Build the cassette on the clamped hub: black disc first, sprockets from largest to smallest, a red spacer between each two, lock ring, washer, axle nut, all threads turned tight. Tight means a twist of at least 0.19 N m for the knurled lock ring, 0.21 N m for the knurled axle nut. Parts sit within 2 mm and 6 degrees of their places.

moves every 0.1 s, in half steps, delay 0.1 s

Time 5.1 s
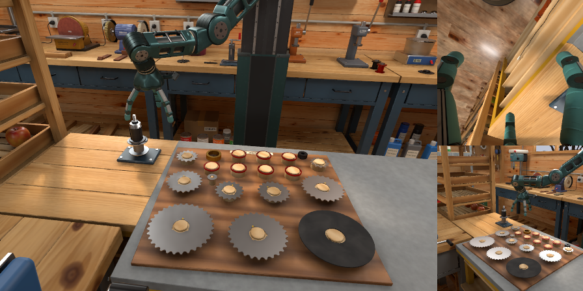C530 R446595470500600500493500400148t500416653i573542653m427542653e497529491

hold
R494494495497500503500
R483486489495500506500
R474478481493500512500
R465470477490500515500
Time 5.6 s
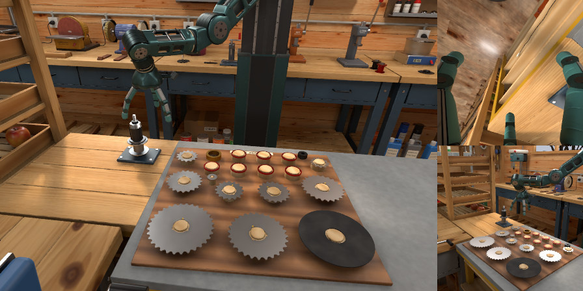C530 R444594469498600498493498400148t500416653i573542653m427542653e497529491

R457462470488500518500
R451452465485502521500
R442438458480502528500
R431422449475504534500
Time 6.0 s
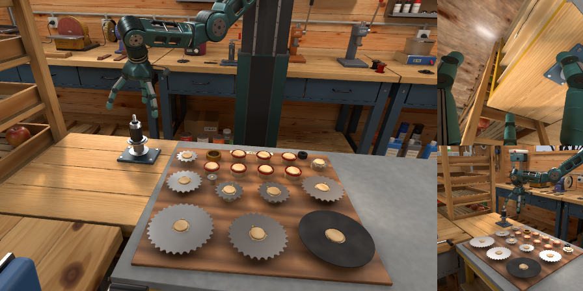C530 R434584462483598488493487401148t500416653i573542653m427542653e496527490

R426408445472506537500
R426400445470508537500
R432394447467508537500
R440392451467508537500
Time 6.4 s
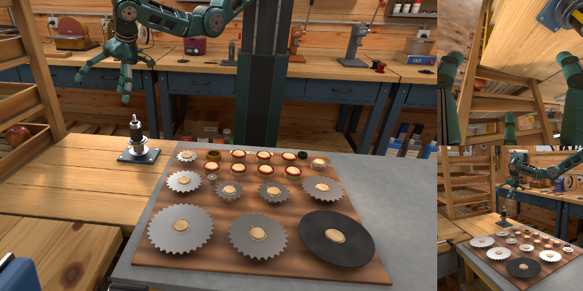C530 R418565449458586470495465406148t500416653i573542653m427542653e494523488

R447388454467510535500
R453384456465510533500
R457378457462510534500
R465376461461510532500
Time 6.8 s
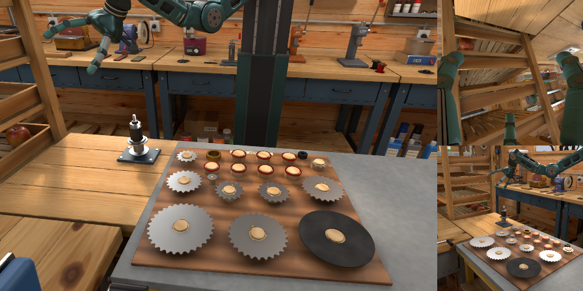C530 R407543440438566457499445417148t500416653i573542653m427542653e492520487

R472374464460512530500
R478372467459512528500
R485370467454510527500
R491370470451510525500
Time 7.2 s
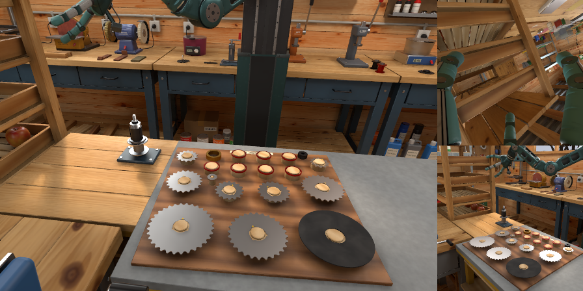C530 R400512432422533447509422438148t500416653i573542653m427542653e491516485

R500368472448510522500
R510368472444510518500
R520370470435508514500
R532374464427506507500
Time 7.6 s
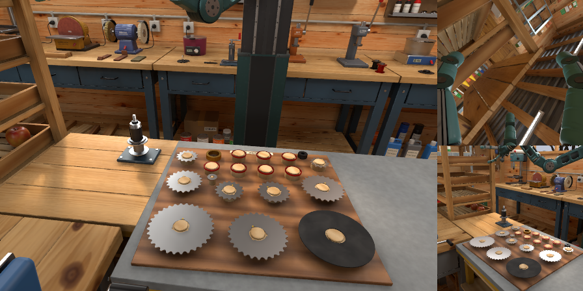C530 R400487426416504447517407467148t500416653i573542653m427542653e490512482

R544392453420504497500
R555416442416502483500
R565458424419498467500
R575498409424494454500
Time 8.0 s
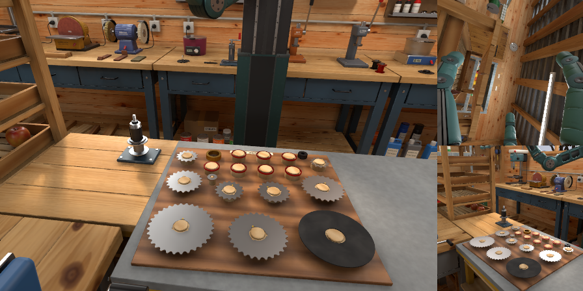C530 R410462415412477457511405529148t500416653i573542653m427542653e493508476

R577534403438490447500
R577554406455490445500
R577568413469492446500
R580574418476492450500
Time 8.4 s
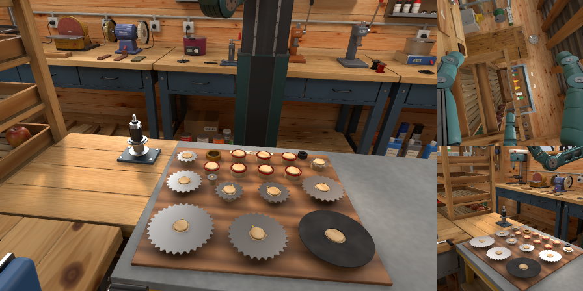C530 R424468398409492459479424562148t500416653i573542653m427542653e501507468

R583576423482492452500
R587578429488492454500
R590578434493494455500
R593578439495494455500
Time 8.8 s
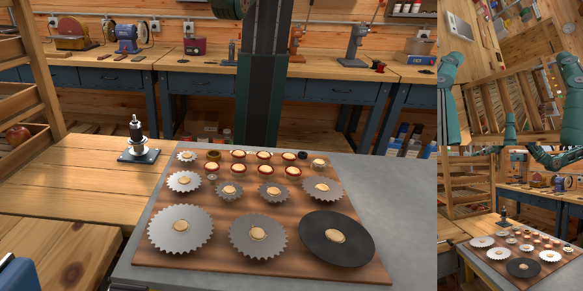C530 R444487379414521454450448569148t500416653i573542653m427542653e510508463

R598576446499494458500
R602576451502494460500
R605576457503496461500
R606574462505496463500
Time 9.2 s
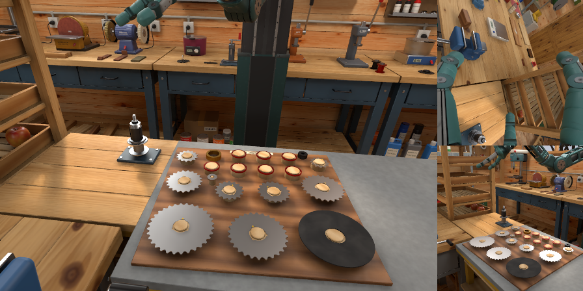C530 R466504368426546451434466567148t500416653i573542653m427542653e518509459

R609572468508496462500
R612570473509496464500
R616568478512496466500
R616566484514496467500
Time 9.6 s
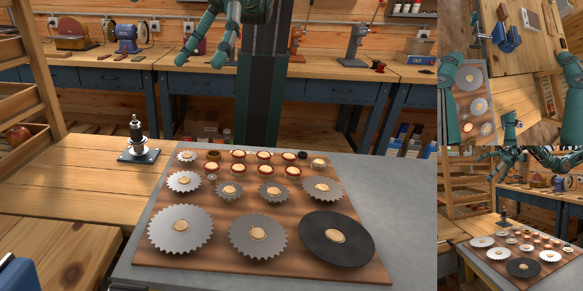C530 R489520362442566452426481564148t500416653i573542653m427542653e526510456

R618564491514498467500
R622564496515498469500
R622560502517498470500
R621556506518498471500
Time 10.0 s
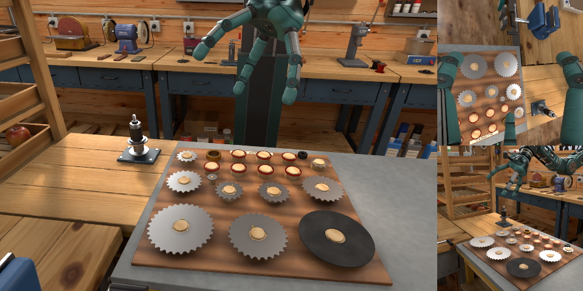C530 R512532360457581459422490562148t500416653i573542653m427542653e535511454

R622556515520498472500
R624554519520498472500
R623550523522498474500
R622548530522498476500
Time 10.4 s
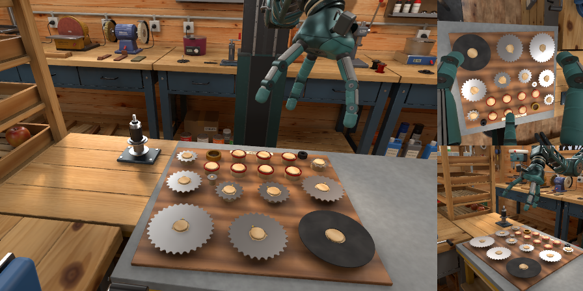C530 R542546364478593473420498560148t500416653i573542653m427542653e544512453

R623544536523498478500
R624544542525500479500
R611536541524500481500
R594532540520500485500
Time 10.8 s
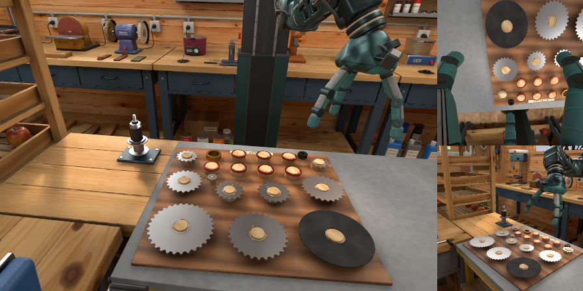C530 R565554371491599487420500559148t500416653i573542653m427542653e553513453

R570522531514498489500
R546514522509498492500
R522506511507500495500
hold
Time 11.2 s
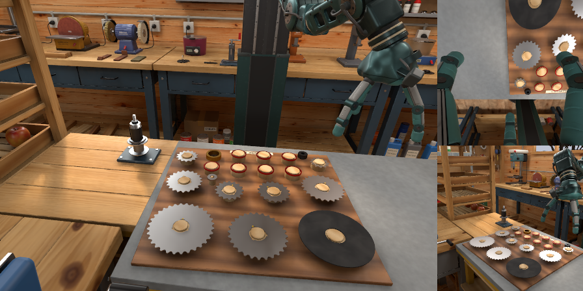C530 R581559379499600498419500559148t500416653i573542653m427542653e559514454

R500498500
hold
hold
B505500498
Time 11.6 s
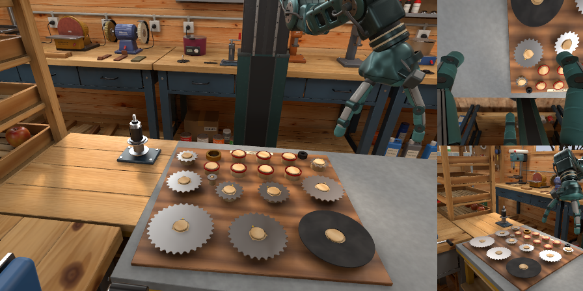C530 R582560379500600500419500559148t500416653i573542653m427542653e560513454

B517500492
B533500485
R499506489500500500500 B547499479
R497510485 B554499475
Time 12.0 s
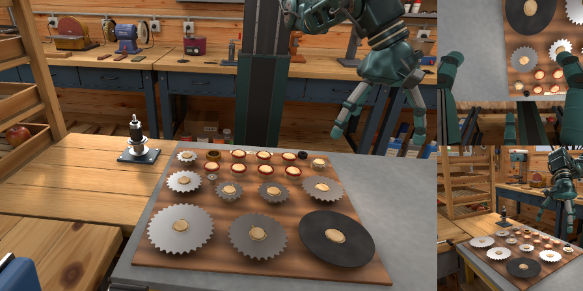C530 R577559371500600499421500561148t500416653i573542653m427542653e557513448

B555499475
B548499479
B536499484
B519500492
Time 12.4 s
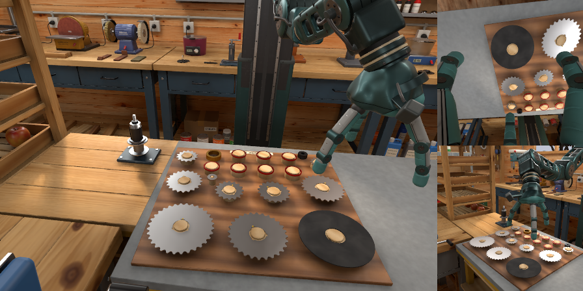C530 R561561345500600500425500567148t500416653i573542653m427542653e548513426

hold
hold
hold
hold
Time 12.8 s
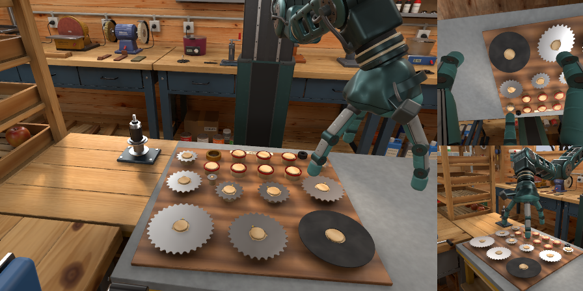C530 R560559344500600500426500567148t500416653i573542653m427542653e546513421

hold
hold
hold
hold
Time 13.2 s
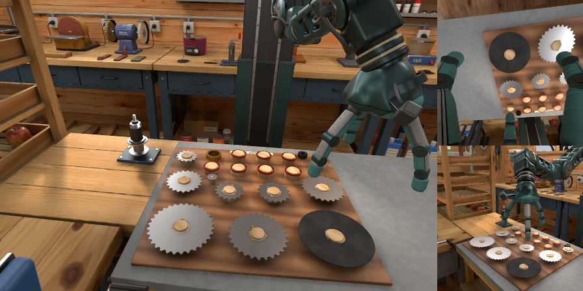C530 R560560343500600500426500567148t500416653i573542653m427542653e546513421

hold
hold
R500512497
R500524497500502500500
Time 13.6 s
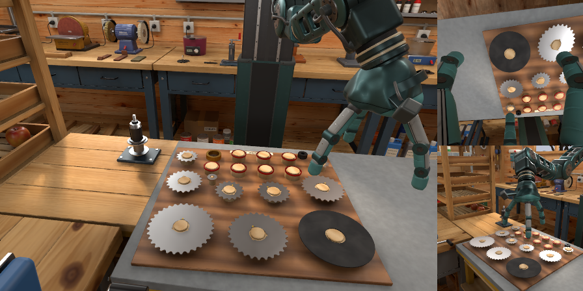C530 R560560344500600500426500567148t500416653i573542653m427542653e546513421

R500540500503504500500
R502550501500504500500
R503546500500504500500
R501536498
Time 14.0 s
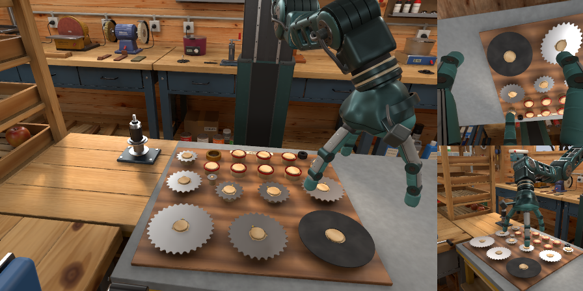C530 R560567344500600500427500569148t500416653i573542653m427542653e546514421

R500520497
hold
hold
hold
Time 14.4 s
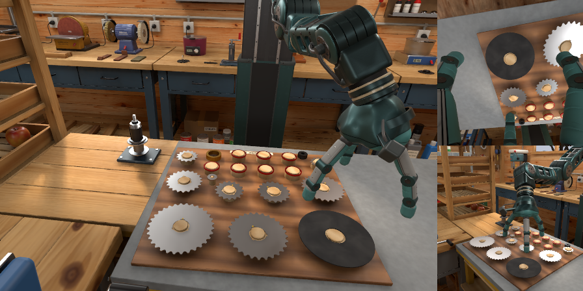C530 R560572343500600500428500569148t500416653i573542653m427542653e546514421

R499502502
R500514500e500518503
R500532500e500536503
R500546500e502548501
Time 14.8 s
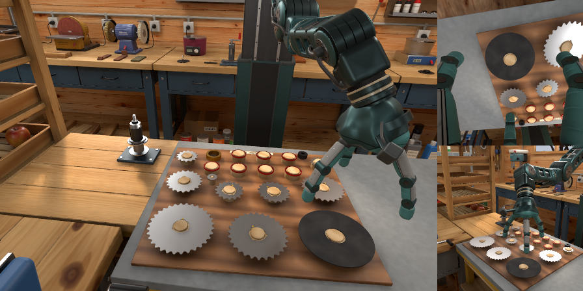C530 R560573343500600500428500569148t500416653i573542653m427542653e546516422

R500554500e500548500
R500556500e500546500
R500550500e500546500
R500546500e500546500
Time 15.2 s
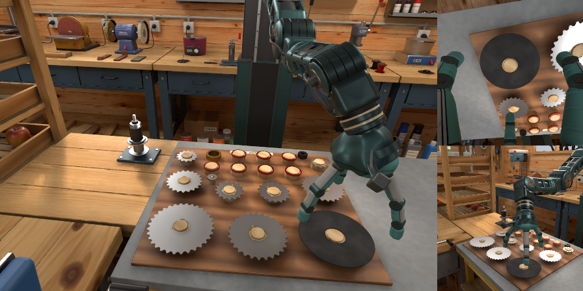C530 R560586344500600501428500569148t500416653i573542653m427542653e546526422

R500544500e500546500
R500544500e500546500
R500538500e500546500
R500524500e500538500
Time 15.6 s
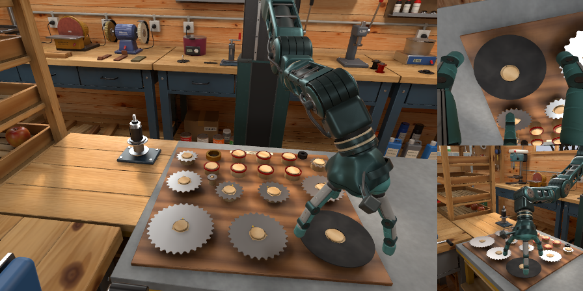C530 R560595344500600500428500569148t500416653i573542653m427542653e546535422

Re500518500
hold
hold
hold
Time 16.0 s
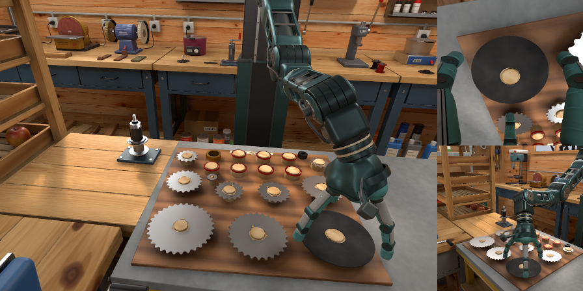C530 R560597344500600500428500569148t500416653i573542653m427542653e546540422

hold
R500512500
R500522500
R500526500
R500524500
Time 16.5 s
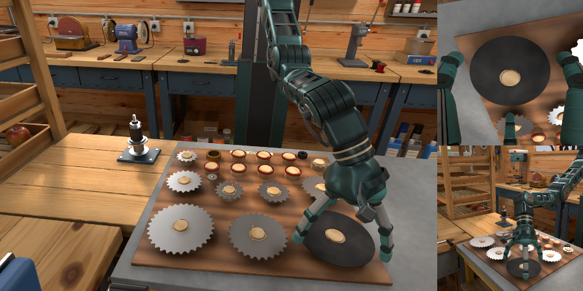C530 R560599344500600501428500569148t500416653i573542653m427542653e546540422

R500518500
R498512499
hold
hold
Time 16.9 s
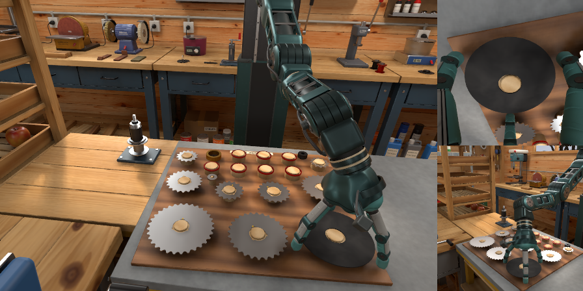C530 R560603344500600501428500569148t500416653i573542653m427542653e546539421

hold
Rt500505500i495497500m505497500
Rt500510500i491495500m509495500
Rt500503501i496497502m504497502
Rt500499500i500500499m500500499
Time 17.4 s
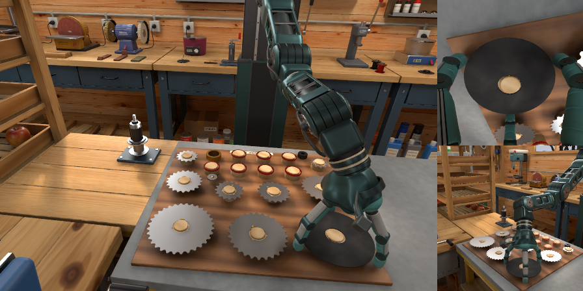C530 R560603343500600500428500569137t500423653i566538653m434538653e546539421

Rt500501499i498499499m502499499
Rt500503499i498499499m502499499
Rt500504500i497499500m503499500
Ri497498501m503498501
Rt500506502i492495502m508495502
Rt500507502i490494502m510494502
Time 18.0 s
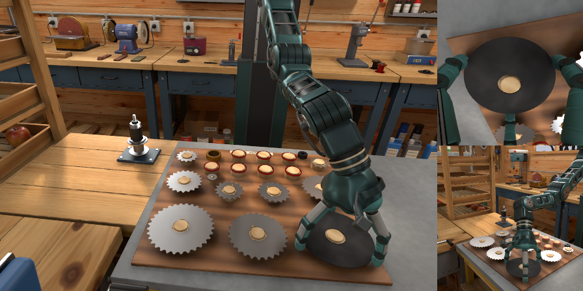C530 R560603343500600500428500569134t500424653i565537653m435537653e546539421

Rt500508501
Rt500507501
hold
R500496500
R500492500
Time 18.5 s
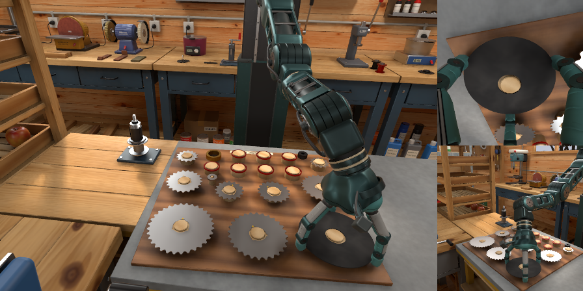C530 R560603343500600500428500569131t500425653i563537653m437537653e546539421

R500486500
R500480500
R500476503t500506501i493495501m507495501
R499480502t500505501
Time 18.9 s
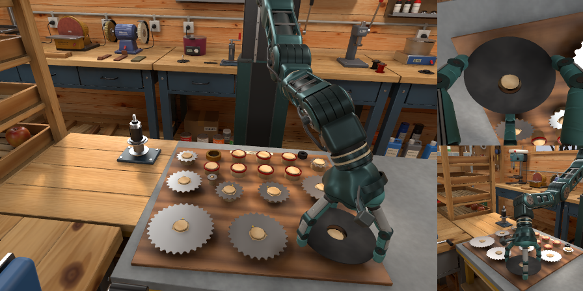C530 R560601343500600500428500569131t500425653i563536653m437537653e546540421

hold
R500496500i494496502m506496502
Rt500504500i495496501m505496501
Rt500503500i496497501m504497501
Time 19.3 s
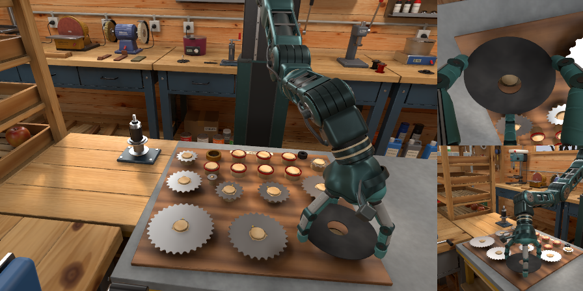C530 R560598344500600500428500569131t500425653i563537653m436537653e546540422

R499494502t500504501i495496501m505496501
R497484503t500504501i496497501m504497501
R488476508500502500500t500503501i496497501m504497501
R476474517500504500500i496497501m504497501
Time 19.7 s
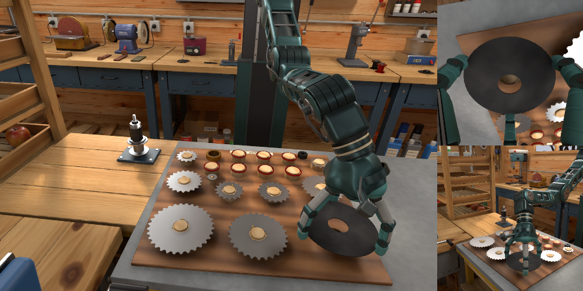C530 R560596344500600500428500569132t500425653i563537653m436537653e546540422

R455474530500506500500t500504501i496497501m504496501
R435476545500510500500i496496501m505496501
R415476560500516500500t500505501i495496501m505496501
R401474571500522500500i495496501m505496501
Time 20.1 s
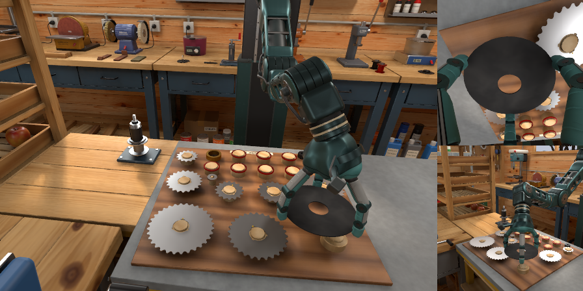C530 R549590351500600500432500574132t500425653i563537653m437537653e541548427

R391472576502526501500i495496501m505496501
R387472578503528500500i495496501m505496501
R388472577503530500500t500504501i496496501m504496501
R390472578502532501500i496496501m504496501
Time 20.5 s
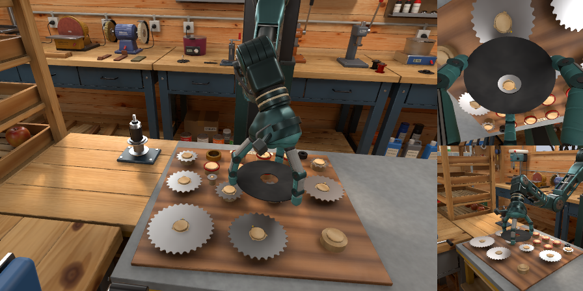C530 R526585367500600499447501585131t500425653i563537653m437537653e531559437

R390472578502534501500t500503501i496496501m504496501
R387472578502534501500i497496501m503496501
R388470577503534500500t500504501i497496501m503496501
R388472577503534500500i496496501m504496501
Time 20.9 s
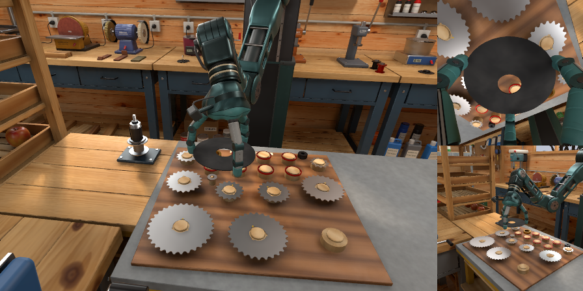C530 R506579381500600499466501594132t500424653i563537653m436537653e521563445

R388472577502534501500t500505501i496496501m505495501
R388472577502534501500i495495501m505495501
R390474578502532501500i495495501m505495501
R390478578500530500500i495495501m504495501
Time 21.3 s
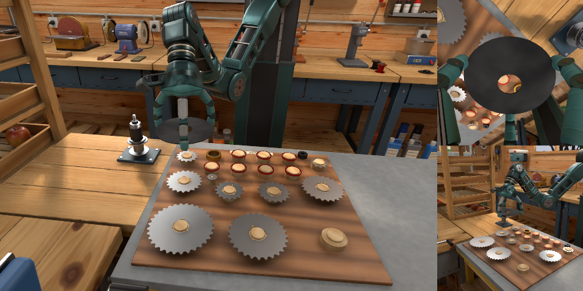C530 R482574397500600500491500600131t500425653i563537653m437537653e509563452

R390484578500526500500t500504500i496496501m504496501
R392490575502522501500i497496501m504496501
R404496566502518501500t500503500i497496501m503496501
R422500555502514501500i498497501m502497501
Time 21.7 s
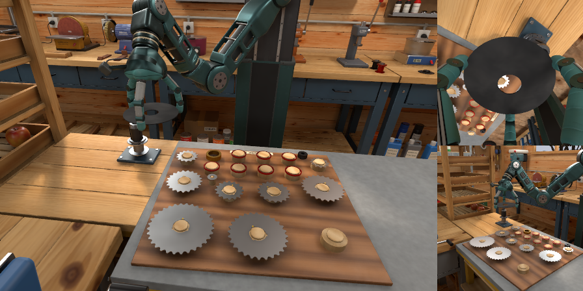C530 R457570415500600500512500599131t500425652i563537653m437537653e497560460

R444510540502510501500t500502501i499497501m501497501
R464520525t500501501i499498501m501498501
R481532513t500502501i498497501m502497501
R491542505t500505501i494495501m506495501
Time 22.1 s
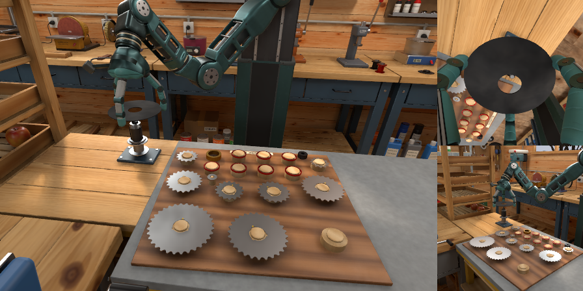C530 R446572422501600501518499598133t500424653i564537653m436537653e491558465

R499538502t500507501i492493501m508493501
R500526500499500502500i492493501m508493501
R500512500i493493501m507493501
Rt500505501i494494502m506494502
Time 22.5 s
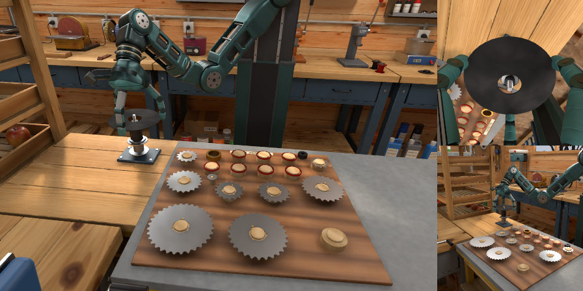C530 R445580423500600500518500598131t500425653i563536653m437536653e493561467

Rt500504500i496496501m504496501
Rt500502501i498497501m502497501
Ri499497501m501497501
R500500500t500501500i500498500m500498500
R498502499t500502500i499498500m501498500
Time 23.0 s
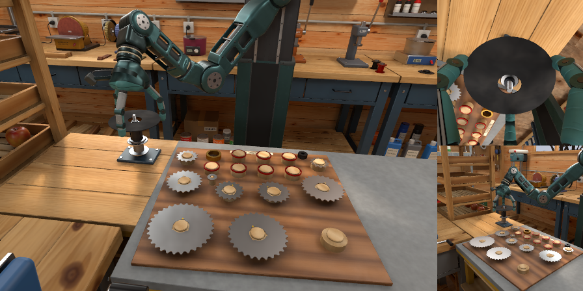C530 R445580423500600500518500598132t500424653i564537653m436537653e494562467

R498506499t500505500i494495501m506495501
R498508499t500505501i494495501m506495501
R500508500t500504501i496496501m505496501
R500506500t500502501i498497501m503497501
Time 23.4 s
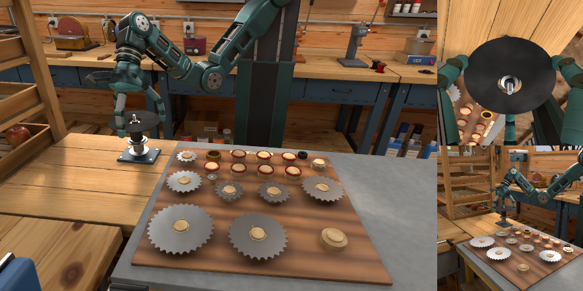C530 R445581423500600500518500598131t500425652i564537652m436537652e494562468

R500504500t500501501i499498501m501498501
R500504500i499498501m500498501
R500506500t500501500i499498500
R500508500t500504500i496496501m504496501
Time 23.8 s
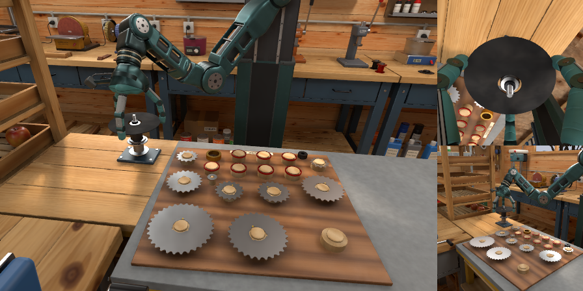C530 R445582423500600500518500598133t500424653i564537653m436537653e494563468

R500510500t500506501i493494502m508494502
R502508501t500507501i493494502m508493502
R502506501t500506501i494494501m507494501
R500504500t500505501i494495501m506495501
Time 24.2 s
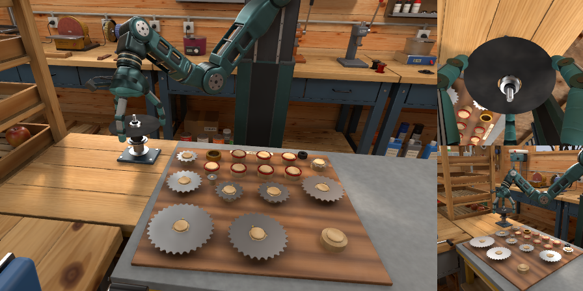C530 R445584423500600500518500598131t500425653i563537653m437537653e495563468

R500504500i494495501m505495501
R500504500t500504501i496496501m504496501
Rt500503501i498497501m502497501
R500502500t500502501i499498501m501498501
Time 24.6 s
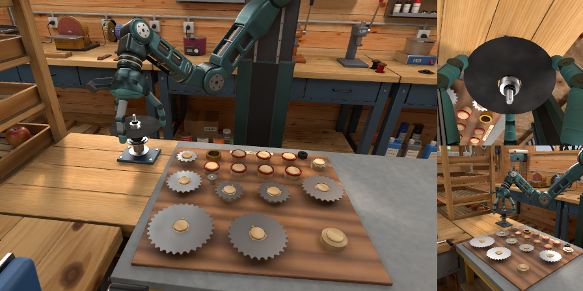C530 R445585423500600500518500598131t500425653i563536653m437536653e495564468

R500502500t500501500i499498500m501498500
Rt500503501i498497501m502497501
Rt500505501i494495502m506495502
Ri494495502m506495502
Ri494494501m506494501
R500504500t500506501i492493501m508493501
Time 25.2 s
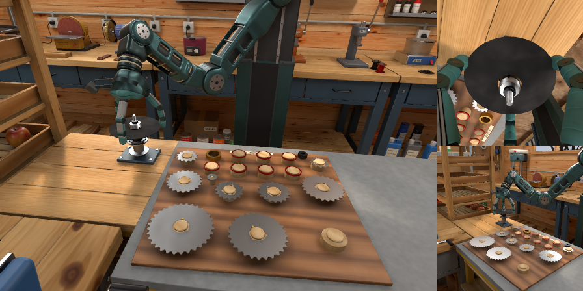C530 R445586423500600500518500598131t500425653i563537653m437537653e496564469

R500510500t500507501i492493501m508493501
R501520498i493494502m507494502
R501526498t500505501i495495502m505495502
R500528500t500503500i497496501m503496501
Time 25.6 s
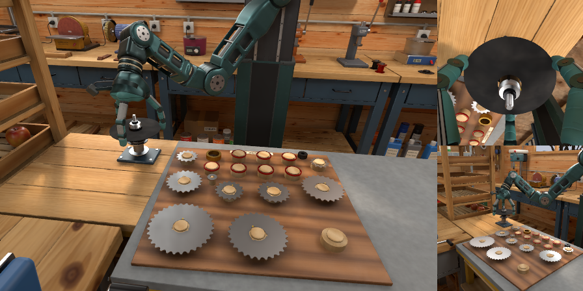C530 R445587423500600500518500598130t500425653i563536653m437536653e496565469

R502526501i497496501m503496501
R500522500t500504501i496496501m504496501
R500516500t500504501i497496501m503496501
R500508500t500503501i497496501m503496501
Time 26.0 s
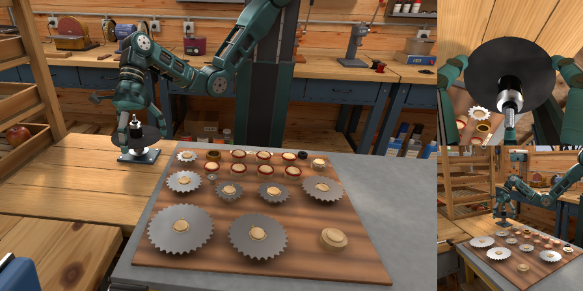C530 R445593423500600500518500598131t500425652i563537653m437537653e498566470

Rt500504501i497496501m503496501
Rt500505501i496495501m504495501
Ri495495501m505495501
Rt500506501i495494501m505494501
Rt500505501i496495501m504495501
Rt500501501i499498501m501498501
Rt500496501i505502501m495502501
Rt500493500i508505500m495503500
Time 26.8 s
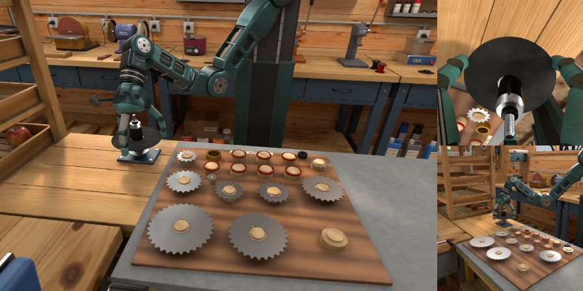C530 R445594423500600500518500598132t500424653i564537653m436537653e499567470

Rt500495500i508505499m494504500
Rt500496499m494503499
Rt500496499
Rt500497500
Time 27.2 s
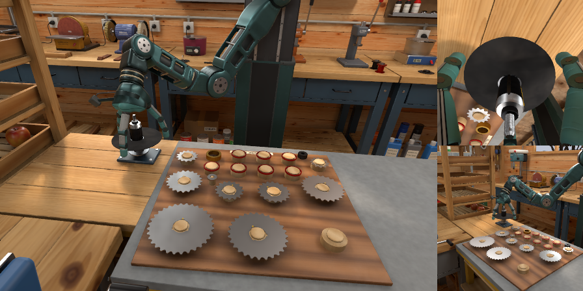C530 R445594423500600500518500598148t500418653i572542653m428541653e499567470

hold
R500494500t500509500i495497500m505497500
R500484500t500513500i490494500m510494500
R500464500i490494500m510494500
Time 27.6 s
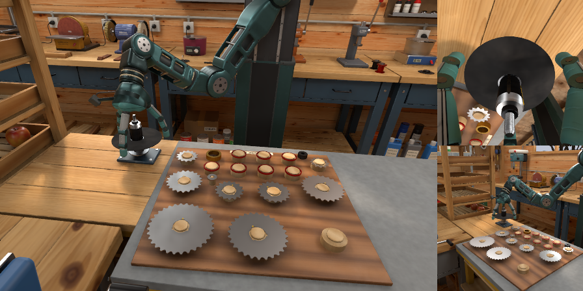C530 R445593423500600500518500598144t500420653i570540653m430540653e498567470

R500442500t500501500i499499500m501500500
R501428498t500502501i495497502m504497502
R504424495t500498500i498499500m502499500
R507432485t500502499m502499499
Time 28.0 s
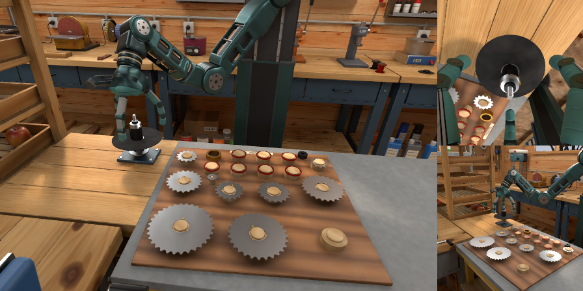C530 R445581423499600500518500598129t500427653i563536653m437536654e495563468

R513448475t500502499m501500499
R520466460t500503500i499499500
R530480444t500506501i493496501m507496501
R539492424t500501500i499500500m501500500
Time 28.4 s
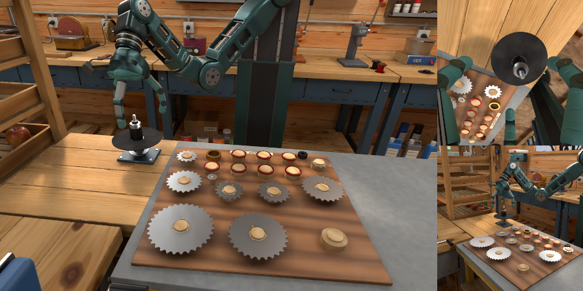C530 R448571417500600500518500598124t500429653i560535653m439535653e492558463

R550502404500502500500t500504500i495497500m505497500
R556512393t500498499i504502499m497502499
R560522389500502500500
R559530390
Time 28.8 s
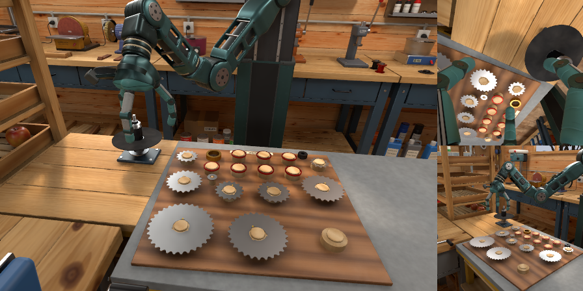C530 R459572397500600501519499598118t500432653i558533653m442534653e498555452

R557536392
R556538393497502500500
R556540393
R556542393499502502500
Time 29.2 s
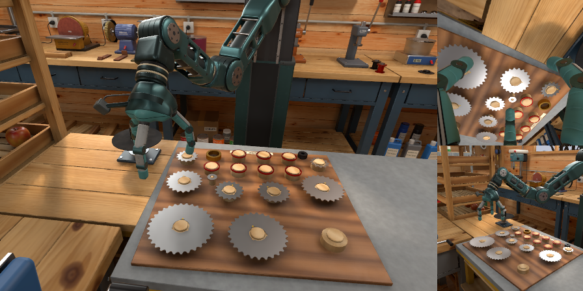C530 R470579377500600501520499598124t500430652i560535653m439535652e506552441

R554544397
R548544407
R537544427497502500500
R525542451
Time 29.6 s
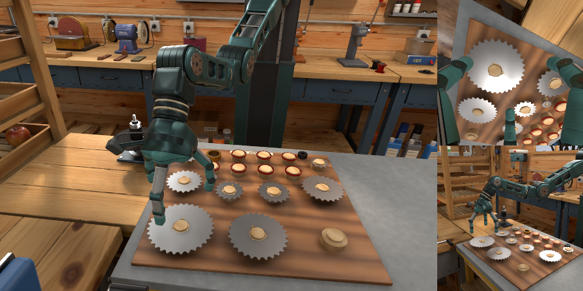C530 R482589354500600501520499598124t500430652i560535653m439535652e512543430

R512536473
R503526490
hold
hold
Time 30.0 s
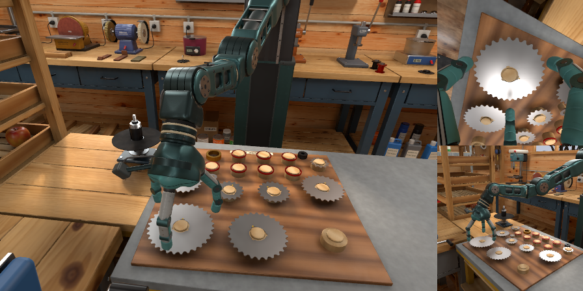C530 R485596348500600501521499598124t500430652i560535653m439535652e514537426

hold
hold
R498514499
R498526499
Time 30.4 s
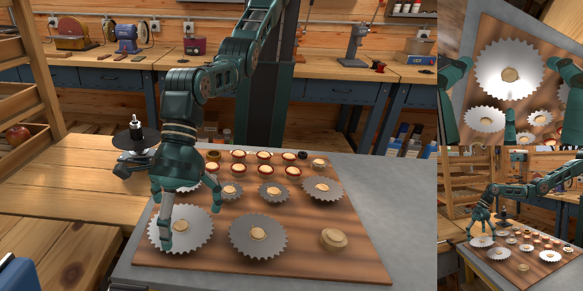C530 R485596348500600500521500598124t500430652i560535652m439535652e514537426

R498526499
R500518500
R500508500
hold
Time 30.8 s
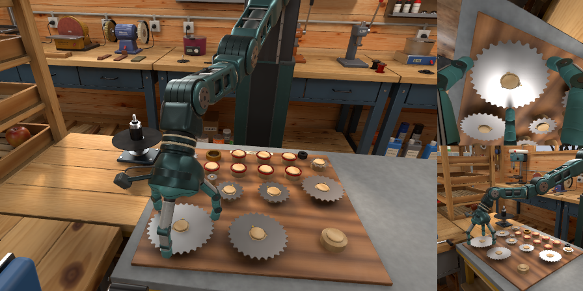C530 R484601348500600500521500598124t500430652i561535652m439535652e514536426

hold
R500502500
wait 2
Rt500507501i495497501m506497501
Rt500510501i491495501m509495501
hold
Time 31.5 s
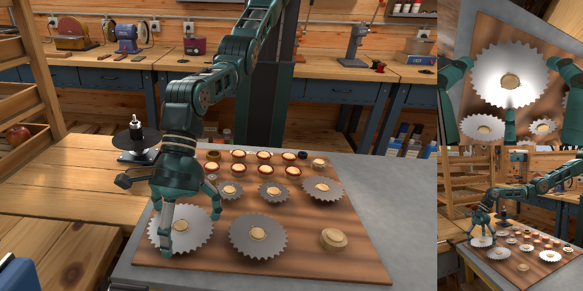C530 R484601348500600500521500598122t500431652i560535653m439535652e514536426

hold
Rt500505500i493496501m507496501
Rt500505500i493496501m508496501
Rt500507500i491495501m509495501
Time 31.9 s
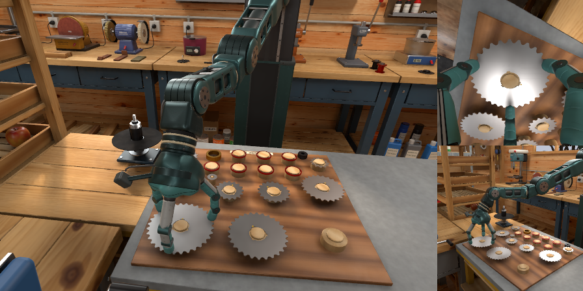C530 R484600348500600500521500598108t500439653i554531653m445532653e514536426

Rt500508500i489494500m511493500
R500506500t500510500i487492500m513492500
R500504500t500511499i485491499m515491499
R500502500t500512499i484491499m516491499
R500498500t500513499i482490499m518490499
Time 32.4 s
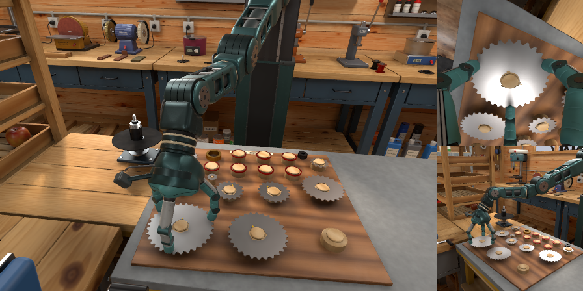C530 R484600348500600500521500598107t500440653i554531653m446531653e514536426

R500490500t500514499i481489499m519489499
R500480500
R500478500
R500486500
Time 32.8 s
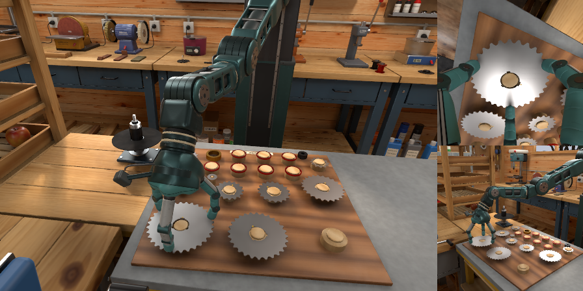C530 R484599348500600500521500598107t500440653i554531653m446531653e514537426

R500494500
hold
hold
R500488503
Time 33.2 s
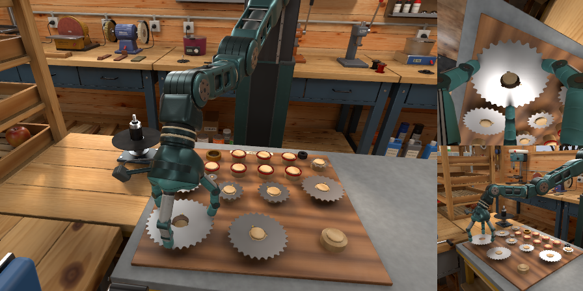C530 R484597348500600500521500598107t500440653i554531653m446531653e514537426

R498476506
R492468516
R483466530
R473466552
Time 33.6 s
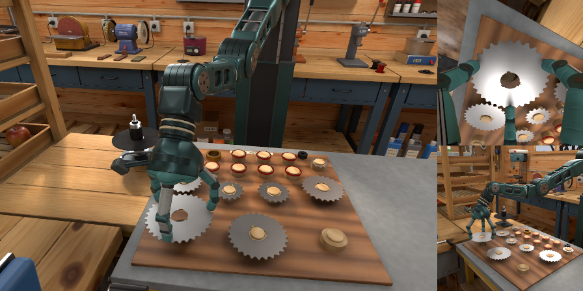C530 R484593350500600500521500598107t500440653i554531653m446531653e514539427

R463464571
R455460587
R447454599501502498500
R444454607
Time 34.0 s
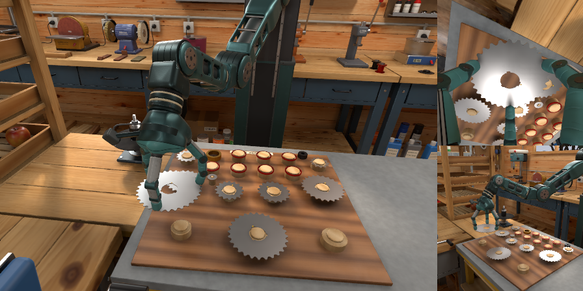C530 R478587361500600500521500598107t500440653i554531653m446531653e511548436

R444454609
R444454609501502498500
R443456608
R441464610502502501500
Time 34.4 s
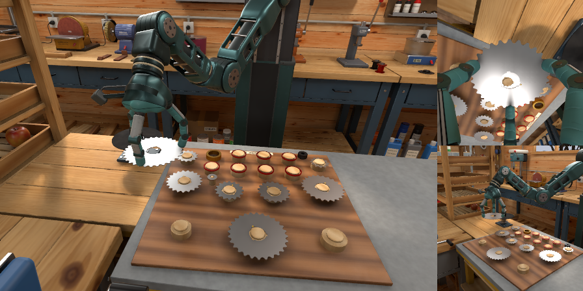C530 R465576385500600499523500597107t500440653i554531653m446531653e503554446

R440474611502502501500
R444484607i481490499m519490499
R447492599501502498500
R458500580
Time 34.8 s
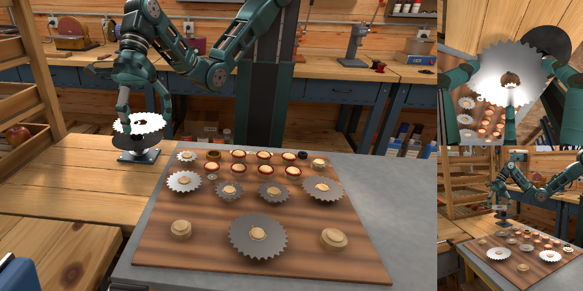C530 R453570408499600499524501597107t500440653i554531653m446531653e495557457

R469506560
R480518538
R488530524
R494534511i481491499m519490499
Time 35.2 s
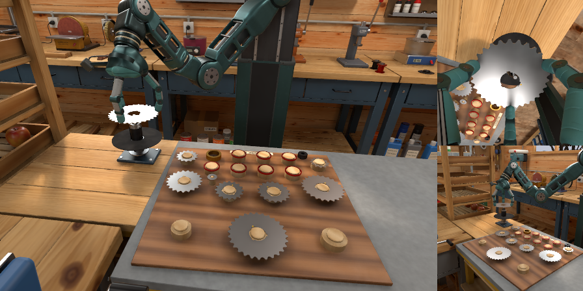C530 R446571421500600500525500597107t500440653i554531653m446531653e491558464

R499532504i481491499m519490499
R500522500i481491499m519490499
R500510500i481491499m519490499
R500504500i481491499m520490499
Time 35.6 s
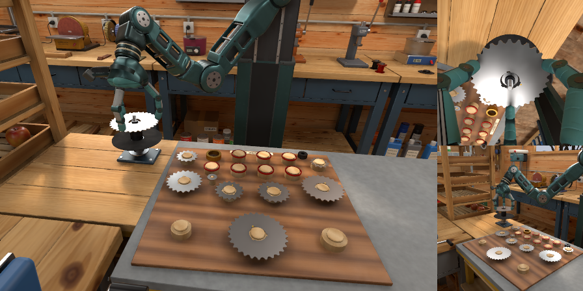C530 R445578423500600500525500597107t500440653i554531653m446531653e493561467

R500504500i481491499m520490499
Ri481491499m520490499
Ri481491499m520490499
Ri481491499m520491499
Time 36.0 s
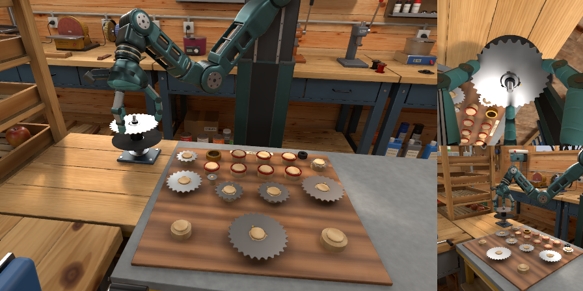C530 R444579423500600500525500597107t500440653i554531653m446531653e494562467

Ri481491499m520491499
Ri481491499m520491499
R503502500i481491499m520491499
R503508500i481491499m520491499
R502510501i481491499m520491499
R500506500i481491499m520491499
R500504500i481491499m520491499
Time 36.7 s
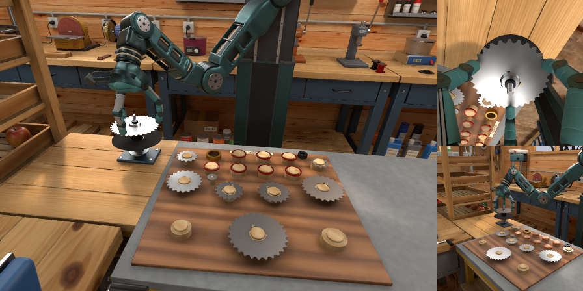C530 R445581423500600500525500597107t500440653i554531653m446531653e495562467

Ri481491499m520491499
R500502500i481491499m520491499
R500502500i481491499m520491499
R500504500i481491499m520491500
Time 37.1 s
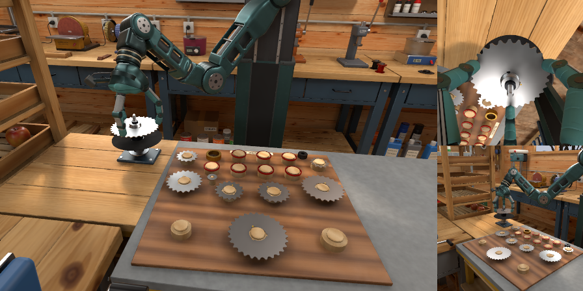C530 R445582423500600500525500597107t500440653i554531653m446531653e495563467

Ri481491499m520491499
Ri481491499m520491499
R500500500i480491499m520491499
Ri480491499m520491499
Ri481491499m520491499
R502500501i481492499m520491499
R502508501i481492499m520491499
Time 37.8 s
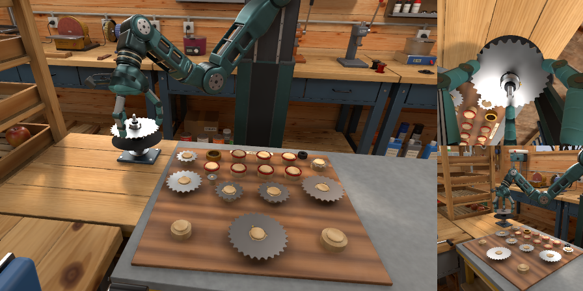C530 R445583423500600500525500597107t500440653i554531653m446531653e495563468

R500520500i481492499m520491499
R500530500i480492499m520491499
R501532498i480492499m520491499
R501526498i481492499m520491499
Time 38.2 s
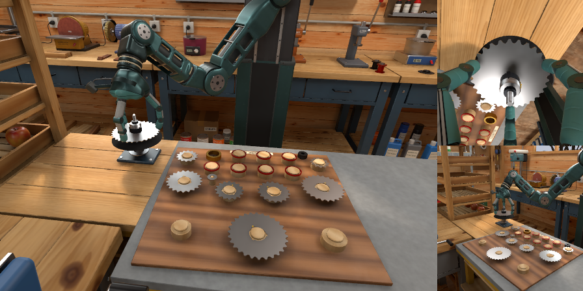C530 R445587423500600500525500597107t500440653i554531653m446531653e496564468

R502516501i481492499m520491499
R502508501i480492499m520491499
Ri480492499m520491499
Ri480492499m520492499
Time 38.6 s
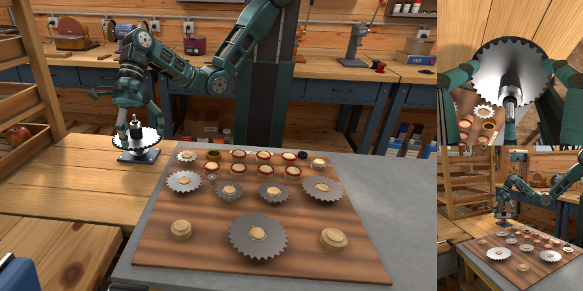C530 R445591423500600500525500597107t500440653i554531653m446531653e498566469

Ri480492499m520492499
Rt500511500i484494500m516493500
Rt500504500i494498500m506497500
Rt500499500i501500500m499500500
Ri501501500m499501500
R500500500t500497500i502501500m498501500
Rt500495500i503502500m497502500
Rt500491500i507504500m493504500
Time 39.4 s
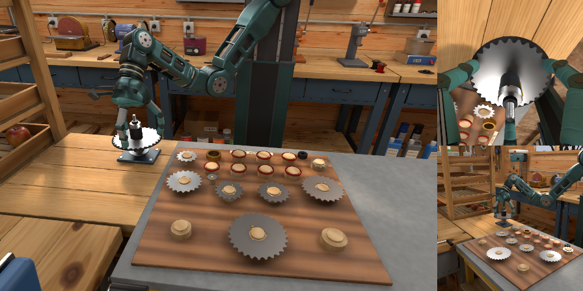C530 R445591423500600500525500597109t500439653i555532653m445532653e498566469

R500496500i508505500
R500488500i507504499
R500470500i502501500m499500500
R500458500t500499500i499499500
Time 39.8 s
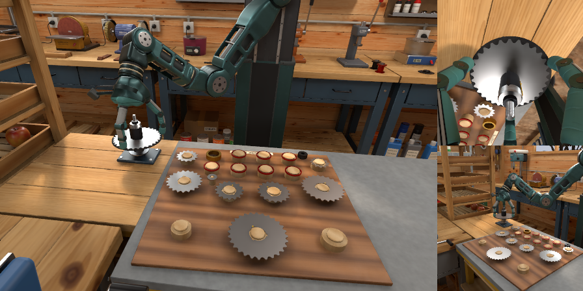C530 R445590423500600500525500597125t500430653i562536653m438536653e498566469

R500468500i498499500
hold
hold
R500500500
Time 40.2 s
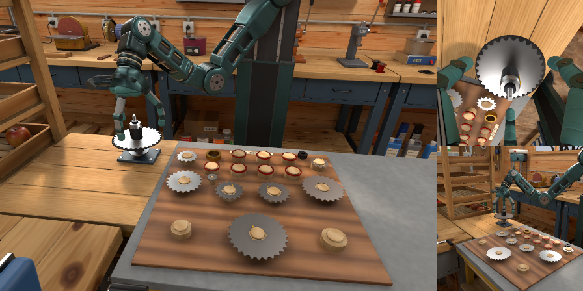C530 R445584423500600500525500597125t500429653i561535653m438536653e496564468

hold
R500492500e500490500
R500480500e500478500
R500472500e500470500
R502476501e500476500
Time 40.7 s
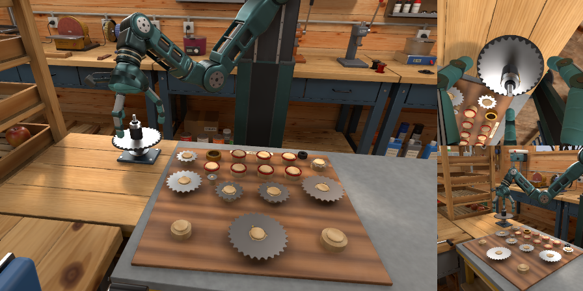C530 R445581423500600500525500597125t500429653i561535653m438536653e495561468

hold
hold
hold
hold
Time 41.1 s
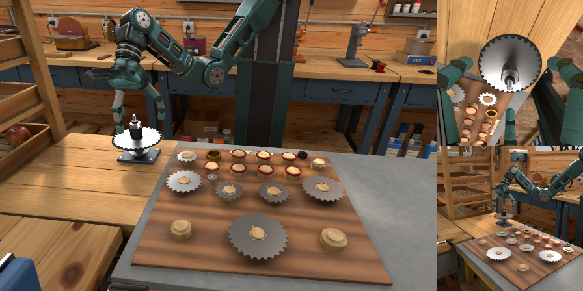C530 R445579423500600500525500597125t500429653i561535653m438536653e496558468

R501492498
R501484498t500506500i495497500m505497500
R501472498t500511500i490494500m509495500
R505466497t500511500m509495500
R515470494500498500500t500508500i490494500m509495500
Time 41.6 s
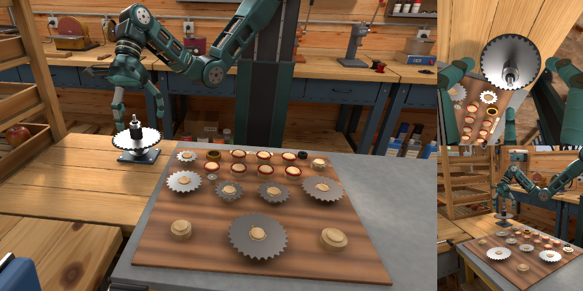C530 R445576423500600500525500597115t500435653i557533653m442533653e495557467

R523478491500494500500i490494500m509495500
R536488488500490500500t500504500i490494500m509495500
R546496481500486500500t500505500i490494500m510494500
R561506475501476498500t500507500i490494494m510494498
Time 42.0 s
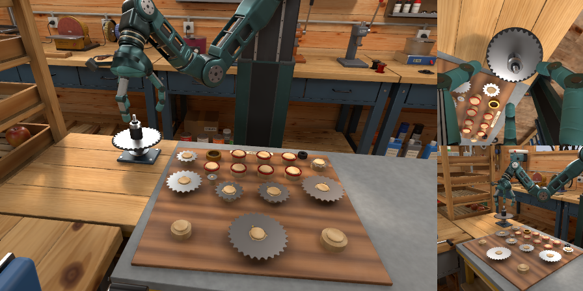C530 R448571421500600500522500598095t500442653i546527653m452528653e495557465

R574512470501466498500t500508500i490494490m510494493
R583524467500456500500t500510499i490494486m510494488
R589532464500448500500t500512493i496498493m506497491
R588542466500446500500t500512489i497498494m504498493
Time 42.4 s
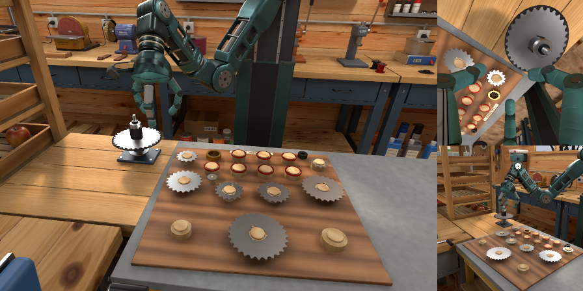C530 R464573415500600500498500600066t500452653i532518644m466520647e502560463

R585548466500448497500t500511487m503498495
R582552466500450497500t500506498i496497496m504497497
R581552468498450499500t500498502i500500499m501499498
R575552471498450499500t500500499
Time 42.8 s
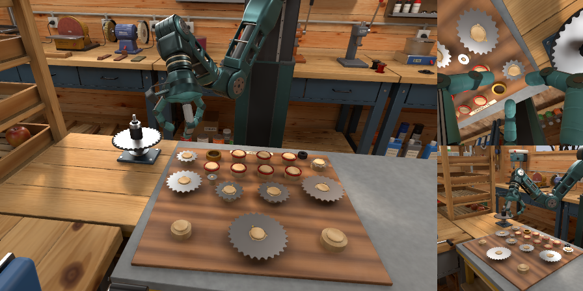C530 R482583408500600500460500592050t500466641i528516638m471517639e511565462

R566550474500454500500t500502497i499499500m502499498
R551548479500464500500t500505497i494497498m506497497
R535544485498474499500t500501497i501500501m499500500
R519536492500486497500
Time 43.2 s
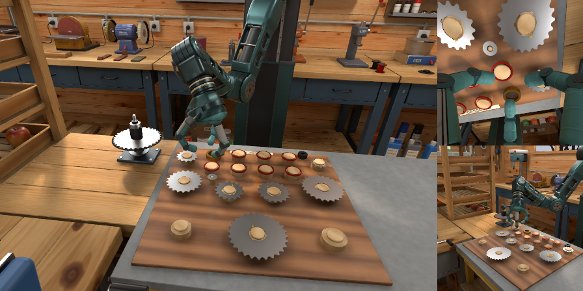C530 R496594403499600500433499574046t500467640i527515637m474515637e519568462

R508526496
R503514500500500500500
hold
hold
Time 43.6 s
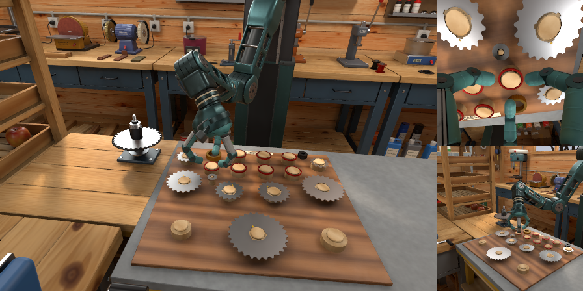C530 R499600402500600500428500570049t500467638i528516638m472516638e521569463

hold
R497512500
R496526499
R496526499
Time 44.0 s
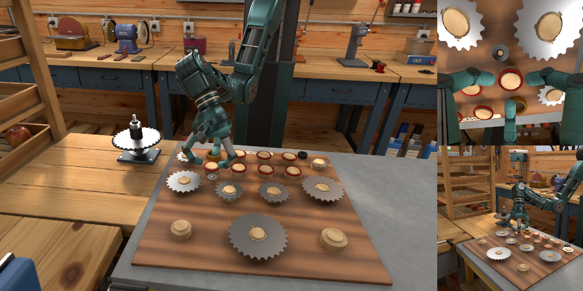C530 R499601402500600500428500570050t500467638i529517638m471516638e521569463

R497518500
R500508500
hold
hold
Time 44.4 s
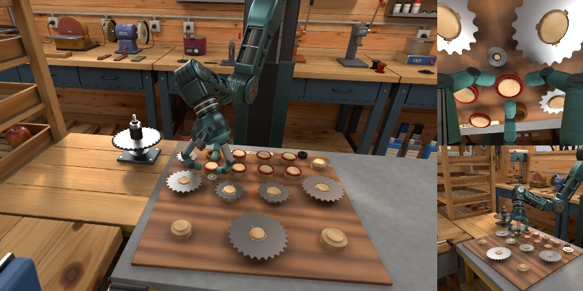C530 R498604402500600500429500570050t500467638i529517638m471516638e521570464

R500500500
Rt500502499i498499499m502499499
Rt500508499i493496499m504498499
Rt500510499i492495499
Ri493496499m504498499
Rt500503499m505497499
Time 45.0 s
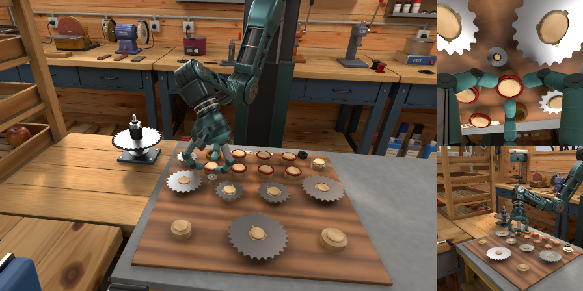C530 R498604402500600500428500570040t500473637i524514637m474515637e521570464

Rt500503498i498499498m503498498
Rt500505497i495497497m505497497
Rm506497497
Rt500506497i494496496
R500500500i493496496m507496496
R500498500
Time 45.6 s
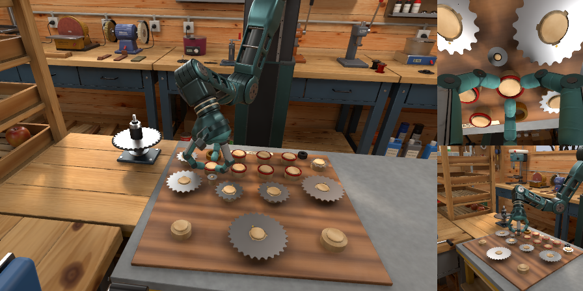C530 R499604401500600500428500570037t500475637i522513637m475515637e521570464

R500494500t500507496i492495495m509495495
R500490500
R500482500t500508495i490494494m510494494
R500478500
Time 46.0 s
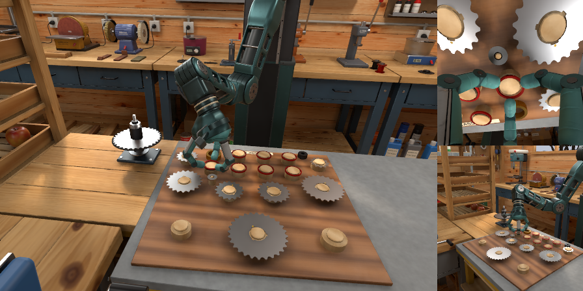C530 R499603401500600500428500570037t500475637i522513637m475515636e521570464

R500484500
hold
hold
R497488500
R492474504
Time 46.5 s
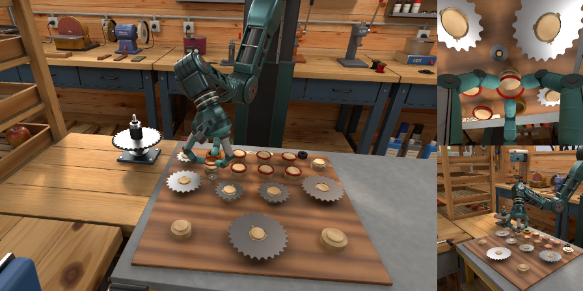C530 R499600402500600500428500570037t500475637i522513637m475515636e520569463

R478464508500508500500
R462462515500518500500
R439456525500532500500
R418450534500544500500
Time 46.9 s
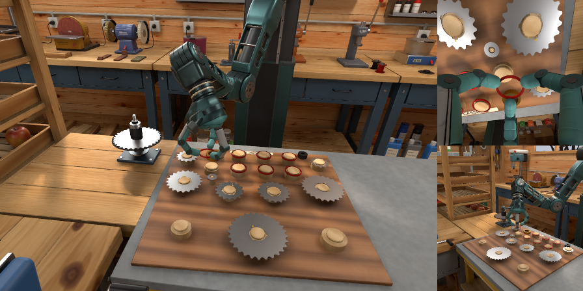C530 R494594403500600500433500574037t500475637i522513637m475515636e517568462

R400442540500552500500
R389438544502554501500
R382442546502556501500
R384450547500556500500
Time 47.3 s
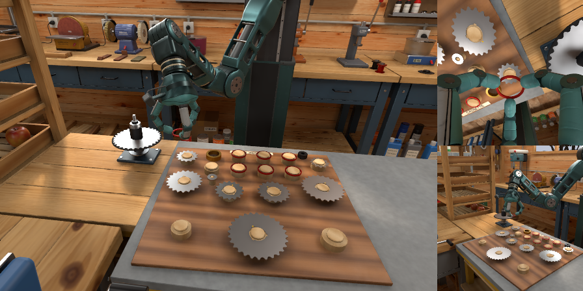C530 R474582411500600500462500593037t500475637i522513637m475515636e507563463

R393464542500550500500
R407480538502540501500
R430498528502526501500
R452510518500514503500
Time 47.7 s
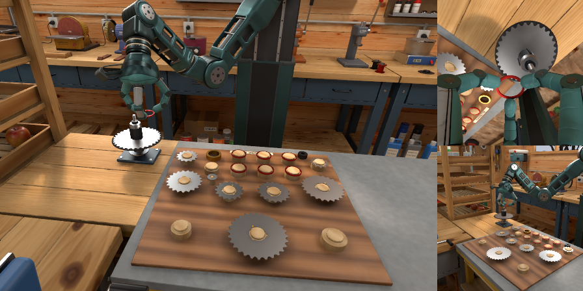C530 R452574420501600500498500600037t500475637i522513637m475515636e495557466

R473528511
R486540504
R496540502
R499532502
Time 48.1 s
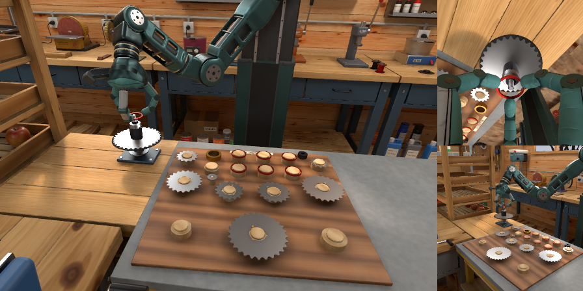C530 R445578423500600500504500600037t500475637i522513637m475515636e493557468

R500522500
R502518501
R501512498
R500506500
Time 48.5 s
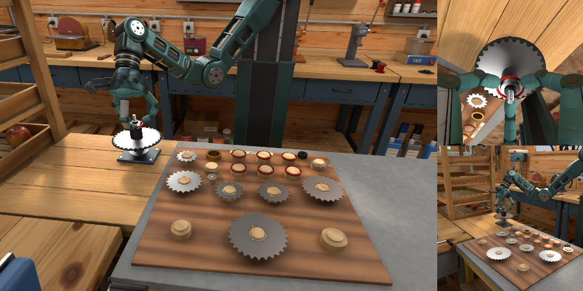C530 R444585423500600500504500600037t500475637i522513637m475515636e495559469

R500504500
R500506500
R500512500
R500520500
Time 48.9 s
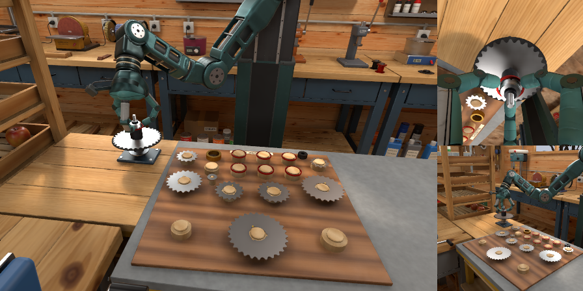C530 R444586423500600500504500600037t500475637i522513637m475515636e496559469

R500528500
R502534501
R502528501
R500518500
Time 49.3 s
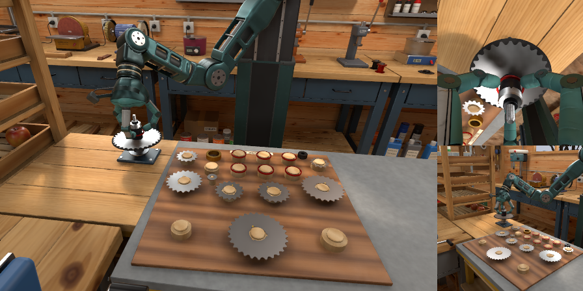C530 R444591423500600500504500600037t500475637i522513637m475515636e497561470

hold
hold
hold
Rt500505498i494497498m505497498
Rt500500501i499500500m501500500
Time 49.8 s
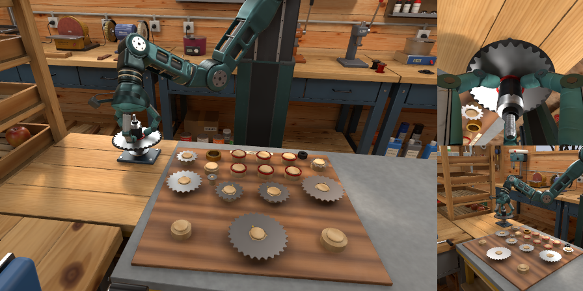C530 R444594423500600500504500600037t500475637i522513637m475515636e498561471

Rt500499500i501500500m499500500
Rt500498500i502501500m498501500
Rt500497500i503502500m497502500
Rt500493500i506503500m495503503
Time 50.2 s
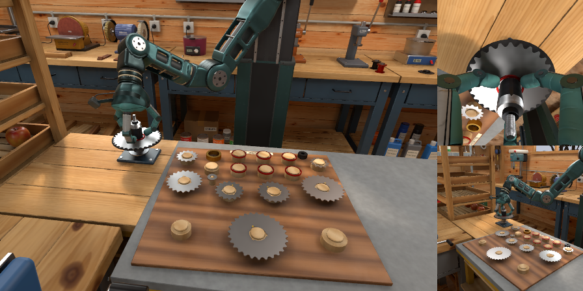C530 R444594423500600500504500600038t500474637i523513637m474515637e498561471

R500496500m497501502
R500486500m499500500
R500470500
R500458500
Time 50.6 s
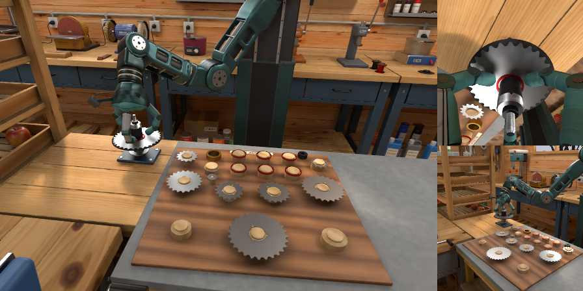C530 R444593423500600500504500600049t500467637i528516637m471517638e498561470

R500468500
hold
hold
hold
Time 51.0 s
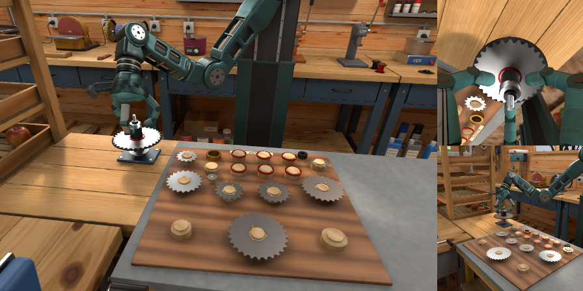C530 R444587423500600500504500600049t500467637i528516637m471516637e496559469

R500488500t500497505i505503507m495503507
R500472500t500489514i506504512m491505514
R500450500t500484514i513507514m490506512
R501436498t500482509i515509509m485508508
R505438494t500485503i517510505m484509504
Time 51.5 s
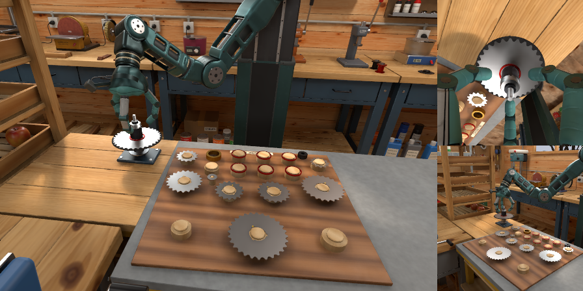C530 R444582423500600500504500600068t500457649i536521648m463521649e494558468

R513452487t500487501i513508501m486508502
R525470476
R536486462t500495500
R556500445500498500500
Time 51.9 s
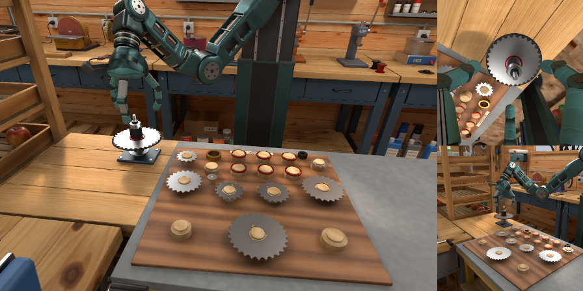C530 R447571420500600500504500600105t500440653i553530653m447530653e492554465

R571508429
R584514413500496500500
R590520406500496500500
R593526405500496500500
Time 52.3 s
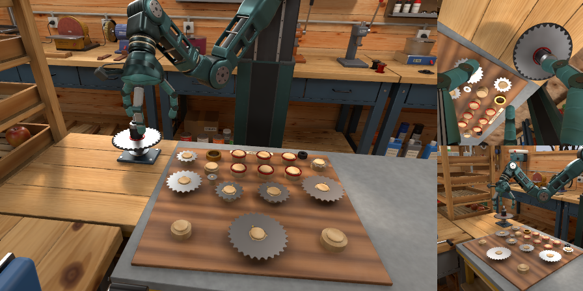C530 R461572406499600500502500600108t500438653i554531652m446531653e500556458

R594526407498496499500
R593526405498494499500
R593526405
R593526405500496500500
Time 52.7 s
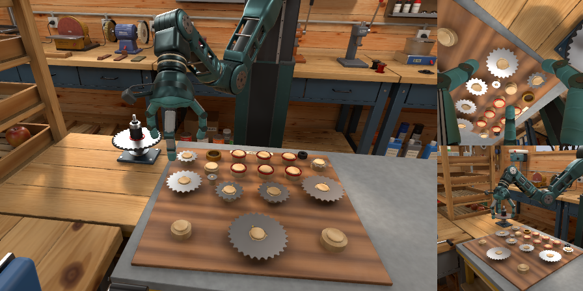C530 R478577389500600500500500600108t500438653i554531652m446531653e511557449

R592526407500496500500
R592526407497496500500
R592526407497496500500
R590528409497496500500
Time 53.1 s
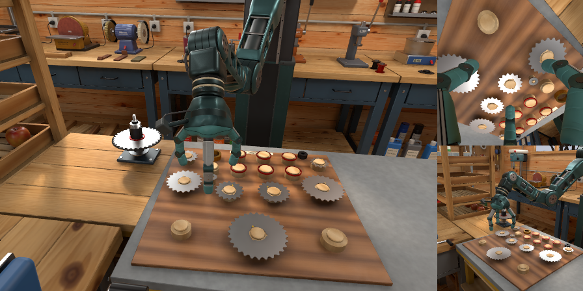C530 R500583367500600501496499600108t500438653i554531652m446531653e521553439

R585528412
R571532426498498499500
R553534445
R532536467
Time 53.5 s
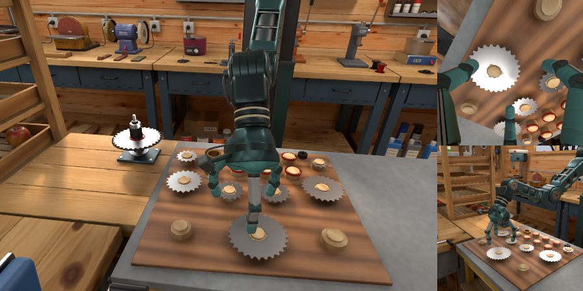C530 R516589350500600501494499600108t500438653i554531652m446531653e530545429

R514530483497500500500
R502518494
R498506499
hold
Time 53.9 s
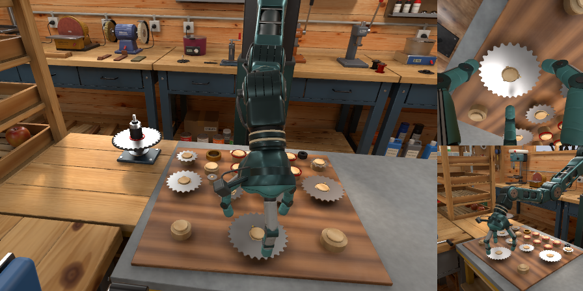C530 R523595344500600500493500600108t500438653i554531652m446531653e532541426

hold
R498514499
R497526500
R497526500
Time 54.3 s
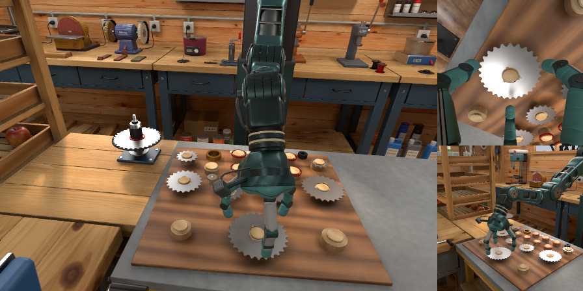C530 R522597344500600500493500600108t500438653i554531652m446531653e532542427

R500518500
hold
hold
hold
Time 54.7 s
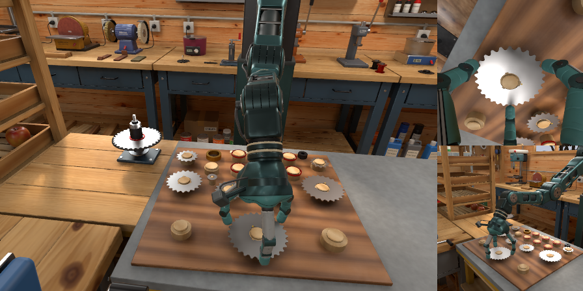C530 R522601344500600500494500600108t500438653i554531652m446531653e532541427

Rt500503500i495497500
Ri491495500
Rt500508499i493496500m507496500
R500502500t500508500m510494501
Rt500508500i495497501
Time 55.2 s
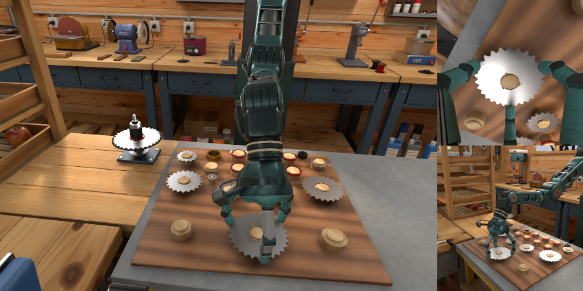C530 R522600344500600500494500600100t500442652i549528652m448530652e532542427

R500504500t500507500i493496500m509495500
Rt500507499i492495500m509495499
Rt500509499i490494499m511493499
Rt500511499i487492499m514492499
Rt500512499i486492499m516491499
Rt500513499i484491498m517490498
R500502500t500514499i483490498m518490498
R500500500t500515498i482490497m519489497
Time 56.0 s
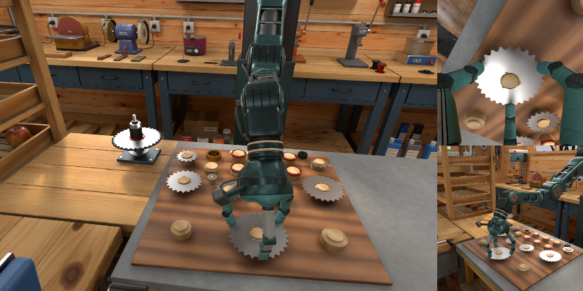C530 R522600344500600500494500600093t500447652i547527653m451528653e532541426

R498496499
R498488499
R500478500
R500478500
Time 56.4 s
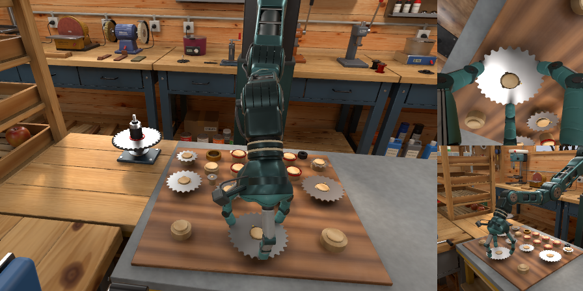C530 R522599344500600500493500600093t500447652i547527653m451528653e532541427

R500488500
hold
R500498500
hold
R499492502
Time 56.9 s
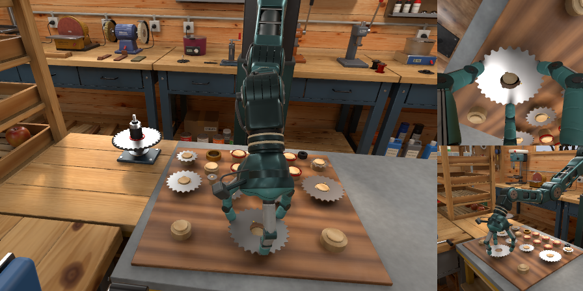C530 R522597344500600500493500600093t500447652i547527653m451528653e532541427

R496482505
R490474512
R479472522
R464472538500504500500
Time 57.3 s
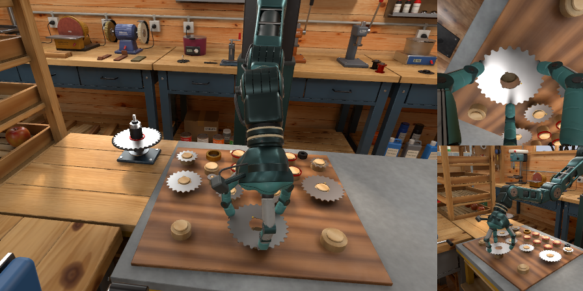C530 R521594345500600500494500600093t500447652i547527653m451528653e532543427

R444470555500508500500
R429472574502510501500
R416468587503514500500
R410466594501516498500
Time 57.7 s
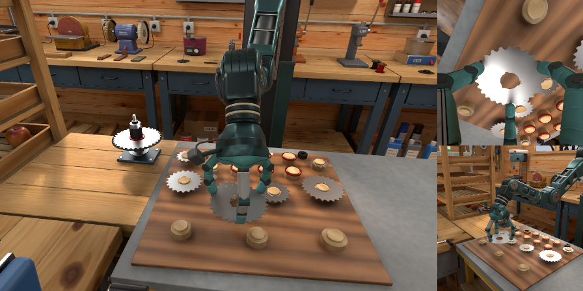C530 R513588353500600499497501600093t500447652i547527653m451528653e527550434

R406464596500518500500
R406466596502520501500
R407464595503520500500
R407464595503520500500
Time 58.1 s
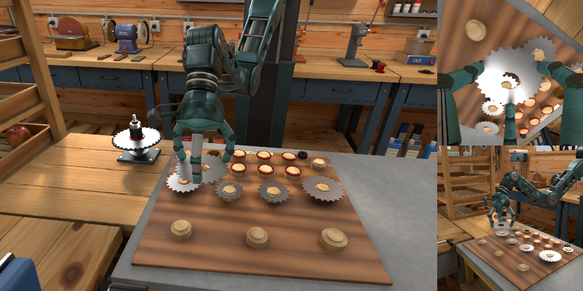C530 R491581375500600499511501599093t500447652i547527653m451528653e518557444

R406464596501520498500
R406468596500520500500
R405470598502520501500
R407478597503518500500
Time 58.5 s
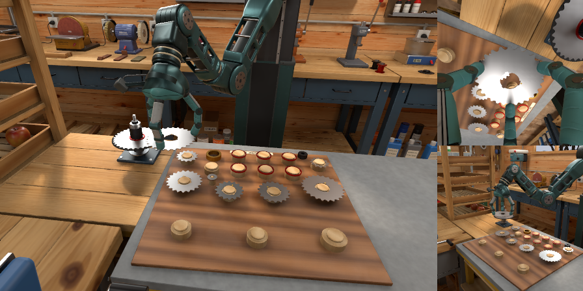C530 R472573395500600499525501597093t500447652i547527653m451528653e508558452

R410484594503516500500
R418492585502514501500
R431496568500510500500
R451508550500506500500
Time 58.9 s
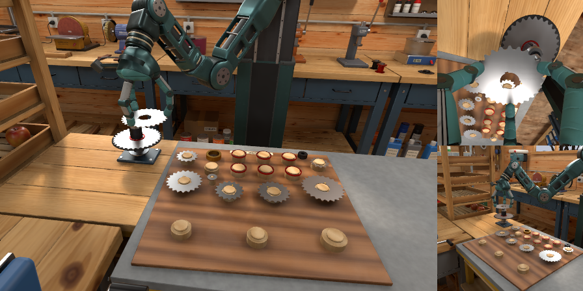C530 R455570413500600500536500593093t500447652i547527653m451528653e498557461

R468520533
R482532519i481490497m520489497
R492536509
R497532503
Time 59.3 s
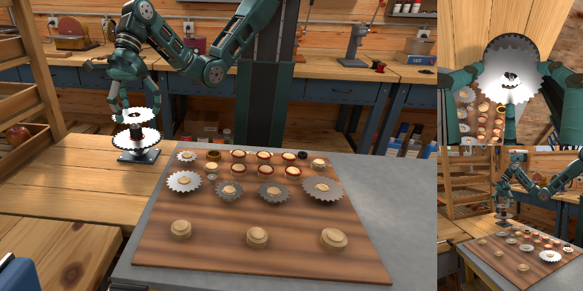C530 R445573422500600500539500592093t500447652i547527653m451528653e495557466

R500520500
R500508500
R501504498
R500504500i481490497m520489497
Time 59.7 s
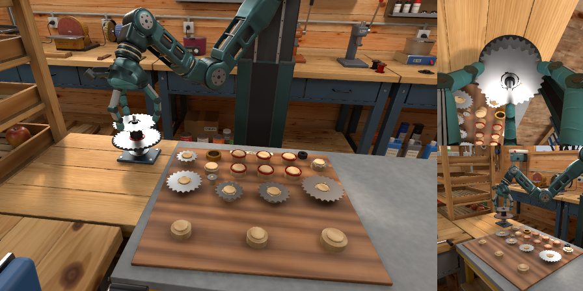C530 R444579423500600500539500592093t500447652i547527653m451528653e497559468

Ri481490497m520490497
R502500501i481491497m520490497
Ri481491497m520490497
Ri481491497m520490497
R500500500i481491497m520490497
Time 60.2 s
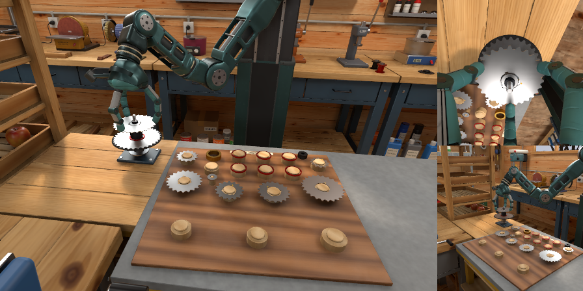C530 R445579423500600500539500592093t500447652i547527653m451528653e497560468

R500504500i481491497m520490497
R500508500i481491497m520490497
R500508500i481491497m520490497
R500506500i481491497m520490497
R502504501i481491497m520490497
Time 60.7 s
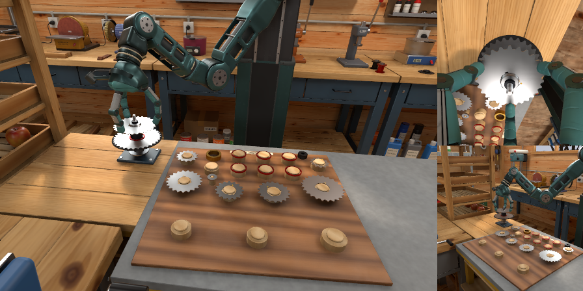C530 R444581423500600500539500592093t500447652i547527653m451528653e498560468

R502504501i481491497m520490497
Ri481491497m520490497
R500502500i481491497m520490497
R500502500i481491497m520490497
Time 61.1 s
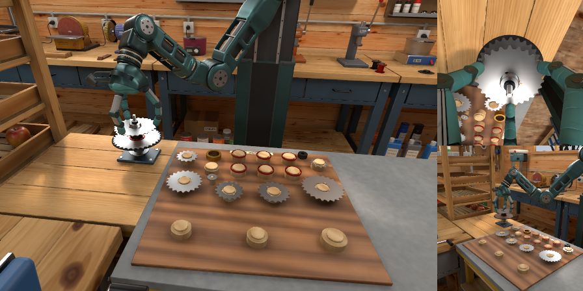C530 R445582423500600500539500592093t500447652i547527653m451528653e498561468

R500502500i481491497m520490497
Ri481491497m520490497
Ri481491497m520490497
Ri481491497m520490497
Ri481491497m520490497
R501504498i481491497m520490497
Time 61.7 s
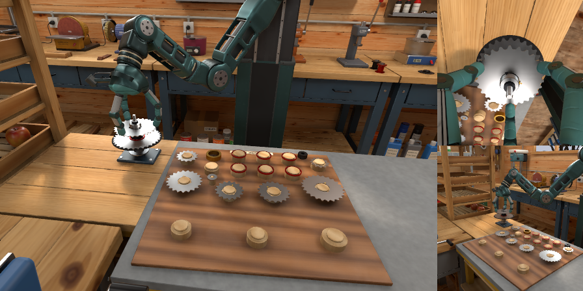C530 R444582423500600500539500592093t500447652i547527653m451528653e498561469

R501512498i481491497m520490497
R502522501i481491497m520490498
R502528501i481491497m520490498
R500526500i481491497m520490497
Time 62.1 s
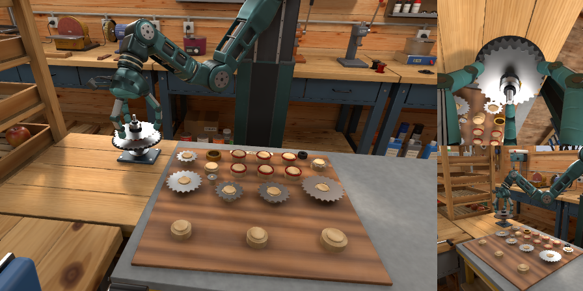C530 R445586423500600500539500592093t500447652i547527653m451528653e499562469

R500518500i481491497m521490497
R500510500i481491497m521490497
Ri481491497m521490498
Ri481491497m521490498
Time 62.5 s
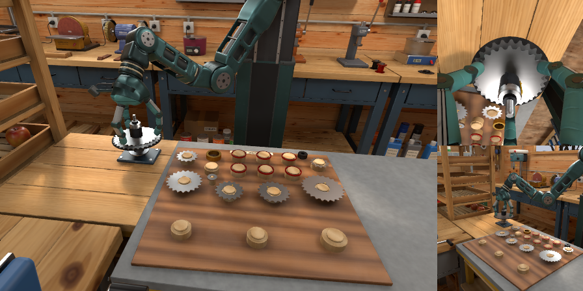C530 R444589423500600500539500592093t500447652i547527653m451528653e501563470

Ri481491497m521490497
Ri481491497m521490497
Rt500508499i490496499m510495499
Rt500501500i500500499m500500501
Rt500499500i501501500m499501500
Rt500498500i502501500m498501500
Rt500497500i503502501m497502500
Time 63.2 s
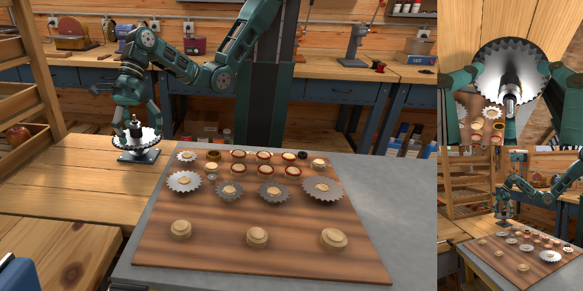C530 R444589423500600500539500592094t500447652i548528652m451528653e501563470

Rt500493500i504502500m496503500
R500498500t500492500i505503500m495503500
R500492500m497502500
R500478500m499501499
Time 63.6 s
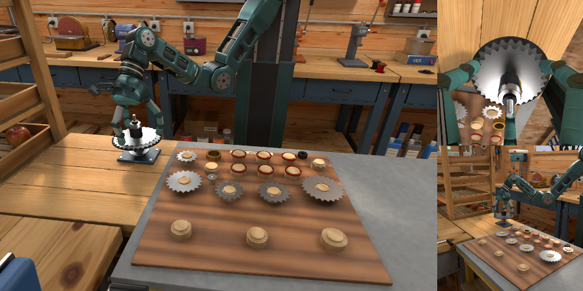C530 R445589423500600500539500592106t500439653i552530653m446531653e501563470

R500462500
R500462500
R500480500
hold
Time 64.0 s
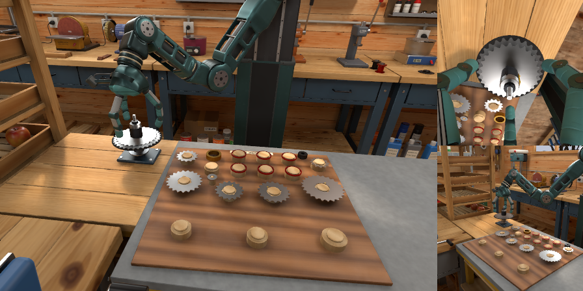C530 R445583423500600500539500592109t500437652i554531653m446531652e499561469

hold
R500498500
R500492500e500492500
R500480500e500480500
R500466500e500466500
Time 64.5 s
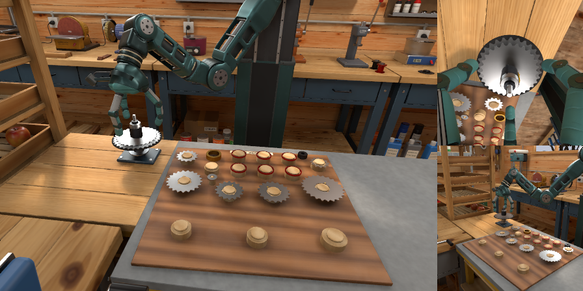C530 R445582423500600500539500592109t500437652i554531653m446531652e498560468

R502456501e500458500
R503446500e497452497
R501446498e497452497
R500452500e498454499
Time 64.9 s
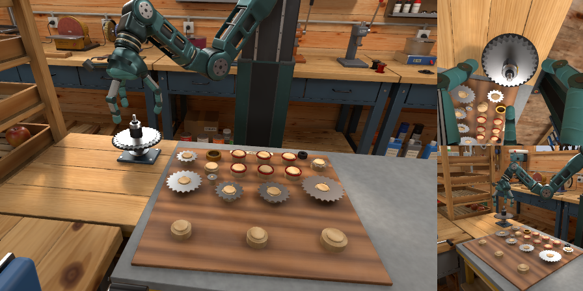C530 R445571423500600500539500592109t500437652i554531653m446531652e498552468

R500460500e502458501
R500460500e502458501
R500456500e500456500
R500456500e500456500
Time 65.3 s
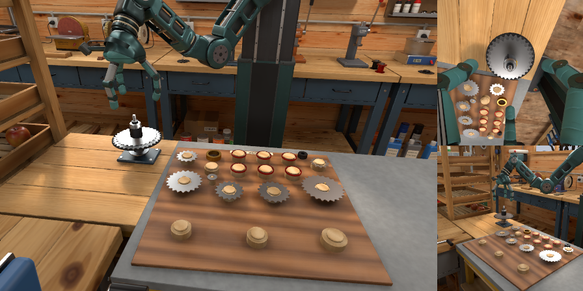C530 R445562423500600500539500592109t500437652i554531653m446531652e498542468

R500458500e500458500
R500460500e502460501
R500460500e500460500
R500460500e500460500
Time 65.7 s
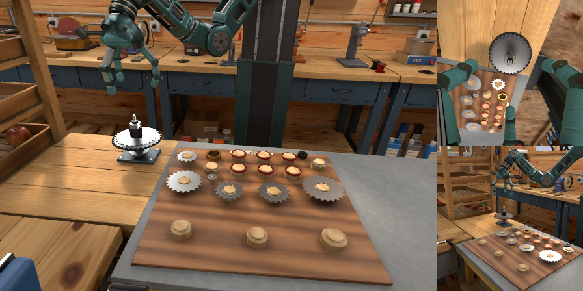C530 R445553423500600500539500592109t500437652i554531653m446531652e498533468

R500466500e503462503
R502480501e505472504
R502494501
hold
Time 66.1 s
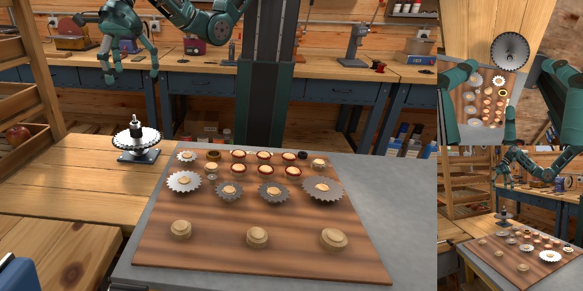C530 R445547423500600500539500592109t500437652i554531653m446531652e498526468

hold
hold
hold
R511498499500498500500t500507500i496498500m505497500
R528498497500496500500t500513500i491495500m510494500
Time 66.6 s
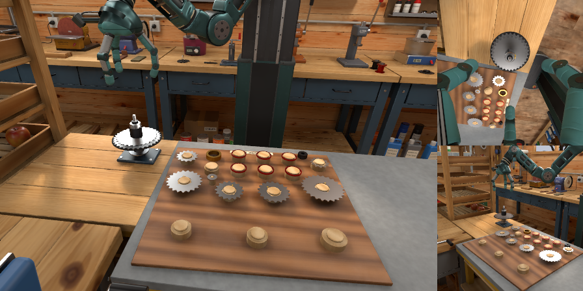C530 R445547423500600500539500592109t500437652i554531653m446531652e498526469

R555500496500490500500t500513500i490494500m511494500
R579504495500482500500i490494500m511494500
R600512491500472500500i490494497m511494496
R613526492500466500500t500502500i490494493m510494492
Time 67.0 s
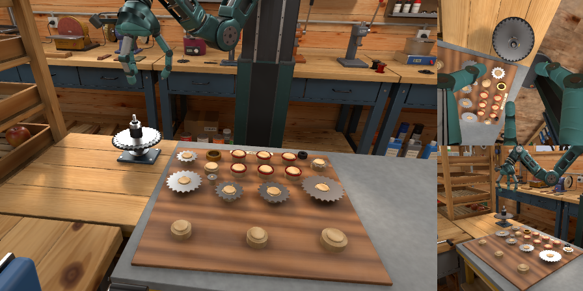C530 R455548422500600500533500595085t500450652i544526653m456525652e504530469

R614546493501462498500t500507497i490494490m510494489
R610566492501460498500t500512490i495497493m505497493
R604580492501460498500t500512489i496498493m504498493
R602588493498462499500t500506493i497498494
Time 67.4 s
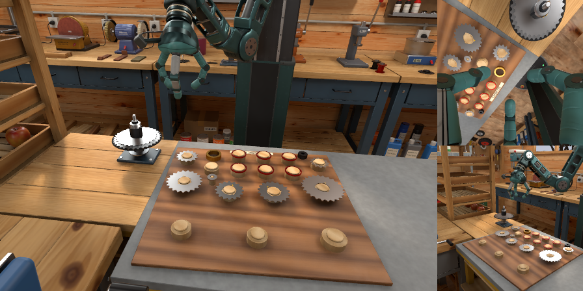C530 R478557421499600500506500600060t500458649i532519644m469518642e519538474

R599592493498464499500t500503495
R599592493498466499500m501500499
R599594493500470500500t500502496
R593592494500476500500t500501502i497498499m504498498
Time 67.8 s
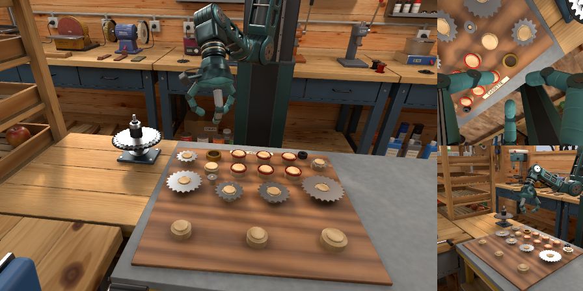C530 R502578419500600500477500597051t500465640i529517638m471517638e534543484

R576586495498484499500t500499502i500500501m500500499
R558576496498490499500t500501500i499499500m501500500
R535558498t500501497i501501500m499501500
R518540500m499501501
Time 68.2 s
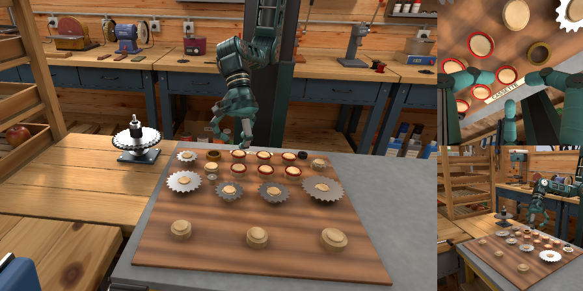C530 R517595418499600500466499594049t500466640i528516638m472516637e542545492

R506520499
R500508500
hold
hold
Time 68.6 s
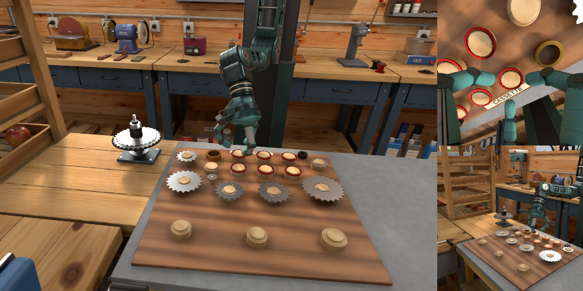C530 R518599418500600500466500594050t500467638i529517637m471517638e543545494

R497512500
R497524500
R497524500
R498518499
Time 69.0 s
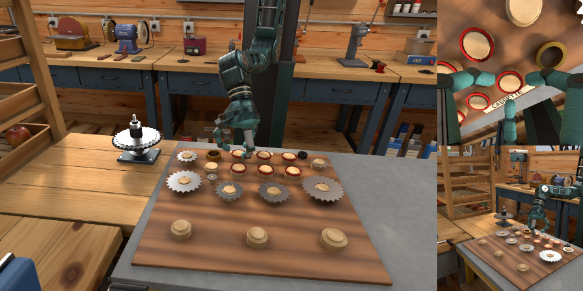C530 R518603418500600500466500594050t500467638i529517637m471517638e542545494

hold
R500502500
hold
hold
Rt500502498i497499499m502499498
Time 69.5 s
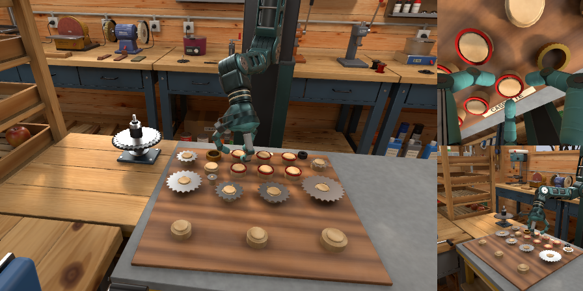C530 R518604418500600500466500594050t500467638i529517637m471517638e542545494

Rt500508498i496497499m507496498
Rt500510499m508495499
Ri496497500m504498500
Ri495497500m504498500
Rt500501500m500500499
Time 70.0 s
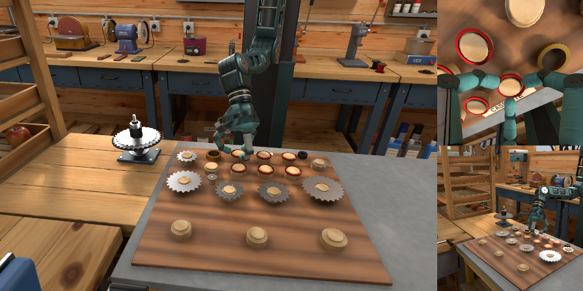C530 R518604418500600500466500594038t500474637i525515637m477513637e542545494

Rt500503498i497498498m505497498
Rt500506496i493496495m508495495
Rt500508495i492496494m510494494
Rt500507496i493496495m509495495
Ri493496496
Rt500507496i491495495
R499498502t500508496m510494495
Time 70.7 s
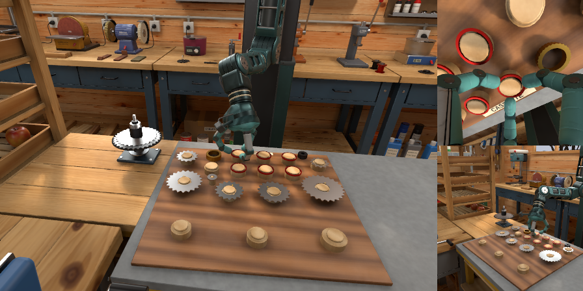C530 R518604418500600500466500594037t500474637i524514637m477513637e542545494

R500494500t500509495i490494494m511494494
R500490500
R500484500t500508496i491495495m509495495
R499480502t500506496i493496496m508495496
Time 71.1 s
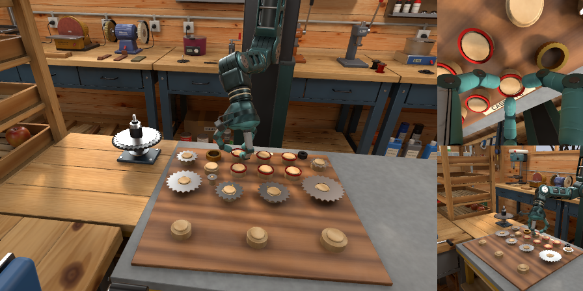C530 R518603418500600500466500594037t500475637i524514637m477513637e542545494

R500484500
R500494500
hold
hold
R497488500
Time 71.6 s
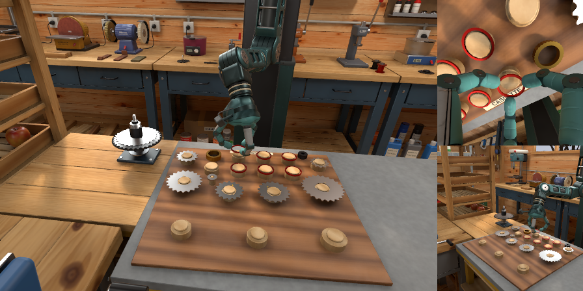C530 R518600418500600500466500594037t500474637i524514637m477513637e542545494

R493474499
R476468501
R459466503
R432464504
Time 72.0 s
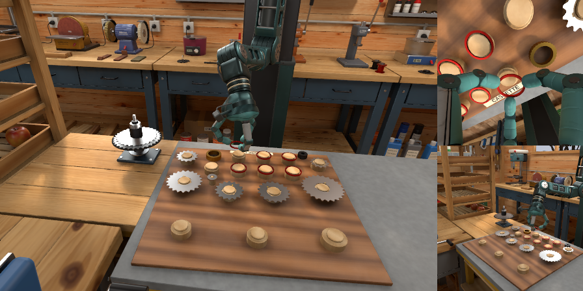C530 R517597418500600500466500594037t500474637i524514637m477513637e542545493

R411462505
R388458507
R377454508
R372450509
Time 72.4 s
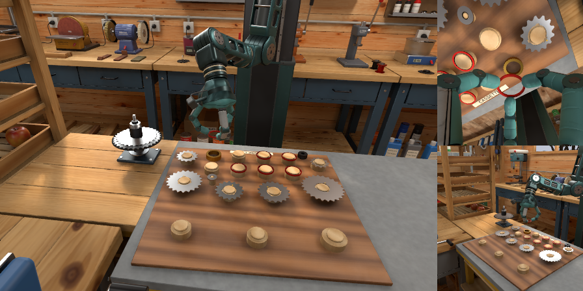C530 R498588419500600500466500594037t500474637i524514637m477513637e534544485

R372450509
R372454509
R373460510
R383472507
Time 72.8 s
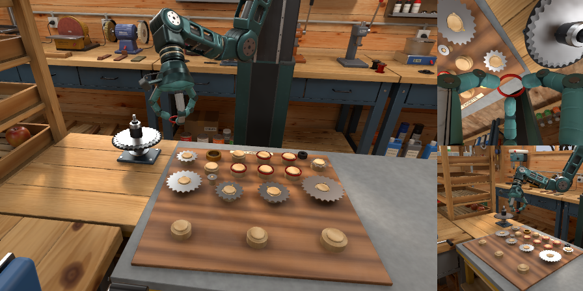C530 R474579421500600500466500594037t500474637i524514637m477513637e516537476

R398486507
R425498506t500507497i492495496m509495495
R448510504t500508496i491495495m510494494
R470528502t500507497i492495496m509495495
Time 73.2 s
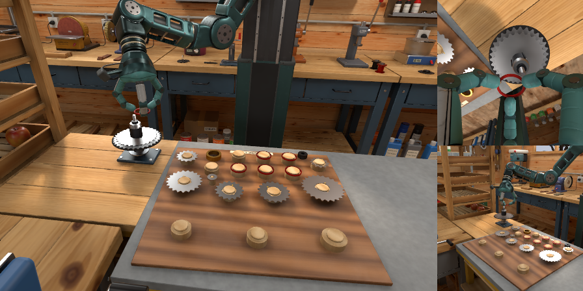C530 R451574423500600500466500594037t500474637i524514637m477513637e500528472

R486540501i493496496m508495495
R497538500
R498528499t500506496
R500522500
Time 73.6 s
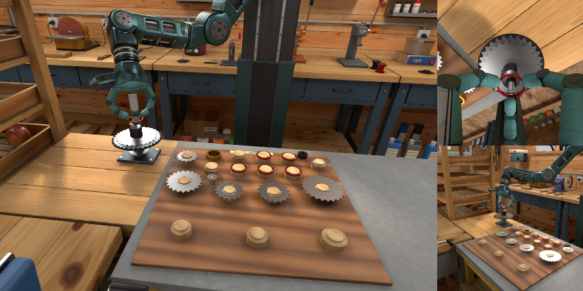C530 R445581423500600500466500594037t500475637i524514637m477513637e497526471

R500518500
R500512500
R501506498
R501504498
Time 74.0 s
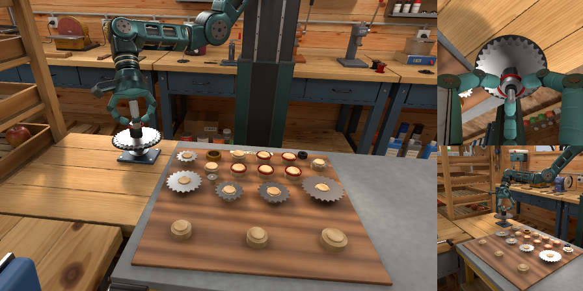C530 R445585423500600500466500594037t500475637i524514637m477513637e497526471

R500506500
R500512500
R502518501
R502524501
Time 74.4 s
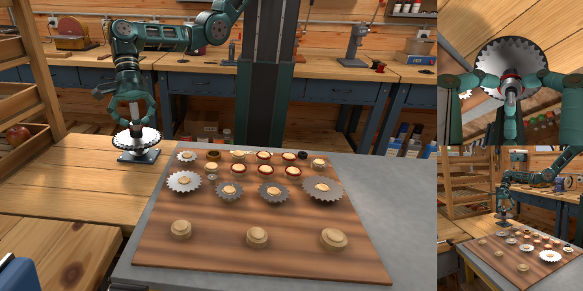C530 R445587423500600500466500594037t500474637i524514636m477513637e497526471

R502528501
R502524501t500507496i492495496m509495495
R503516500t500508496i491495495m510494494
Rt500509495i490494494
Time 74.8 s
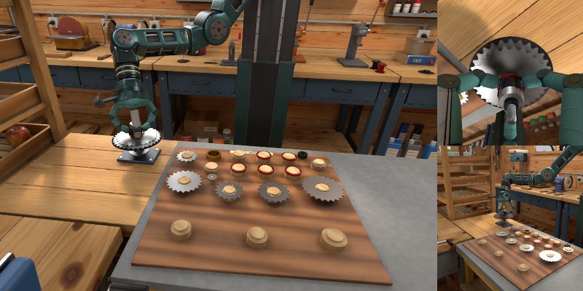C530 R445592423500600500466500594037t500475637i524514636m477513637e497526471

Rt500508496i491495495
Rt500509495i490494494
R502500501
Rt500507496i492495496m508495495
Rt500502499i497498499m503498499
R502500501500498500500t500499500i501500500m499500500
Rt500498500i501501500m499501500
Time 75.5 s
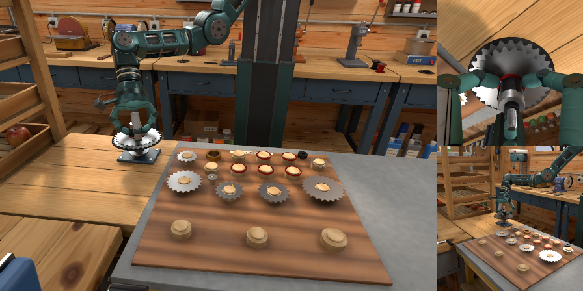C530 R445593423500600500466500594037t500474637i524514637m477513637e497526471

R500500500500500500500t500497500i502501500m498501500
Rt500497500i503502500m497502500
R500498500500500500500t500494500i504502501m495503500
R500494500m496502500
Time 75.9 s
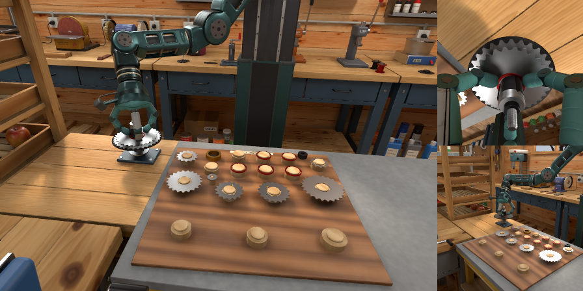C530 R445593423500600500466500594040t500472637i525515637m476514637e497525471

R500486500t500497500i501501500
R500470500
R500458500
R500468500
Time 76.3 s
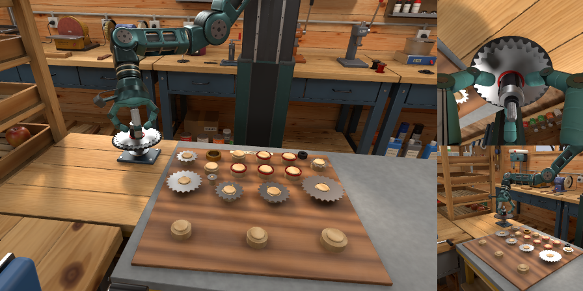C530 R445590423500600500466500594049t500467637i528516637m472516637e497526471

hold
hold
hold
R500488500t500496505i505503507m495503507
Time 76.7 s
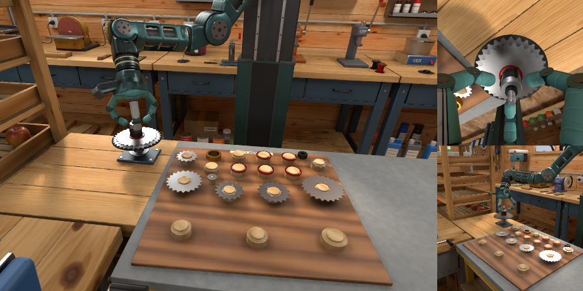C530 R445586423500600500466500594049t500467637i528516637m472516637e497526471

R500472500t500489515i506504513m491505515
R501452498t500484514i513508514m490506512
R503438500t500483509i514508509m486508508
R510442498m490506503
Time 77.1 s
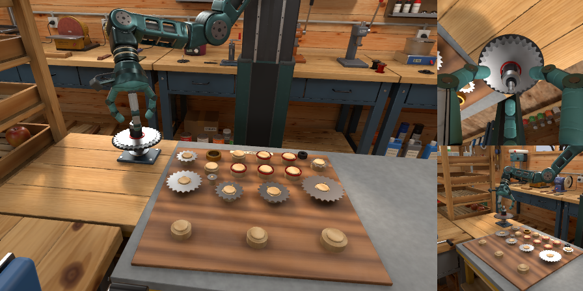C530 R445580423500600500466500594068t500457650i536521649m463521649e497526471

R519458492
R538478485t500498500
R558492480
R582502472
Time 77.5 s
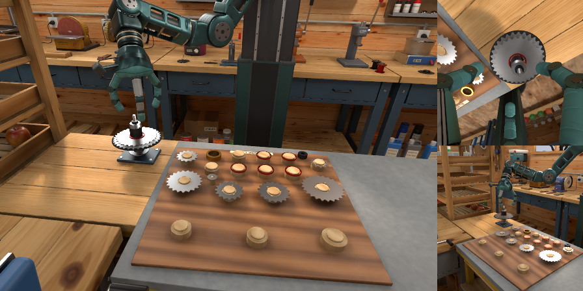C530 R449571421499600500466500594091t500446652i546527652m453527652e499527471

R603508463500502500500
R619514458
R625518458
R626522456
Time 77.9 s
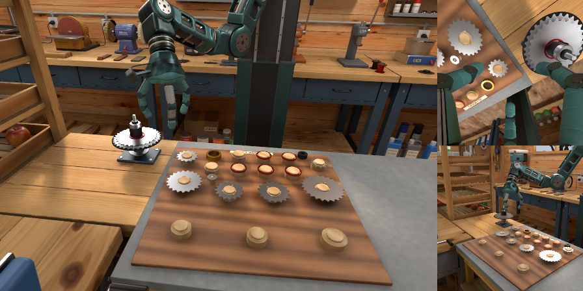C530 R473573413499600500467500594091t500446652i546527652m453527652e513534471

R625524455
R625524455501498498500
R626522456500496497500
R626522456498496499500
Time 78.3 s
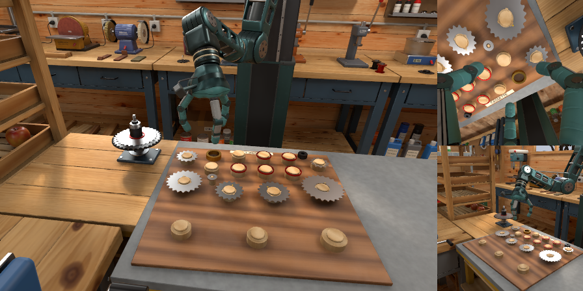C530 R500578404499600501466499594091t500446652i546527652m453527652e527539473

R625522455
R626524456
R626524456498502499500
R625522455
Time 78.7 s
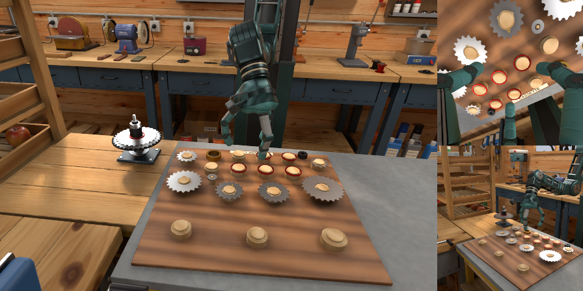C530 R526582395499600501465499594091t500446652i546527652m453527652e536541473

R625522455
R624522456
R617526458
R598528466
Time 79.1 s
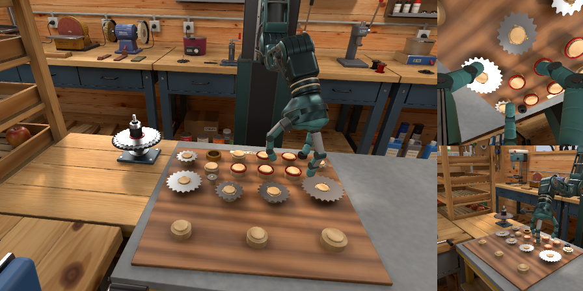C530 R549587387500600500465499594091t500446652i546527652m453527652e544540468

R573534474500502500500
R543534486500506500500
R522528492498508499500
R507518498
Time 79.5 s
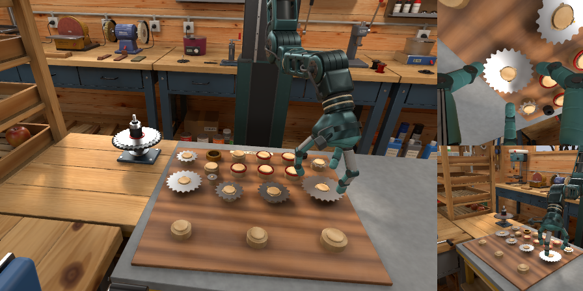C530 R566594381499600501468499595091t500446652i546527652m453527652e550537463

hold
hold
hold
R497514500
R497526500
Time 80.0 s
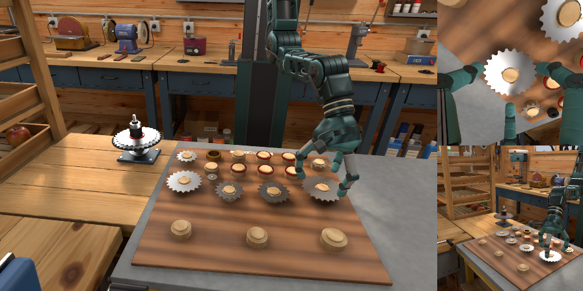C530 R567596381500600500469500595091t500446652i546527652m453527652e550537463

R497526503
R499516502
R500508500
hold
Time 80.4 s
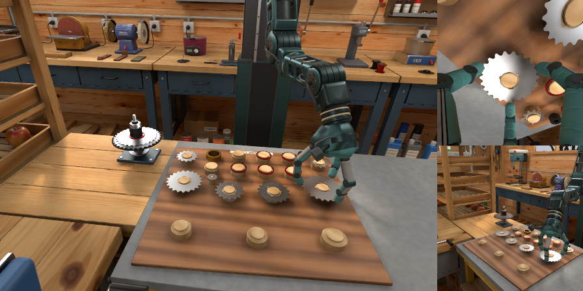C530 R566600381500600500469500595091t500446652i546527652m453527652e550538463

hold
Rt500503500i497499500m503499500
Rt500505500i496497500m507496500
Rt500501500m504497500
Rt500499500i496497500m499500500
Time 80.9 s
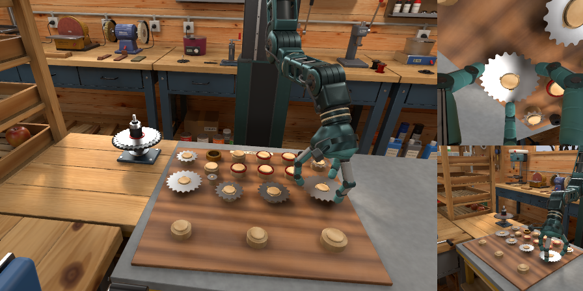C530 R566600381500600500469500595086t500449652i544526652m456526652e550537463

Ri496497500
Ri496498500
Ri496497500
Rt500506500i494497500m508496500
Rt500511499i488493498m515492498
Rt500515498i483490496m520489497
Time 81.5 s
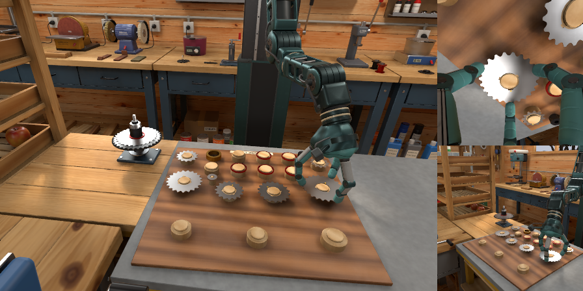C530 R566600381500600500469500595085t500448652i541524652m455526652e550537463

R500504500
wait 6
R500502500
R500500500
R500496500
R500492500
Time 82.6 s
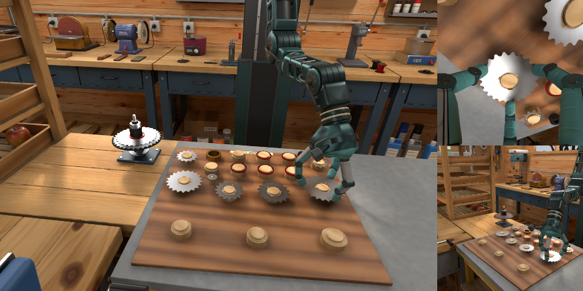C530 R566600381500600500469500595079t500453652i541523652m457525652e550537463

R500484500
R500478500
R500482500
hold
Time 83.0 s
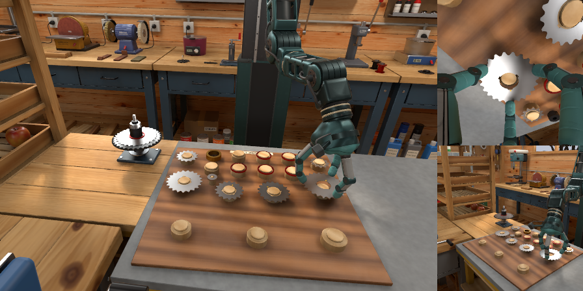C530 R566597381500600500469500595079t500453652i541523652m457525653e550538463

hold
hold
R499488502500496500500
R495478503500492500500
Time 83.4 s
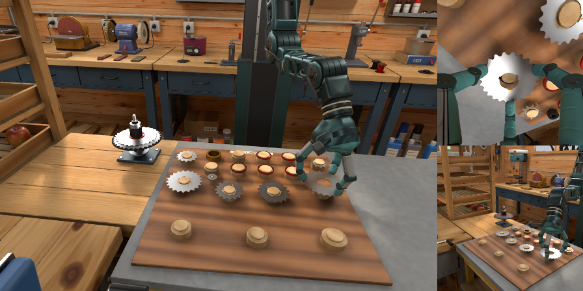C530 R566597381500600500469500595079t500453652i541523652m457525653e550538463

R482474506
R467474512500496500500
R444476518500496500500
R424478526500494500500
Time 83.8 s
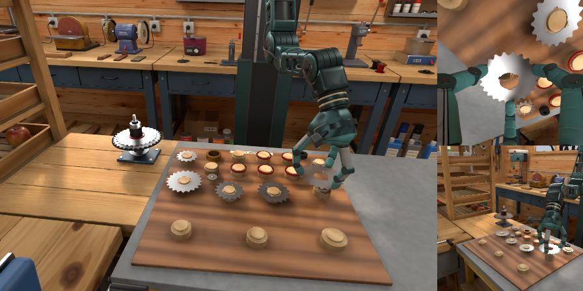C530 R563592382500600500465500594079t500453652i541523652m457525653e548538464

R402478534501492498500
R387474540501488498500
R381474542502486501500
R381474542502486501500
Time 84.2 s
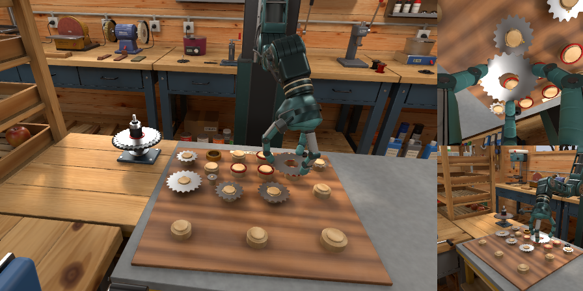C530 R547588388500600500461500592079t500453652i541523652m457525653e542540470

R381474542502484501500
R378472542500484500500
R378472542500486500500
R379472543502490501500
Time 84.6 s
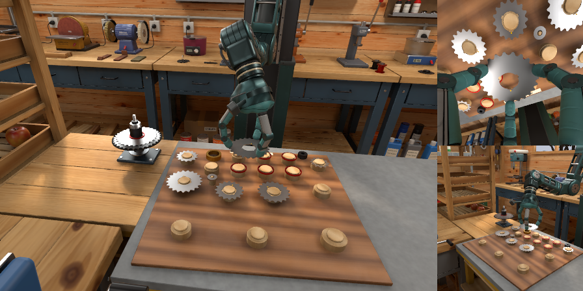C530 R518581398500600500450501586079t500453652i540523652m457525653e534540472

R381474542502488501500
R381474542502484501500
R379472541502484501500
R379472541502484501500
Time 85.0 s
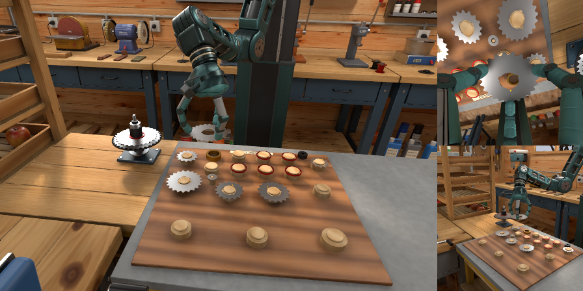C530 R496576405500600500443501582079t500453652i540523652m457525653e522537470

R379478543502484501500
R379482543500486500500
R386486541500488500500
R394490538502490501500
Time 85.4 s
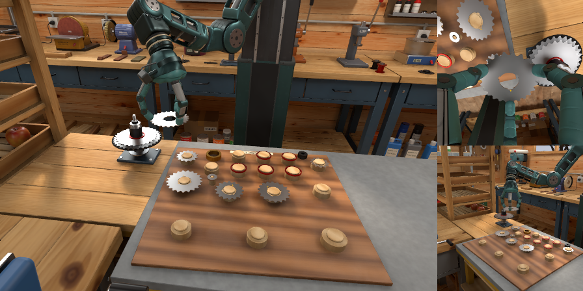C530 R467571415500600500433500574079t500453652i540523652m457525653e506530467

R412498532502492501500
R434506524
R457518514
R474528510
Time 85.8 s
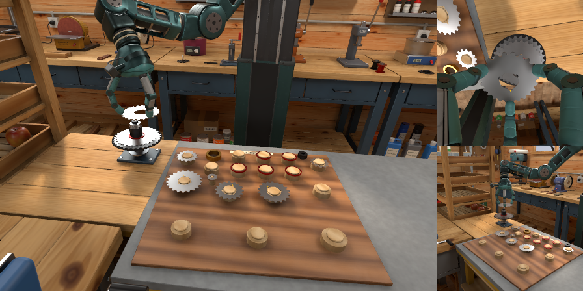C530 R448571422501600500428500570079t500453652i540523652m457525653e492520467

R489534504
R496532502
R500522500
R500510500
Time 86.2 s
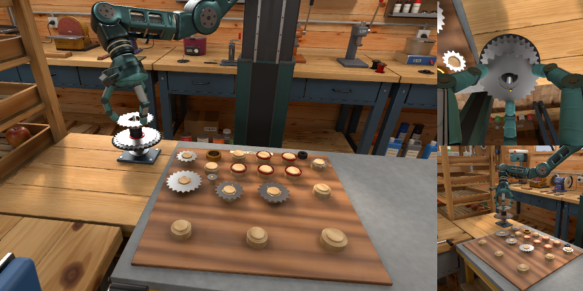C530 R444576423500600500429500570079t500453652i540523652m457525653e489518467

R500504500
R501504498
hold
hold
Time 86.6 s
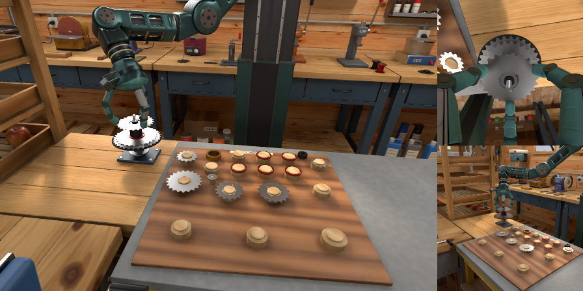C530 R444579423500600500429500570079t500453652i540523652m457525653e489518467

R500500500
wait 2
R500504500500498500500
R500508500
R500510500
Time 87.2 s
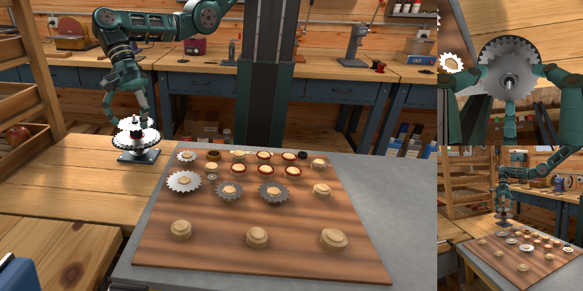C530 R444580423500600500428500570079t500453652i540523652m457525653e489518467

R500508500
hold
R500502500
R500502500
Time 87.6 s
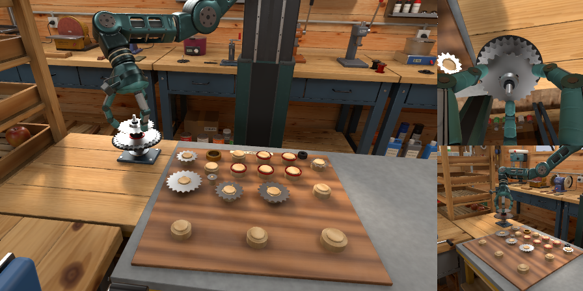C530 R444581423500600500428500569079t500453652i540523652m457525653e489517467

R500504500
R500504500
R500504500
hold
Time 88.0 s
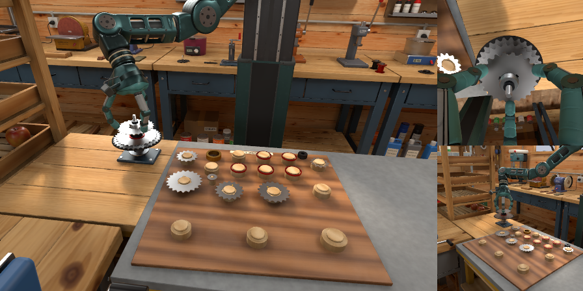C530 R444582423500600500428500569079t500453652i540523652m457525653e489517467

hold
hold
R500506500
R500514500
R500520500
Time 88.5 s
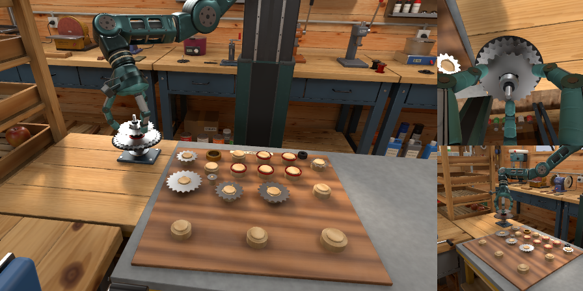C530 R444583423500600500428500569079t500453652i540523652m457525653e489517467

R500522500
R500518500
R500510500
R500504500
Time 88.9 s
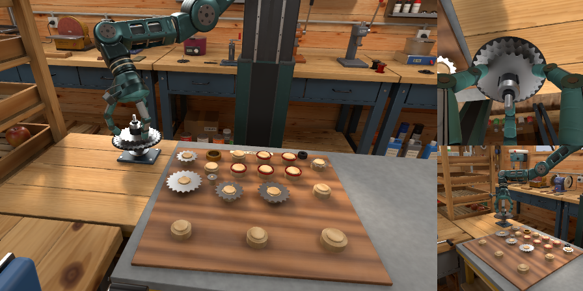C530 R444587423500600500428500569079t500453652i540523652m457525653e488516466

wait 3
Rt500505500i491495499m509495499
Rt500501500i500500501m500500501
Rt500499500i501501500m499501500
Rt500498500i502501500m498501500
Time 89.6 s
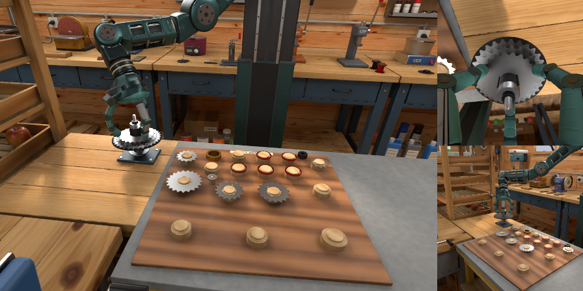C530 R444588423500600500428500569079t500453652i540523653m457525653e488516466

Rt500496500i503502500m497502500
Rt500492500i507504500m494503500
R500496500m496502500
R500486500
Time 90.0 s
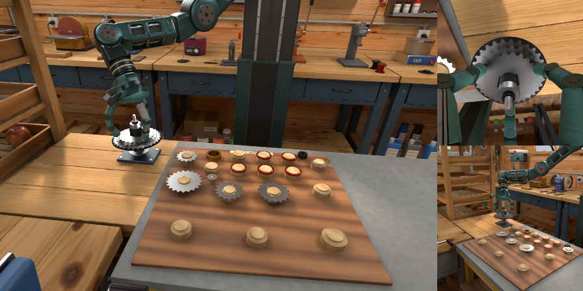C530 R444588423500600500428500569084t500450652i543525653m455526653e488516466

R500470500
R502458501
R502470501
hold
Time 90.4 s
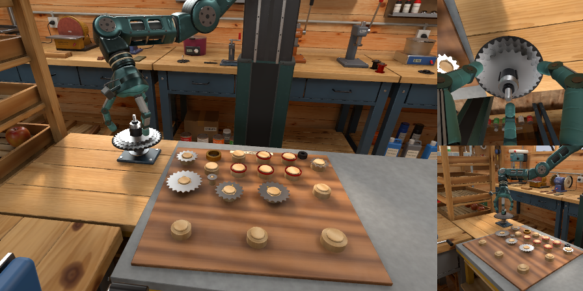C530 R444582423500600500428500569094t500445652i548528653m452528653e489517467

R500500500
hold
hold
hold
R500488500t500506501i495497500m504497500
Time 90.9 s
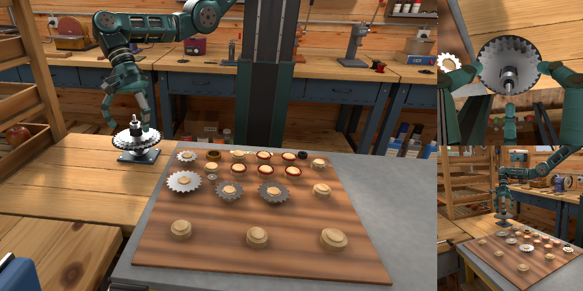C530 R444581423500600500428500569094t500445652i548528653m452528653e489517467

R501474498t500512500i491495500m509495500
R504460498t500512497i490494498m510494498
R511454496t500512492i490494493m510494493
R523462493t500511488i490494488m510494488
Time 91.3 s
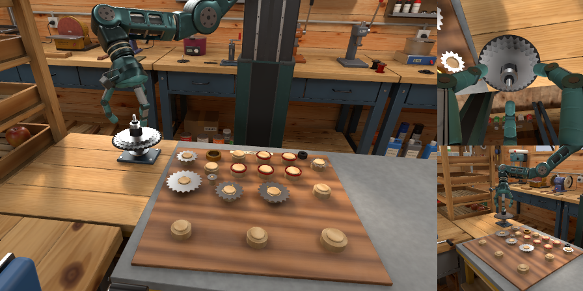C530 R444578423500600500428500569081t500453653i542525653m457525653e490518467

R539476488t500507492i495497493m506497492
R562492481500502500500t500504494i496498493m504498493
R584502473500504500500i497498495m503498495
R605514467501506498500
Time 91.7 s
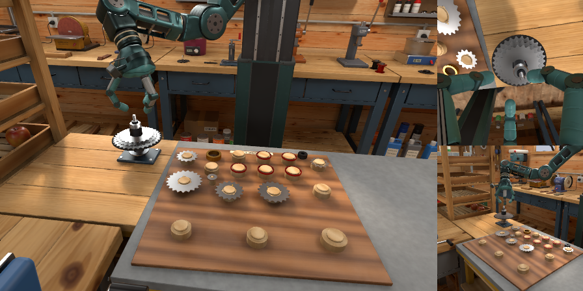C530 R452571420500600500428500570055t500465641i531518642m469518642e495523467

R617522461500506500500t500500499
R621534462500506500500t500501501i499499499m501499499
R621544462498506499500t500502501i495497497m505497497
R618550463498506499500t500501499i501500500m499500500
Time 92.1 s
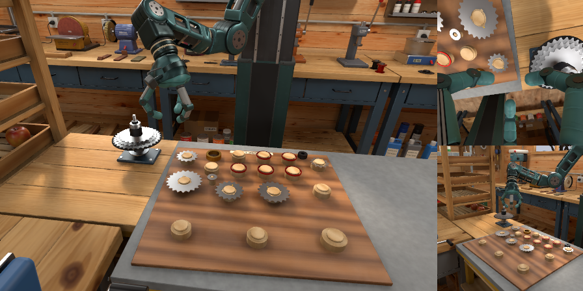C530 R476575413499600500431499573050t500466639i528516638m472516638e512533468

R616552463498506499500t500500498
R614554464500506500500
R612554465
R594554471498502499500
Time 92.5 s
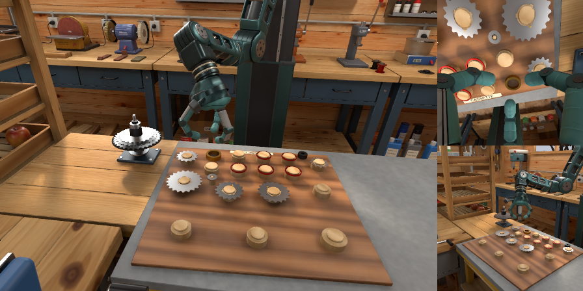C530 R497584406500600500434500575049t500467638i528516638m472516638e526539472

R572552479498502499500
R541546487
R521536494
R505520497
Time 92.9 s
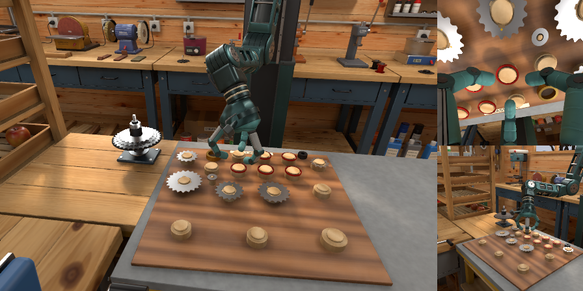C530 R516597401500600501436499577050t500467638i529517638m471517638e533541474

hold
R500500500
hold
R500502500
R497512500
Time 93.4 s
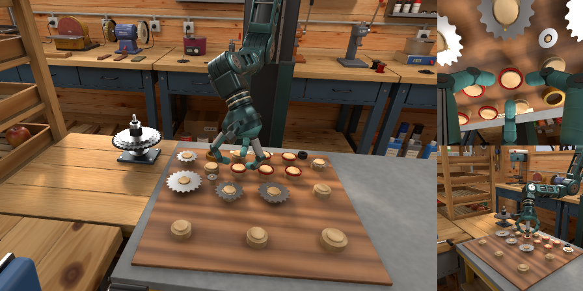C530 R517599400500600500436500577050t500467638i529517638m471517638e533541474

R496524499
R496524499
R498518499
R500510500
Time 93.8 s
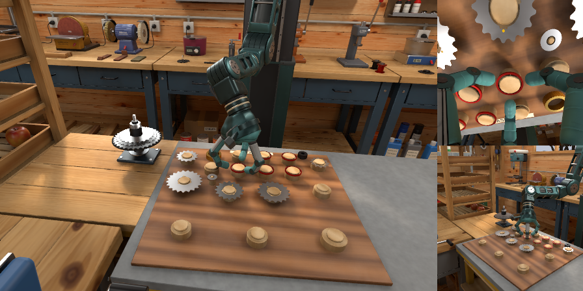C530 R516603400500600500436500577050t500467638i529517638m471517638e533541473

hold
hold
hold
Rt500503499i498499499m502499499
Rt500505499i493496499m507496499
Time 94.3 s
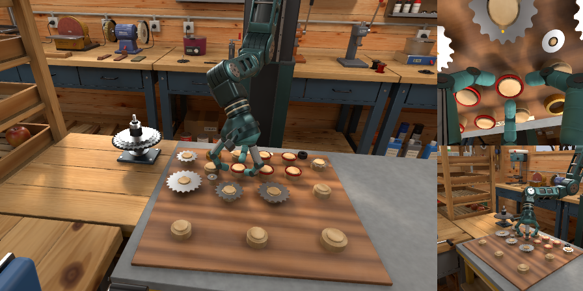C530 R516604400500600500436500577050t500467638i529517638m471517638e533541473

Ri492495499m508495499
Rt500508499i497498499m503498499
Rt500503499i499499499m501499499
Rt500498499i496498497m504498497
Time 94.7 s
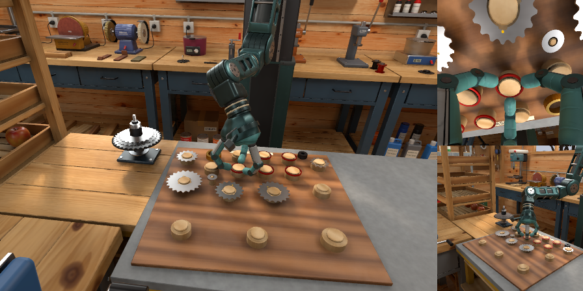C530 R516604400500600500436500577038t500472637i523513637m477513637e533541473

Ri495497497m506497497
Rt500501498i492495497m508495497
Rt500505498
R501498498
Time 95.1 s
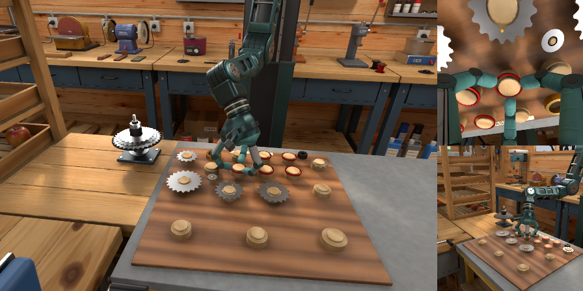C530 R516604400500600500436500577037t500470636i522513636m478513636e533541473

R501498498t500506497i492495496m508495496
R501494498i491494495m509494495
R500490500t500507497i491494495m509494495
R500482500t500508496i490493494m510493494
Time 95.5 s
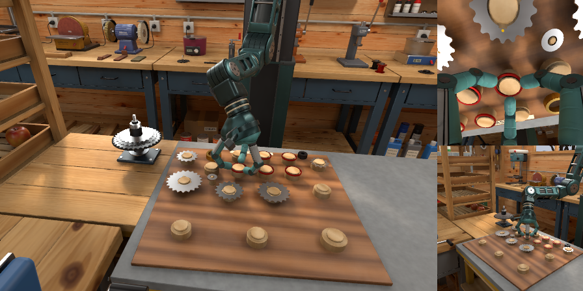C530 R517604400500600500436500577037t500470637i522513637m478513637e533541473

R500478500
R500486500i490493494m510493494
Ri490493494m510492494
Ri490492494m510492494
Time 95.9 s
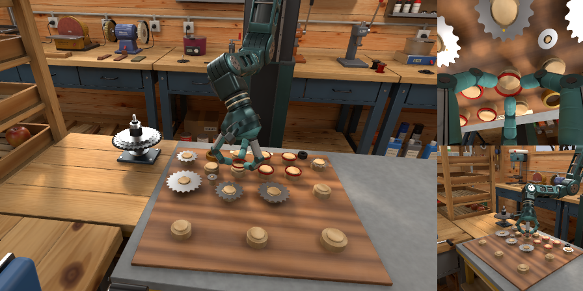C530 R517600400500600500436500577037t500470637i522513637m478513637e533541474

Ri490492494m510492494
R498496499i490492494m510492494
R497488500i490492494m510492494
R494478501i490492493m510492493
R482472506i491492493m510491493
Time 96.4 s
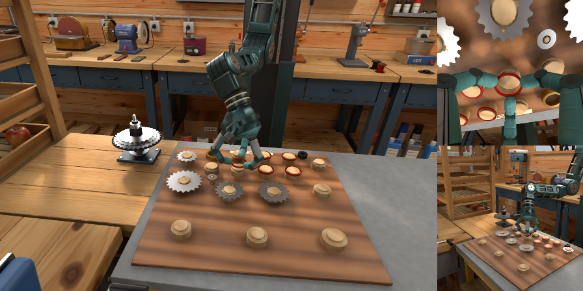C530 R516600400500600500436500577037t500470637i522513637m478513637e533541474

R468470510500502500500i491491493m510491493
R446468518i491491493m510491493
R426466524501504498500i491491493m509491493
R405464531501506498500i491491493m509491493
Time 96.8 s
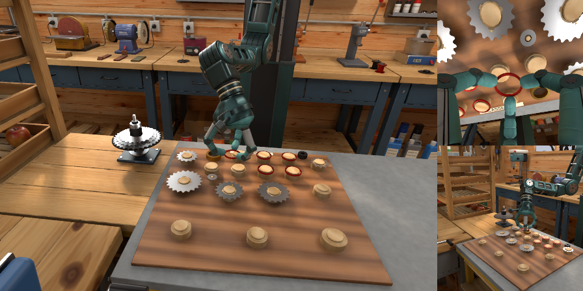C530 R510593402500600500436500577037t500470637i522513637m478513637e531541473

R393460536500506500500i491491493m509491493
R386456538502506501500i491491494m509491493
R386454538502508501500i491491494m509491493
R386456538502508501500i491491494m509491494
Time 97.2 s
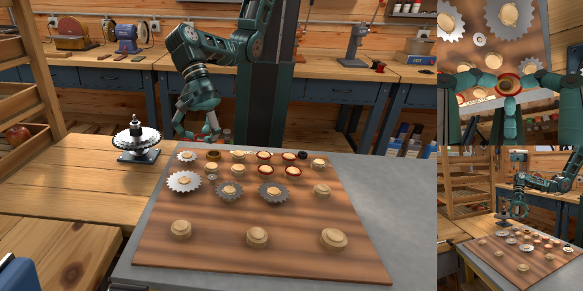C530 R491586409500600500439501579037t500470637i522513637m478513637e521538472

R386460538502508501500i491491493m509491493
R387466537502508501500i491491493m509491493
R391472535500508500500i492491493m509491493
R405482531i492491494m509490494
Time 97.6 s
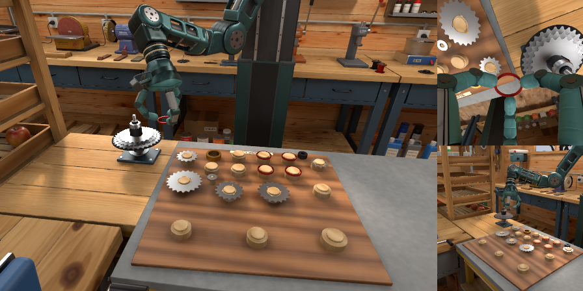C530 R464576417500600500445500583037t500470637i522513637m478513637e507531470

R422492526500504500500i492491494m509490494
R446506518i492491494m508490493
R464518512i492491494m508490493
R481532505500500503500i492490494m508490493
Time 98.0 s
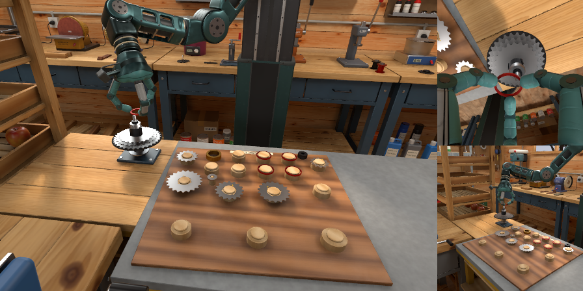C530 R447575423501600500447501585037t500470637i522513637m478513637e495524470

R490540502i492490494m508490493
R499536502i492490494m508490493
R500526500i492490494m508490493
R500520500i492490494m508490493
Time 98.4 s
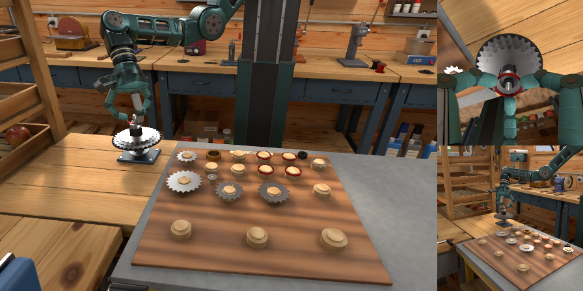C530 R444581424500600500447500585037t500470637i522513637m478513637e493522470

R500516500i492490494m508490493
R500510500i493490494m508490494
R500506500i493490494m508490494
R500504500i493490494m508490494
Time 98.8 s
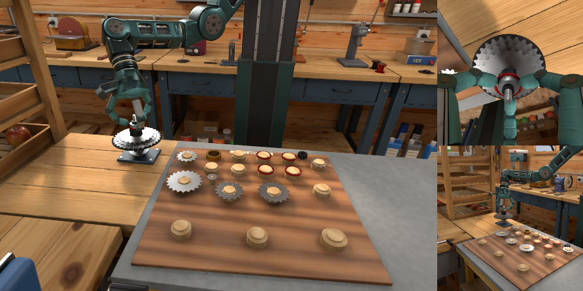C530 R444585424500600500447500585037t500470637i522513637m478513637e493522470

R500506500i493490494m508490494
R500510500i493490494m508490494
R500514500i493490494m508490494
R500518500i493490494m508490494
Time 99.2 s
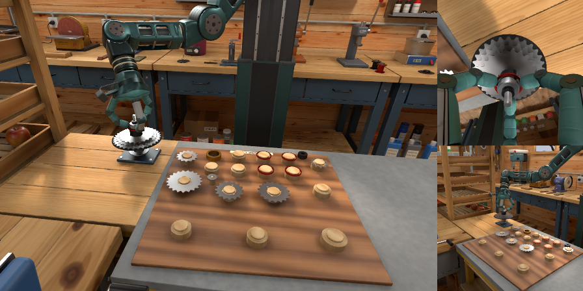C530 R444587424500600500447500585037t500470637i522513637m478513637e493522470

R500522500i493490494m508490494
R500520500i492490494m508490494
R501512498i492490494m508490494
R501506498t500508497i492490494m508490494
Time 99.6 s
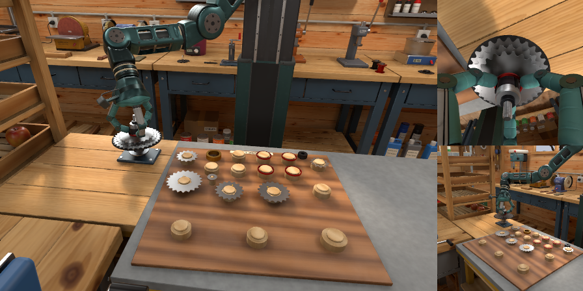C530 R444591424500600500447500585037t500470637i522513637m478513637e492521469

Ri492490494m508490494
R502500501i492490494m508490494
Rt500508496i492490494m508490493
Ri492490494m508490493
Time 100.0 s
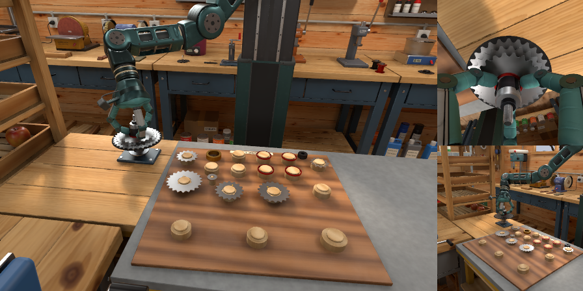C530 R444592424500600500447500585037t500471637i522513637m478513637e492521469

Rt500506497i494493495m507493495
Rt500502499i498497499m502497499
R500500500500498500500t500499500i501500500m499500500
Rt500498500i501501500m499501500
R500500500500500500500t500497500i502501500m498501500
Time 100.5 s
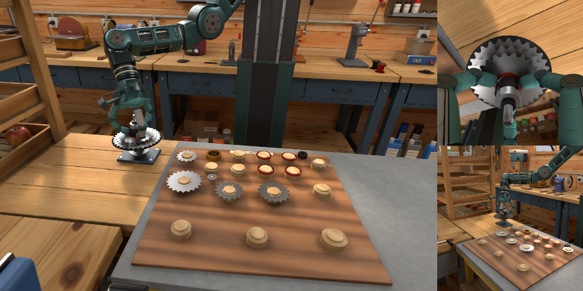C530 R444592424500600500447500585037t500470637i522513637m478513637e492521469

Rt500497500i504502500m496502500
R500498500t500497501i506504500m494503500
R500494500t500499500
R500486500i503502500
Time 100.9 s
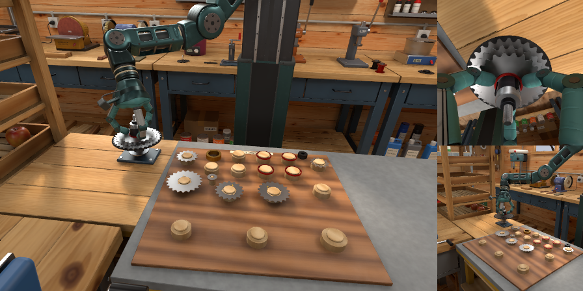C530 R444592424500600500447500585044t500467637i525515637m475515637e492521469

R500470500
R502460501
R500470500
R500488500
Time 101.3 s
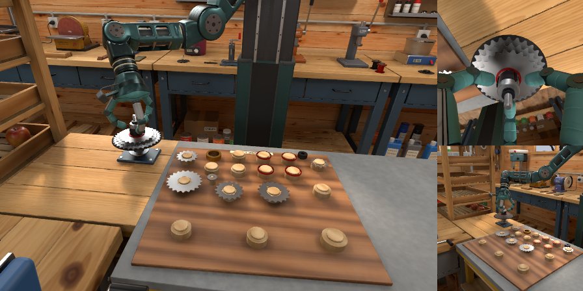C530 R444586424500600500447500585049t500467637i528516637m472516637e493522470

hold
hold
hold
Rt500494506i505503506m495503506
Rt500479514i519511514m481511514
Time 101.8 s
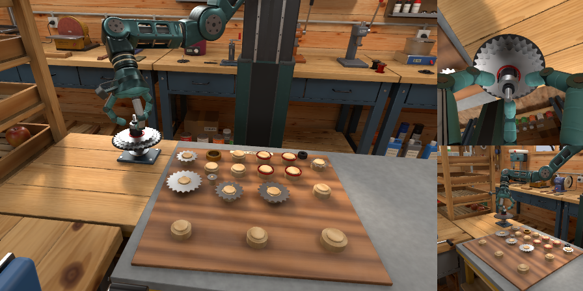C530 R444585424500600500447500585050t500467637i528516637m471516637e493522470

Rt500464516i530517516m470517516
Rt500458509i535520510m466520510
Rt500470502
Rt500483499i517510499m484509499
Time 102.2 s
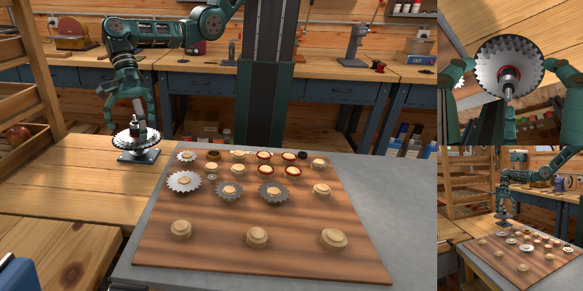C530 R444585424500600500447500585115t500433654i556533654m443533654e493522470

hold
Rm495503499
Rt500503500i499500500m500500499
R500490500t500514500i493496500m506496500
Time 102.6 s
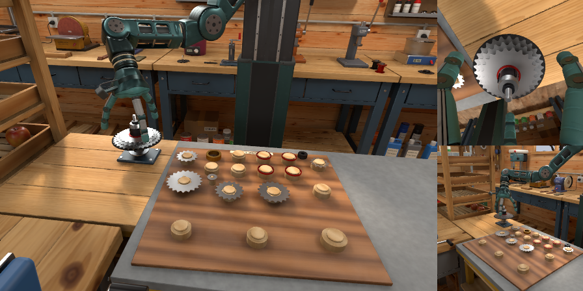C530 R444585424500600500447500585148t500416653i573542653m428542653e493522470

R500478500i489494500m510494500
R501460498t500510499m510494500
R507446495t500505499i492495499m509495499
R513446487t500504499i491495499m509495499
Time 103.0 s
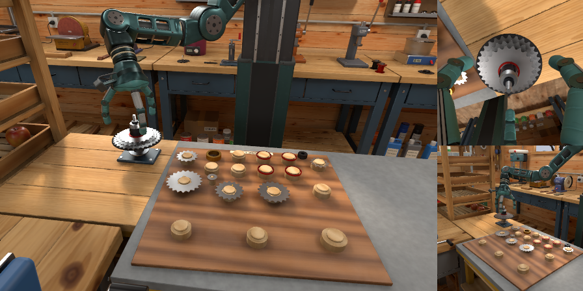C530 R445579423500600500447500585126t500430653i563536653m438536653e493523470

R521456481t500504500i491495500m509495500
R531474468t500505500i490494500m511494500
R541490456t500507500i489494500m511494500
R557508440t500508500i490494500m510494500
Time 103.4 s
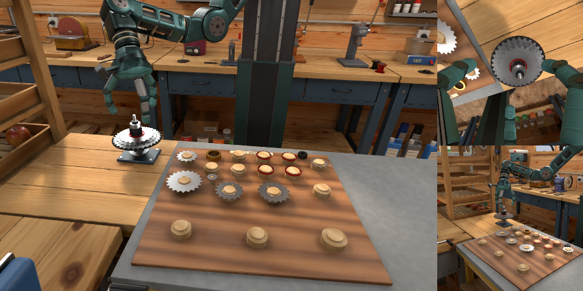C530 R450571418500600500447500585105t500436652i552530653m449529652e495523468

R570522428t500508500i496498500m504497500
R577538421t500508500i496498500m504498500
R581550419t500508500i496498500
R580556421t500498500i499499500m501499500
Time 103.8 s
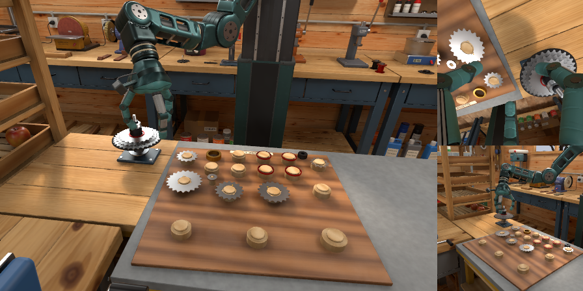C530 R464577403500600500447500585088t500446652i545526653m456525652e503526462

R576560423t500502500i492495499m508496499
R564560434t500504500i499499500m501499500
R550558448t500505500i496498500m504498500
R531548468t500501500i502501500m497501500
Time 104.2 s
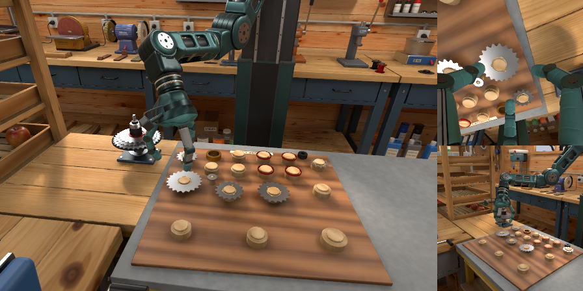C530 R478588390500600501447499585079t500448652i539523652m461523652e510526456

R515536484t500502500m498501500
R504520495i502501500
R500508500
hold
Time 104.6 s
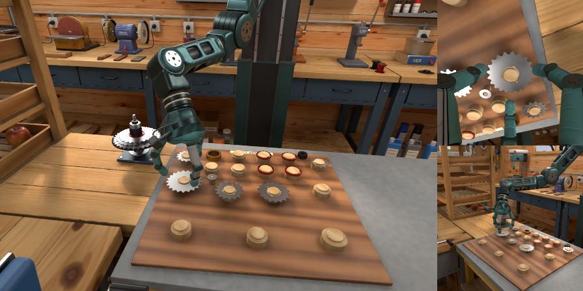C530 R483596385500600500447500585079t500452652i541524652m459524652e511525452

hold
R497514500
R497526500
R498526499
R498516499
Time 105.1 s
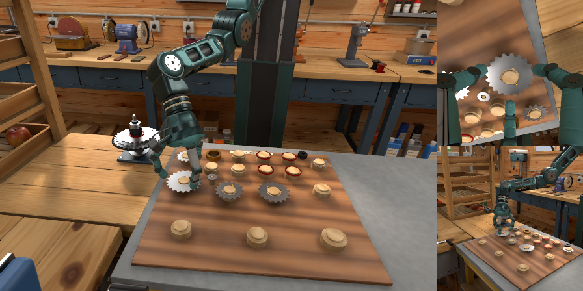C530 R482598385500600500447500585079t500452652i541524652m459524652e511524452

R500508500
hold
hold
Ri496498500
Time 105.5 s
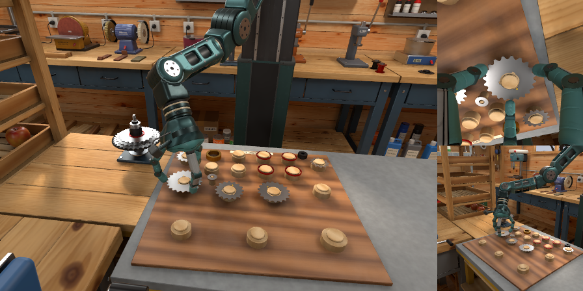C530 R482601385500600500447500585079t500452652i541524652m459524652e510523451

R500502500
Ri496498500
Rt500503500m504498500
Rt500507499i494496499m508495499
hold
Rt500507499i492495499m508495499
Rt500506500i492495499m509495499
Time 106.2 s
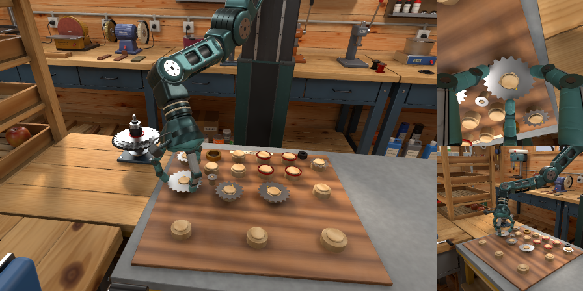C530 R482600385500600500447500585072t500455652i538522652m461522652e510523451

Rt500505499i491495498m510494498
Rt500506499i489494498m511494498
Rt500507498i488493497m512493497
Rt500508498i487493497m513492497
Rt500509498i486492496m514492497
R500502500t500510498i485491496m516491496
R500498500t500511498i483490496m517490496
R500494500
R500488500
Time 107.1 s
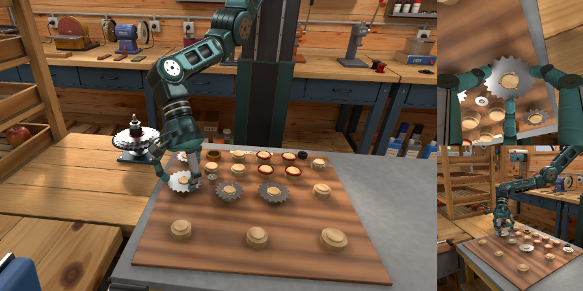C530 R482600385500600500447500585068t500459652i536521652m462522652e510523451

R502480501
R502480501
R500488500
hold
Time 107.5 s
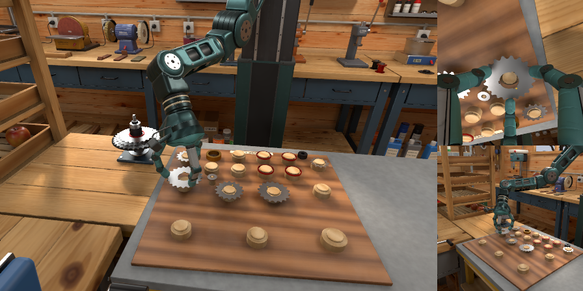C530 R482597385500600500447500585068t500459652i536521653m462522652e511524452

hold
R497486500
R495472503
R485460516500502500500
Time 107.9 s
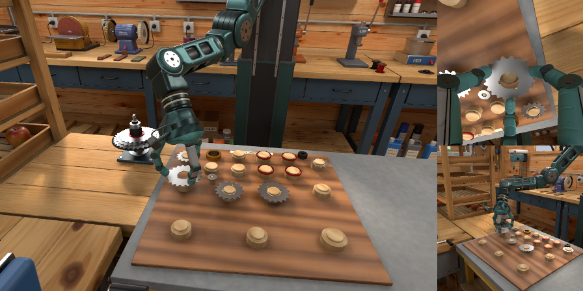C530 R482595385500600500447500585068t500459652i536521653m462522652e511524452

R472454531500504500500
R455444549500510500500
R438434563501514498500
R426430574501518498500
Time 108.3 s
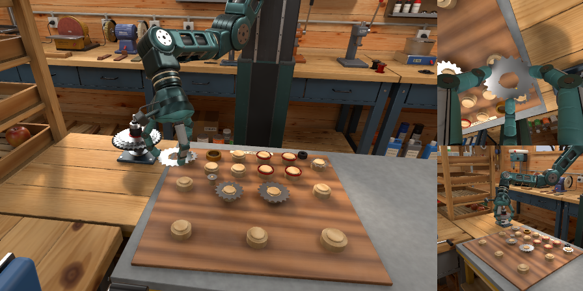C530 R475584393500600500451500587068t500459652i536521653m462522652e510527457

R419430581500522500500
R416446587500524500500
R415462588503522500500
R424480577503518500500
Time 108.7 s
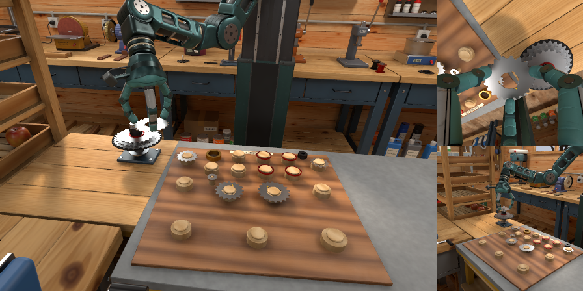C530 R457572410500600499466501594068t500459652i536521653m462522652e504528465

R438494563502512501500
R457514543500506500500
R473526527
R487534513502502501500
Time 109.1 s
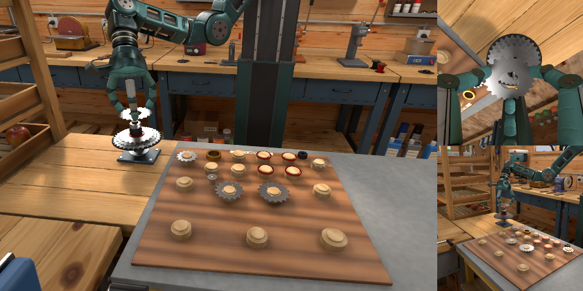C530 R446571421500600500473500596068t500459652i536521653m462522652e498526471

R496538505
R500530500
R500516500
R500506500
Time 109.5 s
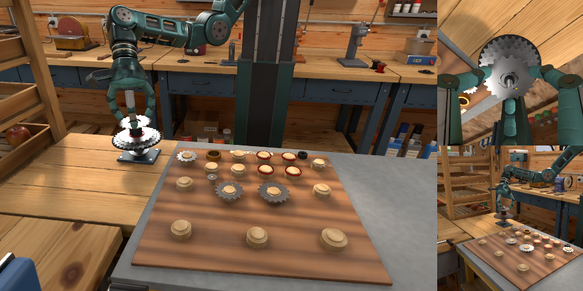C530 R444579423500600500473500596068t500459652i536521653m462522652e497526471

R502504501
hold
hold
R500500500
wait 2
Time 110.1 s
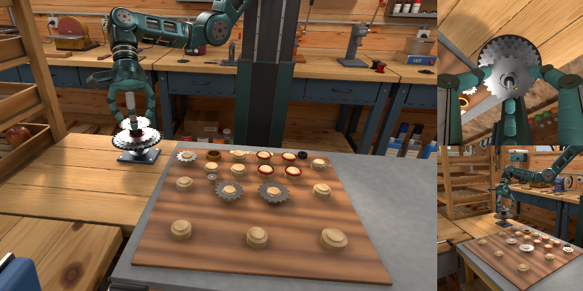C530 R444579423500600500473500596068t500459652i536521653m462522652e498526472

R500504500
R500508500
R500508500
R500506500
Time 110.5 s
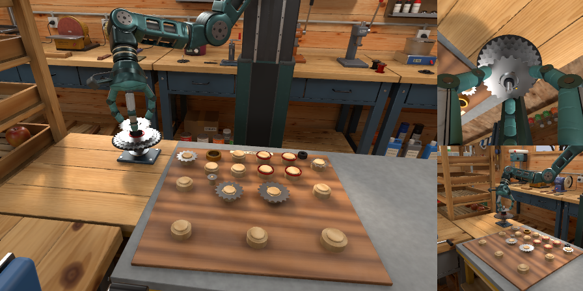C530 R444580423500600500473500596068t500459652i536521653m462522652e498526472

R500506500
hold
R500504500
hold
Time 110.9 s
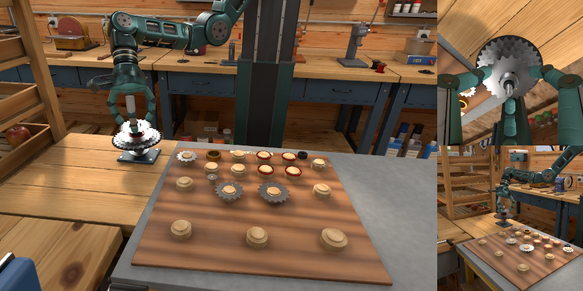C530 R444582423500600500473500596068t500459652i536521653m462522652e498526472

R500504500
hold
hold
hold
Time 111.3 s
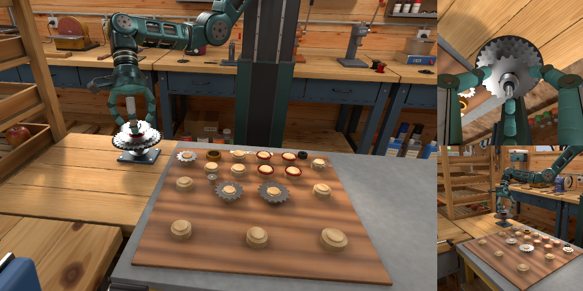C530 R444582423500600500473500596068t500459652i536521653m462522652e497526472

R500506500
R500512500
R500516500
R502518501
R500514500
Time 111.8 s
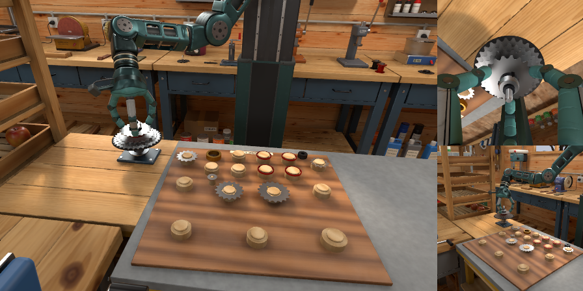C530 R444584423500600500473500596068t500459652i536521653m462522652e498526472

R500510500
hold
hold
hold
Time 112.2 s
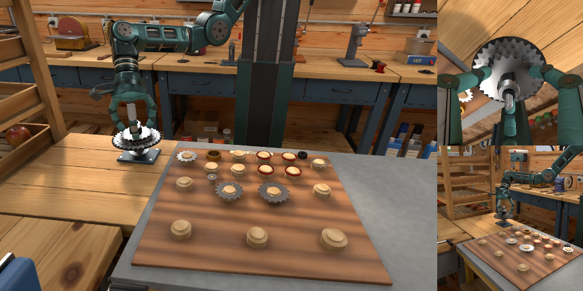C530 R444587423500600500473500596068t500459652i536521653m462522652e497526472

Rt500508499i486492497m515492497
Rt500494503i498499501m503499502
Rt500477504i513507503m486508504
Rt500464502i531518501m468518501
Rt500465499i536521499m469518499
Rt500480497m479512497
Rt500489497i512507497m489506497
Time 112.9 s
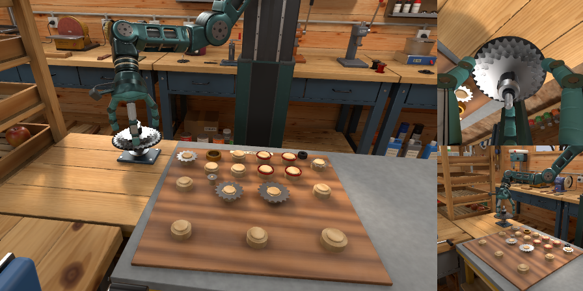C530 R444587423500600500473500596127t500426656i561535656m438536656e497526472

Rt500494498
hold
Rt500506500i498499499m501499499
R500490500t500516500i493496500m507496500
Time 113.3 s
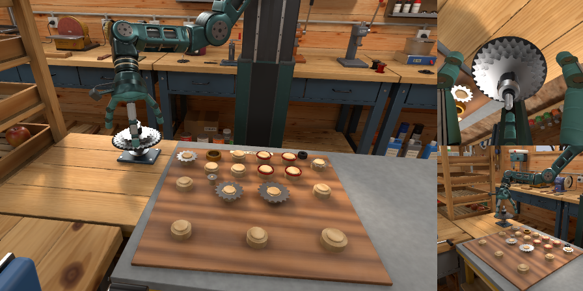C530 R444587423500600500473500596148t500415653i573542653m428542653e497526472

R500478500t500513500i490494500m509495500
R500458500t500509499i490494499m509495499
R502444501t500504499i491495499m509495499
R506442499t500504500i491495500m509495500
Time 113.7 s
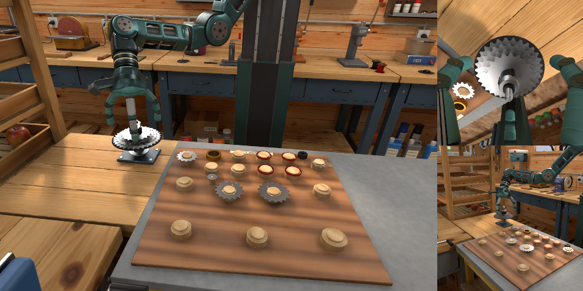C530 R444584423500600500473500596130t500429653i565537653m435537653e498526472

R511450499t500504500i489494500m510494500
R523464498500498500500t500506500i489494500m511494500
R535478498t500507500i490494500m510494500
R555490496501494498500t500508500i490494500m510494500
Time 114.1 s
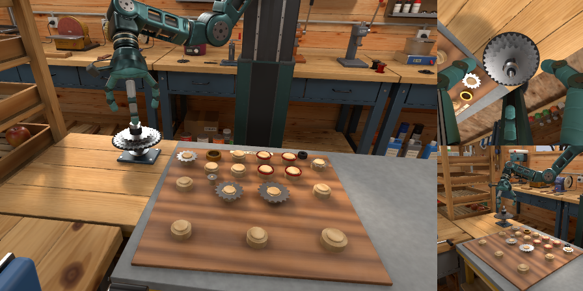C530 R447572423499600500473500596106t500435653i551529652m448530652e499527472

R575498494501492498500t500508500i489494499m510494500
R594504492500488500500t500508500i490494495m510494496
R610508492500486500500t500508500i490494490m510494491
R618514491498482499500t500508500i491495489m510494487
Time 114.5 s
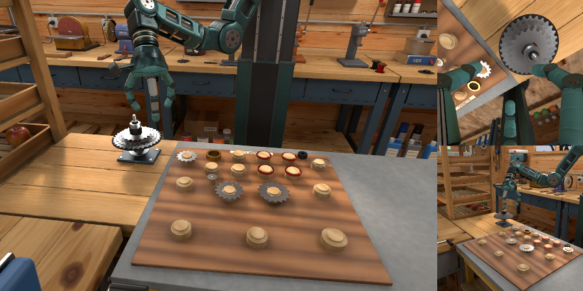C530 R461571422499600500468500595081t500445653i539522651m460523652e508533473

R620522489500482497500t500512496i496498493m504497493
R616532491501480498500t500512492i497498494m504498493
R613538492501480498500t500511489
R613542492498480499500t500505494
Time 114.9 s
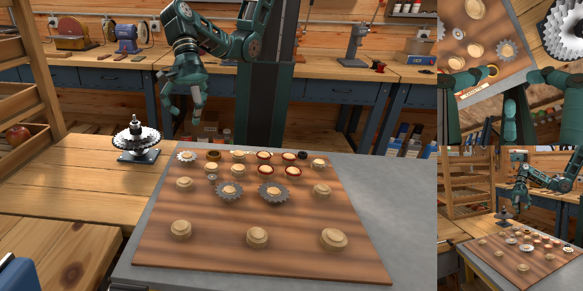C530 R486575420500600500455500589058t500458649i530518640m469518641e524540478

R614542490498482499500t500504494
R616542491500482500500t500503496
R613540492500484500500t500503500i497498499m503498499
R607542492500486497500t500499501i499500500m500500501
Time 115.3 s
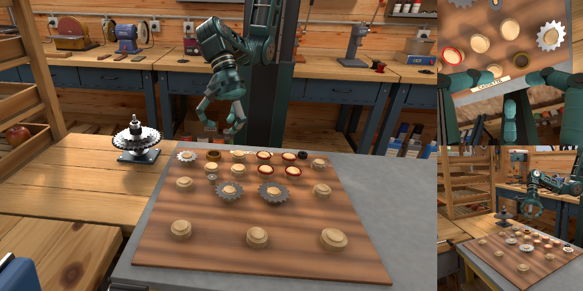C530 R510584419499600500443499582051t500465640i529517638m471517638e536544485

R602542493500488497500t500501499m501500500
R582544495498492499500t500501497m499501501
R561544495498496499500i501501500
R535538498
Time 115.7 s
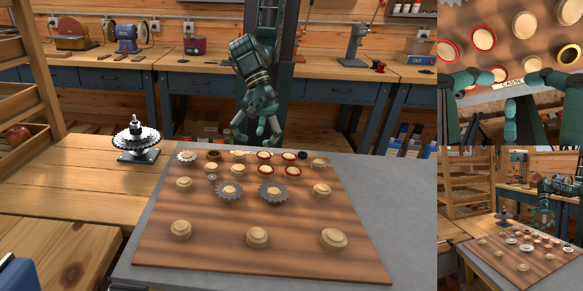C530 R531593417499600501436499577049t500466639i528516638m472516638e542545492

R517530498
R506516499
hold
R500500500
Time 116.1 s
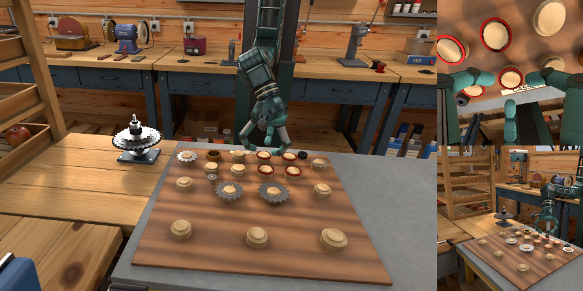C530 R536599417500600500436500577049t500467638i529517638m472516638e543545494

hold
R500502500
R497514500
R494526501
R497526500
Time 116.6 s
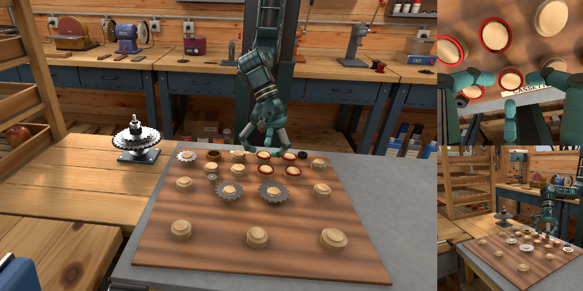C530 R536601417500600500436500577050t500467638i529517638m472516638e543545494

R498518499
R500508500
hold
R500500500
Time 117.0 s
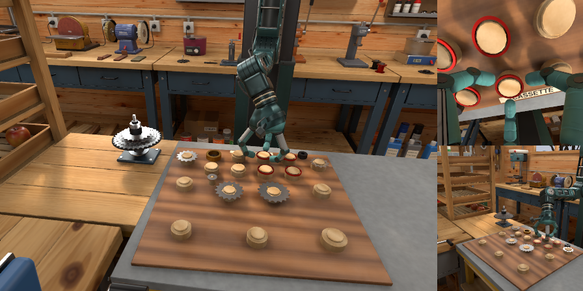C530 R536604417500600500436500577050t500467638i529517638m472516638e543545494

hold
Rt500502498i497499499m502499498
Rt500508498i496497499m506496498
Rt500509499m508495499
Ri496498500m504498500
Rt500502500i495497500m500500499
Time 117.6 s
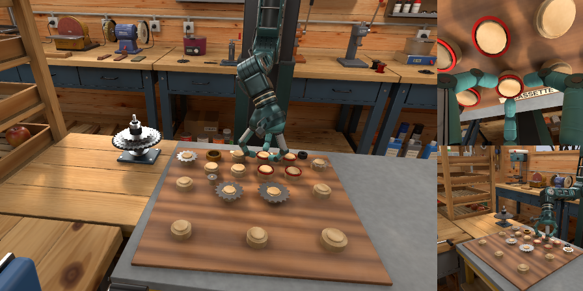C530 R536605417500600500436500577040t500473636i526515637m476514637e543545494

Rm499500500
Rt500503498i497498498m505497498
Rt500505498i496498497m506496498
hold
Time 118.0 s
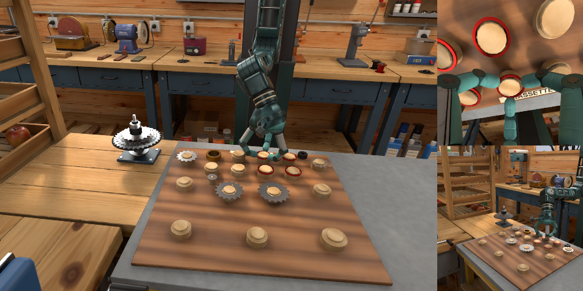C530 R536604417500600500436500577037t500474637i523513637m476514637e543545494

Rm507496497
Rt500506497i495497497m508495496
hold
R502500501t500507496i494496496m509494495
R502496501
R500492500i493496496m510493494
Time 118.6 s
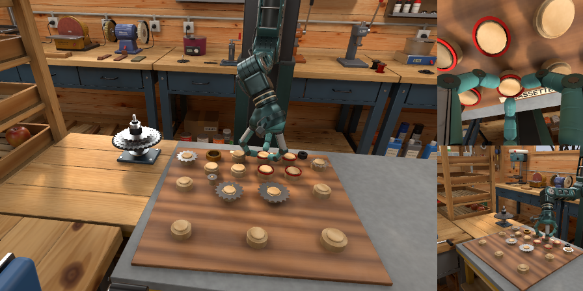C530 R536604417500600500436500577037t500474637i523513636m476514637e543545494

R500484500t500506497i495497497m509494495
R500478500m509494495
R500484500m509494495
Rm509494495
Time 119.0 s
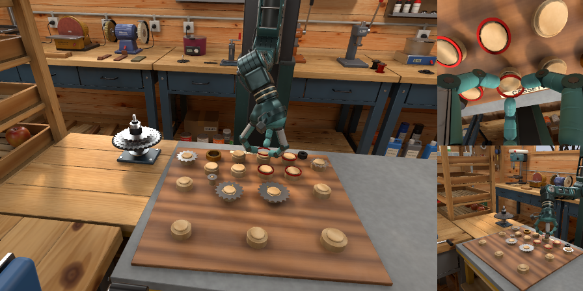C530 R536601417500600500436500577037t500474637i523513636m476514637e543545494

hold
hold
R497488500
R493478502
R480472502
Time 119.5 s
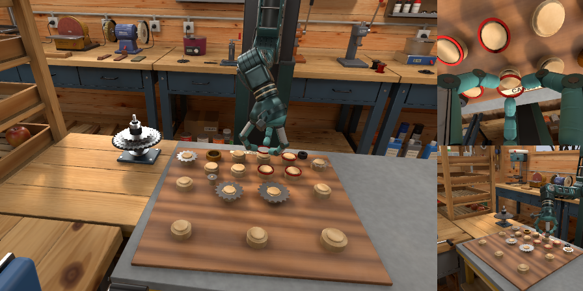C530 R536600417500600500436500577037t500474637i523513636m476514637e543545494

R465472502
R443472503500502500500m509494495
R422472504m509493495
R398470507502504501500m508493495
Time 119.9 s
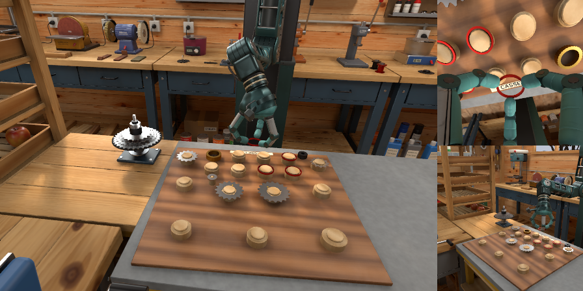C530 R526593418500600500437500577037t500474637i523513636m476514637e542545492

R383466507502506501500m508493495
R376464510500506500500t500507496m509493494
R376464510500506500500t500508496i494496497m510492494
R376464510502506501500t500508495i493495496m511492493
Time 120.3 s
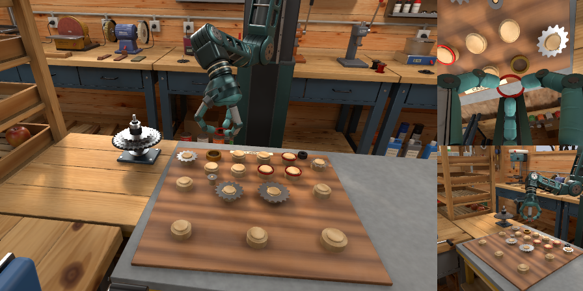C530 R505587419500600500439501579037t500474637i523513636m476514637e534543484

R377464508502508501500t500509495i492495496m511491493
R376464507502508501500t500506497i495497498m508493495
R377464508502506501500t500507496i494496497m509492494
R376470510502506501500i495497498m508493495
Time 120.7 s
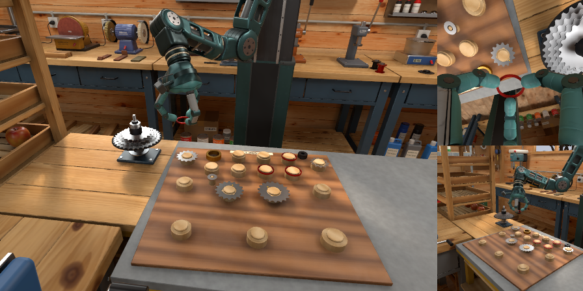C530 R476578421500600500444500583037t500474637i523513637m476514637e518538476

R382476509500506500500m508493495
R398486507i495496497m509492494
R418494505499502502500t500508496i494496497m510492494
R441506503500502503500t500508495i493495496m511491493
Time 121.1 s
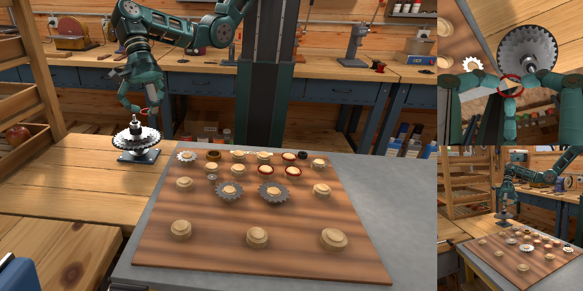C530 R453574422501600500446501584037t500474637i523513637m476514637e500528471

R461516504t500509495i492495496m511491493
R480532502t500508496i494496497m510492494
R492540501t500507496i496497497m508493494
R497536500m508492494
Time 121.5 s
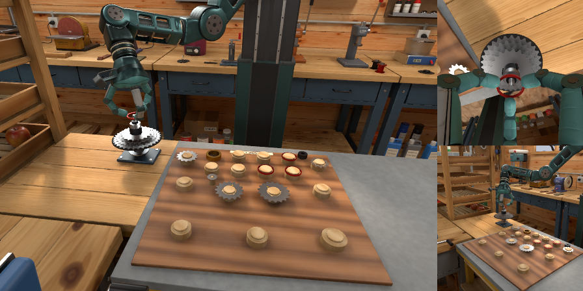C530 R445578423500600500447500585037t500474637i523513637m476514637e494523469

R498526499m508492494
R500520500m508493495
R500516500i494496497m507494496
R500512500i494496497m506494496
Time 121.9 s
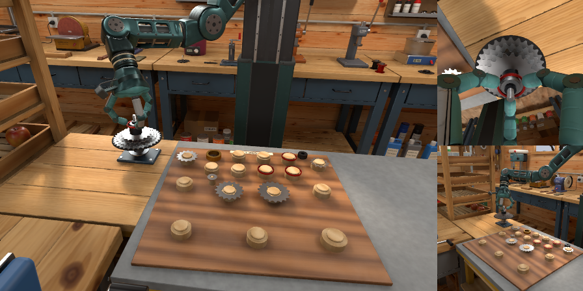C530 R445584423500600500447500585037t500474637i525514637m477513636e493522469

R500506500i494496497m506494496
R500504500i494496497m506494496
R500506500i494495497m506494496
R500510500i493495496m507494496
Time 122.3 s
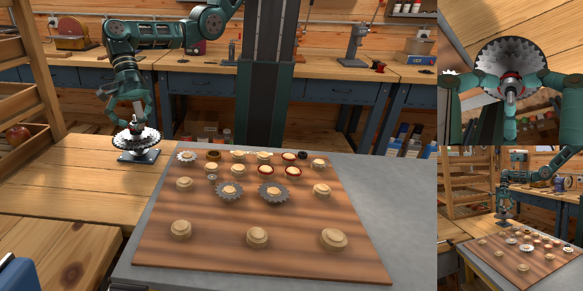C530 R445586423500600500447500585037t500474637i525514637m477513636e493522469

R500512500i494495497m506494497
R500514500i494495497m506494497
R500516500i494495497m506494497
R500514500i494495496m506494496
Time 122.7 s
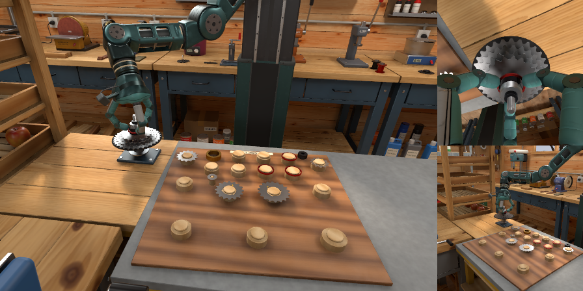C530 R445589423500600500447500585037t500474637i525514637m477513636e493522469

R500510500i494495496m506494496
Ri494495496m506494496
Ri494495496m506494496
Ri494495496m506494496
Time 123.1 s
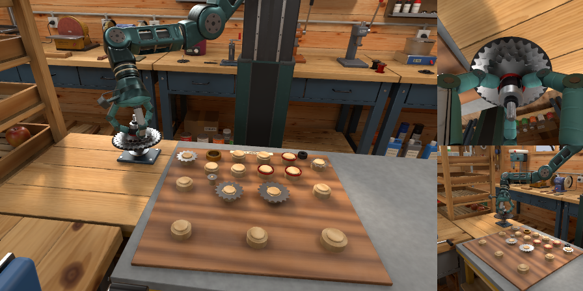C530 R445590423500600500447500585037t500474637i525514637m477513636e493522469

Ri494495496m506494496
Rt500505497i495496497m504495497
Rt500502499i498499499m502498499
Rt500499500i501500500m499500500
Rt500498500i501501500m499501500
Rt500497500i502501500m498501500
Rt500494500i504503501m495503500
Rm495503501
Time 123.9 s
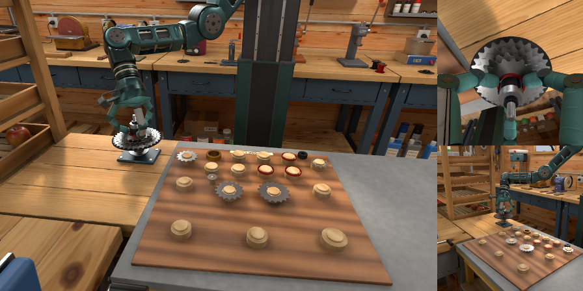C530 R445590423500600500447500585040t500473637i526515637m477513636e493522469

R500494500i502501500
R500486500
R500470500
R500460500
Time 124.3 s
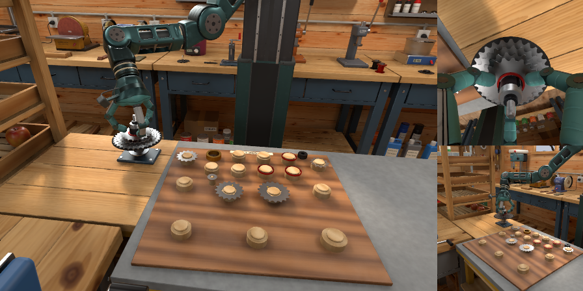C530 R445589423500600500447500585048t500468637i528516637m472516637e493522469

R500470500
hold
R500498500
hold
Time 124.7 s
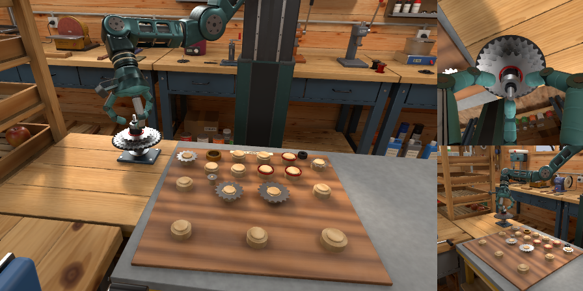C530 R445583423500600500447500585049t500468637i528516637m472516637e493522469

hold
Rt500494506i505503506m494503506
Rt500480513i519511514m481511514
Rt500462516i530517516m470517516
Rt500461511i535520510m465520510
Rt500467503m476514503
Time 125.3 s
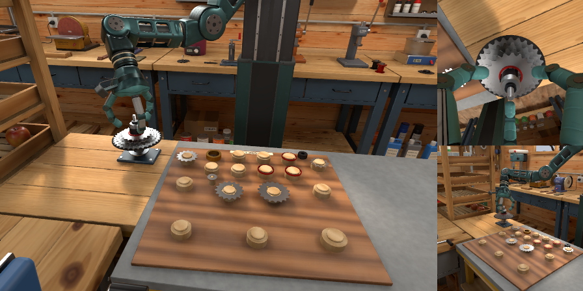C530 R445583423500600500447500585073t500456646i539523647m461523647e493522469

Ri517510499m484510499
Rt500492498
hold
R500498500t500505500i498499500m502499500
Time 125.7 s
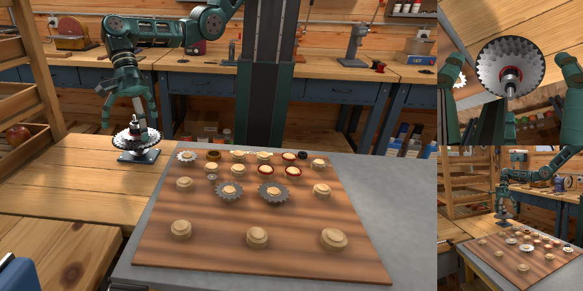C530 R445583423500600500447500585148t500417653i571541653m430541653e493522469

R500488500t500513500i492495500m508496500
R500476500t500514500i490494500m510494500
R507460498i491495499m509495499
R514450493t500505499i491495499m509495499
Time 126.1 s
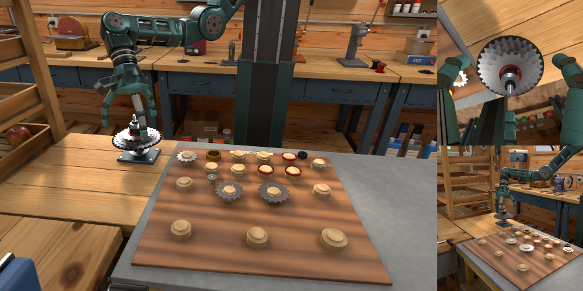C530 R445581423500600500447500585133t500427653i566538653m434538653e493522469

R526454487t500503500i491495500m509495500
R539464480t500504500i490494500m510494500
R558480470t500506500i490494500m510494500
R573490461t500507500i490494500m510494500
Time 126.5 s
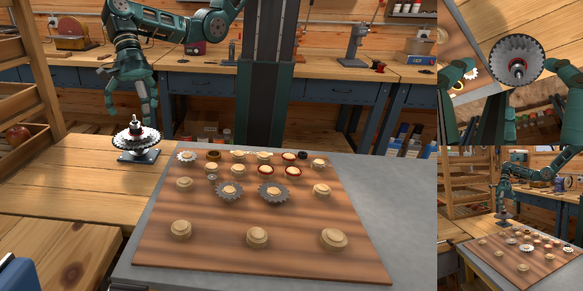C530 R448573421500600500447500585115t500433653i557533653m444532653e497524469

R593502452t500508500i490494500m510494500
R607508445t500508500i490494500m510494500
R615516442t500508500i490494500m509495500
R613522440t500508500i496497500m504497500
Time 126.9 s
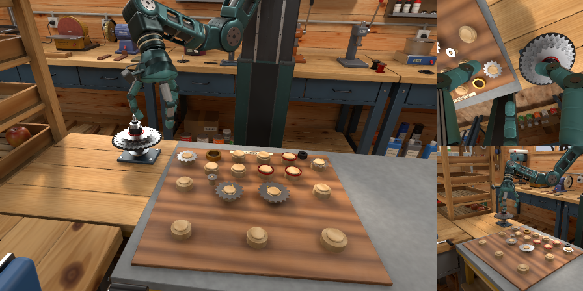C530 R468571411500600500447500585088t500443653i543525653m457525653e508531467

R612528442t500508500i496498500m504498500
R611532443t500511500
R611532443t500502500i494496499m506496499
R612532442t500501500i499499500m501499500
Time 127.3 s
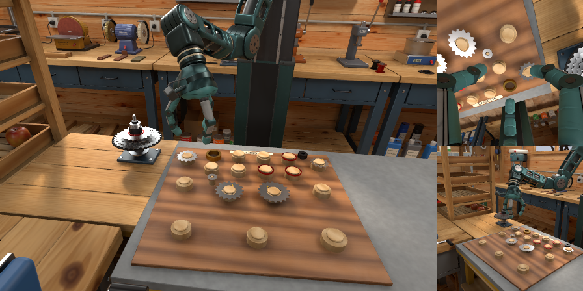C530 R489576400500600501447499585074t500451653i538522653m462522653e521535465

R612534442t500501500i499499500m501499500
R611534443t500507499i495497499m505497499
R608532444t500502500i501501500m499501500
R601532446t500502500
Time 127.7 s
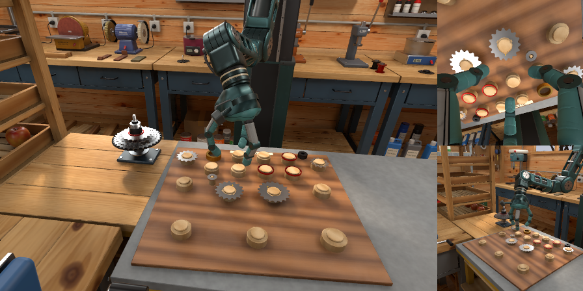C530 R516584387500600501447499585066t500456652i534520652m466520652e530536462

R584536455
R563540467
R538536482
R518530491
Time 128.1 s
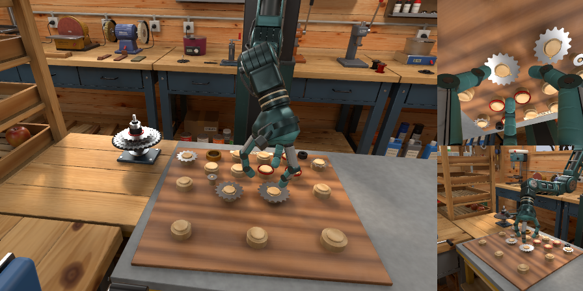C530 R532590378500600501447499585066t500458652i536521652m464520652e537535457

R504518498
R500506500
hold
hold
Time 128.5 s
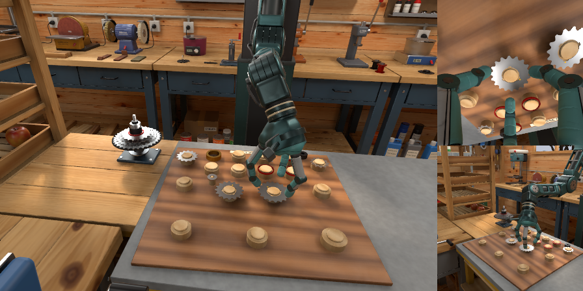C530 R536596376500600500447500585067t500458652i536521652m464521652e538534456

R499514502
R497526500
R497526500
R498518499
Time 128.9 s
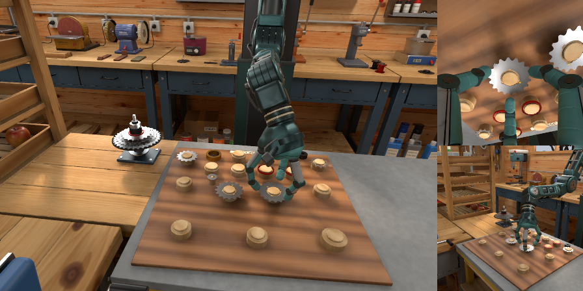C530 R536599376500600500447500585067t500458652i536521652m464521652e537534456

hold
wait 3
Ri498499500
Ri496498500
hold
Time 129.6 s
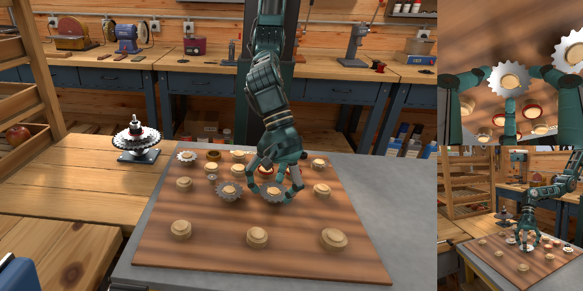C530 R536601376500600500447500585067t500458652i536521652m464521652e537534456

Ri499500500
Rt500506499i495497499m507496499
R500502500i494497499m508495499
Rt500506499i493496498m508495498
Rt500506499i492495498m508495498
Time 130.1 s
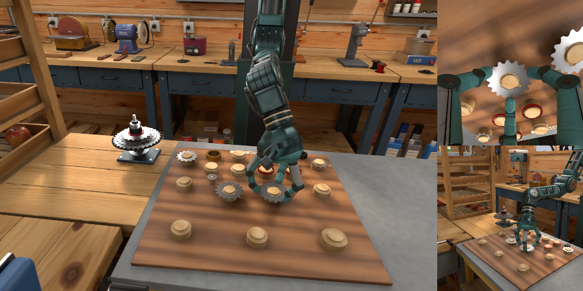C530 R536600376500600500447500585060t500462652i532519652m466519652e537534456

Rt500505499i491495498m509495498
Rt500506499i490494498m510494498
Ri489494497m512493497
Rt500507498i488493496m513493496
Rt500508498i487492496m514492496
R500502500t500509497i486492495m515491495
R500500500t500510497i485491495m516491495
R500498500t500511497i484491495m517490495
R500492500i484491494
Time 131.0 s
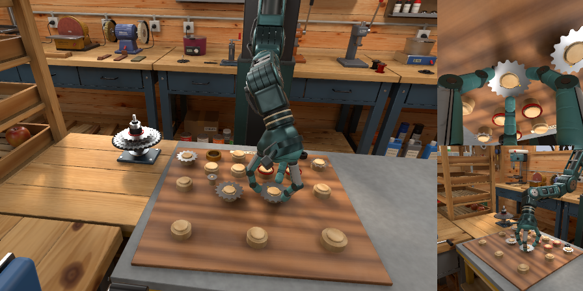C530 R536600376500600500447500585057t500464652i531518652m467519652e537534456

R500482500
R500478500
R500484500
hold
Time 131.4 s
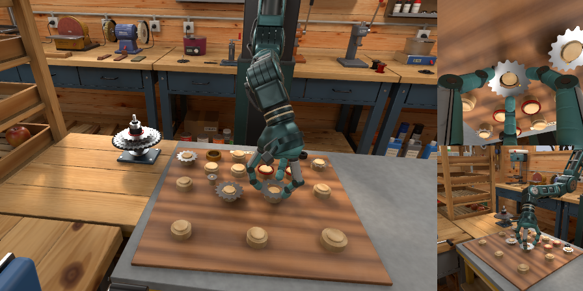C530 R536597376500600500447500585057t500464652i531518652m467519653e537534456

hold
hold
R497488500
R493476502
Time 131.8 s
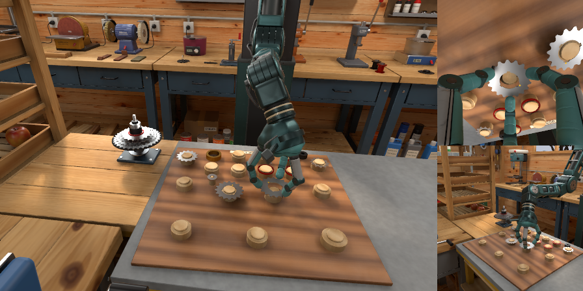C530 R536597376500600500447500585057t500464652i531518652m467519653e537534456

R482472509500502500500
R468472517500504500500
R446474528500508500500
R427474539500512500500
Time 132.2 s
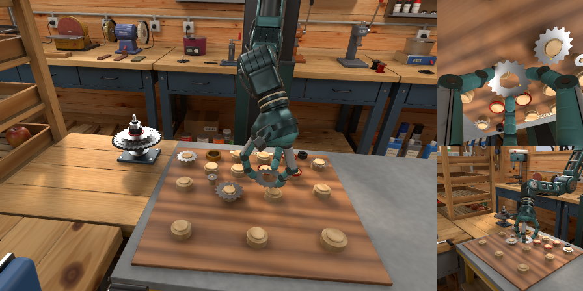C530 R531591379500600500449500586057t500464652i531518652m467519653e536535458

R408472549500518500500
R394466553500524500500
R388466558503530500500
R388466558503532500500
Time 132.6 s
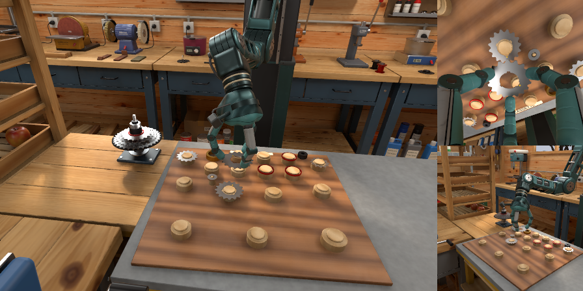C530 R511584389500600499462501592057t500464652i531518652m467519653e531537465

R387466560502532501500
R387466560502532501500
R388466558502532501500
R388466558502532501500
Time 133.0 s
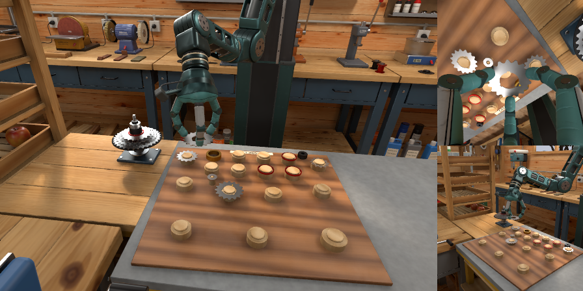C530 R487577401501600500485500599057t500464652i531518652m467519653e524538469

R387468560502532501500
R387472560500530500500
R391480558500526500500
R399488551502520501500
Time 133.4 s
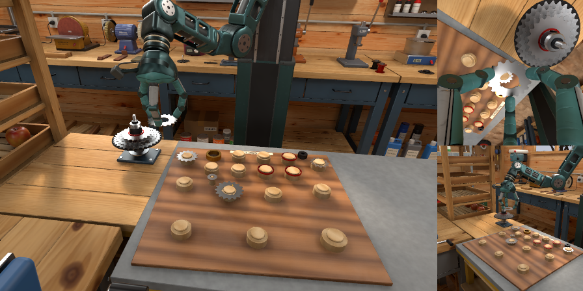C530 R463571414501600500507500600057t500464652i531518652m467519653e514535471

R416496543500514503500
R438502532500510503500
R459516521
R476528514
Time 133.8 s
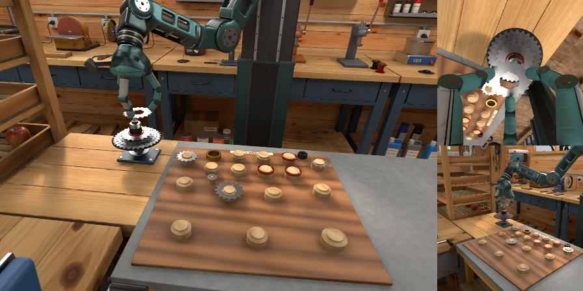C530 R447571422500600500517500599057t500464652i531518652m467519653e505531472

R488536505
R496534502
R500524500
R500512500
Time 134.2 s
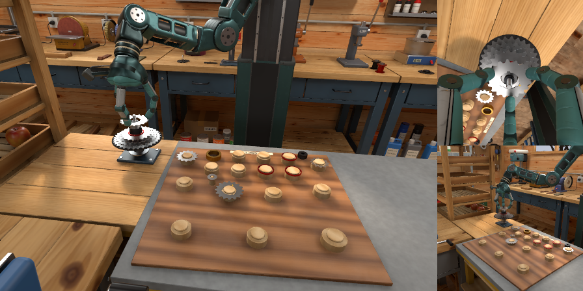C530 R444578423500600500517500599057t500464652i531518652m467519653e503531473

R500506500
R502506501
hold
hold
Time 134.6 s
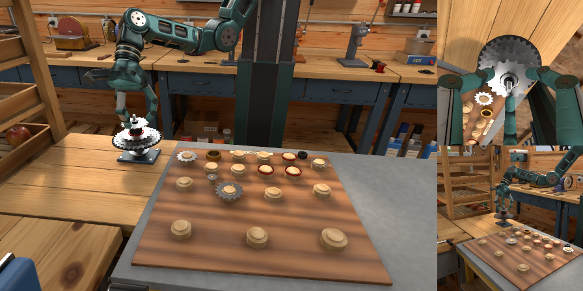C530 R444579423500600500517500599057t500464652i531518652m467519653e504531474

hold
R500504500
R500508500
R500510500
R501508498500502500500
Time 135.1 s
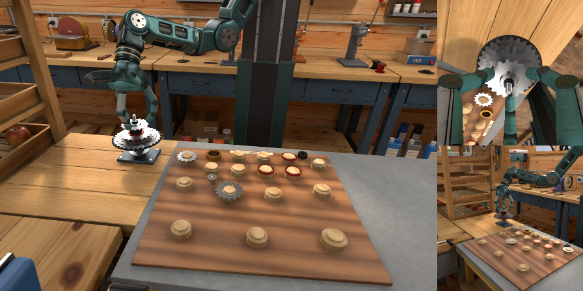C530 R444581423500600500517500599057t500464652i531518652m467519653e504531474

hold
R500504500
hold
R500504500
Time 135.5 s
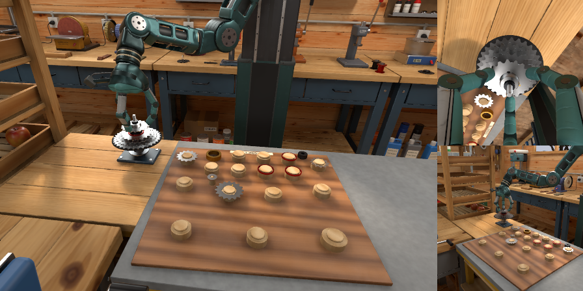C530 R444582423500600500518500598057t500464652i531518652m467519653e504531474

R500506500
R500504500
hold
R500500500
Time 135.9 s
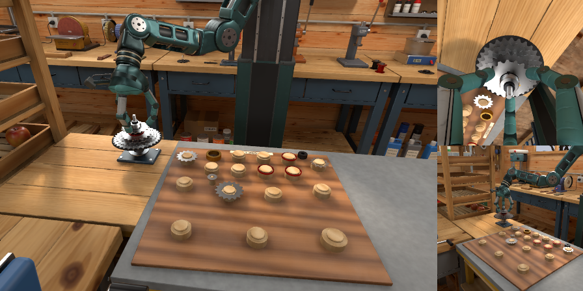C530 R444583423500600500518500598057t500464652i531518652m467519653e504531474

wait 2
R500506500
R500514500
R500516500
R500512500
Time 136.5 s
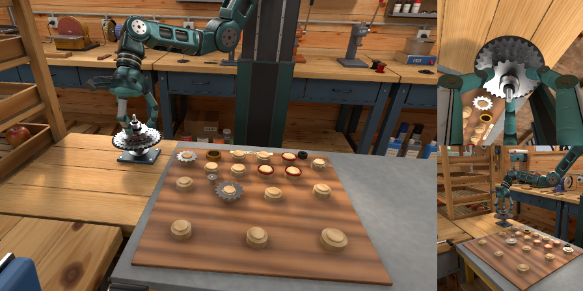C530 R444584423500600500518500598057t500464652i531518652m467519653e504531474

hold
R500502500
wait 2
Rt500510497
Rt500502501i492495499m509495499
Rt500484505i510506504m493504503
Rt500465504i526515504m471517503
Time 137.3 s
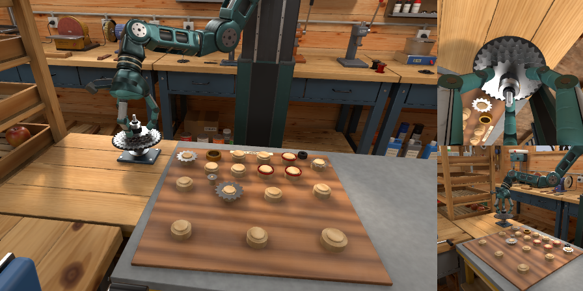C530 R444586423500600500518500598057t500464652i531518652m467519653e504531474

Rt500458501i541524500m464521501
Rt500469497i533519497m470517498
Rt500484496i520511495m482510495
Rt500492498i507504497
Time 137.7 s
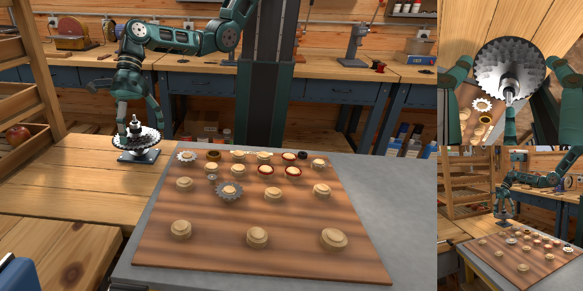C530 R444586423500600500518500598134t500424655i566538655m436537656e504531474

Rt500495499m495503498
Rt500499500i500500499m499500500
R500494500t500515499i495497500m505497500
R500484500t500513499i490494500m510494500
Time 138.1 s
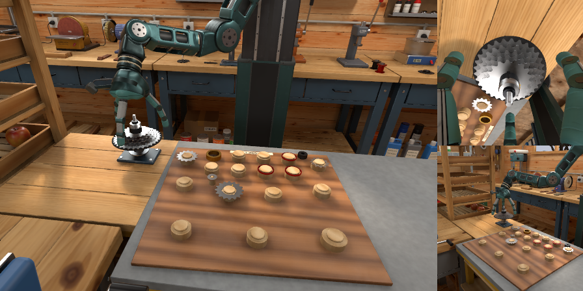C530 R444586423500600500518500598148t500416653i572542652m427542652e504531474

R500466500t500510499i489494500m510494500
R500450500t500505500i490494500m509495500
R504444498t500505500i490494500m509495500
R510450498t500505500i490494500m509495500
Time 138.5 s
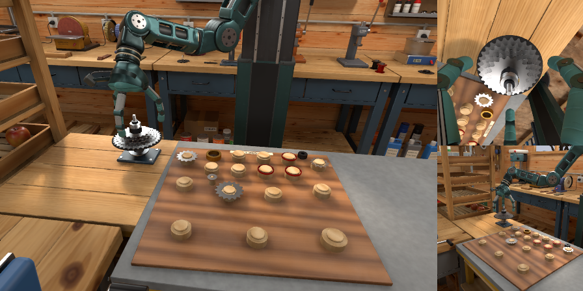C530 R444579423500600500518500598124t500430653i561535652m438536653e504531474

R519462495t500505500i490494500m509495500
R533476491t500506500i490494500m509495500
R553490486501496498500t500507500i490494500m510494500
R570498480500494500500t500508500i490494500m510494500
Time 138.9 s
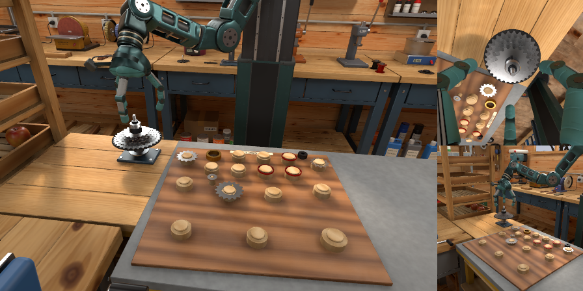C530 R448571422500600500518500598103t500437653i549528652m449529653e505532473

R590502475500492500500t500508500i490494496m510494500
R604506471500490500500t500508500i490494491m510494494
R613514469501490498500t500508500i490494487m510494489
R613522469500488497500t500510499i496498493m510494486
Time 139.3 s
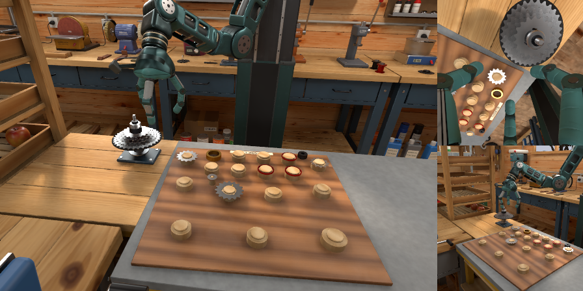C530 R466571417499600500512500599077t500447653i536521649m461522652e516537474

R613530469498488499500t500512493i496498493m504498493
R611536469500488500500t500512489m503498495
R611540469500486500500t500511488i498499497
R611540469498486499500t500506498i496498498m504497497
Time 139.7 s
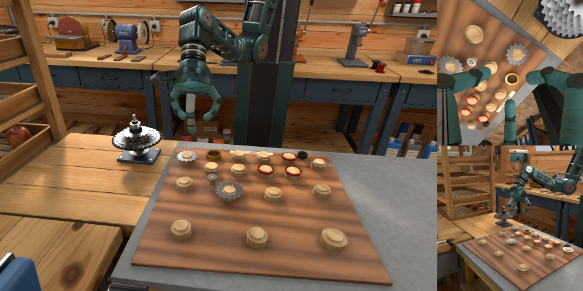C530 R490577411500600500504500600055t500461647i529517639m470517640e529541478

R611540469498488499500t500499501i501500500m500500499
R609540471498490499500t500501497
R607540471500490500500t500502498i498499499m502499499
R602542473501492498500t500505497i493496497m506496497
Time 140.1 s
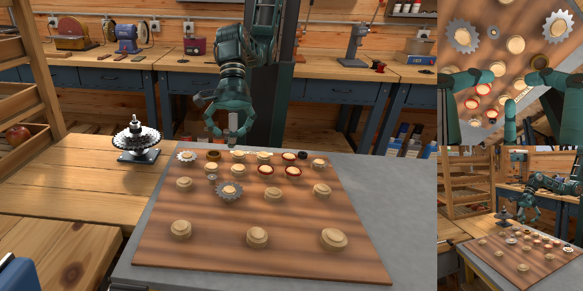C530 R513585405499600500495500600050t500465643i528516638m472516638e538543481

R587542476500494497500t500500497i501500500m499500500
R568544480498496499500t500499497
R544540487
R522534495i502501501
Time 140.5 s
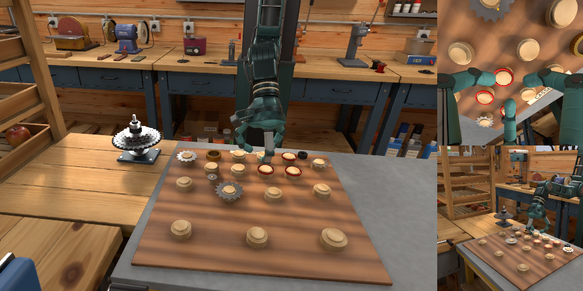C530 R530593400500600501490499600044t500468639i526515636m474515636e542543482

R508522499
hold
hold
R498502499
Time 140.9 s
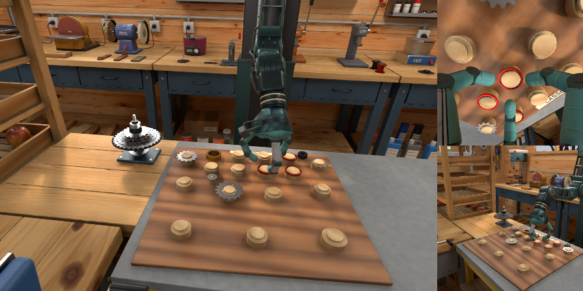C530 R535599399500600500490500599050t500466637i529517638m471516637e542544482

R497512500
R497524500
R497524500
R500518500
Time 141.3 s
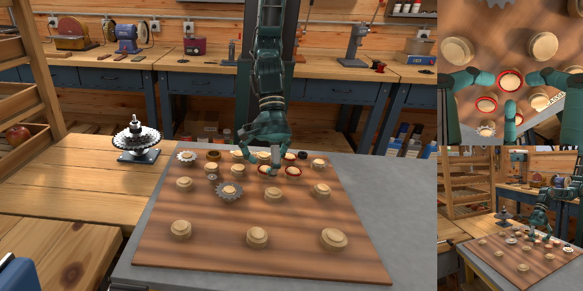C530 R535601399500600500490500599050t500466637i529517638m471516637e542544482

R500508500
hold
R500500500
hold
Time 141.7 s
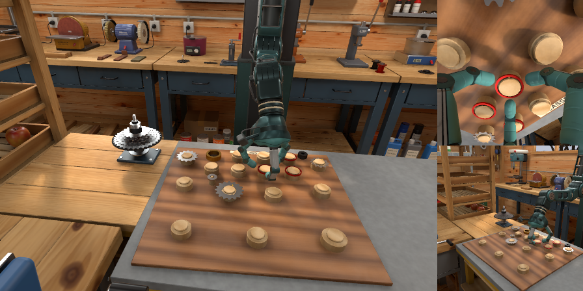C530 R534604399500600500490500599050t500466637i529517638m471516637e542544482

Rt500504499i498499499m502499499
Rt500506499i496497499m504498499
Rt500505499
Rm504498500
Rt500502500i495497500m505497500
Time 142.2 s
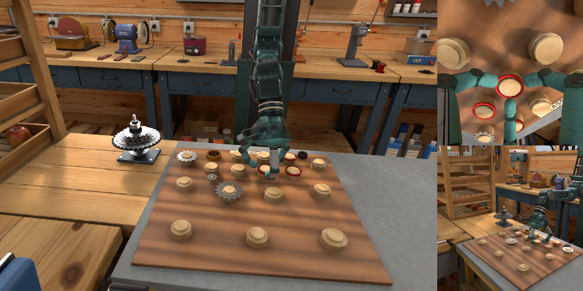C530 R534604399500600500490500599042t500472636i525515637m475515637e542544482

Rt500505500
Rt500502500i498499499m501499499
Rt500504498i496498497m504498497
Rt500504497i495497496m505497496
Rt500505497i494497496m506496496
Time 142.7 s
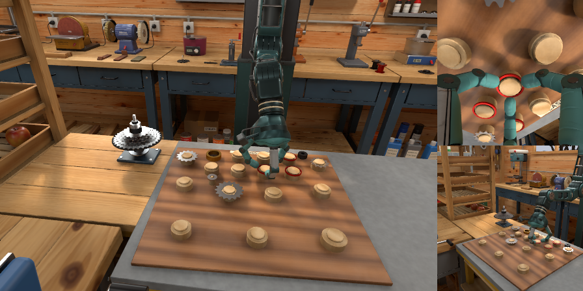C530 R534604399500600500490500599037t500473637i523513637m477513636e542544482

Rt500506497i493496496m507496496
hold
R500498500
R500494500
R500490500
R500484500
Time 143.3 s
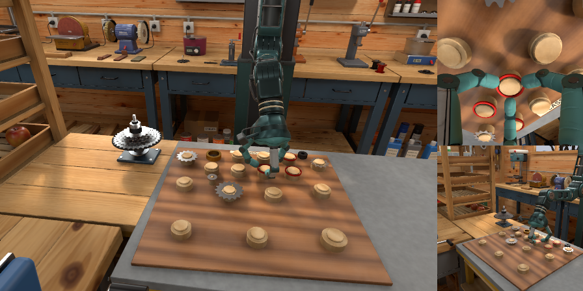C530 R534603399500600500490500599037t500473637i523513636m477513636e542544482

R500480500
R500484500
hold
hold
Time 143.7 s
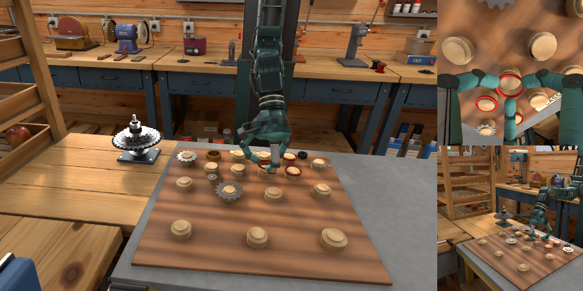C530 R534600399500600500490500599037t500473637i523513636m477513636e542544482

hold
R497488500
R494476501
R481472505
R465472508
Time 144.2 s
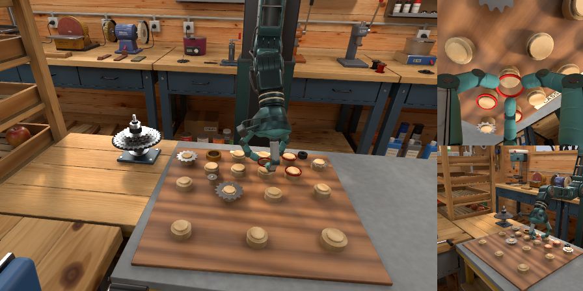C530 R534598399500600500490500599037t500473637i523513636m477513636e542544482

R443472516
R421472521
R399470529
R387468531
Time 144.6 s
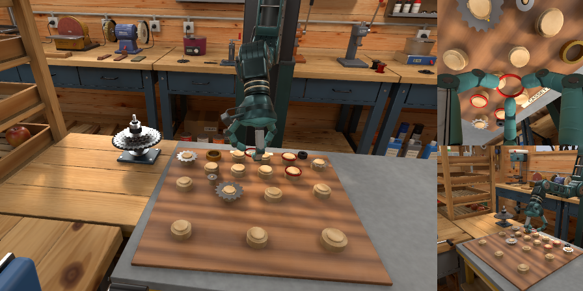C530 R523592402500600500490500599037t500473637i523513636m477513636e540544482

R380466533
R378464532t500507496i492496496m508496496
R378464532i492496496m508496496
R378464532i491496496m509496496
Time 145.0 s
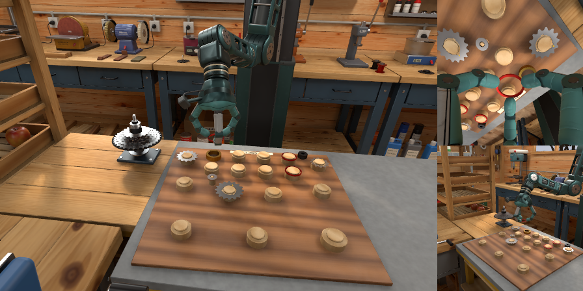C530 R498585409500600500490500599037t500473637i523513636m477513636e532542480

R380464533i491496496
R378466535i491496496
R380470533i491496495
R384476532
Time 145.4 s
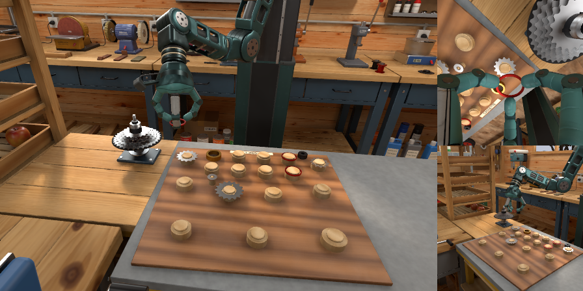C530 R472578416500600500490500599037t500474636i523513637m477513637e518538475

R398484527i491496495m509496495
R417494523i491496495m509496495
R440506516i491496495m509496495
R460516511i491496495m509496495
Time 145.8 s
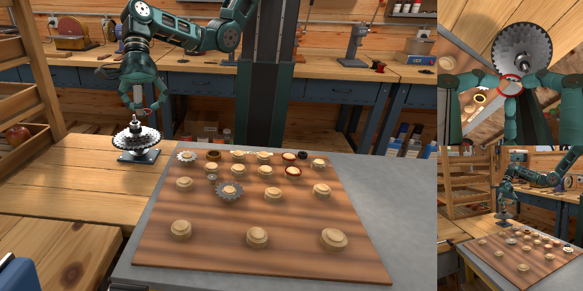C530 R451574421501600500490500599037t500474636i523513637m477513637e504531472

R479530506i491496495m509496495
R490540502i491496495m509496495
R497538500i491496495m509496495
R500528500i491497495m509496495
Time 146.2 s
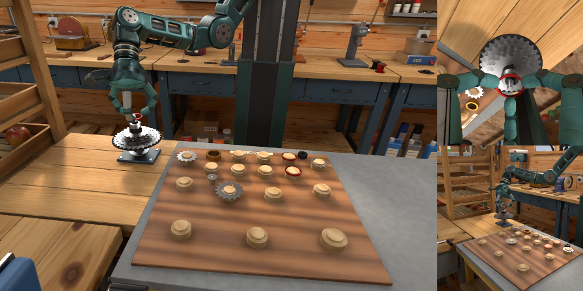C530 R445580423500600500490500599037t500474636i523513637m477513637e500528472

R500520500i491497495m509496495
R502516501i491497495m509496495
R500510500i491497495m509496495
R500506500i491497495m509496495
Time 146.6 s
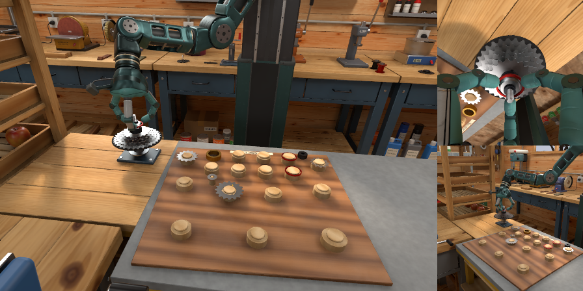C530 R445585423500600500490500599037t500474636i523513637m477513637e500529473

R501504498i491497495m509496495
R501506498t500508496i491497495m509496495
R500510500i491497495m509496495
R500514500i491497495m509496495
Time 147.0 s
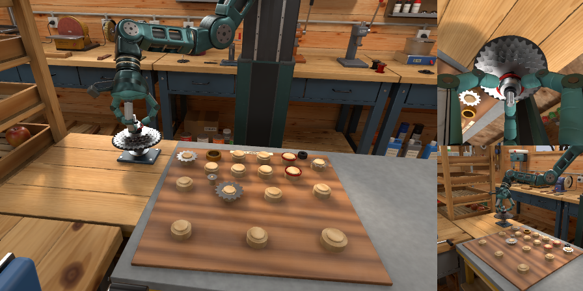C530 R445586423500600500490500599037t500474636i523513637m477513637e501529473

R500514500i491497496m509496496
R500512500i491497496m509496496
Ri491497496m509496496
Ri491497495m509496495
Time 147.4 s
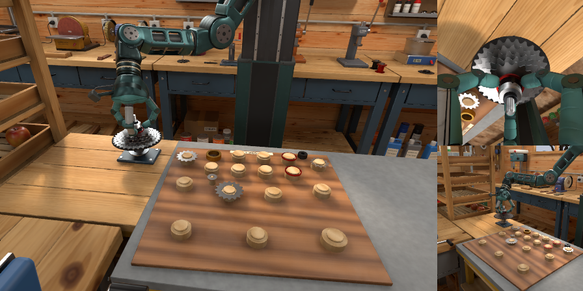C530 R445589423500600500490500599037t500474637i523513637m477513637e500529473

Ri491497495m509496495
Ri491497495m509496495
Rt500506497i493498497m507497497
Rt500502499i497499499m503499499
Rt500499500i501500500m499500500
Rt500498500i501501500m499501500
Rt500497500i502501500m498501500
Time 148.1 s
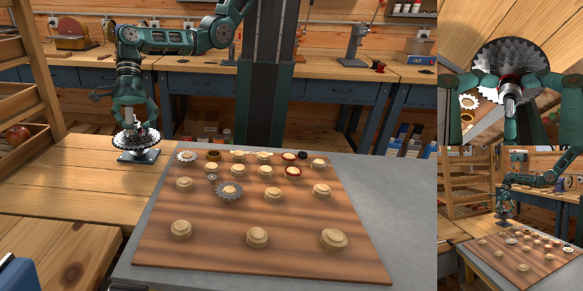C530 R445589423500600500490500599037t500473637i523513637m477513637e500529473

Rt500495500i504503500m495503500
hold
R500494500i503502500
R500486500
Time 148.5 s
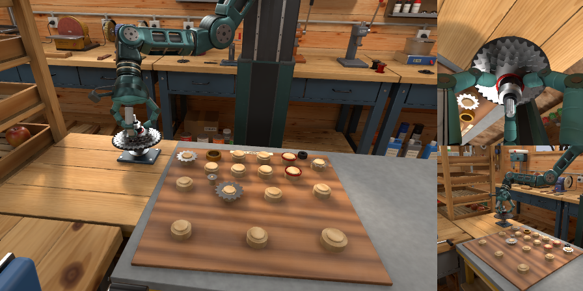C530 R445589423500600500490500599044t500470637i526515637m474515637e500529473

R500470500
R502460501
R502470501
R500488500
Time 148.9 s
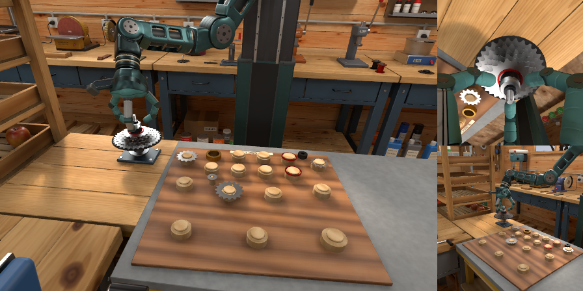C530 R445584423500600500490500599048t500468637i528516637m472516637e501529473

hold
hold
Rt500499501
Rt500493506i506503506m495503506
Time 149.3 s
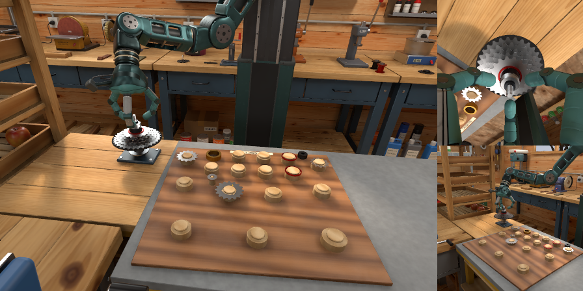C530 R445582423500600500490500599048t500468637i528516637m472516637e500529473

Rt500482512i519511514m481511514
Rt500465516i530517516m470517516
Rt500460511i535520510m466520510
Rt500467504m476514503
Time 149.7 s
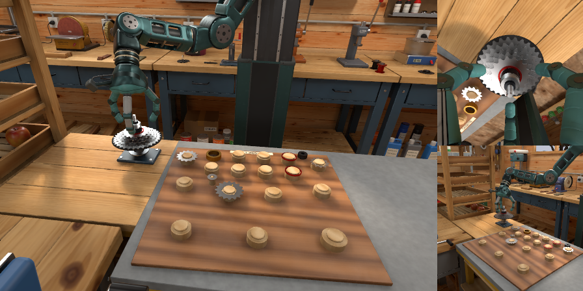C530 R445582423500600500490500599100t500442652i550529652m449529652e500529473

Rt500481499i517510499m483510499
hold
Rt500497499
Rt500500499i500500499m500500499
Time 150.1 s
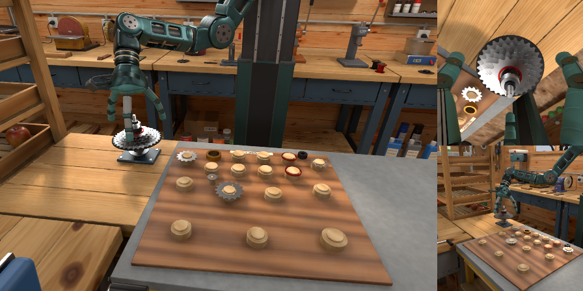C530 R445582423500600500490500599148t500416653i573542653m427542653e500529473

R502494501t500512500i494497500m506497500
R500486500t500514500i490494500m510494500
R501472498i490494500m510494500
R501456498t500506500i490494500m510494500
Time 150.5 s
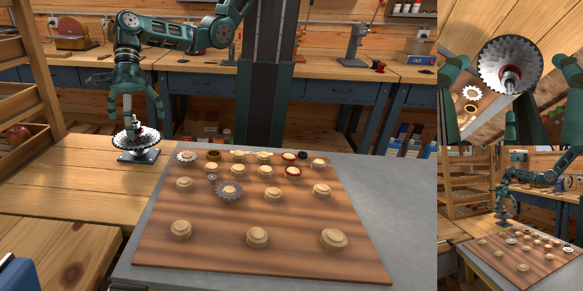C530 R445581423500600500490500599137t500426653i567539653m432539653e500529473

R505454497t500504500i490494500m509495500
R512462492t500504500i490494500m510494500
R524476483t500505500i490494500m510494500
R536488475t500506500i490494500m510494500
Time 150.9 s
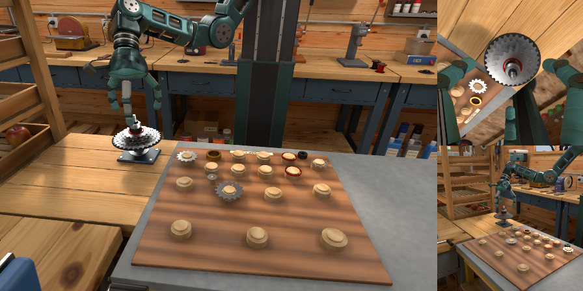C530 R446572422500600500490500599110t500434653i554531653m446531653e500528472

R550496464t500507500i490494500m510494500
R564500454t500508500i490494500m510494500
R578506445t500508500i490494500m510494500
R588510437t500509500i490494500m510494500
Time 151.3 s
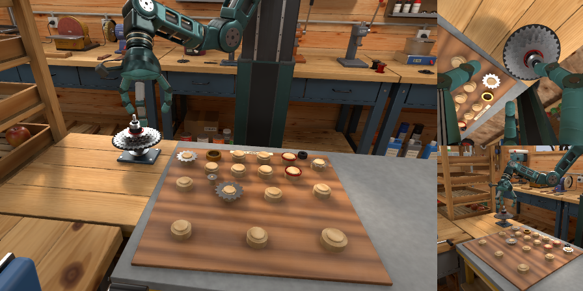C530 R456571415500600500490500599090t500441653i543525653m456525653e506531470

R592518435t500509500i496497500m504497500
R590526434t500510500i495497500m505497500
R590534437t500512500
R588538437t500502499i495497499m505497499
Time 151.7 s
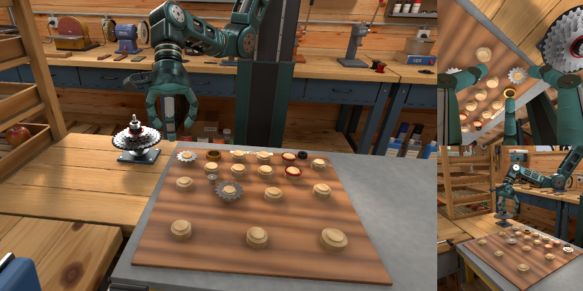C530 R474574402500600500490500599070t500452653i535520653m464521653e516534466

R588538437t500506498i490494497m510494497
R588538437t500504500i500500499m501500500
R586540439t500506499i497498499m504498499
R581540442t500502501i505503502m495503502
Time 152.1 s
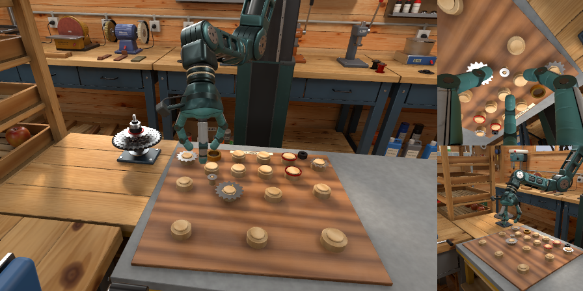C530 R493582389500600501490499599053t500460652i528516651m472516651e524535462

R568540452
R550540464m496502501
R532538477
R516532490
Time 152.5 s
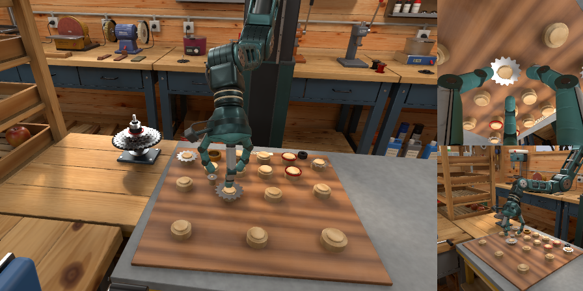C530 R509592378500600501490499599059t500462653i532519653m467519653e529534458

R505520497
hold
hold
R500502500
R500514500
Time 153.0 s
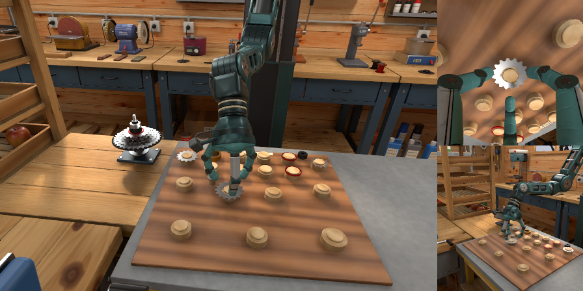C530 R510596377500600500490500599059t500462653i533519653m467519653e530533457

R497524500
R497524500
R498518499
R500510500
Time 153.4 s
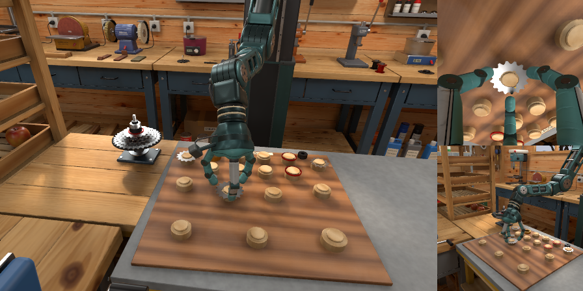C530 R510600377500600500490500599059t500462653i533519653m467519653e530533456

hold
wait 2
Rt500501500i498499500
Ri495497500
hold
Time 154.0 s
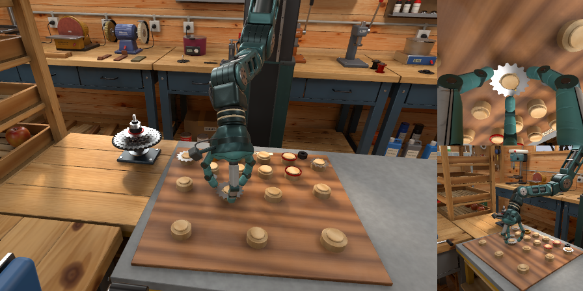C530 R510601377500600500490500599060t500462653i533519653m467519653e530533456

Rt500503499i497498499m504498499
Rt500507498i494496497m509495497
hold
Rt500506499i493496498m508495498
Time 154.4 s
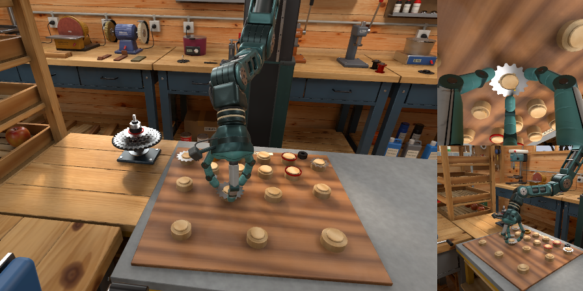C530 R510600377500600500490500599051t500466652i528516652m470518652e530533456

Rt500504499i493496498m508496498
Rt500505499i492495498m509495498
Rt500506498i491495497m510494497
Rt500507498i490494497m511494497
Rt500508498i489494496m512493496
R500500500i488493496m513492496
R500496500t500509497i487492495m515492495
R500492500t500510497i485492495m516491495
R500484497
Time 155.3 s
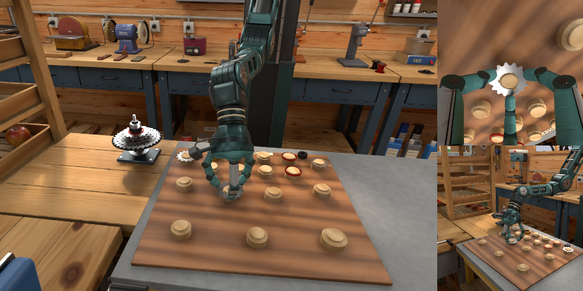C530 R510600377500600500490500599050t500468652i528516652m470517652e530533456

R500478500
R500482500
R500492500
hold
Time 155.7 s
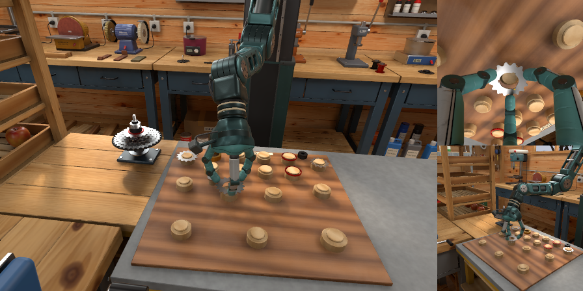C530 R510597377500600500490500599050t500468652i528516652m470517652e530533457

hold
hold
R499488502
R493476505
R481468513
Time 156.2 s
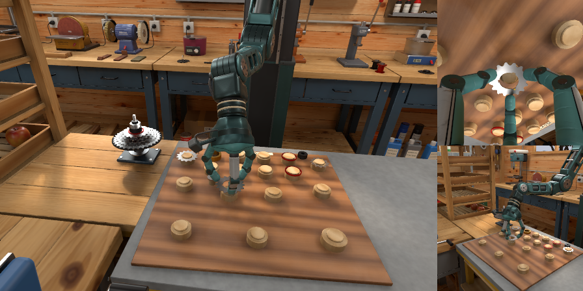C530 R510596377500600500490500599050t500468652i528516652m470517652e530533457

R468468523500498500500
R446466538500494500500
R427464551501490498500
R411460564501488498500
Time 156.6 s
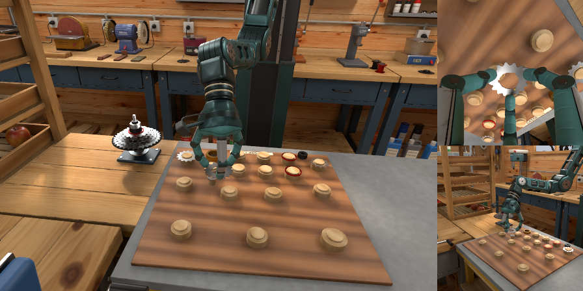C530 R501588383500600500487500599050t500468652i528516652m470517652e528535460

R401456571500486500500
R395452574500482500500
R395452574502482501500
R396454573502482501500
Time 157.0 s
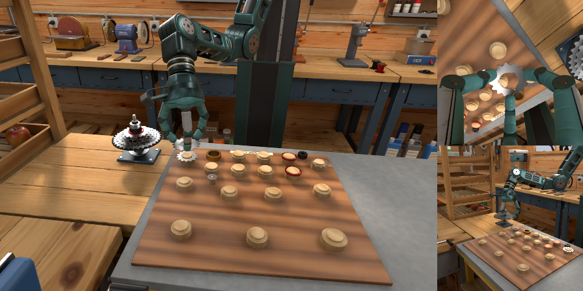C530 R480579398500600499476501597050t500468652i528516652m470517652e519534465

R396460573501482498500
R396468573501484498500
R401478571502486501500
R417488561502490501500
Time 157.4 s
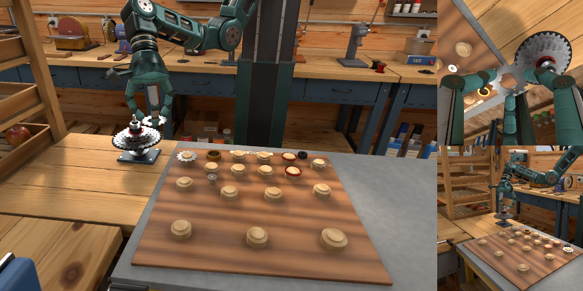C530 R458571413500600500464501593050t500468652i528516652m470517652e505529467

R435498548500492500500
R455514533
R471526520
R487536510
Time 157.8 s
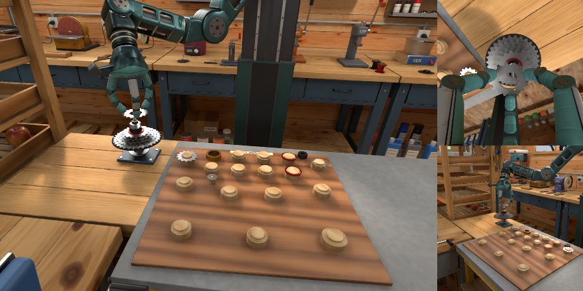C530 R445572423501600499460501591050t500468652i528516652m470517652e496524470

R496536502502500501500
R500528500
R500514500
R500506500
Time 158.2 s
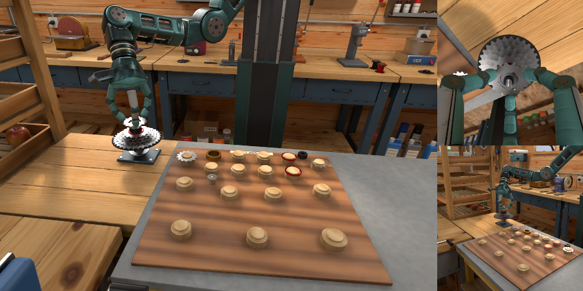C530 R444579423500600500459500591050t500468652i528516652m470517652e495524470

R500504500
hold
hold
hold
R501504498
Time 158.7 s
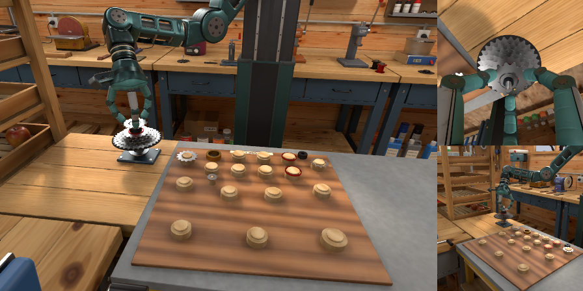C530 R444579423500600500459500591050t500468652i528516652m470517652e495524471

R500508500
R502510501
R500508500
R500506500
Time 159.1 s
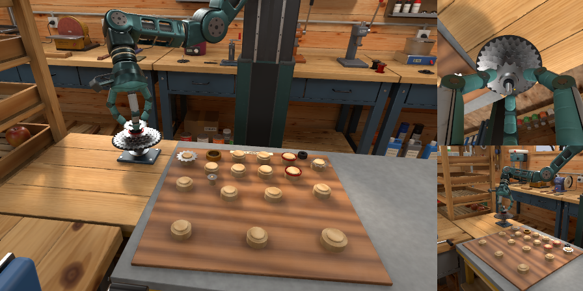C530 R444581423500600500459500591050t500468652i528516652m470517652e495524471

R500504500
hold
R500504500
R500504500
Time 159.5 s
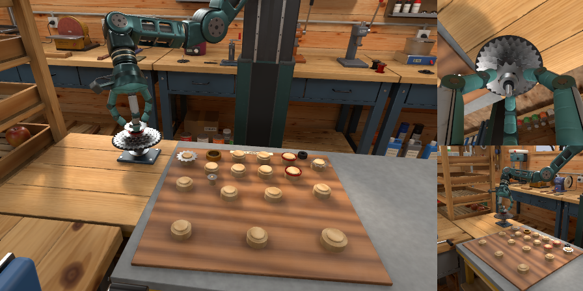C530 R444582423500600500459500591050t500468652i528516652m470517652e495524471

hold
R500502500
hold
hold
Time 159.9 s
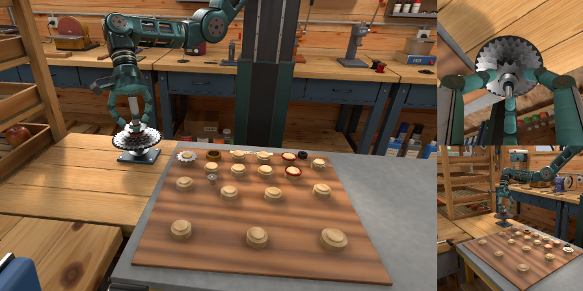C530 R444583423500600500459500591050t500468652i528516652m470517652e495524471

hold
R501504498
R501508498
R500508500
R500506500
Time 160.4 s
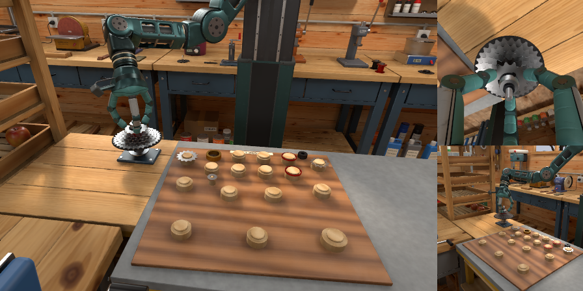C530 R444584423500600500459500591050t500468652i528516652m470517652e495524470

R500504500
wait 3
Rt500508498i488493496m513492496
Rt500495503i501501502m500500502
Rt500471506i521512505m481511505
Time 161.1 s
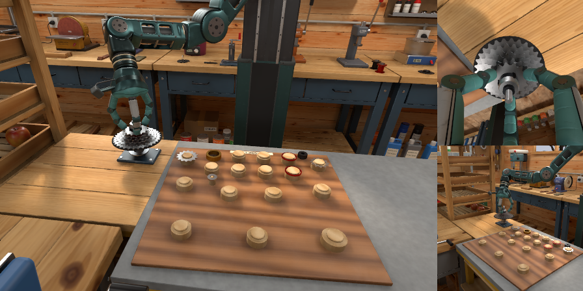C530 R444584423500600500459500591050t500468652i528516652m470517652e495524470

Rt500457503i536521504m464521503
Rt500458498i537521499m463521499
Rt500473495i527515495m474515495
Ri516509495m486508495
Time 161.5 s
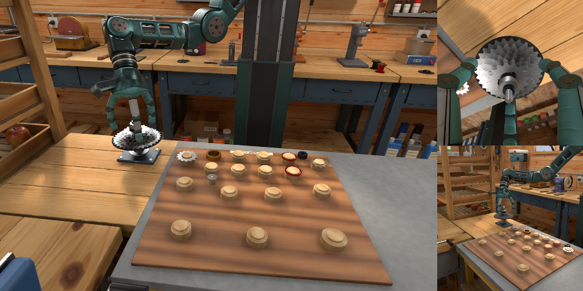C530 R444584423500600500459500591121t500429656i557533657m441534657e495524470

Rt500497499
Rt500499500
R500496500t500508500i497498500m503498500
R500486500t500516499i491495500m509495500
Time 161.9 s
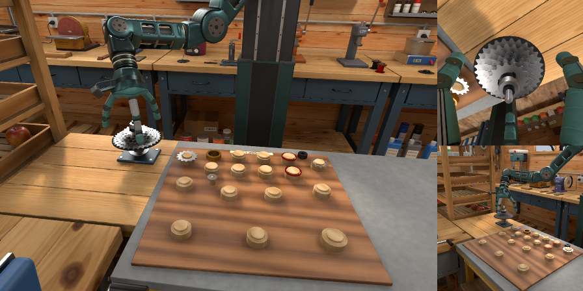C530 R444584423500600500459500591148t500418653i572542653m428542653e495524470

R500472500t500512499i490494500m510494500
R500454500t500507499i491495499m510494499
R504444501t500503500i491495500m510494500
R514450499t500503500i490494500m510494500
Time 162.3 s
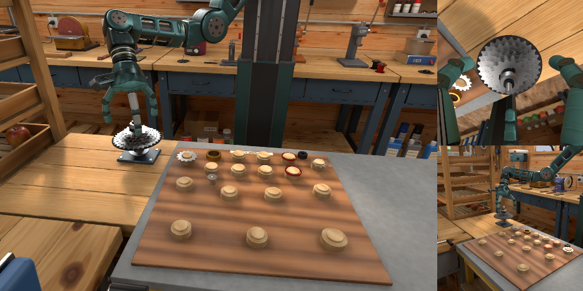C530 R444579423500600500459500591125t500431652i562536653m438536653e495524471

R528464497t500504500i490494500m511494500
R547480497t500506500i490494500m510494500
R569492494500496500500t500507500i490494500m510494500
R593500494500494500500t500508500i490494500m511494500
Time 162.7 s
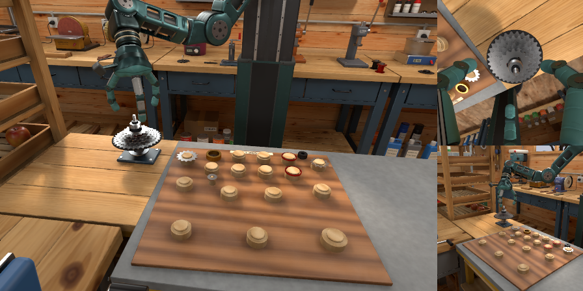C530 R450571423500600500459500591103t500436652i551529653m451528652e499527471

R613506492501492498500t500508500i490494499m510494497
R624512490501492498500t500509500i490494494m510494492
R630518490500490500500t500509500i490494489m510494487
R630526490500488500500t500509500i492495489m505497493
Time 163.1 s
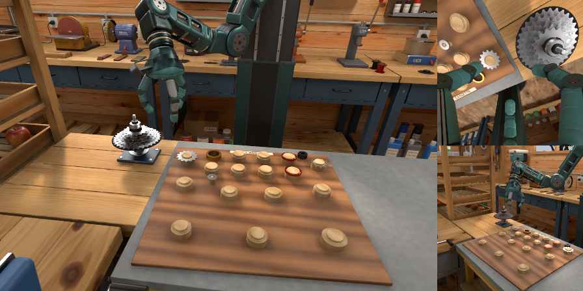C530 R472572421500600500455500589077t500446653i539522651m463521649e514536474

R627532490500488497500t500512493i496498493m504498493
R626536492500488497500t500512489i497498495m502499496
R626536492498488499500t500511487
R627536490500488500500t500506498i496498497m503498498
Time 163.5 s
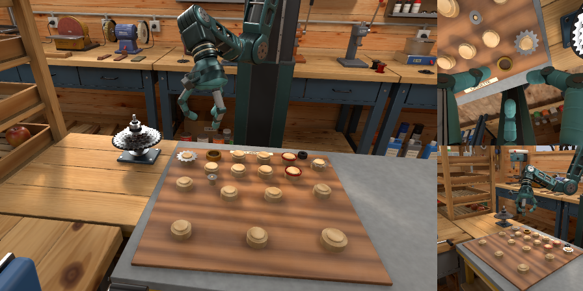C530 R499578419500600500447500585056t500460647i530517640m471517639e530542481

R627534490500488500500t500496504i500500499m500500499
R626536492500490497500t500499501m499500500
R624536490500490497500t500502495i501500500m499500500
R621536491498492499500t500506495i495497498m504497498
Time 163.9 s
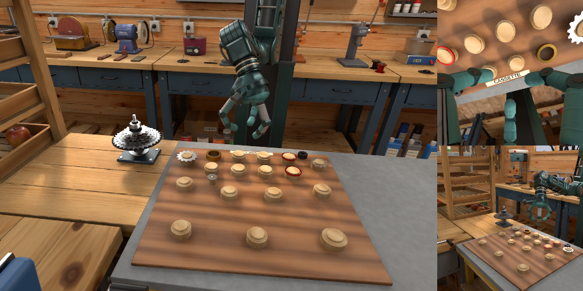C530 R525585418499600500440499580052t500462645i528516638m472516637e541545490

R613538492498492499500t500502496i501500500m500500501
R593540494
R568540493i503501501m498501501
R538538495t500500499
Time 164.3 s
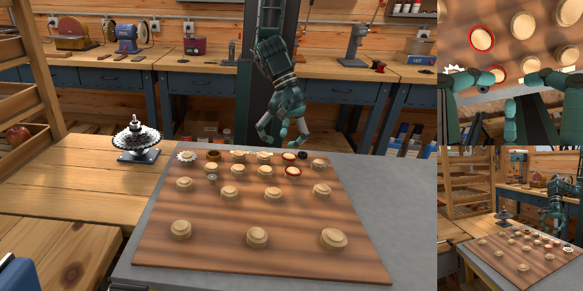C530 R547592416499600500436499577047t500467639i527516637m473516637e544545494

R517530498
R506516499
hold
hold
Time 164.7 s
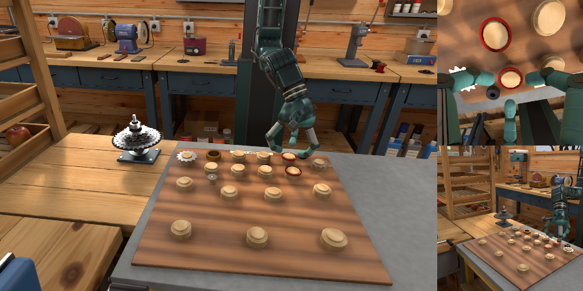C530 R554599416500600500436500577050t500467638i529517638m472516638e544545495

hold
hold
R497514500
R494526501
R497526500
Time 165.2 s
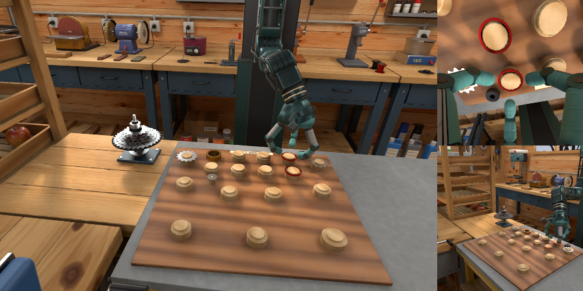C530 R554601416500600500436500577050t500467638i529517638m472516638e544545495

R500518500
R500510500
hold
R500500500
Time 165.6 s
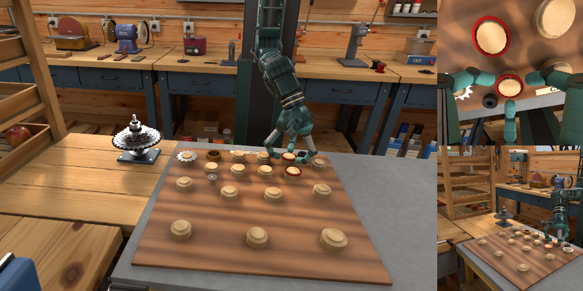C530 R554604416500600500436500577050t500467638i529517638m472516638e544545495

hold
Rt500503499i498499499m502499499
Rt500505499i496497499m504498499
hold
Rm504498499
Rt500505500i495497500m505497500
Rt500505500
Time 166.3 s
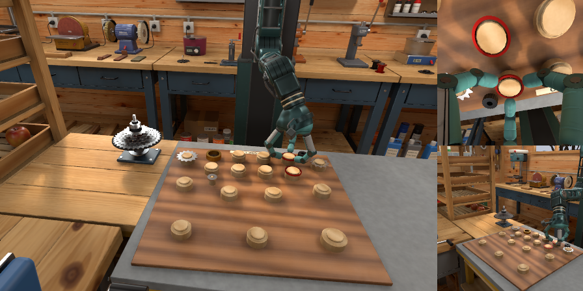C530 R554604416500600500436500577041t500471637i525514637m475514637e544545495

Rt500503499i498499499m502499499
Rt500504497i496498497m504498497
hold
Rm505497497
Ri495497497
R500500500t500504498i494497497m506496497
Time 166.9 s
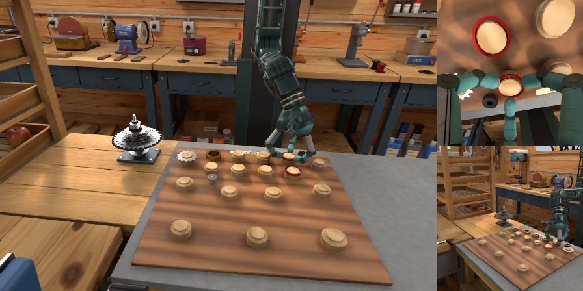C530 R554604416500600500436500577037t500474636i523514636m476514636e544545495

R500498500t500505498
R500494500i494497497
R500490500
R500484500
R500480500
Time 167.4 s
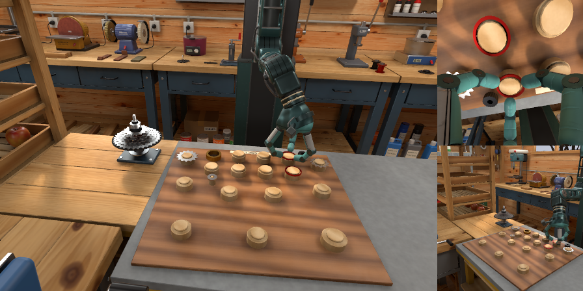C530 R554604416500600500436500577037t500474637i523514636m476514636e544545495

R500484500
hold
hold
hold
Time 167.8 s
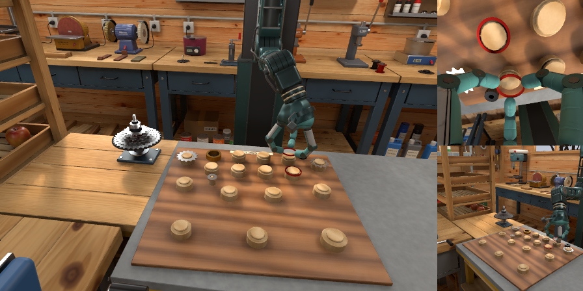C530 R554600416500600500436500577037t500474637i523514636m476514636e544545495

R497490500m507496496
R493478499
R480472502
R463474504
R439476505
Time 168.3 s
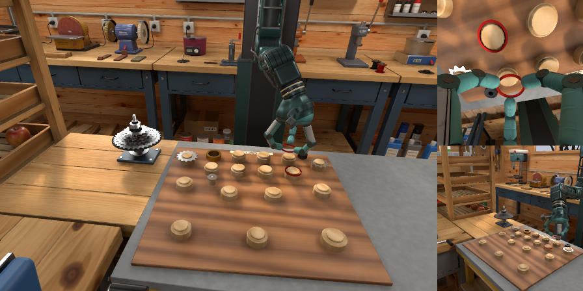C530 R552597416500600500436500577037t500474637i523514636m476514636e544545495

R417476504500502500500
R394474506500504500500
R379472509502504501500t500505497i493498497m507497496
R372470509502504501500t500506497i492497497m508496496
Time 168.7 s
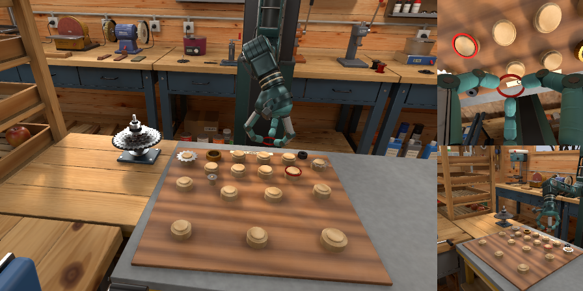C530 R539592417501600500437501578037t500474637i523514636m476514636e543545493

R372470509502506501500i491497496m509496495
R370470510502506501500t500507496i490496495m510495494
R370470510502506501500i490496495m510495494
R370468510502506501500i490496495m510495494
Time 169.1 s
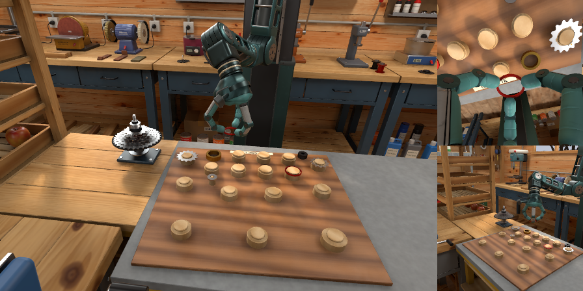C530 R508585419501600500440500580037t500474637i523513636m476514636e535544485

R372468509502506501500i490496495
R372470509502506501500t500505497i493498496m507497496
R372472509499506502500i493498496m507497496
R372474509499504502500t500506497i492498496m508496496
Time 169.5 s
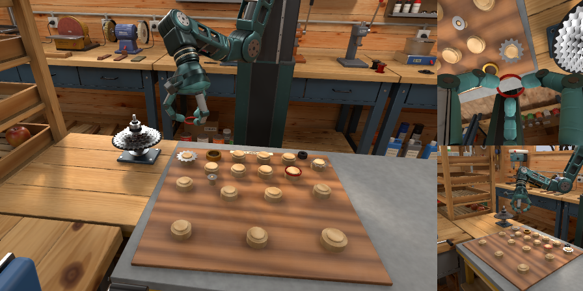C530 R481579420501600500444500583037t500474637i523513636m476514636e519539476

R376478510502504501500t500505497i493498496m508497496
R392486509502504501500i493498496m508497496
R411494507t500506497i491497496m509496496
R437504505t500507496i490497495m510496494
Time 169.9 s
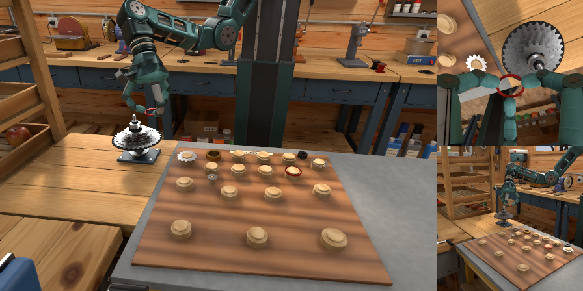C530 R456574422501600500446500584037t500474637i523514636m476514636e501528471

R458514501i490497495m511495494
R479532501t500505497i493498497m508497496
R490542500i493498497m508497496
R497538500i493498497m508497496
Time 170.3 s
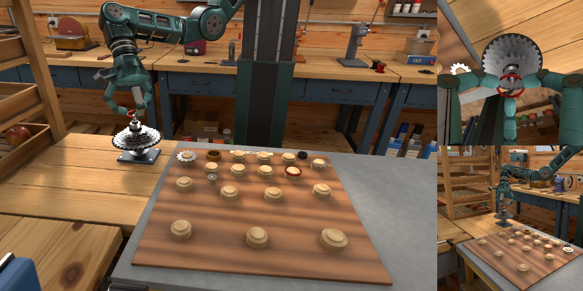C530 R445577423501600500447500585037t500474637i523514636m477514636e493522469

R497526500i493499497m508497496
R500520500499502502500i493499497m508497496
R500516500i493499497m508497496
R502512501i493499497m508497496
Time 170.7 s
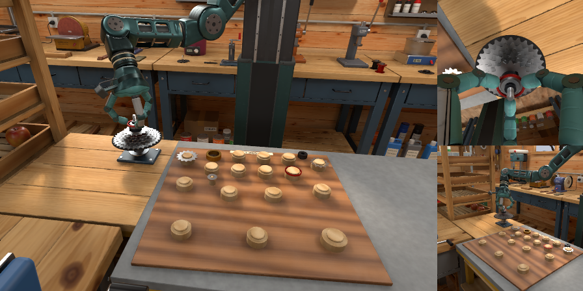C530 R445584423500600500447500585037t500474637i523514636m477514636e493522469

R500506500i493499497m508497496
R500504500i493499497m508497496
R500504500i493499497m508497496
R500508500i493499497m508497496
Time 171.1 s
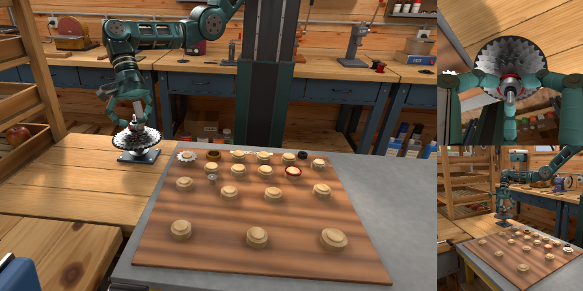C530 R445586423500600500447500585037t500474637i523514636m477514636e493522469

R500510500i493499497m508497496
R500508500i493499497m508497496
R500506500i493499497m508497496
Ri493499497m508497496
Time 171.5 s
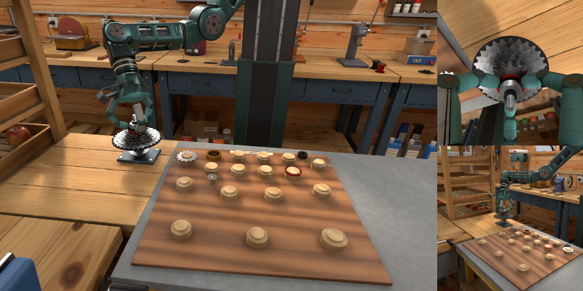C530 R445588423500600500447500585037t500474637i523514636m477514636e493522469

Ri493499497m508497496
Ri493499497m508497496
Ri493499497m508497496
Rt500503498i494499498m506498497
Rt500501499i498500499m502499499
R500500500500498500500t500499500i501500500m499500500
Rt500498500i501501500m499501500
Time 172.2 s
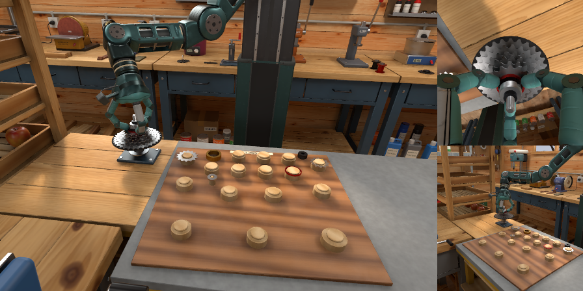C530 R445588423500600500447500585037t500474637i523514636m477514636e493522469

R500500500500500500500t500497500i502501500m498501500
Rt500494500i505503501m495503501
Rt500495501i504502501m496502501
R501494498
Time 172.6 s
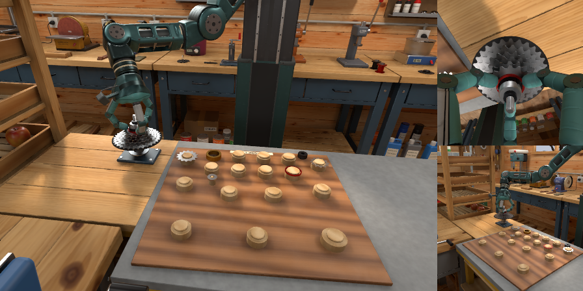C530 R445588423500600500447500585041t500471636i525514636m475514636e493522469

R502486501
R502470501
R500458500
R500468500
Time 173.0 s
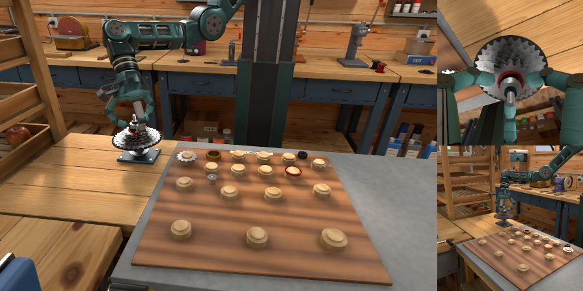C530 R445585423500600500447500585049t500467637i528516637m472516637e494523470

hold
hold
hold
Rt500498502i502501502m498501502
Rt500488509i512507510m488507510
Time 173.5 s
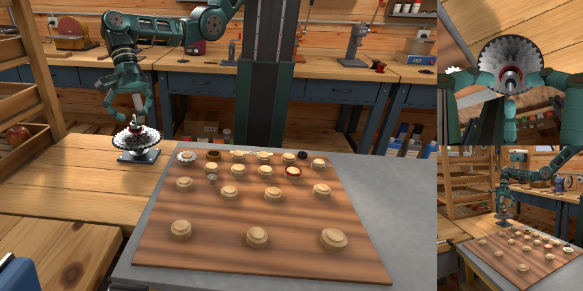C530 R445581423500600500447500585049t500467637i528516637m472516637e494523470

Rt500474515i528516516m472516516
Rt500459513i537521513m463521513
Rt500465507i533519506m467519506
Rt500475501i521512500m480512500
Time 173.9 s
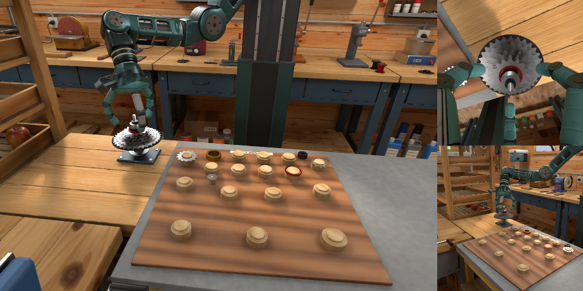C530 R445581423500600500447500585088t500449650i546526651m454526651e494523470

Rt500488499
hold
Rt500498499
R500498500t500510500i496498500m504498500
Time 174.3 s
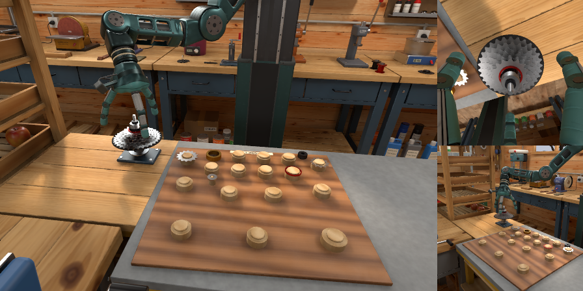C530 R445581423500600500447500585148t500417653i573542653m427542653e494523470

R500492500t500514500i491495500m509495500
R500482500t500511499i490494499m510494499
R501472498t500507499i491495499m509495499
R503466500t500504499i491495499m509495499
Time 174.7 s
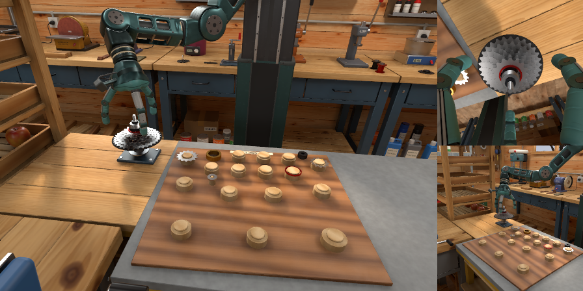C530 R445580423500600500447500585135t500427653i567539653m434538653e494523470

R507464498t500504500i490494500m510494500
R513470497t500504500i489494500m511494500
R521478494t500506500i489494500m511493500
R530486491t500507500i489494500m511494500
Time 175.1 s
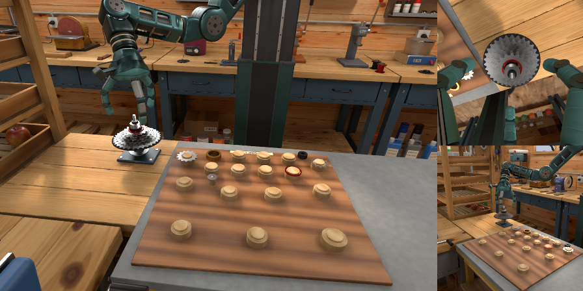C530 R446572423500600500447500585110t500434652i554531652m447531652e494523469

R542494490t500508500i489494500m511494500
R554498487t500508500i489494500m511494500
R567500485t500509500i490494500m510494500
R575500481t500509500i490494500m510494500
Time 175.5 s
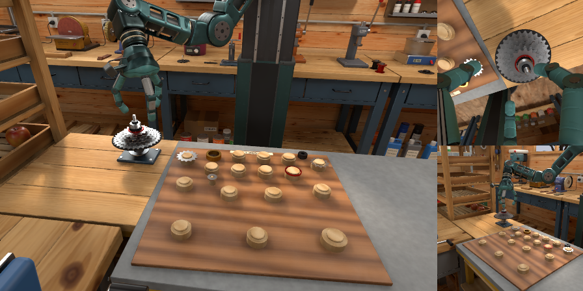C530 R453571421500600500447500585088t500442652i543525652m458524652e500527470

R578500481t500509500i491495500m505497500
R576500482t500512500i496498500m504498500
R567502485t500512500i496498500m503498500
R554504487t500512500i498499500
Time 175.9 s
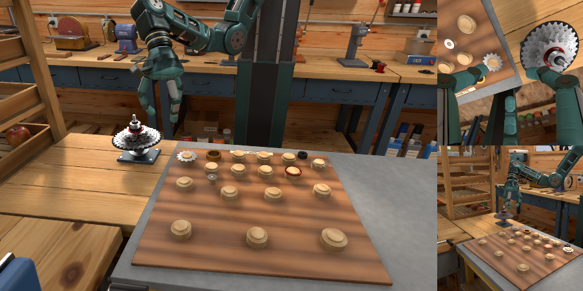C530 R470570417499600500447500585063t500454652i531518652m468519652e510533471

R540508489t500502499i494496499m506497499
R529516493t500501500i499500500m501500500
R519524495t500502500i498499500m501499500
R513534497t500508499i494497498m506497498
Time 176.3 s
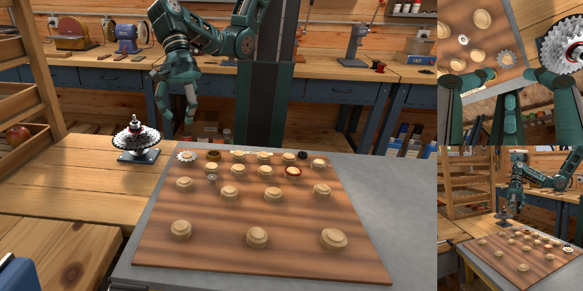C530 R480572415500600500447500585051t500463652i527516652m472516652e516536472

R507544498t500502500i502501500m499501500
R503554500m498501501
R500564500t500498501
R500566500i502501501
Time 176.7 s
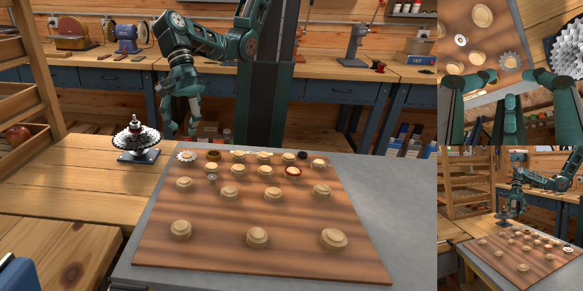C530 R481579414500600500447500585046t500467652i526515651m474515651e519538473

R500556500
R500544500
R500532500
R500520500
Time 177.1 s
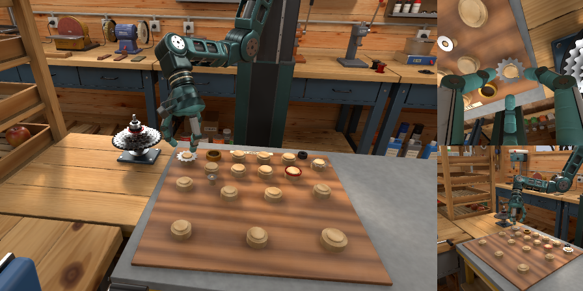C530 R481593414500600500447500585051t500466653i529517653m471517653e520538474

hold
hold
hold
R499512502
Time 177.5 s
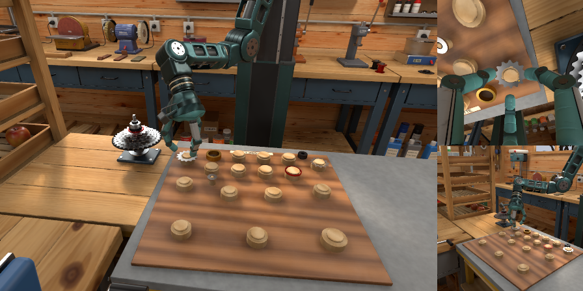C530 R481596414500600500447500585051t500466653i529517653m471517653e520538474

R497526500
R497526500
R498518499
hold
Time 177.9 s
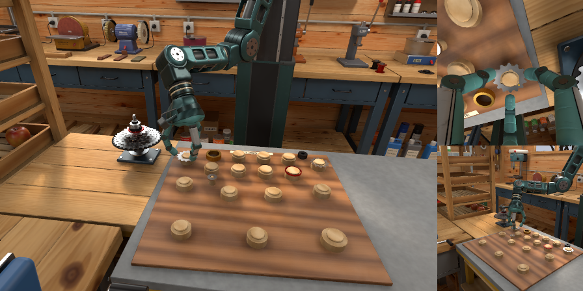C530 R481600414500600500447500585051t500466653i529517653m471517653e520538474

hold
hold
hold
Ri495497500m501500500
hold
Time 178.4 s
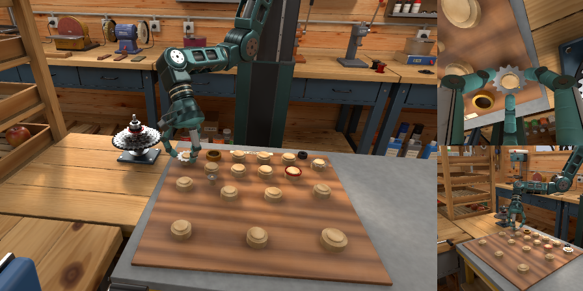C530 R481601414500600500447500585052t500466653i529517653m470517653e520538474

hold
R500502500t500504499i497498499m505497499
Rt500507498i494497497m509495497
Rm508495497
Rt500506498i493496497m508495497
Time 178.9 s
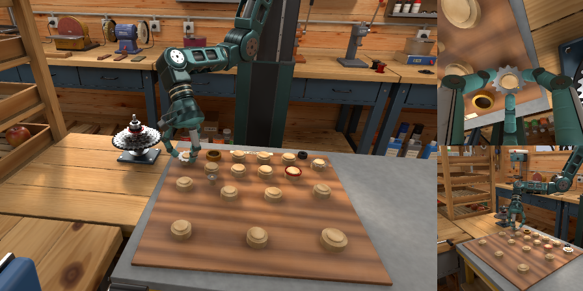C530 R481600414500600500447500585045t500469652i525515652m472516652e520538474

Rt500505499i492496497m508495497
Ri491495497m510494497
Rt500506498i490494496
Rt500507498i489494496m512493496
Rt500508497i488493495m513493495
R500502500t500509497i487492495m514492495
R500500500t500510497i486492494m515491494
R500498500t500511496i485491493m516491493
R500494500
R500486500
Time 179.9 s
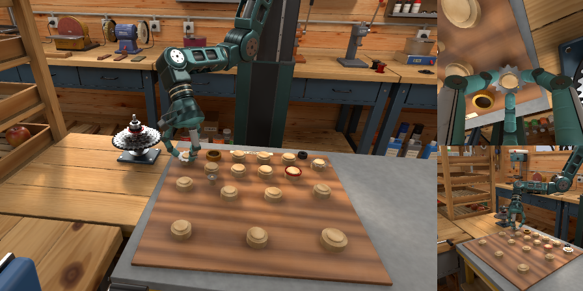C530 R481600414500600500447500585042t500471652i525514652m474515652e520538474

R500480500
R500480500
hold
hold
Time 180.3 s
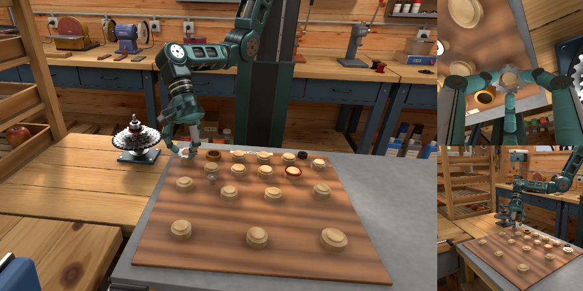C530 R481597414500600500447500585042t500471652i525514652m474515652e520538474

hold
R498486499
R498470499
R500444500
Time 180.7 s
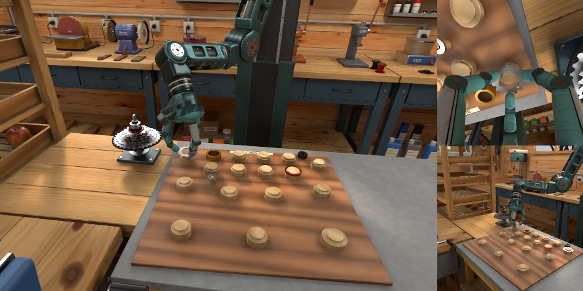C530 R481596414500600500447500585042t500471652i525514652m474515652e520538474

R502424501
R498414499
R494416501501502498500
R483432505501504498500
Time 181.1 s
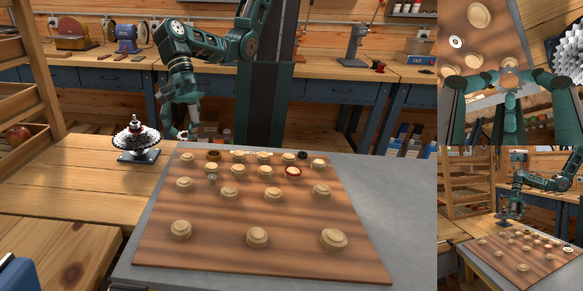C530 R481584414500600499447500585042t500471652i525514652m474515652e519538473

R467452509501510498500
R446474515501522498500
R425486519500534500500
R404496525502550501500
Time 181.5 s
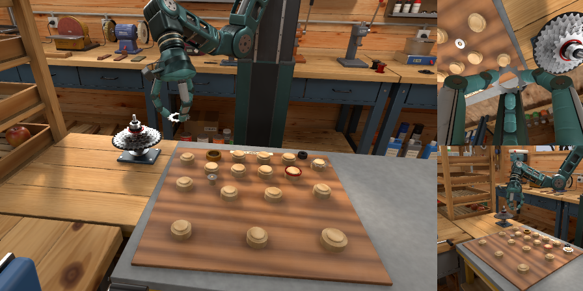C530 R474570416500600500454500589042t500471652i525514652m474515652e513535471

R392498528502560501500
R399502526500552500500
R418504521499538502500
R442514514500522503500
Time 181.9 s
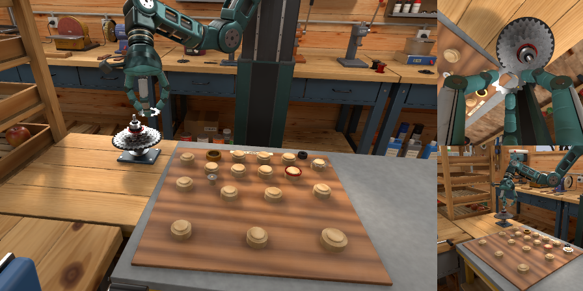C530 R454570421501600500490500599042t500471652i525514652m474515652e505531472

R464526509
R483536505
R494538501
R500528500
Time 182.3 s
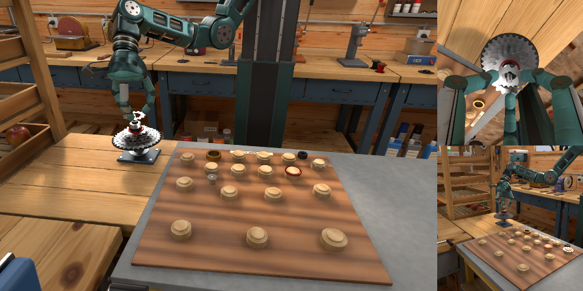C530 R444575423500600500500500600042t500471652i525514652m474515652e501529473

R500516500
R500508500
R500506500
hold
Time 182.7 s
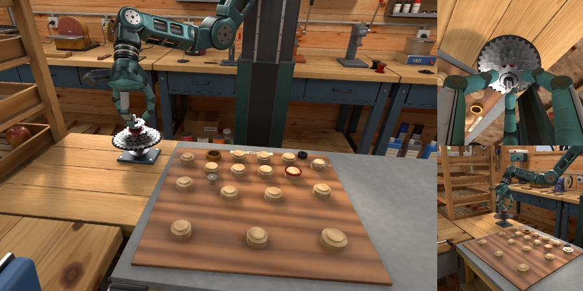C530 R444579423500600500499500600042t500471652i525514652m474515652e501529473

hold
hold
R500504500
R500508500
R503510500
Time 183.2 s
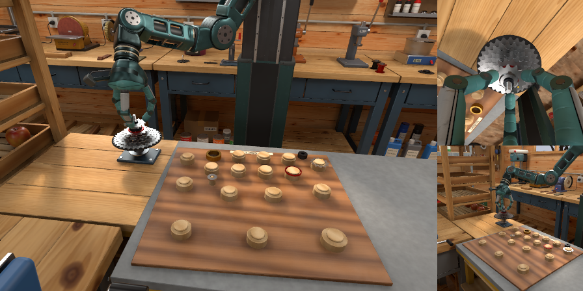C530 R444580423500600500499500600042t500471652i525514652m474515652e501529473

R501508498
R500506500
hold
R502502501
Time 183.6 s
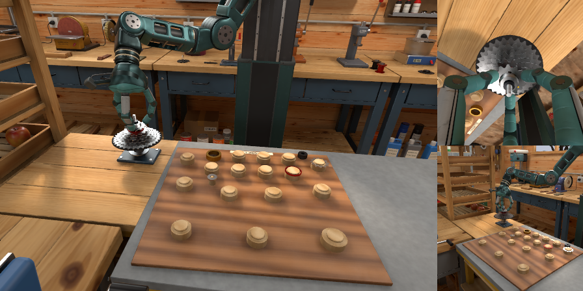C530 R444582423500600500499500600042t500471652i525514652m474515652e502529473

R502504501
R500504500
R500504500
hold
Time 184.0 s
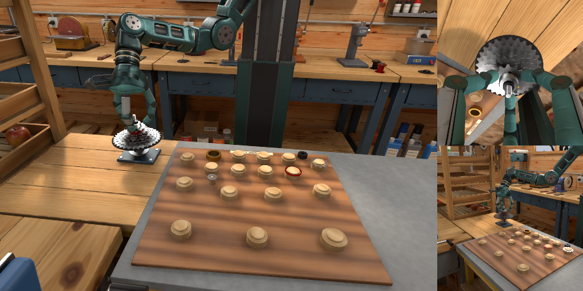C530 R444582423500600500499500600042t500471652i525514652m474515652e502530473

hold
hold
R500502500
R500504500
hold
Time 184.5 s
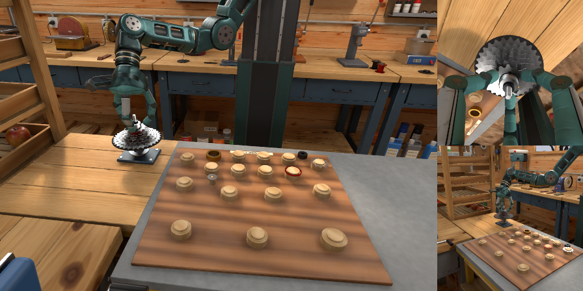C530 R444583423500600500499500600042t500471652i525514652m474515652e502530473

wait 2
Rt500508498i488493495m513492495
Rt500494503i502501502m499501502
Rt500469506i525514506m476514505
Rt500452503i536521504m466520504
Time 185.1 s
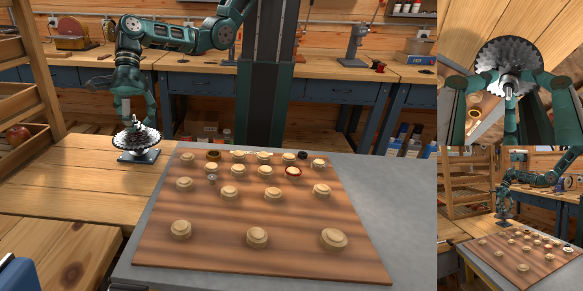C530 R444583423500600500499500600043t500469653i525514652m474515653e502530473

Rt500456500i539522500m462522500
Rt500472495i527516496m474515496
Rt500487496i518510495m483510495
hold
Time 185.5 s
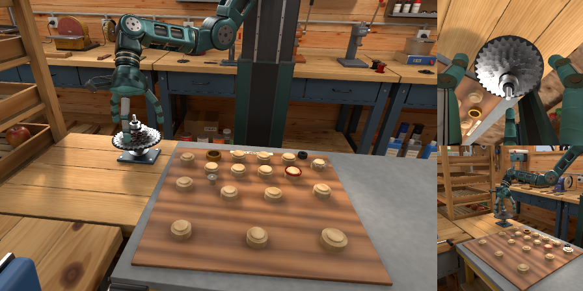C530 R444583423500600500499500600139t500419654i566538655m434538655e502530473

Rt500497499
R500498500t500507500i498499500m502499500
R500488500t500517500i492495500m508495500
R500474500t500514500i490494500m510494500
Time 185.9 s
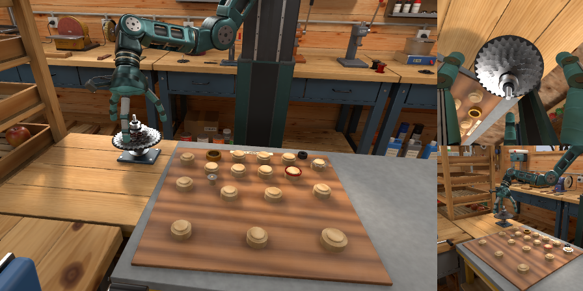C530 R444583423500600500499500600146t500420653i571541653m429541653e502530473

R503456500t500508499i491495499m509495499
R506446499t500503499i491495499m509495499
R515452497t500503500i490494500m510494500
R529468493500498500500t500504500i489494500m511494500
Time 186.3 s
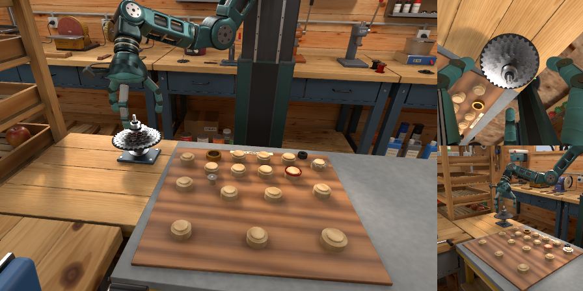C530 R445574423500600500499500600119t500432652i559534652m442534652e501529473

R549484488500494500500t500506500i489493500m511493500
R568494483501490498500t500508500i489494500m511494500
R593500475501486498500t500508500i489494500m511494500
R611506472500482500500t500508500i489494498m511494497
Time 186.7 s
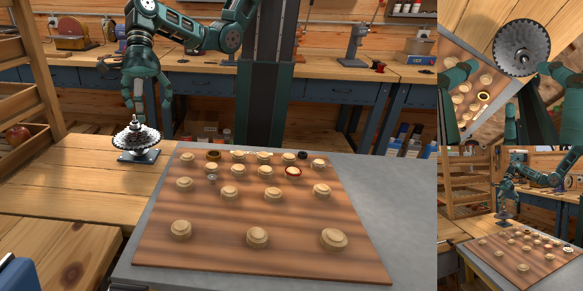C530 R454570421500600500495500600097t500438653i547527652m453527652e507532473

R622512471498478499500t500508500i490494493m510494492
R625518470500476497500t500509500i490494489m510494488
R625526470501474498500t500510500i495497493m505497493
R623532469500472500500t500512494i496498493m504498493
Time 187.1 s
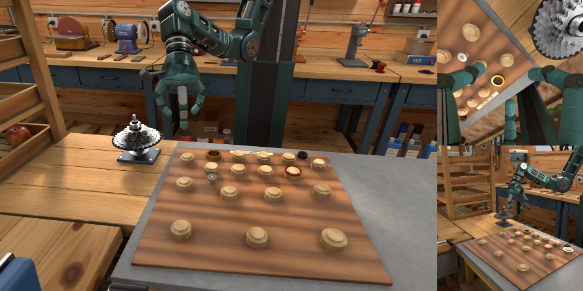C530 R479573415500600500480500598070t500448653i534520646m467519645e520538475

R623534469498470499500t500512490i497498495m502499496
R623536469498470499500t500511486
R622536471500472497500t500506497i497498498m504498498
R622534471500474497500t500503502i493496497m507496497
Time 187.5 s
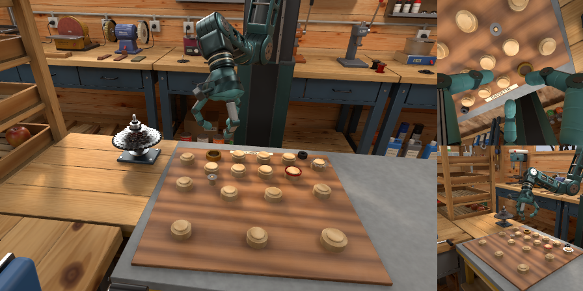C530 R505580409499600500460500592052t500464643i529517639m471517638e532542478

R621534469498474499500t500499502i501500500m500500499
R621536469500476500500t500501495i502501500m498501500
R619536471500480500500
R612536473498484499500m498501501
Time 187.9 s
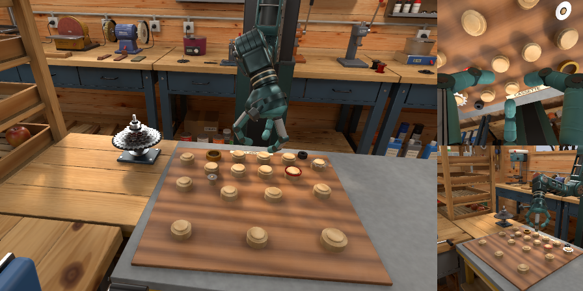C530 R531587403499600501444499583048t500466642i527516638m473515637e539543479

R591538477498488499500t500500498
R568540483500492497500
R539536490
R518530494
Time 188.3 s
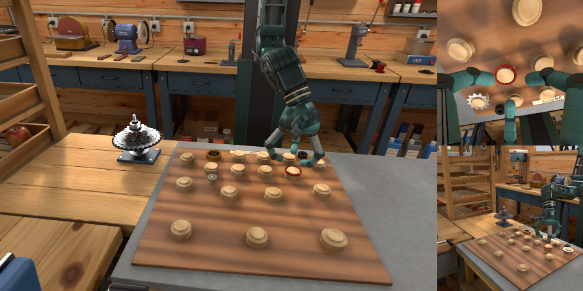C530 R552596398499600501436499577050t500467638i529516638m472516638e543543477

R504516498
hold
R500500500
hold
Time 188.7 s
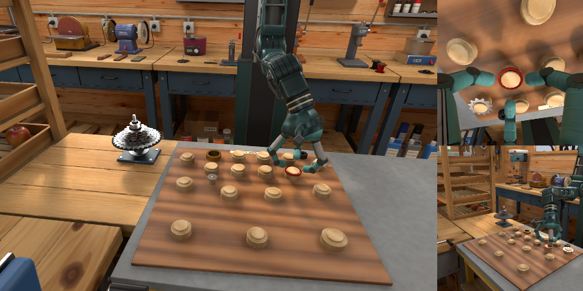C530 R553599398500600500436500577050t500467638i529517638m472516638e544543477

R500504500
R497514500
R497526500
R497526500
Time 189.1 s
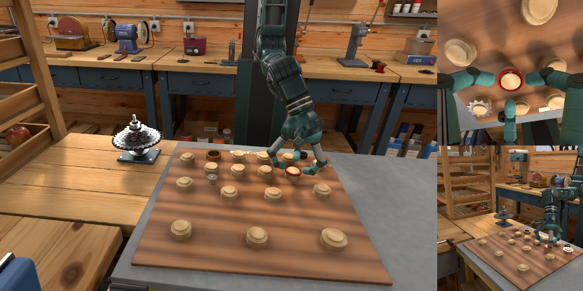C530 R553601398500600500436500577050t500467638i529517638m472516638e544543477

R498516499
R500508500
hold
hold
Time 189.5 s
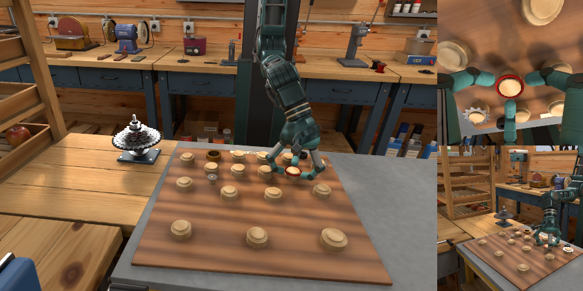C530 R552605398500600500436500577050t500467638i529517638m472516638e544542477

Ri500500499m500500499
Rt500505499i496498499m504498499
hold
Ri496498499
Ri495497500m505497500
Rt500502500i495497500
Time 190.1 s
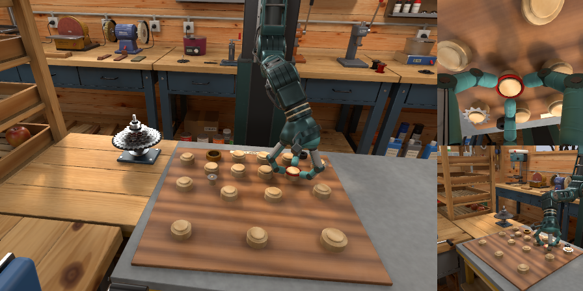C530 R553605398500600500436500577042t500471637i525515637m475515637e544542477

Ri499500500m501500500
Rt500505498i497498497m503498497
Ri497498497m504498497
Rt500505498
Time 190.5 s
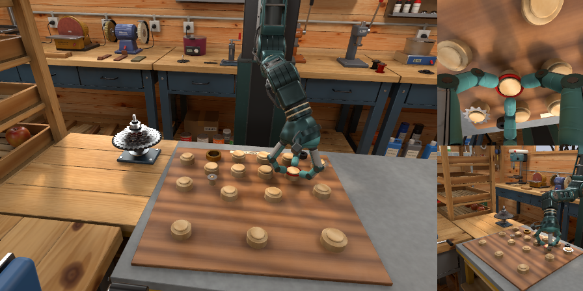C530 R553604398500600500436500577037t500472637i523513636m477513637e544542477

Ri495497498m505497497
R500500500t500505498m506496497
R500498500t500506497i494497497m507496496
R500496500
R498492499t500507497i492496496m508495496
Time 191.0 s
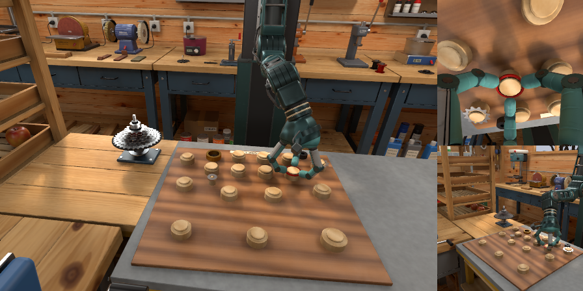C530 R553604398500600500436500577037t500473637i523513636m477514636e544543477

R500486500
R500480500t500508496i491495495m510495495
R500482500
hold
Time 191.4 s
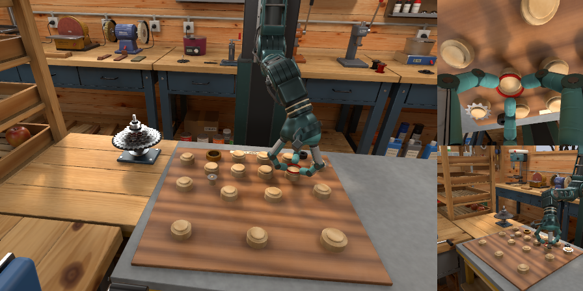C530 R553602398500600500436500577037t500473637i523513636m477513636e544543477

hold
R500498500
R497488500
R493478502
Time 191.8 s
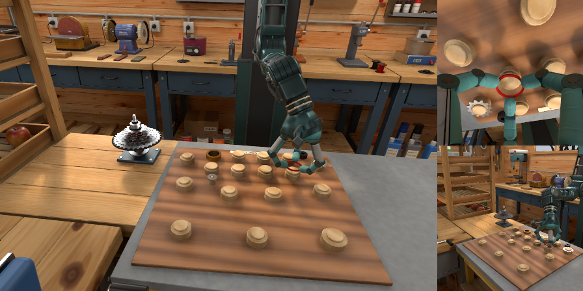C530 R552600398500600500436500577037t500473637i523513636m477513636e544543477

R481474505
R464474509
R439476515500502500500
R417476520
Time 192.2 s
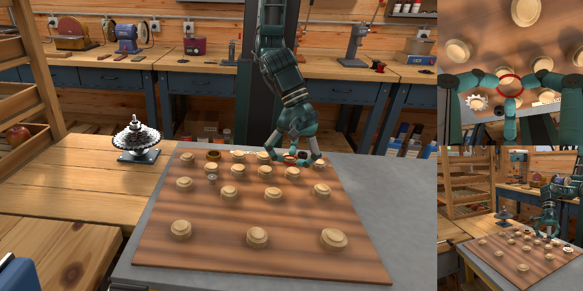C530 R550596398500600500436500577037t500473637i523513636m477513636e543543478

R396476526500504500500
R381472529
R374470531502504501500
R372468530502506501500t500509495i490496495
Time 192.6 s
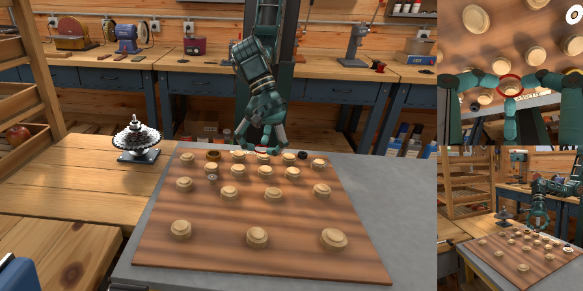C530 R531591403501600500438501578037t500473637i523513636m477513636e538543479

R372470530502506501500i490496495
R372470530502506501500i490496496m510495495
R374470531502506501500i490496496m510495495
R374470531502506501500i490496496m510495495
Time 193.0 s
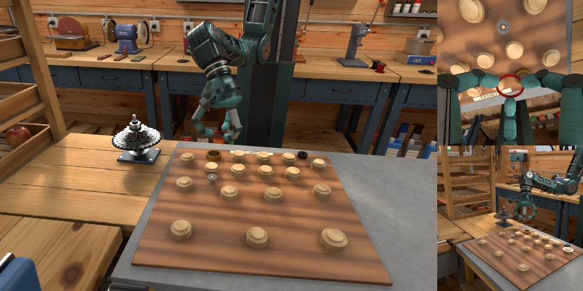C530 R501584410500600500441500581037t500473637i523513636m477513636e528541476

R374470531502506501500i490496495m510495495
R372470530500506500500i490496495m510495495
R375474530500506500500i490496495m510495495
R378478529i490497495m510495495
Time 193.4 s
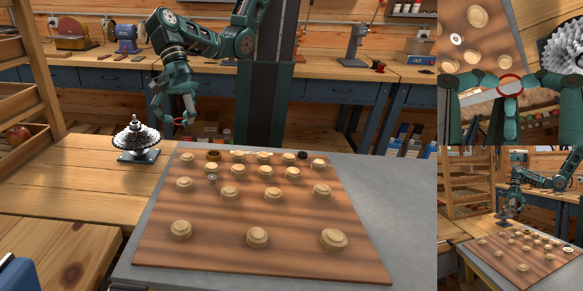C530 R474577416501600500445500583037t500473637i523513637m477513637e513535472

R392486528500504503500i490497495m510495495
R411494523i490497494m510495494
R436504515i490497494m510495494
R457514509i490497495m510495495
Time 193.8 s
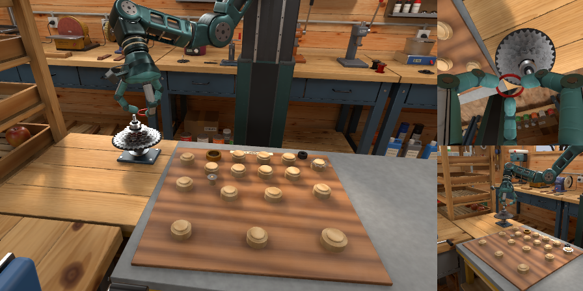C530 R451574422501600500447500585037t500473637i523513637m477513637e498526470

R478530505i490497495m510496495
R490542502i490497495m510496495
R497540500i490497495m510496495
R500528500i490497495m511496495
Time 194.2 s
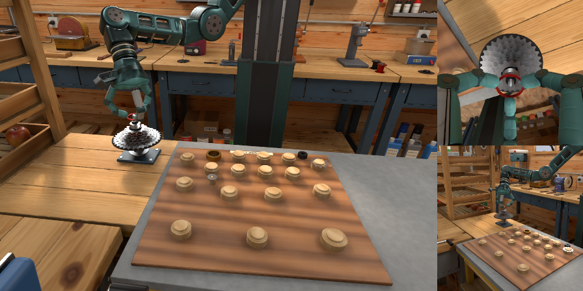C530 R445580423500600500447500585037t500473637i523513637m477513637e493523470

R500518500i490497495m511496495
R500516500i490497495m511496495
R500512500i490497495m511496495
R500508500i490497494m511496494
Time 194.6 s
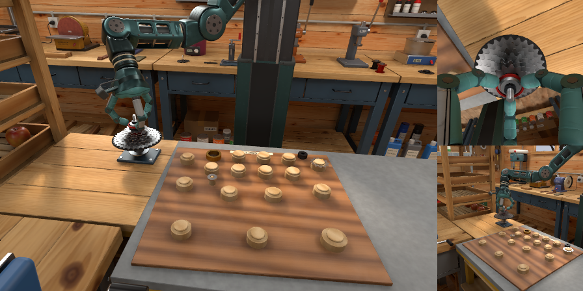C530 R445585423500600500447500585037t500473637i523513637m477513637e493522469

R500504500i490497495m511496494
R500504500i490497495m511496494
R500504500i490497495m511496494
R500504500i490497495m511496494
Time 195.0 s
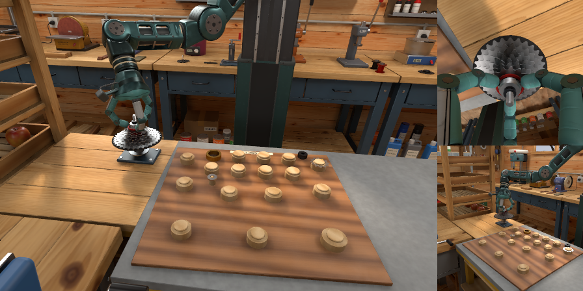C530 R445586423500600500447500585037t500473637i523513637m477513637e493522469

Ri490497495m511496494
Ri490497495m511496494
Ri490497495m511496494
Ri490498495m511496494
Rt500507496i492498496m508497496
Rt500502499i497499499m503499499
Rt500499500i501500500m499500500
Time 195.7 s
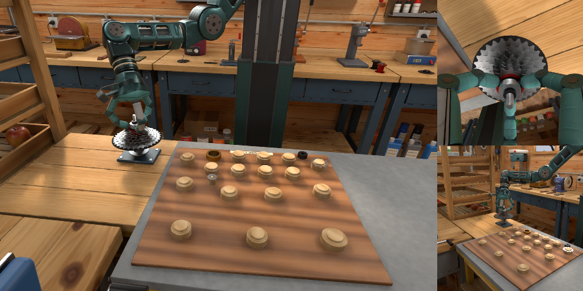C530 R445587423500600500447500585037t500473637i523513637m477513637e493522469

Rt500498500i501501500m499501500
Rt500497500i502501500m498501500
Rt500495500i505503500m496503500
Rm496503500
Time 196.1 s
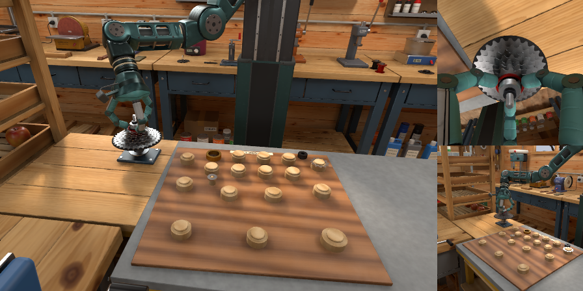C530 R445587423500600500447500585040t500471637i524514637m475514637e493522469

R500494500
R500486500
R503470500
R503460500
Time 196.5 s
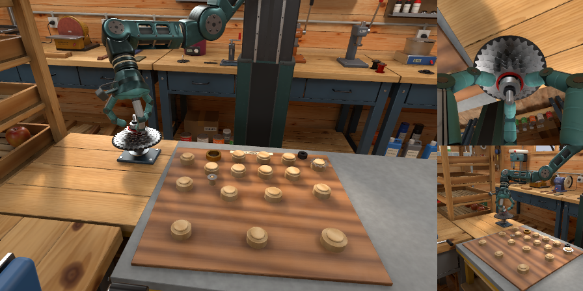C530 R445585423500600500447500585048t500468637i528516637m472516637e493522469

R500470500
hold
hold
hold
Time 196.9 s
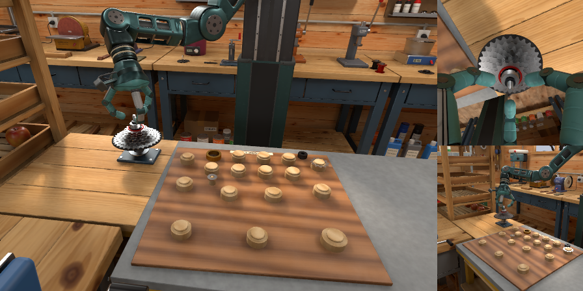C530 R445580423500600500447500585048t500468637i528516637m472516637e494523470

R500488500t500497504i503502505m497502505
R503476500
R506464499
R511458499
R524466496
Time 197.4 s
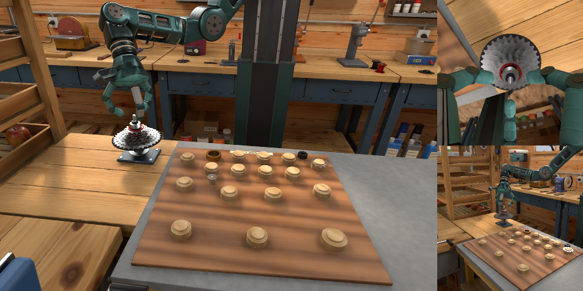C530 R445576423500600500447500585055t500465641i531518641m469518642e494523470

R541482495
R563494492501502498500
R584502489t500499501
R607510486500502500500
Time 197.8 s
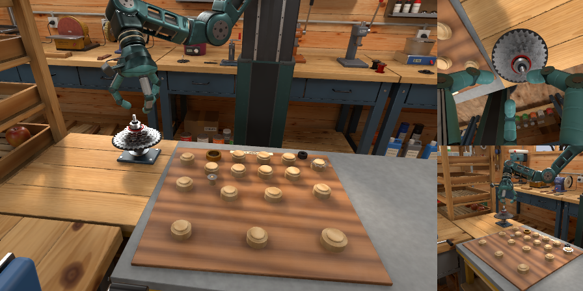C530 R451571422500600500447500585055t500465641i531518642m468518642e499527470

R619516487500502500500
R628520486500504500500
R628522486
R626524484500504497500
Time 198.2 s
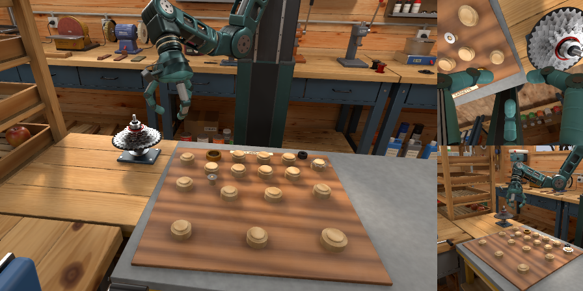C530 R474573420499600500449500586056t500464642i531518642m468518642e517537474

R626526484
R626526484500500500500
R626524484500498500500
R628524486
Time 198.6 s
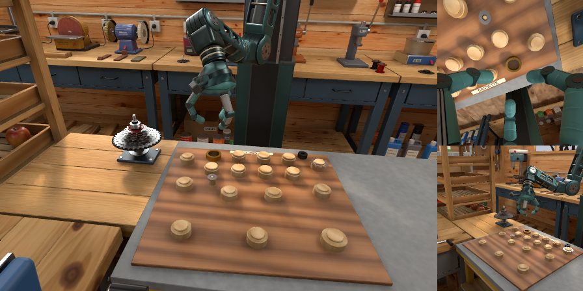C530 R504579416500600500450499587056t500464642i531518642m468518642e533543481

R628526486
R625526486498502499500
R625524486498504499500
R626524484498504499500
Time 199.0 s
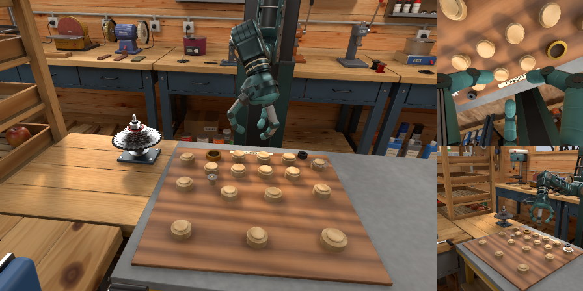C530 R531584413499600501450499587056t500464642i531518642m468518642e542544489

R626524484
R622526484500502497500
R615528486
R595530488498502499500
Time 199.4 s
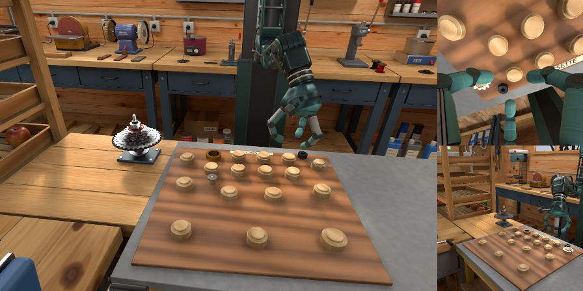C530 R557589411500600500452499588056t500464642i531518642m468518642e545545490

R572534491498502499500
R541534495500504500500
R520530498500508500500
R507516498
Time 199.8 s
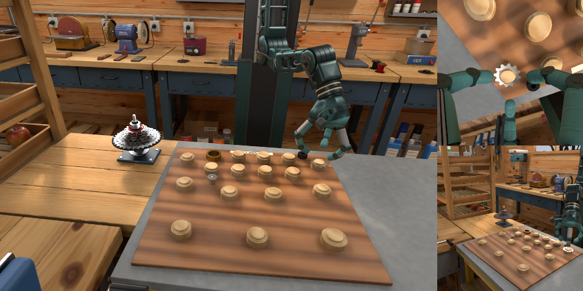C530 R573596409499600500454499589056t500464642i531518642m468518642e547544487

hold
hold
hold
R499510502
R496522502
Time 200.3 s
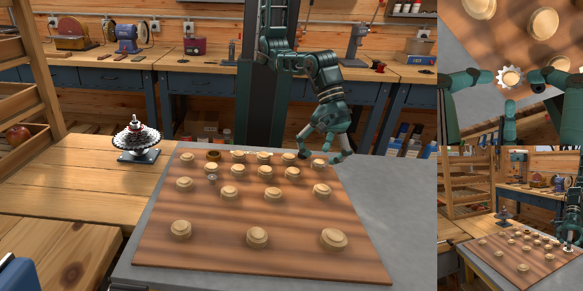C530 R574598408500600500456500590056t500464642i531518642m468518642e547544487

R496528502
R499526502
R500520500
R500512500
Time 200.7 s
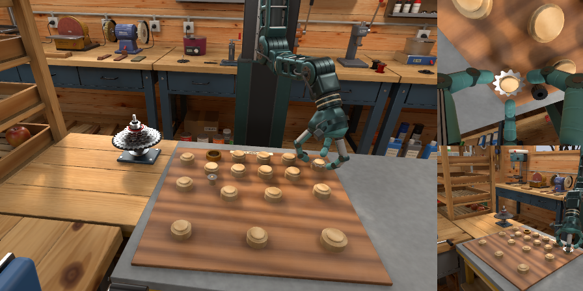C530 R573603409499600500456500590056t500464642i531518642m468518642e547544488

R501506498
hold
R500500500
hold
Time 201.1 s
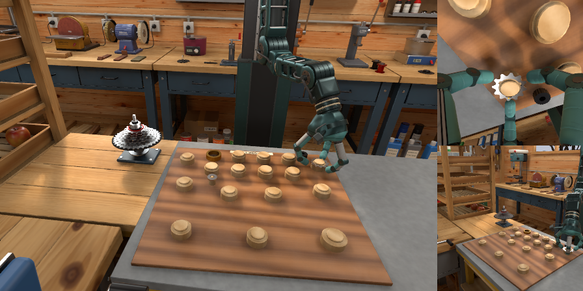C530 R573605409500600500456500590056t500464642i531518642m468518642e547544488

Rt500502497i498499496m502499496
Rt500505495i496498495m507496495
Ri496498495m504498495
Ri496498497m504498497
Ri496498499m502499499
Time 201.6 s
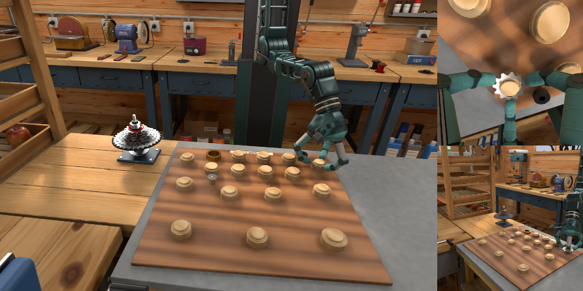C530 R573605409500600500456500590047t500468638i528516637m473516638e547544488

Ri499500500m504498500
Rt500500502i497498498m504498498
Rt500501502i496498498m505497497
Rt500502500i495497498m505497497
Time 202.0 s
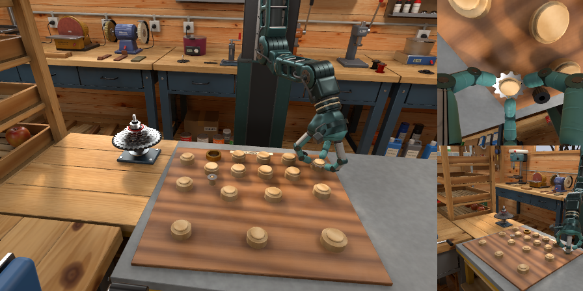C530 R573605409500600500456500590044t500468638i526515636m475514636e547544488

Rt500503498
Rm504497499
R500498500t500503498
R500496500501496498500
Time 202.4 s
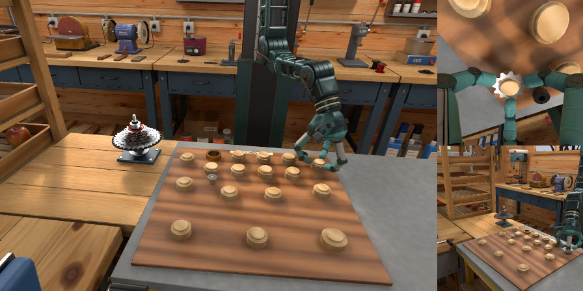C530 R573605409500600500456500590043t500469637i526515636m475514636e547544488

R500498500501480498500i495497498m504497498
R501498498500460500500i496497498m504497498
R500498500500450500500i496497498m504497498
R498498499498450499500i496497498m504497498
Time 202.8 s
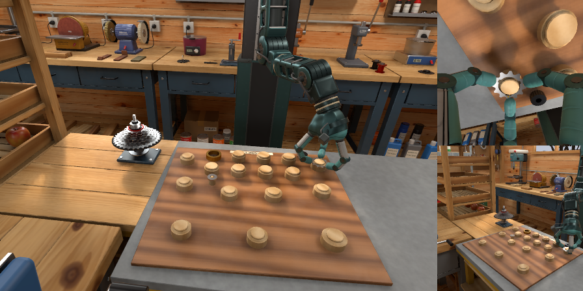C530 R573604409500600500444500583043t500469637i526515636m475514637e547544487

R498500499500450500500
R500500500500452500500
R501502498500468500500
R500504500i496496498m504497498
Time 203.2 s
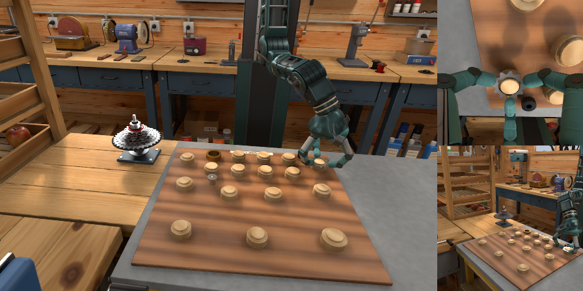C530 R573604409500600500416500555043t500469637i526515636m475514637e547544484

Ri496496498m504497498
Ri496496499m504497498
Ri496496499m504497498
Ri496496498m504497498
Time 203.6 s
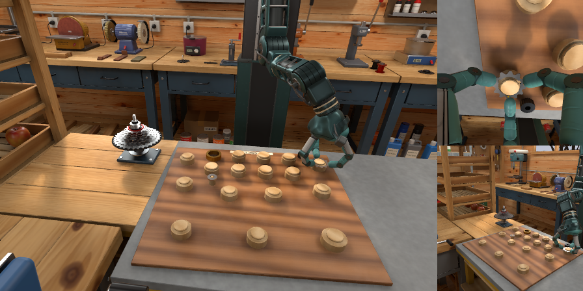C530 R573604409500600500415500553043t500469637i526515636m475514637e547544483

Rt500502499i497497498m503497498
Rt500501500i499499500m501499500
Rt500500501i501500500m499500500
Rt500499502i501501500m499501500
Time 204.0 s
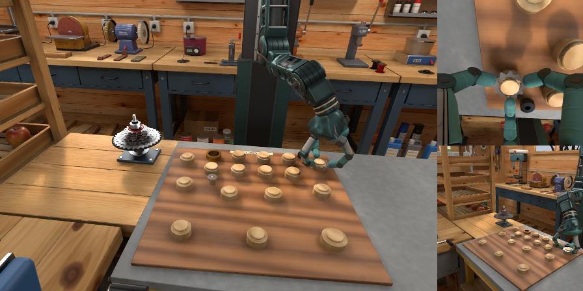C530 R573604409500600500415500553043t500468637i526515637m475514637e547544483

Rt500497504i502501500m498501500
R500498500i503502501m497502500
R500492500500504500500t500494506i504502503m496502501
R500480497500528500500t500497503i504502505m495503505
R500472500500552500500t500500499
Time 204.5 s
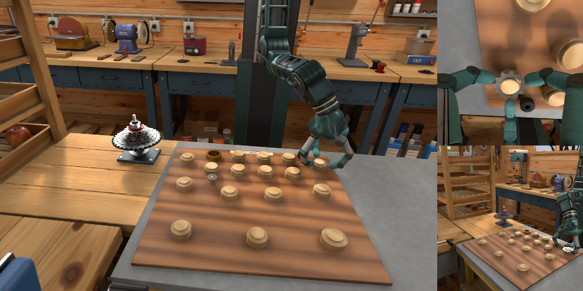C530 R573604409500600500416500554050t500465642i528516638m473516637e547544483

R500478500500564500500
R500490500500562500500
R501498498500540500500
Rt500499501
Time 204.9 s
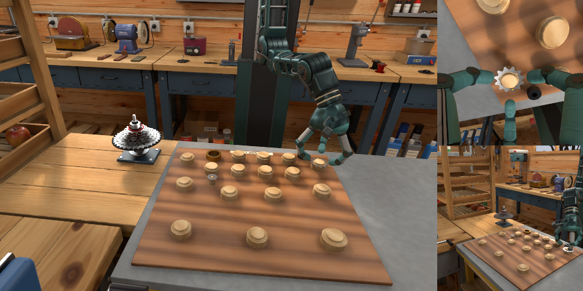C530 R573600409500600500444500583055t500465641i531518642m469518642e547544487

hold
R500500500500500500500
hold
R500502503
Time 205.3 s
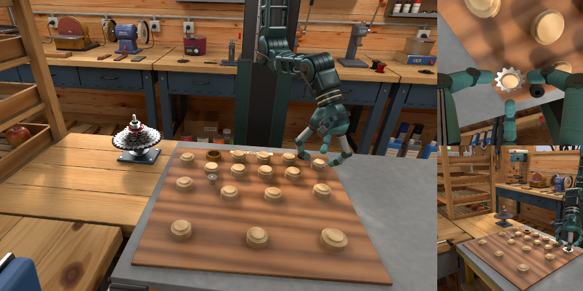C530 R573600408500600500450500587056t500464642i531518642m469518642e547544487

R500514503
R499524502
R500524500
R498518499
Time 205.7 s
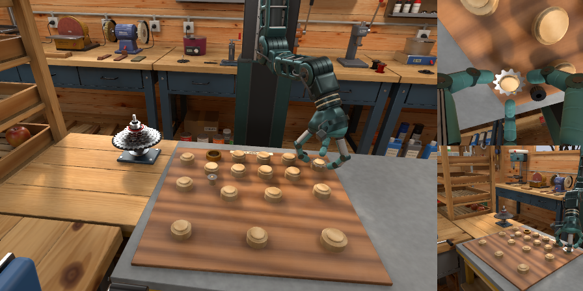C530 R573603409500600500450500587056t500464642i531518642m469518642e547544488

hold
R500502500
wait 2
Rt500502497i498499496m502499496
Rt500505495i496498495m507496495
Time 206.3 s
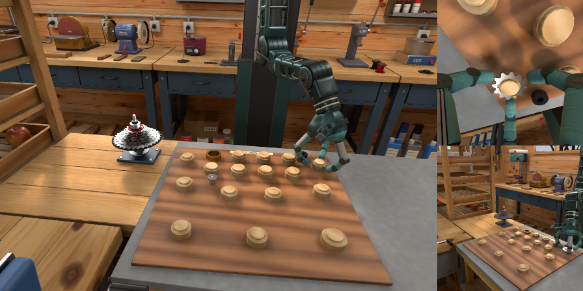C530 R573605409500600500450500587056t500464642i531518642m469518642e547544488

Rt500505495i496498495m504498495
Rt500503497i496498498m504498498
Ri496498499m503498499
Rt500501500i496497500m504498500
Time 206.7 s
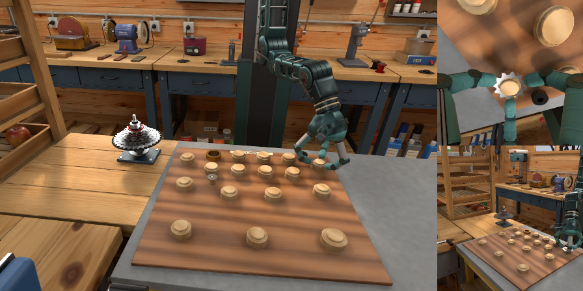C530 R573605409500600500450500587045t500469637i527516637m474515637e547544488

Rt500502500i501500500m500500499
Rt500500501i498499499m503498499
Rt500502500i496497497m505497497
hold
Rt500504498i493496498m507496498
Rt500504497i493496497m507496497
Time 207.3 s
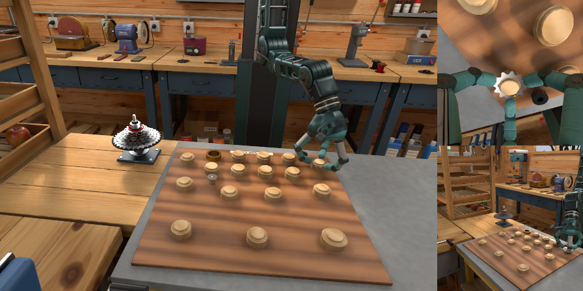C530 R573604409500600500450500587044t500469637i526515636m475515637e547544488

R500500500t500505497i492495497
R500496500m507496497
R500490500
R500484500
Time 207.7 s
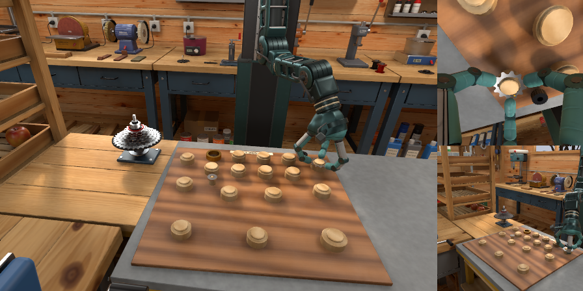C530 R573604409500600500450500587044t500469637i526515637m475514637e547544488

R500478500
R500484500
hold
hold
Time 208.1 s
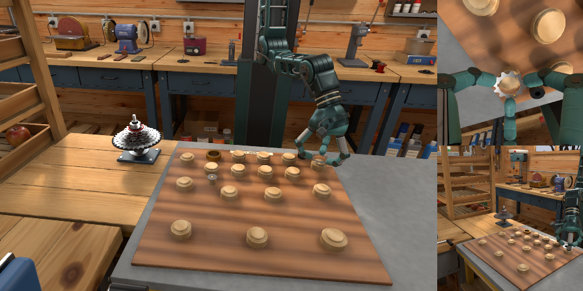C530 R573601409500600500450500587043t500469637i526515637m475514637e547544488

R497490500
R493478499
R480474502
R465474505
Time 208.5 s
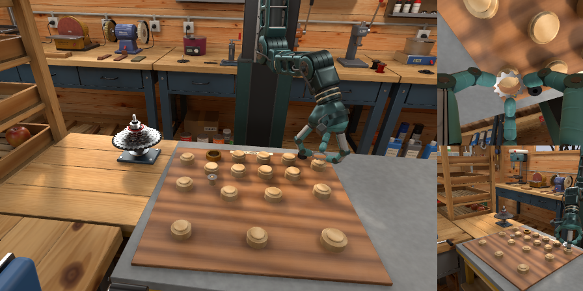C530 R572598409500600500450500587043t500469637i526515637m475514637e547544488

R440478507
R419480511
R396480513i492494496
R381476513
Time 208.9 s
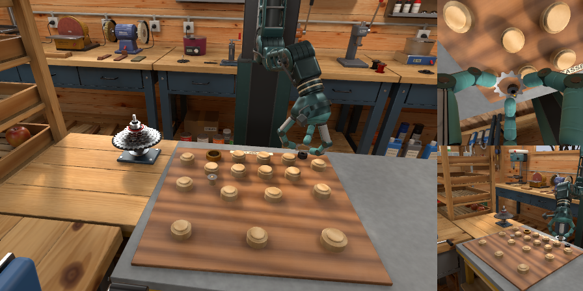C530 R558593411500600500450500587043t500469637i526515637m475514637e545545491

R372474514
R372474514i492494496
R372474514i492494496
R371474516502498501500i492494496m507495497
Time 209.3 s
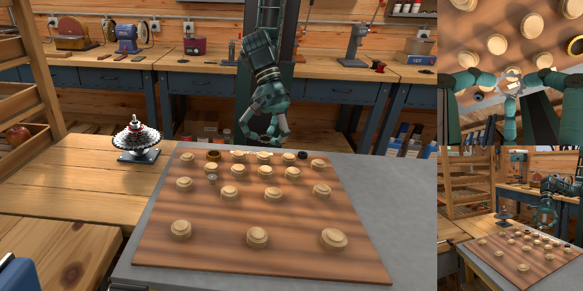C530 R532588414501600500450501587043t500469637i526515637m475514637e543545491

R371474516i492494496
R371476516i492494496
R372474514i492494496m507495496
R372474514i492494496m507495496
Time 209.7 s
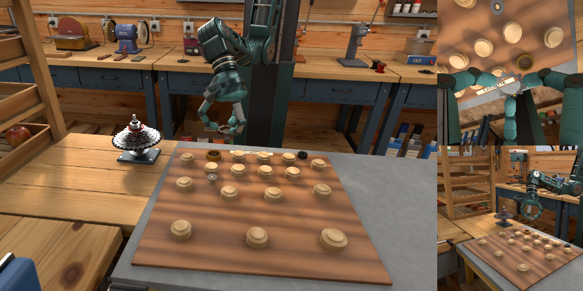C530 R505582417501600500449500586043t500469637i526515637m475514638e535543484

R372474514500498503500i492494496m507495496
R371474516i492493496m507495496
R371476516i492493495m507495496
R372478514i492493495m507495496
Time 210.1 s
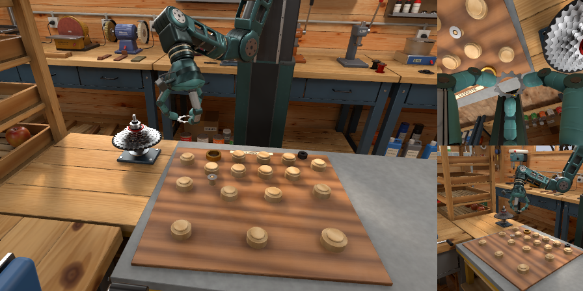C530 R478577420500600500448500586043t500469637i526515637m475514638e520539476

R381484513i492493495m507495496
R391488514i492493495m507495496
R413496512500500500500i492493495m507495496
R436504509i492493495m507495496
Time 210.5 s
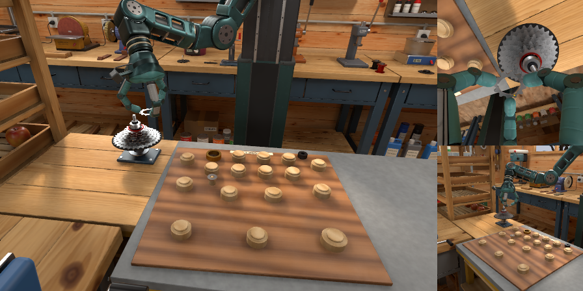C530 R453574423500600500448500586043t500469637i526515637m475514637e502529471

R459518505i492493495m507495496
R475530503i492493495m507495496
R489538501i492493495m507495496
R497536500i492493495m507495496
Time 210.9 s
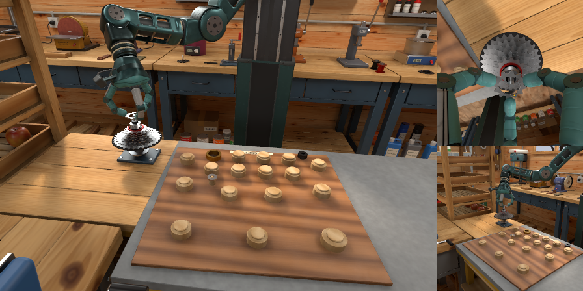C530 R445579424501600500448500586043t500469637i526515637m475514637e494523470

R500524500i492493495m507495496
R500512500i492493495m507495496
R500506500i492493495m507495496
R500506500i492493495m506495496
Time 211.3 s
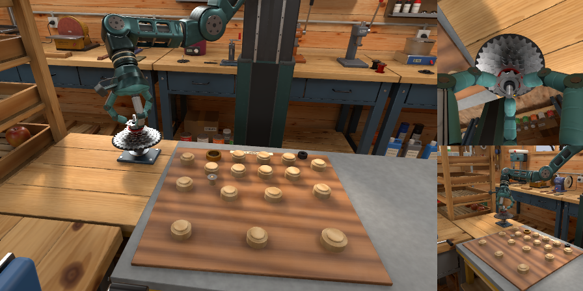C530 R445583424500600500448500586043t500469637i526515637m475514637e494523470

Rt500504498i492493495m506495496
Ri492493495m506495496
Ri492493495m506495496
Ri492493495m506495496
Ri492493495m506495496
R501504498i492493495m506495496
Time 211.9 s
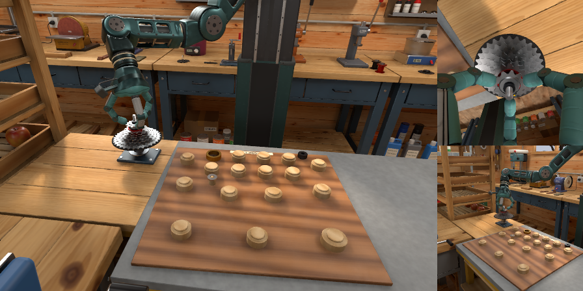C530 R445584424500600500448500586043t500469637i526515637m475514637e493523470

R501508498i492493495m506495496
R500508500i492493495m506495496
R500506500i492493495m506495496
R500506500i492493495m506495496
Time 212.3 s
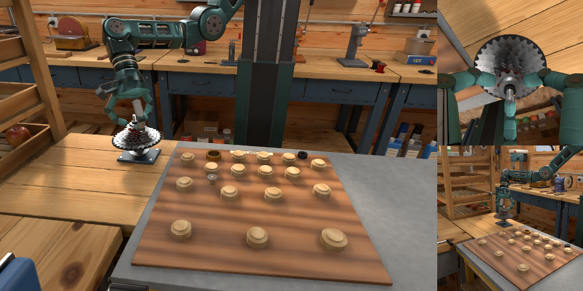C530 R445585423500600500448500586043t500469637i526515637m475514637e493523470

R500504500i492493495m506495496
R500504500i492492495m506495496
R500504500i493492495m506495496
Ri493492495m506495497
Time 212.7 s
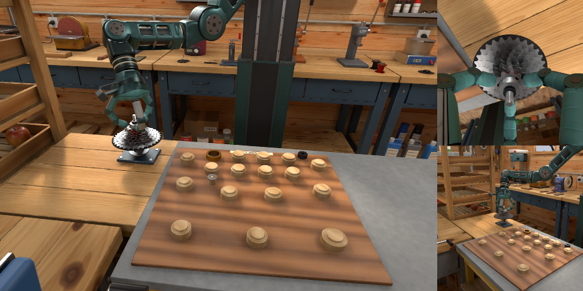C530 R445586423500600500448500586043t500469637i526515637m475514637e493522470

R500502500i493492495m506495497
Ri492492495m506495497
Ri492492495m506495496
Ri492492495m506495496
Ri492492495m506495496
Rt500503499i494494497m504496498
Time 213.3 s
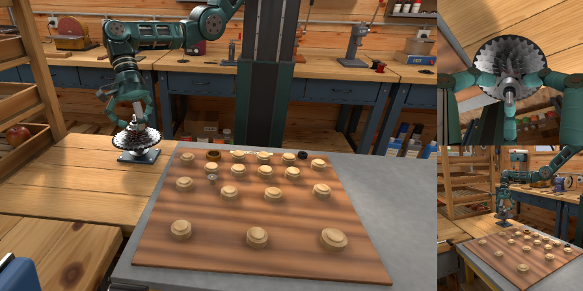C530 R445586423500600500448500586043t500469637i526515637m475514637e493522470

Rt500501500i498498499m502499500
Rt500500501i501500500m499500500
Rt500499501m499501500
Rt500498503i502501500m498501500
Ri503502501m497502500
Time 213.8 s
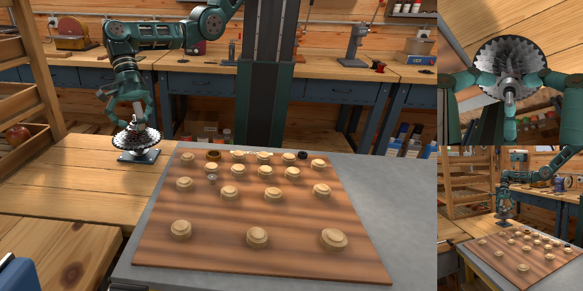C530 R445586423500600500448500586044t500468637i526515637m475514637e493522470

Rt500498503
R500494500
R502488501t500498501
R500472500i502501502m499501501
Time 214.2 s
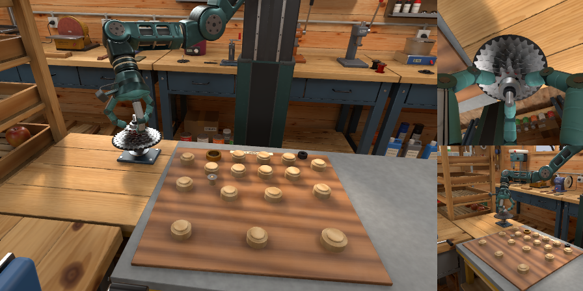C530 R445586423500600500448500586050t500466640i529517638m472516637e493522470

R500460500t500500498m498501502
R500468500i501500501
hold
hold
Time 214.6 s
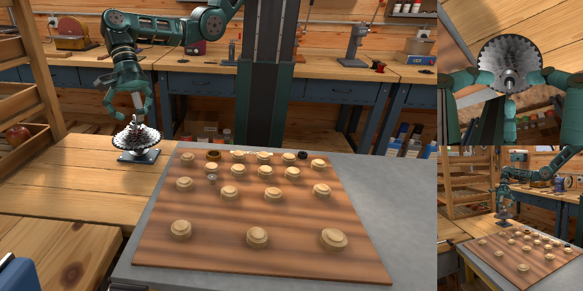C530 R445580423500600500448500586052t500466639i530517639m471517639e494523470

hold
hold
Rt500494505i505503505m495503505
Rt500482512i518511513m481511513
Rt500465514i530518514m469518514
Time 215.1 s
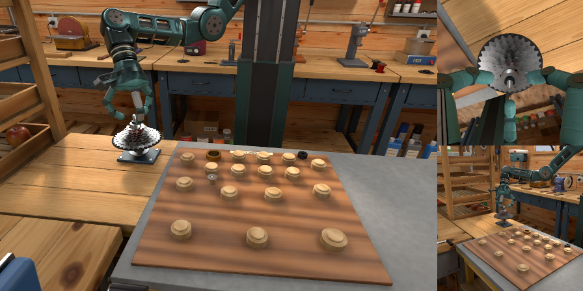C530 R445580423500600500448500586058t500463642i533519642m468519642e494523470

Rt500460509i536521508m464521508
Ri523513502m476514502
Rt500482498i514508498m486508498
Ri506503499m494503499
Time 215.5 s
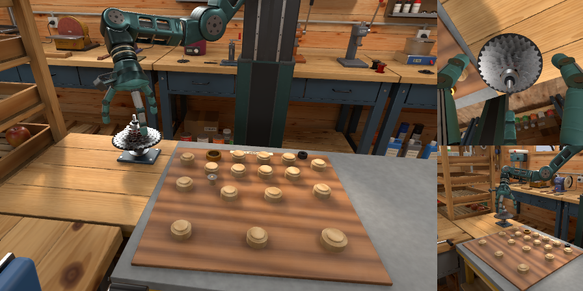C530 R445580423500600500448500586142t500421654i569540654m431540653e494523470

hold
Rt500501500i499500500m501499500
R500496500t500516500i493496500m507496500
R500490500t500515501i490494500m510494500
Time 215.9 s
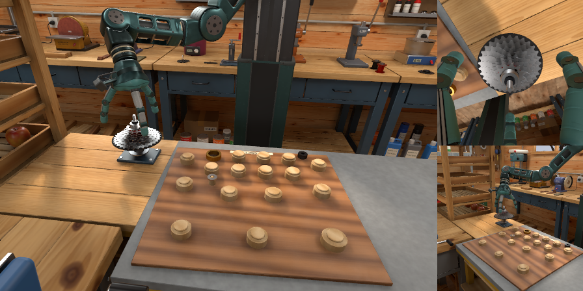C530 R445580423500600500448500586148t500417652i572541653m428541653e494523470

R500478500t500511500i491495500m510494500
R501468498t500505500i491495500m510494500
R506466499t500504500i491495500m510494500
R511470499t500504500i491495500m510494500
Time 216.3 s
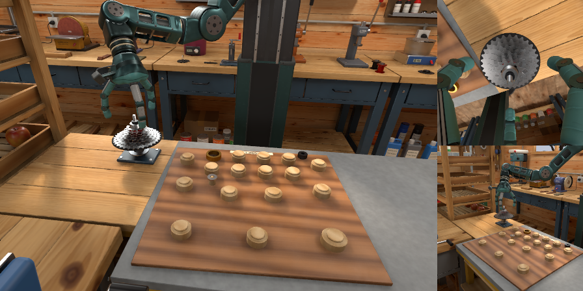C530 R445575423500600500448500586120t500432653i560535653m441534653e494523470

R521480499t500505500i491495500m510494500
R530486498t500506500i491495500m510494500
R541494497t500507500i491495500m510494500
R551500495t500508500i491495500m510494500
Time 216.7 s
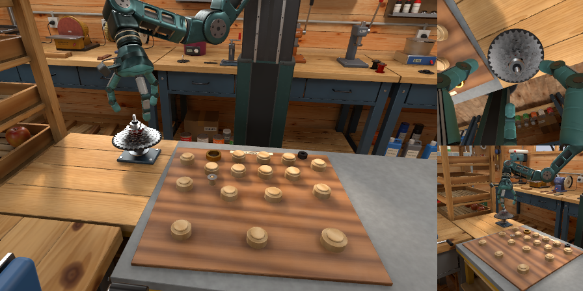C530 R450571423500600500448500586099t500438653i549528653m453527653e496525470

R563508495t500508500i490494500m510494500
R575514497t500508500i490494500m510494500
R583522496500498500500t500508500i490494500m505497500
R585528494t500510500i495497500m505497500
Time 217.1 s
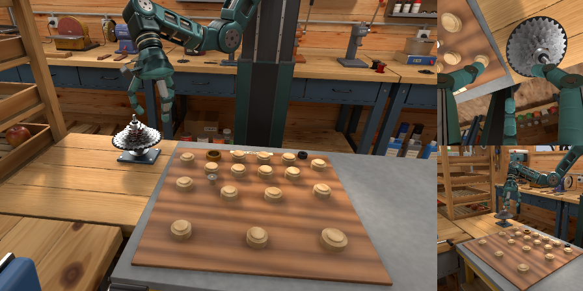C530 R464573422500600500448500586075t500448653i538522653m464521653e506532472

R585534494t500512500i495497500
R585540494t500508499i498499499m501499499
R583544496i492495498m507496498
R582544495t500503500i498499500m501499500
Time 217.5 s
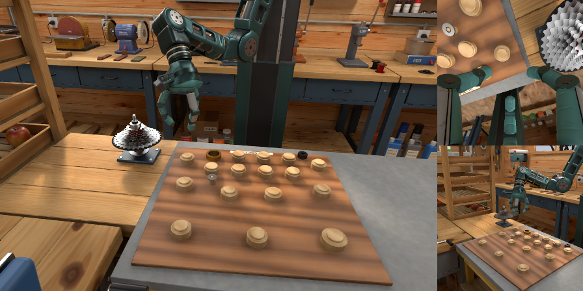C530 R482580421500600500448500585060t500460652i533519653m468519652e519539477

R573542495t500504499i496498499m504498499
R562542497t500500501i502501501m498501501
R548542498t500502500
R535540498
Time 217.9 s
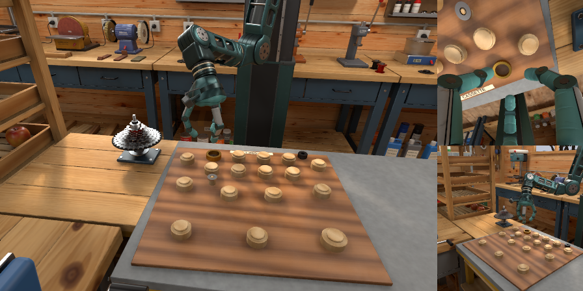C530 R496589421500600500448500585055t500462652i530517652m470517652e530543483

R520532498
R508524499
R503514500
R503506500500498500500
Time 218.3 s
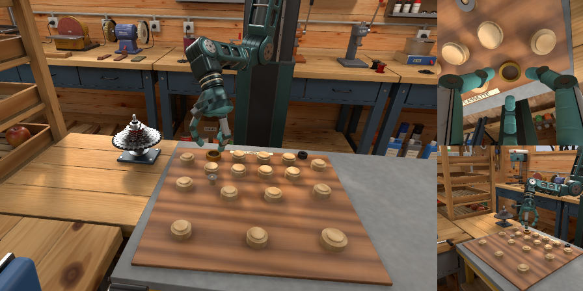C530 R500595420500600500448500585056t500464652i531518653m469518653e534543485

hold
hold
R497512500
R496526499
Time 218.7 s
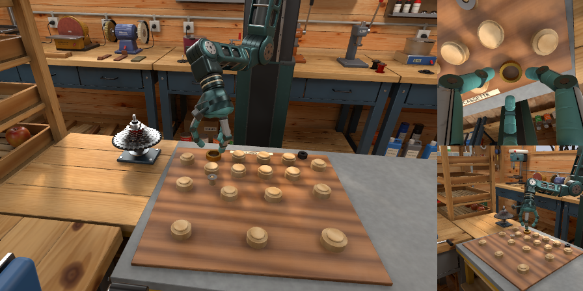C530 R500596420500600500447500585056t500464652i531518653m469518653e534543485

R496534499
R497534500
R500528500
R500518500
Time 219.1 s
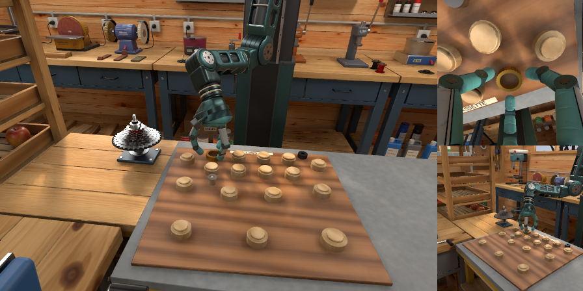C530 R499603420500600500447500585056t500464652i531518653m469518653e534543485

R500508500
R500502500
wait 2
Rt500505500i495497500m504497500
hold
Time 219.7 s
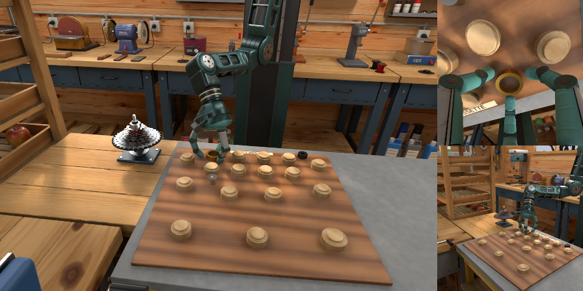C530 R500604420500600500447500585056t500464652i531518653m469518653e534543485

Rt500505500m505497500
Rt500505500i495497500m505497500
Rt500505500
Rt500504499i494496498m505497498
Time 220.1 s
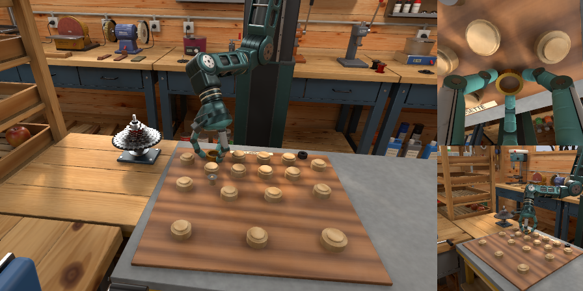C530 R500604420500600500447500585045t500469652i526515653m473515653e534543485

Rt500508497i488493495m511493495
Rt500512495i484491492m516491492
Rt500511496i485492494m514492494
Rt500512496i485491493m515491494
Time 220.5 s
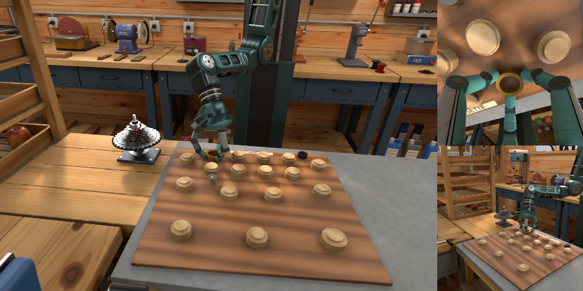C530 R500604420500600500447500585039t500472652i524514652m476514652e534543485

R500498500
R500496500
R500488500m515491493
R500476500
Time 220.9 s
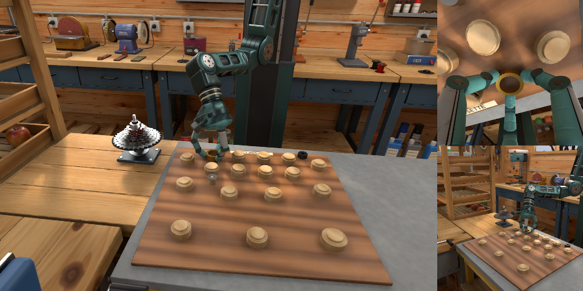C530 R500604420500600500447500585039t500472652i523514652m476514652e534543485

R500468500
R500466500
R500472500
hold
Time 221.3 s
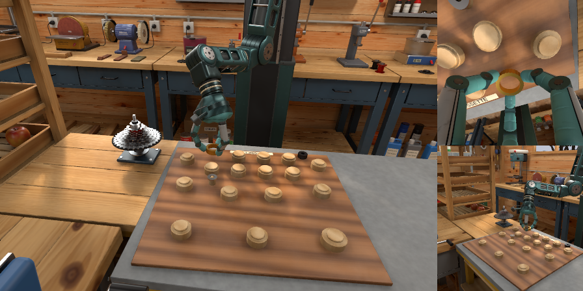C530 R500598420500600500447500585039t500472652i523514652m476514652e534543485

R500496500
hold
hold
R497488500
R493474499
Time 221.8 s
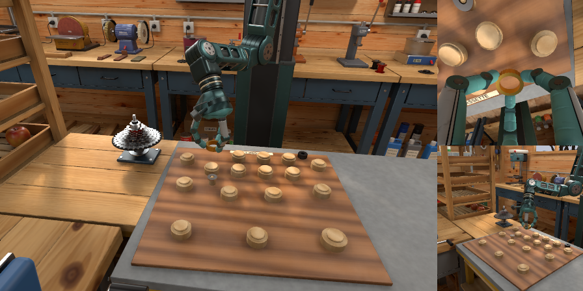C530 R500596420500600500447500585039t500472652i523514652m476514652e534543485

R477464502500498500500
R459458503500494500500
R431450503500492500500
R409446503501490498500
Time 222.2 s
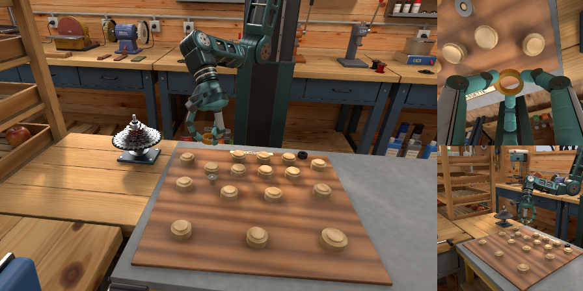C530 R497591421500600500446500584039t500472652i523514652m476514652e530543483

R391440507501488498500
R381436506500488500500
R376440507500488500500
R378450506502486501500
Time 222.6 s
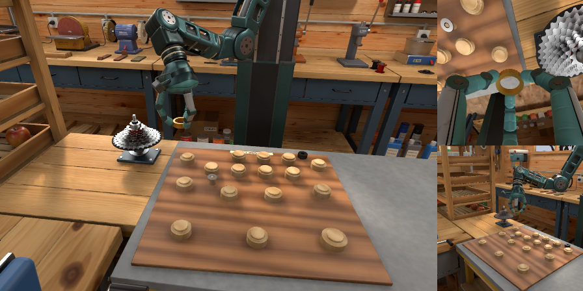C530 R474577421500600500439500579039t500472652i523514652m476514652e514536474

R393468508502484501500
R411486505500480500500
R435504504500476500500
R458518501500474503500
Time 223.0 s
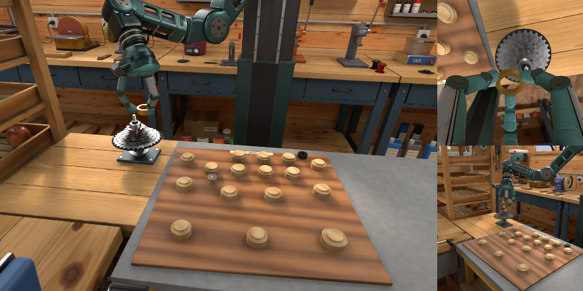C530 R451570423501600500430500571039t500472652i523514652m476514652e494523468

R479532501500478503500
R492540501499484502500
R499532502500490500500
R500520500500492500500
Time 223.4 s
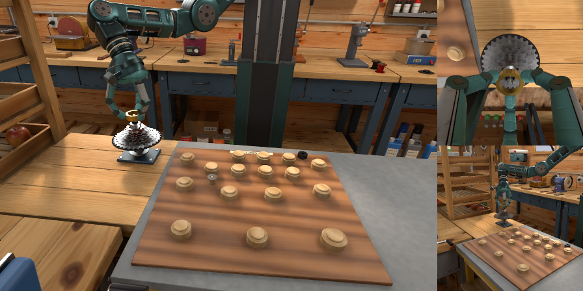C530 R445575423500600500420500560039t500472652i523514652m476514652e488516466

R501510498500490500500
R501508498500490500500
R500508500500490500500
R500508500500492500500
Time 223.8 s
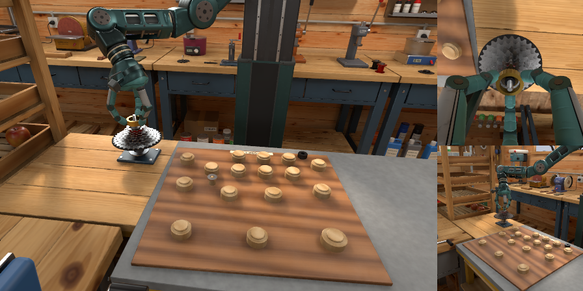C530 R445579423500600500416500554039t500472652i523514652m476514652e487514465

R500506500500492500500
R500504500500492500500
R502502501500494500500
hold
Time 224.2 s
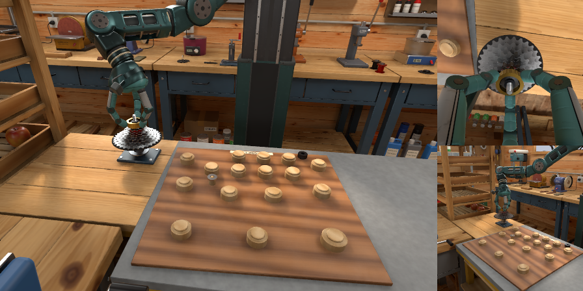C530 R444581423500600500412500548039t500472652i523513652m476514652e485512464

hold
R500500500500514500500t500512495m514491494
R500500500500530500500
R502500501500538500500
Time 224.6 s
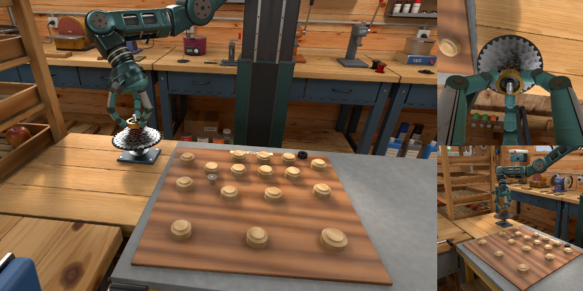C530 R445581423500600500414500550039t500472652i523513652m476514652e486512464

R502500501500540500500
R500500500500540500500
R500500500500538500500
R500500500500538500500
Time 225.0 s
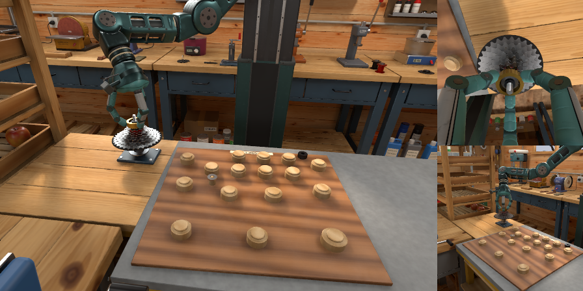C530 R445581423500600500429500570039t500472652i523514652m476514652e490518467

R500500500500538500500
R500500500502538501500
R500500500500538503500
R500500500499538502500
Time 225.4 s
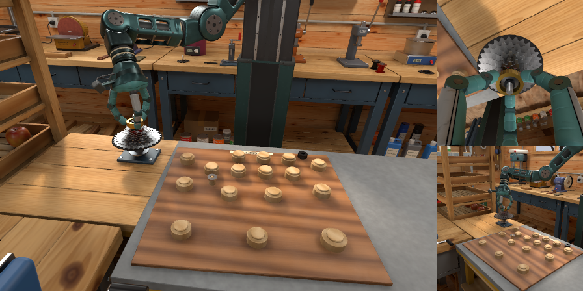C530 R445581423501600500453500588039t500472652i523513652m476514652e494523470

R500500500500538500500
R500500500500538500500m514490493
R500500500500538500500m514490494
R500500500500538500500m514490494
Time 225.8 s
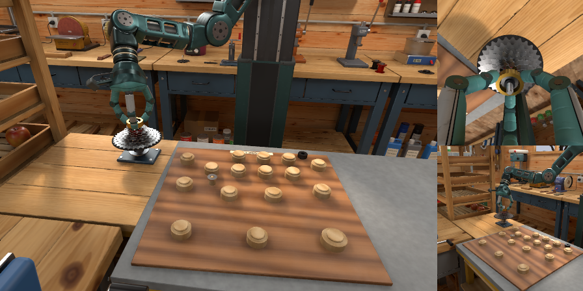C530 R445581423500600500480500598039t500472652i523513652m476514652e498527472

R500500500500538500500m514490494
R501500498500540503500m514490493
R501500498500536503500m514490493
R500500500500522500500m514490493
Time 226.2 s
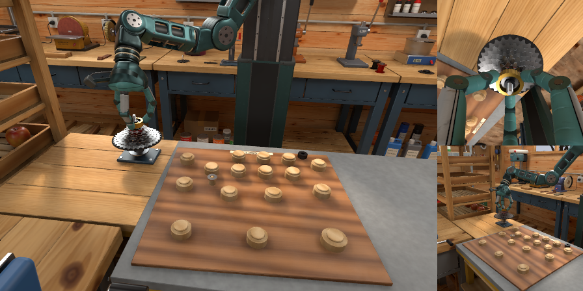C530 R445581423500600500504500600039t500472652i523513652m476514652e503530473

Rm514490494
R500500500500502500500m514490494
Rm514490494
Rm514490493
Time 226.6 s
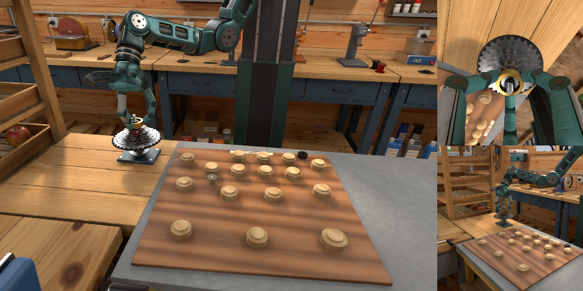C530 R445581423500600500518500598039t500472652i523513652m476514652e504531474

Rt500509497i489493496m511492496
Rt500503499i496498499m504497499
R500500500500498500500t500499500i501500500m499500500
Rt500499500m499501500
R506502502500500500500t500498500i501501500m498501500
R541502513t500498500i502501500m498501500
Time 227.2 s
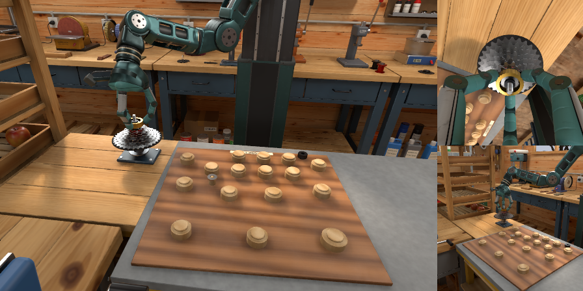C530 R445581423500600500517500599042t500470652i525514652m474515652e504531474

R565504525t500494500i506503500m495503500
R525502523501500498500t500494500i506503499m494503500
R456498516t500494500
R413498514t500498500i503502500
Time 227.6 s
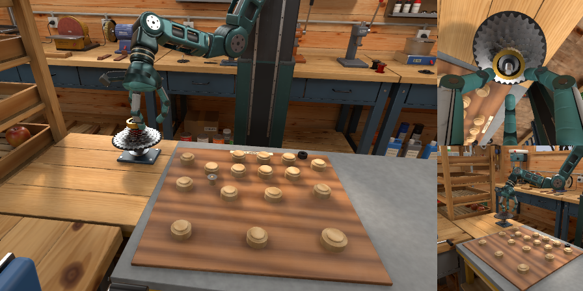C530 R452581427500600500517500598053t500465652i530517652m470517652e511536477

R407502519i501500500
R452502489t500508499
R507498447
R534496417t500501500
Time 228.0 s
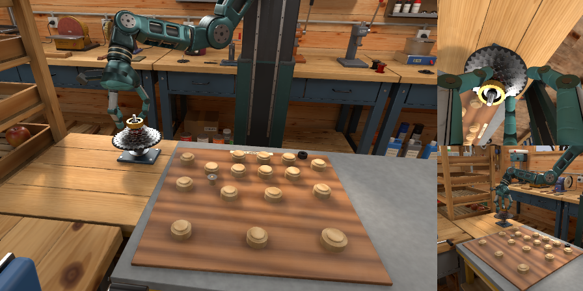C530 R438581428501600500517500598059t500461652i533519652m468518652e499529474

R534496411
R532500464m508495499
R540504530
R552502569m501499500
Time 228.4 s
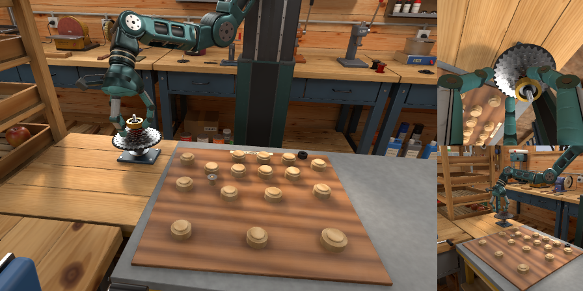C530 R445581415500600501517499599059t500463652i533519652m467519652e502528469

R561502573i496498500
R516498547i493496499
R454498519
R413500512i499499500
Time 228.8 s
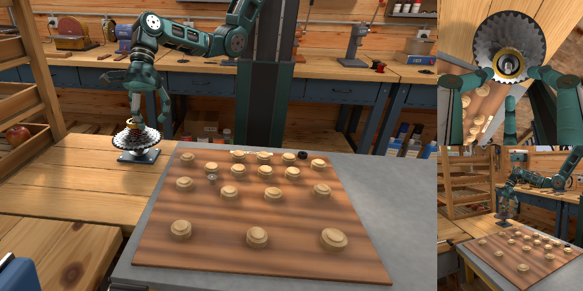C530 R452581427500600500517500598058t500463652i533519653m468518652e511536477

R404504517
R449504492t500507499
R506498451
R536494421t500501500m499500500
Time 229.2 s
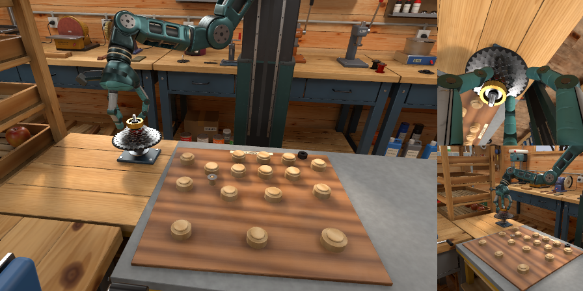C530 R437582427501600500517499598058t500462652i532518652m468518652e499529474

R536496408
R533500460t500499500m508495499
R541506529m504498499
R551504570m501499500
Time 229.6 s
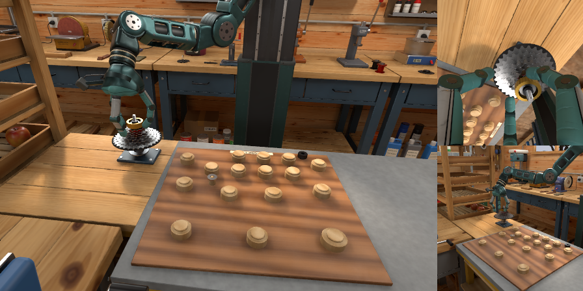C530 R445581414500600501517499599058t500463652i532518652m467519653e502528469

R562502576
R518498548i493496499
R455498520i497498499
R413500509i499500500
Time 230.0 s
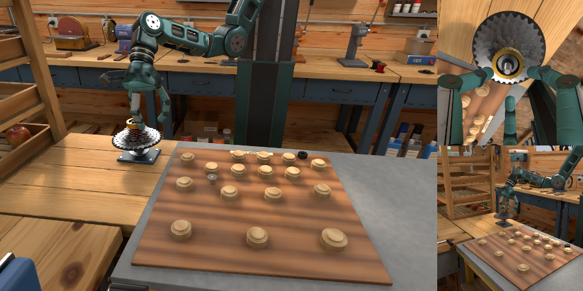C530 R452581427500600500517500599059t500462652i534519653m468519653e511536477

R403502514t500505499
R448504491t500508499
R505498453
R536494421t500501500
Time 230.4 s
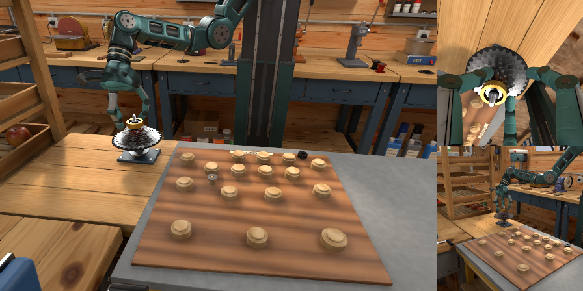C530 R437582427501600500517499598058t500463652i532519653m468519653e499529474

R539496408t500499500
R536500459m509495498
R540506527m504498499
R551504570
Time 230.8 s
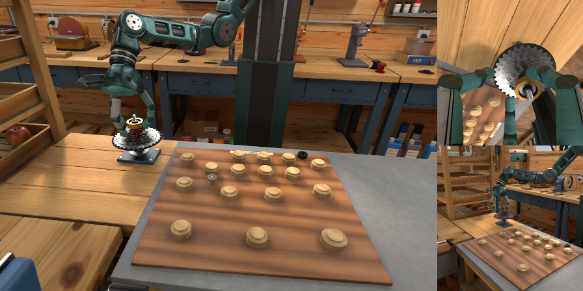C530 R445581414500600501517499599058t500463652i532519653m467519653e502528469

R560502578m499500500
R518498551i493496498
R455496520i497498499
R416502508
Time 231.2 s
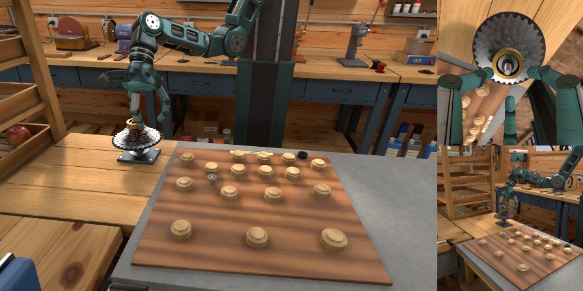C530 R452581427500600499517501598059t500462652i533519653m468518652e511536477

R403504514t500505499
R448504491t500508499
R504498454
R535494423t500501500
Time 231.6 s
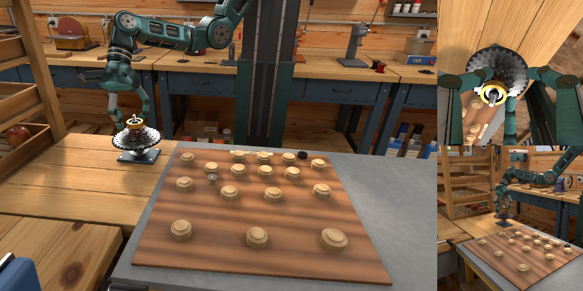C530 R437582427501600500517499598058t500463652i532518652m468519652e499528474

R539494408t500499500
R537498458m509495499
R543506527
R551504570m501499500
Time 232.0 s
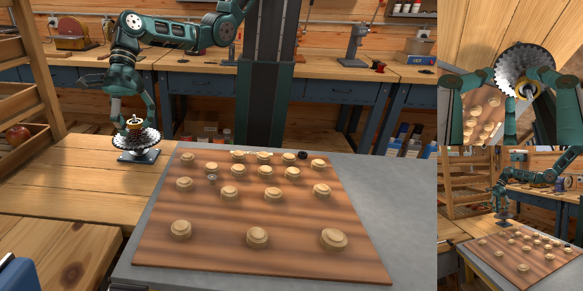C530 R445580414500600501517499599058t500463652i532518652m467519652e502528469

R560504575
R521498535i492496499
R467496493i497498500
R449500477
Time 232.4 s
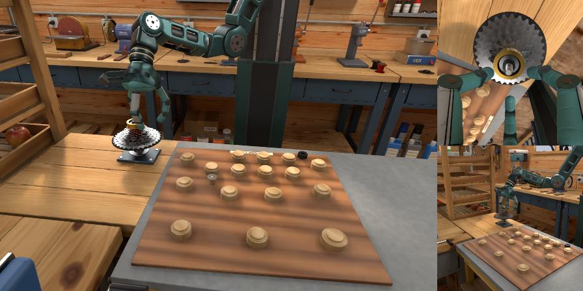C530 R452581426500600499517501598058t500463652i533519652m468518652e511535477

R463506482
R481504495
hold
hold
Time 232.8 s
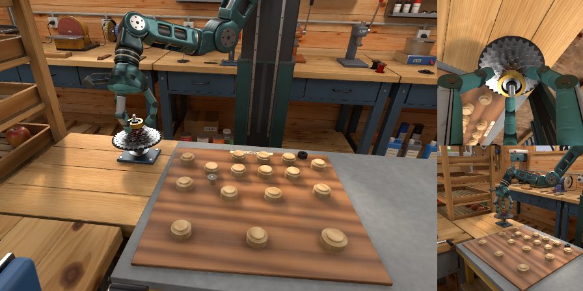C530 R444582422501600501517499598057t500463652i532518653m468518652e504531473

hold
hold
hold
R496504499
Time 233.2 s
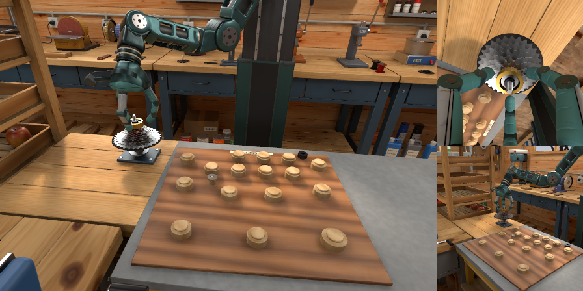C530 R445581423500600500517500598057t500463652i532518653m468518652e504531473

R497504497
hold
hold
hold
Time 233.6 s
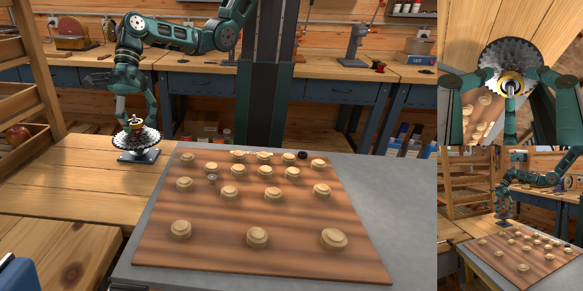C530 R444582422500600500517500598057t500463652i532518653m468518652e504531473

hold
R537500515
R567500529
R527500524
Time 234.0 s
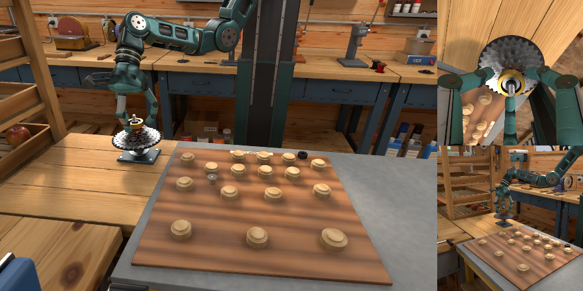C530 R445581422500600500517500598057t500463652i532518653m468518652e506532474

R456498513
R413500514
R410502519
R455502489t500506499
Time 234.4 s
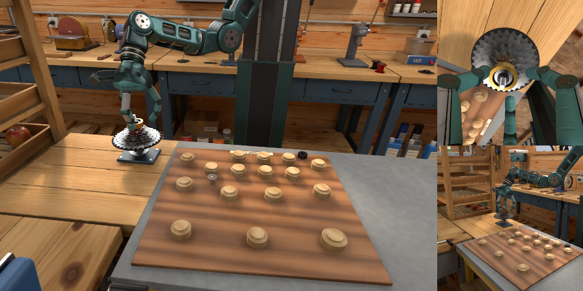C530 R446581426500600500517500599061t500458653i532518653m468518652e504531475

R507498447t500502500
R534498417
R535496407
R532500461m510494499
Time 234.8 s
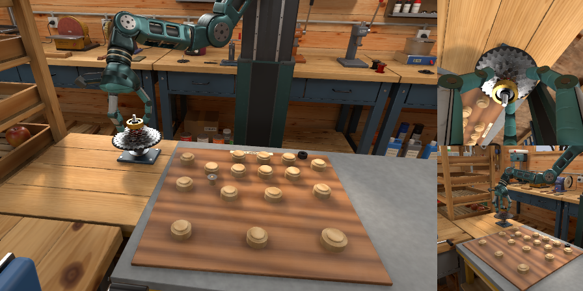C530 R439582423502600501517499599063t500463652i532518653m460523653e500527470

R542506531m505497499
R554504570m501499500
R561500573i498499499
R516498547i494496499
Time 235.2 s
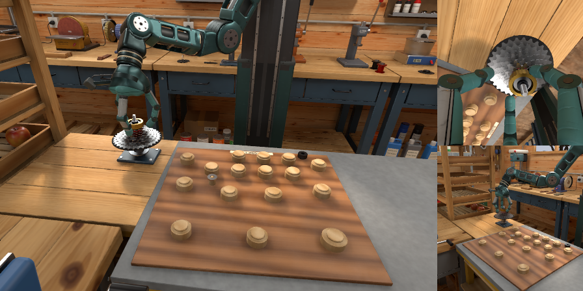C530 R446581418499600500517500599060t500463652i537521653m469518652e507533474

R454498519
R413500509
R403502514
R451504491t500506499i501500500
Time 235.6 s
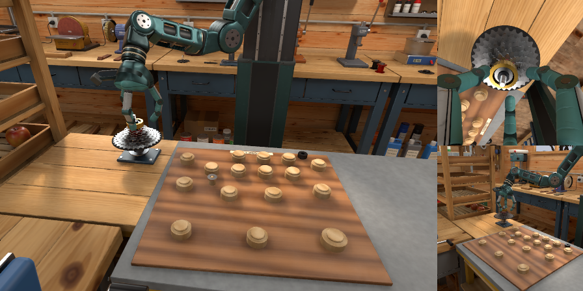C530 R444581427500600500517500599061t500458653i532518652m468518652e504531475

R506498451
R537496417t500500499
R540496404t500499500
R535500454t500499500m510494498
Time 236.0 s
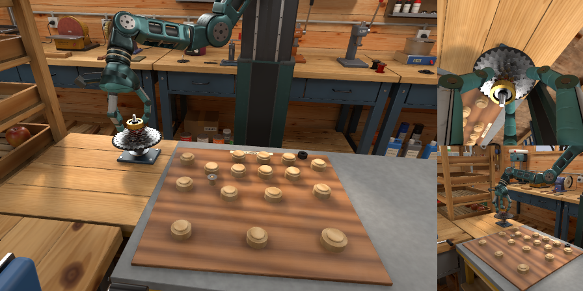C530 R440581422501600500517500599064t500463652i532519652m460523654e500527471

R541506526m505497499
R551504570m501499500
R558500578
R518498551i492496499
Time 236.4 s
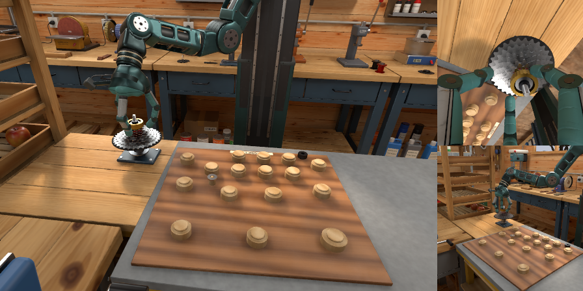C530 R448582420499600501517500599062t500462652i539522653m469518652e507533473

R455498520
R416502508i499499500
R405502512t500505499
R449502489t500507499
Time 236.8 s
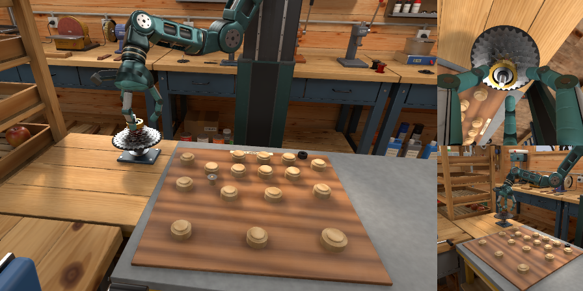C530 R445581427500600500517500599061t500457653i532518652m468518653e504531475

R505498450t500503500
R536496418t500501500
R539496405t500499500
R535500454m510494498
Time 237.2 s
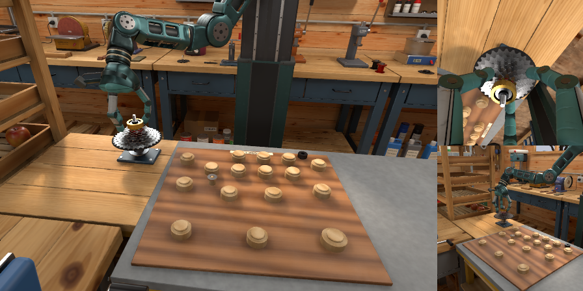C530 R440581421501600500517499599063t500464652i532518653m460523654e500527470

R541506526m505497499
R551504570m501499500
R559500579
R518498551i493496499m499501500
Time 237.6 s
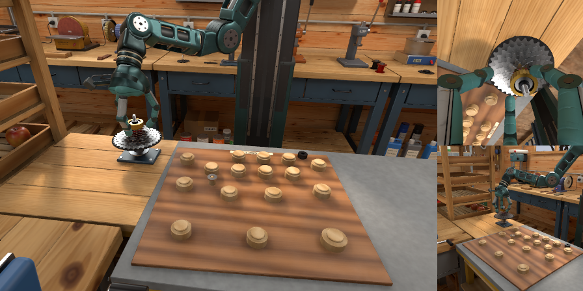C530 R448582420499600501517500599062t500463652i538522654m469518652e507533473

R456498519
R414502507i499499500
R405502512t500505499
R449502489t500507499
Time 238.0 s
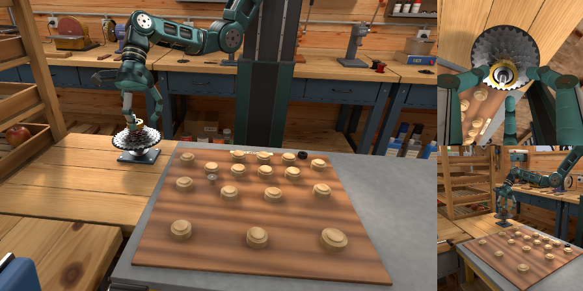C530 R444581427500600500517500599061t500457653i532518653m468519652e504531475

R506498451t500502500
R535496420
R538496407m506497500
R535500454m510494499
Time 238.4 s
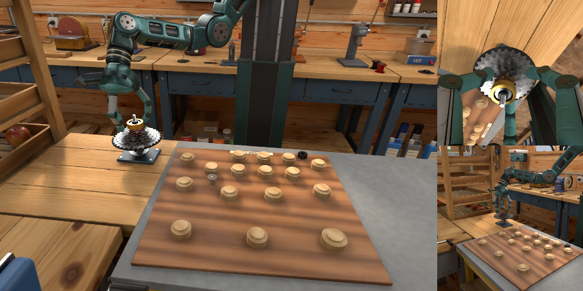C530 R440581422501600500517500599064t500463652i532519653m460523653e500527471

R542506524
R551504570m501499500
R559502582
R521496556i493496498
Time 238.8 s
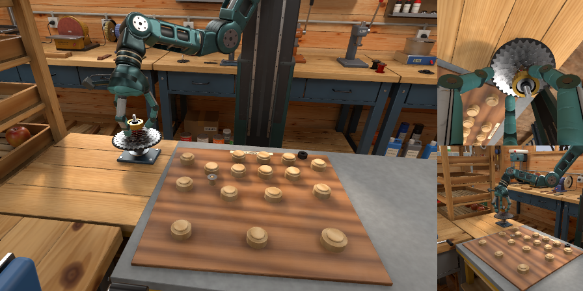C530 R447582419499600500517500599062t500463652i539522654m469518653e507533473

R458494523
R416502508i499499500
R399504513
R454506499t500507499
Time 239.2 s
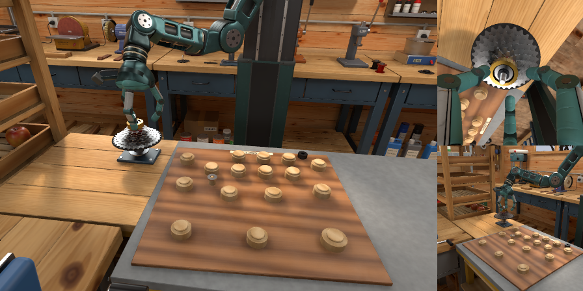C530 R448581427500600499516501599061t500457653i532518652m468518653e504531475

R520498475
R548494470t500501500
R540494473t500499500
Rt500499500
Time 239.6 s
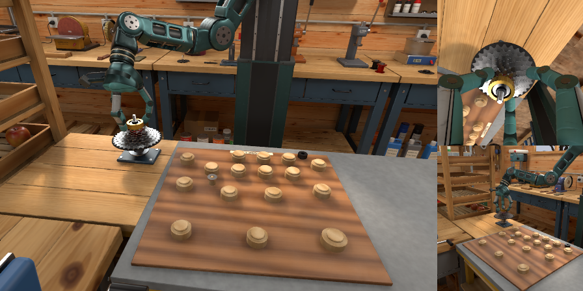C530 R442581425501600500517500598058t500463653i532519653m467519653e503530474

R499502492
hold
hold
hold
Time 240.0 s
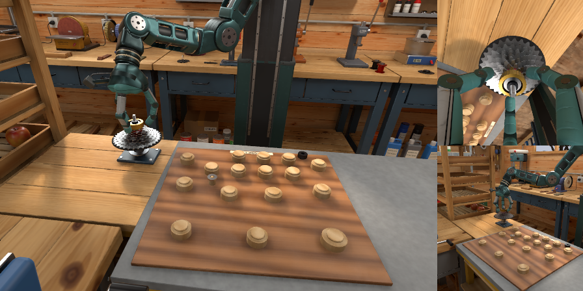C530 R444582422500600500517500598058t500462653i532519653m468519653e504531473

hold
R506498499
R504498501
R503498503
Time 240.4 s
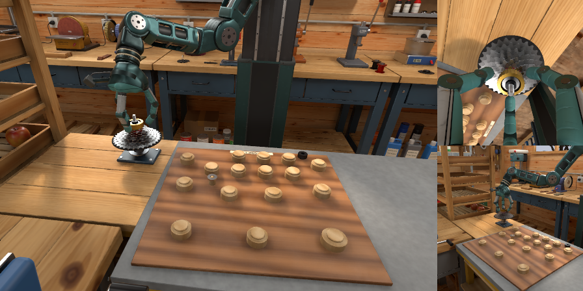C530 R444581423500600500517500598058t500462653i532519653m468519653e504531473

R503498503
hold
R504498501
hold
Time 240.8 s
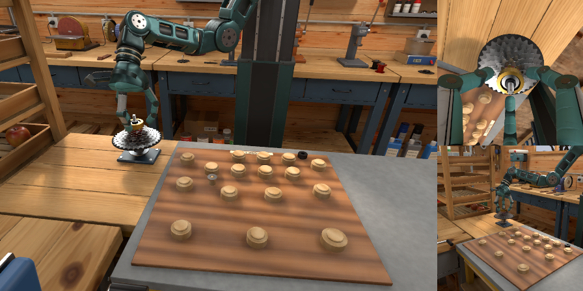C530 R445581423500600500517500598058t500462653i532519653m468519653e504531474

Rt500501500i499499500m501499500
R498502499500476500500i498499499m503498499
R499502502500440500500t500506499i493496498m508496498
R499500502500414500500t500503500i498499500m502499500
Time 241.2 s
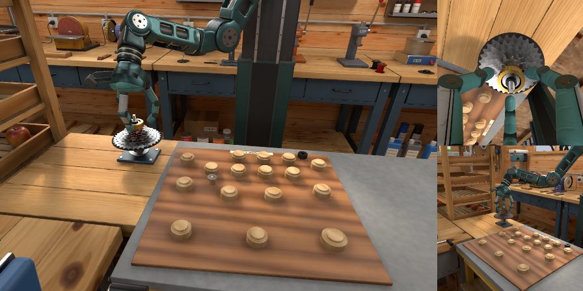C530 R446581423500600500511500599057t500463653i531518653m468518653e504531473

R498500499500406500500t500504499i495497499m505497499
R500500497500406500500t500499501i502501501m498501501
R500500500498406499500t500499500
R501498498498428499500
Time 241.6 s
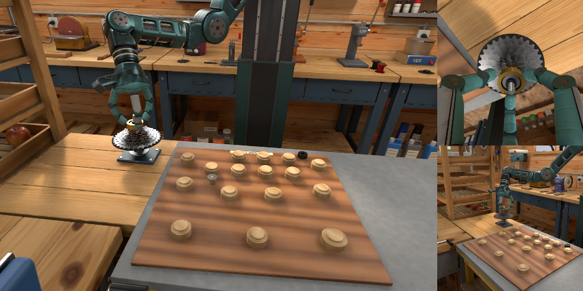C530 R445581423499600501449499586048t500467652i528516652m473516652e495523470

R501498498500466500500
R500500500500492500500
hold
R500498500
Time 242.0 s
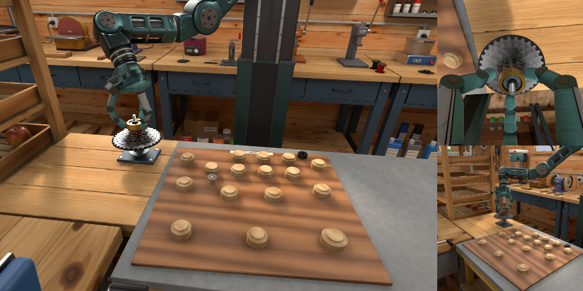C530 R445581423500600500424500565052t500466652i530517652m471517653e490518467

hold
Ri499500500m501500500
Rt500504500i496498500m505497500
hold
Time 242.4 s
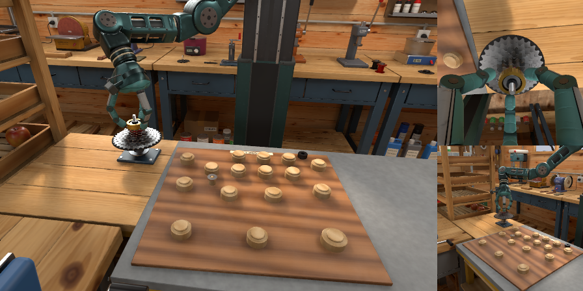C530 R445581423500600500425500566051t500466652i529517652m471517653e490518467

Rt500504500i496498500m505497500
Rt500504500i499500500
Rt500502500m501499499
R500502500t500506498i490494496m509495496
Rt500512495i480489492m519489491
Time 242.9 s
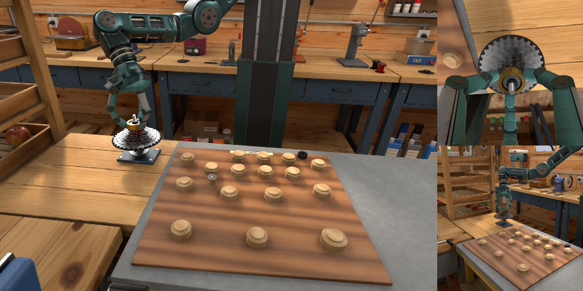C530 R445581423500600500425500566043t500472652i528516653m475514653e490518467

R500500500t500518492i473485486m526485486
hold
Rt500516493i475486487
R501498498500510500500m524486487
R500498500500526500500t500515494i476486488
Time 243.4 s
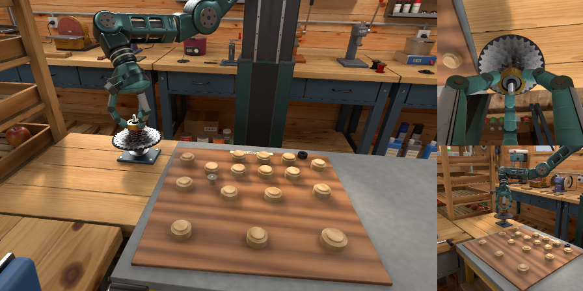C530 R445581423500600500425500566038t500474651i525515652m477513652e490518467

R500498500500536500500
R500498500500540500500
R501498498500542500500
R501498498500542500500t500515494i477487489m523487488
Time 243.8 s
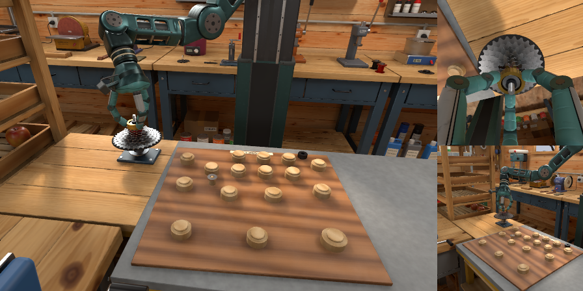C530 R445581423500600500444500583038t500474651i525514652m477513652e493521469

R501498498500542500500
R501498498500542500500
R503500500500542500500
R500500503500542500500t500513494m522487488
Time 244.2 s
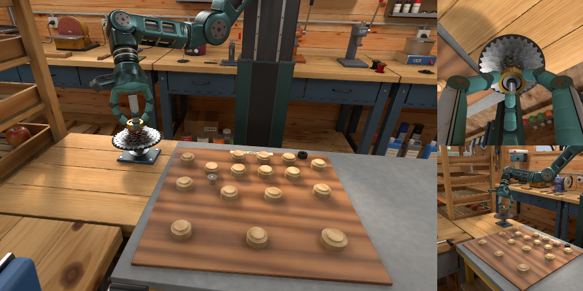C530 R445581423500600500465500594038t500474651i526515652m477513652e497526471

R497500500499544502500t500513494i477487489m518489490
R496500499500544503500t500513494m516491492
R498500499500542500500t500514494
R501500498500542500500t500515494m519489491
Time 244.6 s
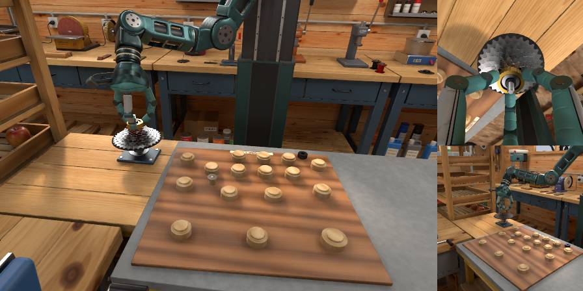C530 R445581423500600500498500600038t500473651i525515652m478513651e502529473

R501500498500542500500t500516493i478486489m521488489
R501500498500542500500t500517493i477486488m522487488
R500500500500542500500
R497500500502542501500i476485488m519489490
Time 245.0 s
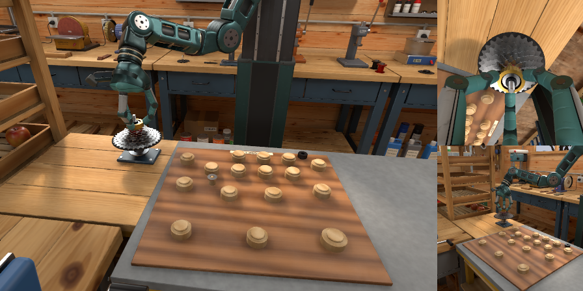C530 R446581423500600500522500597038t500473651i526515652m480512651e505532474

R496500502502544501500i475484487m517490491
R496500502500544500500i474483487
R499500502500542500500i476484488m519489490
R502500501500542500500i478485488m521488489
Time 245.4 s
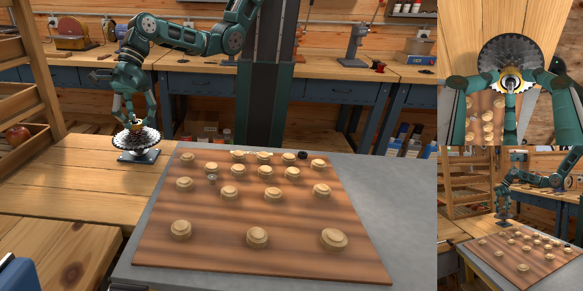C530 R445581423500600500552500585038t500473651i525514652m478513652e509534474

R503500500500534500500i479485489
R500500500i479485489
Ri478484489m519488490
Ri478484488m518489490
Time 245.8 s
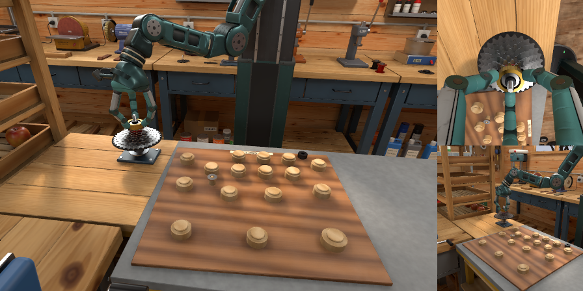C530 R446581423500600500566500575038t500471652i526515652m480512651e510534473

Rt500517493i479484489m517489491
Rt500508497i490492496m508495496
Rt500499500i500500501m501500500
Ri501500500m499500500
Rt500498500i501501500m499501500
R499502502500482500500t500498500i502501500m499501500
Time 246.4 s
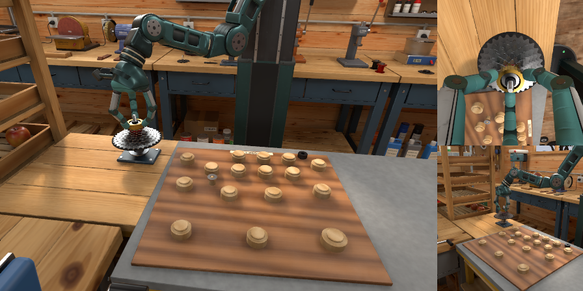C530 R446581423500600500567500575041t500470652i527516653m478513652e510534473

R499502502500450500500t500497500i503502500m498501500
R499500502500428500500
R500500500500422500500t500500499i501500500
R501500498500422500500t500501500m496502500
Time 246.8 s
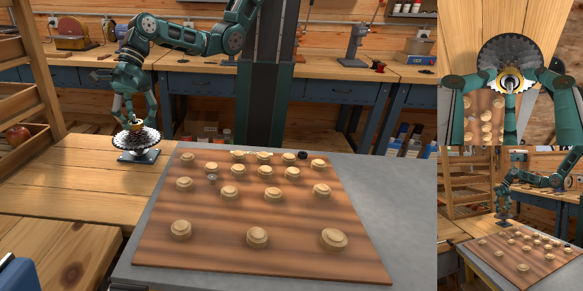C530 R445581423500600500542500591047t500467652i529517653m476514652e508533474

R500500500500422500500t500500501m495503500
R498498499500442500500t500499501
R498498499500472500500
Rt500499500
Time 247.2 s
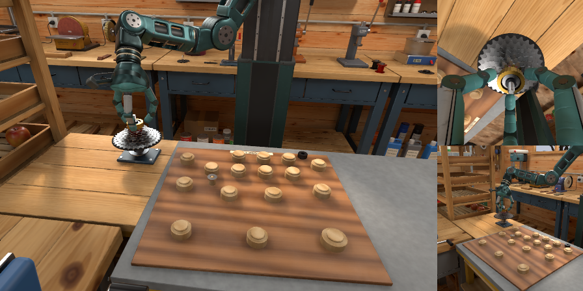C530 R445581423499600500491500600050t500467653i529517653m472516652e501529473

hold
Ri501500500
hold
hold
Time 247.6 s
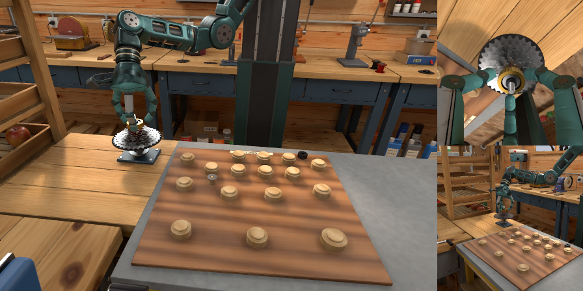C530 R445581423500600500488500599052t500466653i530517653m471517652e501529473

R496502502
R494504501
hold
hold
hold
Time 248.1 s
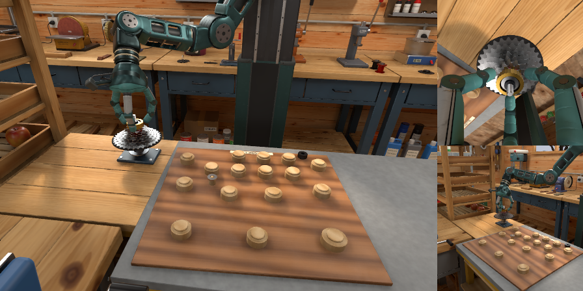C530 R444581423500600500488500599052t500466653i530517653m471517652e500528472

Rt500505500i495497500m503498501
hold
Rt500505500m504498500
Rt500504500i496498500m505497500
Rt500506498i493496497m508496497
Rt500514495i483490493m517490493
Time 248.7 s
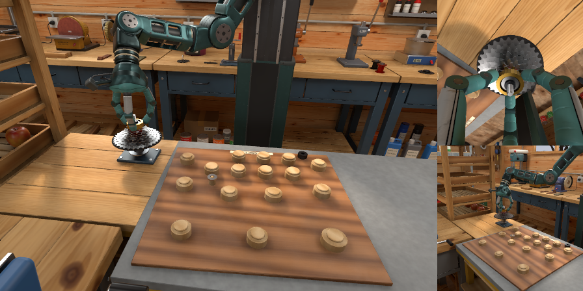C530 R445581423500600500488500599043t500471653i525515653m474515653e500528472

R500500500500506500500t500518492i477487488m523487488
R500498500500522500500t500516493i480488490m520488490
R500498500500534500500t500514494i482490491m518490491
R500498500500540500500t500513495i483490492m517490492
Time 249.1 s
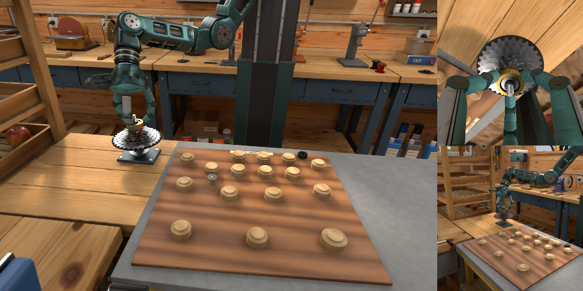C530 R445582423500600500498500600038t500473652i523513652m476514652e501529473

R500498500500540500500
R500498500500542500500i483490492m517490492
R502500501500542500500
R502500501500542500500i482489492m519489491
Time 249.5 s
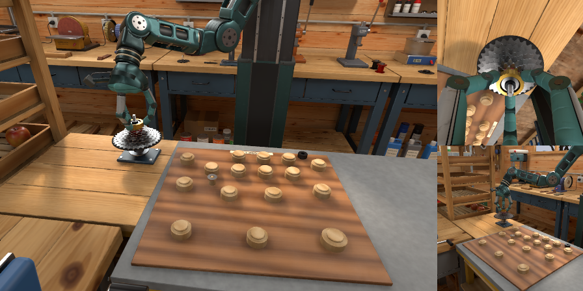C530 R444581423500600500526500597039t500473652i524514652m475514652e504531473

R502498501500540500500
R500498500500542500500
R500500500500542500500
R500500500500542500500
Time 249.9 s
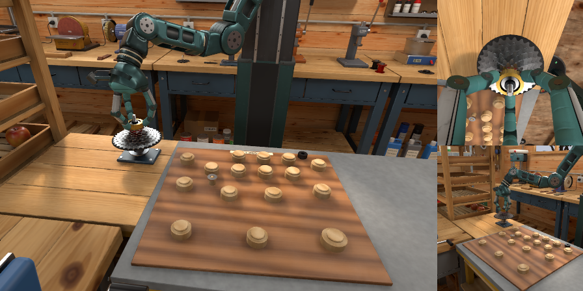C530 R445581423501600500552500586038t500473652i523513652m476514652e508533474

R500500500500534500500i483490492m517490493
R500500500500520500500
Rt500515494m519489491
hold
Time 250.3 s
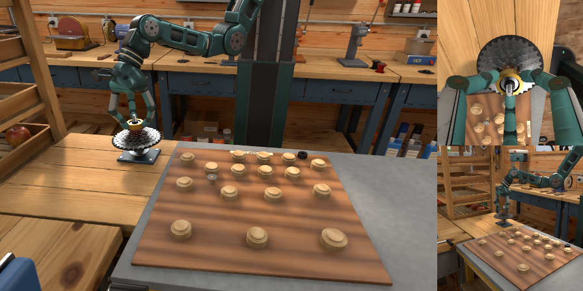C530 R444581423501600500566500575039t500472652i523513652m475515652e510534473

hold
Rt500512496i485491493m517490493
Rt500495503i499499501m503498501
Rt500473506i518511505m484509505
Rt500457504i539523503m462522503
Rt500453498i540523501m460523500
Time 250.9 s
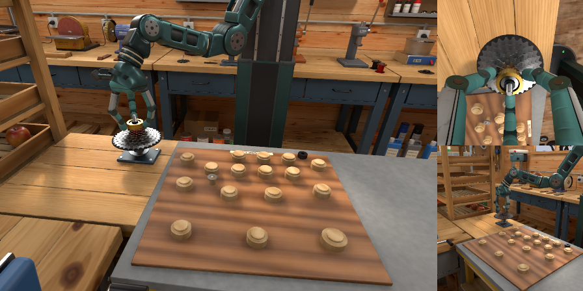C530 R445581423501600500567500574047t500465655i526515654m473516654e510534473

Rt500468495i532518496m470518496
Rt500483495i519511495m482511495
hold
hold
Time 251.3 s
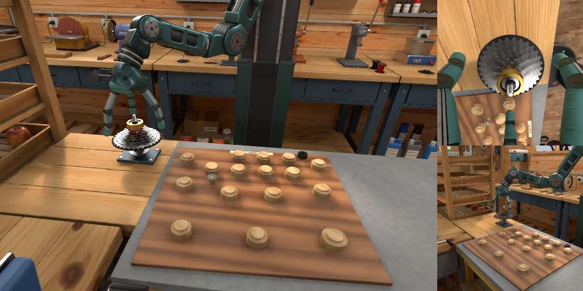C530 R444581423500600500567500574146t500417653i570540654m431540653e510534473

R501496498t500508500i497499499m503498499
R501490498t500518500i491495500m509495500
R500482500t500515500i490494500m510494500
R500474500i490494500m510494500
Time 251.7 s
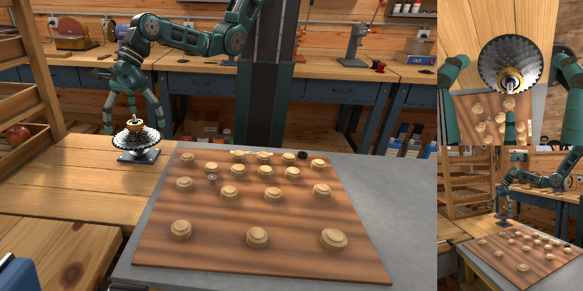C530 R445580423500600500567500574139t500424653i568539653m432539653e510534473

R500470500t500503500i490494500m510494500
R503468497t500502500i490494500m510494500
R507472495500496500500t500503500i490494500m510494500
R511476493502492501500t500505500i490494500m510494500
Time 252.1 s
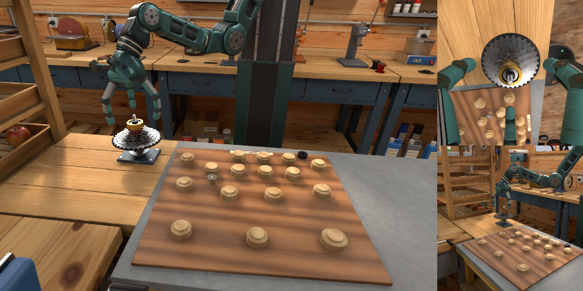C530 R445574423500600500567500574111t500434653i554531653m446531653e509533472

R516484490500492500500t500507500i490494500m510494500
R523490488500494500500t500509500i490494500m510494500
R530494483500494500500t500509500i490494498m510494497
R536498478500492500500t500509499i490494492m510494492
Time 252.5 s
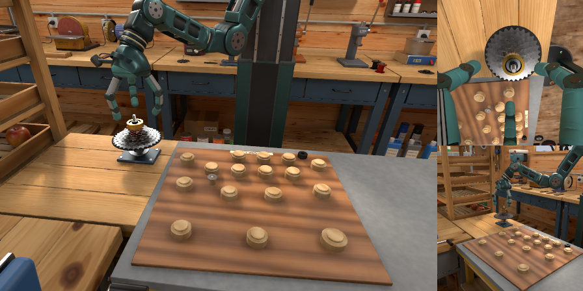C530 R448571421500600500563500577090t500441653i544525653m456525653e510533472

R544504471500490500500t500508499i490494488m510494488
R552508468500486500500t500509499i489494486m511494487
R558510464500482500500t500512493i490494491m510494491
R562514463501482498500t500512490i490494495m509495495
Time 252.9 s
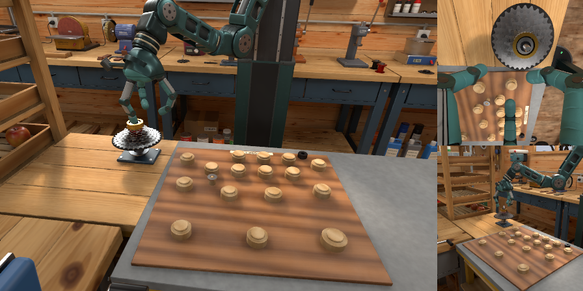C530 R457571415499600500557500582062t500452652i530518641m470517641e514535471

R563522461501484498500t500511487i497499498m504498498
R560526461498484499500t500512490i496498499m504498499
R559532463498482499500t500510494
R559534463500482500500t500508497m502499500
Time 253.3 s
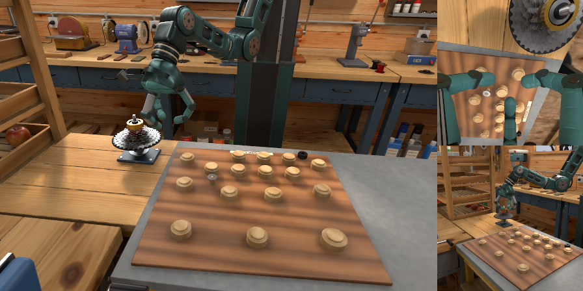C530 R471576406500600500545500589038t500469638i523513636m478513636e520537470

R559536463500480500500t500503500i500500501m500500501
R558536464498480499500t500497501i494496497m506496497
R558536464498482499500t500502500i499500500m501500500
R556536466500484500500
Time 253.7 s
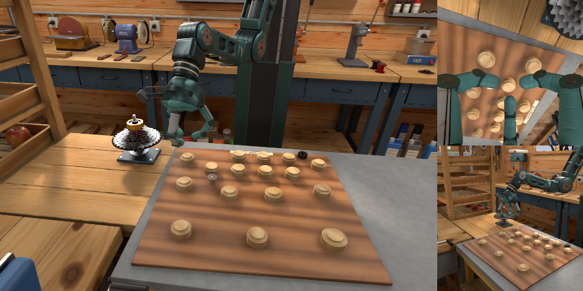C530 R484584399500600500532500595031t500473637i519511636m481511635e525538469

R555538467500486500500
R550538471500488500500
R542536475498492499500
R532534480497496500500
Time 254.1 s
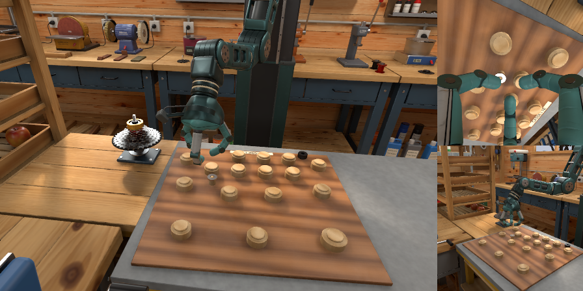C530 R495592392500600501522499597030t500476636i520512636m480512636e529538468

R523532485
R515528491500498500500
R508522494
R504516495
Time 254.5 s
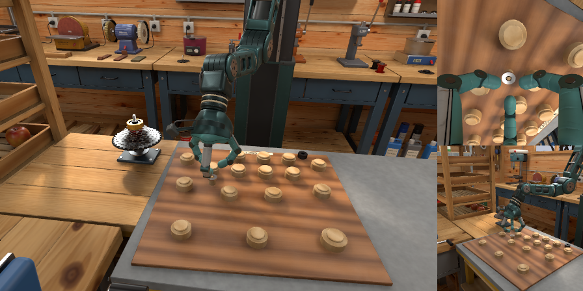C530 R499598389500600500521500598030t500476636i520512636m480512636e530538467

hold
hold
R500500503
hold
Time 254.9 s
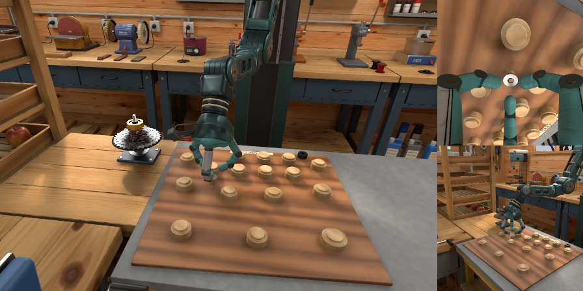C530 R500600389500600500521500598030t500476636i520512636m480512636e530538466

R499502502
R497512500
R497524500
R497524500
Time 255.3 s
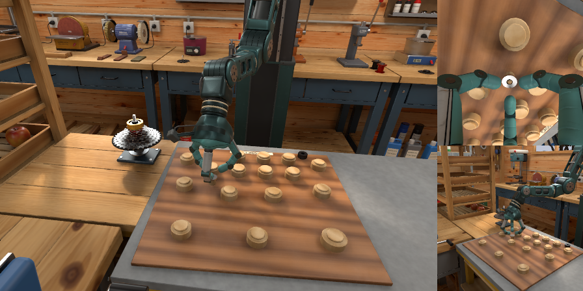C530 R499601389500600500521500598030t500476636i520512636m480512636e530538466

R500518500
hold
hold
hold
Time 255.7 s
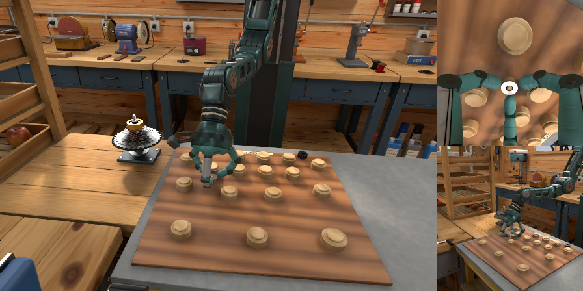C530 R499605389500600500521500598030t500476636i520512636m480512636e530538466

Rt500504500i496498500m504498500
hold
Rt500504500i496498500m504498500
Rt500504500i496498500m504498500
Ri496498500m504498500
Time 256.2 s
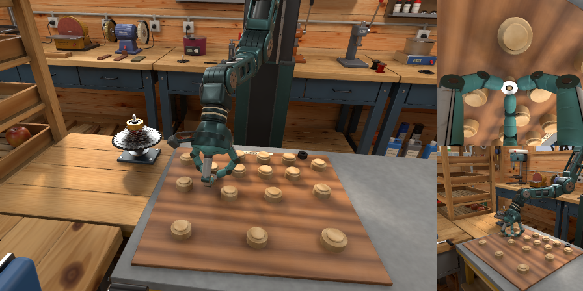C530 R499605389500600500521500598023t500480636i517510636m483510636e530538466

Rt500504500
Rt500501499i497498498m503498498
Rt500502497i496498496m504497496
hold
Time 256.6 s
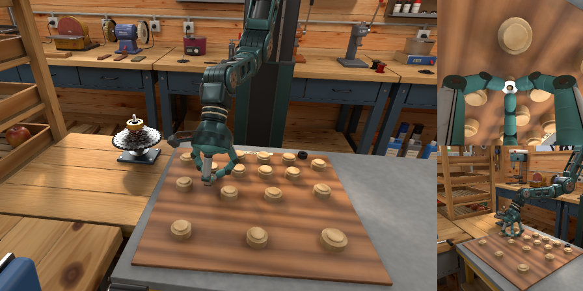C530 R499604389500600500521500598019t500482637i515509637m485509637e530538466

Ri496498497
Rm505497497
R500498500t500503498i495497497
R500496500t500504498i494497496m506496496
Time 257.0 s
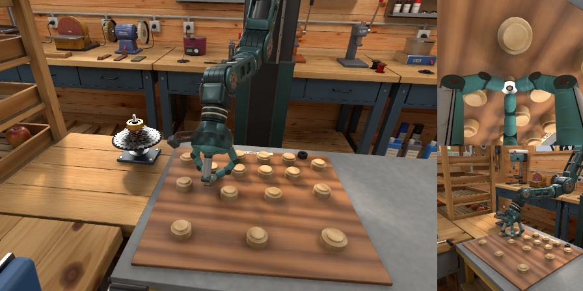C530 R499604389500600500521500598019t500482636i515509636m485509636e530538466

R500492500i493496496m507496496
R500488500t500505497m508495495
R500480500i492495495
R500480500t500506497m509495494
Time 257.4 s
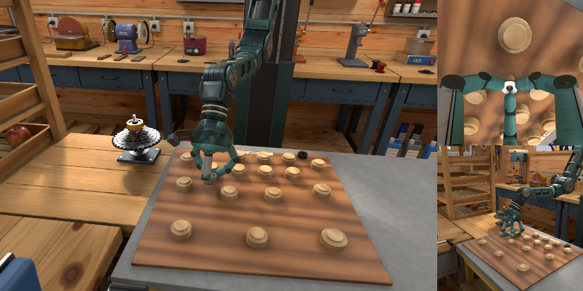C530 R499603389500600500521500598019t500482636i515509636m485509636e530538466

hold
hold
hold
R497488500
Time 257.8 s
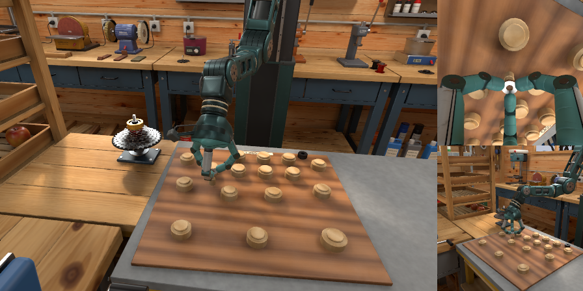C530 R499601389500600500521500598019t500482636i515509636m485509636e530538466

R493476502
R484468510
R471464520
R449460531
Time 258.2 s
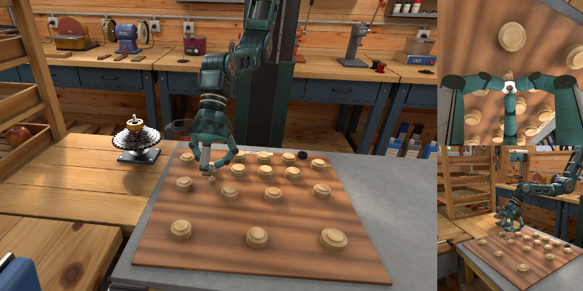C530 R498597390500600500521500598019t500482636i515509636m485509636e530538467

R432458542
R416452553
R405446559
R400444563
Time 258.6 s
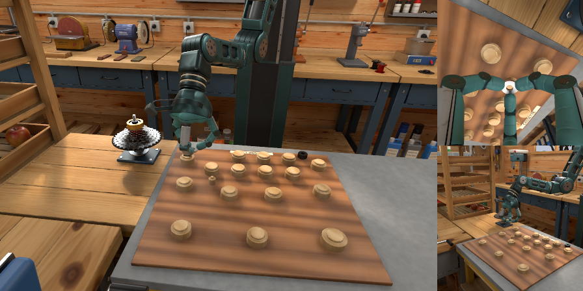C530 R484587399500600500521500598019t500482636i515509636m485509636e525538470

R398444564
R400450563
R401458561
R412474554
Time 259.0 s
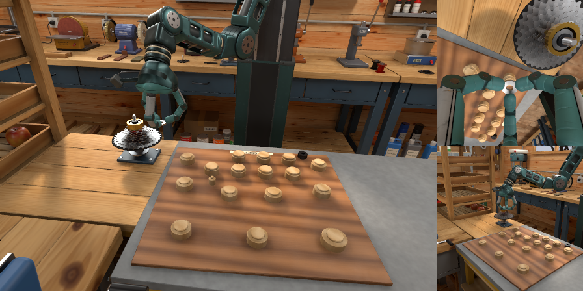C530 R463576412500600500521500598019t500482636i515509636m485509636e515535471

R425484547
R447498534
R465508521
R483518512
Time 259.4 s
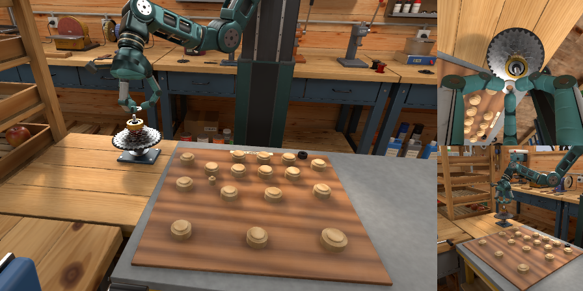C530 R447572421500600500521500598019t500482636i515509636m485509636e505531473

R493524505
R499520502
R500512500
R500506500
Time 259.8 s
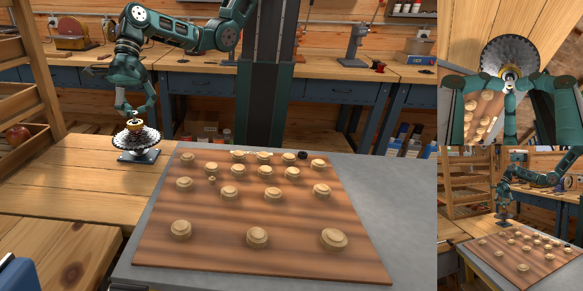C530 R445576423500600500521500598019t500482636i515509636m485509636e504531473

R501506498
R501504498
R500504500
R500504500
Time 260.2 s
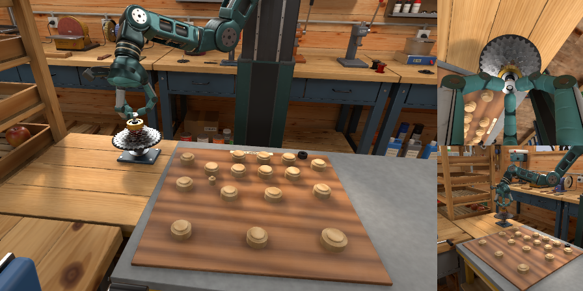C530 R445578423500600500521500598019t500482636i515509636m485509636e504531473

hold
hold
hold
R500508500
R502516501
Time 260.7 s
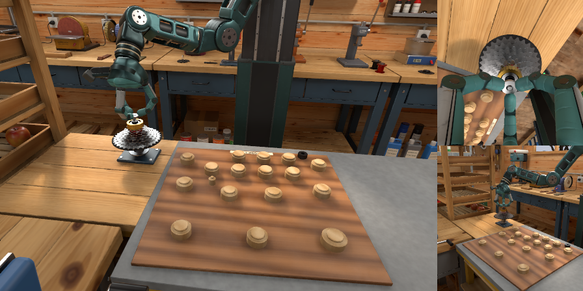C530 R444578423500600500521500598019t500482636i515509636m485509636e504531473

R502516501
R500512500
hold
hold
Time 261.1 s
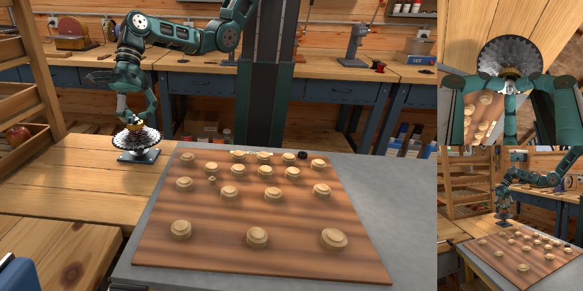C530 R445581423500600500521500598019t500482636i515509636m485509636e505531474

hold
Rt500503498i496497497m505497497
Rt500500499i499500500m501500500
Rt500499500i501500500m499500500
Rt500498500i502501500m498501500
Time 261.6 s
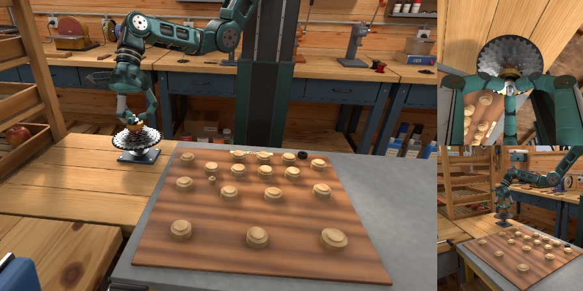C530 R445581423500600500521500598019t500482636i515509636m485509636e505532474

Rt500497500i503502500m497502500
Rt500495500i505503500m495503500
R500494500
R500486500m497502500
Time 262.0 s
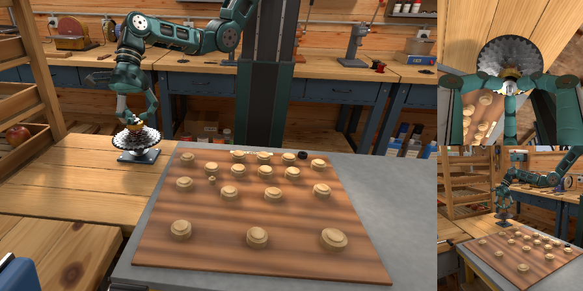C530 R445581423500600500521500598025t500479636i518510636m482510636e505532474

R500470500
R500460500
R500470500
Ri501500500
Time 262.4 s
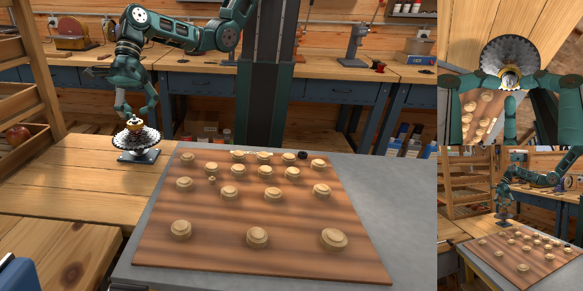C530 R445576423500600500521500598031t500476636i520512636m479512636e504531473

hold
hold
Rt500497503i502501503m498501503
Rt500485511i513507511m487508511
Rt500467517i532518518m468518518
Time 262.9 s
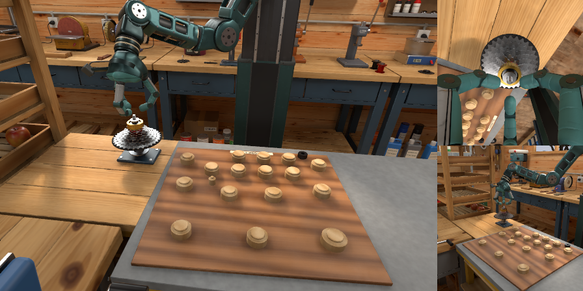C530 R445575423500600500521500598032t500476636i521512637m479512637e504531473

Rt500451514i545526514m455526514
Rt500458506i540523505m460523505
Rt500472499
Rt500487498
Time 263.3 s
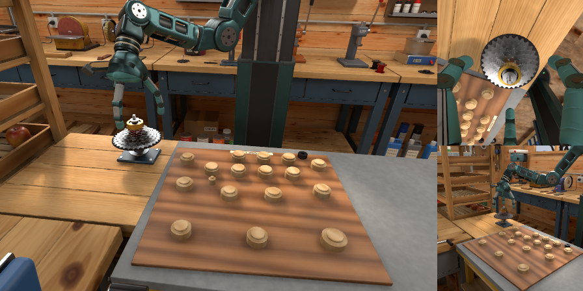C530 R445575423500600500521500598128t500429654i563536655m437536655e504531473

hold
hold
R503492500t500508500i497498500m503498500
R506486499t500515500i492495500m508495500
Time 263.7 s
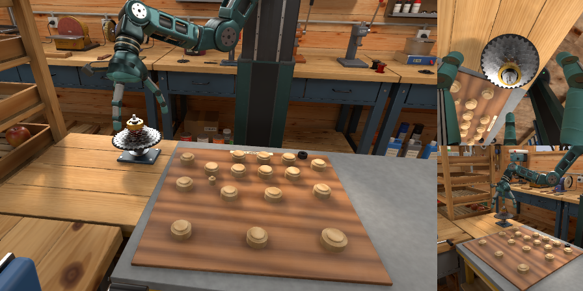C530 R445575423500600500521500598148t500416652i572542652m427542653e504531473

R511482499t500512500i490494500m510494500
R521484499500496500500t500508500i490494500m509495500
R537488499500492500500t500504500i490494500m509495500
R551494501500486500500t500504500i490494500m509495500
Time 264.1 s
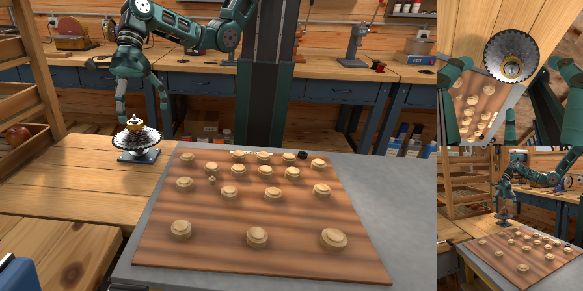C530 R448571423500600500519500598124t500431653i561535653m439536653e505531473

R565498499500478500500t500504500i490494500m509495500
R579500498500472500500t500506500i490494500m509495500
R589502498501466498500t500507500i490494500m509495500
R597506499501460498500t500508500i490494500m510494500
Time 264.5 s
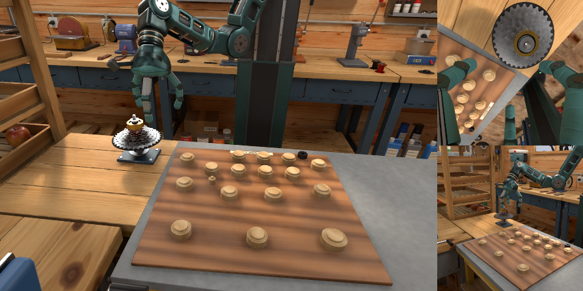C530 R462571423499600500502500600103t500437653i549528653m449529653e513536475

R599510499501454498500t500508500i490494500m510494500
R601512497500452497500t500508500i490494500m510494500
R598516497500448497500t500508500i489494500m510494500
R597518499500446500500t500508500i489494500m511494500
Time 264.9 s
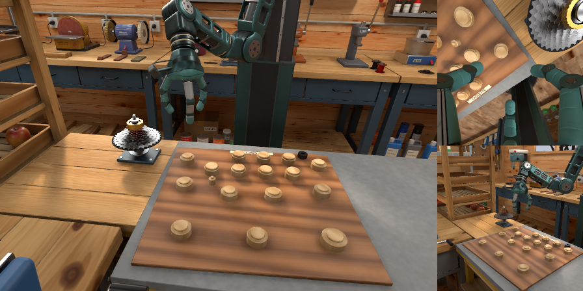C530 R483573423500600500469500595078t500446653i537522653m461523653e523540479

R597520499500446500500t500511500i489494500m511494500
R598520497500446497500t500512500i495497500m511494500
R599520499500444497500t500512500i495497500m505497500
R598520497501444498500t500513500i497498500m505497500
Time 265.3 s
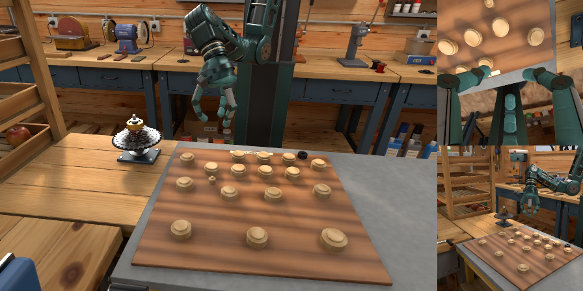C530 R501576422499600500438500579055t500457653i527516653m471517653e531543482

R598522497501446498500t500504499i498499499m503498499
R597522499501446498500t500504498i492496497m508495497
R597520499500448497500t500503500i499499500m501499500
R597520499500450497500
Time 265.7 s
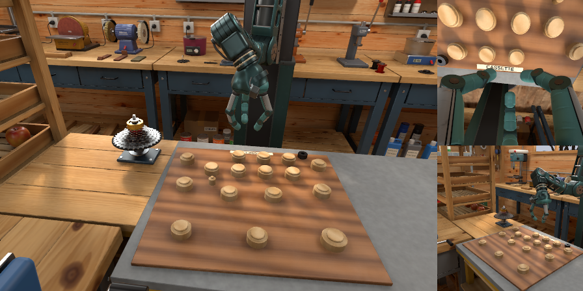C530 R524581422499600500410499544039t500467652i522513651m478512651e537544485

R598520497498452499500t500503501
R598520497500454500500t500502499i499499499m501499499
R597520499501460498500t500502500i501500500m499500500
R594520499500464497500
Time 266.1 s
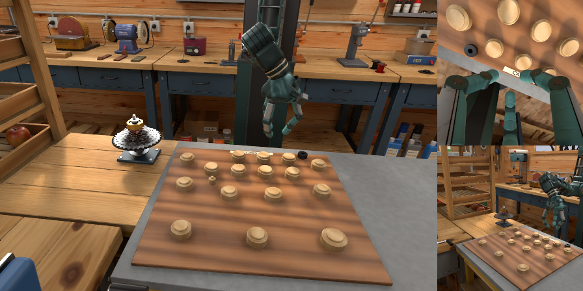C530 R542585422499600500401499514038t500471652i523513652m477513653e541544486

R584522499500472497500
R571526499498480499500
R552528499500488500500
R537528499501494498500
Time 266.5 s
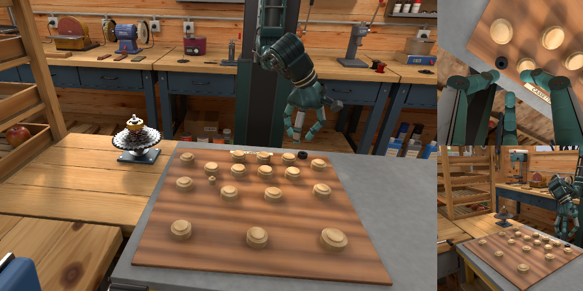C530 R562590422499600500400499492038t500472653i523513652m477513652e544544485

R521526499500498497500
R511522499
R503512500
R500504500500500500500
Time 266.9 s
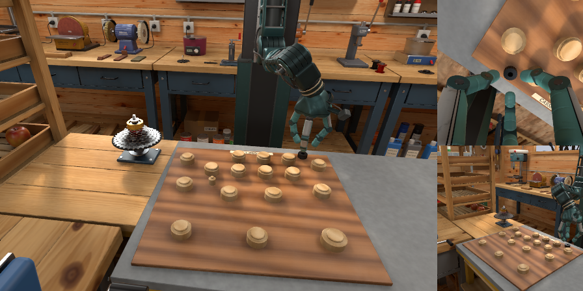C530 R566595422500600500401500490038t500472653i523514652m477514652e545544486

hold
hold
R497512500
R497524500
R497534500
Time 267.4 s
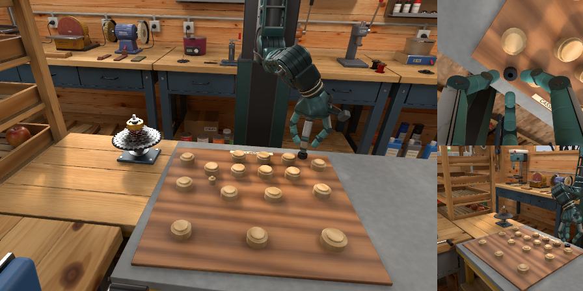C530 R566597422500600500401500490038t500472653i523514652m477514653e545544486

R500534500
R500526500
R500516500
R500508500
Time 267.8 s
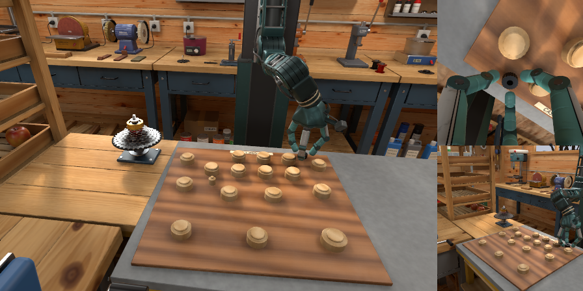C530 R566603422500600500401500490038t500472653i523514652m477514653e545544486

hold
R500500500
hold
Rt500503500i498499500m502499500
Rt500505500i496498500m504497500
Rt500505500
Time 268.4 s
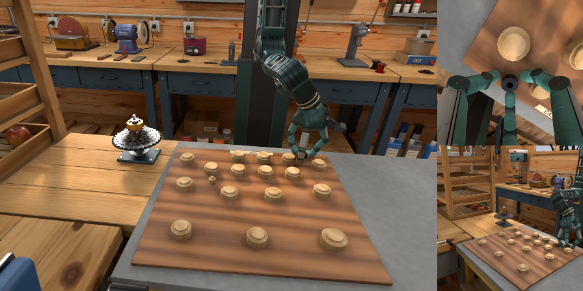C530 R566604422500600500401500490036t500474653i523513652m477513653e545544486

Rt500505500i496498500m505497500
Rt500505500i496498500m505497500
Rt500501500i499500500m501499500
Rt500504498i495497498m505497497
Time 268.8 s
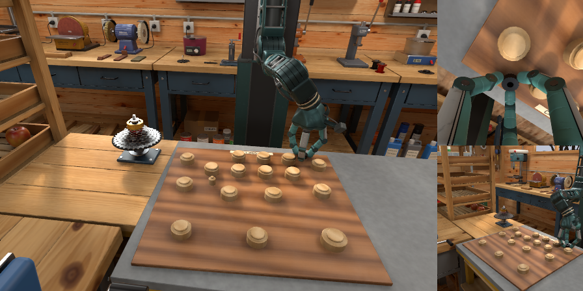C530 R566604422500600500401500490025t500480653i519511653m482510653e545544486

Rt500507496i491495495m509495495
Rt500509496i489494494m511494494
hold
hold
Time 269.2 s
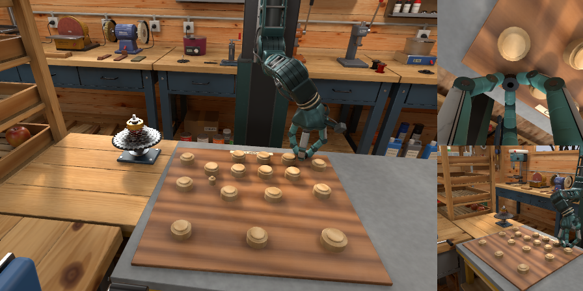C530 R566604422500600500401500490022t500481652i517510651m484509651e545544486

R500496500i490494496
R500492500
R500482500
R500472500
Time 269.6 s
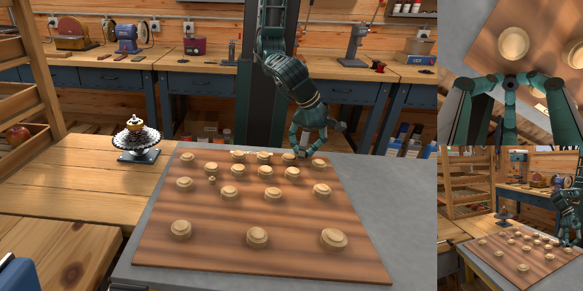C530 R566603422500600500401500490022t500481652i517510652m484509651e545544486

R500466500
R500468500
R500478500
hold
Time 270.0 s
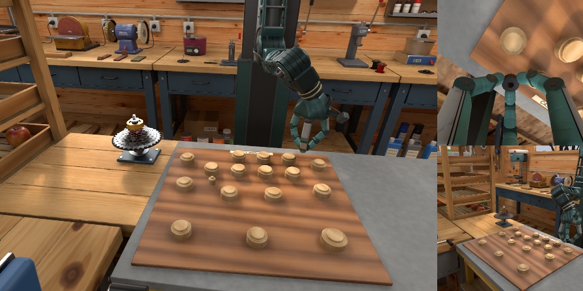C530 R566597422500600500401500490022t500481652i517510652m484509651e545544486

hold
hold
R497490500
R492478501
R480472499500504500500
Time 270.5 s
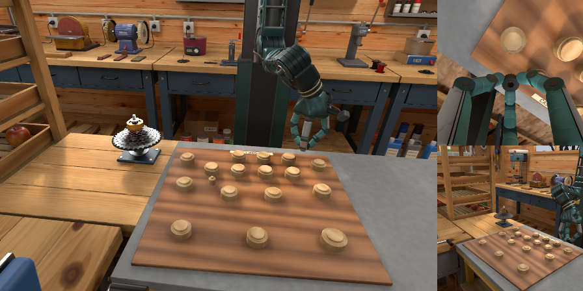C530 R565595422500600500401500490022t500481652i517510652m484509651e545544486

R466474501500510500500
R442476502500520500500
R418478503500528500500
R395476502500536500500
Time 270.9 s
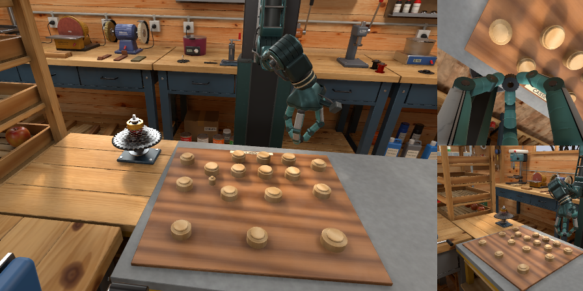C530 R558590422500600500400500497022t500481652i517510652m484509651e544544486

R381474503502542501500t500508496i488493493m511494495
R374472503502548501500t500510496i486492492m512493494
R372470501500550503500t500511495i485491491m514492493
R372470501500550503500
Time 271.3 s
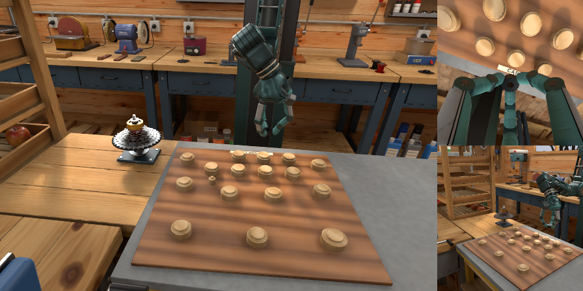C530 R534585422501600500404501527022t500481651i517510651m484509651e540544486

R371470500502552501500
R369472502502550501500
R369472502500546503500
R369470502500540503500
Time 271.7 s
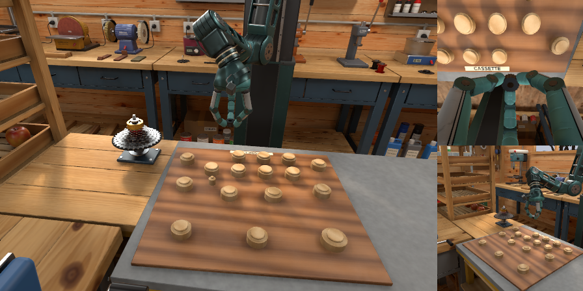C530 R511579422501600500417501556021t500481651i517510651m484509651e532543482

R371470503500534503500
R371470503499524502500
R372472501500516500500
R372474501
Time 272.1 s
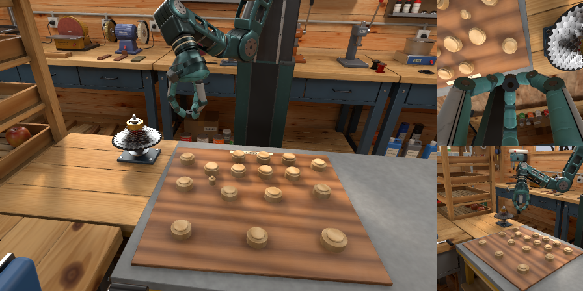C530 R480573423500600500437500577021t500481651i517510651m484509651e517538475

R377478502500500503500
R394484504500490503500
R413492502500482503500
R438500501499476502500
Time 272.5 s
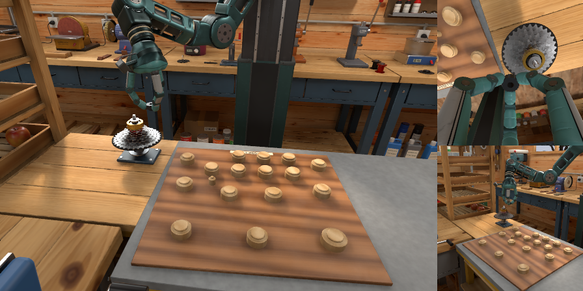C530 R455568423501600500437500578021t500481651i517510651m484509651e499527470

R459508500499476502500
R480518499500480500500t500509496i488492493m511494495
R493526499500486500500t500508497i489493495m509495496
R498522499500490500500t500507497i490494495m508495496
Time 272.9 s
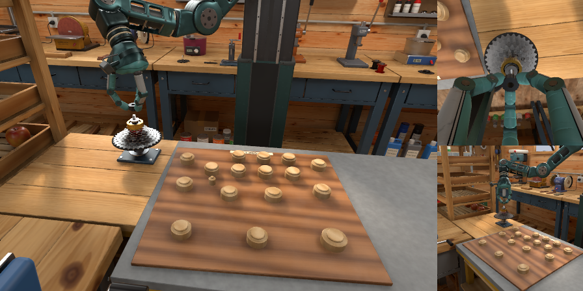C530 R445569423500600500426500568021t500481651i517510651m484509651e489518467

R500514500500492503500
R500508500500490503500i490493495
R502508501500490500500
R500508500500490500500
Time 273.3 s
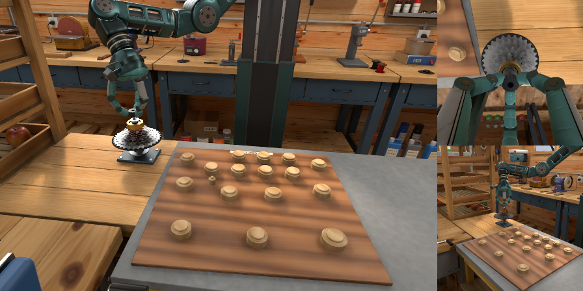C530 R445573423499600500421500561022t500481652i517510651m484509652e489517466

R500506500500490500500
R502504501500488500500
R502504501500486500500
R502502501500488500500
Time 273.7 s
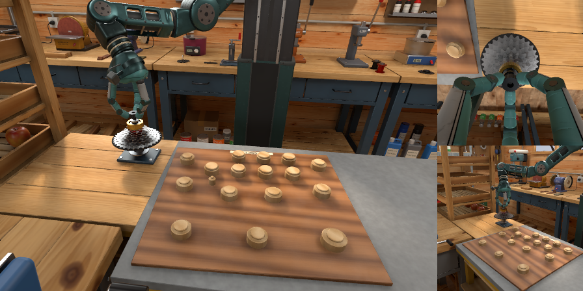C530 R445575423500600500417500556022t500481652i517510652m484509652e488515465

Ri490493494
Ri490493494
Rt500508496i488492493m510494495
R502500501501504498500t500510495i486491492m512493494
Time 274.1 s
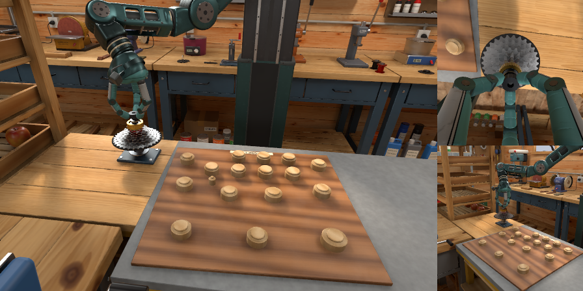C530 R445575423500600500413500550022t500481652i517510651m484509651e487514465

R502500501500516500500t500511495i485490492m513492493
R502500501500530500500i485490492
R500498500500538500500i485490492
R500498500500538500500
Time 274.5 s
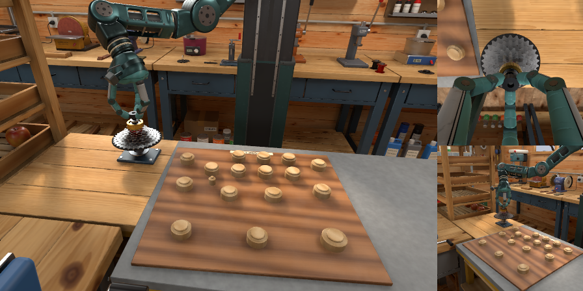C530 R445575423500600500419500559021t500482651i517510651m484509651e489516466

R500500500500538500500
R500500500500538500500
R500500500500538500500t500507498i490493495m508495497
R500498500499538502500i490493495
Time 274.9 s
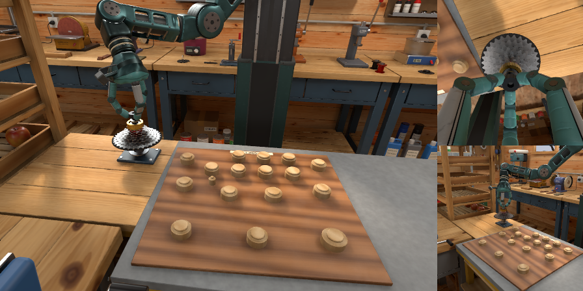C530 R445575423500600500441500581021t500481651i517510651m484509651e492521468

R500500500499540502500t500507497i490493495
R500500500500540500500i490493495
R500500500500538500500
R501500498500538500500
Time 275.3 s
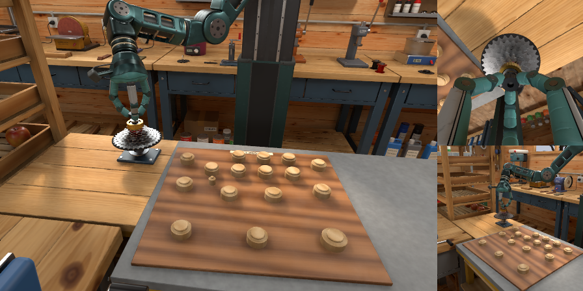C530 R445575423500600500464500593022t500481652i517510651m484509652e496525471

R501500498500538500500
R500500500500538500500
R500500500500538500500
R501500498502538501500
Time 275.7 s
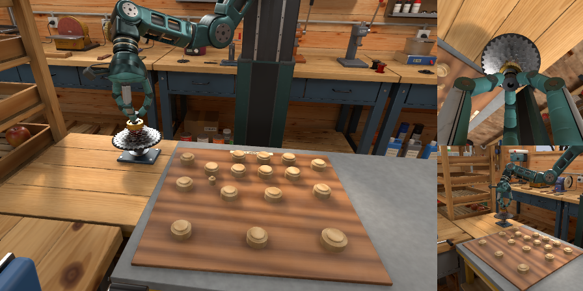C530 R445575423500600500491500600022t500481652i517510651m484509652e500528472

R501500498500538503500
R500500500499534502500i490493494
R500500500500522500500t500508497i488492494m510494495
Rt500507497i490493494m509495495
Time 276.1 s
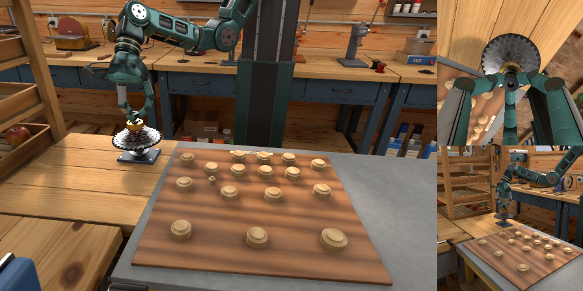C530 R445575423500600500519500598022t500481652i517510651m484509652e504531473

Ri490493495
Ri490493495
Rt500505498i492494496m506496497
Rt500502499i497498499m502499499
Rt500499500i501500500m499500500
Rt500499500i501501500
R506500502t500498500i502501500m499501500
R532504511t500498500i502501500m498501500
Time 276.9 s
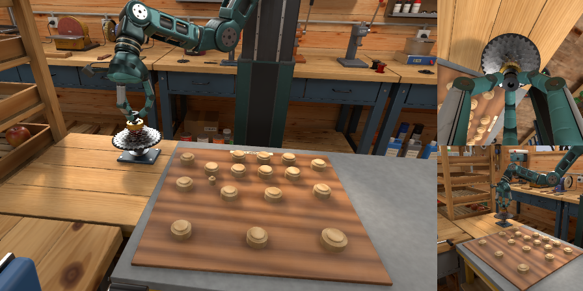C530 R445575423500600500521500598025t500480652i519511652m483510652e504531473

R553506520t500494500i505503500m494503500
R519504524t500494500i505503500
R462500518i504502500m495503500
R428498516i501501500
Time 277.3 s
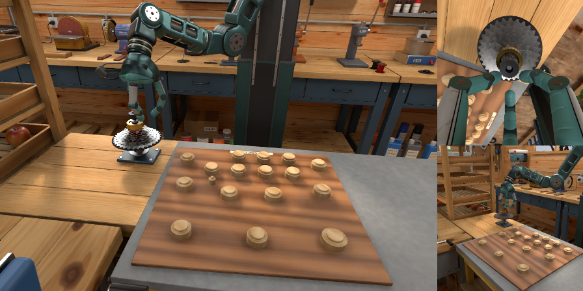C530 R452576425500600500521500598033t500476652i522513652m480512652e510535476

R420500515
R455502489t500507498
R497500453t500503499
R523498431t500501500
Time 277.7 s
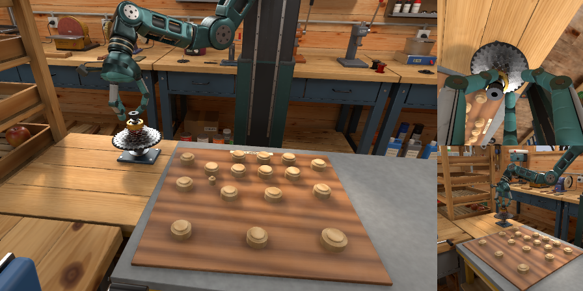C530 R439576427500600500521500598040t500471652i525514652m476514652e500529474

R531496424
R533498465m508496498
R540504520
R547502556m501499500
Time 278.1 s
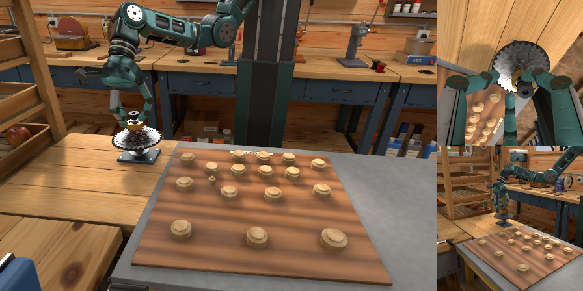C530 R445575416500600501521499598041t500472652i525514652m475515652e502528469

R551502565i498499500
R515498545i493496499
R463498524i497498499
R429500511i499499500
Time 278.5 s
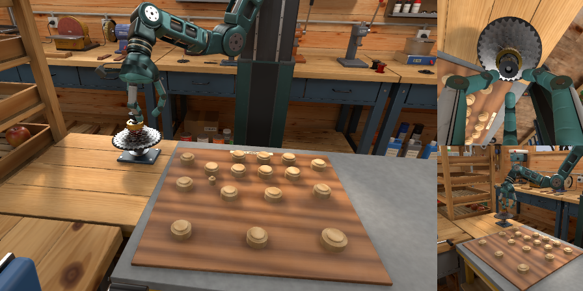C530 R451576427500600500521500598040t500472652i525515653m476514652e510535476

R416502511
R451504491
R496500458
R526496433
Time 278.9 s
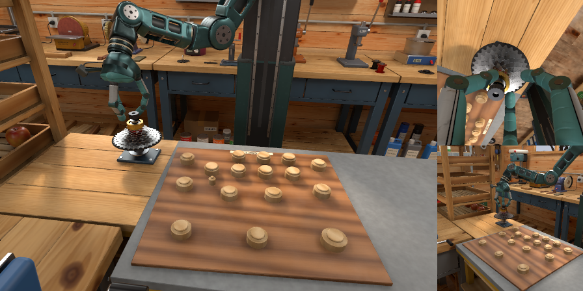C530 R439576427500600501521499598040t500471653i524514652m476514652e500529474

R535494423
R536498459m507496498
R541506516
R545504555
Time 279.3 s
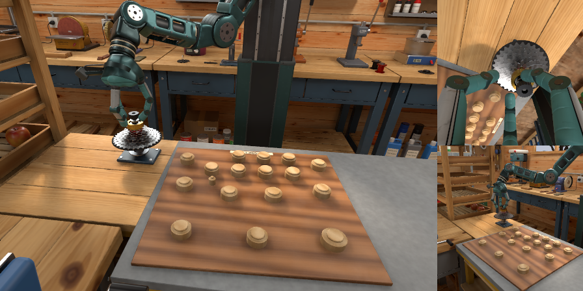C530 R444575416500600500521500598041t500472652i524514652m474515653e502528469

R550504569
R516498550i493496498
R464496525
R430500510
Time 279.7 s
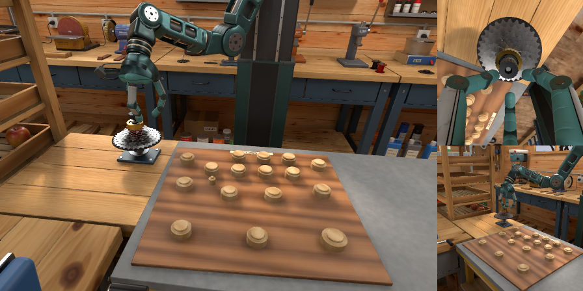C530 R451576427500600500521500598040t500472652i525515653m476514652e510535476

R414502510
R446504490t500507498i501500500
R495500459
R525496435t500501500
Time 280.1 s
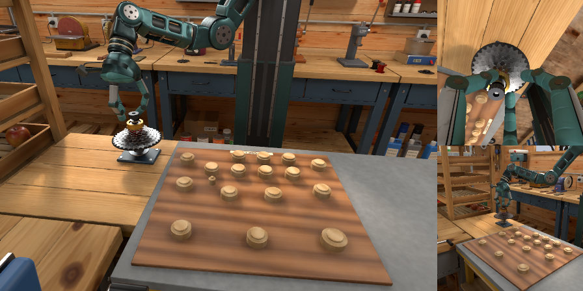C530 R438576426500600501521499598040t500471652i524514652m476514652e500529474

R538494422t500499500m502499500
R538498456m507496498
R541506513
R545504552m501499500
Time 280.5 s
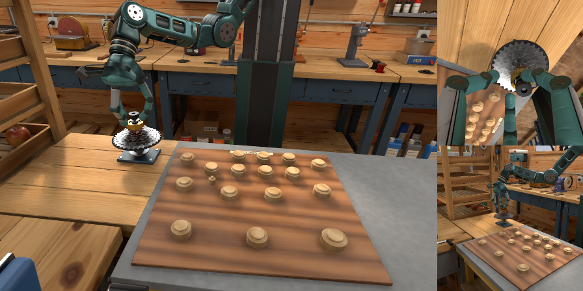C530 R444575417500600500521500598042t500472652i525514652m473515653e502528469

R550504569
R515498551i492495498
R464496528
R431500511i498499500
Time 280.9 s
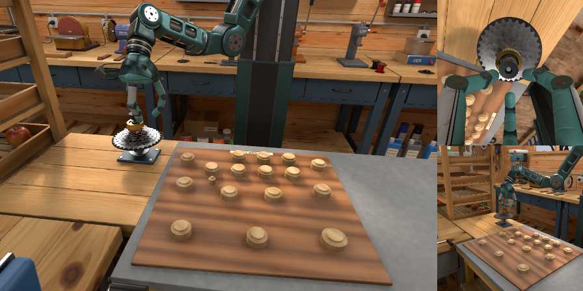C530 R451576427500600500521500598041t500471652i526515652m475514653e510535476

R417502510t500503500
R448504488t500508499
R493500458i501500500
R525496435t500501500
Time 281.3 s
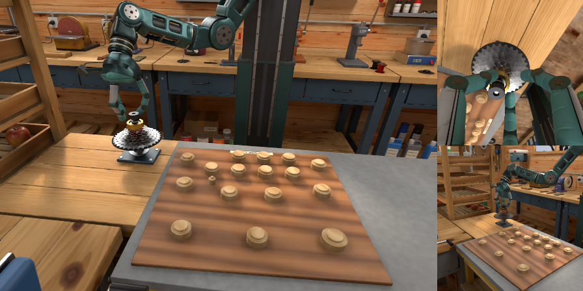C530 R439576426500600501521499598040t500471653i524514652m475514653e500529474

R535494423
R539498459t500499500m508495498
R541506516
R544504554m501499500
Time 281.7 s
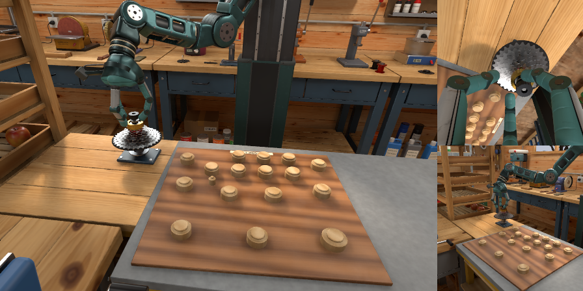C530 R445575416500600501521500598041t500472653i524514652m475515653e502528469

R549504566
R519498536i492496498
R474496500
R457500480i499499500
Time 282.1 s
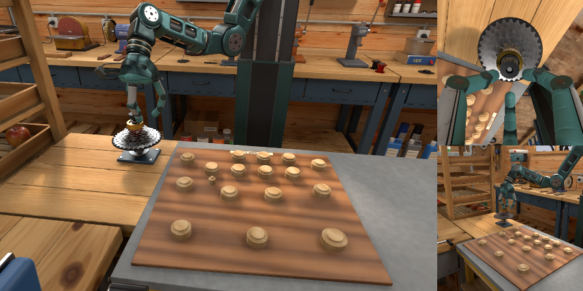C530 R451576425500600500521500598041t500472653i526515653m476514653e510535476

R467506483
R482504493
hold
hold
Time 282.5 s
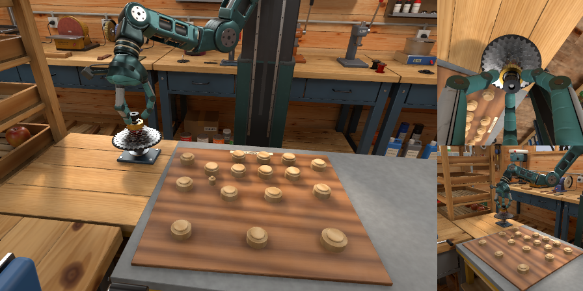C530 R444576422500600501521499598040t500472653i524514652m476514653e504531473

hold
hold
hold
R494504498
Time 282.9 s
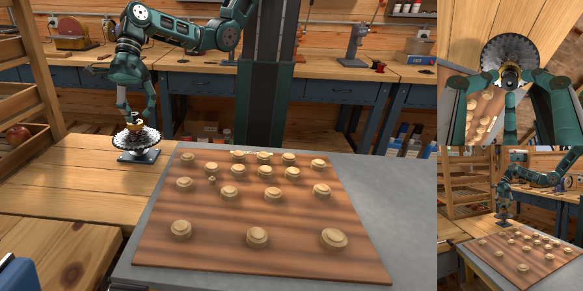C530 R445575423500600500521500598040t500472653i524514652m476514653e504531473

R496502499
R500500500
hold
hold
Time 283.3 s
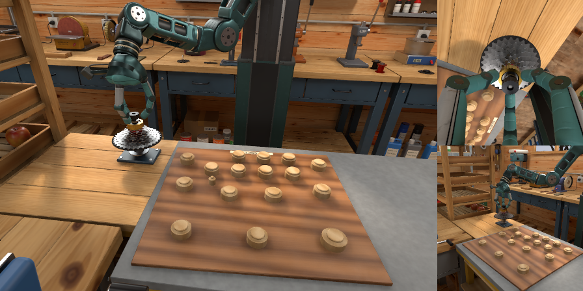C530 R444576423500600500521500598040t500472653i524514652m476514653e504531473

hold
R534500509
R558500521
R522500523
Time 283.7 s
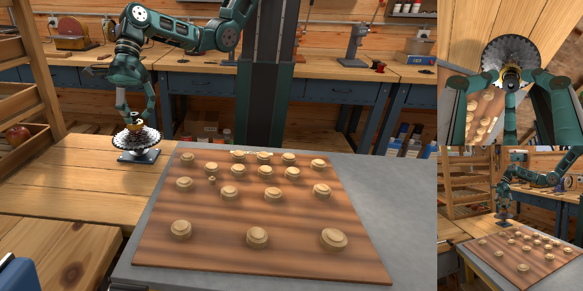C530 R446576423500600500521500598040t500472653i524514652m476514653e506532474

R462498518
R428498516
R422502514
R456504487t500506499
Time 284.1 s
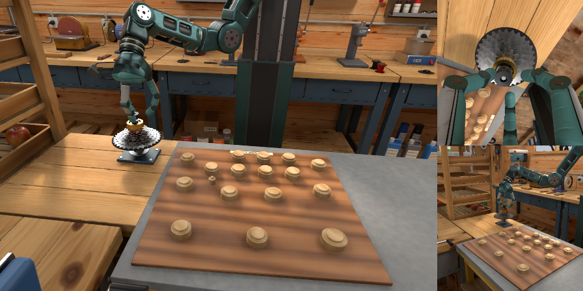C530 R444576427500600500520500598043t500467654i524514652m476514653e504532475

R500500453t500502499
R526496431
R531494422m503498499
R533498463m509495497
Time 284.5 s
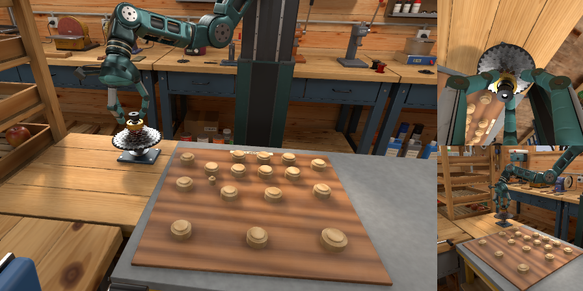C530 R441576421501600501521499598045t500472652i524514652m468518655e500528471

R542504519
R548504555m501499499
R548502565
R515500548i493496498
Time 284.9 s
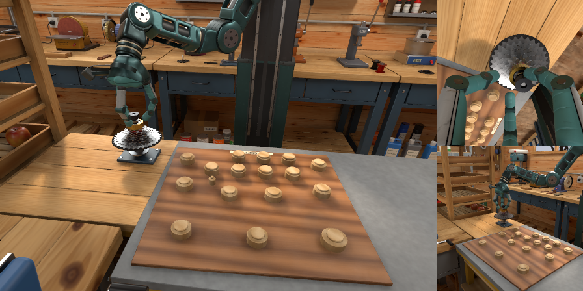C530 R447576420499600500521500598044t500472652i531518654m477514652e507532473

R464496525m499500501
R430500513i499499500
R417502510t500502500
R450504488t500506499
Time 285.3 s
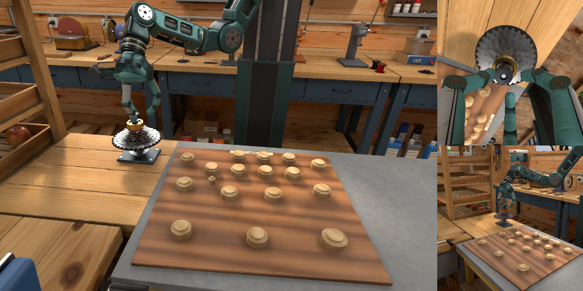C530 R445576426500600500520500598043t500467653i524514652m475514653e504532475

R497498456
R526496433t500501500
R535494420
R537498458t500499500m509495497
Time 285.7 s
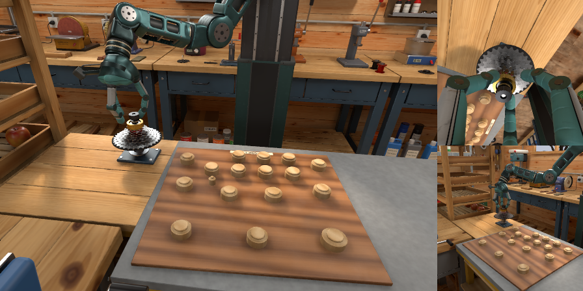C530 R440576422501600501521499598046t500472652i524514653m468519655e500528471

R541506516
R545504555m501499499
R548502568
R517500552i493496498
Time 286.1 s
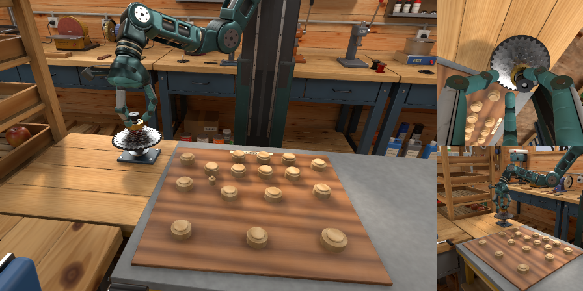C530 R447576419499600501521500598044t500471653i531518654m476514652e506532473

R466496526
R431500511i499499499
R418504508t500504499
R450504488
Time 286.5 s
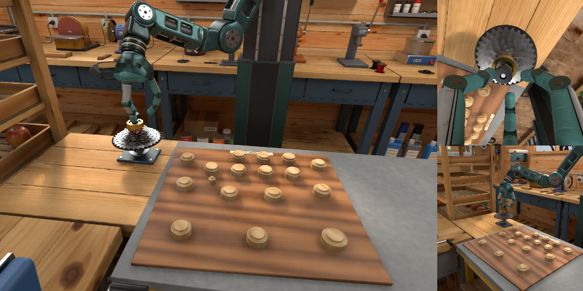C530 R448576427500600499520501598043t500467654i524514652m476514652e504532475

R494498457
R526496433
R535494420m503498500
R538498456t500499500m509495498
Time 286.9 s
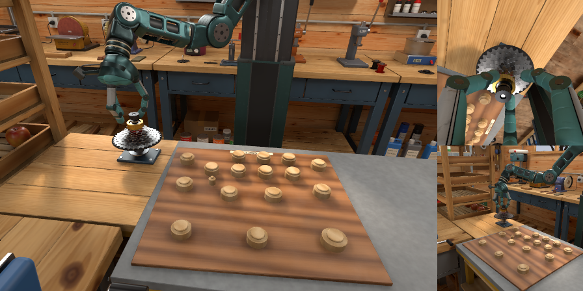C530 R440576422501600500521499598045t500472652i524514652m468519654e500528471

R543504514
R545506555m501499499
R547504569
R518500554i493496499m499500500
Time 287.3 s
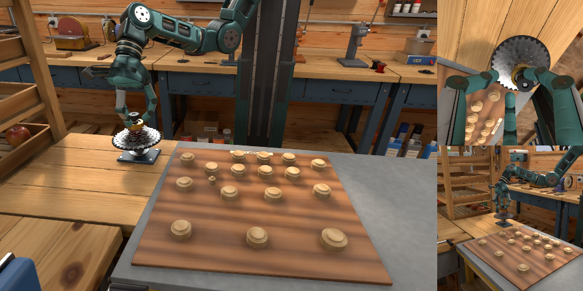C530 R446576417498600500520500598043t500471652i529517653m476514652e507532473

R466494526
R431500511
R418504508t500504499
R450504488
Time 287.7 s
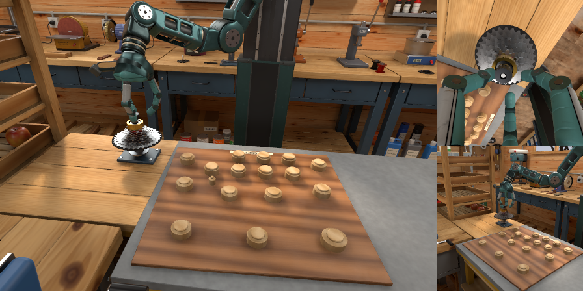C530 R445575427500600500520500598043t500466654i524514653m476514652e504532475

R494498457i501500500
R525496435
R536494421
R538498456t500499500m509495498
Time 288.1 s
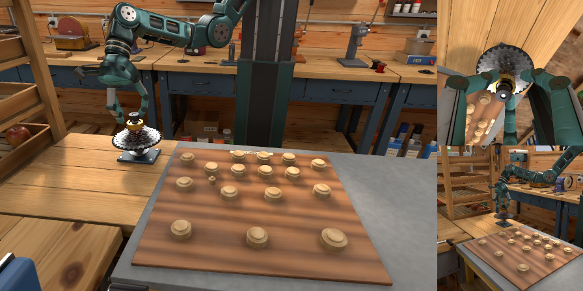C530 R439577424501600501521499598044t500472652i524514653m469518654e500528471

R541506513
R544506554m502499500
R547502569
R518500556i493496498m499500500
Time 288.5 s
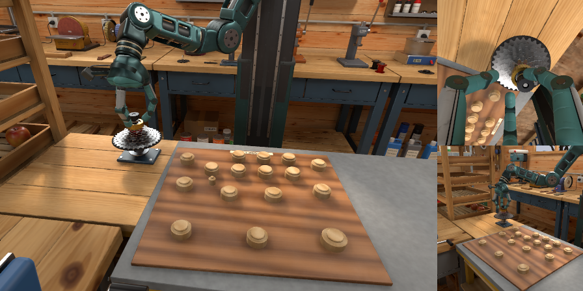C530 R447576419498600500520500598045t500471652i531518654m476514652e506532473

R467494527
R433500512
R420504509t500504499
R456504497i501500500
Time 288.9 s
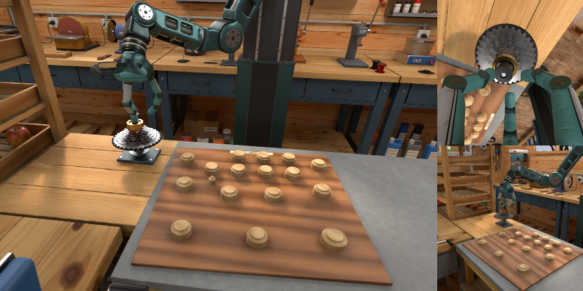C530 R448576427500600499520500598043t500467653i524514652m476514652e504532475

R511500478
R537496474
R532496480
R517498486
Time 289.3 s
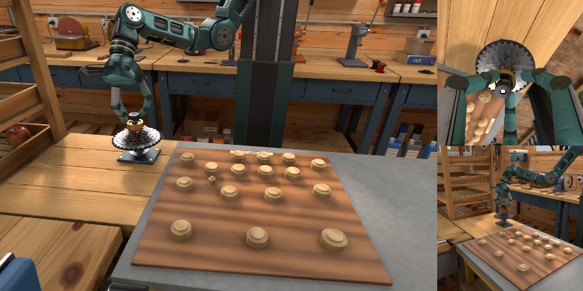C530 R442576424500600500521500598040t500472652i525514652m475514652e503530473

hold
hold
hold
hold
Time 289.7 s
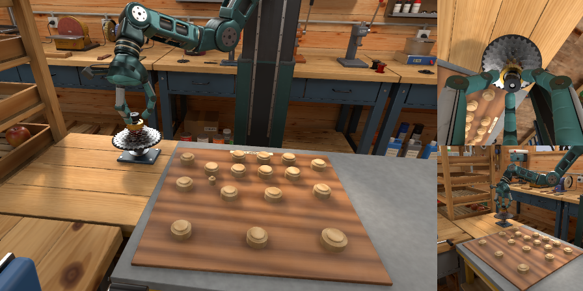C530 R445576422500600500521500598040t500472652i525514652m475514652e504531473

hold
R506498499
R504498501
R503496503
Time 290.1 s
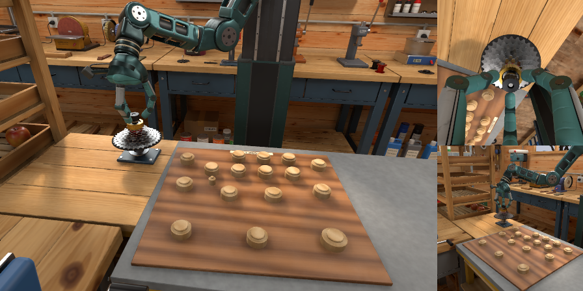C530 R445576423500600500521500598040t500472652i525514652m475514652e504531473

R502498504
hold
hold
hold
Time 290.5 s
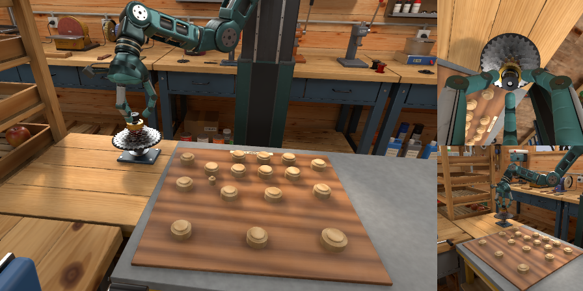C530 R445576423500600500521500598040t500472652i525514652m475514652e504531473

R501502498500470500500t500502500i498499500m502499500
R498504499500442500500i497498499m503498499
R497502500500428500500t500506498i492495497m508495497
R499500502500426500500t500500501i499500500m501500500
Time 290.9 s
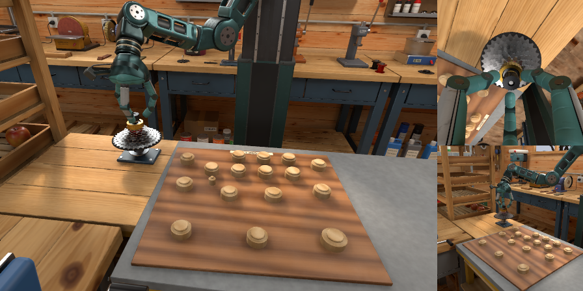C530 R446576423500600500501500600038t500473652i524514652m476514652e502530473

R500498500498426499500t500504499i495497499m505497499
R501498498498428499500t500498501i503502502m497501502
R500498500500428500500
R500500500500432500500
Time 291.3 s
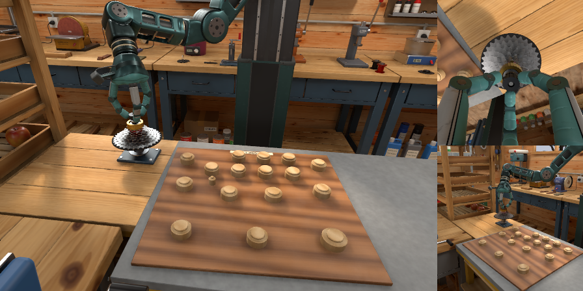C530 R445576423500600500456500590030t500476652i520511651m480511651e494523470

R498500499500456500500
hold
hold
R503498500500500500500
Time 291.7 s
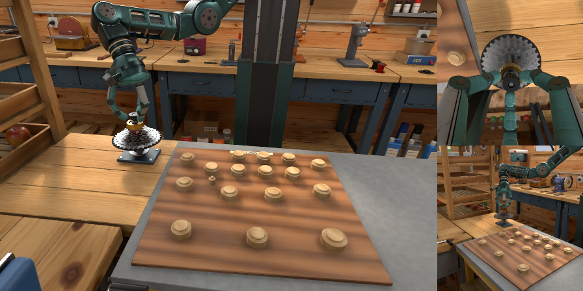C530 R445576423500600500425500566035t500474652i522513652m478513652e490518467

hold
R500500500
hold
Rt500502500i498499500m502499500
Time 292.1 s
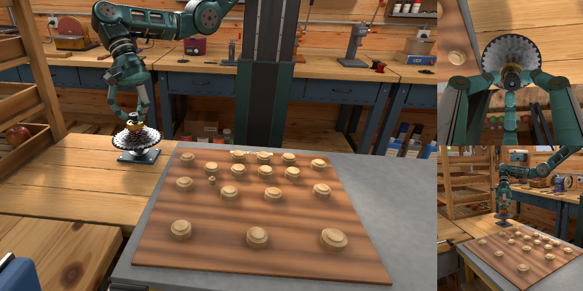C530 R445576423500600500425500566035t500474652i522513652m478513652e490518467

Rt500504500i496498500m504498500
Rt500504500
Rt500504500i496497500m504497500
Rt500504500i498499500m504498500
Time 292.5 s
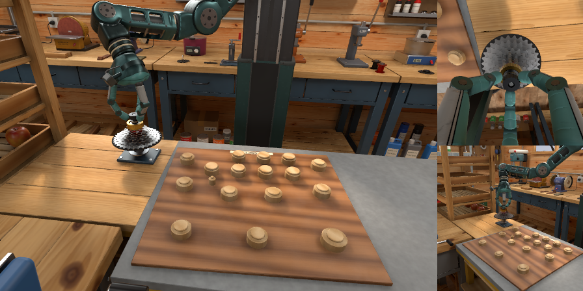C530 R445576423500600500425500566029t500478652i520512653m481511652e490518467

Rt500502499i495497498m504498498
Rt500509496i486492493m512493493
Rt500512494i482490490m516491490
R500500500500502500500
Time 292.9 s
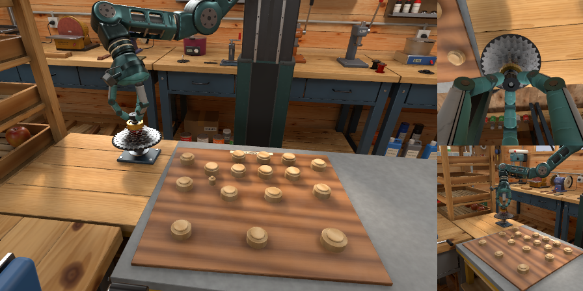C530 R445576423500600500425500566022t500481651i518510652m484509651e490518467

R500498500500516500500t500512494i482490490m516491491
R502498501500532500500i482489490
R502498501500538500500t500513493i480488488m518489489
R502498501500540500500t500516492i477487486m521488487
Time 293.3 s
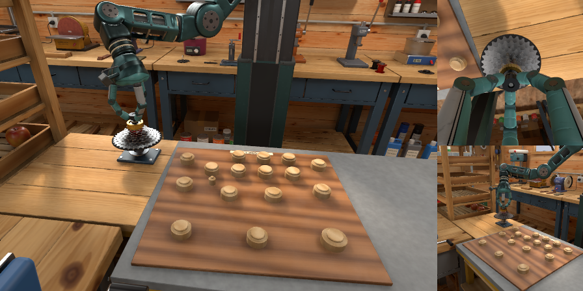C530 R445576423500600500435500576021t500482651i518510652m484509651e491520468

R502498501500540500500t500518490i474485483m524486484
R502498501500542500500t500519489i473484481m526485482
R502498501500542500500
R503498503500542500500
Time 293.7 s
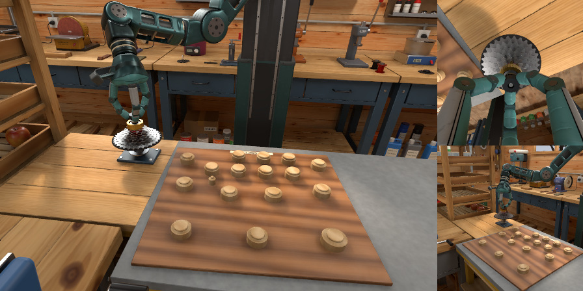C530 R445576423500600500456500590021t500482650i517510651m484509651e495524470

R503498503500542500500i472484481m527484481
R503498503500540500500
R503498503500540500500
R504498501500542500500t500521489
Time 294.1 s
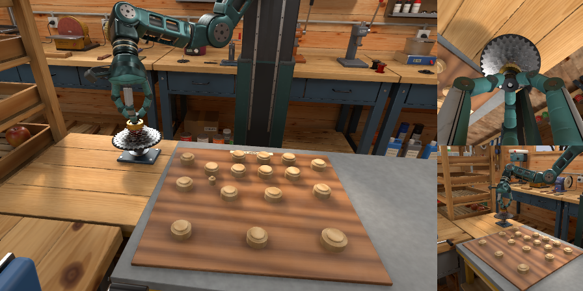C530 R445576423500600500486500599020t500481651i516509651m485509651e499528472

R503498497500542500500t500523488m526485481
R501498496500542500500t500525486i473484480
R501498496500542500500t500524487i473484481
R500498497502542501500i474484481m524485482
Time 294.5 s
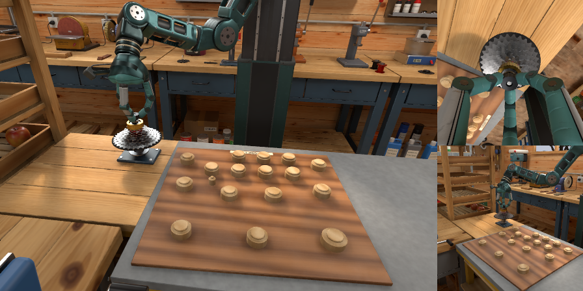C530 R445576423500600500515500599020t500480651i516509651m486508651e503531473

R500498497502542501500
R498500499502544501500
R499498502500544500500t500521488i471482480m523486483
R499498504500542500500t500519489i471482480m523486484
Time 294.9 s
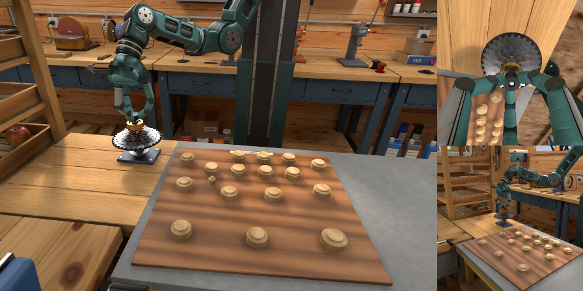C530 R445576422500600500543500590020t500483650i519511652m487508650e507532473

R499500504500542500500
R501500506500540500500
R501500506500528500500
Ri470481479
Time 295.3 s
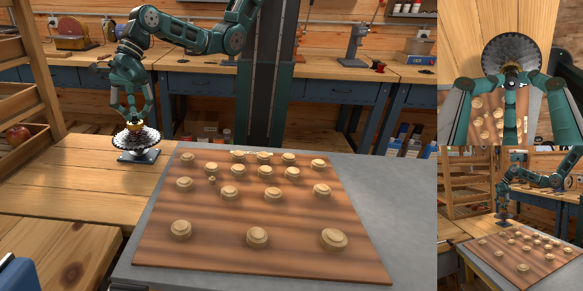C530 R445576422500600500565500576020t500483650i519511652m487508650e509533473

hold
Rt500520489i470481479
Rt500515492i476485486m518490489
Rt500505498i491494497m507496497
Rt500499500i500500501m499500500
Rt500499500i501501500
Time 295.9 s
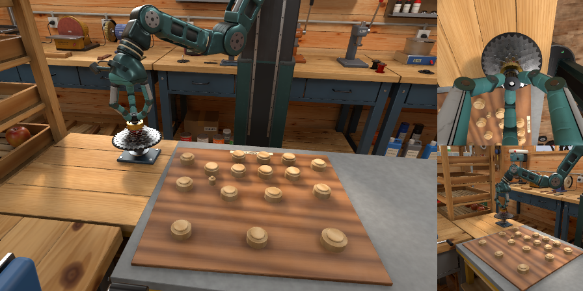C530 R445576422500600500566500575021t500482651i519511652m486508651e509534473

R502500504t500499499i502501499m499500499
R500492503500498500500t500499499i502501499m499501499
R500478503500496500500t500496500i505503500m494504500
R500458503500494500500t500487500i510506500m486508501
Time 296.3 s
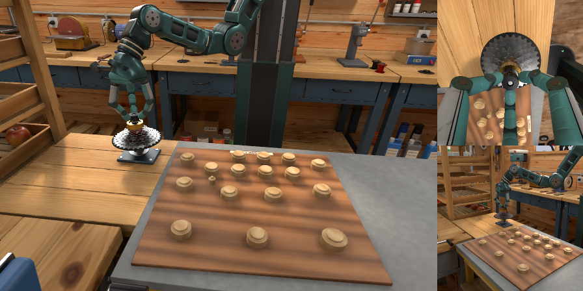C530 R445576423500600500567500574026t500478651i521512652m484509651e509534473

R504444501500492500500t500481501i514508501m482510502
R510442500500490500500t500480501i516509500m481511501
R522448502501490498500t500485501i513507500m485508501
R539458503501490498500
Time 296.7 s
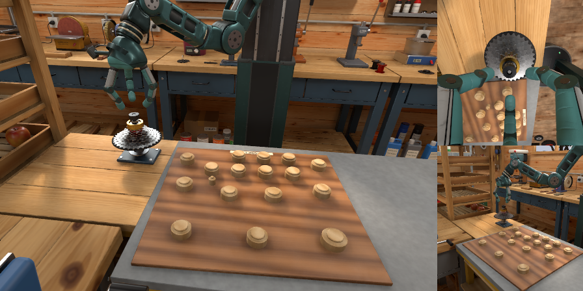C530 R446565423500600499563501578061t500460652i534519653m468519652e508532472

R555464506500490500500
R573468508500490500500
R582466510501490498500
R578468509501490498500
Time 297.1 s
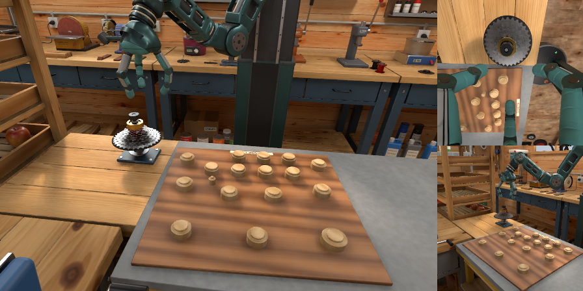C530 R457557424499600499557501582079t500452652i541524652m459524652e512535473

R566474508501492498500
R547482505501494498500
R530488504501494498500
R513494500
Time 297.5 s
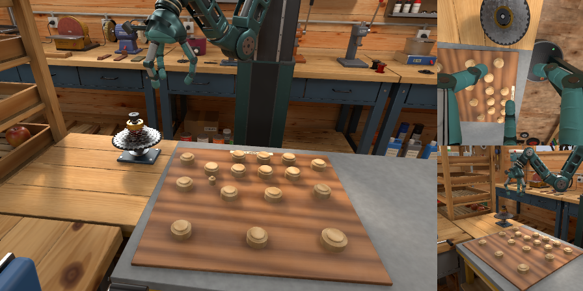C530 R471551426499600500552500586079t500452652i541524652m459524652e518537474

hold
R500500500
hold
hold
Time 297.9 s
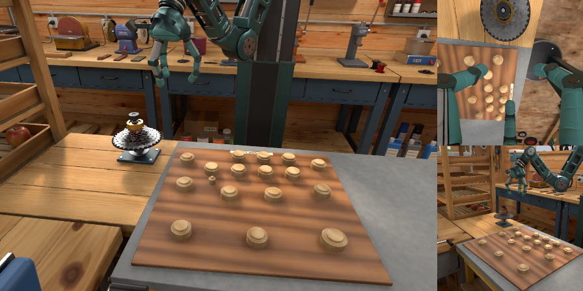C530 R473550426500600500550500586079t500452652i541524652m459524652e518537474

hold
hold
hold
hold
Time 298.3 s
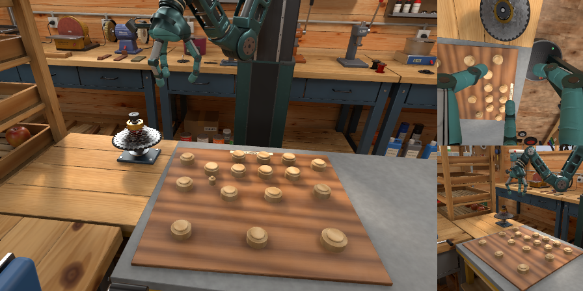C530 R473550426500600500550500586079t500452652i541524652m459524652e518537474

hold
hold
hold
hold
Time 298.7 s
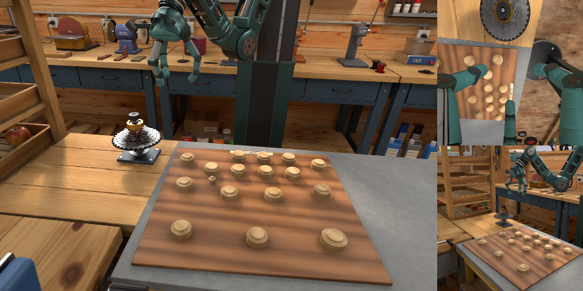C530 R473550426500600500550500586079t500452652i541524652m459524652e518537474

done
